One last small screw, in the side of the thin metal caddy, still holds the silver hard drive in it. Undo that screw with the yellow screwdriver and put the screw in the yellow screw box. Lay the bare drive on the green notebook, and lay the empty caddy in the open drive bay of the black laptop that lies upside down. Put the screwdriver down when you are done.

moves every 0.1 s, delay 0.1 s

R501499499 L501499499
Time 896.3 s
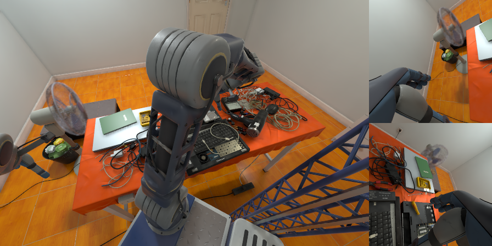C550 R528605364500600500411500545081t513490603i518589604m503590605r489590602e503529300 L392600291500600500589500455081t513510603i518411604m503411605r489410602e457523214

L501500500
L504502503500502500500
L509505509501506500500
L516509515501509499500
L522513521501513499500
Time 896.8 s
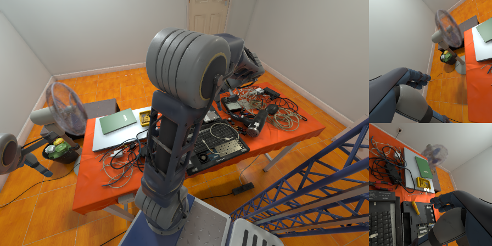C550 R528605364500600500411500545081t513490603i518589604m503590605r489590602e503529300 L394601293500600500588500452081t513510603i518411604m503411605r489410602e457523215

L528517525502516499500
L534521529504519498500
L541524532505522497500
L546525535507524496500
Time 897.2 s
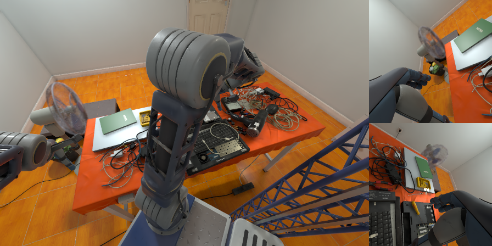C550 R528605364500600500411500545081t513490603i518589604m503590605r489590602e503529300 L405609303503600503574500433081t513510603i518411604m503411605r489410602e454524219

L548526536510524495500e480503521
L545524535513522493500
L543522537517521491500
L534515536519516491500e459512526
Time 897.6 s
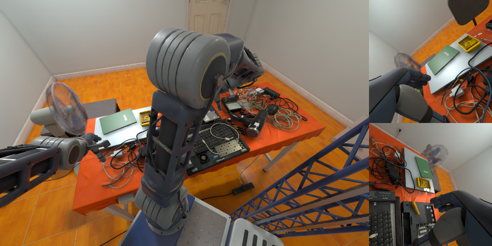C550 R528605364500600500411500545081t513490603i518589604m503590605r489590602e503529299 L424620319512598513548506412081t513510603i518411604m503411605r489410602e446525227

L524508532520510491500e455515524
L513502529522505491500e451519521
L505497527523501492500e451522518
L498493524523497493500e452525515
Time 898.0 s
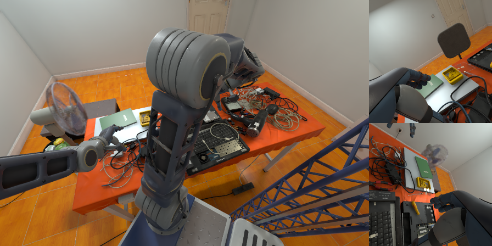C550 R528605364500600500411500545081t513490603i518589604m503590605r489590602e503529299 L436624334528588538535528410081t513510603i518411604m503411605r489410602e427531237

L491489519522494493500e454527511
L484488515521491494500e456528508
L479487511519488496500e459530505
L476487506516486497500e463530502
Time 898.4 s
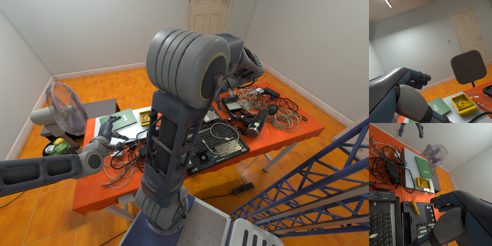C550 R528605364500600500411500545081t513490603i518589604m503590605r489590602e503529299 L432619344532568566545551426081t513510603i518411604m503410605r489410602e408542243

L474489502514485497500e467528500
L474491499512486497500e471527500
L475492497510486498500e475525499
L478494495507487499500e480521498
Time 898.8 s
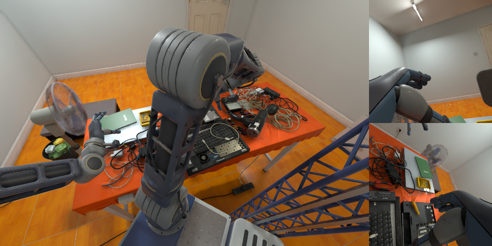C550 R528605364500600500411500545081t513490603i518589604m503590605r489590602e503529299 L421614346518551584561562450081t513510603i518411604m503410605r489410602e393554243

L482496494505489499500e485518498
L485497495504492499500e489514498
L491498497503495499500e492508498
L496498498e496505499
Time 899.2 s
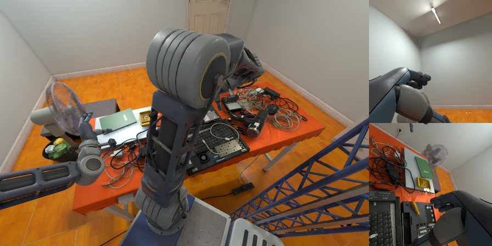C550 R528605364500600500411500545081t513490603i518589604m503590605r489590602e503529299 L412612345504543590569564466081t513510603i518411604m503410605r489410602e386562241

hold
hold
hold
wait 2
L502498498500499500500
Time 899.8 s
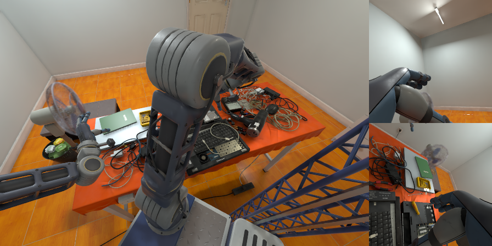C550 R528605364500600500411500545081t513490603i518589604m503590605r489590602e503529299 L410612344503542591570564468081t513510603i518411604m503410605r489410602e385563241

hold
hold
hold
R504514512500506501500
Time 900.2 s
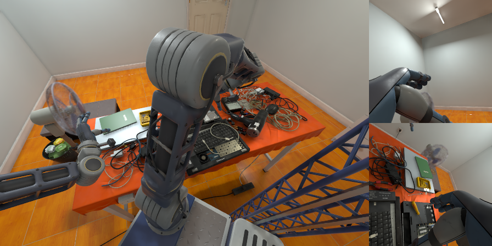C550 R528605364500600500411500545081t513490603i518589604m503590605r489590602e503529299 L411611344502542591570564468081t513510603i518411604m503410605r489410602e386563241

R508528525499511501500
R510534529499513501500
R511532529500513501500
R510532529500513501500
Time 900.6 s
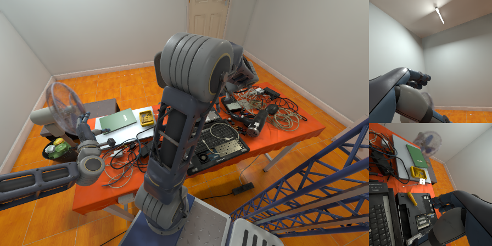C550 R531616374499600499418500558081t513490603i518589604m503590605r489590602e507532307 L410611344502542591570564468081t513510603i518411604m503410605r489410602e386563241

R510533529499513501500
R510533529499514501500
R510533529500514501500
R510532529500513501500
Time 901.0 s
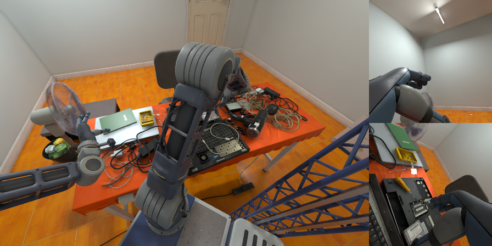C550 R535631388497600497432499573081t513490603i518589604m503590605r489590602e512540319 L410611344502542591570564468081t513510603i518411604m503410605r489410602e386563241

R510532529500513501500
R510532529500513500500
R510532529499513500500
R509532529499513501500
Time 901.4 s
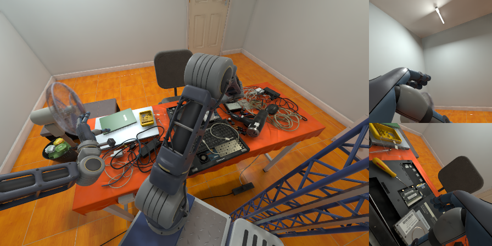C550 R539645401495600497447500585081t513490603i518589604m503590605r489590602e517549329 L410611344502542591570564468081t513510603i518411604m503410605r489410602e386563241

R509530526500513501500
R506519516500508500500
hold
hold
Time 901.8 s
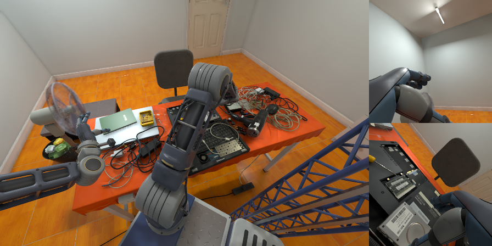C550 R541656410494600497460500592081t513490603i518589604m503590605r489590602e519559338 L410612344502542591570564468081t513510603i518411604m503410605r489410602e386563241

hold
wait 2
R501498499
hold
R501498498
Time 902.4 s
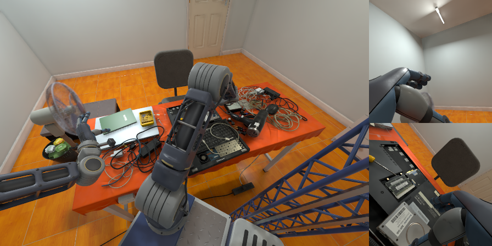C550 R541656410494600497460500592081t513490603i518589604m503590605r489590602e519559338 L410612344502542591570564468081t513510603i518411604m503410605r489410602e386563241

hold
hold
hold
R503510500502500501500
R505522500504500502500t500501500r500498500
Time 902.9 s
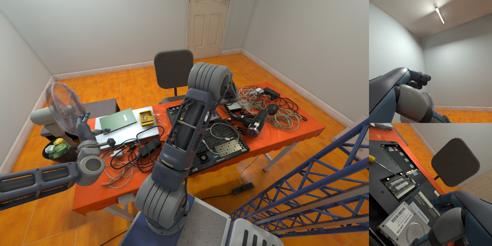C550 R542655409494600497460500592081t513490603i518589604m503590605r489590602e519559338 L410612344502542591570564468081t513510603i518411604m503410605r489410602e386563241

R505527499504500502500t500507502i500496501m500498500
R503524499t500501500i500499500m500499500
R502515499i500499500m500498500
R500505499501500500500m500499500
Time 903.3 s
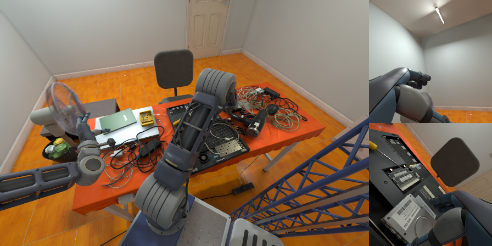C550 R543666410492600501460495592081t513493604i518586605m503589605r490588602e525565339 L410611344502542591570564468081t513510603i518411604m503410605r489410602e386563241

Rt500499500
hold
hold
R501500499
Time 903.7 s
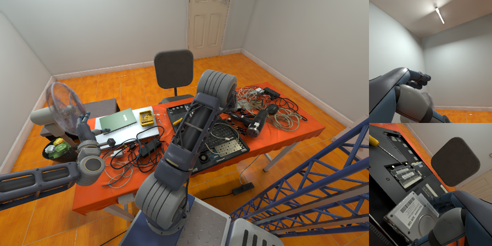C550 R543667410492600502460495592081t512491604i518587605m503588605r490588602e526566339 L410612344502542591570564468081t513510603i518411604m503410605r489410602e386563241

R501502499
R501503499
R501503499
R501504499
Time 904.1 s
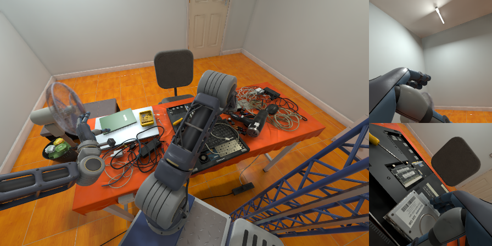C550 R543668410492600502460495591081t513491604i518587605m503588605r490588602e526567340 L410612344502542591570564468081t513510603i518411604m503410605r489410602e386563241

R500504500
hold
hold
hold
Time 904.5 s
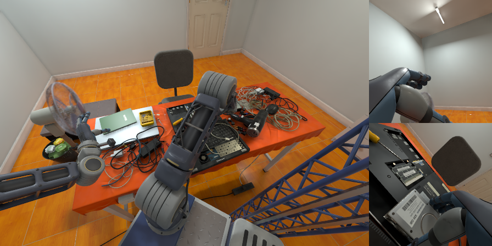C550 R543669410492600502460495592081t513490604i518587605m503587605r490588602e527567340 L410612344502542591570564468081t513510603i518411604m503410605r489410602e386563241

Rt500505501i500492501m500495500r500495500
hold
Rt500504501m500495500r500495500
Rt500508501i500496500m500494500r500495500
Ri500496500r500495500
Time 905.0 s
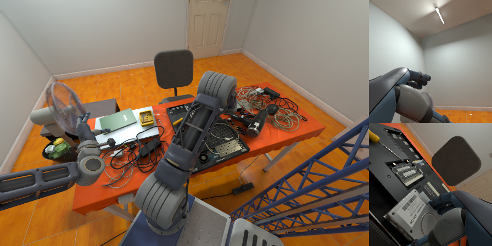C550 R543669410492600502460495592078t513491604i518580606m503584605r490583602e526567340 L410612344502542591570564468081t513510603i518411604m503410605r489410602e386563241

Rt500508501i500501500m500494500r500495500
Rt500509501m500494500r500495500
Rt500509501r500495500
Rm500494501r500499500
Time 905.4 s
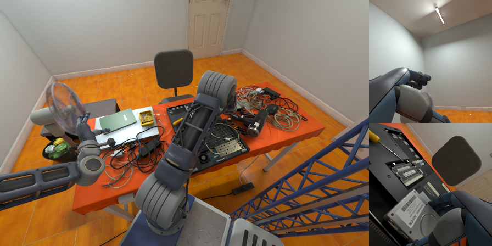C550 R543669410492600502460495592073t513494604i518580605m503578605r490577602e526567340 L410612344502542591570564468081t513510603i518411604m503410605r489410602e386563241

Rt500511502i500496501m500498501r500499500
Rt501528501i500486501m500493500r500497500
Rt502544496i499477500m500488499r500494500
R500502499t502548492i499476498m500485498r500492500
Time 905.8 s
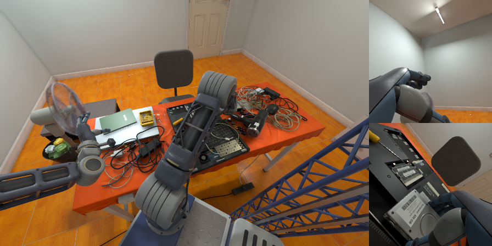C550 R543669410492600502460495591067t513497604i518577606m503577605r490576602e527567340 L410612344502542591570564468081t513510603i518411604m503410605r489410602e386563241

Ri499476498
R500502499
Rr501492500
hold
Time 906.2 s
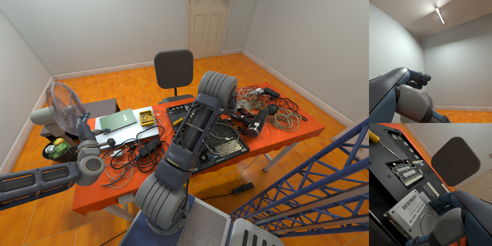C550 R543669410492600503460494591066t513498605i517577606m503577605r489576602e527567340 L410612344502542591570564468081t513510603i518411604m503410605r489410602e386563241

R500500499 Lt500489501i500511501m500512500r500512500
R500497499 Li500512501
R500484499 L500499499t500487501i500513501m500512500r500511500
R500466500 Lt500489500i500511500m500512500r500511500
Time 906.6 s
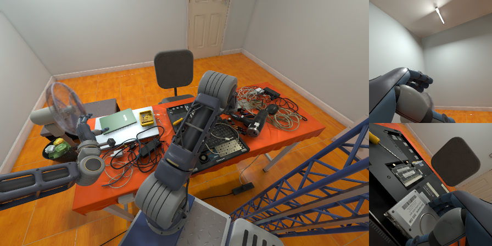C550 R543668410492600502460495591065t514499605i517577606m503577605r490576602e527567339 L410612344502542591570564468067t513501605i518422606m503421605r490420602e386563241

R497454499 Lt500489500i500510500m500511500r500512500
R493455496 Lt500490500i500504500m500503500r500506500
R483462493499501498500t500545492m501485498r500492500 Lt500497500i500502500m500504500r500503500
R473472489498502495500 Lt500494499i500505499m500503499r500502500
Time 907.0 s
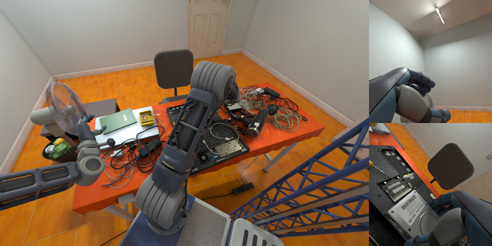C550 R541651409492600502460495592065t514499605i517577606m503577605r490576602e521557335 L410611344502542591570564468046t513489605i518431606m503430605r490431602e386563241

R463479486498502492500 Lt501479496i500514498m500509499
R458484484497502491500 Lt500494499i500504499m500502499
R455486483497502492500 Lt500505501i500497501m500499501
R455487483497502492500 Li500493501m500497501
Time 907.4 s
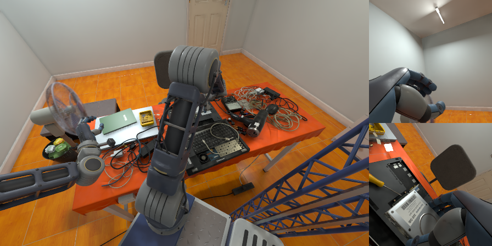C550 R525642403504600498463503593065t514499605i517577606m503577605r489576602e507544327 L410612344502542591570564468027t513477603i518439604m503436604r490433602e386563241

R455486483497503492500t499545492
R455486483497503491500 Lt500503500
R455487483498502491500
R454487483498502492500
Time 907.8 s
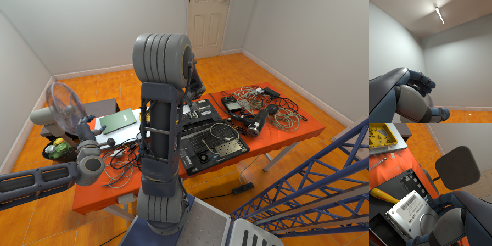C550 R505637396517598494468511594065t513499605i517577606m503577605r489576602e491535318 L410611344502542591570564468042t513488605i518434605m503434605r490433602e386563241

R456487484497502492500e461491479
R458488485497502492500e463494480
R459489485497502493500e464497481
R458489485497502493500e465499480
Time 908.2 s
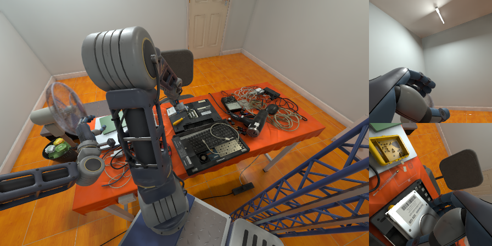C550 R487632389528595490472518594065t513499605i517577606m503577605r489576602e475531309 L410612344502542591570564468042t513488605i518434605m503434605r490433602e386563241

R458488485498502492500e468500479
R457487485498503492500e471500479
R455487484498503492500e470502480
R454488483497502491500e469505481
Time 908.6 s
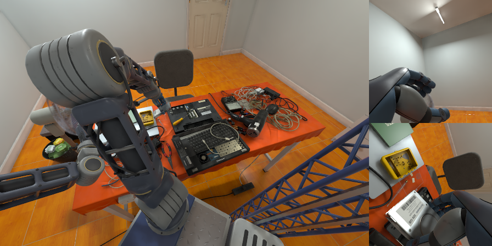C550 R469627382538591486478524595065t513499605i517577606m503577605r489576602e462530300 L410611344502542591570564468042t513488605i518434605m503434605r490433602e386563241

R453488483497502491500
R454487483497503492500
R454487483497503492500
R454488483497502492500
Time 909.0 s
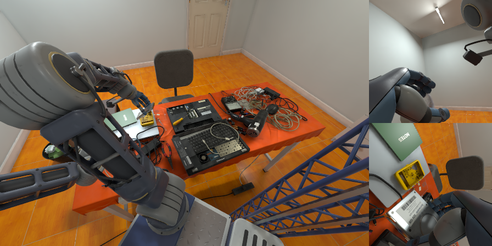C550 R449622375549585480485531594065t513499605i517577606m503577605r489576602e449533292 L410611344502542591570564468042t513488605i518434605m503434605r490433602e386563241

R454488483498502492500t499545492i501476498
R455488483498502491500
R455488483497502491500
R455488484497502492500
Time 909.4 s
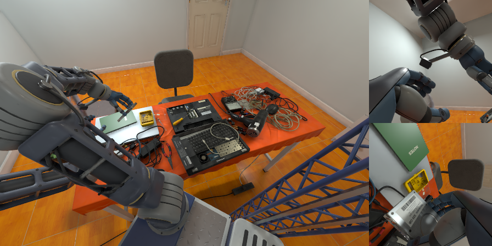C550 R427616367560576475493536593065t511499605i518576606m504577605r490577602e435540286 L410611344502542591570564468042t513488605i518434605m503434605r490433602e386563241

R459488485497502493500
R474493490498502495500
R492497496 L501499500
hold
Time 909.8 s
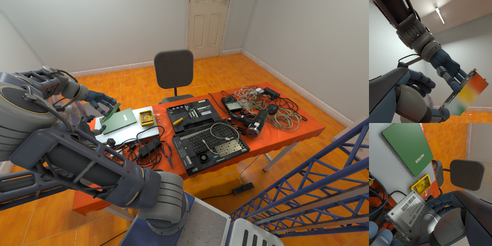C550 R416613363565570472499539592065t511499605i518576606m504577605r490577602e428545286 L411611344502542591570564468042t513488605i518434605m503434605r490433602e386563241

hold
L501499499500501500500
hold
R502499500t502545492
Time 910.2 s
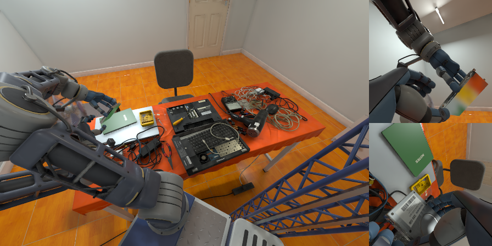C550 R416613363565570472499539592065t511499605i518576606m504577605r490577602e428545286 L411611344503542591570564468042t513488605i518434605m503434605r490433602e386563241

R502499501
hold
hold
hold
L501505512t500499500i500501500m500501500r500502500
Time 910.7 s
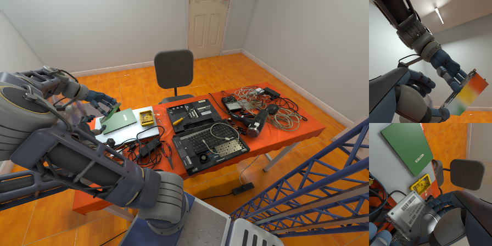C550 R416613363565570471499539592065t512499605i518576606m504577605r490577602e428545286 L411611344503542591570564468042t513488605i518434605m503434605r490433602e386563241

L502511525500500498500r500503500
L504513531500500497500t500491499i500505499m500503499
L504512531t500495500i500505500m500505500r500505500
Rt503544492i499476498 L503513530500500499500t500495500i500505500m500505500r500505500
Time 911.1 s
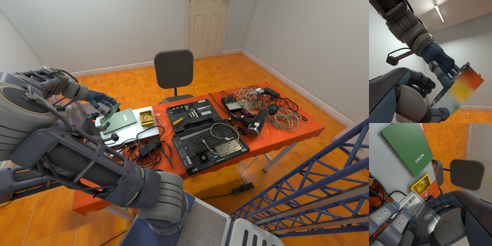C550 R416613363565570472498539592065t512499605i518576606m504577605r490577602e428545286 L411615353504542591571562468038t513486605i518435605m503435605r490435602e386568249

L502512528t500498500i500504500m500505500r500505500
L502507517t500493499i500504500m500502500
L502502505t502479494i500511497m500505498
Lt500495499i500503499m500502499
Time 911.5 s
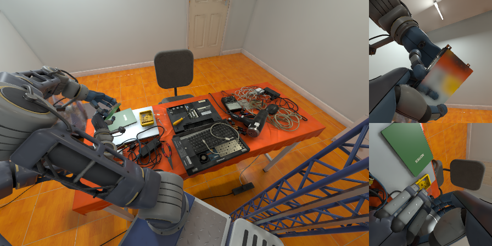C550 R416613363565570472499539592065t513499605i518576606m504577605r490576602e428545286 L412620364505542590572561468027t513480604i518441605m503440605r490441602e387575258

L500499499t500505501i500498500m500500501
Lt499509502i500499502m500503501r500505500
hold
Lt500502501m500505500r500505500
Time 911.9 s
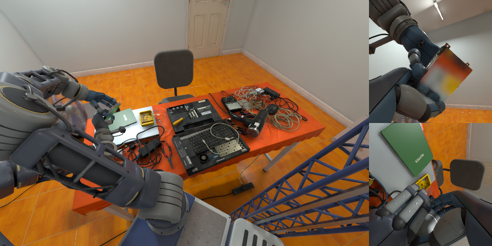C550 R416613363565570471499539592065t513499605i518576606m504576605r490576602e428545286 L412620364505542590572561468022t513477604i518443605m503442605r490442602e387575258

L501499499i500505500m500505500r500506500
Li500506500m500505500r500505500
Lm500505500r500506500
Li500506500m500505500r500506500
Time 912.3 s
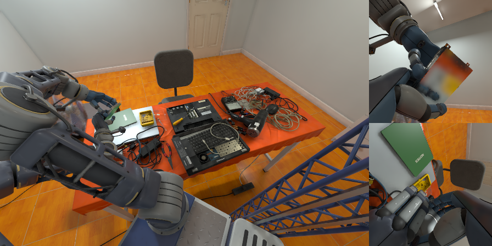C550 R416613363565570472499539592065t513499605i518576606m504576605r489576602e428545286 L412620364505542590572561468018t513479605i518449606m504449605r490449602e387575258

Li500506500m500505500r500506500
Li500506500m500505500r500506500
Rt500544492r501492500 Li500503500m500505500r500502499
Lt501488497i499507497m500502498r500503499
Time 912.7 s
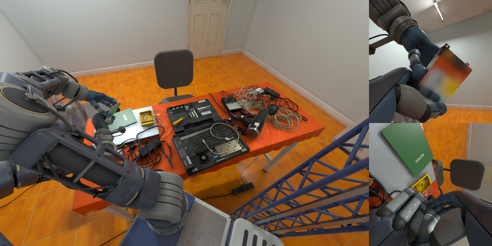C550 R416613363565570471499539592065t514499605i518576606m504576605r490576602e428545286 L412620364504542591572561468013t513479605i518454606m504454606r489455603e387575258

Lt502474491i499514493m500505496r501504498
Lt504463482i498520488m501508494r501505498
Lt505461479i497522486m501510495r501506497
Lt505460478i495523486m501511495
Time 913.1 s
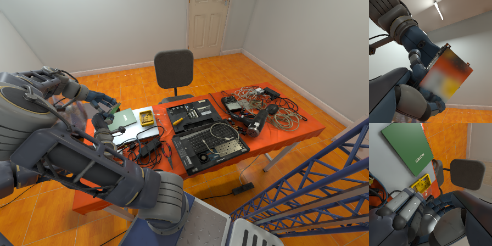C550 R416613363565570471499539592065t513499605i518576606m504576605r490576602e428545286 L412620364504542591572561468005t513475604i520458606m504457604r490457602e387575258

Li496526485m499512495
Lm499512494
hold
hold
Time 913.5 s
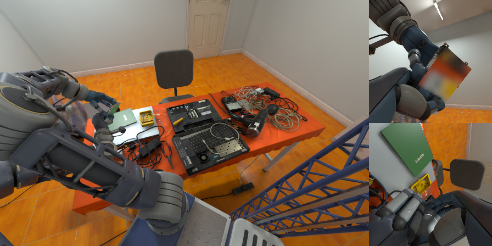C550 R416613363565570472499539592065t513499605i518576606m504576605r490576602e428545286 L412620364504542591572562468004t513474604i518457606m504457605r490458602e387575258

Rt499523500i500488500m500492500r500496500
Rt501500500i500499500m500499500r500500501
Rt500498500i500502500m500502500r500502500
Rt500497500i500504500m500504500r500504500
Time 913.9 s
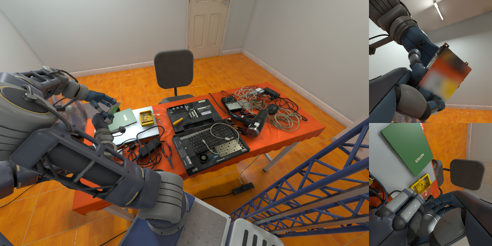C550 R416613363565570472499539592068t514497604i518577606m504577605r490577603e428545286 L412620364505542590572562468004t513474604i518457606m505457605r490458602e387575258

Rt499497500i500504500m500504500r500504500
Rm500503500
Rt499500500i500502500m500505500r500505500
Rt500501500i500502500m500504500
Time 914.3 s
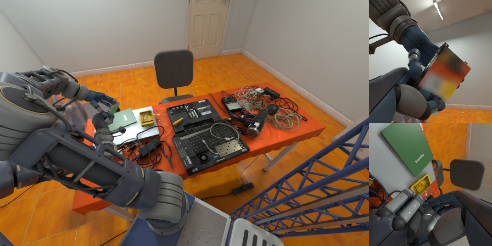C550 R416613363565570472498539592075t513494604i518581606m504581605r490581603e428545286 L412621364505542590572561468004t514474604i518457606m505458605r490459601e387575258

Rt500496499i500507499m500508500r500508499
hold
hold
hold
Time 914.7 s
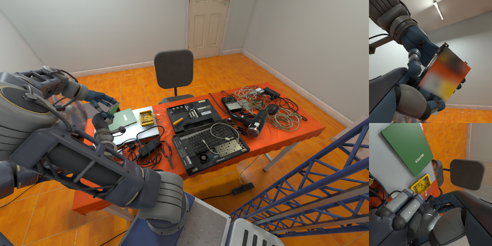C550 R416613363565570472499539592081t513491604i518587605m504588605r490588602e428545286 L412620364504542591572561468004t514474604i518457606m505458605r490459601e387575258

Ri500501500
hold
R498497500
R494492502
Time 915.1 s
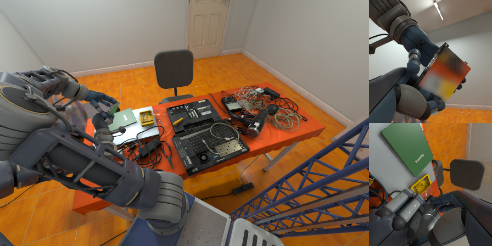C550 R416613363565570472499539592081t513489603i518589604m504590605r490589602e428545286 L412620364504542591572561468004t514474604i518457606m505458605r490459601e387575258

R488485505
R480477509
R482478508
R491488503
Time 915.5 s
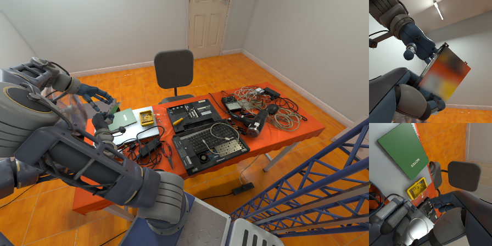C550 R409606366565570472498539592081t513489603i518589604m504590605r490589602e427547289 L412620364504542591572561468004t514474604i518457606m505458605r490459601e387575258

hold
Lt504460477m499510494
hold
hold
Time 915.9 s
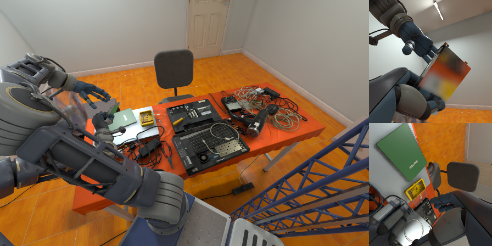C550 R408604366565570471499539592081t513489603i518589604m504590605r490589602e426548290 L412620364504542591572561468004t514474604i518457606m506458604r490459601e387575258

hold
hold
Lm497511494
hold
hold
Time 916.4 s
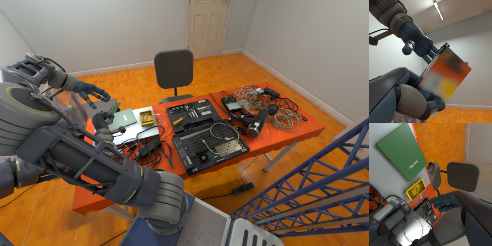C550 R408604366565570472499539592081t513489603i518589604m504590605r490589602e426548290 L412620364504542591572561468004t514474604i518457606m507458604r490459601e387575258

R511501503505509503500t500503501i500498500m500498500r500499500
R521502507511518505500t500511503i500494502m500496501r500497500
R525503509513521506500t500507502i500496501m500497501
R525503508513521506500t500519503i499490502m500492501r499497500
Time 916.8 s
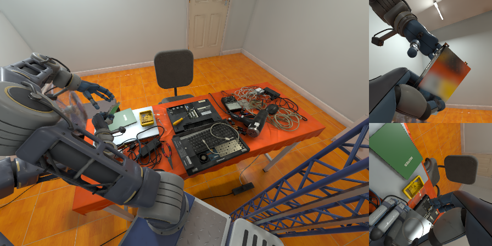C550 R412605368558575469509532594081t513492604i518585605m504588605r490588602e426547290 L412620364504542591572561468004t514474604i518457606m505458605r490459601e387575258

R525503508512522506500t500502501i500501500m500499500 Lt505460477m499510495
R525503508512522506500t500511501i500498500m500497500r500497500
R526504507513521506500t500494499i500507498m500501499e497502497
R524503506512520506500t500510501i500498501m500495500 Lm497512493
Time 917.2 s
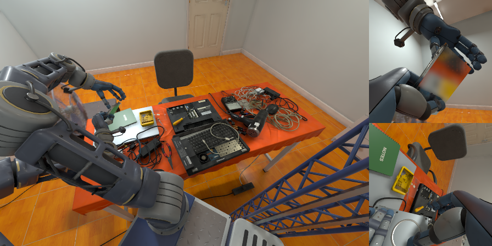C550 R422607372541585467538517591066t513503606i517579607m504584606r489585602e427546289 L412620364504542591572561468004t514474604i518457606m507458605r490459601e387575258

R515502504507513503500t501525499i500490501m500491500
R506500501503504501500t501534497i500485501m500490500
R502500499t501526495 Lt508458476i497523487m499510495r501507496
Rt498474497i500513497m500507499
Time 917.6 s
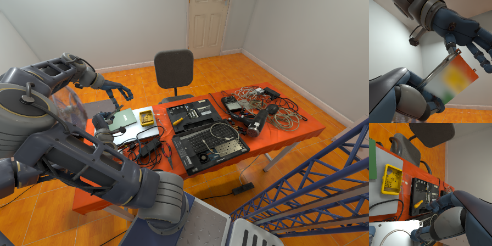C550 R428608374530591471554509584040t514520607i517570608m504576606r490584602e426547288 L412621364504542590572562468005t511476604i518460605m505458605r489456602e387575258

Rt497459498m500509500
Rt498454495 Li497522487m499511493r502509496
R503500500501502500500t498477494i500500499m500497500r500494500 L502499500501501504500e498503500
R512501503506510503500t499487495i500500499m500499500r500498500 L505501502502508519500
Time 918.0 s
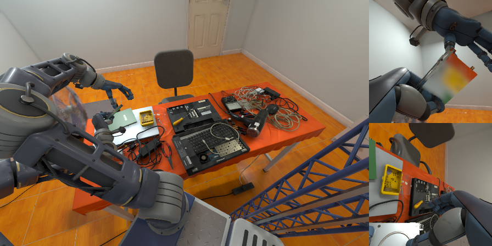C550 R428609374530591471554509584076t513493604i517581606m504582606r490584602e426547288 L412620364504542591572562468005t512475604i518459605m505458605r489457602e387575258

R521503506510518505500t500505501i500498500m500498500r500498500 L509504504503514534500t508458475i497524486m502506497r501505498
R524503507512521506500t501520505i500496501m500498500 L511505504504516539500i497525485m502504498
R525504507513521506500t501532505i500489501m500494500r500498500 L511506504504515537500
R525504506513521506500t500510502i500498500m500499500 L509506504504514535500t506459476m501507497
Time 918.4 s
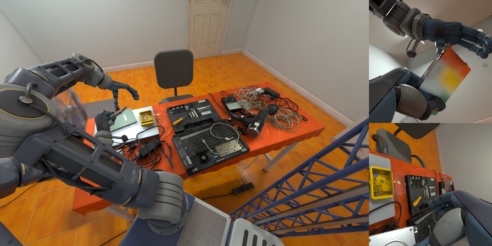C550 R434610376518596477571503571076t512490603i517579606m504579606r490580602e426548289 L415622366503540592534586462004t514475604i518457606m503458605r490459601e388574260

R525504506512522506500t501514501i500494500m500496500r500496500 L509506505503513535500
R526505507512522506500t500494499i500504499m500500499 L507506505503513536500
R527508507512522506500t500507500i500496500m500496500r500497500 L507506505503513536500t505460476i497527484m501509495
R528514507508522505500t500495499i500502500m500499500 L507506504503512535500
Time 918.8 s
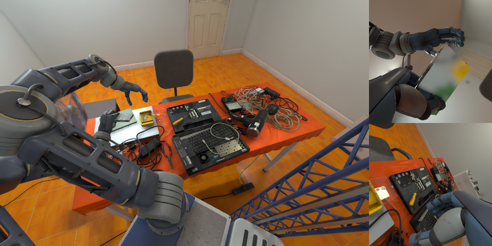C550 R445613380504600492590500544053t513509606i517572606m504575605r490577602e424549290 L418625368501536593478591465004t515474604i518457606m504458605r490459601e392572263

R531520508504523505500t500506500i500495500m500496500r500497500 L506504504503512535500
R534526509502525505500t500495499i500502499m500499500 L502503502501513536500t504460476m498511493
R536529510500525505500t500508499i500495499m500497499r500497500 L499502499500513536500
R536531510500525505500t500497499i500501500m500499500 L498502498500513535500
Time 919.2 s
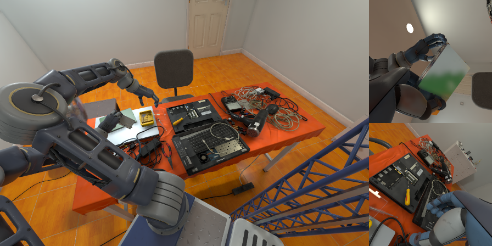C550 R457621384495600501599505510050t513509605i517571606m504572605r490574602e423554300 L420627370500533595429566477004t515474604i518457606m506458605r490460601e397568266

R536531510500525505500t500508499i500494500m500496500r500498500 L498501498500513535500m500508496
R536531510500525505500t500497500i500501500m500499501 L497500499501513536500
R536530510500524506500t500501500i500499500r500498500 L497500499501513536500
R536530510500524506500t500497500i500501500m499500500 L496500499500513536500t503460477m499509495
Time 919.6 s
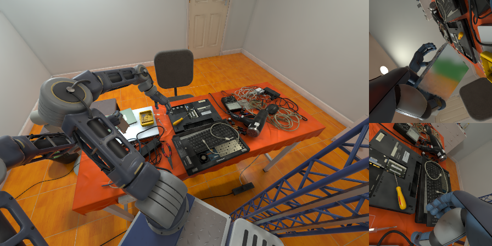C550 R473635389489599503595512473044t513512604i517568605m504570605r490572602e426562319 L418628370501532595402520494004t516474604i518457606m505458605r490460601e404561266

R536530509500525505500t500501500i500499500m500499500r500497500 L496498499500513536500
R536531509500525505500t500506500i500497500m500498500 L497498499500513536500
R532528508500522505500t500501500i500499500m500499500 L497498500500511532500i497528483m501506497r500502499
R520516505500513503500m500499500 L498498500500507519500
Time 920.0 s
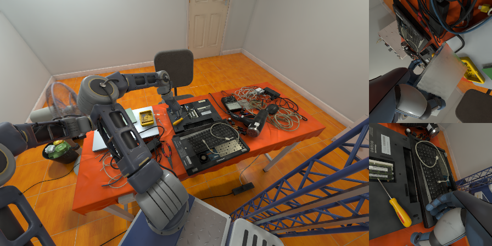C550 R488649394483598508578519440045t513511604i517568605m503569605r490569602e436572337 L417629370502532595407466514004t516473604i518456606m502459604r490460601e414554268

L500498499500502507500t502461477m502505498
hold
Rt500499500 L501499499t501462477i497529482m502507496r501503499
R500499499
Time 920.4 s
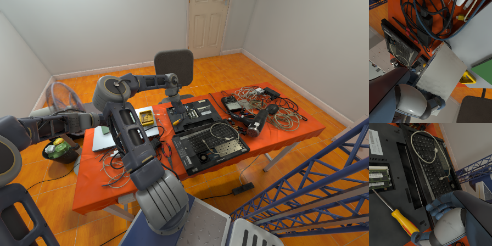C550 R493653395481598510570521431044t513511604i517568605m503568605r490569602e440575342 L416628370502533595415450519004t515473604i518455606m503458605r490460601e417552268

Lm501509495
hold
R499499499
Lm503507496
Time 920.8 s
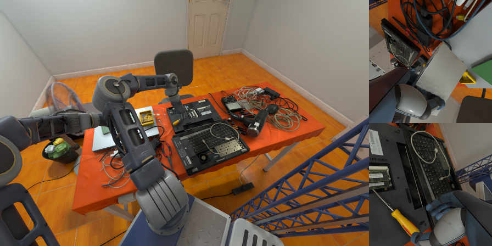C550 R492653395481598510570521432045t512511604i517568605m503568605r490569602e440575342 L416628370502533594415451519004t515473604i518455606m501458605r490460601e417552268

hold
hold
R500501499t500501500i500499500m500499500r499499500 Lt500462477i497530482m500510494
R498511500t500504500i500498500r499497500
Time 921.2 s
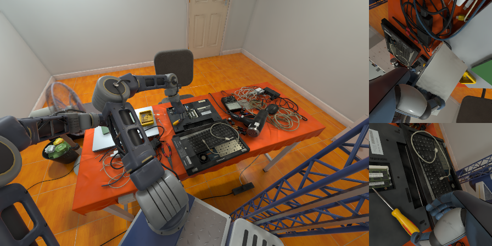C550 R492653395481598510570521432045t512511604i517568605m503568605r490569602e440575342 L416629370502533594415451519004t515473604i518455606m504457605r490460602e417552268

R496522500500501500500t501514498i500492499m500496499r500494500
R496528501t500504500i500498500m500498500r500495500 Lm498511493
R496526501t501517497i500490499m500493499
R497516500t500497501i500500501m500497501
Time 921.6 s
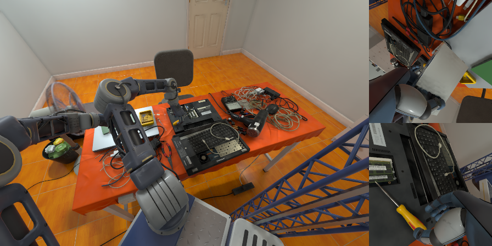C550 R491661396481598510569520431032t513519604i517563605m503566605r489564602e439579344 L416628370502533594415451519004t515473604i518456606m506457605r490460602e417552268

Rt500509498i500493499m500497499 L500499498t500462478m500510495
Rt499492501i500503500m500501500
R501499499
hold
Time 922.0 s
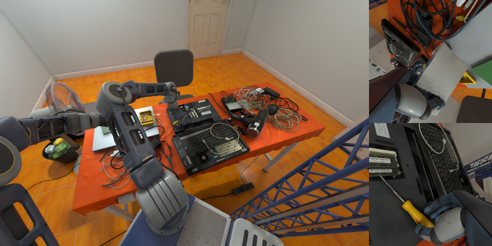C550 R490666396481598510569520431024t513524603i517558605m503562605r489563602e439582345 L416629370502533594415451519004t515473604i518455606m505457605r490459602e417552268

hold
R501499499
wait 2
Lm499511494
R500501500
R500503500
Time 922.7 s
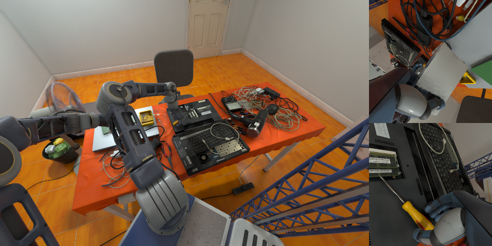C550 R490666396481598510569521431033t512517604i517562605m503563605r489563602e439582345 L416629370502533594415451519004t515473604i518456606m505457605r490459602e417552268

R500504499
R500503499e498505501
R500503500e498505501
R499502500e499503501
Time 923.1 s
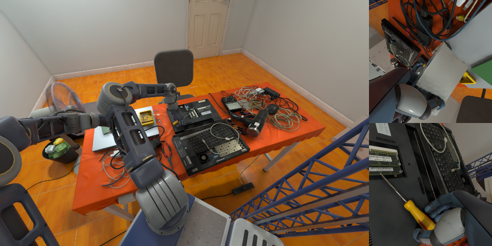C550 R490668396481598510569520431033t512517604i517562605m503563605r489563602e438583345 L416629370502533594415451519004t514473604i518455606m504457605r490459602e417552268

R500499499
Ri501501501
hold
hold
hold
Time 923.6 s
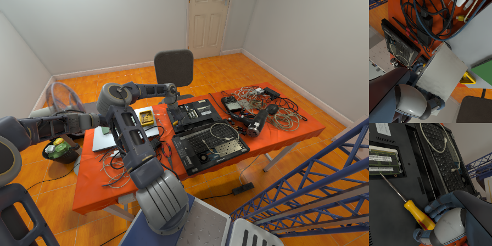C550 R490668396482598510569520431034t512516604i518562605m503563605r489563602e438583345 L416629370502533594415451519004t514473604i518455606m504457605r490459602e417552268

Lt499462478i496530482m500510494
Rt501504500i500495500m500496500r500495500
hold
Rt500504500i500494500m500496500r500495500
Rt500504500i500494500m500496500r500495500 Li496529483m499512493
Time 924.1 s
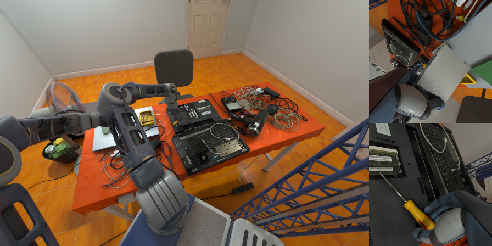C550 R490668396481598510569520431028t513519604i518559606m503560605r489560602e438583345 L416629370502533594415451519004t514473604i518456606m506457605r490459602e417552268

Ri500494500m500496500r500495500
Rt500503500i500494500m500496500r500495500
Rt500504500i500494499m500496500r500495500 Lm501510495
Rt500499500i500499499m500496500r500495500
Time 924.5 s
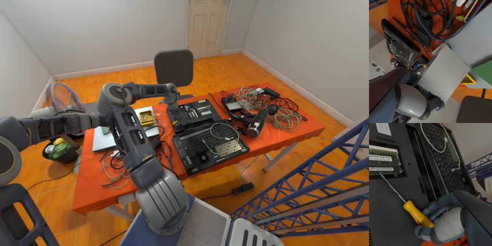C550 R490668396481598510569521431020t513522604i518553606m503556605r489554602e438583345 L416629370502533594415451519004t513473604i518456606m503457605r490458602e417552268

Rm500496500r501500500
Rm500496500r500501500
Ri500501500m500495500 Lm500511493r501506497
Rt500508499i500498500m500499500r500499500
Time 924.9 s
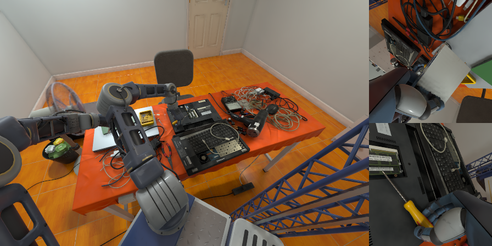C550 R490668396481598510569521431019t513520605i518552605m503552605r490552602e438583345 L416629370502533594415451519004t513473604i518456606m504457606r490458602e417552268

Rt502524492i499489496m500496497r500497499
Rt504537483i499481492m500491495r501495498
Rt505539478i499478489m501487493r501494498
Rt504538480i499477489m501486494
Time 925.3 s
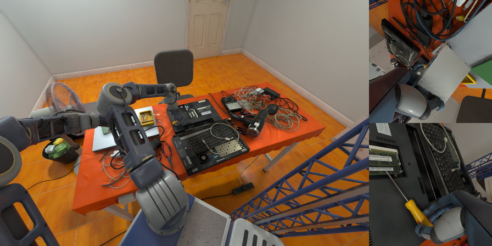C550 R490668396481598510569521431014t513525604i517551605m503551605r490551602e438583345 L416629370502533594415451519004t513473604i518456606m504457605r490458602e417552268

Rt504537480r500496499
Rr500496499
Rt503538479i498478489
R501496499t502533484i498482492m500489495r500497499
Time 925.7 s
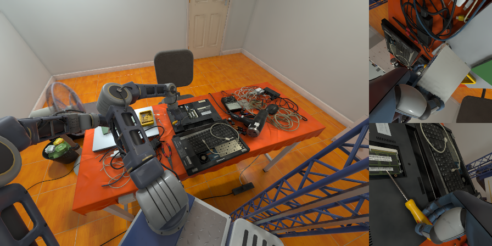C550 R490668396481598510569521431013t514525604i519550605m504550605r490550602e438583345 L416629370502533594415451519004t513473604i518456606m504457605r490458602e417552268

R501491499500500501500t501528488i498485494m500491496
R500480499t500524490i499487495m501492496r500498500
R500464500t499522492i498489496m501493497r500499500
R500455500500499500500t499520493
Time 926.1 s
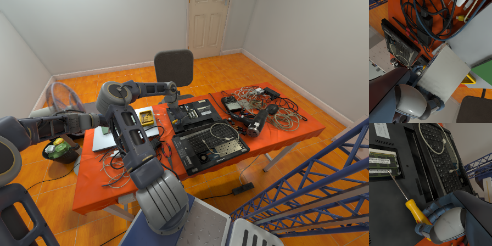C550 R490662396481598510569521431014t514524604i518551605m503551605r490549602e439578343 L416629370502533594415451519004t513473604i518456606m504457605r490458602e417552268

R498457501501496500500t499518494i499490496m500494497r500498499
R495465502501491499500t499518494
R492475505501482498500t499517495i499491497
R489483507502475497500i500492497r500499500
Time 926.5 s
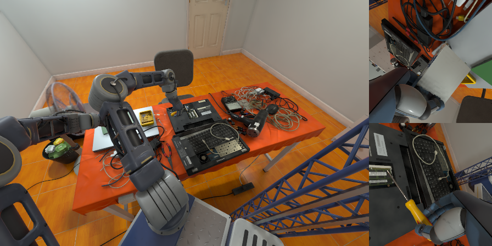C550 R489647397480598510574521436014t514524604i517550605m503550605r489549602e439571339 L416629370502533594415451519004t513473604i518456606m504457605r490458602e417552268

R487488507502472497500m501495498
R486490508502472497500t499517494
R486491508502472497500t498516495
R486491508502472497500m500495498
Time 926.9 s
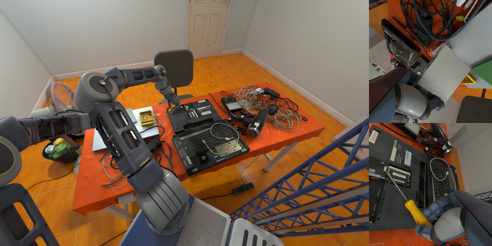C550 R483641400482598505594519470014t513523605i518550605m504551605r489550602e435566332 L416629370502533594415451519004t513473604i518456606m504457605r490458602e417552268

R487491507502472497500i499493498
R487490508503473497500t499516495 Lt501462478i496529482m500511494
R486490508503473497500
R486490508502472497500
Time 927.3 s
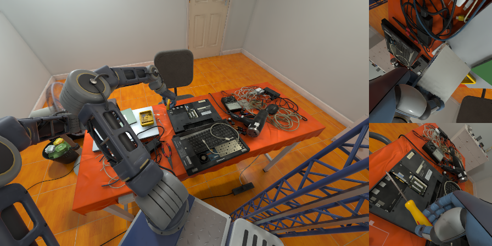C550 R477637404485599501598515512015t513523605i517550605m504551605r489550602e433560325 L416629370502533594415451519004t513473604i518456606m504457605r490458602e417552268

R486490507502472497500 Lm501510495
R487491507502473497500
R487491507502473497500
R486490508502472497500 Lm498513492
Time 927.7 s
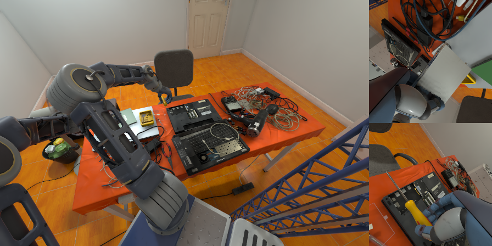C550 R471634407490600499586509551015t513523605i517550605m504551605r489550602e436554320 L416629370502533594415451519004t513473604i518457606m507457606r490458602e417552268

R486490508502472497500
R486490507502473497500
R487491507502473497500 Lt503462479i496528483m500510495
R486493506502472498500 Lm501508496
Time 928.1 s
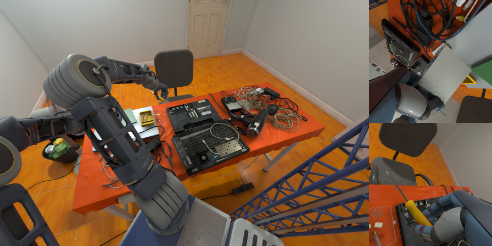C550 R465630411496600498558504582015t513523605i517550605m504551605r489550602e443546317 L416629370502533594415451519004t512474604i518457606m503457605r490458602e417552268

R485495505502472500500
R484498504502473502500 Lm503506496r501506497
R482502502502473504500 Lm502508495
R481504501502472506500e546494513
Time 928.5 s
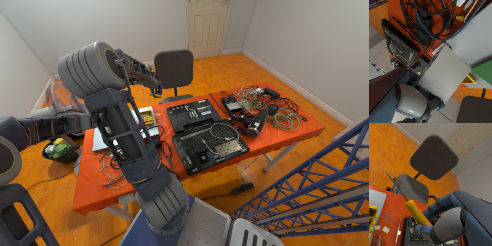C550 R458628414497600500520501598015t513523605i517550605m504551605r489550602e457540318 L416629370502533594415451519004t513473604i518457606m503457605r490458602e417552268

R480505501502472507500e547499516 Lm500510495
R480506501502473507500e548505519
R480506501501473507500
R480506501501472507500 Lt502462478i496529482m503506497
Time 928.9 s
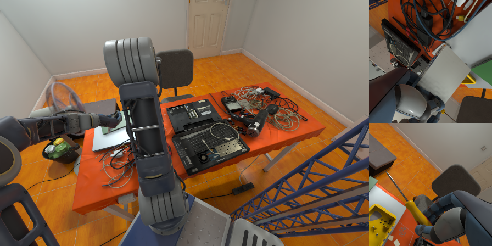C550 R449631415489599500479498598015t513523605i517550605m504551605r489550602e476539324 L416629370502533594415451519004t513474604i518457606m501457605r490458602e417552268

R480506501501472507500
R480506500502472507500
R479506500502472507500 Lm501509495
R479506501501473507500
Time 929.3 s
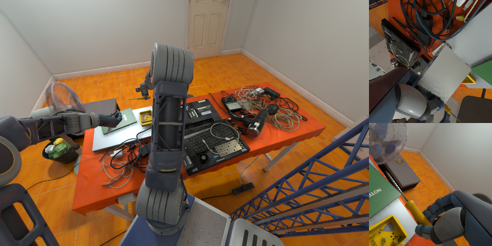C550 R440634415481598496442492581015t513523605i517550605m504551605r489550602e494547335 L416628370502533594415451519004t513473604i518457606m504457606r490458602e417552268

R479507501501473507500
R480507501501472506500
R480506501501472506500
R479506501501473507500
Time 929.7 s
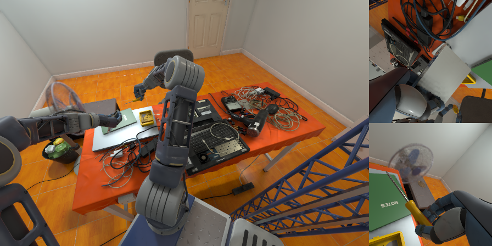C550 R431637416475596488415484551015t513523605i517550605m504551605r489550602e501561346 L416628370502533594415451519004t513473604i518457606m503457605r490458602e417552268

R479506501502473507500
R480505499502474506500
R482503494501475505500
R486499487501481504500
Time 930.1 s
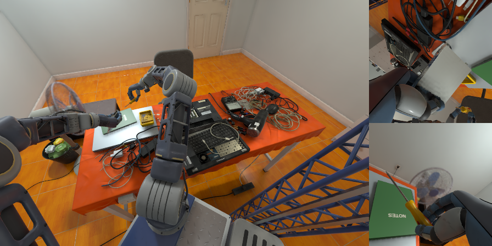C550 R422639416473594480404475513015t513523605i517550605m504551605r489550602e495578357 L416629370502533594415451519004t513473604i518457606m503457605r490458602e417552268

R492494479501491502500
R497491475500498501500
R500491478
R501494485
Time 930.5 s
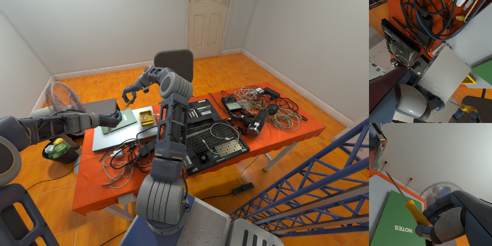C550 R418638409473593476404471496015t513523605i517550605m504551605r489550602e494579357 L416628369502533594415451519004t513473604i518457606m503457605r490458602e417552268

R501496492
Rt498515495r501498499
hold
R500498499
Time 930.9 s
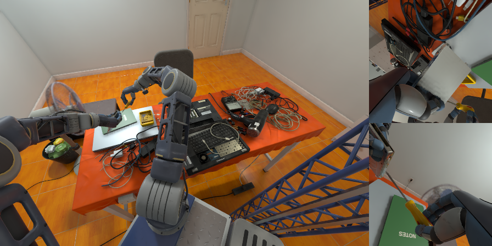C550 R418637405473593476404471496015t513523604i517550605m504551605r489550602e496575355 L415628370502533594415451519004t513473604i518457606m503457605r490458602e417552268

hold
hold
R500498499
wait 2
L499499499500505516500
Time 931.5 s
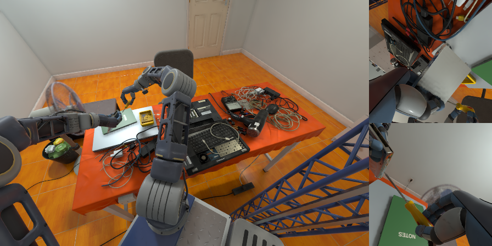C550 R418637405473593476404471496015t512523604i517550605m504551605r490550602e496575355 L416629370502533594415451519004t513473604i518457606m503457605r490458602e417552268

L497498499499510532500
L497497500499512539500
L496497500499512539500
L497496500499512539500
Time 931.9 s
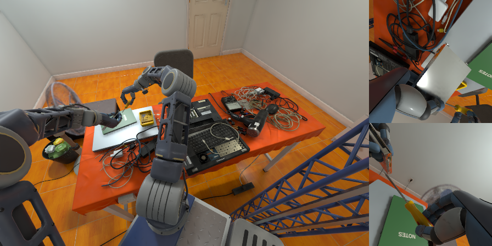C550 R418637405473593476404471496015t512523604i517550605m504551605r490550602e496575355 L414629370500534594442424528004t513473604i518457606m503457605r490458602e426548269

L498496500499512539500
L499495501499512539500e550495508
L500495501499512538500e558500511
L501494501499513538500e561505511
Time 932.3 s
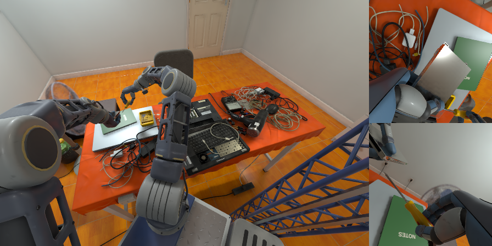C550 R418637405473593476404471496015t512523604i517550605m504551605r490550602e496575355 L413627370498535594506407535004t513473604i518457606m503457605r490458602e449545272

L500495500499513538500e559510511
Rt500516495i501493498r500499500 L501495501499513539500e557515510
L502495501500512536500e550517508
L502496500500507523500e531513505
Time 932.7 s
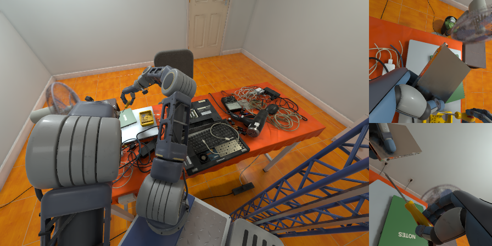C550 R417637405473593476404471496015t512523604i517550605m504551605r490550602e496576355 L413626371497535594556423531004t513473604i518457606m503457605r490458602e467549275

hold
hold
hold
R499496497499501499500
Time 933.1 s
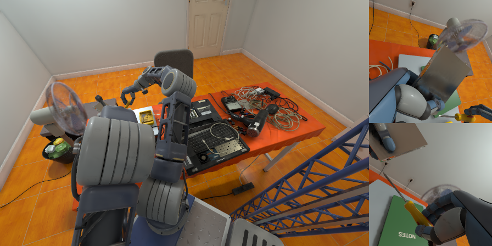C550 R417637405473593476404471497015t512523604i519550605m504551605r490551602e496575355 L413625371496534594572436526004t513473604i518457606m503457605r490458602e475552276

R498493496497503499500
R497492495497504499500
R498493495497504498500
R499495496498503499500
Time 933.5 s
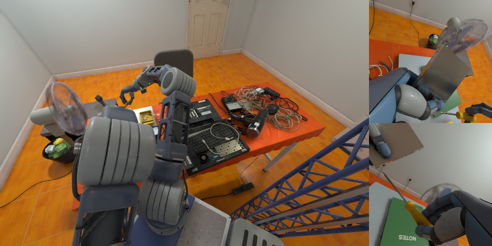C550 R417635404473593473404472501015t512523604i519550605m504551605r490551602e496573354 L413625371496534594572436527004t513473604i518457606m503457605r490458602e475552276

hold
Lt503462479m501510494
hold
R500499499t501516495i499494498r500497499
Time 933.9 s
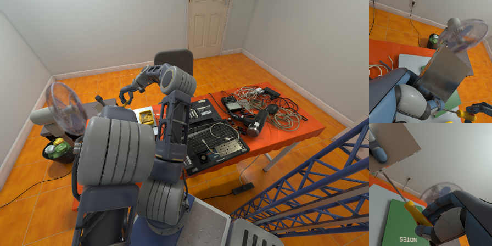C550 R416634403473592472404473504015t512523604i519550605m504551605r490551602e496572354 L413625371496534594572436527004t513473604i518457606m502457605r490458602e475552276

Lm503509495
R500499498
hold
R500499498 Lm500511494
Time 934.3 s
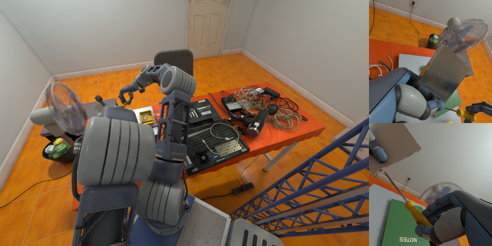C550 R416634403473592472404473504015t513523604i518550605m504551605r490550602e495572354 L413625371496534594572436527004t513474604i518457606m505457605r490458602e475552276

hold
hold
R503499498 Li496530481m503508495
R504499498
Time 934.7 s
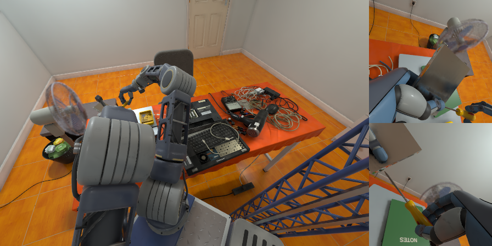C550 R416634403473592472404473504015t513523604i518550605m504551605r490550602e496572354 L413625371496534594572436527004t513474604i518457606m501458605r490459602e475552276

R503498498
Lm500510494
hold
hold
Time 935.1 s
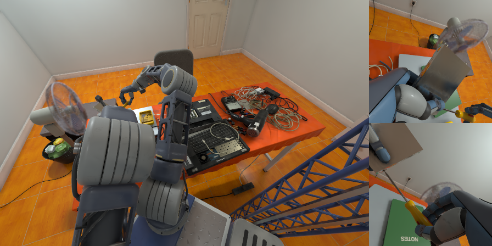C550 R417634402473592472404473504015t513523604i518550605m504551605r490550602e496572353 L413625371496534594572436527004t513474604i518457606m506457605r490458602e475552276

hold
R501498498
R501498497
R501498497
R501498497
R500497497
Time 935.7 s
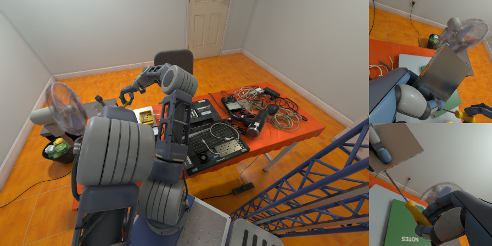C550 R417634402473592472404473504015t513523604i518550605m504551605r490550602e497571353 L413625371496534594572436527004t513474604i518457606m506457605r490459602e475552276

R500497497
hold
hold
R500498496t502520493i499491496m500494497
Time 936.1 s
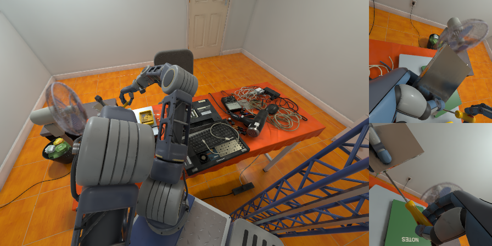C550 R417634402473592473404473504015t513523604i518550605m504551605r490550602e497571353 L413625371496535594572436527004t513474604i518457606m506457605r490459602e475551276

R500498495t503532486i499484493m500490496r500496498
Rt505539479i499479489m501488494r500494498
Rm501488494
Rt505540478i499478489m501486494r501495498
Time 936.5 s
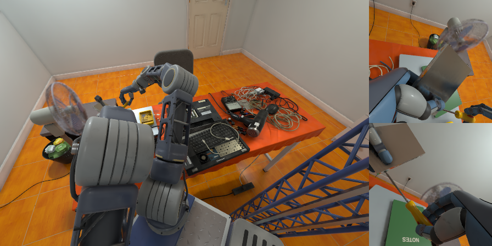C550 R417634401473592473404473504013t513524604i517549605m504550605r489550602e497570353 L413625371496535594572436527004t513474604i518457606m506457605r490459602e474551276

Rr501494498
Ri500478489 L501500500500499497500
R500497496r501495498 L501502499500493482500
R500497495 L501503499501487466500
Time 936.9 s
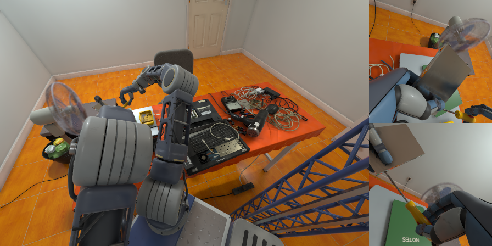C550 R417634401473592473404473504013t512524604i517549604m504550605r489549602e497570353 L413625371496535594568432528004t513474604i518457606m506457605r490459602e474551276

L502503499501485458500
R499498496 L504503500501485455500
L505503500501485455500
L505502500501485455500
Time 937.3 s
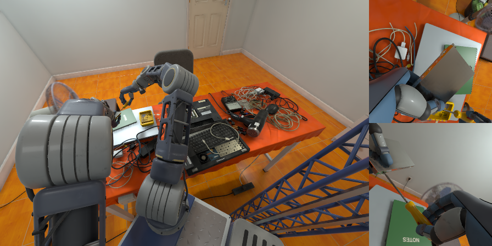C550 R417634401473593473404473504013t512524604i517549605m504551606r490550602e497570352 L414627370497536593510407536004t512474604i518458606m506457605r490457602e460548275

L505501500501485455500t506461479i496528483m499511494r501509495
Rt507539479m500484491 L505501501500485455500
L506500501500485454500t509460478i497525484m500510495r502512494
Ri499483492m501491496 L505499500500485454500m502505498r502508496
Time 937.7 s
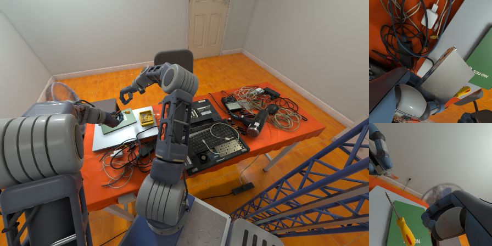C550 R417634400473592472404473504000t511542599i517543602m502543602r490546600e497570352 L416628370500536593444423530004t512475605i518459605m501458604r489459601e446549276

Rt506521486m502493497r500499500 L505497499500485455500t505459477i497527483r502505498
Rt501491506i500503503m501500503r499500502 L504498499500488464500i497528482m500507496r501504499
Rt501492506i500501502m500499502 L502498499500495482500m501506497
Rt501494505i500499502r500499502 L501498499500499495500
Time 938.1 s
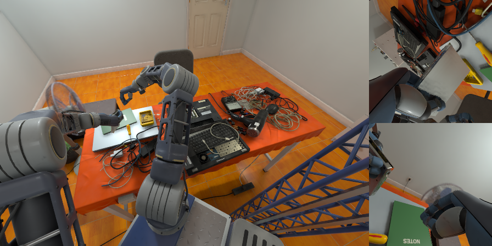C550 R417634400473592472404473504000t511540601i518545605m502542604r490544601e498570352 L418628370502535594407467515004t514474604i518457606m503458605r490460601e433554278

Rt502502500i499496499m501498500r500497501
Rt502507498i499494498m501497499 Lm500507496r501506497
Rt501504498i499496498m501498499r500499500 L500498494500500501500
Rt501499500i500500499m500502500r500503500 L499494481500501505500
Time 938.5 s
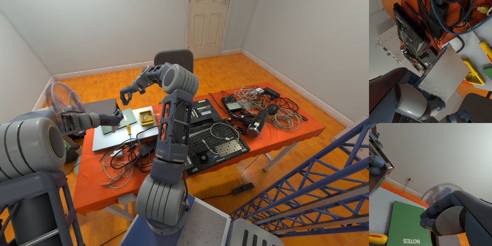C550 R417634400473592472404473504000t512538603i518544606m503542605r489542603e498570352 L418628370503535593406469515004t514474604i518457606m503458605r489460602e432554278

Rt501493501i500505500m500507500r500508500 L498491468499501509500m502505498r502506497
Rt500486501i500512500m500513500r500514500 L499490463499501511500
R500501496501499499500t500490501i500508500m500509500r500508500 L499490462499501512500
R499509490505495497500t500490500i500508500m500509500r500508500 L498490463499501511500t503461477i497529481m501507496r501505497
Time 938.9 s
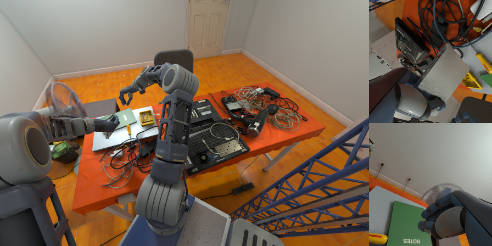C550 R417634400473592472404473504009t513529604i518551605m504550605r489552602e498570352 L417625357499536593411457516004t514474604i518457606m504458605r490461602e435546270

R498517483509491496500t500494500i500505500m500506500r500505500 L497490463498501511500
R497520480511490495500 L498490463498502511500
R497520480511490495500t500497500i500503500m500503500r500503500 L499490467498502509500
R497520481511490494500 L499494481499501505500t502461478m500508495
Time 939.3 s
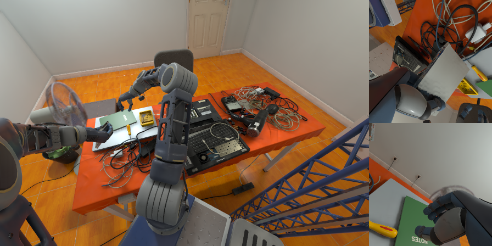C550 R416641393482597482403480489023t512522604i518557605m504557605r489558602e497568351 L416621342495538592420443519004t514474604i518457606m505458605r489461601e440536258

R498521480510489494500t500498500i500502500m500502500r500502500 L500498494
R497521480510489494500t500498500
R498521480511490495500t500497500i500502500m500502500r500502500 Lm498510494
R498520480511490495500
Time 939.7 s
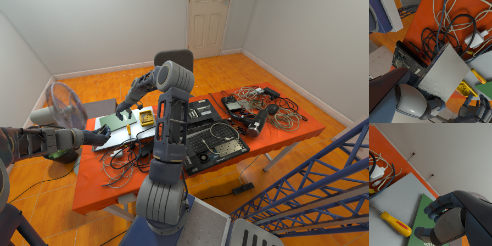C550 R415651386492600495405491471027t512520604i518559605m504559605r489560602e493566350 L416620339495538592421441520004t514474604i518457606m507458605r489461601e441534254

R498517483509491495500
R499509490505495497500 Lm500507496
R500502496
hold
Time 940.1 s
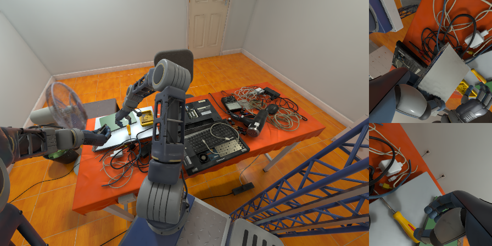C550 R415657381498600506408500461030t512518604i518560605m503560605r489561603e490564349 L416620339495538592421441520004t514474604i518457606m504458605r489461601e441534254

hold
R500509501499500502500
R501520501499500504500t500501500
R501525501498500504500
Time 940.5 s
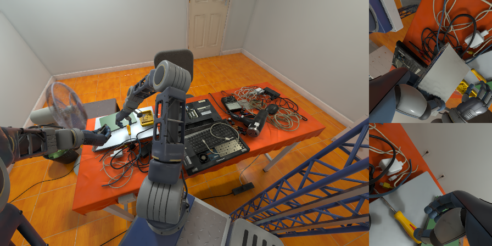C550 R414660381496600505408498461030t512518604i518560605m503561605r489561603e491565350 L416620339495538592421441520004t514474604i518457606m505458605r489461601e441534254

R501522501498500504500
R501513501
hold
hold
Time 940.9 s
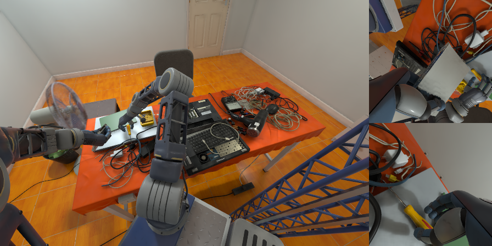C550 R415668382492600503408493461029t512519604i518560605m503561605r489561603e493574355 L416620339495538592421441520004t514474604i518457606m505458605r489461601e441534254

R500499499
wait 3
R500501499
R500503499i500499500m500499500r500499500
R500504500
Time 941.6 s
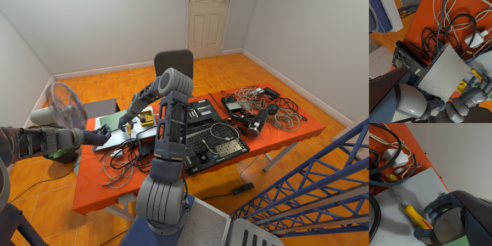C550 R414669382492600503408493461029t512519604i518560605m503560605r489561603e493575355 L416620339495538592421441520004t514474604i518457606m505458605r489461601e441534254

R500503500
R500503499
R501503499
R500499499 Lt501461478i496530481
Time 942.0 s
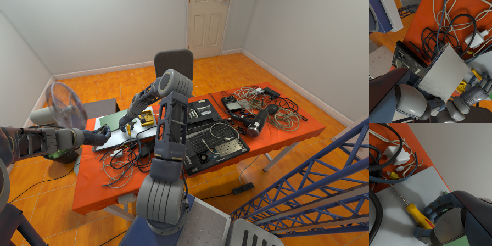C550 R414671382492600503408493461028t512519604i518560605m503560605r489560602e493576356 L416620339495538592421441520004t514474604i518457606m505458605r489461601e441534254

R501499499
R501499499
hold
Rt501500500
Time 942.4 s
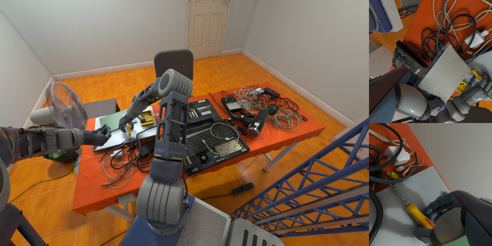C550 R414670382492600503408493461028t512519604i518560605m503560605r489560602e493576356 L416620339495538592421441520004t514474604i518457606m505458605r489460601e441534254

hold
Ri500499500m500499500r500499500
Rt501502500i500498500
R501500499t501509498i500495499m500498499r500497500
Rt502519494i500489497m500495498r500494500
R500500499t503531487i499482494m500490497
Rt504533482i499479491m500488496
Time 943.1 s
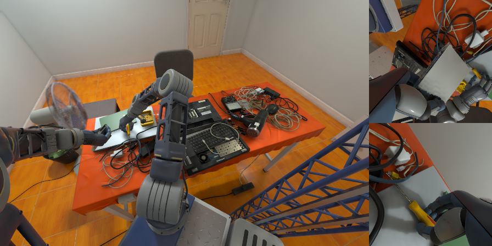C550 R414671382492600503408493461016t514528602i518555604m503557604r489556603e493576356 L416620339495538592421441520004t514474604i518457606m505458605r489460601e441534254

Rt504530484r501492497
Rt503530484i500477490m501488495r501492497
Ri500476490m501487495
Rr500496499
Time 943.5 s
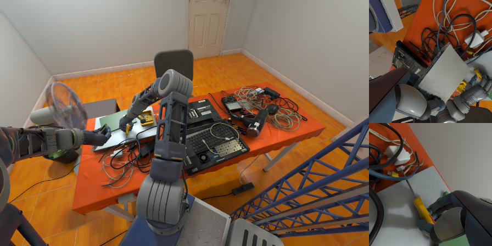C550 R414671382492600503408493461012t516530602i516554604m503555604r490552601e493576356 L416620339495538592421441520004t514474604i518457606m505458605r489460601e441534254

Rt500531483i500477490
Rt500531482i497480491m500489496
Rt504519488i497485493m500495499r501496499
Rt505517489m500494499
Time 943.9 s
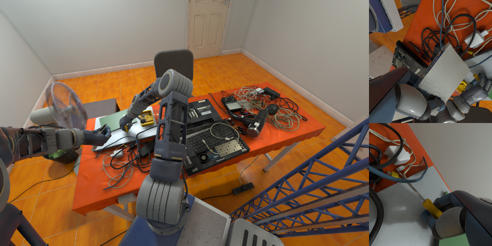C550 R414671382492600503408493461000t512545597i517545602m503546601r490549601e493576356 L416620339495538592421441520004t514474604i518457606m505458605r489460601e441534254

Rt505518489i499483493m501494499
Rt505519487i499483492m501494498r500498500
Rt505520486i499482491m501493497
Rt505521485i498482491m500492497
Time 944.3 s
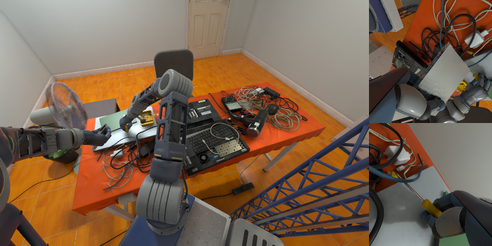C550 R414671382492600503408493461000t512545598i519544603m504545602r490546600e493576356 L416620339495538592421441520004t514474604i518457606m505458605r489460601e441534254

Rr500498500
Rt506522485
Ri499482490
Rm502493497r500498499
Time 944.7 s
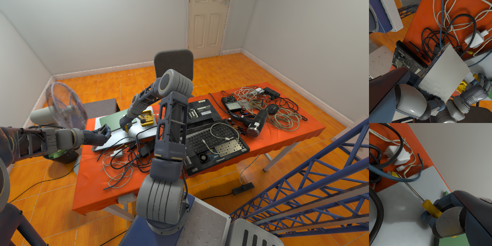C550 R414671382492600503408493461000t511545598i517544603m502543602r490545601e493576356 L416620339495538592421441520004t514474604i518457606m505458605r489460601e441534254

Rt507523484i499481490
R501496499503500502500
R501493499508500504500m501492496r500499500
R501491499510500505500i498480489 Lt500461478r502507497
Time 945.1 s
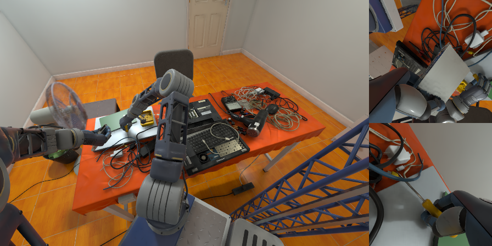C550 R414670382490599506408493461000t512545598i518544604m503543603r490545600e494576356 L416620339495538592421441520004t514474604i518457606m505458605r489460601e441534254

R501491499510500505500i498479489
R499492503508500504500r500498500
R496495508505500502500t506523483
R493497513502500501500m501492496
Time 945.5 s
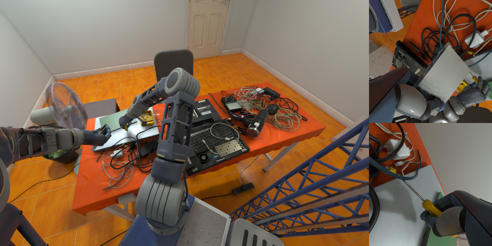C550 R414667383484597519409492460000t512546598i518543604m503543603r490545601e499574354 L416620339495538592421441520004t513474604i518457606m505458605r490460602e441534254

R492497516r500497499
R492494516499500500500
R493490515497500499500t507523483
R495486512495500497500r501497499
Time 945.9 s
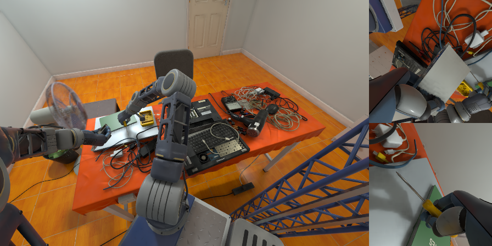C550 R410665390483597518409492460000t511546598i518542603m502541603r489544601e496576356 L416620339495538592421441520004t513474604i518457606m505458605r490460602e441534254

R496482509494500496500
R497485505495500497500
hold
hold
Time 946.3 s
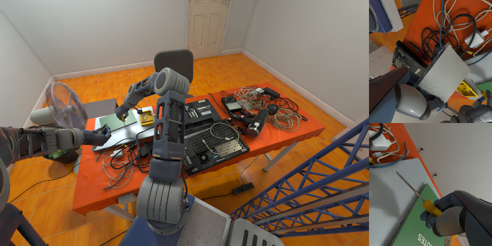C550 R408660394488599511408493460000t511546598i518542603m502541603r490544601e490574355 L416620339495538592421441520004t513474604i518457606m505458605r490460602e441534254

R501499499i498480489
hold
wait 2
R501500500t508523483
hold
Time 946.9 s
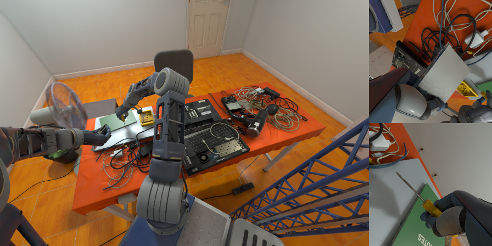C550 R409660394488599511408493460000t511546598i518542604m502541603r490544601e490574355 L416620339495538592421441520004t513474604i518457606m505458605r490460602e441534254

hold
Rr500498500
Lt502461478m499508496
R502497500498501501500 L500500501500501504500
R506491505491507502500r501496499 L499502509500505515500m500507497
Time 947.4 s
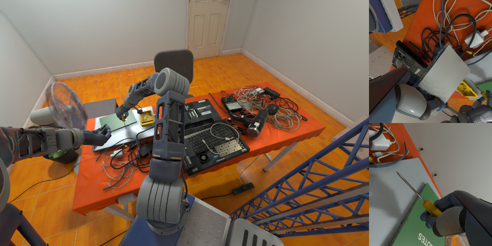C550 R409660394488599511408493461000t511546598i518542604m502541603r490544602e490575356 L416620339495538592421441520004t513474604i518457606m504458605r490460602e441534254

R510486510485512502500 L499504516500509526500m501503499
R512483511482514502500i498480488 L499504519501511530500
R512483511482514503500 L499504520501511530500m501505498
R512484511482514503500 L499503520500511530500
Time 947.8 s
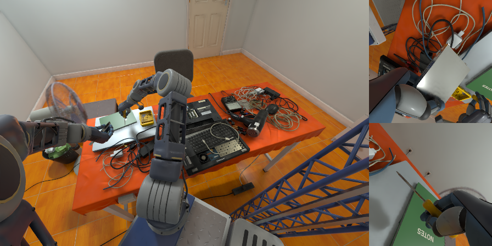C550 R412656397486599494404485477000t511546598i518542603m502541603r490544602e492576356 L415622345493536593446420527004t513474604i518457606m503457606r490460602e445535256

R513484511482514503500 L499503519500511531500
R512484511482514503500t508523483i498481489 L499502519501511531500m500507496
R511485508484513502500 L499502520501511530500
R508485501489509501500r500496498 L499502520501510530500
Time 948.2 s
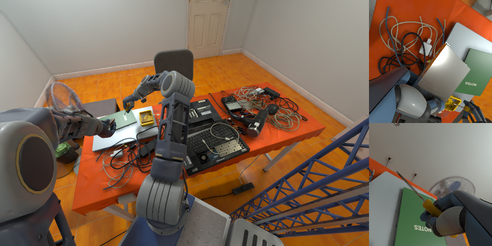C550 R417649401478593471403477502000t511547598i518541603m502540602r490544602e495578357 L414624354494532594492406532004t513474604i518457606m503457606r490460602e451537261

R505485494494505501500 L500502520501510530500m501504498
R502487489 L501502519500510531500
R501490489 L501501519500511531500
Rt509523483 L501501520501511530500
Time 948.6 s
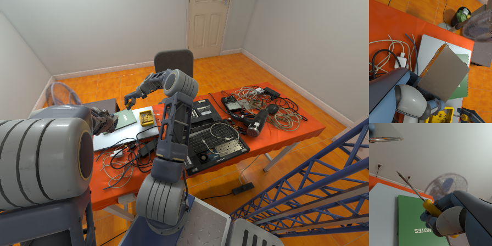C550 R419643400473589463404477514000t511547598i518541603m502540602r489543601e498575355 L413625363495530595539413529004t513474604i518457606m502457606r490460602e460542268

L500501517501509526500
L501500509501505515500
R500498499
Lm501505497r501508495
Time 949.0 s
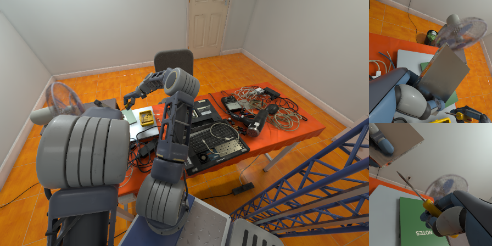C550 R419642398473589463404477514000t511547598i518541603m502540602r489543601e499574354 L414626371498528596571432521004t513474604i518457606m503457606r490459602e467548274

Rr501498499 L500499499500500500500
hold
Lm501506497r503510495
R500498499 Lr504511494
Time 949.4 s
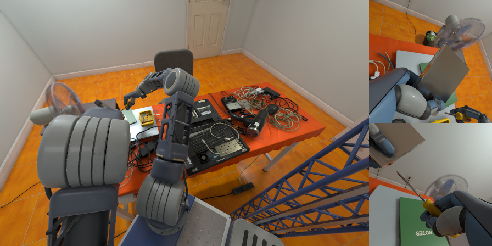C550 R419642398474589463404477514000t511547598i518541603m502540602r490543601e499574354 L414626371498527596571433521004t513474604i518457606m503457605r488460602e467548275

hold
Lr504512494
hold
hold
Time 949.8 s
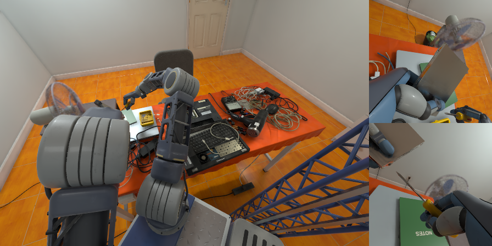C550 R419642398474589463404477514000t511547598i518541603m502540602r490543601e498574354 L414626371498527596571433521004t513474604i518457606m503458605r488461602e467548275

R499496496502500500500 Lt501461478r502508495
R498495494503500500500
R497495493504499500500 Lr500506496
R497496494504499500500 Lr498503498
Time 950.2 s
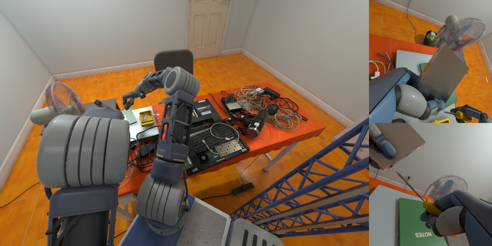C550 R418641397474590465404477513000t511547598i518541603m502540602r490543601e499572353 L414626371498527596571433521004t514474604i518457606m503458605r492460602e467548275

R499496496i498480488
R500497498r500498500 Lr501508495
Lm501507496r502511494
hold
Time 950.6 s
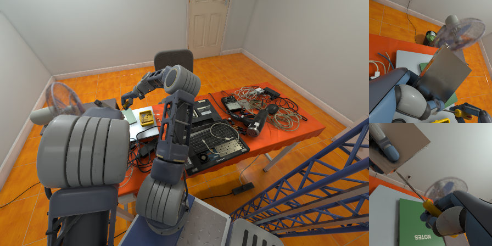C550 R417640396474591468403476511000t511547598i518541603m502540602r490544601e499570352 L414626371498527596571433521004t512474604i518457606m503457606r490458603e467548275

Rr501496499 Lt503462479m500508496r501509495
R500500498
hold
R500500498 Lm501506497
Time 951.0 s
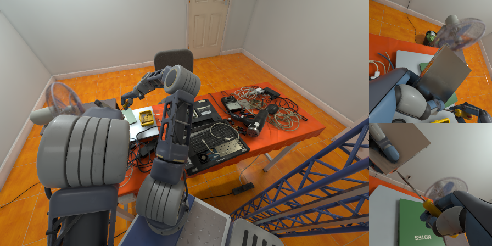C550 R417640396474591468403476511000t511547598i518541603m502540602r490544602e499571352 L414626371498527596571433521004t512474604i518457606m502457606r491458603e467548275

Rr500496498
hold
Rt510523483
hold
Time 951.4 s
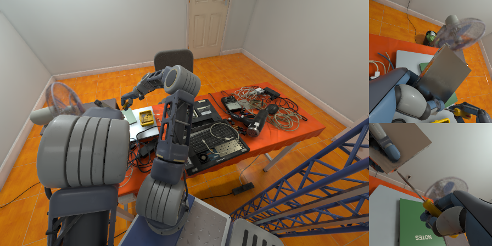C550 R417641396474591468404476512000t511547598i518541603m502540602r490543601e499571352 L414626371498527596571433521004t512474604i518457606m502457606r490458603e467548275

R501498499
R502498498
Rt510524482
hold
hold
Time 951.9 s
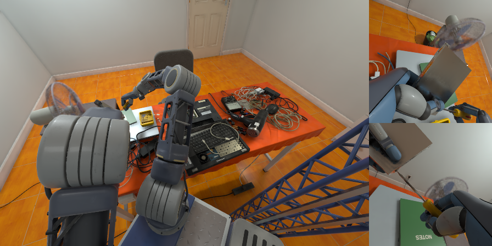C550 R417641396474591468404476511000t511547598i518541603m502540602r489543601e499570352 L414626371498527596571433521004t512474604i518457606m502457606r490458603e467548275

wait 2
R501498498
R501498497
R500498496
R500498496 Lt504462479i496530481m501507497
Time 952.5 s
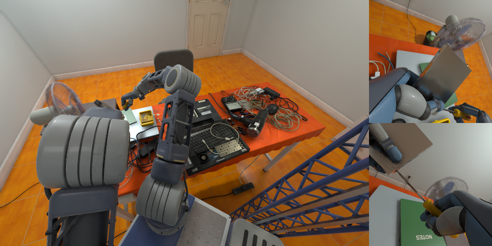C550 R418641395474591468404476512000t511547598i518541603m502540602r489543601e500570352 L414626371498527596571433521004t512474604i518457606m502457606r490458602e467548274

hold
R500498497
hold
Ri498479488
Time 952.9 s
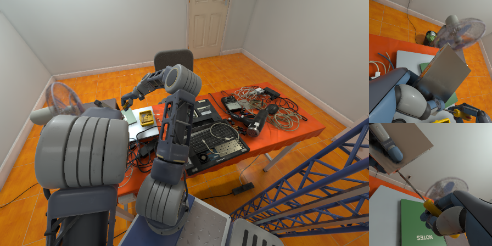C550 R418641395474591468404476512000t512548597i518541603m502539602r490542601e500570352 L414626370498527596571433521004t513474604i518457606m502457606r491459602e467548274

Rm502495497r501497499
R500498497i498479487
hold
R500497496r500499500
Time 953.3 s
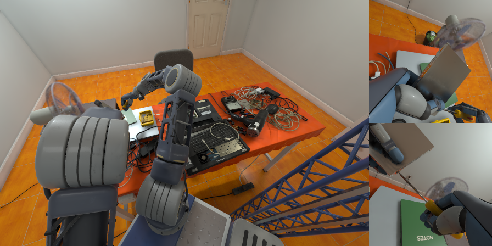C550 R418640394474591468403477512000t513548597i518541603m505539601r490540600e500570352 L414626370498527596571433521004t513474604i518457606m502457606r491459602e467548274

R500497495
Ri498479487
R501499499t508517488i498483490m499500501
Rt507511493i498487493m499502502
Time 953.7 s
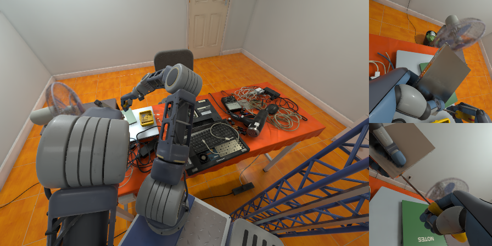C550 R417640393474591468403476511000t513548598i518540603m505536599r490539600e500569351 L414626371498527596571433521004t513474604i518457606m502457606r491459602e467548275

Rt506505498i499492497m499504504r500501501
Rm500504503
Ri498490495e509507502 Lt504462479m502507496r501507496
Rt506506497i496488494m500503502e517516505
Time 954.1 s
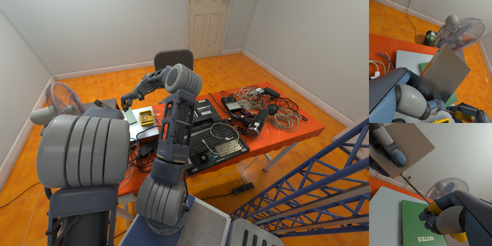C550 R417640394474591468403477511000t513548598i520541604m504538601r490540601e500569351 L414626371498527596571433521004t513474604i518457606m502457606r491459602e467548275

Re520520506
Ri498489495e519521505 Lm500508495r500506496
Re517522505
Ri498490495e516524505
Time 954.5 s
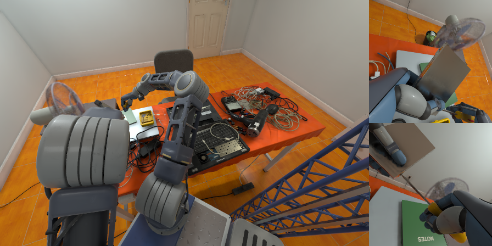C550 R418640394474591468403476512000t512548599i517541604m504537601r490540601e508577353 L414626371498527596571433521004t513474604i518457606m504457605r491459602e467548275

Rt509508496i500492496e514524505
Rt504505498i501493497e513526505
Re512526504
R500499498e510528504
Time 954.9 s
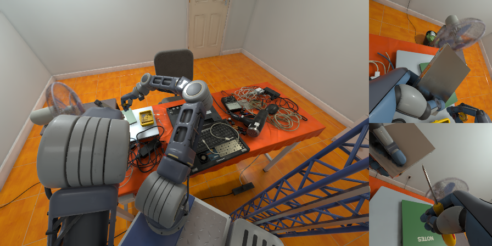C550 R418640394474591468404476512000t511547599i517541604m504535599r490540601e514587356 L414626371498527596571433521004t513474604i518457606m503458605r490459601e467548275

Rm500504503e509531504
Ri499492496e507532504
Re505532503
Re502532503
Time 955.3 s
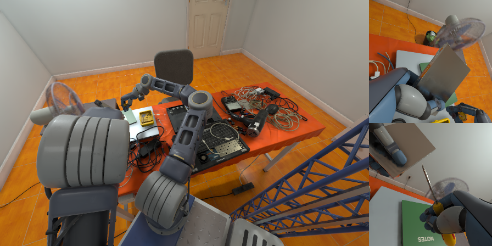C550 R417640393474591468404476512000t512548599i518540604m504535600r490540601e518600357 L414626371498527596571433521004t513474604i518457606m503458605r490459601e467548275

Rt503506497e501536502
Re498536502 Le500499499
Re495536501
R500498499e491536501
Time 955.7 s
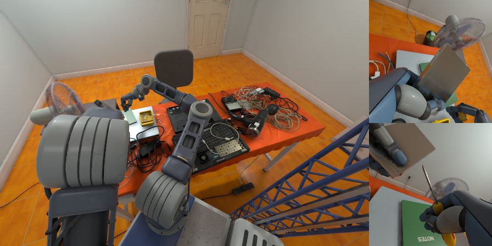C550 R418640393474591468404476512000t512548599i518540604m504535600r490540601e518615358 L414626371498527596571433521004t513474604i518457606m503458605r490459601e467548275

Re489535500
Rr500499500e485535500
Rt503507496i498492496e482535499
Ri498491496e481532498
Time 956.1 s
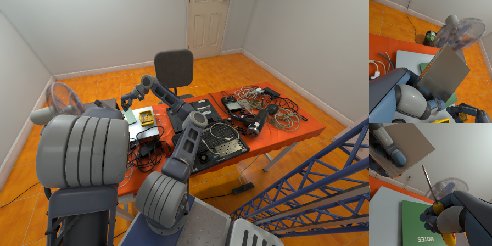C550 R417640394474591468404476512000t512548599i518540604m504535600r490540601e513630359 L414626371498527596571433521004t513474604i518457606m503458605r490459601e467548275

Rt503508496m500503503r500499499e479531497
Re476529497
R500499501e476523497
R500502510t506512493i500489495m500503503e481509500
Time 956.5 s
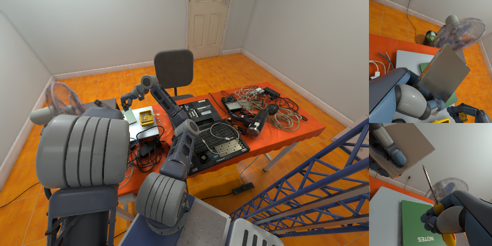C550 R417640394474591468404476512000t510547599i516540604m504534599r490539601e504644357 L414626371498527596571433521004t513474604i518457606m503458605r490459601e467548275

R499505516501499498500t506514491i500487493m500502502 Lr501505497
R496504513504497492500
R492503506506495487500t504515490i497488493m500501501r500499500
R491503502507494485500t504518487i497487493m500499500 Lr500504498
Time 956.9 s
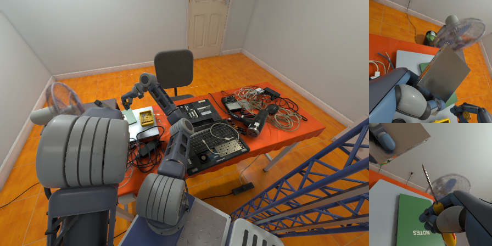C550 R416642399482594471402484508000t512549599i518538603m504535600r490539601e498643359 L414626371498527596571433521004t513474604i518457606m503458605r491459601e467548275

R492504501507494485500r500498499
R492504501506494485500t505519486
R492504500506494485500i498487493r500498499e478481506
R491504500507494485500t505520485i498486492
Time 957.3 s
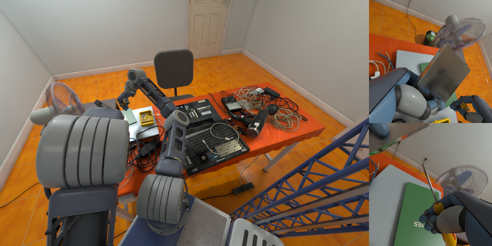C550 R413645401506598479400506498000t512549598i518537603m504534599r490538600e491633362 L414626371498527596571433521004t513474604i518457606m503457605r490458601e467548275

R491504501507494485500
R492504501506494485500t506521484i498485491m500499500
R492504501506494486500
R492504500507494486500t506522483r501498500
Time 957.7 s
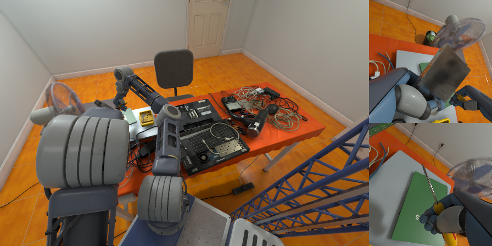C550 R410647402529595489405528491000t511550598i517537603m504534599r490538600e481624364 L414626371498527596571433521004t513474604i518457606m503457605r490458601e467548275

R492505500507494485500i498485491
R492505501506494485500
R492505501506494485500r500498499
R492505500507494485500t506520485e472491495
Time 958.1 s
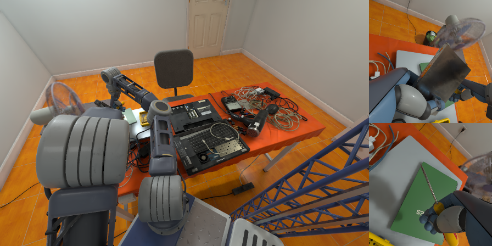C550 R408650403550587501414550486000t511551597i517537603m504534600r491537601e471618363 L414626371498527596571433521004t513474604i518457606m503457605r490458601e467548275

R492505500507494485500i498484491r500498499e472495493
R492505500506494486500
R492505501506494486500
R493505501506494485500i498484490m500498500
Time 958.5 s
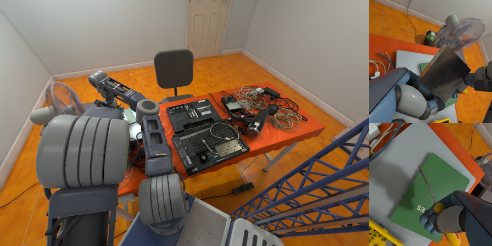C550 R405652404567573514429568485000t511551597i517537603m504534599r490536600e459614361 L414626371498527596571433521004t513474604i518457606m503457605r490458601e467548274

R493505500506494485500i498483490
R494505500506495488500
R495503500505496491500i498484490e481503492
R498501500502498495500i498483489m500499499e488504494
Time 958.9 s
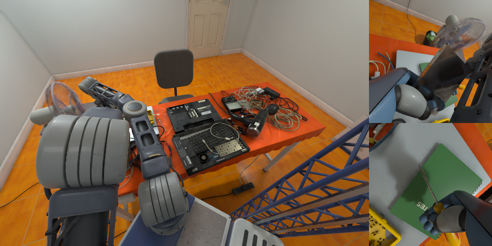C550 R402654405578557526445582486000t513551597i518538603m504533600r490536600e447612356 L414626371498527596571433521004t513474604i518457606m503457605r490458601e467548274

hold
Ri498484490 Lt502462479i496531480
Ri498485491
L501498499
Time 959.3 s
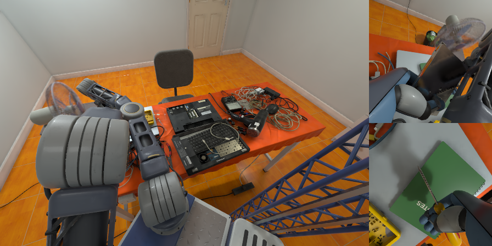C550 R402655405580554527448584486000t511552597i517536602m504533599r490536600e444613355 L414626371498527596571432521004t514474604i518457606m503458605r490459601e467548275

Rr500499499
hold
hold
R501498500r500499500
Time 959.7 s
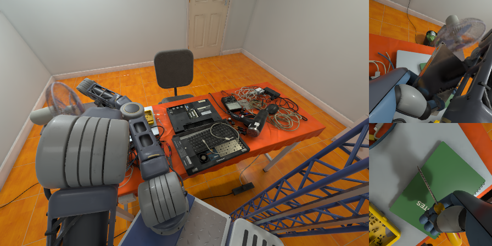C550 R402655405580554527448584486000t511552597i517536602m504533599r490535599e445613355 L414626371498527596571432521004t514474604i518457606m503458605r490459601e467548274

hold
hold
R501499499500500501500
R506496502499501506500r501498500
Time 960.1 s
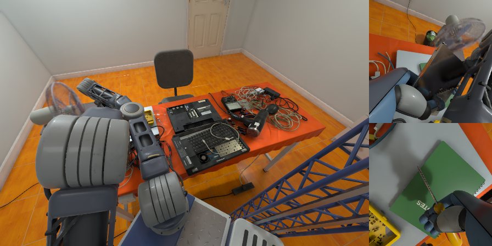C550 R402654405580554527447584486000t511552597i517536602m504533599r490535600e444613355 L414626371498527596571432521004t514474604i518457606m503458605r490459601e467548274

R511493506498502512500e530493512
R514491507497503515500e536491514
R514490506497504516500e536492513
R514491506497504516500 L501499499
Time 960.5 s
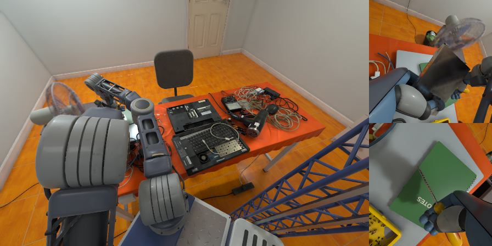C550 R406652408568570521431571486000t511552597i517536602m504533599r491534600e459611361 L414626371498527596571433521004t513474604i518457606m503457605r490459601e467548274

R514491507497503516500
R514492507496503516500t505518486
R514492507496504515500
R514492507497504515500 L500499498
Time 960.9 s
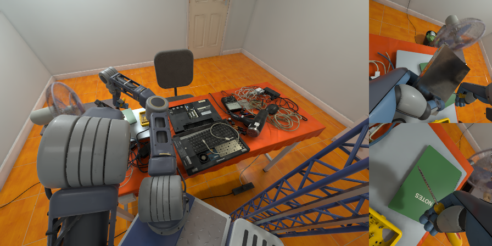C550 R411650411553584515417555486000t511552597i517536602m504533599r491534600e470611363 L414626371498527596571433521004t513474604i518457606m503457605r490459601e467548275

R514492507497503516500
R514492507497503516500
R513492506497503514500e523512500
R509494503498502509500 Lm501509495r500503499
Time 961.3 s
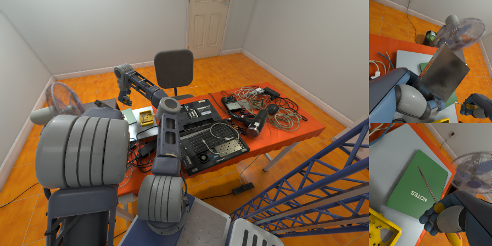C550 R416647414533594509406534489000t511552597i517536602m504533599r491534600e482614365 L414626371498527596571433521004t513474604i518457606m503457605r490459601e467548274

hold
hold
Lr501505498
hold
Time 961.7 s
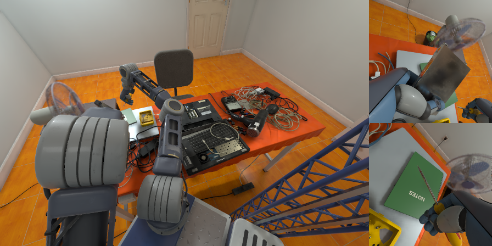C550 R417647415528596507405528489000t511552597i517536602m504533599r491534600e486617365 L414626371498527596571433521004t513474604i518457606m503457605r489458602e467548274

hold
Rr500498499e502494500
Re505484500 Le499500501
Re508476499
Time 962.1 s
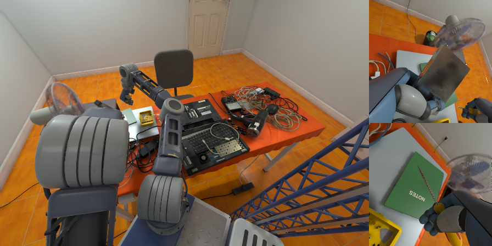C550 R417647415528596507405529489000t511552597i517536602m504533599r491534600e486616365 L414626371498527596571433521004t513474604i518457606m503457605r490459602e467548274

Re506473499 L501499499
Re505472497
Re502472497
Re500473496 L500498499
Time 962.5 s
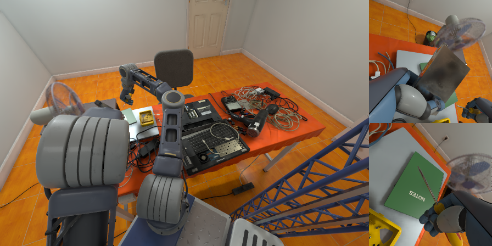C550 R417647415528596507405529489000t511552597i517536602m504533599r490533600e489605364 L414626371498527596571433521004t513474604i518457606m503457605r490458602e467548274

Re498473495
Re495474495
Rt505518487e494475494
Re492476494
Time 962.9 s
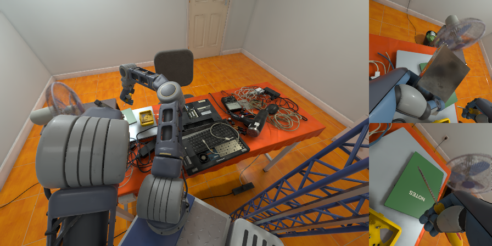C550 R417647415528596507405529489000t511552597i517536602m504533599r490533600e488593362 L414626371498527596571433521004t513474604i518457606m503457605r490459602e467548274

R500499498e490478494
Re489479493
Ri498484490e487480492
Re486481492
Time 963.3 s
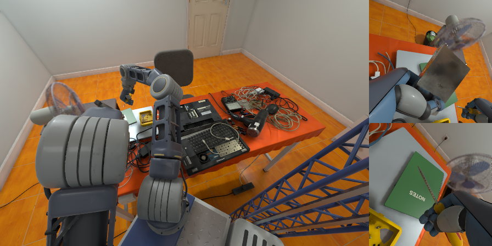C550 R417647415528596507405529489000t511552597i517536602m504533599r490533600e484583359 L414626371498527596571433521004t513474604i518457606m503457605r490458602e467548275

Re485483492
Re486486493
R500498499
hold
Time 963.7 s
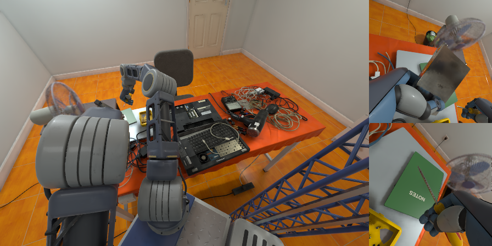C550 R417647415528596507405529489000t511552597i517536602m504533599r490533600e478576356 L414626371498527596571433521004t513474604i518457606m503457605r490459602e467548274

R501499499
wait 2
R500497493499502506500
R500496487497503513500t505517487
R502495485497504515500
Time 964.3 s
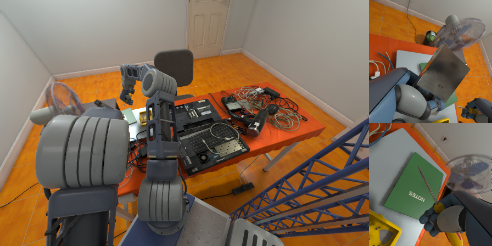C550 R417647414525597506404525490000t511552597i517536602m504533599r490533600e480575355 L414626371498527596571433521004t513474604i518457606m503457605r490458602e467548274

R501495485497504515500
R500495485497503516500
R501496485497503516500
R501496485497504515500
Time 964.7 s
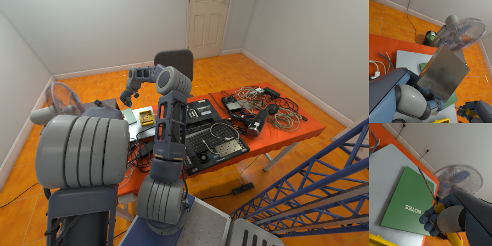C550 R416645407502600500400502495000t511552597i517536602m504533599r490533600e493573355 L414626371498527596571433521004t513474604i518457606m503457605r490458602e467548274

R501496485496504515500
R501495485497502511500 Li496531479m501510494
R501495485499501507500
R500495486
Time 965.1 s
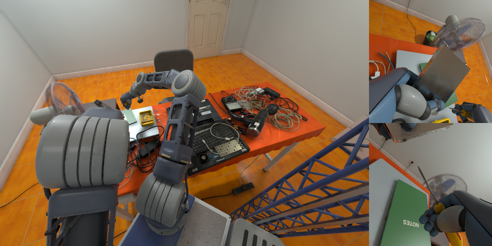C550 R416644401482598496402482500000t511552597i517536602m504533599r490533600e506576354 L414626371498527596571433521004t513474604i518457606m503457605r490458602e467548274

R500497488
R500497493
hold
hold
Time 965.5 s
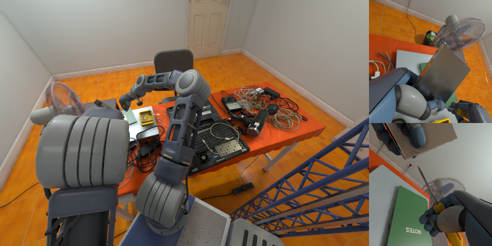C550 R416643397479598496402479500000t511552597i517536602m504533599r490533600e509575352 L414626371498527596571433521004t513474604i518457606m504457605r490458602e467548275

hold
R502498497
R503496495
R503495495r501499499
R503496495
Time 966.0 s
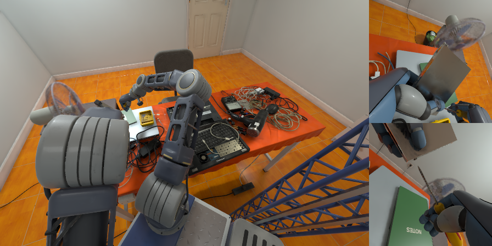C550 R416642396479598496402479500000t511552597i517536602m504533599r490533600e510574352 L414626371498527596571433521004t513474604i518457606m504457605r490458602e467548274

hold
hold
Rr500501500 Lm500509495
hold
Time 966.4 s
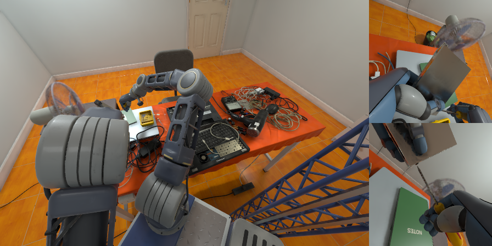C550 R417642395479598496402479500000t511552597i517536602m504533599r491533599e510573351 L414626371498527596571433521004t513474604i518457606m504457605r490458602e467548274

hold
R499498498 Lm503511494
R498498497
hold
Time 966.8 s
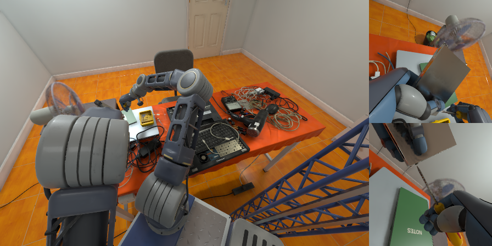C550 R417641395479598496402479500000t511552597i517536602m504533599r491534599e510573351 L414626371498527596571433521004t513474604i518457606m502458605r490459602e467548274

Lm501509495
hold
hold
R499499499 Lm499508496r501505497
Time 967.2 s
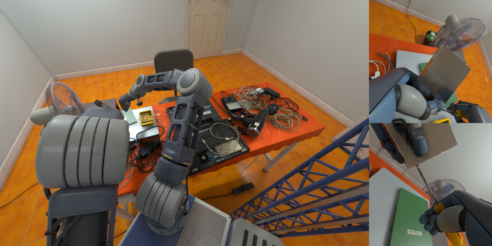C550 R416641395479598496402479500000t511552597i517536602m504533599r491534599e510573351 L414626371498527596571433521004t513474604i518457606m505458605r490459602e467548274

R499499500
R499499500
Rr499500500 Lm501510494
hold
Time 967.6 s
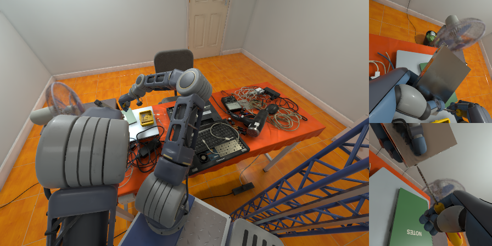C550 R416642395479598496402479500000t511552597i517536602m504533599r491534599e510573351 L414626371498527596571433521004t513474604i518457606m503458606r490459602e467548274

hold
R501499498r500499500
hold
Rr501498500
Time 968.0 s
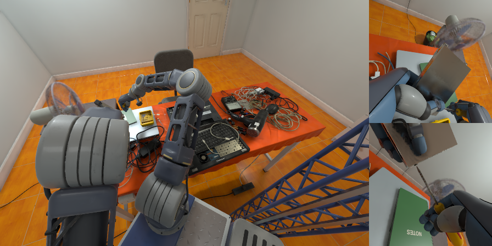C550 R416642395479598496402479500000t511552597i517536602m504533599r490534600e510573351 L414626371498527596571433521004t513474604i518457606m503458605r490459602e467548274

R501498498
R501498497
R501498496r500499499
R500498496
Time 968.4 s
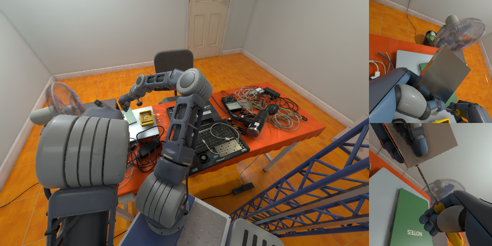C550 R416642394479598496402479500000t511552597i517536602m504533599r491533600e510573351 L414626371498527596571433521004t513474604i518457606m503458605r490459602e467548274

R500498496
Rt505516488
Rt506519485
hold
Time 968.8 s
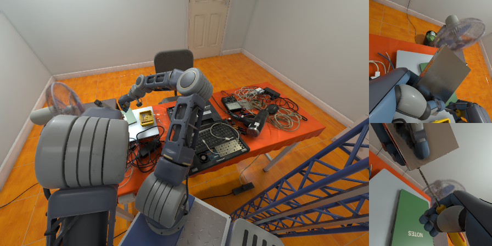C550 R416641393479598496402479500000t511552597i517536602m504533599r491532599e510572351 L414626371498527596571433521004t513474604i518457606m503458605r490459602e467548274

hold
R500496502504499496500 Lr501504498
R499495505508499492500
R498495506511498490500r500505501
R498497506510498491500
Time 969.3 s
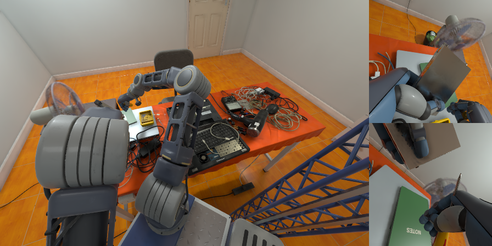C550 R416641395485599501401485498000t511552597i517536602m504533599r491532599e507569350 L414626371498527596571433521004t513474604i518457606m503458605r490459602e467548274

R495501506509498492500
R492506506508499493500r500501500
R491508505506499495500
hold
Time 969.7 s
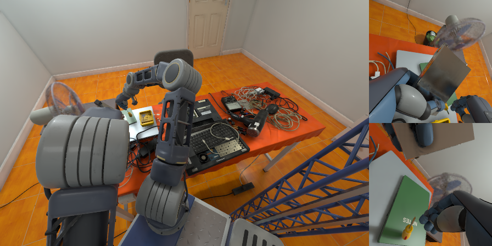C550 R414642398497599514400498494000t511552597i517536602m504533599r491537600e498563348 L414626371498527596571433521004t513474604i518457606m503458605r490459602e467548275

R499500500
hold
Rt505515489i499487492m500501501
Rt503509495i500491494m499503502r499501501
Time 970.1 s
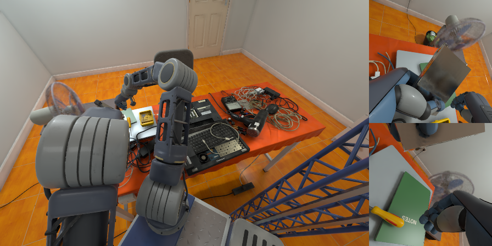C550 R413643399499599517400500494000t511552597i517536602m504533599r491537600e496563348 L414626371498527596571433521004t513474604i518457606m503458605r490459602e467548274

Rt502503500i500494496m499505503r499502501
R500505496500497499500t502499502i502498497m498507503r499504501
R499513493500492497500t502491506i503503499m498509504r500505501
R498519491500490495500t501473509i504516501m497522505r500512501
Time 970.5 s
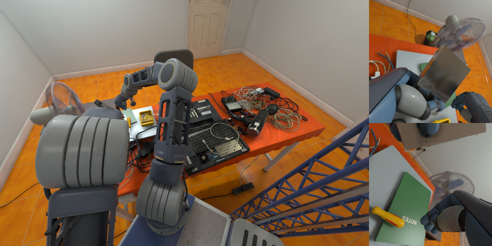C550 R413644399499599517400501492000t509552598i516536601m504534599r490539601e496564349 L414626371498527596571433521004t513474604i518457606m503458605r490459602e467548274

R498520491500490495500t499476508i503517501m497517504r499511502
R498519491500489495500t498475506i503517501m499518502r499512501 Lm502511493r500503499
R498519491500489495500t499474505i503518502m499514501r500512500
R498513493500493497500t500483501i501511501m501511500r500511500
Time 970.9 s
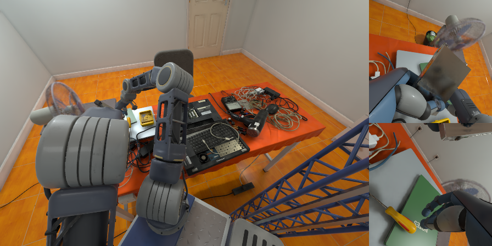C550 R412653396504599517403508477007t510533606i521552602m501553604r489551602e493569352 L414626371498527596571433521004t513474604i518457606m502458605r490458602e467548274

R500505496500497499500m501506501
R501499499t501495499i498502501r500504500
Ri497500502m501500501
Rt501500498
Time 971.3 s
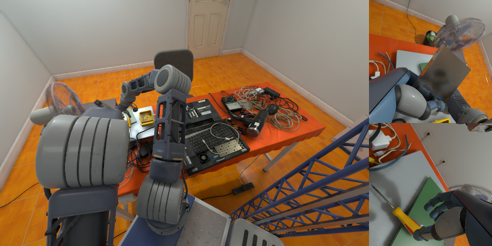C550 R411657394505598517405510470033t510517607i522563603m502563604r489562602e491571354 L414626371498527596571433521004t513474604i518458606m502458605r489458602e467548274

Rt501500499i498499501
Rt501500499
hold
R501504500498500499500t501500499i499500501m501499500
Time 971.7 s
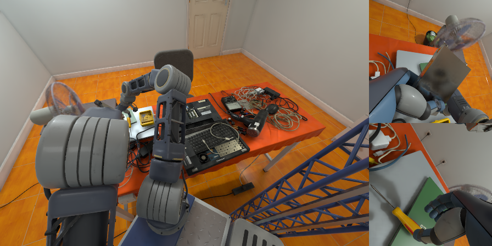C550 R411656394505598517405510470033t511517605i519562605m503562605r489562602e491571354 L414626371498527596571433521004t513474604i518458606m502458605r489458602e467548274

R501512502495499497500
R501517504493499497500
R501517504493499497500 Lt504461479r501504498
R502512502495500497500
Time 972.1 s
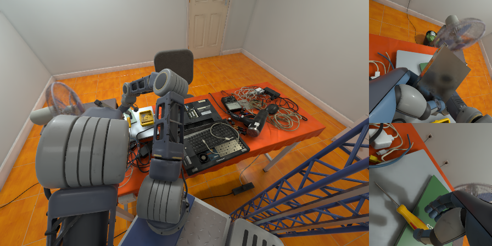C550 R412662395509599509406511468032t512517605i518562606m504561605r489562602e489576356 L414626371498527596571433521004t513474604i518458606m502458605r489458602e467548274

hold
R500499499500500500500
R500499499
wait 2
R501499499
R501501499
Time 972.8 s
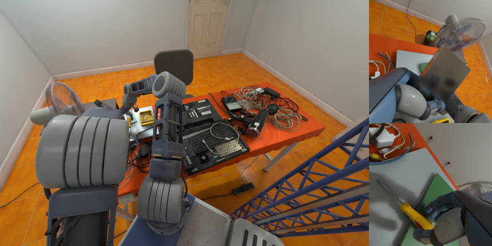C550 R412665396511599506406512468032t512517605i518562606m504561605r489562602e487579358 L414626371498527596571433521004t513474604i518458606m502458605r490459602e467548274

R501504500
R501505500
R501504499
R501504499
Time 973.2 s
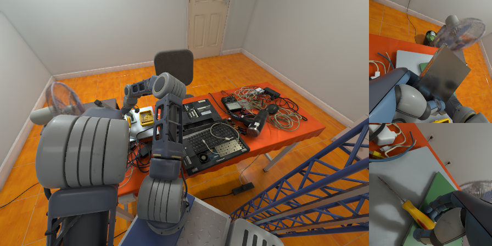C550 R412667396511599506406512468032t512517605i518562606m504561605r489562602e487581358 L414626371498527596571433521004t513474604i518458606m502458605r490459602e467548274

R501499499
hold
hold
hold
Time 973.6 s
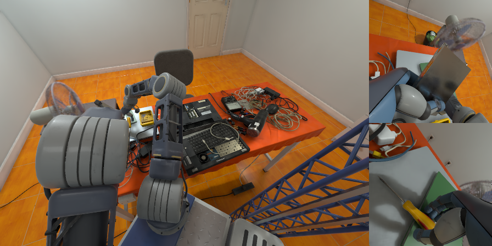C550 R412667396510599506406512468032t512517605i518562605m504561605r489562602e487581358 L414626371498527596571433521004t513475604i518458605m502458605r490459602e467548275

hold
Lt504461478i497531479m502512492
Rt500501500i500499500r500499500
R501498499m500499500 Lm502511493
R501497499t500505500i500494500m500496500r500495500 Lm500508495
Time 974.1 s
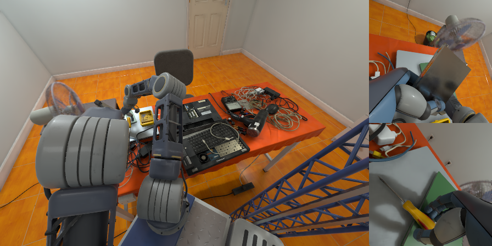C550 R412667396511599506406512468032t512517605i518562605m504561605r489562602e487581358 L414626371498527596571433521004t513475604i517458605m504458605r490459602e467548274

Rt500505500m500496500r500495500
Rt500505500i500494500m500496500r500495500 Lm501510494
Rt500505500i500494500m500496500r500495500 Lm502512492
Rt500504500i500494500m500496500r500495500 Lm502511493
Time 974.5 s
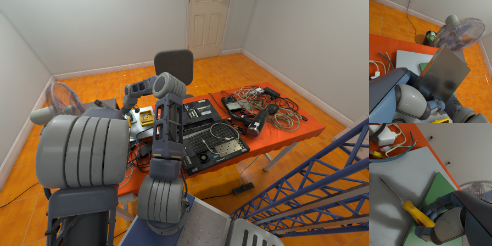C550 R412666396511599506406512468022t512522605i518555606m504557605r489557602e487580358 L414626371498527596571433521004t513474604i517458605m504458605r490459602e467548274

Rt500502500i500494500m500496500r500495500 Lm499507496
Rt500499499i500499499m500495500r500497500
Rt500502499i500498499m499500500r500499500 Lm501510494
Rt502518495i499490497m500498499r501498499
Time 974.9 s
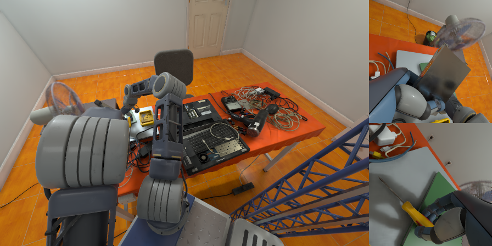C550 R412666396511599506406512468019t512521605i518552606m504553605r489552602e487580358 L414626371498527596571433521004t513474604i517458606m503458605r490459602e467548274

Rt504533487i499482493m500494497r501495498 Lm500509495
Rt506542477i499475488m501489495r501493498 Lm498505497
Rm501489495 Lm499507497
Rt504536481i499477489r500495498 Lm502512493
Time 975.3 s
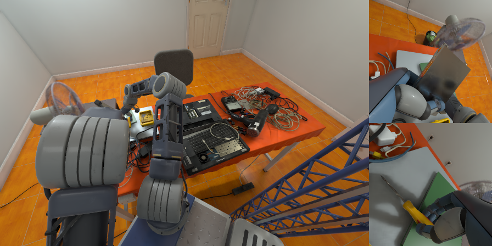C550 R412666396511599506406512468013t514526604i517551605m503553605r490551602e487580358 L414626371498527596571433521004t513474604i517458606m502458605r490459602e467548274

Rt502531486i500479491m500492497
Rt500526489i500482493m500494498r500497499 Lm501510494
R500499499t499521492i501484494m500496498r500499500 Lm500508495
Rt498516495i502487496m500498499r500501501
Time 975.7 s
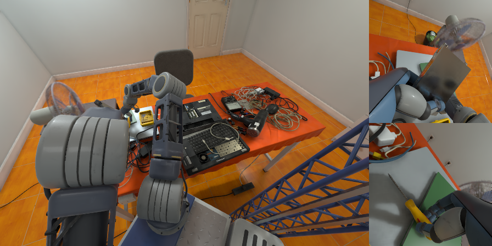C550 R412666396511599506406512468013t514526604i515552606m503552604r490548601e487580358 L414626371498527596571433521004t513474604i517458605m503458605r490459602e467548275

Rt498510497i501490497m500499500 Lm501510494
Rt498506498i501494498m500500501 Li497531480m502512493
R500499499t499507498 Lm501510494
Rm500499499 Lm499507497
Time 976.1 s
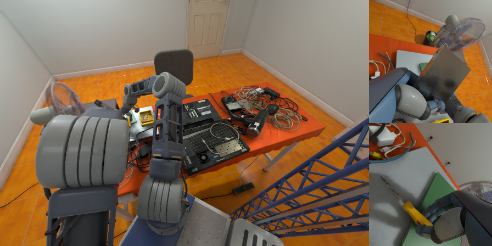C550 R412666396511599506406512468015t512524605i518550606m503553605r489550602e487580358 L414626371498527596571433521004t513474604i517458606m505458605r490459602e467548275

R501499499i500496499 Lm499505497
Rt500509498 Li497530480m497504498
Lm500508496
hold
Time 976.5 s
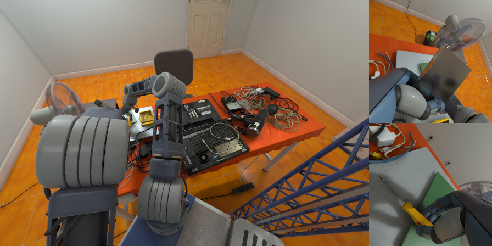C550 R412666396511599506406512468015t512524605i518551606m503553604r489550602e487580358 L414626371498527596571433521005t512474604i518458606m504457605r490458602e467548274

Rt500505499i500497499r500499500 Lm500509495
Rt500501500i500499500m500499500r500499500 Lt505461478m499507496
Rt500498500i500502500m500502500r500502500
Rt500496500i500504500m500504500r500504500 Lm500509495
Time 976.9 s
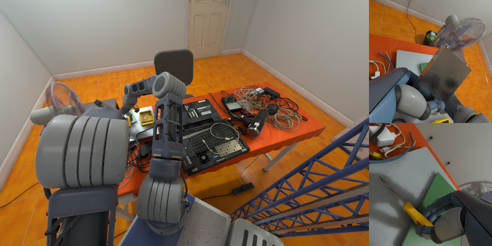C550 R412666396511599506406512468016t512523605i518551606m503553605r489551602e487580358 L414626371498527596571433521004t512474604i518458606m504457605r490458602e467548274

Rt500496500i500504500m500505500r500505500
Rm500502500
Rt501500500i500504500r500504500 Lm503513492
Rm500500501
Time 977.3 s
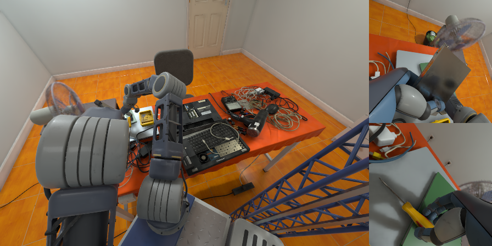C550 R412666396511599506406512468024t512519605i518555606m503557605r489555602e487580358 L414626371498527596571433521004t512474604i517458606m501458605r490459602e467548274

R500499499m500501501
R501501499 Lm501509495
R501502499 Lm500508496
hold
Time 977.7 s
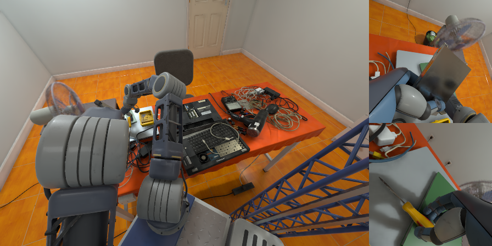C550 R412666396511599506406512468025t512520605i518558606m503557605r489558602e487580358 L414626371498527596571433521004t513475604i517458606m504458605r490459602e467548274

hold
Lm501510494
Lm502511493
Lm501509494
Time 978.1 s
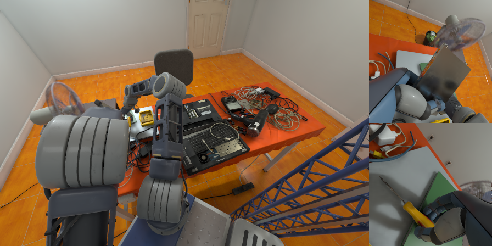C550 R412667396511599506406512468025t513520605i518558606m503557605r489558602e487581358 L414626371498527596571433521004t513475604i517458606m505458605r490459602e467548274

Lm498505498
Rt500507500i499493500m500495500r500495500
hold
Ri500493500m500494500r500495500 Lm500508495
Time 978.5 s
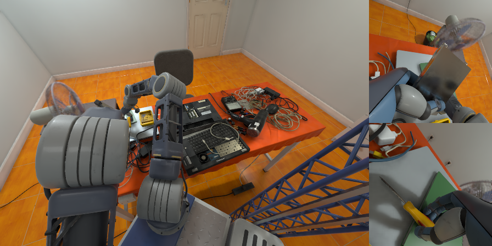C550 R412667396511599506406512468020t513523605i518555606m503555606r489556602e487581358 L414626371498527596571433521005t513474604i518458606m504457606r490458602e467548274

Rt500506498i500496498m500498499r500493500 Lm500509494
Rt502523491i500488495m500495497
Rt504537481i499480491m501491495r501495498
Rt505542476i499477489m501489495r501493497 Lm502510494
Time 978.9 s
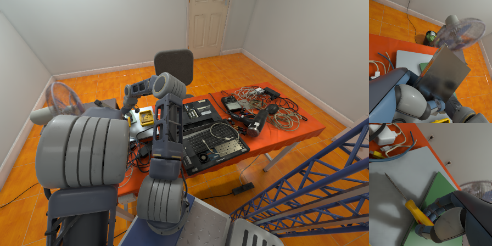C550 R412667396511599506406512468015t513525605i518552605m503553605r489551603e487581358 L414626371498527596571433521004t513474604i517458606m502458605r490459602e467548274

Rt504540477r501492497 Lm503511493
Ri497477489r501493497
Ri499476489r501494498
hold
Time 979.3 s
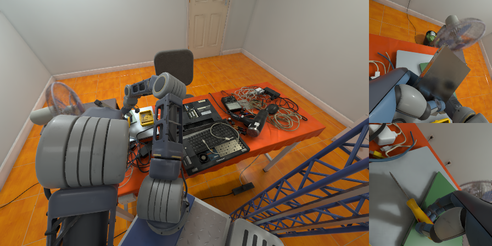C550 R412667396511599506406512468013t515526604i518552605m504552604r490550602e487581358 L414626371498527596571433521004t513475604i517458606m502458605r490459602e467548274

R500497499t501535482i498479491m500492497r500496499
R500493499t500530486i498483493m500494498r500496499
R500486504t499526489i497485494m500495498r500496499
R501478514t499523491i496488496m500496499
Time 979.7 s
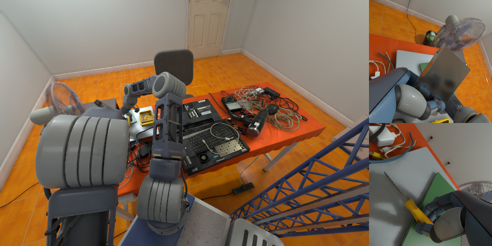C550 R412665396511599506406512468014t514526605i520551605m504552605r489551603e487580358 L414626371498527596571433521004t513475604i517458606m502458605r490459602e467548274

R501473521500500501500t499521492i499488496
R502472522498501502500t499520493i499489496m500497499
R503474519495502504500t498519493
R504477515491503507500t498518494
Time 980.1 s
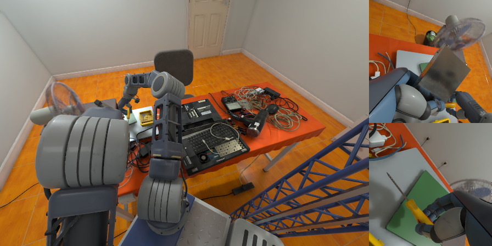C550 R413654405509600504406510469015t514525605i518552605m504552605r489550603e486580358 L414626371498527596571433521004t513475604i517458606m502458605r490459602e467548274

R506479512489503510500i499490497
R507481510489504510500i500491497
R507481509488504510500t499518494m500498499
R507480509488504510500
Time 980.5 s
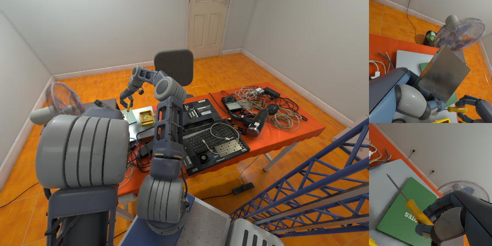C550 R415646410495599488404492474015t513524605i518552605m504552605r489550603e487586360 L414626371498527596571433521004t513475604i517458606m502458605r490459602e467548274

R507481509488504510500t498517494
R506481508488504510500
R505484503490503509500
R504487494494502506500
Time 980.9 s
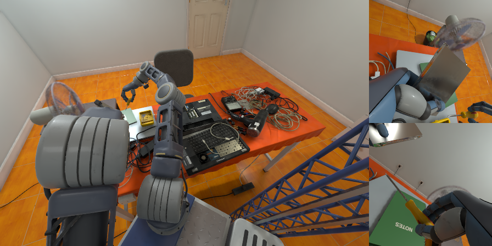C550 R417638413479593471405473482015t513524605i518551605m503552605r489550603e487594362 L414626371498527596571433521004t513475604i517458606m502458605r490459602e467548274

R503490486
R501493484
R500495487500500500500
R500497492
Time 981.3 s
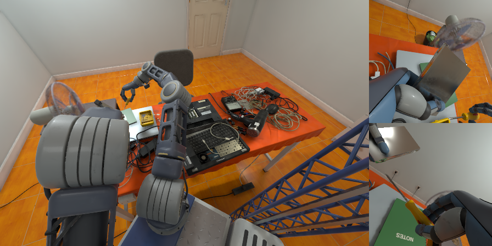C550 R417635408476592468406469484015t513524605i518551605m503552605r489550603e493591361 L414626371498527596571433521004t513475604i517458606m502458605r490459602e467548274

hold
R501499499
hold
hold
R500498495500503499500
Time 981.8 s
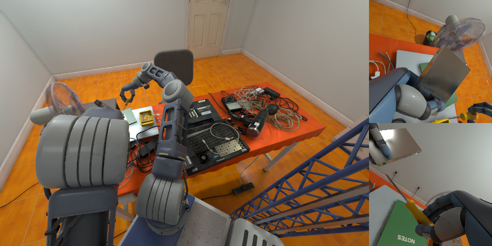C550 R417634407475591468406469484015t513524605i518551605m503552605r489550603e494590361 L414626371498527596571433521004t513475604i517458606m502458605r490459602e467548274

R500497490499507498500
R501497488499508498500
R501497489499507498500
R500498492499505499500
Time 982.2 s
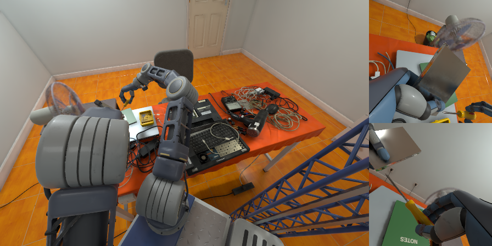C550 R417634404475592469404472493015t513524605i518551605m503552605r489550603e499585359 L414626371498527596571433521004t513475604i517458606m502458605r490459602e467548274

R500498496500502500500
hold
Ri499492498m500499500r501495498 Lt504460477m502511494r500503499
hold
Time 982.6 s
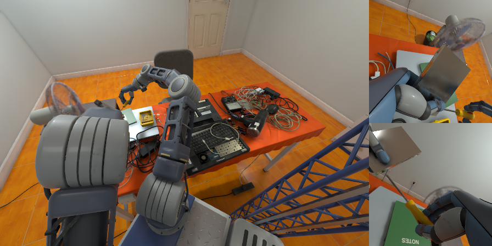C550 R417634403475592469404472497015t513524605i518551605m503552605r489550603e501583357 L414626371498527596571433521004t513475604i517458606m502458605r490459602e467548274

R501498498 Lm502510495
R501498497 Lm500507496
R501498497
R501498497 Lm502511494
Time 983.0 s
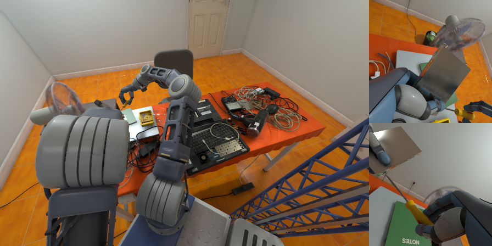C550 R417634402475592469404472496015t513524605i517552606m503553605r489550603e502582357 L414626371498527596571433521004t513474604i517458606m503458605r489458602e467548274

R501498497 Lm501509495r501504498
R500498497
R500498497 Lm500507496
Lm497503498
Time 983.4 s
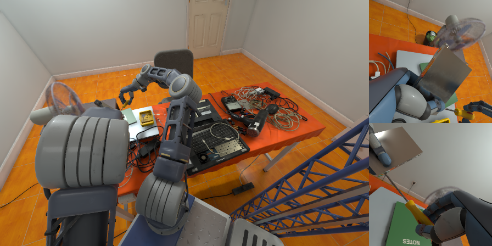C550 R417633402475592469404472496015t513524605i517552606m503553605r489550603e502582357 L414626371498527596571433521004t513475604i518458605m507458605r489458602e467548274

hold
Lm498506497
Lt505461478m500509495r501505498
R500499500 Lm501510495
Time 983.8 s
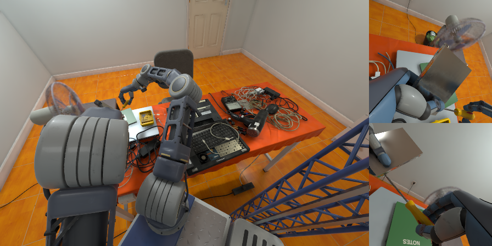C550 R417633401475592469404472496015t512524605i517552606m503553605r489550603e502582357 L414626370498527596571433521004t512474604i517457606m503457605r489458602e467548274

R500500502
R501499502 Lm500508496
R502497500 Lm498505498r502505498
hold
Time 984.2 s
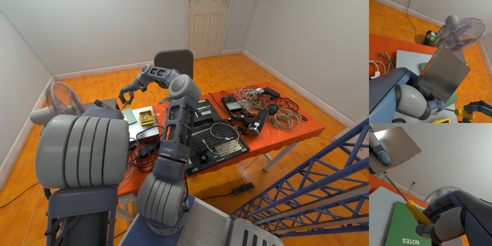C550 R417634402475592469404472496015t512524605i517552606m503553605r489551603e502582357 L414626371498527596571433521004t513474604i518458606m506457605r488459602e467548274

Lm499507496r502506497
hold
Lm500508495
hold
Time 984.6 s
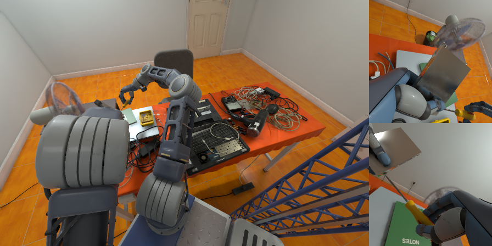C550 R417633402475592469404472496015t512524605i517552606m503553605r489551603e502582357 L414626371498527596571433521004t513474604i518457606m504457605r489459602e467548274

R501499500
Lm499507496
R500498500 Lm498506497
R500496500
Lm500508496
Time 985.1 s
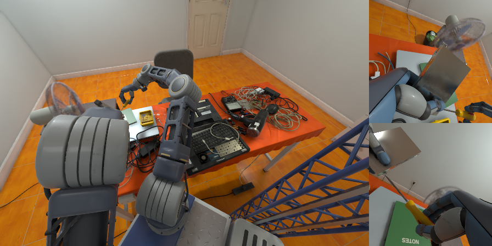C550 R417633403475592469404472496015t512524605i517552606m503553605r489551603e502582357 L414626371498527596571433521004t513474604i518457606m504457605r489459602e467548274

Lm501509495
hold
Li497530480m499507496
hold
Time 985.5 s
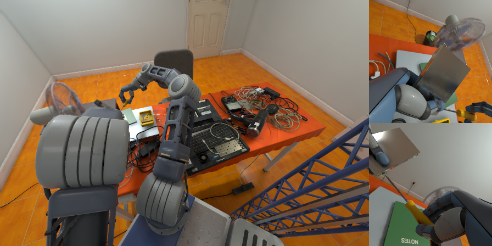C550 R417633403475592469404472496015t512524605i517552606m503553605r489551603e501582357 L414626371498527596571433521004t513474604i517458606m505458605r489459602e467548274

R501498497
Lm501509495
hold
hold
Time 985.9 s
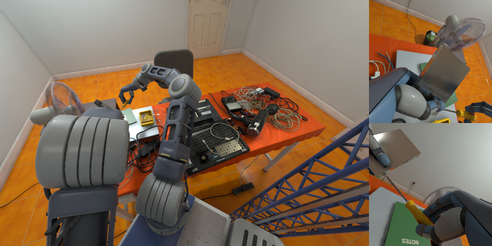C550 R418633402475592469404472496015t512524605i517552606m503553605r489551603e502582357 L414626371498527596571433521004t513474604i518457606m503458605r489459602e467548274

R501499498
R501498497 Lm500508496
R500498497
R500498497
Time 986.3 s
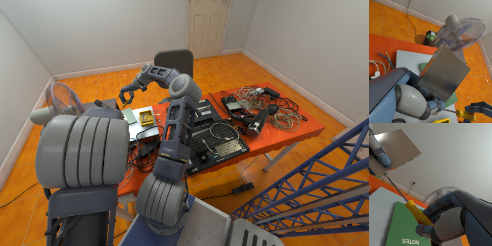C550 R418633402475592469404472496015t512525605i517552606m503553605r489550603e502582357 L414626371498527596571433521004t513474604i518458606m504458605r489459602e467548274

hold
hold
hold
R500498496t501527489i500486495m500496499r501493497
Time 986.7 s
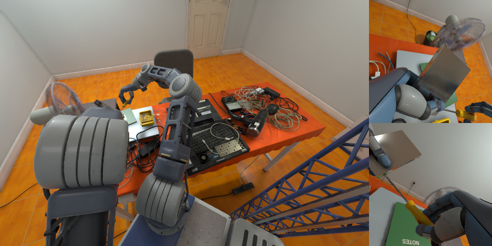C550 R418632402475592469404472496015t512524605i517552606m503553605r489551603e502581357 L414626370498527596571433521004t513474604i518457606m503458605r489459602e467548274

R500498495t504539479i499478490m500491497r501491496
Rt505540477i499477489
Rt505541476i498477488m501490496
Ri498477489
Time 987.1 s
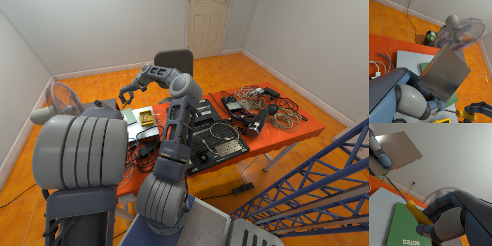C550 R418632401475592470404472497013t512526604i518551606m503552605r489550602e503581356 L414626370498527596571433521004t513474604i518458606m503458605r489459602e467548274

hold
R500498497
R500498496
R500498495
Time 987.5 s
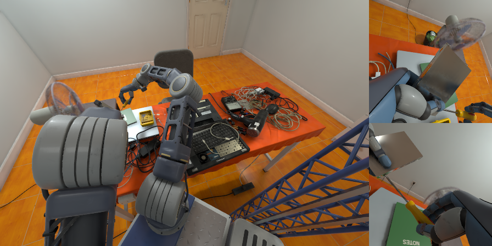C550 R418632401475592470404472497013t512526604i518551605m504552605r489550602e503581356 L414626370498528596571433521004t513474604i518458606m503458605r489459602e467548274

hold
R500498496
hold
hold
L501501501501496487500
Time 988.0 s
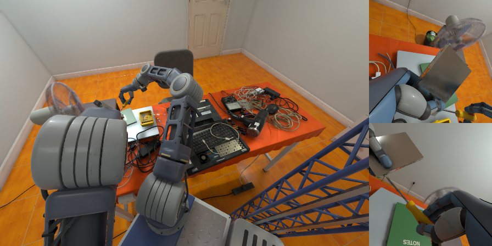C550 R418632401474592470404472497013t512526604i518551605m504552605r489550602e503580356 L414626370498528596571433521004t513474604i518458606m503458605r490459602e467547274

L502503500503492475500
L501504500503491470500
R500498496 L502504500503491468500
L503504500503491468500
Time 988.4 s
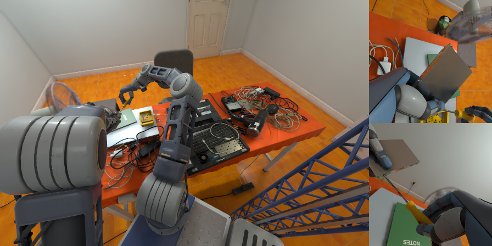C550 R418632401475592470404472497013t512526604i518551605m504552605r489551602e503580356 L414627370497526597547415524004t513474604i518458606m503458605r489459602e457545272

L504503500503492468500
L504503501502493468500
L504501501502494470500t506460477i497529481m501509495r501508496
L504500502502496480500
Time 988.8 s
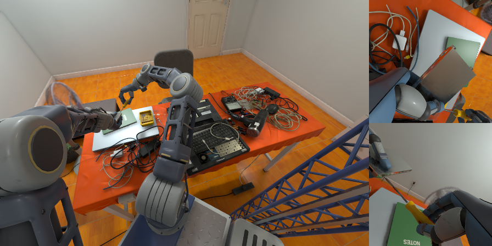C550 R418632401475592470404473497013t512526604i518551606m504552606r489551602e503580356 L415629369497523597500403523004t511475604i518459605m503457605r489457603e442544269

hold
hold
hold
L503500500498495490500
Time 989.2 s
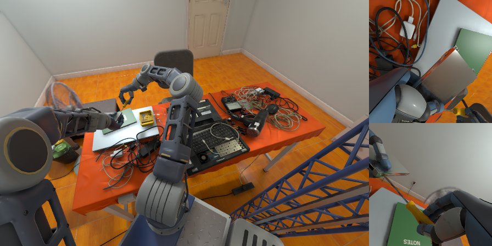C550 R418632401475592470404473496013t511526604i518551606m504552606r489552603e503580356 L415629369497522598483404521004t510475604i517459605m503457605r487457603e437544268

L505500500495491480500t509460477i497527482r504510495
Rt507540477m500489495r502489495 L506500501494489476500
L506500501495489478500
L504499501497492486500
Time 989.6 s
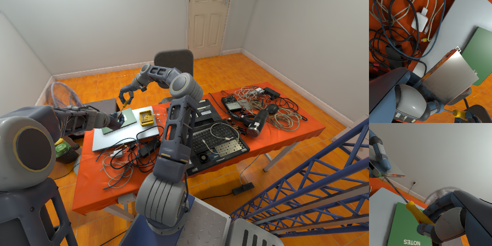C550 R418632401475592470404473496013t511526604i518551606m503553606r489552603e503580356 L416629369493528596461411523004t510475604i518460605m503457605r489456603e438545270

L502499501499497494500
hold
Lt511459477i497525484r502512493
L502499502500499498500
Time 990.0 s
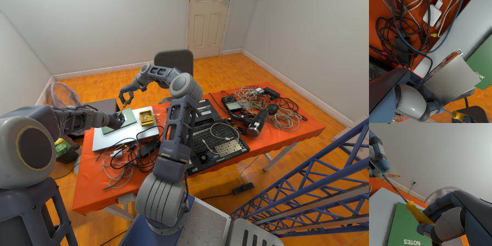C550 R418632401475592470404473496013t512526604i518551606m503553606r490552603e503580356 L417629369490531594449417522004t509476604i518460605m503457605r490455603e437545270

L502500502502498492500
R499498496 L503501501503496486500
R499498495 L503501501504496484500r500511493
R500498496 L503501502504497485500i497527482m501507496r499507495
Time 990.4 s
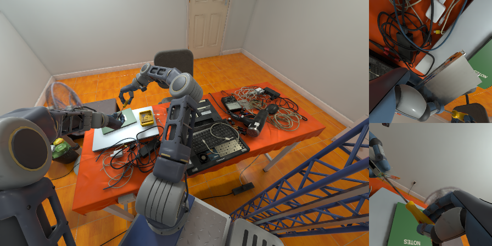C550 R418632401475592469404473496013t512526604i518551606m503552606r490552602e503580356 L417630369491530595441422519004t512476604i518459605m503458605r492458601e434546270

L502500501503498490500i497530481m501505498r499501499
Rt506540477r500491496 L502499500501499496500i497531480r499498501
L502499500t501462478r500497502
hold
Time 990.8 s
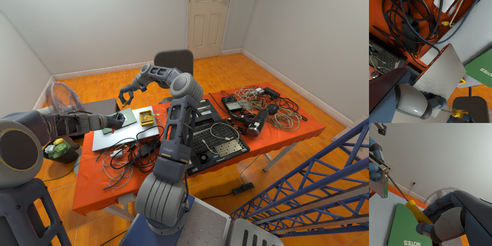C550 R418632400475592469404472496013t513526604i518551606m503552605r490550602e503580356 L418630369491527596429430514003t519473604i517456606m504460604r490463598e430547269

L502499500499500497500
L503497500497500485500t500462479m500504498
L504496500494500473500
L503495500493500466500
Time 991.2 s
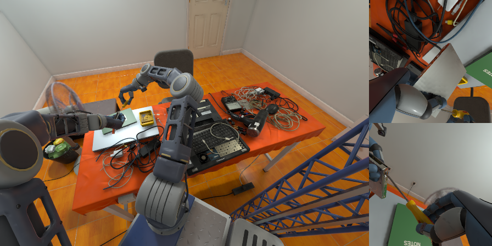C550 R418632400475592469404472496013t513526604i518551606m503552605r489550602e503580356 L418630369494530595423437515003t518473604i517456606m504460604r491461599e429548270

L504494500493499464500t499462479
L503494500492498464500
L503494500492497465500t499462479m501506497
L503494500493496465500
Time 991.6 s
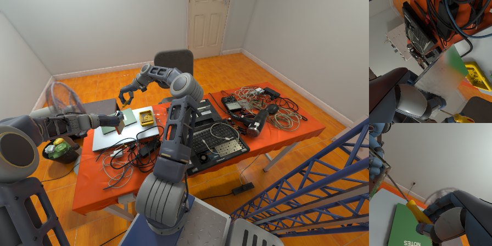C550 R418632400475592469404472496013t513526604i518551606m503552605r489550602e504580356 L419628369509539592403484517003t517473604i517456606m503459605r491461599e419555273

L502493501493495465500
L502493501492494465500
L501494501493494467500t500462478m500506497
L501496501496496479500
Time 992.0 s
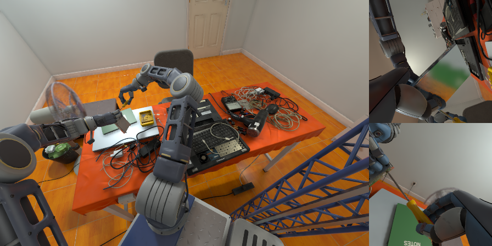C550 R418632400474592469404472496013t513526604i518551606m503552605r489550602e503580356 L420626369523541588407535508004t516474604i518456606m504458605r490460600e411563274

hold
L502498500500500498500t500462479r500503499
hold
L501498500500499496500
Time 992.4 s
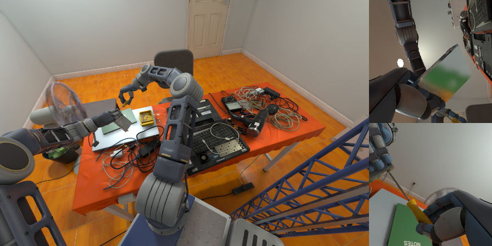C550 R418632400474592469404472496013t513526604i518551606m503552605r489550602e503580356 L420625369527539588415552503004t514474604i518457606m504457606r490459600e408565274

L502497501498495482500i497530481r501505498
L502496501496491466500
L502495501495489458500
L501495501495489456500
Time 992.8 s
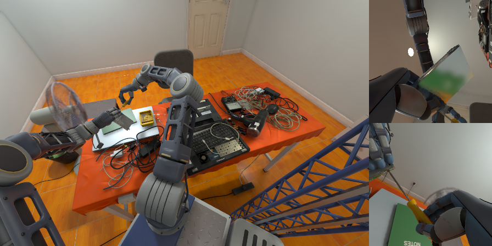C550 R418632400474592469404472496013t513526604i518551606m503552605r489550602e503580356 L421624369530535589431572496004t514474604i518457606m504457606r490459601e405568273

L500495502496488455500
Rt504540477r502491496 L500496502496488455500r501506497
L499496501496488456500
L498496501496487456500
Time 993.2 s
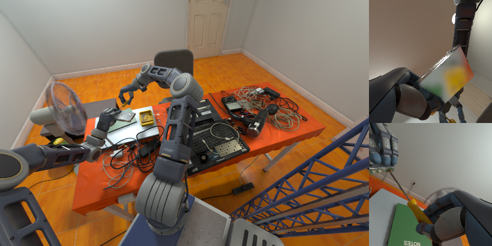C550 R418632400474592469404472497013t513526604i518551606m503552605r489550602e503580356 L420622370532520592490598482004t513474604i518457606m504457606r490458601e398575272

L498497501496487456500
L498498501496487456500
L498498501496487456500
L498499501497486456500
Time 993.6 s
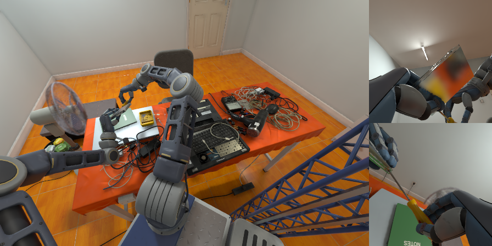C550 R418632400474592469404472497013t513526604i518551606m503552605r490550602e503580356 L419620371523507597554582481004t513474604i518457606m504457606r490458601e394582272

L498500501497486456500r501507496
L498500500497486456500
L498500500497486457500
L498501500497485457500
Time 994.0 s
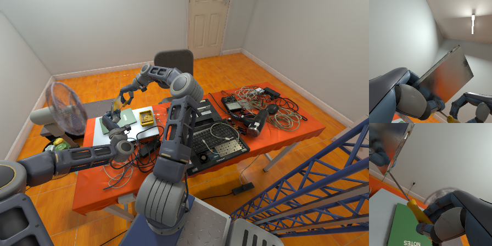C550 R418632400474592469404472497013t513526604i518551606m503552605r490550602e503580356 L417620371505503600595532494004t513474604i518457606m504457606r491459601e391588272

L499501500498485456500
L499502500498485456500
L500502499498485457500e498525505
L501502499498486460500
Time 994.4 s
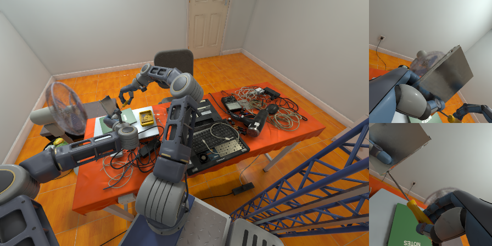C550 R418632400474592469404472497013t513526604i518551606m503552605r490550602e503580356 L415622370485511598591462518004t513474604i518457606m504457606r491459601e389599274

L501501499499491474500
L501500500
hold
hold
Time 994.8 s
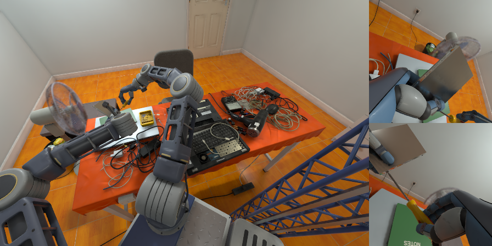C550 R418632400474592469404472497013t513526604i518551606m503552605r490550602e504580356 L415623370479518596573437527004t513474604i518457606m504457606r491459601e389603275

L501500500500493481500
L502502500500487463500
L503503499499485455500e502527505
L503503499499485455500
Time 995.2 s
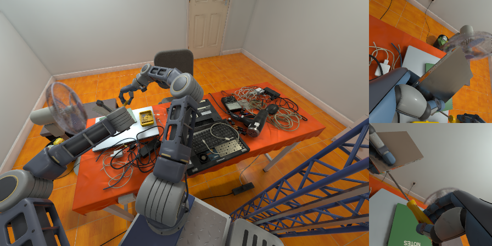C550 R418632400474592469404472497013t513526604i518551606m503552605r490550602e503580356 L414624370475523594551421533004t513474604i518457606m504457606r491459601e389606275

L503503499500485455500
L504501499500485455500
L504501499499485454500i497529482r500507495e497519496
L504501500500485454500e494518492
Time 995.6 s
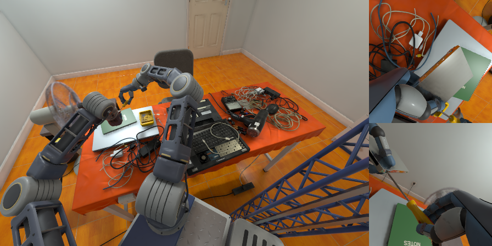C550 R418632400474592469404472496013t512526604i518551605m503552605r490551602e503580356 L416625369477541588484409538004t513474604i518457606m504457606r491459601e389616276

L504500500500485455500e491516488
Re502503501 L505500500499486455500e485510483
Rm501489495r501492496 L505499500499485454500e484510478
L505498500500485454500e485516477
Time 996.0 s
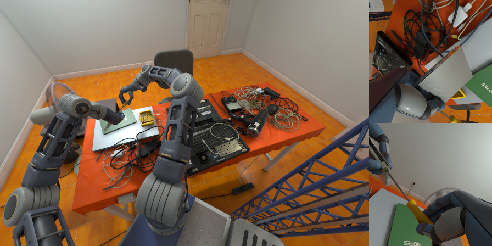C550 R418632400475592469404472496013t512526604i518551605m503552605r490551602e504581356 L418627369490553584424441528004t513474604i518457606m504457606r490459599e385623270

L505497500500485454500e487520477
L504497501499485454500e489521477
L503496501499485454500e490521476
L503495501500485454500e491521476
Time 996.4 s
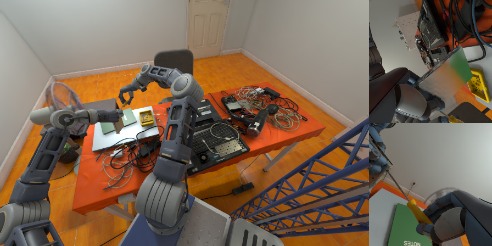C550 R418632400474592469404472497013t512526604i518551605m503552605r490551602e504581356 L420626369508554584400503507004t513474604i518457606m504458606r490459599e379630260

L502496501500485454500e495526478
L501496501500486457500e502533484
L501497501500492473500e505526492
L501499500500497490500
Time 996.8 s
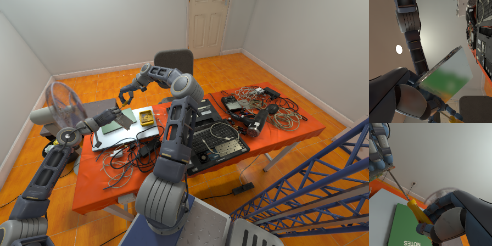C550 R418632400474592469404472497013t512526604i518551605m503552605r490551601e504581356 L421624370522544587424563487004t513474604i518457606m504458606r490459599e377640251

hold
Rr500493497
R502499497500501500500
R510499497500510500500
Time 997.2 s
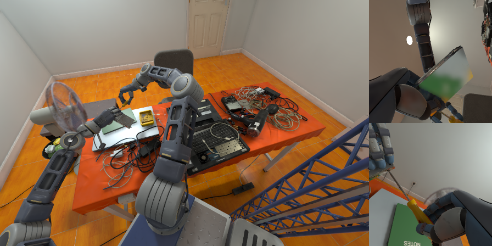C550 R418632400474592469404472497013t513526604i518551605m503552605r490551601e504581356 L421624370523543588430570485004t513474604i518457606m504458606r490459599e377643250

R519499496500520500500
R523498494501524500500
R523499492501525500500 L501499500499502503500
R522499489500525500500 L502499500496507520500
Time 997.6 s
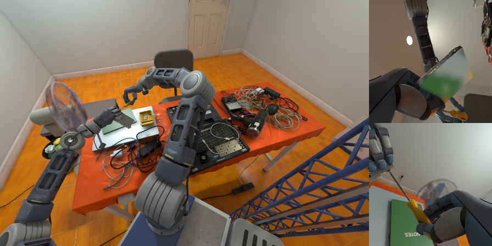C550 R424632399468592476406472519013t513526604i518551606m503552605r489551601e515574350 L421624370523543588430570485004t513474604i518457606m504458606r490459599e377643250

R520499488500523500500 L502500499494512539500
R513499492500515500500 L500501499495515549500
L499502499498517550500
L499502498500518550500
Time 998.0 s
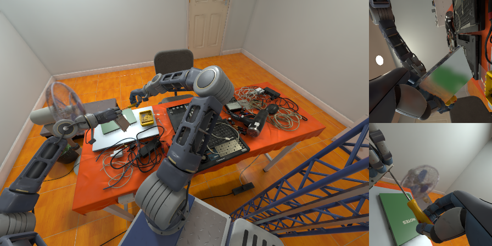C550 R431632397462592487416472547013t513526604i518551606m503552605r489550601e524565340 L420625370511556582404529494004t513474604i518457606m504458606r490459599e375623254

R500499498 L498501498500517550500e512448516
L497500499500517550500
L497499499500518550500
L497499499501518550500
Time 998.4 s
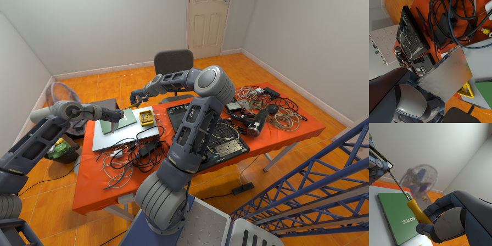C550 R432632396462592487417472548013t513526604i517551606m503552605r489550601e524565339 L418626369489557582411458518004t513474604i518457606m504458606r490459599e379600261

L497498499501518550500
L498497500500517550500e525461511
L498496500500517551500
L498496500501517551500t500462479r501507496
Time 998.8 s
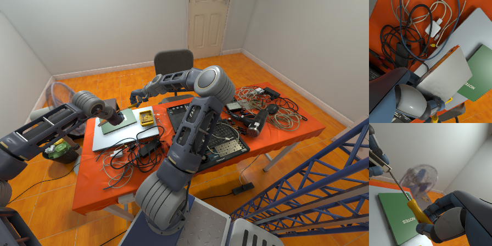C550 R432632396462592487417472548013t513526604i517551606m503552605r489550601e524565339 L415626369474542587469411534004t513474604i518457606m504457606r490459599e388582266

R500499498501500500500 L498495501501518550500e526474510
L499494501500518550500e524481511
L500494501500517550500r503509495e524484511
L502494501501517550500e523488512
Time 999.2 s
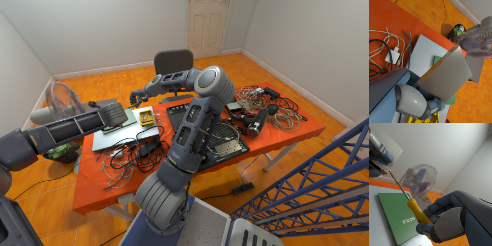C550 R431632396462592487417472548013t513526604i517551606m503551605r489550601e524565339 L414624370474522594545416531004t513474604i518457606m504457606r489460599e399570270

L502494501501517550500r504510494e520493512
R501498499 L503494501501518550500r504511494e518496511
L504494501501518550500e515499511
L505495500501517550500e512502510
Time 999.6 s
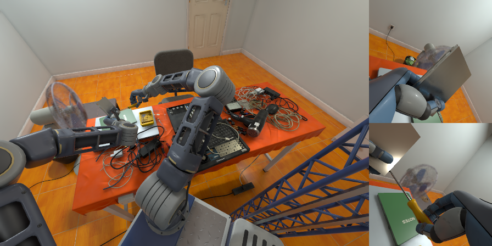C550 R432632396462592487417472548013t513526604i517551606m503551605r489550601e525565339 L415621371493506600597479509004t513474604i517457606m504458605r489461599e409566275

L505496500501517549500r501508495
L505497499501517549500r501507495
L505497499501516546500
Rt503540477i499476488r501495498 L504498499501510529500
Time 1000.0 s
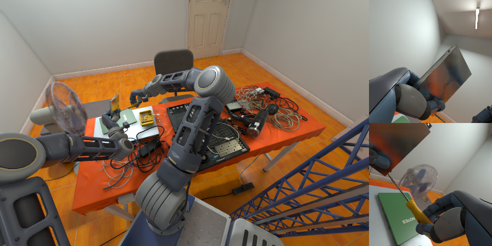C550 R431632396462592487417472548013t513526604i517551606m503551605r489550601e524565339 L417620371511506599590542487004t513474604i517457606m504458606r491460600e412567278

L502498499501504510500i497528483r498503497
hold
hold
Lt503461479i497526484r500508495
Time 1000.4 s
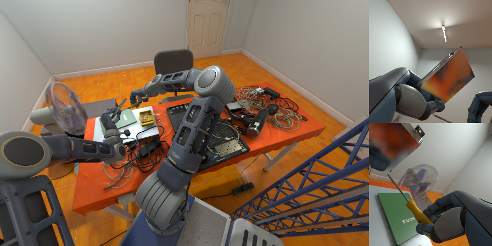C550 R432632396462592488417472548013t513526604i517551606m503551605r489550601e524565339 L418620371519509598574564480005t511475604i518458605m504457606r491457600e413567279

hold
hold
L500498499t506461479m500508496r502510494
hold
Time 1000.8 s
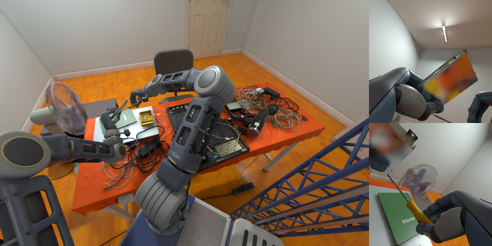C550 R432632396462592488417472548013t513526604i517551606m503551605r489550601e524565339 L418620371518509598574564480005t509475604i518459605m504457606r489456600e413567279

hold
hold
L503499499500507520500
L505499499500514541500
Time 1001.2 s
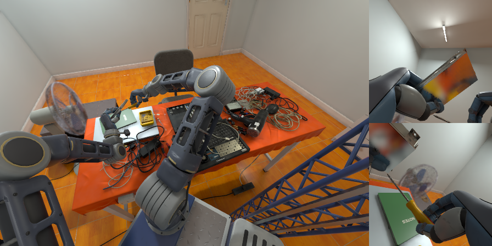C550 R432632396462592488417472548013t513526604i517551606m503551605r489550601e524565339 L418619372518509598574564480005t510475604i518459605m504457606r490456599e413567279

L505500498501517549500t507460479r502509495
L505500498501518549500
L504501498501517549500
L504501497501517549500i497524485r500506496
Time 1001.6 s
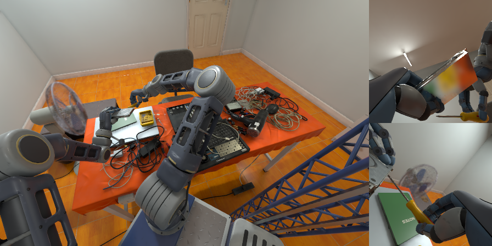C550 R432632396462592488417472548013t513526604i517551606m503551605r489550601e524565339 L420620371529525592514594470005t511475604i518459605m504457606r491457599e416565279

L503503497500517549500
L502503497500517549500
L501503497500517548500e521489502
L501502497500517548500t507460478m500508495
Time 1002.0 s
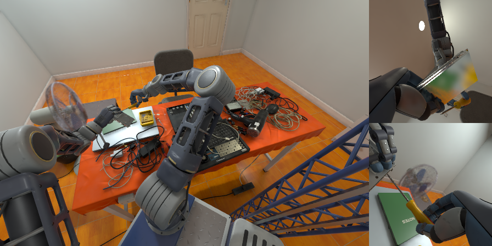C550 R432632396462592488417472548013t513526604i517551606m503551605r489550601e525565339 L421623370525546585440576477005t511475605i518459605m504457606r491457599e421561279

Rm501488494r501496499 L500503498500517549500
L498502498501517549500
L498502497500517549500
L498501497500517549500
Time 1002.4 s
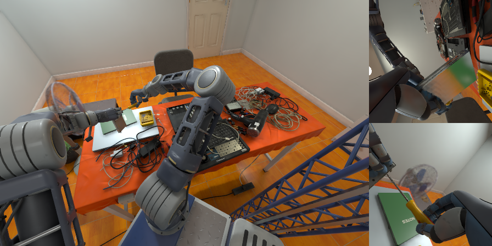C550 R432632396462592488417472548013t513526604i517551606m504551605r490551601e524565339 L420625370508558581401515499005t512475605i518459605m504457605r491457598e432556279

L497501498500517549500t507460478i497525485r500504498
L496501498500516548500
L496499499501516548500
L497499499501517549500
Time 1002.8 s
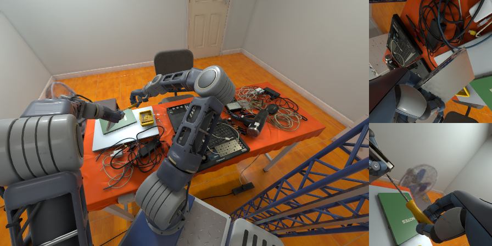C550 R432632396462592488417472548013t513526604i517551606m504551605r490551601e524565339 L418626369486555582419446523005t513474604i518458606m504457605r491458598e446550277

L497498499500517549500t505462479i497527483e545497496
L497497499500516549500
L497497499501516549500
R499499499500498500500 L498497499501516549500
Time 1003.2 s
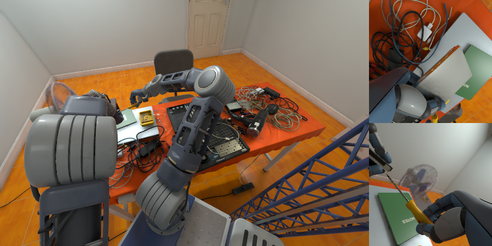C550 R432632396462592487417472548013t513526604i517551606m504551605r490551601e524565339 L415625370473539588483408535004t514474604i518457606m504457605r491458598e464548275

R491499503500490500500 L499497500501516549500
R484498507500481500500 L500497500501515546500
R480498508500476500500 L500498499500509529500
R479498506500475500500 L500499498500503511500
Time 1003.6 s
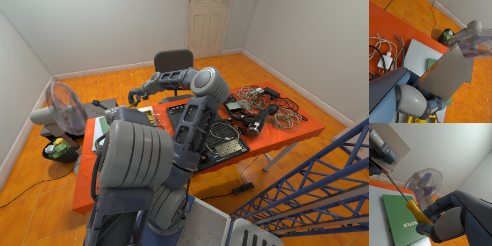C550 R428632398464592482411472535013t513526604i517551606m504551605r490551601e520569344 L414622371476518595556422529004t514474604i518457606m504457605r491458598e484555277

R478499504500475500500
R479499502501477500500
R487499500501486500500
R496498499500495500500 Lt503462479i497528483r500502499
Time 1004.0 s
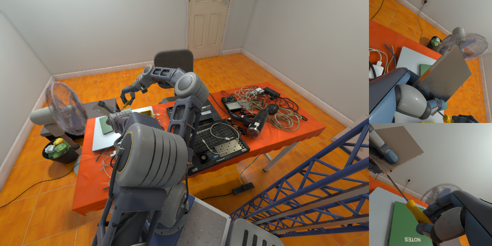C550 R419632400473592471404472501013t513526604i517551605m504551605r490551601e506579355 L414622371477516596564428527004t514474604i518457606m504457605r491458598e487558277

L501498498
hold
hold
hold
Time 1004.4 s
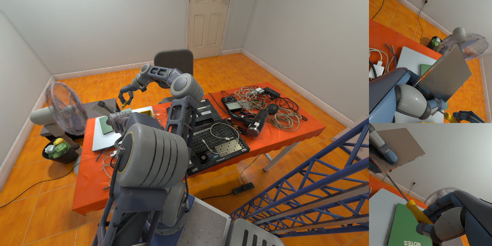C550 R418632400475592469404472496013t513526604i517551605m504551605r490551601e504581356 L414622371477516596563428527004t514474604i518457606m504457605r491458598e487558277

R501499501
R501499504
R501495505 L500499499
R501490504
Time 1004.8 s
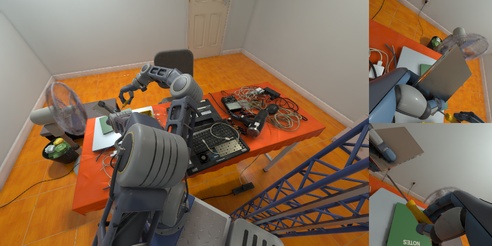C550 R418632401475592469404472497013t513526604i517551605m504551605r490551601e503581357 L414622371477516596563428527004t514474604i518457606m504457605r491458598e487558277

R501491501
R501495499
hold
hold
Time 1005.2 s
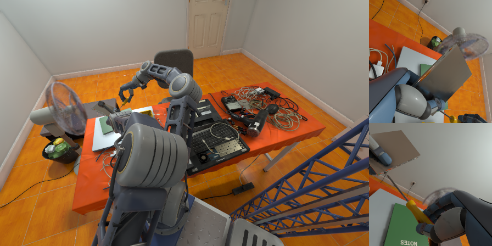C550 R418630402475592469404472497013t513526604i517551605m504551605r490551601e502581357 L414622371477516596563428527004t514474604i518457606m504457605r491458598e487558277

R501498498
R501498497
hold
hold
hold
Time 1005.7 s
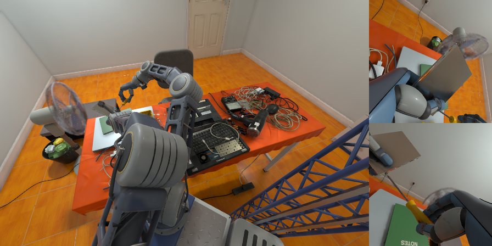C550 R418629402474592469404472497013t513526604i517551606m504551605r490551601e503580356 L414622371477516596563428527004t514474604i518457606m504457605r491458598e487558277

R500498498
R500498497
R500498496 Lt502462479m500509495r500502500
R501498495
hold
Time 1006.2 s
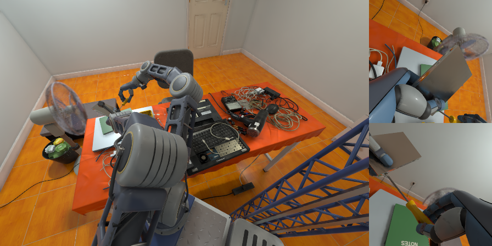C550 R418629401475592469404472497013t512526604i517551605m504551605r490551602e503580356 L414622370477516596563428527004t514474604i518457606m504457605r491458598e487558277

R500498497
L501499500r500503499
hold
L501499500500499497500
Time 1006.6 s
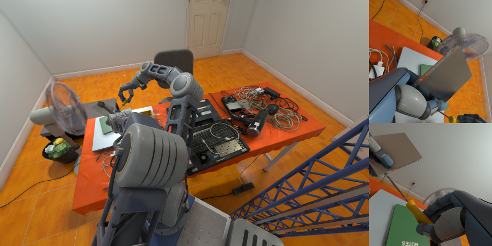C550 R418629401474592469404472497013t512526604i517551605m504551605r490551602e503580356 L414622370477516596563428527004t513474604i518457606m503457605r490458599e487557277

L501501500501494481500i497529482r501504498
R500498498 L501503499501488464500e464479496
L502502499501486456500
L504502499501486454500r500503499
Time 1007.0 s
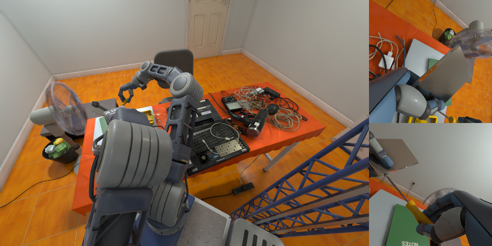C550 R418629401475592469404472497013t512526604i517551605m504552605r490551602e503580356 L414624370474522594539414531004t513474604i518457606m503457605r491459599e479552276

L504501499501486453500
L504500500500486453500
L505500500500486453500
L506499500501486453500
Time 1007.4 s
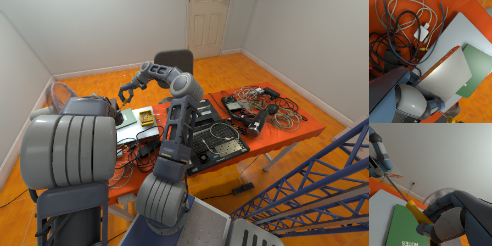C550 R418629401475592469404472497013t512526604i517551605m504552605r490551602e503580356 L416626369475539589469410531004t513474604i518457606m503457605r491459599e460548275

L505498500501486453500
L505498500501486453500
L505498500501486453500
L505497501501486453500
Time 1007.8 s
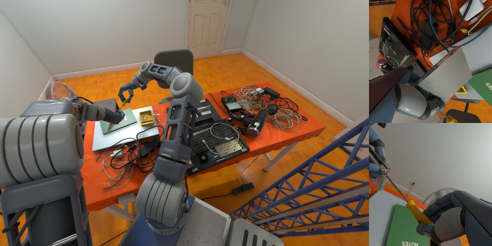C550 R418629401475592469404472497013t512526604i517551605m504552605r490551602e503580356 L418626369488551585414452517004t513474604i518457606m503457605r491459599e444550276

L504495501501487453500
L504495501501487453500
L503495501501486453500
L503495501501486453500
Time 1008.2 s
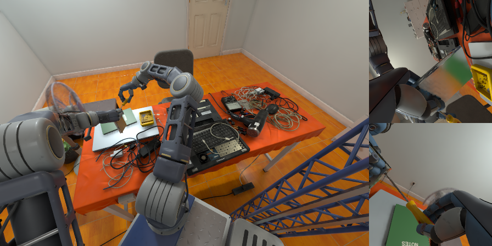C550 R418629401475592469404472497013t512526604i517551605m504552605r490551602e503580356 L420625370507552585402518497004t513474604i518457606m503457605r490458599e430555278

L502495501500487453500
L501494501500487452500
L499494501501486452500
Rt505540478i499476488r499496499 L499495501501486453500e486515503
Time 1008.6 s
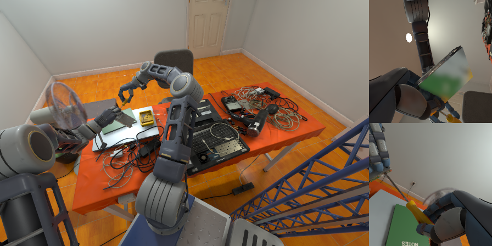C550 R418629401475592469404472497013t512526604i517551605m504552605r490551602e503580356 L422623370522541588438576480004t513474604i518457606m503457605r490458599e420561278

L498495501501486453500
L498495501501487453500
L496496501500487453500
L496496501500486453500
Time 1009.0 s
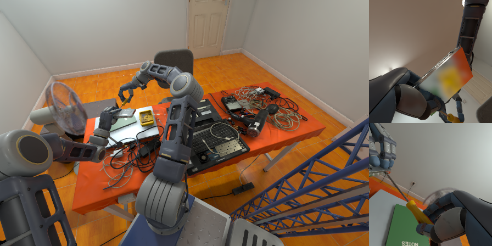C550 R418629401474592469404472497013t512526604i518551605m504552605r489551602e503580356 L421620371526523594505597475004t513474604i518457606m503457605r490458599e414567279

L496497501501486453500
L496498500501487456500
L498499500500492472500
L500499500500497489500
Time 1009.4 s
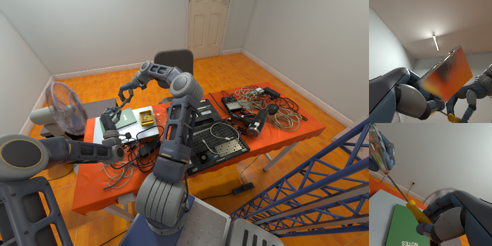C550 R418629401474592469404472497013t512526604i518551605m504551605r489551602e503580356 L419619371517508598568571482004t513474604i518457606m503457605r490458599e410570278

hold
hold
L498499500501495481500
L496500500501489462500
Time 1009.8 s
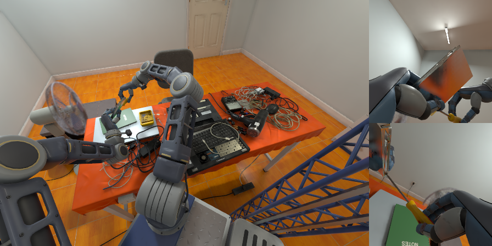C550 R418629401474592469404472497013t512526604i518551605m504551605r489551602e503580356 L418619371515507599575564484004t513474604i518457606m503457605r490458599e409570278

L496501500500487454500
L497501500500487453500
L497501499500486453500
L497502499500486453500t502462479r500504498
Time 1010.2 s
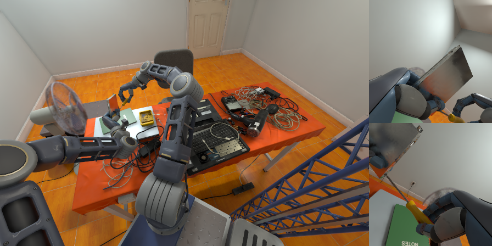C550 R418629401474592470404472497013t512526604i518551605m504551605r489551602e503580356 L416620371500502600600509500004t513474604i518457606m503457605r490458599e405571276

L498503499500487453500
L499503499500487453500
L500503499500487453500e480515491
L501503499500487453500t502462479r501505498
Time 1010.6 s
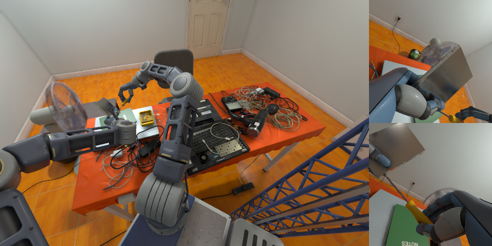C550 R418629401474592470404472497013t512526604i518551605m504551605r489551602e503580356 L414622370483508598581444518004t513474604i518457606m503457605r490458599e399573272

L501503499500487452500
L502503499500487453500e479525491
Rt506540477r501495499 L503502500500487453500
L503502500500487453500
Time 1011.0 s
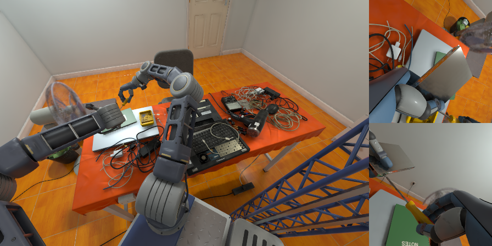C550 R418629401475592470404472497013t512526605i518551605m504551605r489551602e503580356 L415624370476523594522407529004t513474604i518457606m503457605r490459599e390582267

L504501500500487453500e481537492
L504501500499487453500e483541493
L504500500499487453500e485544492
L504499500500487453500
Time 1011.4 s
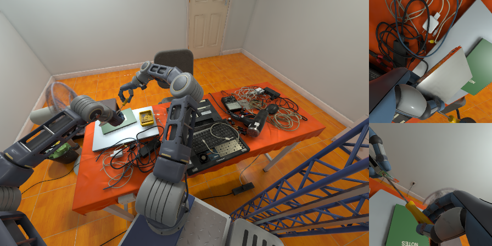C550 R418629401475592470404472497013t512526604i518550605m504551605r489551602e504580356 L417626369480540589452417527004t513474604i518457606m503457605r490459599e382597264

L505498500500487452500
L505498500500488452500
Rr501494498 L504497501499488453500e497554490
L503497501499488453500
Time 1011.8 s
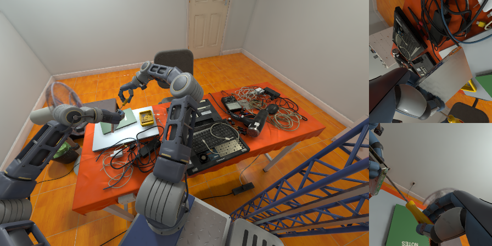C550 R418629401475592469404472497013t512526605i518550605m504551605r489551602e504580356 L419626369498549587403477511004t513474604i518457606m503457605r490459599e377622258

L503496501499488453500e501547487
L503495501500488453500e499534483
L502495501500488452500e500531483
L500496501499488455500
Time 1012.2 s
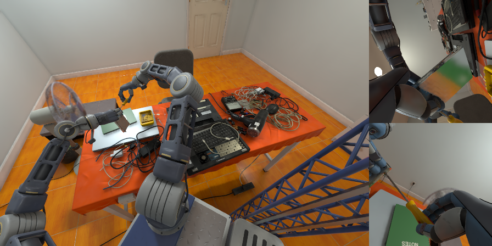C550 R418629401475592469404472497013t512526605i518550605m504551605r489551602e504579356 L421624370514546587407536496004t513474604i518457606m503457605r490459599e377635254

L500498501499492472500
L500498501500497489500
hold
hold
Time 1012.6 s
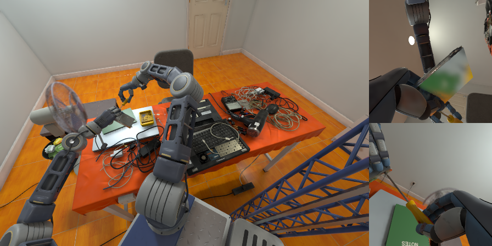C550 R418629401474592469404472497013t513526605i518551605m504551605r489550602e504580356 L421623370522539589431571486004t513474604i518457606m503457605r490459599e378645250

R509502508500502500500 L506502510499503500500
R518505519499505500500 L512505521499506500500
R522507523499506500500 L515507526499507500500
R522507522499506500500 L514506525499507500500
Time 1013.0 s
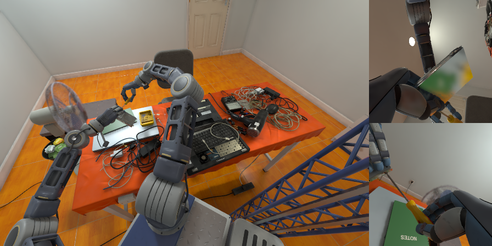C550 R422630405473592470404472500013t513526605i518551605m504551605r489550602e504581357 L424624374526540588431571488004t513474604i518457606m503457605r490459599e381646255

R522507522499506500500 L514506525499507500500m501508496r501506497
R522507522499507501500 L515506525499506500500
R521507522499507501500 L515506525499506500500
R521508522499506500500 L514507525499507501500
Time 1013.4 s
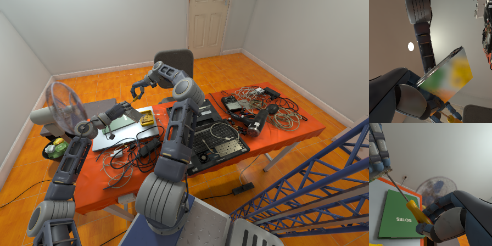C550 R431634416470591471405472510013t513526605i518551605m504551605r489550602e506587358 L430627385534541585430571494004t513474604i518457606m503457605r491459599e389645267

R520509521499506500500 L513509524499507501500
R519511519499506500500 L513511523499506500500
R516515517499505500500 L512515520499505500500
R513518514499504500500 L510518518500504500500
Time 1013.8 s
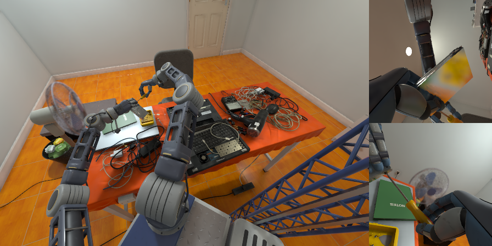C550 R439638426467591473406472520013t513526605i518551605m504551605r489550602e505593360 L435631395542542580429571500004t513474604i518457606m503457605r491459599e399641279

R510518511500503500500 L508518514500503500500
R508515508500502500500 L507516511500502500500
R505512505500501500500 L505513508500502500500
R503509503500501500500 L504509505
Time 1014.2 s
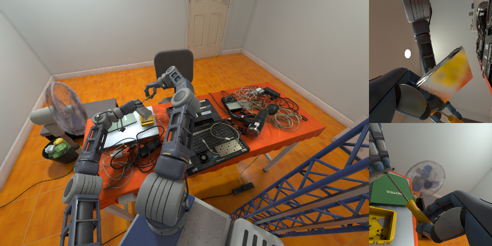C550 R444646431466590474407472524013t513526605i518551605m504551605r489550602e502601362 L438639401546542578429571503004t513474604i518457606m503457605r491459599e409639287

R502504501 L503504503
hold
hold
L501500499
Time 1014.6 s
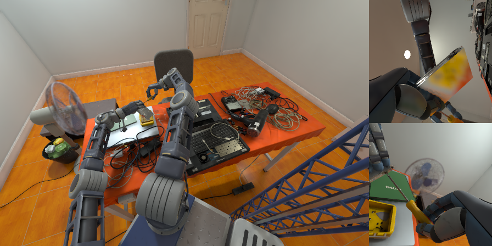C550 R445649433466590474407472525013t513526605i518551605m504551605r489550602e501604363 L439642403547542578429571504004t513474604i518457606m503457605r491459599e413638290

Ri498477489r501494497
R500499500
R501499502
R502500505
R502500507 L501498499
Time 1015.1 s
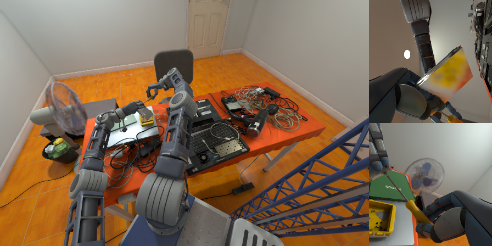C550 R445649434466590474407472525013t513525605i519550605m504551605r490550602e500605363 L439642403546542578429571504004t513474604i518457606m503457605r491459600e413638290

R502501504m500489495r500495498
hold
hold
hold
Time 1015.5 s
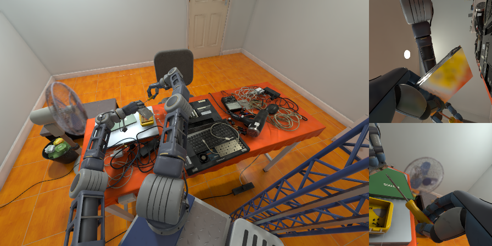C550 R446650436466590474407472525013t514525605i519551605m504551605r489550602e494609364 L439642403547542578429571504004t513474604i518457606m503457605r491458600e413637290

R499488498 L500490497506505520500
R498478497500499500500 L499481496511510540500
R498475497 L497477496513511548500
R497478497499499500500 L496482496513511549500
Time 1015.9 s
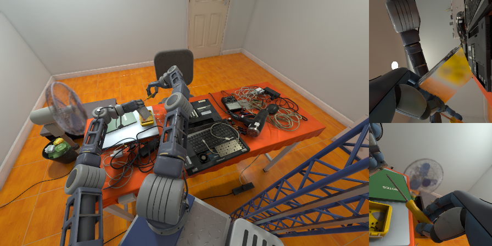C550 R445646435466590474407472525013t514525605i519551605m503551605r489550602e494607364 L439638402539548578413547514004t513474604i518457606m503457605r491458600e412628292

R498480496 L496482496513512549500
R498481497500499501500 L496483497513512548500
R500483497500499501500 L496484498513512548500
R498486497 L495486498513512548500
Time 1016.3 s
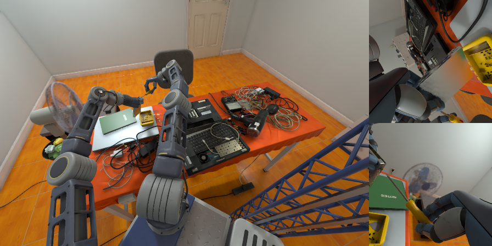C550 R444637435466590473407472524013t514525605i519551605m503551605r489550602e492603364 L436632402515552584409474533004t513474604i518457606m503457605r491458600e411611293

R499487497 L496487498513512548500
R499488498500499500500 L496488498513512548500e497474494
R500490498 L496489499513512548500
R499493498 L496490500512513548500
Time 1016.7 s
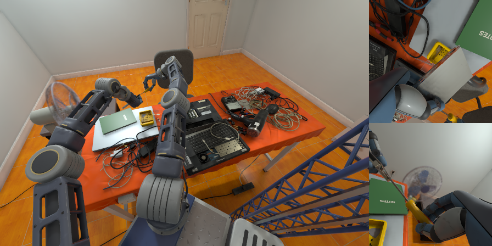C550 R443632434466590472407472523013t514525605i519551605m503551605r489550602e490602364 L433626402498539592458416534004t513474604i518457606m503457605r491459600e410597290

R501494498 L497491500512513548500
R500497498 L498493500513513548500
L499493500513513548500e506482497
R500498499 L500493500513513548500e506489499
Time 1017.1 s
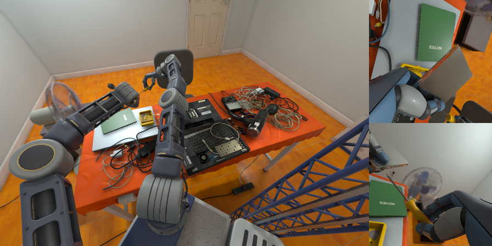C550 R443630434466590472407472522013t514525605i519551605m503551605r489550602e489601364 L431622402496518598531407518004t513474604i518457606m503457605r491459600e411586288

L500494500513513548500e507492501
L501494500514513548500e507496502
L502493500514513548500e505501503
L503493499513513549500
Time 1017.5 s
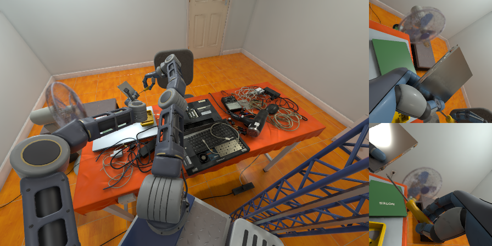C550 R443630434466590472407472523013t514525605i519551605m503551605r489550602e488602364 L432620403510500600586450492004t513474604i518457606m503457605r491458600e414582288

L504494499513513549500
L505495499513513545500
Rt503541476 L503497498508508528500i497528483r500507496
L502498498503503510500
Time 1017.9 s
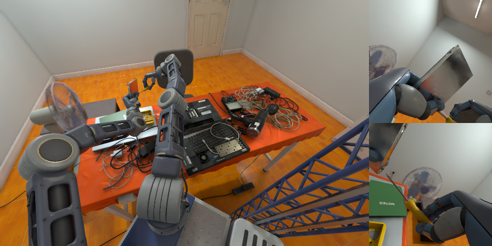C550 R443630434466590472407472522013t514525605i519551605m503551605r489550602e488602364 L434618403531496595593521470004t512474604i518457606m503457606r491458600e416584289

hold
Lr502509495
L500498499501501503500
L502497499506505520500
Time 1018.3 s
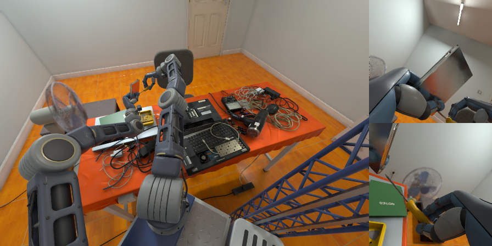C550 R443630434466590472407472522013t513526605i519551605m503551605r489550602e488602364 L434618403534497594590530469004t512474604i518457606m503457605r490459600e416584290

L503497498511510538500t503462479r499505496
L505498498512513547500
L504499497513513548500
L505500497513514548500
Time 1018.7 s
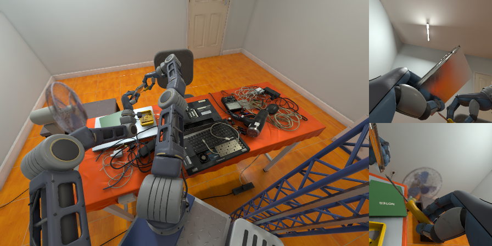C550 R443630434466590472407472522013t513526605i519551605m503551605r489550602e488602364 L436618403545504589562571465004t512474604i518457606m503457605r490458599e417586291

L505501497513514548500r501507496
L504501497513513548500
L504502496513513548500
L503502497513513548500
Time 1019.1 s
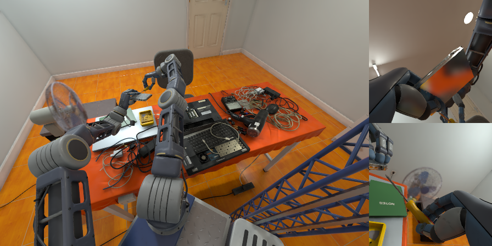C550 R443630434466590472407472522013t513526605i519551605m503551605r489550602e488602364 L438619402553524582492597477004t512474604i518458606m503457605r489458599e419589293

L502502497512513548500
L501502497512513548500
L500502497513513548500
L499503498513513548500
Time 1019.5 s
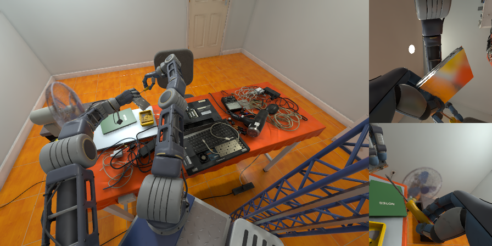C550 R443630434466590472407472522013t513526605i519551605m503551605r489550602e488602364 L438622401543545578426568502004t512474604i518458606m503457605r489459599e424590295

L499502498513513548500
L498501498512513548500
L497501499512513548500
L497501499513513548500
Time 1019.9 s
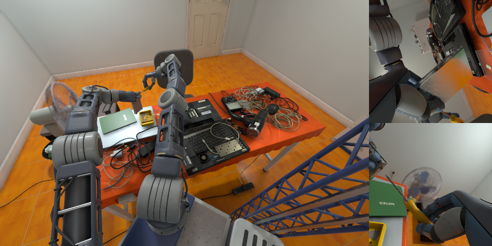C550 R443630434466590472407472522013t513526605i519551605m503551605r489550602e488602364 L436624401522553582404500526004t512474604i518457606m503457605r489459599e431587296

L497500499513513548500
L496498499513512548500
Ri497476488r501495498 L496498500513512549500
L496498500513513549500
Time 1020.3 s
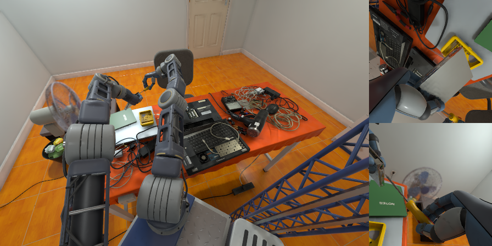C550 R443630434466590472407472522013t513526605i519551605m503551605r489550602e488602364 L434624401502545589436432536004t512474604i518457606m503457605r489459599e447574295

L497497500513513548500
L497496500513512548500
L498496500513512549500
L499496500513512549500
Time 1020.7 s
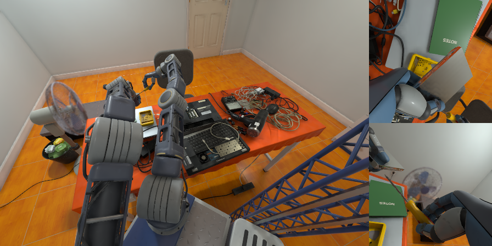C550 R443630434466590472407472522013t513526605i519550605m503551605r490551602e488602364 L432623402495525597505403525004t513474604i518457606m503457605r489459599e466567290

L500497499512511545500
L500498499508507528500
hold
L500499498501500501500
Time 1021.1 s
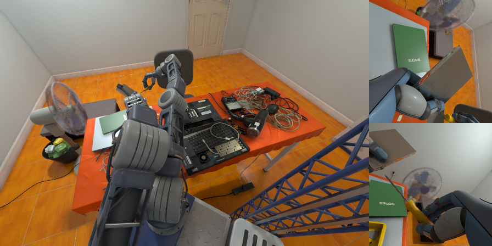C550 R443630434466590472407472522013t513526605i519550605m503551605r490551602e488602364 L432621403501508600562422506004t512474604i518457606m503457605r489459599e478567288

hold
hold
hold
L500499499
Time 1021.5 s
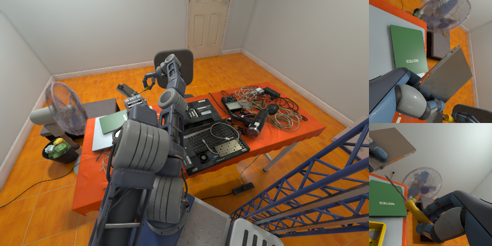C550 R443630434466590472407472523013t513526605i519550605m503551605r490551602e488602364 L432621403501507600563422505004t512474604i518457606m503457605r489459599e478567288

R500497498
R500494496
R500493495
R500495496
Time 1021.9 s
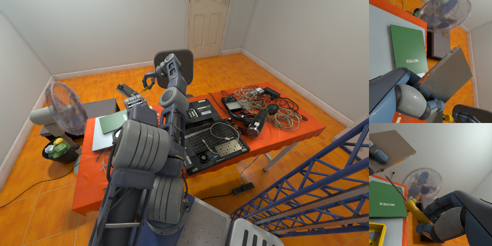C550 R443629433466590472407472522013t513526605i519550605m503551605r490551602e490600363 L431621403501507600563422505004t512474604i518457606m503457605r489459599e478567288

R499497497
hold
hold
hold
R501499498
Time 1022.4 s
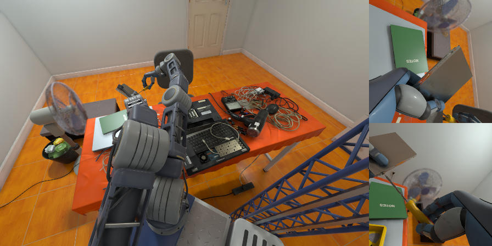C550 R443628433466590472407472522013t513526605i519550605m503551605r490551602e493598363 L431621403501507600563422505004t512474604i518457606m503457605r489459599e478567288

R501499497
hold
hold
hold
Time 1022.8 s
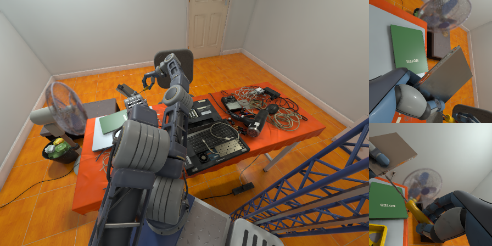C550 R443629432466590472407472522013t513526605i519550605m503551605r490551602e494597362 L431621403501507600563422505004t512474604i518457606m503457605r489459599e478567288

R500498499
hold
R500498499
Rt505541476m500490495
hold
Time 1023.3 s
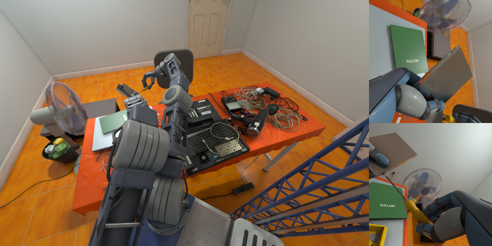C550 R443628433466590472407472522013t513526605i519550605m503551605r490551602e494597363 L431621403501507600563422505004t512474604i518457606m503457605r489459599e478567288

hold
R500498498
hold
R500498497
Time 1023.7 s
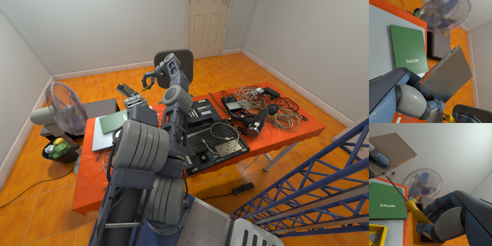C550 R442628432466590472407472522013t513526605i519550605m502551605r490550602e494597362 L431621403501507600563422505004t512474604i518457606m503457605r489459599e478567288

hold
R500498496
R500498496
R500497496
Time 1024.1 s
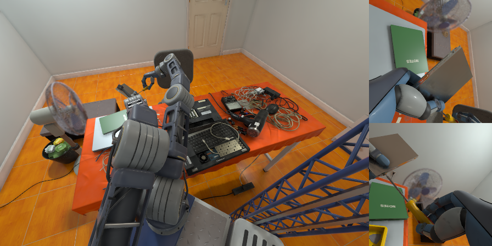C550 R442628432466590472407472523013t513526605i519550605m502551605r490550602e495596362 L431621403501507600563422505004t513474604i518457606m503458605r489459598e478567288

R500498497i497475487
hold
hold
R500499500
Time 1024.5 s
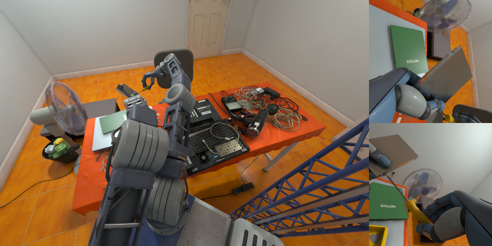C550 R443628432466590472407472523013t513526605i518551605m502551605r490550602e497595362 L431621403501507600563422505004t513474604i518457606m503458605r489459598e478567288

R500499502
R501500502
hold
hold
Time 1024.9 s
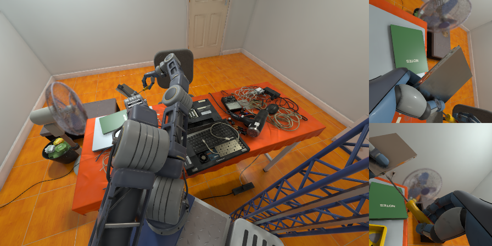C550 R443628433466590472407472523013t513526605i518551605m502551605r490550602e494597363 L431621403501507600563422505004t513474604i518457606m503458605r489459598e478567288

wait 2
R501498498
R502498498
R502498498
hold
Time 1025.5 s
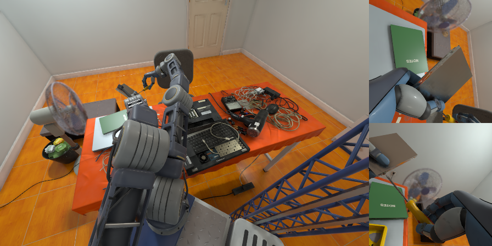C550 R443628432466590472407472522013t513526605i518551605m502551605r490550602e494597362 L431621403501507600563422505004t513474604i518457606m503458605r489459598e478567288

hold
hold
R500498497
hold
Lt503461478r502506498
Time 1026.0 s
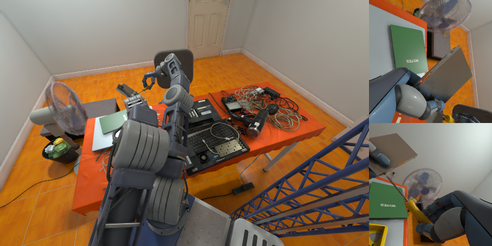C550 R443628432466590472407472522013t513526605i518551605m502551605r490550602e495596362 L431621403501507600563422505004t513474604i518457606m503458605r489459598e478567288

R500498497
R500498496
Ri498475487m502490496r501496499 Lm501509495r501505498
hold
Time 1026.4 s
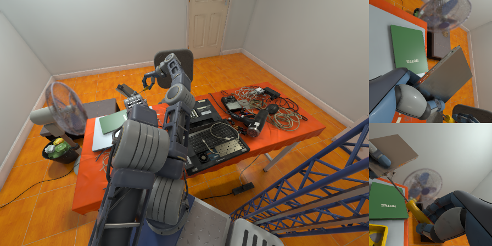C550 R443628432466590472407472523013t513526605i518551605m502551605r490550601e497595362 L431621403501507600563422505004t513474604i518457606m503458605r491459600e478567288

hold
R500498497 L501501499496496482500
L502503498492491464500
R499498497 L503502498490489456500e469495504
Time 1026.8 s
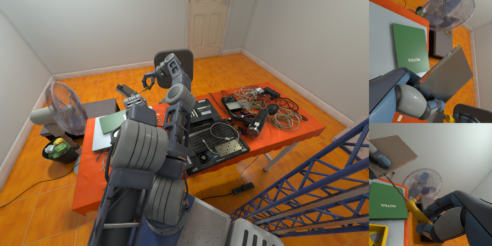C550 R443628432466590472407472523013t513526605i518551605m504551605r490550602e497595362 L431622402499509600555417508004t513474604i518457606m506458605r491459600e476566288

L504503499490490455500
L504501499490490454500
L506501498490490454500
L507500498489490455500
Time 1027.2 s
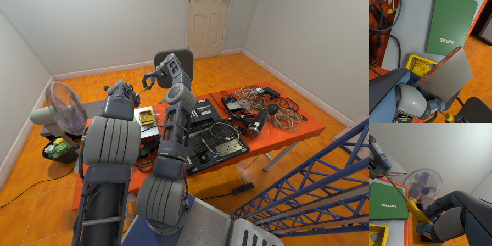C550 R443628431466590472407472523013t513526605i518551605m504551605r490551602e497594362 L432623402495526597490404525004t513474604i518457606m506458605r491459600e462565290

L507499499489490455500
L506499499489489455500
L506498498490489455500
L506497499490489454500
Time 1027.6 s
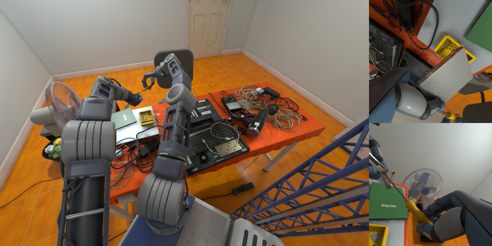C550 R443628431466590472407472523013t513526605i518551605m504552605r490551602e497594362 L435624401503541591430436531004t513474604i518457606m506458605r491459600e446572293

L506496499489489454500
L505495499489490455500
L505494500490490455500
L503494500489489455500
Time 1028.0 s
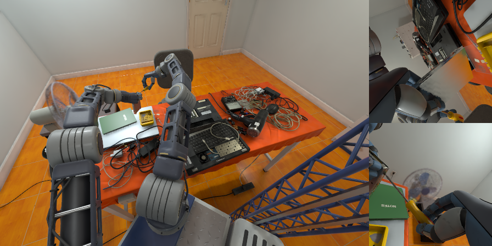C550 R443628431466590472407472523013t513526605i518551605m504552605r490551602e497594362 L437623401518548586403498522004t513474604i518457606m506458605r491459600e433580294

L503494500489489455500
L502493501489488455500t504461478
L501494501489488454500
L500494501489489454500
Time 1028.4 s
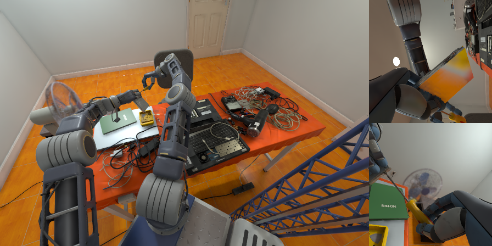C550 R443628431466590472407472523013t513526605i518551605m504552605r490551602e497594362 L439621401535544583420560502004t513474604i518457606m506458605r491459600e425584294

L499494501489489455500
L498494502489488455500
L498495502489488455500
L497496501488488455500
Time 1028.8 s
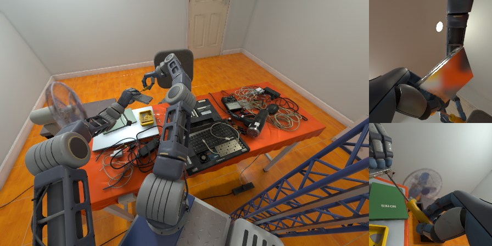C550 R443628431466590472407472523013t513526605i518551605m504552605r490551602e497594362 L438618402545530584476595479004t514474604i518458606m506458605r491459600e420585292

L497496501488488455500
L496497502489488455500
L496498502489488456500
L496499501488488456500
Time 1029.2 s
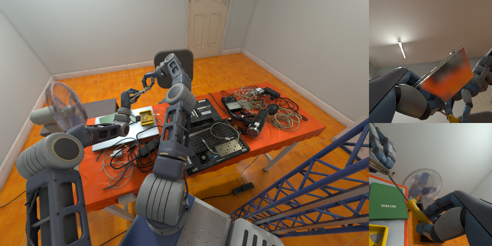C550 R443628431466590472407472523013t513526605i518551605m504551605r490550602e497594362 L436617403544514588542584465004t514474604i518458606m506458605r491459600e417583290

L496499501488488455500
L496501501488488455500
L497502500488487456500
L497502500488487456500
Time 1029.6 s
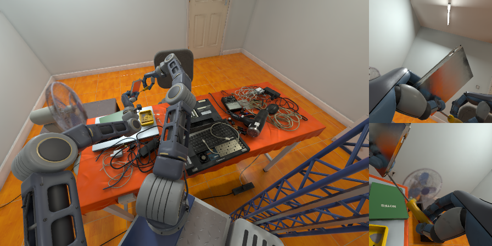C550 R443628431466590472407472523013t513526605i518551605m504551605r490550602e497594362 L434617403534504594588533467004t514474604i518457606m506458605r491459600e416581288

L498503500488487455500
L498503499488487455500
L500503499488487456500
L500503499488487456500
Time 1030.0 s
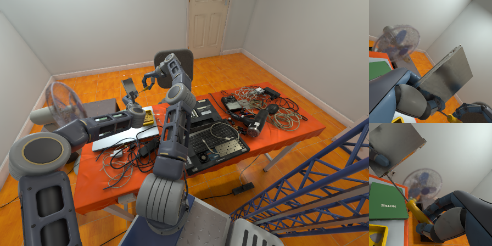C550 R443628431466590472407472523013t513526605i518551605m504551605r490550602e497594362 L432619403518505598593467485004t514474604i518457606m506458605r491459600e415579287

L501504498487487456500e493507500
L502504498487487456500
L503504498487487456500
L503503498487487456500
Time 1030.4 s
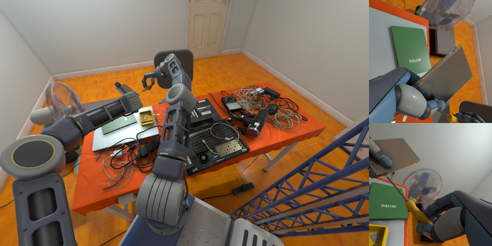C550 R443628431466590472407472523013t513526605i518551605m504551605r490550602e497594362 L431621403505516599554417511004t514474604i518457606m506458605r491459600e413581286

L504502498488488459500
L503501499493492474500
L502500499497497490500
hold
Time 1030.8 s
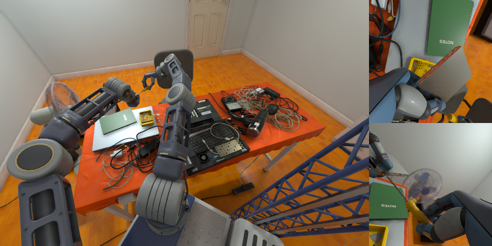C550 R443629431466590472407472523013t513526605i518551605m504551605r490550602e498594362 L432623402501529596501404529004t514474604i518457606m506458605r491460600e411587288

hold
R501509498t506541475 L502510500501500500500i497527484m498509495r500505497
R502520499501500500500 L503522501
R502525499 L503527501501501500500m499508496e496517503
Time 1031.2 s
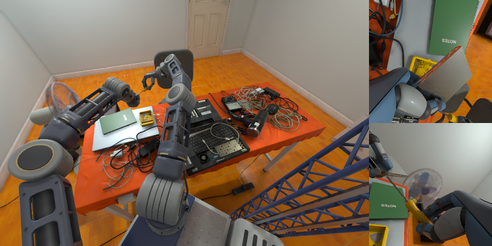C550 R443630431466590472407472523013t513526605i518551605m504551605r490550602e498595362 L432625402502529596499404529004t514474604i518457606m505458605r491460599e410588288

R502524499501501500500 L503527501i497528483m501503498
R502524499 L502527501501501500500
R503524499501501500500 L503526501502501500500
R502525499 L502527501m501505498
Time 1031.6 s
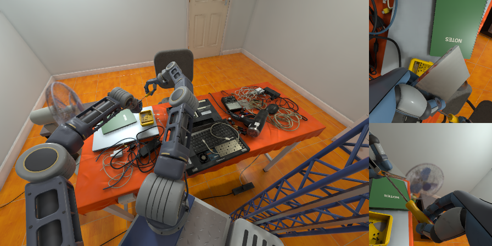C550 R444641432466590474407472523013t513526604i518551605m504551605r490551602e501599362 L433636403503528596499404528004t515473604i518456606m502458605r491461599e409594289

R502525499501500499500 L502527501501501499500
R502525499501500499500 L502527501
R502524499502501500500 L502526501501500500500
R502521499e506515500 L503523501501500500500
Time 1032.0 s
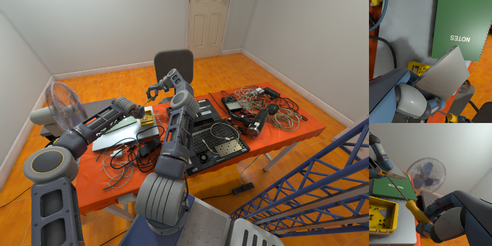C550 R445652432467591476407472524013t513526604i518551605m504551605r490551602e502604362 L433648403504526596499404526004t515473604i518456606m503458605r491460599e407600289

R501517498e503513500 L502519500t501463479i497529482
R501513498500500500500 L502514500501501500500
R500509498 L502510500
L501505500
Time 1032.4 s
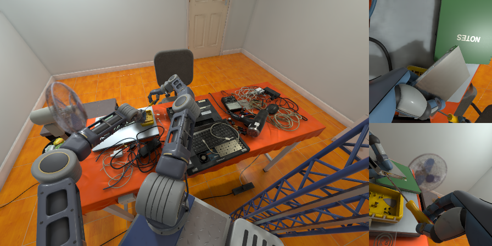C550 R446660433466591477407472524013t513526604i518551605m504551605r490551602e503609363 L434657404505525597499403525004t515473604i518456606m503458605r491460599e407604290

R500501498 L501501500
hold
hold
R500499500
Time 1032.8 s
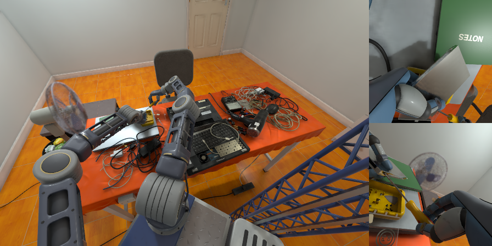C550 R446662433466591477407472524013t513526604i518551605m504551605r490551602e503610363 L434658404505525597499403525004t515473604i518456606m503458605r491460599e407605290

R500499502
R501500503
R502500504 Lt500463479m501506496
R502499504
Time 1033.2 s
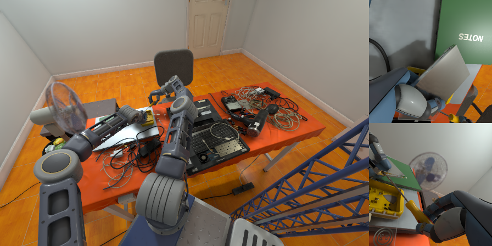C550 R446662434466591477407472524013t514526604i518551605m504551605r490551602e501612363 L434658404505525597499403525004t515473604i518456606m503458606r491460599e408606290

R502498504
R502498503
hold
hold
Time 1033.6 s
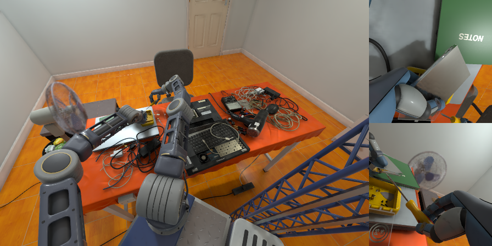C550 R447662436466591477407472524013t514526604i518551605m504551605r490551602e495615364 L434658404505525597499403525004t514473604i518456606m503457605r491460599e408606290

hold
R501498502 L500496499499501514500
R502499504 L500494500497503528500
Re488509500 L501492500496505533500
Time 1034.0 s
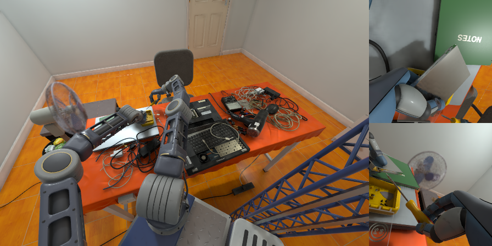C550 R447662437466591477407472524013t514526604i518551605m504551605r490551602e493617364 L434658404504526596506404526004t514473604i518456606m503457605r491460599e409604291

Re502499500 L499492500495506533500
Re507495500 L500492501494508532500
R501499499e506495499 L501493501493509531500t499463479m501506497
Re506495499 L501493501492511530500
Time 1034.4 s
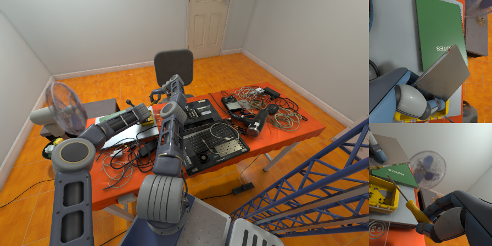C550 R447662437466591477407472524013t514526604i518551605m504551605r490551602e488620364 L433656404499534594553420529004t514473604i518456606m503457605r491460599e421597296

Re502498499 L502492502492512530500
Re501500500 L502493502492513528500e517495506
R500498499500500500500e501500499 L502493503491514527500e514493504
Re501500499 L502494503491515526500e509494505
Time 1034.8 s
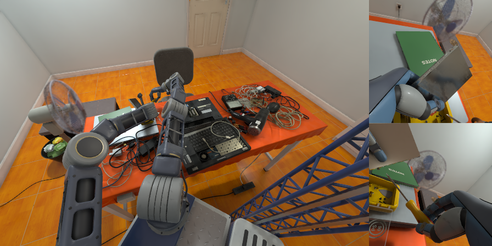C549 R442655438466591478407472525013t514526604i518551605m504551605r490551602e483612365 L428646407499544590586455523004t512473604i518456606m503457605r491458600e423589299

L503496502492515523500e506496504
Re500502500 L502499501494509514500e504498501
Re507494500 L501497500498503505500
R501498498e511491499 Lt502463480i497528483m501508496r500508495
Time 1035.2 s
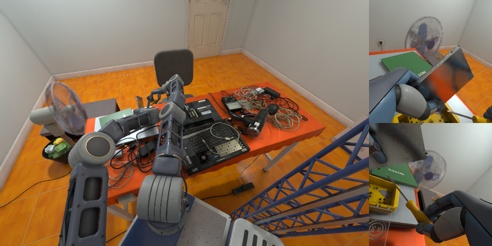C549 R452662440466591478407472525013t514526604i518551605m504551605r490551602e490621367 L439652410500555584599487508004t512474604i518457606m503457606r491458600e437594302

Re511491499
hold
L500499499r502510494
hold
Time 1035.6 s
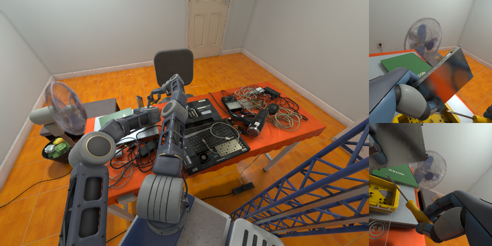C549 R452661440466591477407472525013t514526604i518551605m504551605r490551602e493618367 L439651410500555584599487508004t512474604i518457606m503457605r489458600e437594302

hold
R500495499 L500484497507510507500
R500491498 L500471496514521514500t503462479r503510494
R499483497 L499466494517524518500
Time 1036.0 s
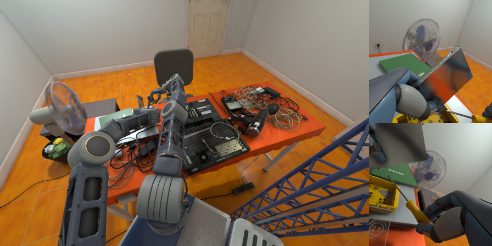C549 R452661440466591477407472525013t514526604i518551605m504551605r490551602e492618367 L439649410503551586600491502004t512474604i518457606m503457605r489459599e435591301

R499475497 L501467494517522518500
R498469496501499500500 L501467494518521519500m501506497r502508495
R497465495 L500467494519520519500e480495490
R497464495500499501500 L500468494520518519500i497527484r501506496e481500492
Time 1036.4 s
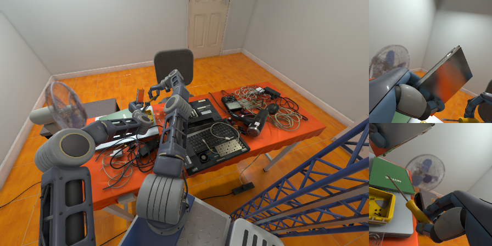C549 R451652439467592478407472524013t514526604i518551605m504551605r490551602e498609366 L440635408522532592593521471004t512474604i518457606m503458605r491459599e427582295

R497465496 L501468494520516520500r499502498e485502494
R497466496 L502469493520515521500e490503497
R497466495500499500500 L501471493520513522500
R498471496 L503481495517513528500m501508496r500506496
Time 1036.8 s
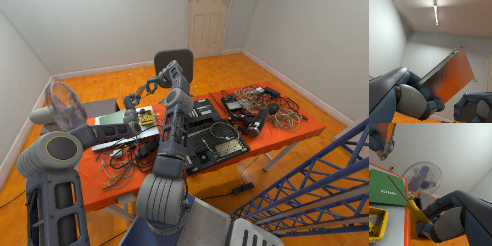C549 R450637438466591477407472524013t514526604i518551605m504551605r490551602e499599365 L440621406538514591573556461005t511474604i518458606m503457606r491457600e421582293

R499477497t504541476i498476488 L504493497513513536500
R500486498 L505499498512512540500
L505501497512512541500
R500499498 L503502497512512541500t506462480i497525485m501509495
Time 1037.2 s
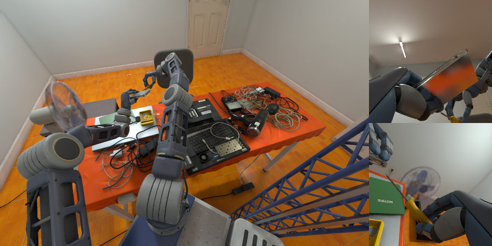C549 R449628437466591477407472523013t513526604i519551605m504552605r490551602e497595365 L442617404548516586528590467005t510474604i518458605m504456606r491455600e421584294

L503502497511512540500
L503503497511512540500
L502502497512512540500
L501502497511512540500
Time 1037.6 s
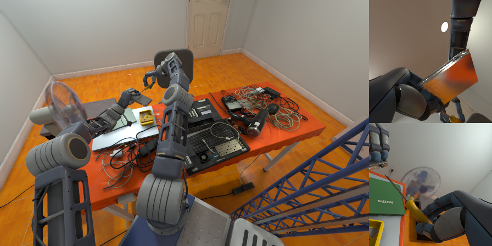C549 R449628437466591477407472523013t513526604i519551605m504552605r490551602e498595364 L443619404549531581466593485005t511475604i518458605m505457606r491456599e423586296

L500502497511512541500t506461479m499510495r500506497
L499503498512512541500
L499503498512512540500
L498502498511511540500
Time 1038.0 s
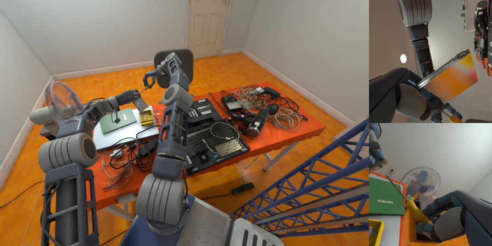C549 R449628437466591477407472523013t513526604i519551605m504552605r490551602e498595364 L442621403540544580418557510005t511475604i518458605m507457606r491456599e427588298

L498501498511511540500t507461479m497511494
L498501499511512540500
L497500499511512540500
L496499499512512540500
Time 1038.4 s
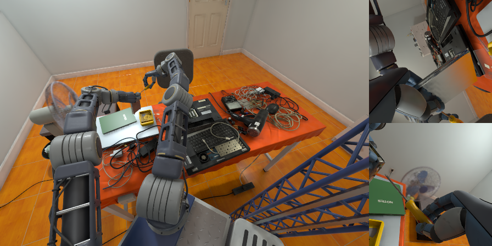C549 R449628437466591477407472523013t513526604i519551605m504552605r490551602e498595364 L441623403526550583405498531005t512475604i518458605m507457606r491456599e433586299

L496499500512511540500
L496499500511511541500
L497498500511511541500
L497497500512511540500
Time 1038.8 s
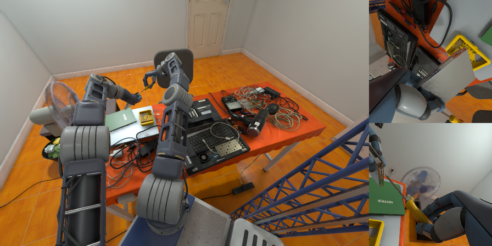C549 R449628437466591477407472523013t513526604i519551605m504552605r490551602e498595364 L438623404511546588431440540004t513475604i518458605m506458605r491457598e445577298

L497496500512512540500
R500498497 L497496500511512541500t506461478
R500498496 L498496500511510538500
L499497499507506524500
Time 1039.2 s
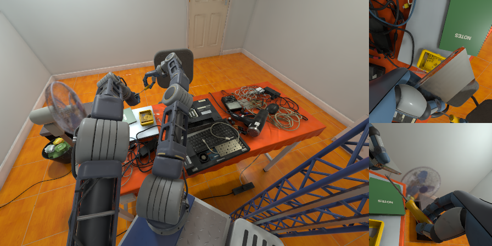C549 R449628437466591477407472523013t513526604i519551605m504552605r490551602e498595364 L436622405504533594486407534004t513475604i518458605m506458605r491458598e461568294

R500498498
Lr499502499
hold
hold
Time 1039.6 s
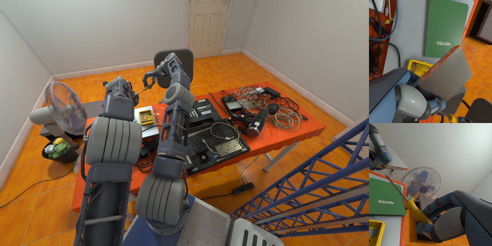C549 R449628436466591477407472523013t513526604i519551605m504552605r490551602e499593364 L436621405502528596508404528004t515474604i518457606m506458605r491459598e467566292

Li497527484m498511493r500504498
hold
L501499498
Lt504462479m500507497r501504498
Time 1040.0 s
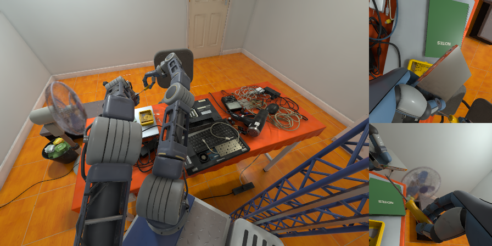C549 R449628436466591477407472523013t513526604i519551605m504552605r490551602e499593364 L436621405502528596508404528004t515474604i518457606m504458605r490460598e467566293

hold
L500499499500500501500
Lt503462479i497528483r500502499
R500495498501500500500
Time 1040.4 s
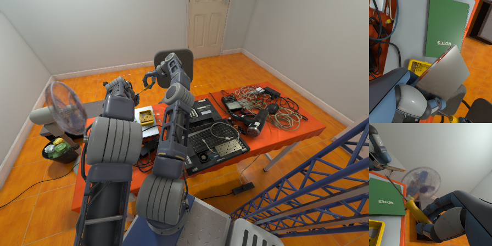C549 R449628436466591477407472523013t513526604i519551605m504552605r490551602e499593364 L436622405502528596508404528004t515474604i518456606m504458606r491460597e467566292

R500491496504502499500
R500489494506504498500
R500490494505503498500
R500494496503502498500
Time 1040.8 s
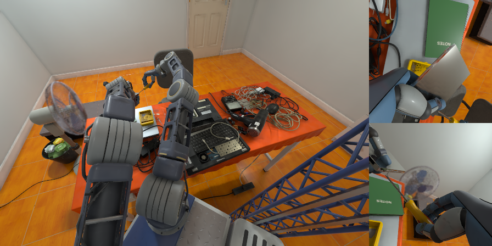C549 R449625435467593482407472524013t513526604i519551605m504552605r490551602e504586361 L436622405502528596508404528004t515473604i518456606m504458606r490460598e467566293

hold
Lt502462479m500507495r501503499
hold
Rt505541476i497476488m499489495r500495498
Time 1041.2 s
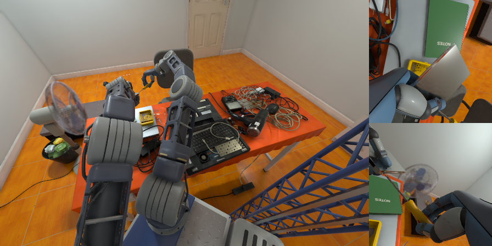C549 R448624435469594485407473525013t513526604i519551605m504552605r490551602e506583360 L436622405502528596508404528004t515473604i518456606m503458606r490460598e467566293

R500498499 Lt501462479m501505497r500502499
R499498499
hold
R500499499
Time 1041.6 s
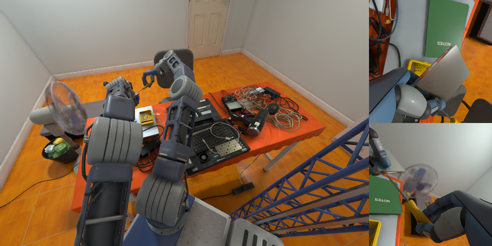C549 R448624435469594485407473525013t513526604i518551605m503551605r490550602e506583360 L436622405502528596508404528004t515473604i518456606m502458605r491459599e467566293

hold
hold
hold
R502499497 Lt501463480m501507497
R503499496
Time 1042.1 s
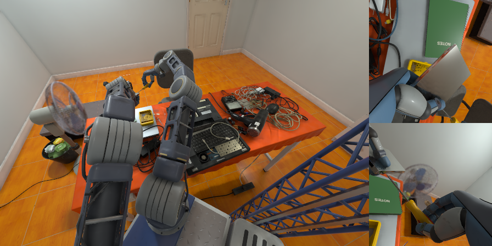C549 R448624435469594485407473525013t513526604i518551605m503551605r490550602e506583360 L436622405502528596508404528004t514473604i518456606m503457605r491459599e467566293

R503499497
hold
hold
hold
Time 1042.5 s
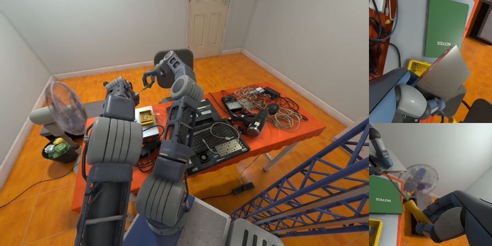C549 R449625434469594485407473525013t514526604i518551605m503551605r490550602e507582359 L436622405502528596508404528004t514473604i518456606m502458606r491459599e467566293

R501498500
R502498501
R502497500
R503496499
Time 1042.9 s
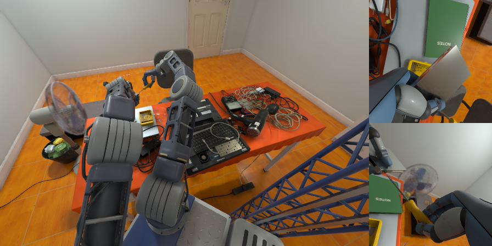C549 R449625435469594485407473525013t514526604i518551605m503551605r490550602e507583359 L436622405502528596508404528004t514473604i518456606m502458606r491459599e467566293

hold
Lt500463480m502507496
hold
hold
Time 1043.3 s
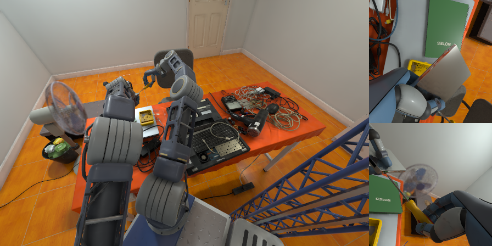C549 R450624435469594485407473525013t514526604i518551605m503551605r490550602e507583359 L436622405502528596508404528004t514473604i518456606m503457606r491459599e467566293

R500499498 Lm500509495
R499499498
R499499498
hold
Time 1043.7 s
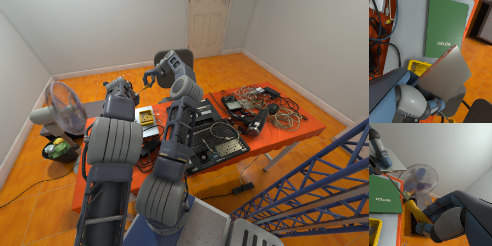C549 R450624435469594485407473525013t514526604i518551605m503551605r490550602e507583359 L436622405502528596508404528004t513473604i518456606m502457606r490459599e467566293

Lm502507496
hold
hold
Lt500463480m501509495
R501499498
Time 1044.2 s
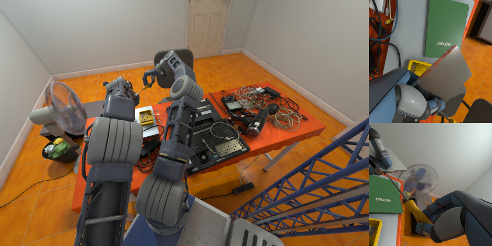C549 R449624435469594485407473525013t514526604i518551605m503551605r490550602e507583359 L436622405502528596508404528004t513473604i518456606m503457606r490458599e467566293

hold
R501498498
R500497496
R500497495t504541476
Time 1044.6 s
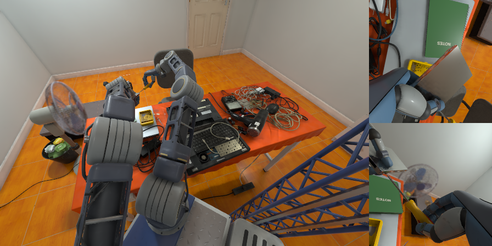C549 R450624435469594485407473525013t514526604i518551605m503551605r490550602e507582359 L436622405502528596508404528004t513474604i518457606m502457606r490458599e467566293

hold
hold
hold
L503500499495496481500
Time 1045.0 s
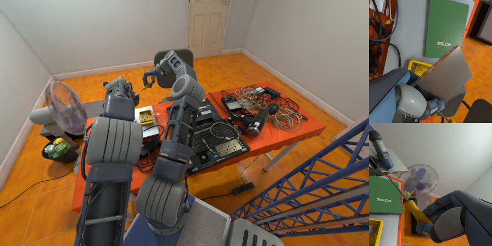C549 R450624434469594485407473525013t513526604i518551605m502551605r490550602e508581359 L436622404502528596508404528004t513474604i518456606m502457605r490458599e467566292

L504501498489492462500
L503501498487490455500
R499499497 L505500498486491455500
L506499498486491454500
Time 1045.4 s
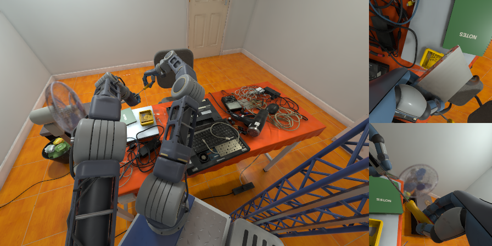C549 R450624434469594485407473525013t513526604i518551605m502551605r490551602e508581359 L437623404507539592465415539004t513474604i518457606m502457605r490458599e455570296

L505498498486491454500
R500498498 L505497498487491454500
L505497498487491454500
L505496498486491453500
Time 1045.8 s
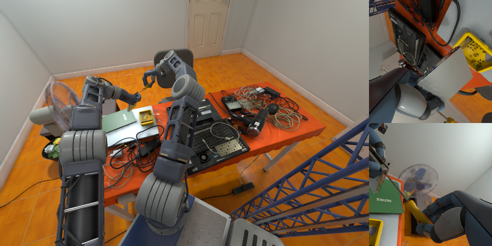C549 R450624434469594485407473525013t512526604i518551605m502551605r490551602e508581358 L439623403524547585417465543004t513474604i518457606m502457605r490458599e436587300

L504496498486491453500
L504495498486491454500
L504494499486491454500
L502494499486491454500
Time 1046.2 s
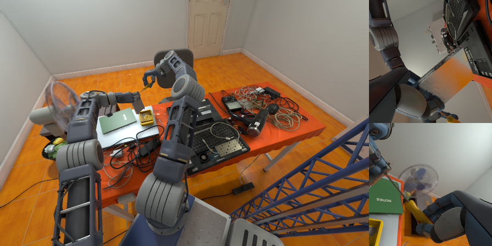C549 R450624434469594485407473525013t512526604i518551605m502551605r490551602e508581359 L441622403544541580411534531004t512474604i518457606m502457605r490458599e427599300

R499499498 L502494500485491454500
L501494500485492454500
L501494500486492455500e488495493
L499494500486491455500t503461479e487494493
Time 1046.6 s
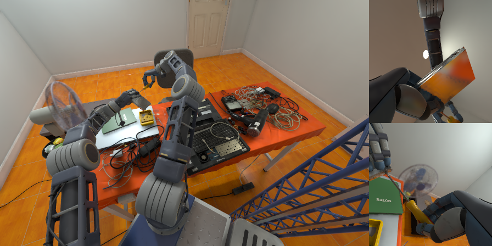C549 R450624434469594485407473525013t513526604i518551605m502551605r490551602e508581359 L442620403556524579452587507004t511475604i518458605m502457605r490457599e423597299

L499494501486491455500
L498496501485492455500
L498496501485492455500
L497496501485492455500
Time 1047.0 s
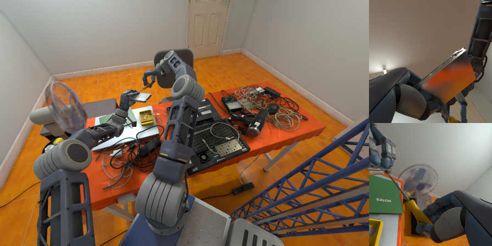C549 R450624434469594485407473526013t513526604i518551605m502551605r490551602e508581359 L441617404555505583517597483004t511475604i518458605m502457605r490457599e418595296

L497497501485492455500
L497498501485491455500
L496498501485491455500
L496499501485492455500
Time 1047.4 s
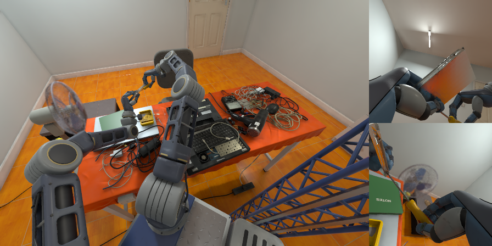C549 R450624434469594485407473526013t513526604i518551606m502551605r490550602e508581359 L439616404542492590575559470004t511475604i518458605m502457605r490457600e415592293

L496500501485492455500
Ri498475487m502489495r500497499 L497501501485492455500t505461479i497526484
L497502500484492455500
L498502500484492455500
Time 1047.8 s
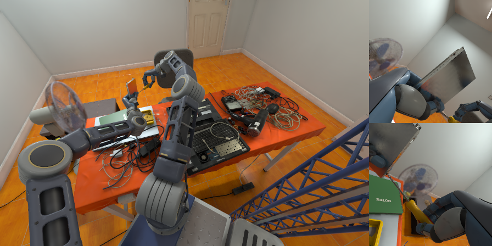C549 R450624434469594485407473526013t513526604i518551606m503551605r490550602e508581359 L437617405525491597596492475004t511475604i518458605m502457605r490457599e412589291

L498502500485492455500
Rt504541476m500490496 L499502500484492455500e494503497
L500503500484492455500
L500503499484492455500
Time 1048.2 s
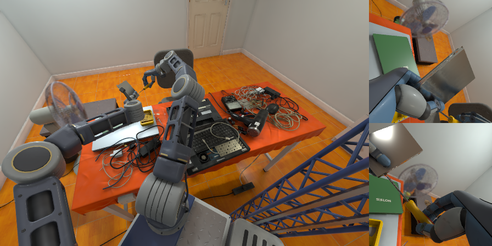C549 R450624434469594485407473526013t513526604i518551606m504551605r489551602e508581359 L436619405511503599571430495004t512475604i518458605m502457605r490457599e410588289

L500502499484492455500e496517502
L501503499484493455500
L502503499485494458500
L502501499491496474500
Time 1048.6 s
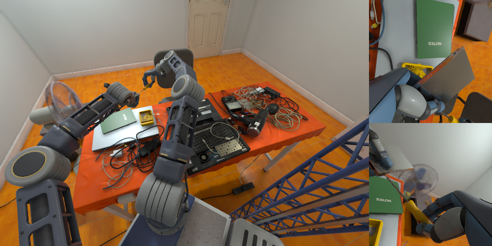C549 R450624434469594485407473526013t513526604i518551606m504552605r489551602e508581359 L436622405508522597511403521004t512474604i518458605m502457605r490458599e408594290

L500500499496498491500
hold
hold
R500511498499499501500 L500510501
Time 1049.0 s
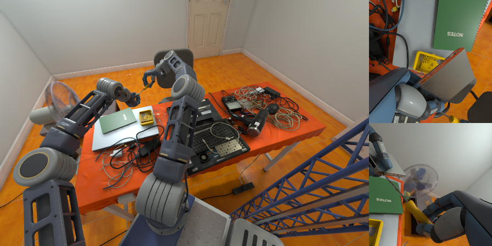C549 R450624434469594485407473525013t512526604i518551605m504552605r489551602e508581359 L437622404511528595488405530004t512474604i518458605m502457605r490458599e409597291

R501523499498499501500 L501522502499499501500
R501528499498499501500 L501527502498499502500
R501527499498499501500 L501526502498499502500
R501528500498499501500 L502526502498499502500
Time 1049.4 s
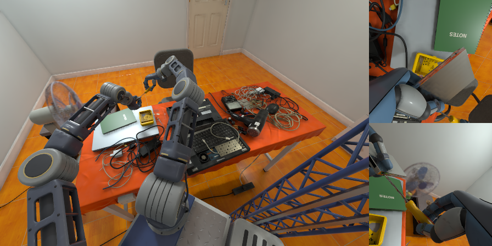C549 R450632434468593483407473525013t512526604i518551605m504552605r489551602e508586360 L437630405510530595488406531004t512474604i518458605m502458605r490458599e409600292

R500529500498499501500 L502527502498499502500
R501529500498499501500 L501527502498500502500
R501528499497499501500 L501526502497500501500t505461478
R501528499 L501527502497499501500e507516505
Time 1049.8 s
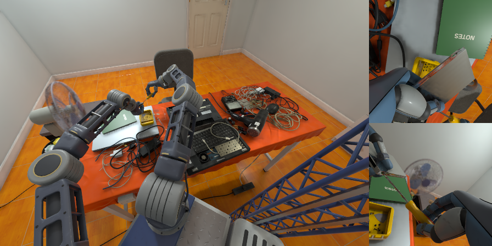C549 R450646435467592480407472525013t512526604i518551605m504552605r489551602e507597363 L438643406509533594489407534004t512474604i518458605m502458605r490458599e411606294

R501528500498499500500 L501526502498499502500e507515505
R501524500498499500500 L502523501498499502500e506512503
R501519499 L501518501e505510503
R501514499499500501500 L500514501
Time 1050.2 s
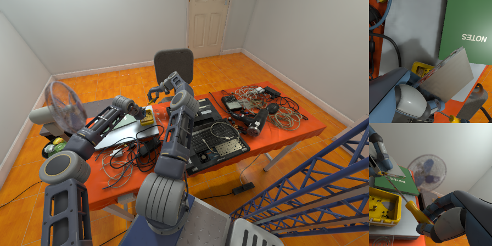C549 R451656436466591477407472525013t512526604i518551605m504552605r489551602e505604365 L439651406508536593490408537004t513474604i518457606m502458605r490458599e412610295

R500511499 L499511501499499501500
R500505498 L499505501
R500501498
hold
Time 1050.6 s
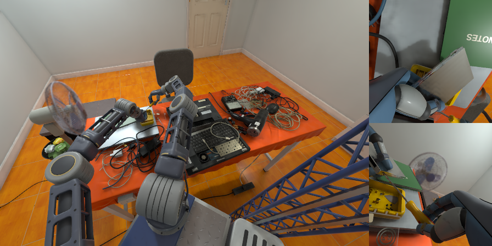C549 R451661436466591476408472526013t512526604i518551605m504552605r489551602e504608365 L439656406507537592489408538004t513474604i518457606m502458605r490458599e413612295

hold
R501499500
R501499502
R502500503t506540476i498475487m500489495r501495498
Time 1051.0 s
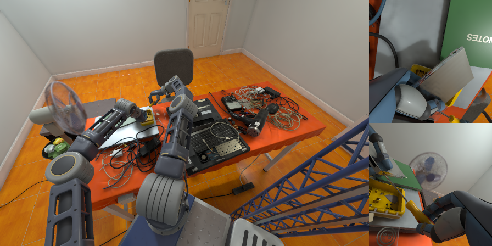C549 R451661436466591476408472526013t512526604i518551605m504552605r489551602e503609365 L439656407507537593489408538004t513474604i518457606m502458605r490458599e414612296

R503500504 L500499499500500501500
R502499505 L500499499
R502499504
hold
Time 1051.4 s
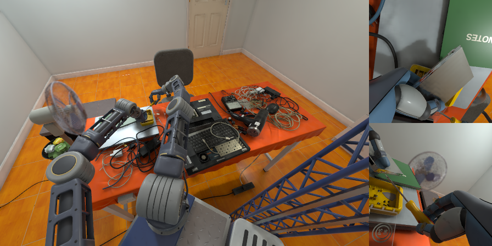C549 R452662438466591476408472526013t513526604i518551605m504552605r490551602e498614366 L439657407507537592490408538004t513474604i518457606m502458605r490458599e414612296

R501498500
hold
hold
hold
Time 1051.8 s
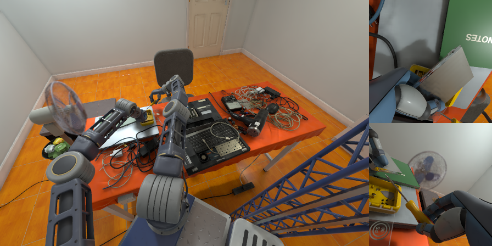C549 R452662439466591476408472526013t513526604i518551605m504552605r490551602e495617367 L439657407507537592490408538004t513474604i518457606m502458605r490458599e414612296

R501496498 L495484488505503518500
R501494499 L489469477510506535500
R501488499 L486463471511508542500e481457483
R499485498 L486467471510508540500
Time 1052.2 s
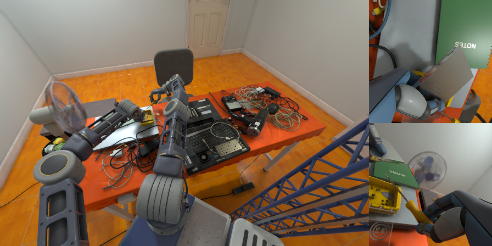C549 R452661439466591476408472526013t513526604i518551605m504552605r490551602e496616366 L436650402502531595516406531004t513474604i518457606m502458605r490458599e410604292

R499480496500502499500 L489472476508506533500
R498479492500504497500 L492479481505505525500
R499478490500505496500 L495482484504504521500
R497479489500506496500 L494482484504504521500
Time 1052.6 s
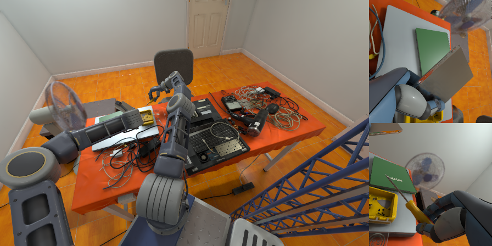C549 R451654438467591476408474528013t513526604i518551605m504552605r490551602e503605365 L431639393499520598561423516004t513474604i518457606m502457605r490458599e406590287

R492481484500508495500 L492479480505506526500
R489483478500511493500 L490475474506507533500e497476487
R484490470500514490500 L489473470507508537500
R480499463499516488500e500447477 L489473468506509540500m502510494r501505497
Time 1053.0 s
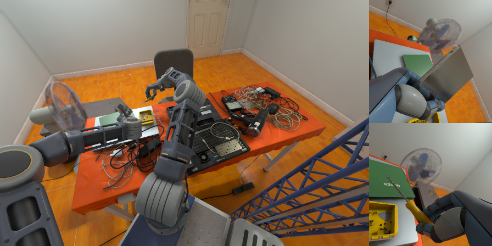C549 R448646432472594480410482540013t513526604i518551605m504552605r490551602e510585359 L427630384501512599588452505004t513474604i518457606m502457605r490458599e405580282

R477505459499517488500r500496499e487450477 L488475466506510542500
R476506458499518488500 L489477466505510542500
R476506459500518487500 L489479466505510542500r500503498
R477507459500518487500 L490482465504511542500
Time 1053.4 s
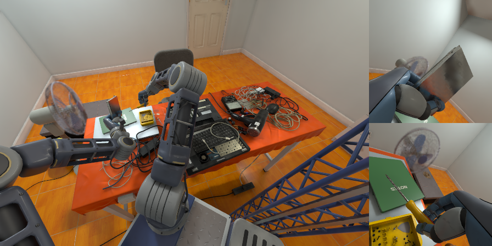C549 R439648416485598484421498562013t513526604i518551605m504552605r490551602e505563349 L422619370510507599599512489004t513474604i518457606m501458605r491458599e405568275

R478508460500516489500 L490486464503511541500
R479510461500514490500 L489489464503511541500
R480514463500511492500 L490492465502512541500
R481518464500508494500 L489495464501512541500
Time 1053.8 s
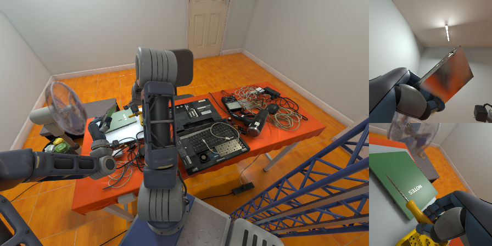C549 R430652399498599486439510579013t513526604i518551605m504552605r490551602e482548338 L418614355521512597570567477004t513474604i518458606m502458605r491458599e406559267

R486521470499505496500 L493497473501509531500
R491521480500503498500 L498498488501505514500
R496520490 L501499498
R498517495
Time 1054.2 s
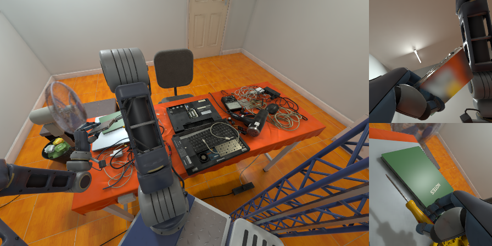C549 R424661387503599486447514584013t513526604i518551605m504552605r490551602e467547333 L415613344526521594532590471004t513474604i518458606m502458605r491458599e406554262

R500511498
hold
R500500500 L501499499
hold
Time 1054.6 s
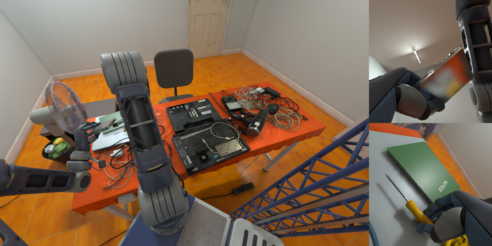C549 R423666386503599486447514584013t513526604i518551605m504552605r490551602e465549336 L415613345527520594532590471004t513474604i518458606m502458605r491458599e406554262

hold
R501499499
L500498499
L500498500
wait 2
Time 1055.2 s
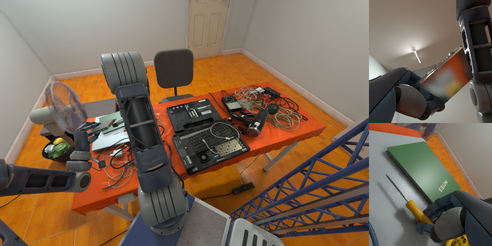C549 R423667386503599486447514584013t513526604i518551605m504552605r490551602e465550336 L414613345527520594532590471004t513474604i518458606m502458605r491458599e406554262

Li498527483m503511493r500503499
R501500500
R501502500
R500504499 Li498526484m502510494r501504498
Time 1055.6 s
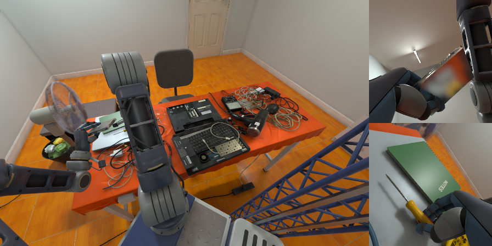C549 R423667386503599486447514584013t513526604i518551605m504552605r490551602e465550336 L415613345527520594532590471004t512475604i517458605m502458605r490458599e406554262

R500504499
R500504499
R501504500
R501499499
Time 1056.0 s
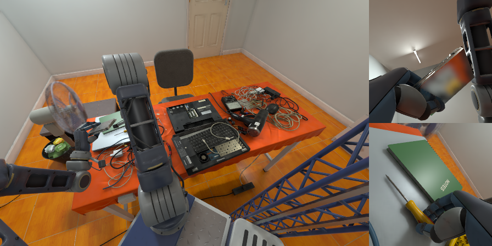C549 R423669386503599486447513584013t513526604i518551605m504551605r490551602e465551337 L415613345527520594532590471004t512475604i517458605m503458605r491458599e406554262

R501498499
hold
hold
hold
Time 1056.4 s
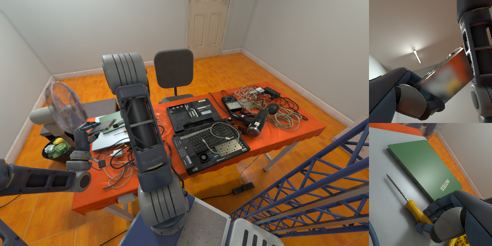C549 R423669386503599486447514584013t514526604i518551605m504551605r490550602e465551337 L414613345527520594532590471004t512475604i517458605m503458605r491458599e406554262

hold
Rt502529487i499483493m500493497r500497499
R501499499t500507498i500496499m500498499r500499500
Rt500499500i500501500m500502500r500502500
Rt500497500i501503500m500504500r500504500
Rt500494500i500506500m500507500r500506500
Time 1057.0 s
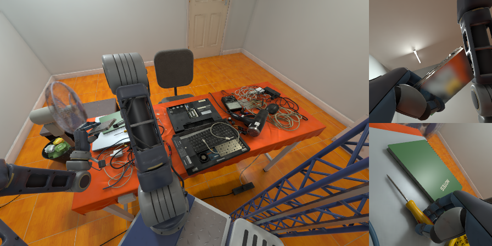C549 R423669386503599486447513584016t513524605i517552606m504552605r490551602e465551337 L415613345527520594532590471004t512475604i517458605m503458605r491458599e406554262

Rt500490499i500511499m500511500r500510500
Rt499493499i500509499m500507500
Rt499497500i500504500m500503500
hold
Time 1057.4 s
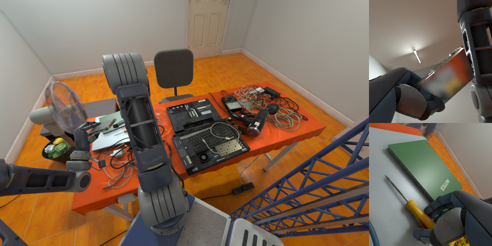C549 R423669386503599486447514584033t513516604i518562605m504562605r490560602e465551337 L415613345527520594532590471004t512475604i517458605m503458605r491458599e406554262

Rt500501500
R500498499i500501500m500501500r500501500
R500494499i500501500
R501489500t500497500i500504500m500504500r500504500
R501482500i500503500
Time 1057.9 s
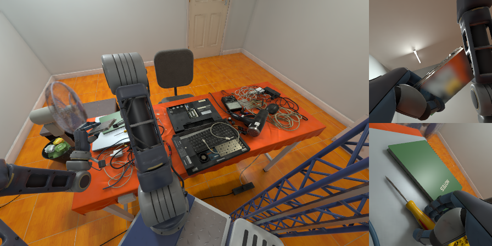C549 R423668386503599486447514584034t513516604i518563605m504563605r489563602e465550337 L415613345527520594532590471004t512475604i517458605m503458605r491458599e406554262

R501479499
R500486499
hold
hold
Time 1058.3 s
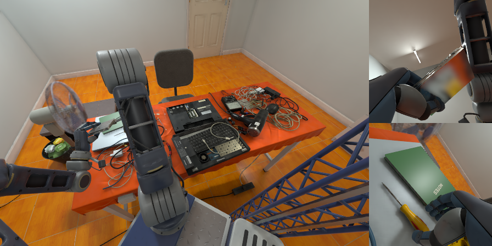C549 R423661386503599486447513584039t513514604i518566606m504566605r489566602e466546333 L415613345527520594532590471004t512475604i517458605m503458605r491458599e406554262

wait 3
Lt506461478m501509495r500504498
R501499500
hold
R501499499 Lm503511494
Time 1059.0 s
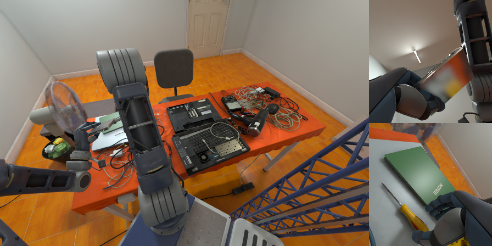C549 R423661386503599486447514584040t513514604i518566606m504566605r489566602e466546333 L415613345527520594532590471004t513475604i517458605m501458605r491458599e406554262

hold
R501498500t500497500i500502500m500502500r500502500
R504481505500501499500t500493500i500507500m500506500r500507500 Lm502509495
R509458512500502498500t500498500i500502500m500502500r500502500
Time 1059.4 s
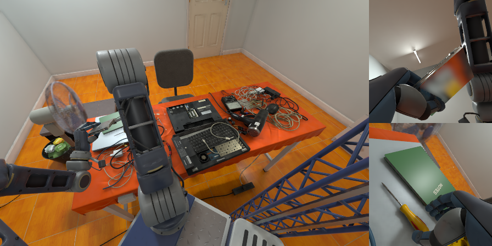C549 R423661386503599486447514584040t513513604i518566606m504566605r489566602e466546333 L415613345527520594532590471004t513475604i517458605m503458605r491458599e406554262

R512443514500504497500t500488500i500512500m500512500r500512500 Lm500508496
R514439513500507495500t500495500i500503500m500503500r500501500 Lm497504498
R513439509500509493500t500487500i500512500m500512500r500512500
R512440506500510493500t500491500i500509500m500502500r500506500 Lm499507496
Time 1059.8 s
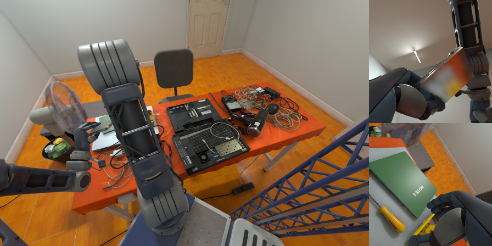C549 R428640392506599485453516587059t512504604i518575606m504575605r489575602e465538320 L415613345527520594532590471004t513475604i517458605m505457605r491458599e406554262

R508443495500511492500t500488499i500509499m500513500r500511500 Lm500509495
R502447481500511491500i500506499r500508500
R495451469500512491500r500507500
R492453462501512491500i500504499 Lm498507497
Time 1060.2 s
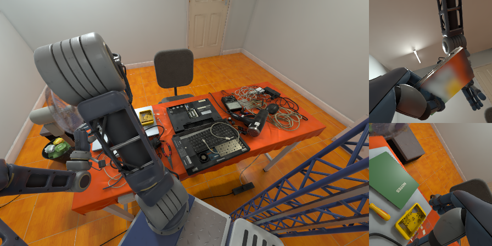C549 R431616390515597483470521593080t512492604i518584606m504586606r489585602e463532305 L415613345527520594532590471004t513474604i517458605m506457605r491458599e406554262

R490457457501512491500
R489463455500512492500
R487477451500510493500 Lm500509495
R485491446500507495500
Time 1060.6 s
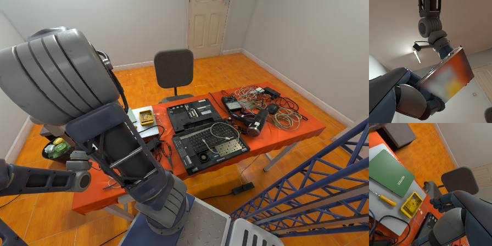C549 R427597372524595481490522597081t512490603i518588605m504589605r489589602e466527291 L415613345527520594532590471005t513474604i517458605m504457606r491458599e406554262

R486501448499504497500
R488505455499503497500
R490505465500503498500 Li498526485m499508496
R493503474500502499500
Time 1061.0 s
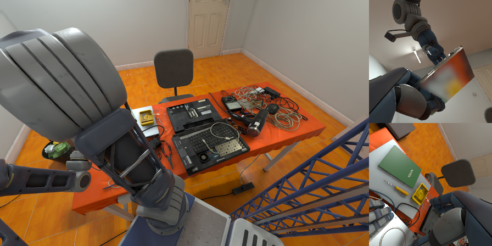C549 R421596351528593479499523597081t512490603i518588605m504589605r489589602e471525285 L414613345527520594532590471004t513474604i517458605m506457606r491458599e406554262

R496502484
hold
hold
hold
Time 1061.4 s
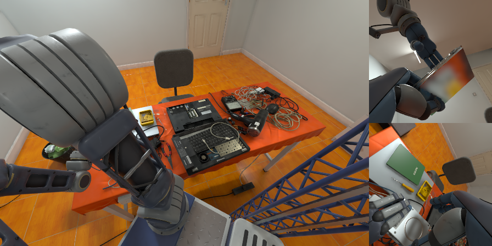C549 R419597344529593478501523597081t512490603i518588605m504589605r489589602e471525283 L414613345527520594532590471005t513474604i517458606m505457606r491458599e406554262

R505511497499501499500
R508524494499501498500t500502501i500499501m500498500r500498500
R509529493
R509526493
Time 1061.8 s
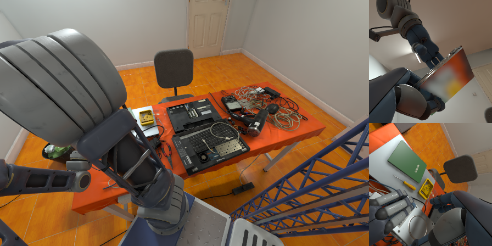C549 R420603343530592477502524597081t512491604i518588605m504588605r489589602e470525283 L414613345527520594532590471005t513474604i517458606m505457606r491458599e406554262

R507516495500501500500
hold
hold
hold
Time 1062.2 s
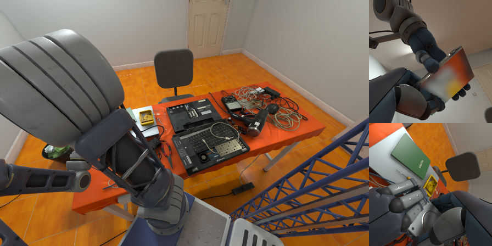C549 R423610341531592477503524597081t512492604i518585606m504587605r489587602e470525283 L415613345527520594532590471005t513474604i517458606m505457606r491458599e406554262

Rt500504501i500498500m500495500r500496500 Lt506461478m499509495r500505497
Ri500498500
Rt500504500i500501500r500496500
Rt500499500i500504499m500495500r500496500
Rm500495500r500496500
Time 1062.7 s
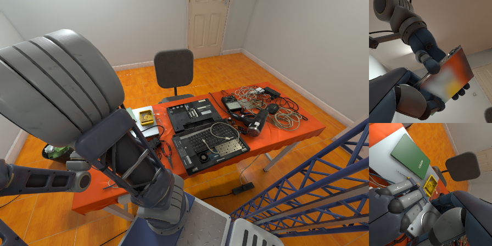C549 R423610341530592477503524597075t512495605i518583606m504582605r489583602e470525283 L415613345527520594532590471004t513474604i517458606m504457606r490458599e406554262

Ri500503499m500495500r500496500
Rt500501500m499500500
Rt501519502i500491502m500496500
Rt501537500i499482503m500491499
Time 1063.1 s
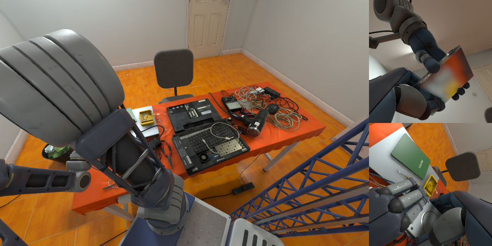C549 R423610341531592477503524597076t512494604i518586605m503579605r489579602e470525283 L414613345527520594532590471004t513474604i517458606m504457605r490458599e406554262

Rt503547495i499476502m500486499r500493500
Rm500486499r500492500
Rt503544493m500485498
Rt502545493r501492500
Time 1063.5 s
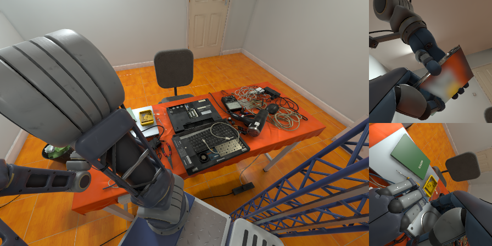C549 R422610341530592477503524597067t513499605i517580607m503578606r489578602e470525283 L415613345527520594532590471004t513474604i517458606m504458605r490458599e406554262

Rm501486498
hold
Lt503478492i499514494m500505497r500502499
Lt501500500i500501500m500501500r500501500
Lt500502500i500498500m500498500r500498500
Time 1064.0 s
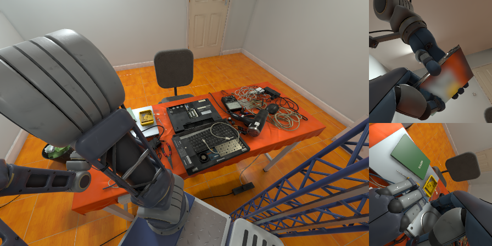C549 R422610341530592477503524597067t513499605i517580607m503578605r490578602e470525283 L415613345527520594532590471005t513475605i517458606m505458605r490458599e406554262

Lt500503499i500493501m500495500r500495500
Lt500506499i500485500m500487500r500491501
Lt500509499i500479500m500486500r500487502
Lt499508499i500488498m499487500r500488503
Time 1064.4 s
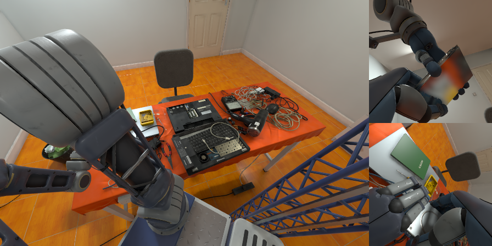C549 R422610341530592477503524597067t513499605i517580607m503578605r490578602e470525283 L415613345527520594532590471020t513483604i517450607m505450605r490452599e406554262

Rt500544493i500480501r500492500 Lt499504500i500492499m499492500r500489502
Lt499497500
Lt500494500
L500498494t500499500i500495500m500494500r500494500
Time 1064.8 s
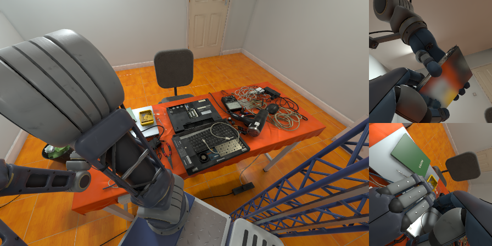C549 R423610341531592477503524597067t513499605i518579607m503577605r489577602e470525283 L414613345527520594532590471035t512486604i517439605m504440605r490440602e406554262

L497497486m500495500
L493494475t500505501i500494500m500493500r500493500
L491492464m500496500
L489490457t500503500
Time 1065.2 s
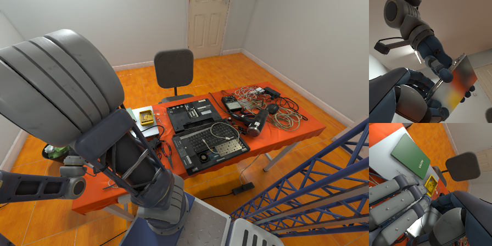C549 R423610341531592477503524597067t513499605i518579607m503577605r489577602e470525283 L412611337527520594532590471042t512488605i517434605m504433605r490433602e406552258

L489490456
L492492466
L497496483
hold
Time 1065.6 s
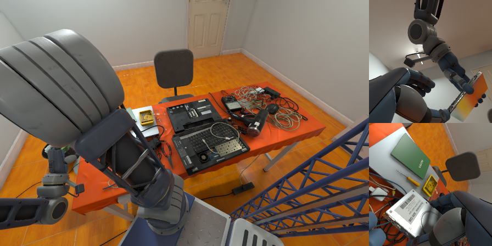C549 R423610341531592477503524597067t513499605i518579607m503577605r489577602e470525283 L408608321527520594532590471045t512489604i517432605m504432605r490432602e406546248

hold
hold
R500502511501495506500 L501499500
R500505522503490512500t500545494i499482501
R500505527504488514500
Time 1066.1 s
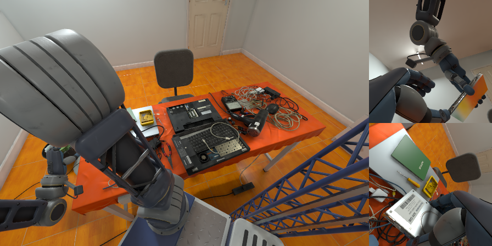C549 R422611343528593478499523597067t513499605i518579607m503577605r489577602e471525284 L408608321527520594532590471045t512489604i517432605m504432605r490432602e406546247

R500505526504488514500
R500505526504488514500
R500505526504488514500
R500506527504489514500
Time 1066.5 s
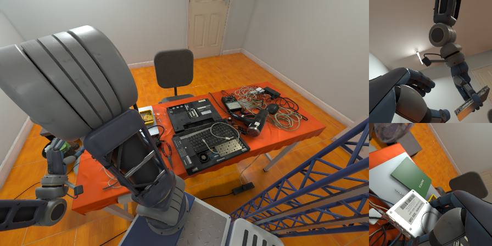C549 R421614354511598487478515596067t512499605i518579607m503577605r489577602e475525285 L408608321527520594532590471045t512489604i517432605m504432605r490432602e406546247

R500506527504489514500
R499508525503491511500
R499509524503493509500
R498512525503494507500
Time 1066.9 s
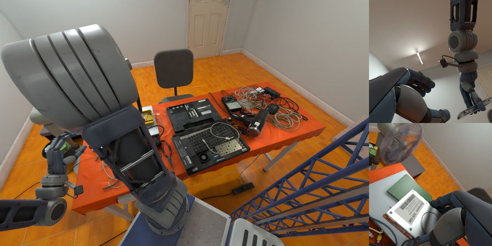C549 R420617366494600492461505592067t511499605i518579607m503577605r489577602e473525290 L408608321527520594532590471045t512489604i517432605m504432605r490432602e406546247

R497517530502496505500
R496523534501497504500
R495527537501497504500
R494528539501497504500
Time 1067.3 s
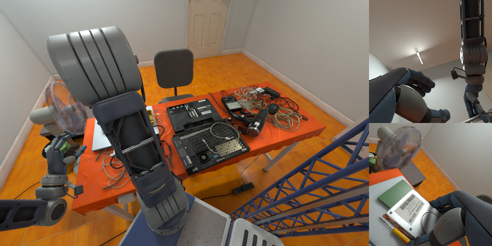C549 R418625379487599494455499589067t511499605i518579607m503577605r489577602e472529305 L408608321527520594532590471045t512489604i517432605m504432605r490432602e406546247

R493528540501497503500
R493529540501497503500
R493529539501498504500
R494529539502498504500t503545494i499483501r501492500
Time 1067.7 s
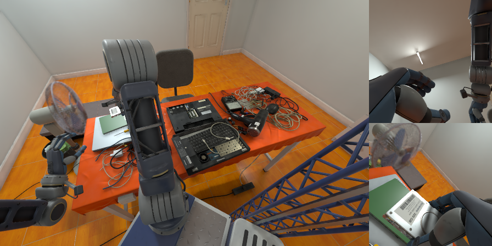C549 R415638397482598495451496587067t511499605i518579607m503577605r489577602e475541328 L408608321527520594532590471045t512489604i517432605m504432605r490432602e406546247

R495532534502498503500
R496535526501498502500
R498534515
R499531506
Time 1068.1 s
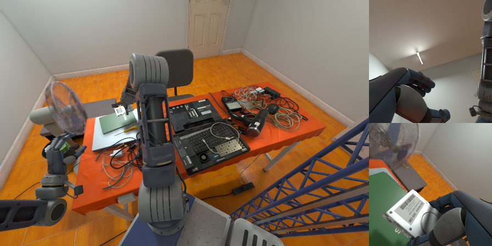C549 R413653411479598496449492586067t512499605i517579607m503577605r489577602e479556346 L408608321527520594532590471045t512489604i517432605m504432605r490432602e406546247

R501525501500500501500
R501518499
R501508499
hold
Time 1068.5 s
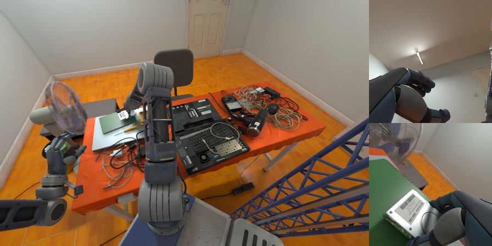C549 R413664413478597496449492585067t512499605i517579607m503577605r490577602e481566353 L408608321527520594532590471045t512489604i517432605m504432605r490432602e406546247

R500499499
hold
hold
R501498499
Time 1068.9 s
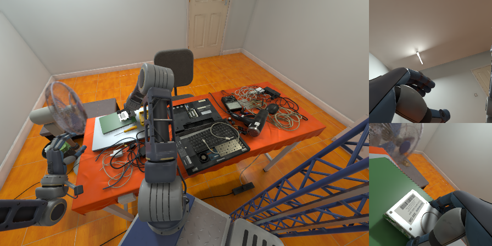C549 R412665413478597496449492585067t512499605i517579607m503577605r490577602e481566353 L408608321527520594532590471045t512489604i517432605m504432605r490432602e406546247

hold
R501497499
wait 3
R501500499
R501502499
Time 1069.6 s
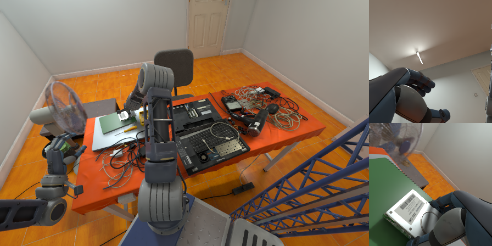C549 R412665413477597496449492585067t512499605i517579607m503577605r490577602e481566353 L408608321527520594532590471045t512489604i517432605m504432605r490432602e406546247

R501503499
R500503500
R500499499i499484501m500487499r500493501
Rr500495501
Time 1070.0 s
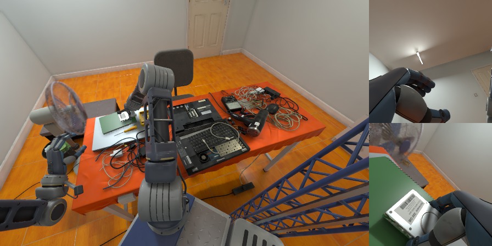C549 R412666413478597495449492586067t513498605i517579607m503577605r490577602e481567354 L408608321527520594532590471045t512489604i517432605m504432605r490432602e406546247

Rr500493501
hold
hold
hold
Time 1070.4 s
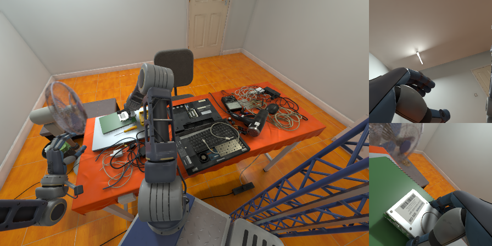C549 R412666413478597495449492585067t513499605i517579607m502577606r489577603e481566353 L408608321527520594532590471045t512489604i517432605m504432605r490432602e406546247

Rt500523500i500492501m501493499r501497500
Rt499500500i500501500m500499500r501500500
Rt500498500i500502500m500502500r500502500
hold
hold
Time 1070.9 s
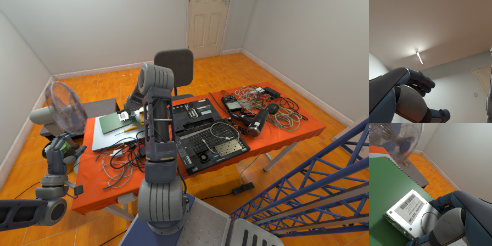C549 R412666413478597495449492585071t512496605i517580607m502578606r489578603e481567354 L408608321527520594532590471045t512489604i517432605m504432605r490432602e406546247

hold
Rt500498500m500503500r500503500
Ri500499500
Rt500498499
Rt500499500
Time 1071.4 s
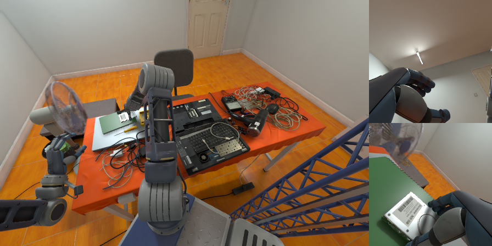C549 R412666413478597496449492585074t513494605i517579607m502581606r489581603e481567354 L408608321527520594532590471045t512489604i517432605m504432605r490432602e406546247

hold
Ri500503499
Rt500501500i500504499
Ri500505499
Ri500504499
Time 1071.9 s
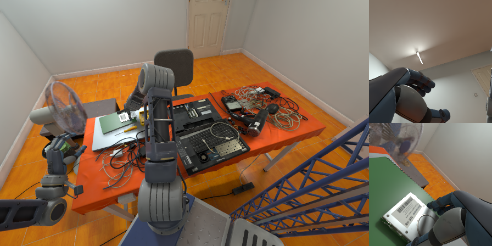C549 R412666413477597496449492585073t513493604i517576608m502582606r489582603e481567354 L408608321527520594532590471045t512489604i517432605m504432605r490432602e406546247

Ri500502499
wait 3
Ri500504499
hold
Ri500505499
Ri500504499
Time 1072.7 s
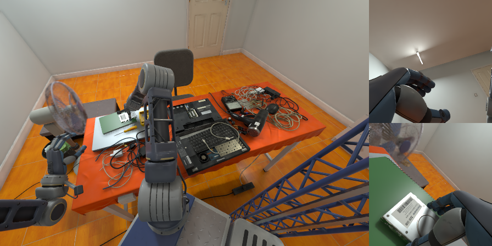C549 R412666413477597496449492585073t513493604i517576608m502582606r489582603e481567354 L408608321527520594532590471045t512489604i517432605m504432605r490432602e406546247

Ri500503499
Ri500501500
hold
hold
hold
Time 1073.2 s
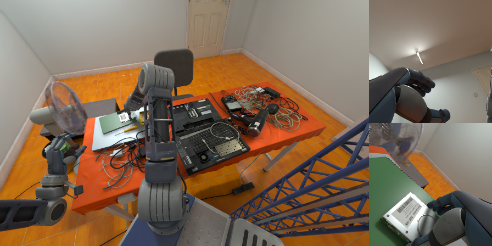C549 R412666413477597496449492585074t513493604i517578607m502582606r489582603e481567354 L408608321527520594532590471045t512489604i517432605m504432605r490432602e406546247

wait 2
R501498500t500498500i500504499m500507500r500506500
R501496500i501507499m501507500r500507500
Rt500498500i501507498r500506499
Ri501506498
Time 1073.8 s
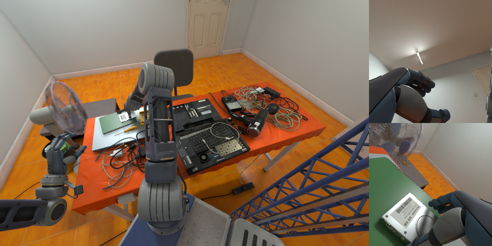C549 R413665413477597496449492585081t512492604i517583606m503588606r489587603e481566353 L408608321527520594532590471045t512489604i517432605m504432605r490432602e406546247

Rt500499500
hold
Rt500499500i500501500
hold
hold
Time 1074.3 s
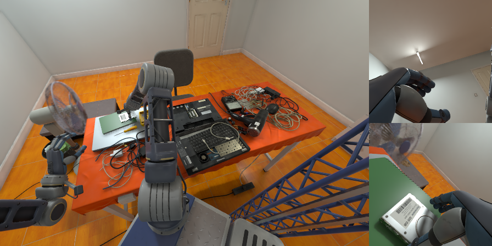C549 R412665413477597496449492585081t512491604i518588604m503589606r489589602e481566353 L408608321527520594532590471045t512489604i517432605m504432605r490432602e406546247

R500499499
hold
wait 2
R499501497502501496500t500501500m500499499r501499500
R497503495503502492500t500502501i500498501m500498500r501498500
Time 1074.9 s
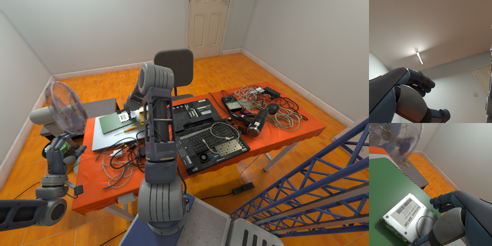C549 R412665413477597496449492585081t512490603i518588605m503589606r489589602e481566353 L408608321527520594532590471045t512489604i517432605m504432605r490432602e406546247

R495502494504502491500m500498500
R496501495504502491500i500499500r500499500
R498501496
hold
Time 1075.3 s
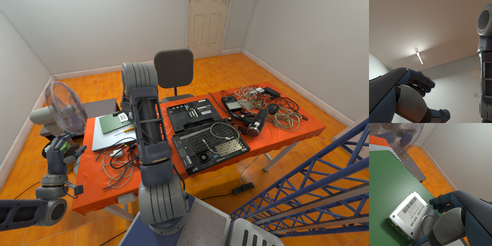C549 R411666412490599501450494587081t511492604i518586605m503587605r490587602e467562348 L408608321527520594532590471045t512489604i517432605m504432605r490432602e406546247

Rt502500500
hold
Rt501507501i500494501m500496500r500495500
Ri500493501
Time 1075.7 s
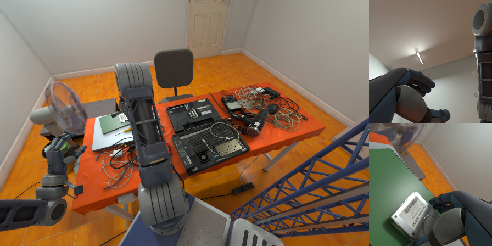C549 R411666411491600501451494587081t512492604i518587605m503587605r490587602e465561347 L408608321527520594532590471045t512489604i517432605m504432605r490432602e406546247

Rm500496500r500495500
Rt501507501i500496500m500495500r500495500
Ri500497500r500495500
Rt501507501i500496500m500495500r500495500
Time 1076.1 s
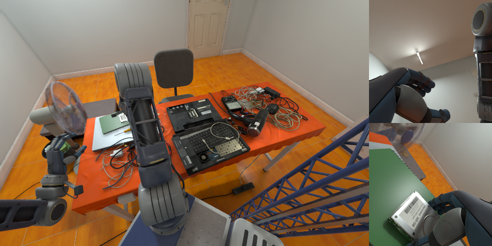C549 R411666411491600501450495587074t512494604i518580606m503582605r490581602e465561347 L408608321527520594532590471045t512489604i517432605m504432605r490432602e406546247

Rt501502501i500496500m500495500r500495500
Ri500501500m500495500r500495500
Rt501503501i500501500m500501500
Rt501521501i500492500m500497499r500498500
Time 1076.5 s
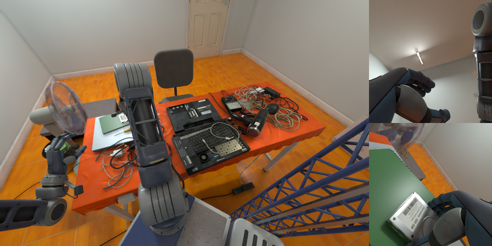C549 R411666411491600501451495587070t512494604i518578606m503577605r490575602e465561347 L408608321527520594532590471045t512489604i517432605m504432605r490432602e406546247

Rt502539498i500481499m500492499r500496500
Rt503551493i499475498m500487499r500493500
Rm500487499r500492500
Rt503548491i499475497m500487498
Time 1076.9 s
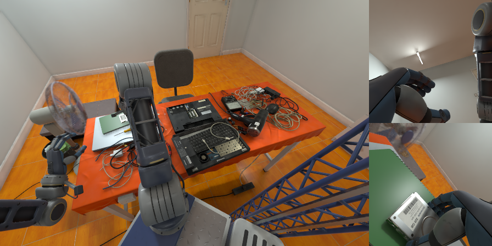C549 R411666411491600501450495587065t512498605i517575606m503576605r489575602e465561347 L408608321527520594532590471045t512489604i517432605m504432605r490432602e406546247

hold
Rr501492500
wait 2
R500500499
R500497499
R500494499
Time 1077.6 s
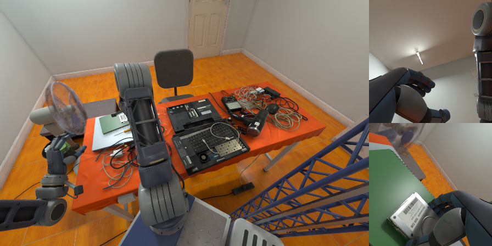C549 R411666411491600501450495587064t513499605i517575606m503575605r490575602e465561346 L408608321527520594532590471045t512489604i517432605m504432605r490432602e406546247

R501490499t501546492i500475497m501487499
R501487499
R501486499
R501490500
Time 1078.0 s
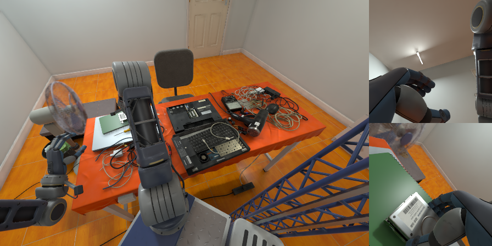C549 R411663411491600501450494587063t513499605i517575606m503575605r490575602e465559345 L408608321527520594532590471045t512489604i517432605m504432605r490432602e406546247

hold
hold
hold
R486499492500499500500
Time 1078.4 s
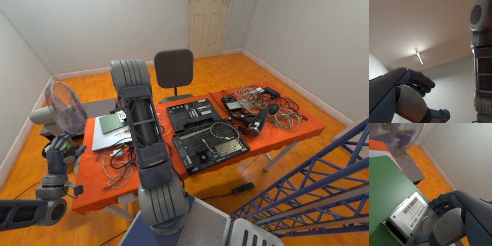C549 R411660411491600502451494587063t513499605i517575606m503575605r490575602e465557344 L408608321527520594532590471045t512489604i517432605m504432605r490432602e406546247

R472498485499499499500t499546491
R467498481499498499500
R468498482
R469498483499499499500 L501499499
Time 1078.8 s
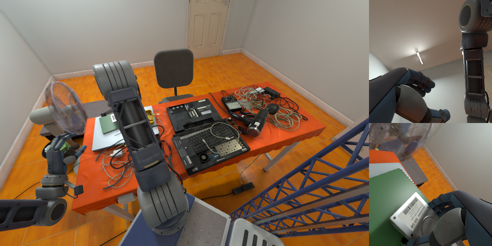C549 R400660405492600500449496586063t512499605i517575606m503576605r490576602e456557340 L408608321527520594532590471045t512489604i517432605m504432605r490432602e406546247

R469498483499498499500
R475500486
R482504490
R491507494
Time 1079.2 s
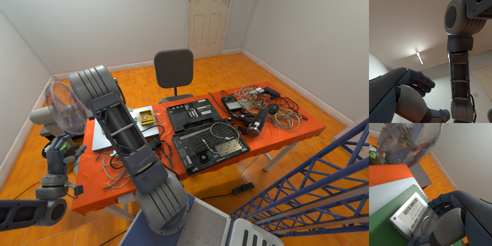C549 R388661399493600499447497585063t511499605i517575606m504576605r490576602e444558333 L408608321527520594532590471045t512489604i517432605m504432605r490432602e406546247

R498509498
R501506499t502545492i500475497
hold
hold
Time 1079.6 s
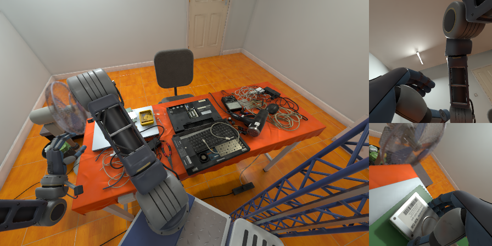C549 R386664398493600499447497585063t511499605i518575606m504576605r490576602e441561333 L408608321527520594532590471045t512489604i517432605m504432605r490432602e406546247

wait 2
R501499500
R501501500
R501503500
R500503499t503546492
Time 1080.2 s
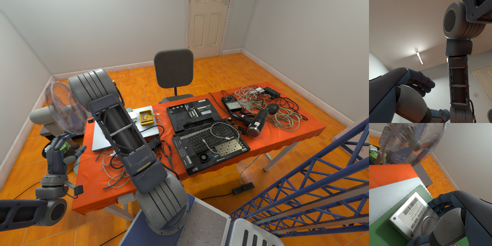C549 R386665398493600499447497585063t511499605i518575606m504576605r490576602e442561333 L408608321527520594532590471045t512489604i517432605m504432605r490432602e406546247

R500503499
R501504499
R501504500
R501503499
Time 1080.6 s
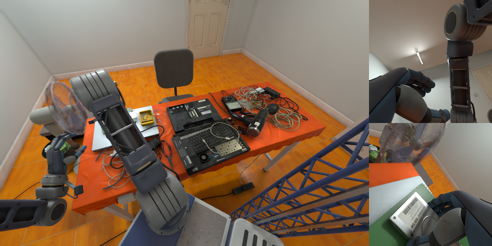C549 R386666398493600499447497585063t512499605i518575606m504575605r490576602e442562335 L408608321527520594532590471045t512489604i517432605m504432605r490432602e406546247

R501499499
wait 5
Rt501531498i500483499m500491499r500495500
Rt500507501i500496500m500498500r500499500
Rt500499500i500502500m500502500r500502500
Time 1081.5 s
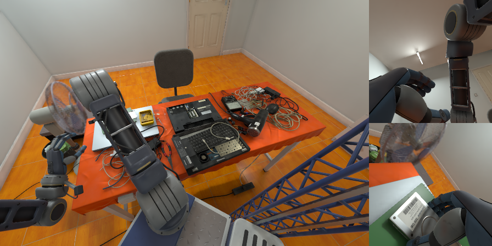C549 R386666398493600499447497585064t512499605i518575606m504576605r490576602e442562334 L408608321527520594532590471045t512489604i517432605m504432605r490432602e406546247

Rt500497500i500504500m500504500r500504500
Rt500495499i500508500m500509500r500509500
Rt500493499i500508500m500511500r500509500
Rt500492498i500507500m500508500r500508500
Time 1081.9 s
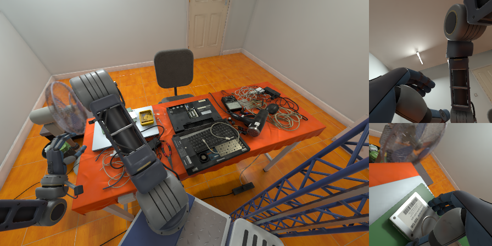C549 R386666398493600499447497585075t512494604i518582606m504582606r490582602e442562334 L408608321527520594532590471045t512489604i517432605m504432605r490432602e406546247

Rt500496499i500504499
Rt500501500
hold
R501497499i500503499m500501500r500501500
R501492499
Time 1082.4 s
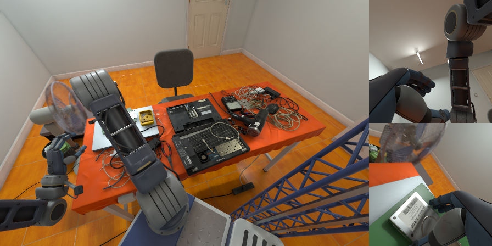C549 R386666398493600499447497585081t512490603i518585606m504588606r490588602e442562335 L408608321527520594532590471045t512489604i517432605m504432605r490432602e406546247

R500488499
hold
hold
R501499500
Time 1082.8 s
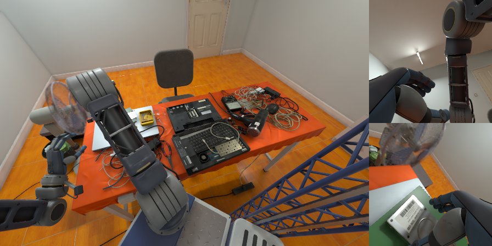C549 R386663398493600499447497585081t512491603i518586605m504588606r490589602e441560333 L408608321527520594532590471045t512489604i517432605m504432605r490432602e406546247

hold
R503496500
R508489503
R514485506
R523490510500502501500
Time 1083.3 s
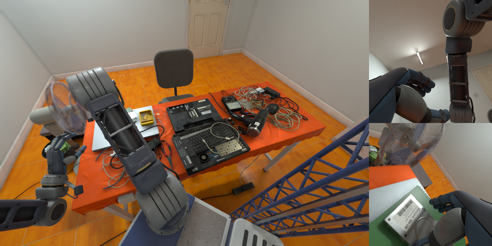C549 R387661399493600499447497585081t512491603i518586605m504588606r490589602e443559332 L408608321527520594532590471045t512489604i517432605m504432605r490432602e406546247

R529497513
R532501515501502501500
R528501513501502501500
R517500507
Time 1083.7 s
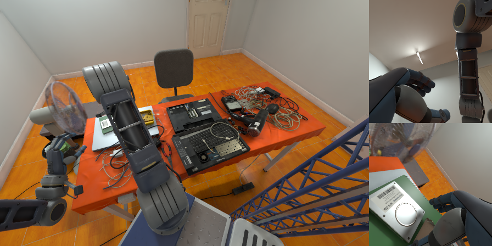C549 R398660404492600500449496586081t512491603i518586605m504588606r490589602e453557337 L408608321527520594532590471045t512489604i517432605m504432605r490432602e406546247

hold
hold
hold
hold
R500505500500501500500m500499500r500499500
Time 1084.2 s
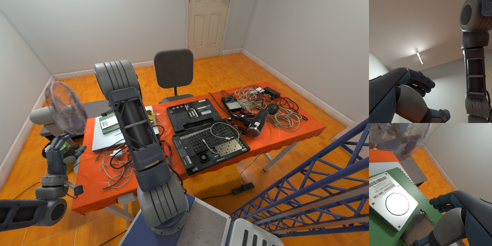C549 R403660406491600500450495587081t512491603i518586605m504588606r490589602e457557339 L408608321527520594532590471045t512489604i517432605m504432605r490432602e406546247

R500511500t500501501i500501500
R500512499500501500500r500499500
R500510499i499500500m500499500r500499500
R500507500501501500500
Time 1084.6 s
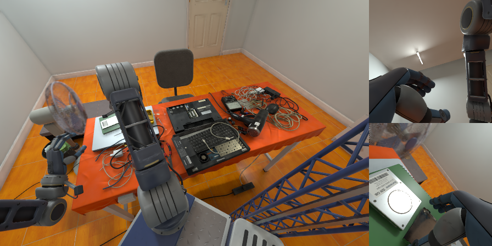C549 R402664406491600500451495587081t512491604i518587605m504588606r490588602e456559341 L408608321527520594532590471045t512489604i517432605m504432605r490432602e406546247

R501505500i500499500
hold
R501500499
Ri500501500
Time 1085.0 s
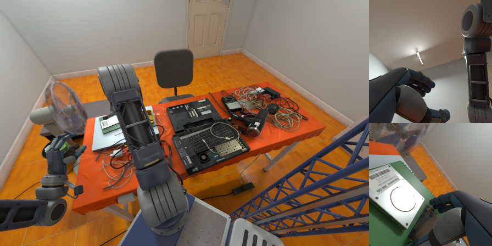C549 R402666406491600501452495588081t512492604i518586605m504587606r490587602e456561342 L408608321527520594532590471045t512489604i517432605m504432605r490432602e406546247

hold
Rt500507501i500494501m500496500r500496500
Ri500495501
Ri500496500m500496500r500496500
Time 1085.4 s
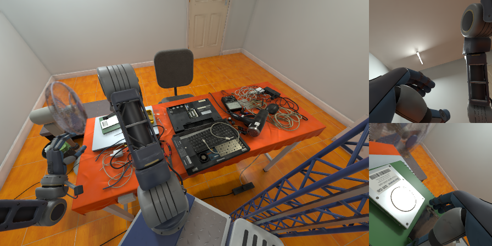C549 R402666406491600501452495588078t512493604i518583606m504585606r490585602e456561342 L408608321527520594532590471045t512489604i517432605m504432605r490432602e406546247

Rt500506500i500497499m500496499r500496500
Rm500496499r500496500
Rt500506500i500496500m500495500r500496500
Rt500507500i500495500m500494500r500496500
Rt500503500i500499500r500496500
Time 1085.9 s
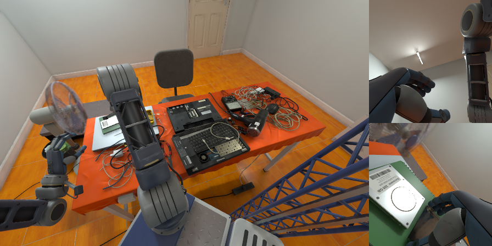C549 R402666406492600501452495588070t512496604i518579605m504580605r490580602e455561342 L408608321527520594532590471045t512489604i517432605m504432605r490432602e406546247

Rt501506501i500498500m500499500r500494500
Rt500511501i500495500m500498500
Rt501516501i500493501m500497500r500499500
hold
Ri500493501m500495500r500499500
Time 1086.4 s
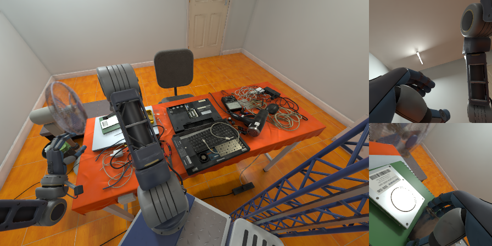C549 R402666406491600501452495588068t512498604i518577605m504578605r490576602e456561342 L408608321527520594532590471045t512489604i517432605m504432605r490432602e406546247

Rt500515501r500499500
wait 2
R501498500
R501495500
R500491499
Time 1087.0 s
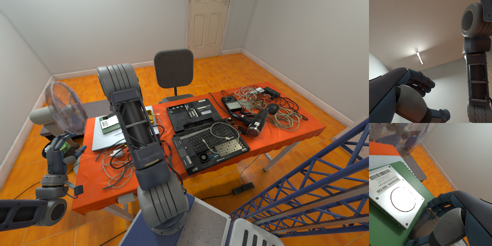C549 R402666406491600501452495588066t513499604i518577606m503579605r490576602e456560342 L408608321527520594532590471045t512489604i517432605m504432605r490432602e406546247

R499487498t499511500m500493500r500498500
R499480499t500510500i500498500m500493500
R499475499m500492500
R500483499i500498500m501491500r500498500
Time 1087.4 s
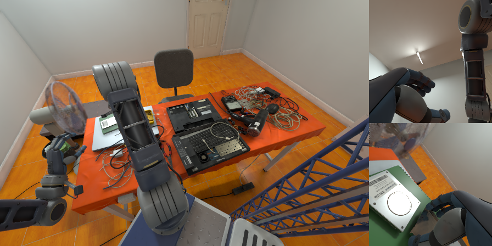C549 R402661406491600501452495588058t513505605i518570606m503580605r490574602e455557339 L408608321527520594532590471045t512489604i517432605m504432605r490432602e406546247

R500493499
hold
hold
R498501497t500510499i500499499m500490499r500498500
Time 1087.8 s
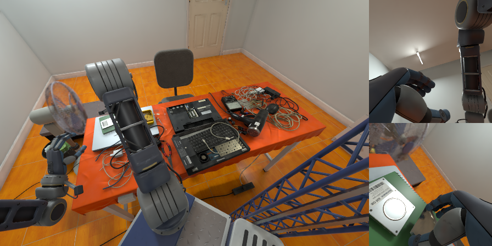C549 R402656406491600501452495588057t513505605i518568606m503581606r490573602e454555336 L408608321527520594532590471045t512489604i517432605m504432605r490432602e406546247

R495504494
R494507492
R494509493
R495509495t500509500m501489499r500498500
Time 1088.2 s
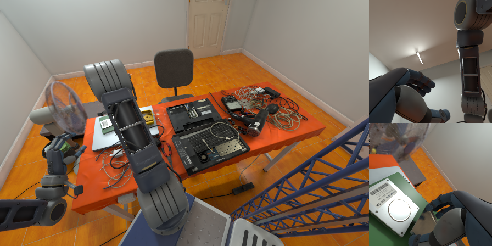C549 R400658404491600501452495588056t513506604i518567605m503581605r490571602e453555336 L408608321527520594532590471045t512489604i517432605m504432605r490432602e406546247

R498507497
R500505498
R501504499
hold
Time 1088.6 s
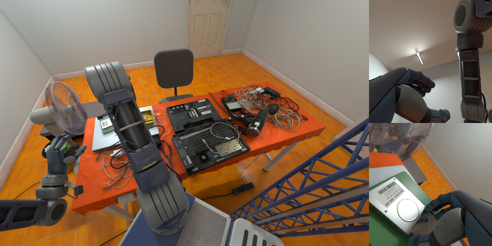C549 R398662403491600501452495588056t513505604i518567605m503580605r490569602e452557337 L408608321527520594532590471045t512489604i517432605m504432605r490432602e406546247

Rm500491500r500498500
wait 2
Rt500505500m500495500r499500500
R501499500t500499500m500499500r500501500
R503498501t500497500i500502500m500502500r500504500
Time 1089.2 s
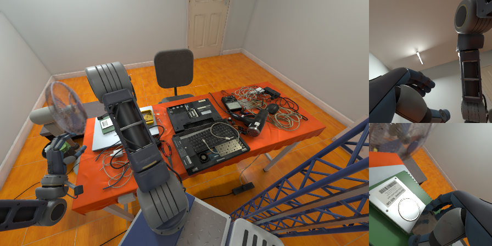C549 R398662403491600501452495588056t513505605i518567605m503581605r490568602e452558338 L408608321527520594532590471045t512489604i517432605m504432605r490432602e406546247

R505497502t500495500i500505500m500504500r501506500
R504497502t500489500i500516501m500510500r500514500
Rt500487499i500519500m500508500r500516500
hold
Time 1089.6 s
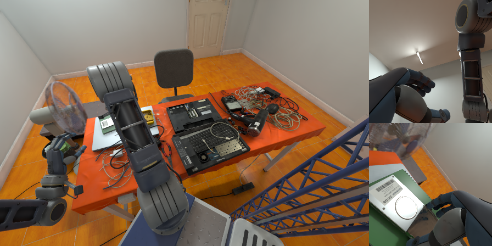C549 R399662403491600501452495588074t513497605i518579607m503587606r490578603e453557338 L408608321527520594532590471045t512489604i517432605m504432605r490432602e406546247

Ri500506498m500501500r500508500
R501499500499501501500t500499500m500499500
R502502503496501504500i500502499r500502500
R503506506492501507500i500501500r500499500
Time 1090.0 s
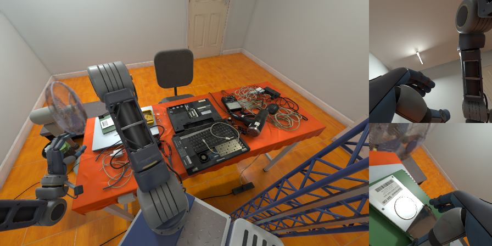C549 R399662404490600500453495588081t513490603i518586605m503590605r490589602e453557338 L408608321527520594532590471045t512489604i517432605m504432605r490432602e406546247

R504508506493501507500t500505501i500499500m500498500
R502507504495501505500t500502501i500501500m500498500
R501504501t500501500m500498500
hold
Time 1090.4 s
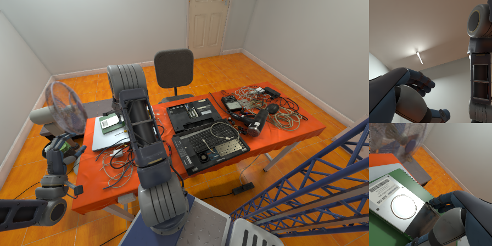C549 R400665406482598491454500589081t513493604i518586605m503588605r490587603e461562345 L408608321527520594532590471045t512489604i517432605m504432605r490432602e406546247

hold
Rt500506500i500496500m500495500r500496500
Rt500507501
Rt500507501i500496500m500495500r500496500
Rt500506500i500496500m500495500r500496500
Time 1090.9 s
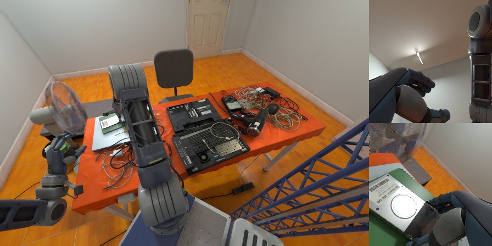C549 R400666406482598491454500589072t513498604i518582605m503583605r490584602e461562346 L408608321527520594532590471045t512489604i517432605m504432605r490432602e406546247

Rt499500500i500499500m500495500r500496500
Rm501500500r500495500
Rt500506501i500497501m500499500r500495500
Rt501514501i500494501m500499500
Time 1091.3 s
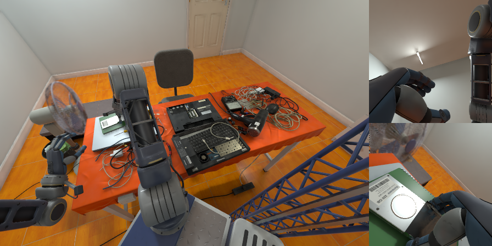C549 R400666406482598491454500589071t513497604i518581605m503580605r490580602e461562346 L408608321527520594532590471045t512489604i517432605m504432605r490432602e406546247

Rt501517501i500492501m500496500r500498500
Rt500515501
Ri500492501m500495500
Rt499514500r500497500
Rm500496500
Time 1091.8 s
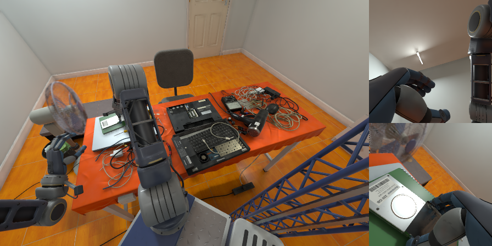C549 R400666406482598491454500589068t513500605i518580606m503580605r490580602e461562346 L408608321527520594532590471045t512489604i517432605m504432605r490432602e406546247

hold
R501496500
R501492500
R501487500
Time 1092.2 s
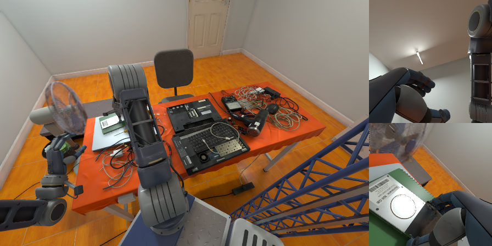C549 R400665406482598491454500589067t513500605i518580606m503580605r490579602e461562346 L408608321527520594532590471045t512489604i517432605m504432605r490432602e406546247

R502482500
R505474502
R506471502
R504480501
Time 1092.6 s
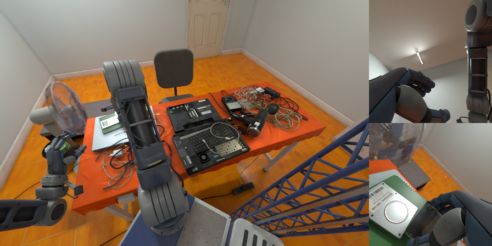C549 R401656407482598491454500589068t513500605i518580606m503580605r490579602e461557342 L408608321527520594532590471045t512489604i517432605m504432605r490432602e406546247

hold
R501499500
hold
R504498501
R521495505500501501500
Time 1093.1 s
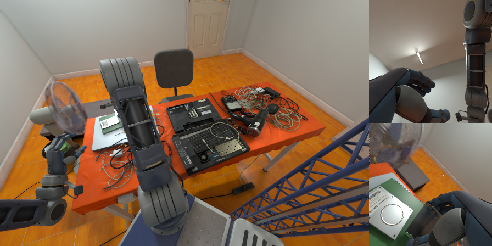C549 R402653407482598491454500589068t513500605i518580606m503580605r490579602e461555340 L408608321527520594532590471045t512489604i517432605m504432605r490432602e406546247

R539492509500501502500
R548492511500501502500
R549494511499501502500
R549498511499502502500
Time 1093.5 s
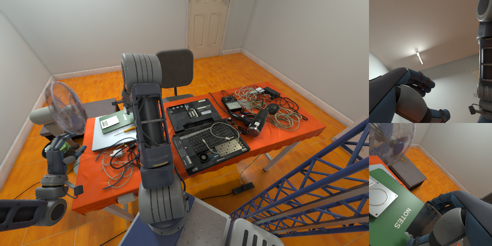C549 R418651411479597491456499590068t513500605i518580606m503580605r490579602e474553342 L408608321527520594532590471045t512489604i517432605m504432605r490432602e406546247

R550500511499502502500
R550502511499502502500
R550502511500502502500
R549502511500502502500t498515501r500496500
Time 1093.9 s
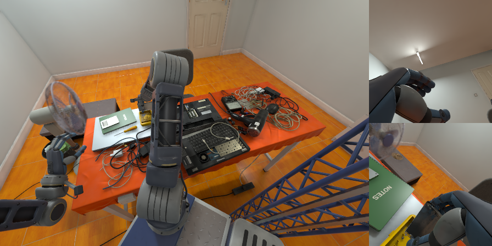C549 R439651416476597490458499591068t513500605i518580606m503580605r490579602e493554344 L408608321527520594532590471045t512489604i517432605m504432605r490432602e406546247

R549502511499502502500
R549502511499502502500
R549503511499502502500e530510499
R549506511500502502500e528512500
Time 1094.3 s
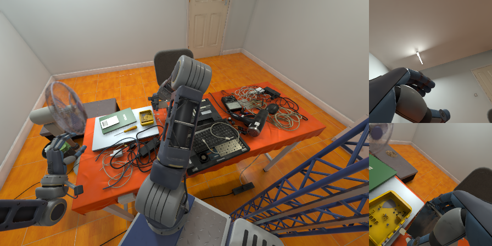C549 R460653421473596490461499592068t511500605i518580606m503580605r489579602e509558344 L408608321527520594532590471045t512489604i517432605m504432605r490432602e406546247

R547510511500502502500
R540511509t501515500
R532511506
R524509505500501501500
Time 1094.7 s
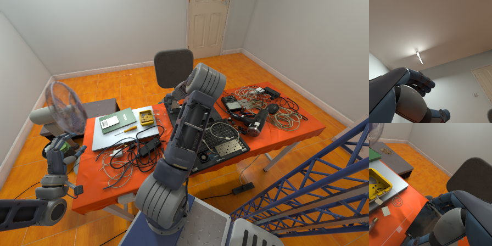C549 R479657425471595491463498593067t512500605i518580606m503580605r489579602e521564344 L408608321527520594532590471045t512489604i517432605m504432605r490432602e405546247

R518506504
R509503501
hold
hold
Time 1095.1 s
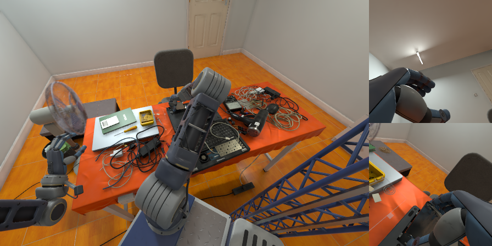C549 R485660426470595491464498593067t512500604i518580606m503580605r489579602e525567345 L408608321527520594532590471045t512489604i517432605m504432605r490432602e405546247

hold
R501503501
R502507502
R502508502
R502506501
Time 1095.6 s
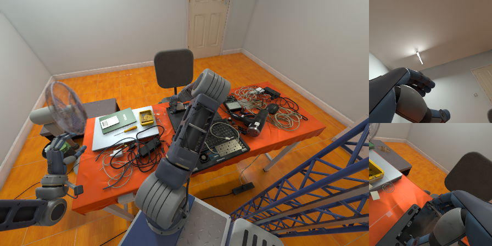C549 R485662427470595491464498593067t512500604i518580606m503580605r489579602e526569346 L408608321527520594532590471045t512489604i517432605m504432605r490432602e405546247

R502505501
R501503500
R501501500
hold
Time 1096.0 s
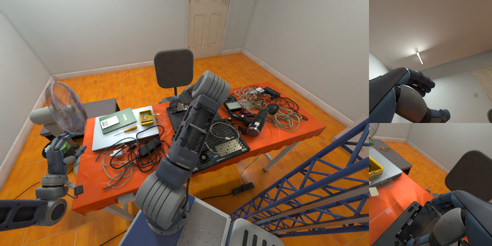C549 R486664428470595491464498593067t512500604i518580606m503580605r489579602e526571347 L408608321527520594532590471045t512489604i517432605m504432605r490432602e405546247

hold
hold
R501500499499500502500
R501501499498500504500
R501501499498500503500i499493501r501496501
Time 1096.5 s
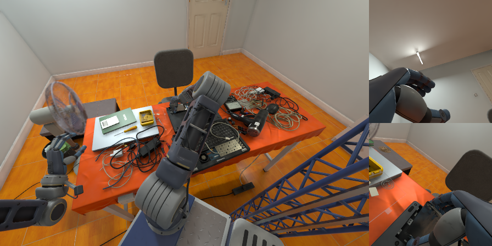C549 R486665428468594490464498593067t512500604i518580606m503580605r489579602e527572347 L408608321527520594532590471045t512489604i517432605m504432605r490432602e405546247

hold
hold
hold
R500500499r500497500
R500502499
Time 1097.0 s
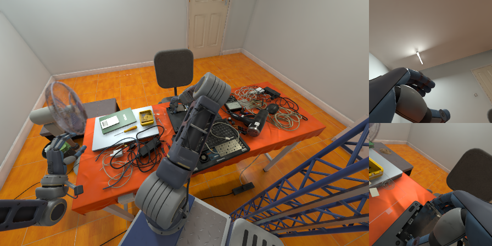C549 R486665428467594488464499593068t512500604i517580606m503580605r490579602e527573347 L408608321527520594532590471045t512489604i517432605m504432605r490432602e405546247

R500504499
R501505499
R501504499
R500499499
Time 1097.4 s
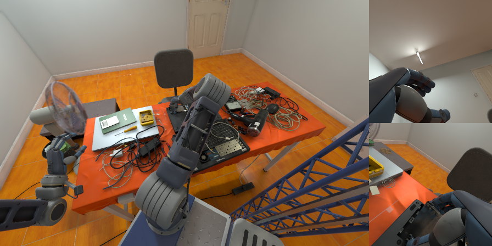C549 R486667428467594489464498593067t512500604i517580606m504580605r490579602e528574348 L408608321527520594532590471045t512489604i517432605m504432605r490432602e405546247

R500498499
hold
hold
hold
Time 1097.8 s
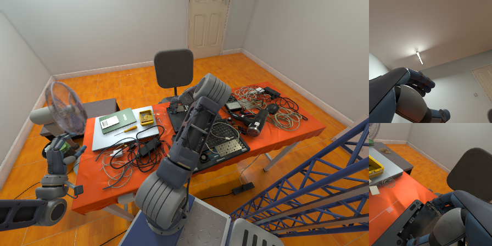C549 R485667428467594489464499593068t512500604i517580606m503580605r490579602e528574348 L408608321527520594532590471045t512489604i517432605m504432605r490432602e405546247

hold
R501499499t499512500i500494500m500497500
Rt500504500i500498500m500499500r500499500
Rt500499500i500501500m500501500r500501500
Rt500497500i500503500m500503500r500503500
Ri500503500m500503500r500503500
hold
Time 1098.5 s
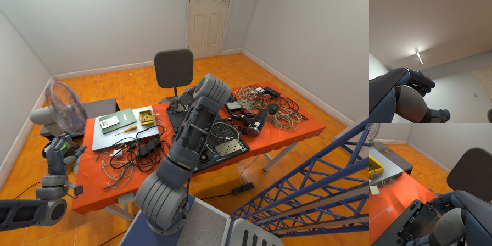C549 R486667428467594488464499593072t512497604i517582606m503582605r490581602e528574348 L408608321527520594532590471045t512489604i517432605m504432605r490432602e405546247

Ri500498500
Rr500501500
Rt500497500i500501500m500504500r500505500
Rt500496500i500504500
Ri500504500m500503500
Ri500502500
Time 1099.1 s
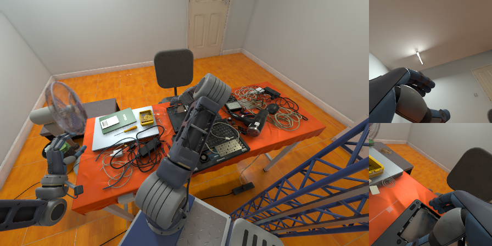C549 R486667428467594488464499593079t512494604i517584606m503586605r490586602e528574348 L408608321527520594532590471045t512489604i517432605m504432605r490432602e405546247

R501498499t500498499i500503499m500502500r500502500
R501492499
R500485499t501497499m500503500r500503500
R500476499
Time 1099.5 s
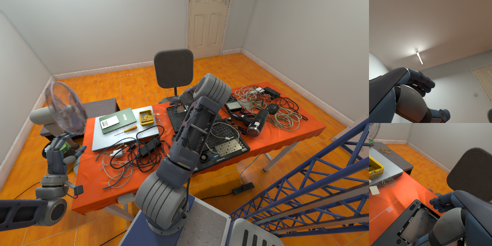C549 R486666428467594488464499593081t512491604i517587605m503588605r490589602e528573347 L408608321527520594532590471045t512489604i517432605m504432605r490432602e405546247

R501470499m500501500r500501500
R501477499
hold
hold
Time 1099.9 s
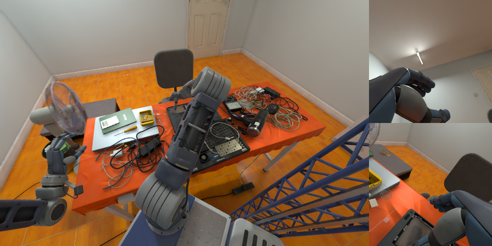C549 R486656428467594489464499593081t513489603i517588605m503590605r490590602e525567344 L408608321527520594532590471045t512489604i517432605m504432605r490432602e405546247

Ri501502499
hold
hold
Ri500502499
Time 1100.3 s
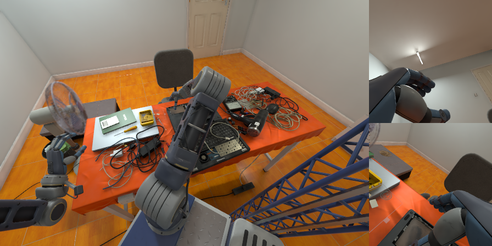C549 R486655428467594488464499593081t513489603i518586605m503590605r490590602e525566344 L408608321527520594532590471045t512489604i517432605m504432605r490432602e405546247

hold
hold
hold
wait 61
R499484497
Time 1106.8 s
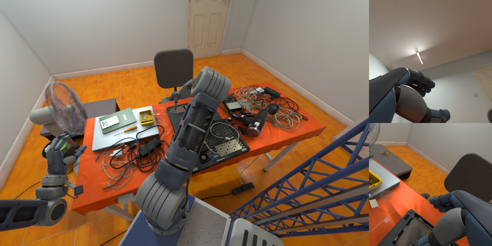C549 R486655428467594488464499593081t513489603i518588605m503590605r490590602e525566344 L408608321527520594532590471045t512489604i517432605m504432605r490432602e405546247

R497469494
R495463492
R492466490
R488467488
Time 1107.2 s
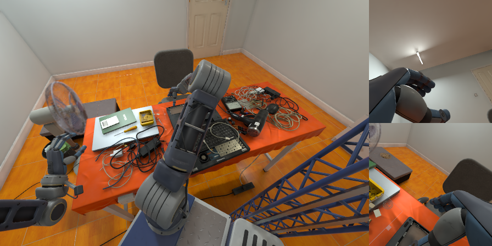C549 R484644425467594489464499593081t513489603i518588605m503590605r490590602e522559340 L408608321527520594532590471045t512489604i517432605m504432605r490432602e405546247

R486469487
R487474489
R489479491
R491484492
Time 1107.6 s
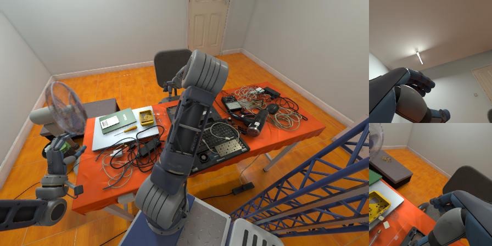C549 R478632421467594489464499593081t513489603i518588605m503590605r490590602e517550334 L408608321527520594532590471045t512489604i517432605m504432605r490432602e405546247

R493487494
hold
hold
R501499499
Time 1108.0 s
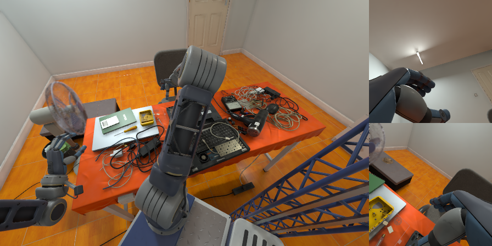C549 R476628419467594488464499593081t513489603i518588605m503590605r490590602e515546331 L408608321527520594532590471045t512489604i517432605m504432605r490432602e405546247

hold
hold
hold
hold
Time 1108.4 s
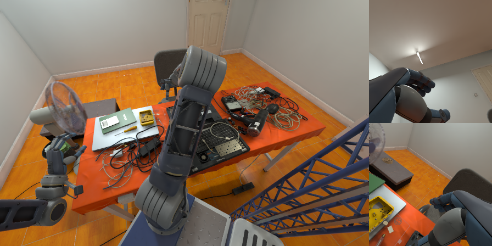C549 R476628419467594488464499593081t513489603i518588605m503590605r490590602e515546331 L408608321527520594532590471045t512489604i517432605m504432605r490432602e405546247

hold
hold
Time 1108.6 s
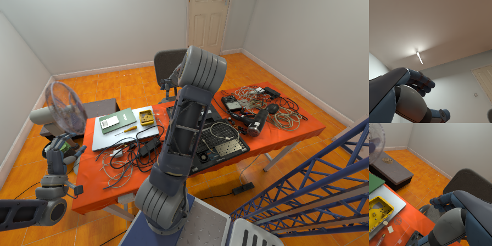C549 R476628419467594488464499593081t513489603i518588605m503590605r490590602e515546331 L408608321527520594532590471045t512489604i517432605m504432605r490432602e405546247

hold
hold
hold
hold
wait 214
done
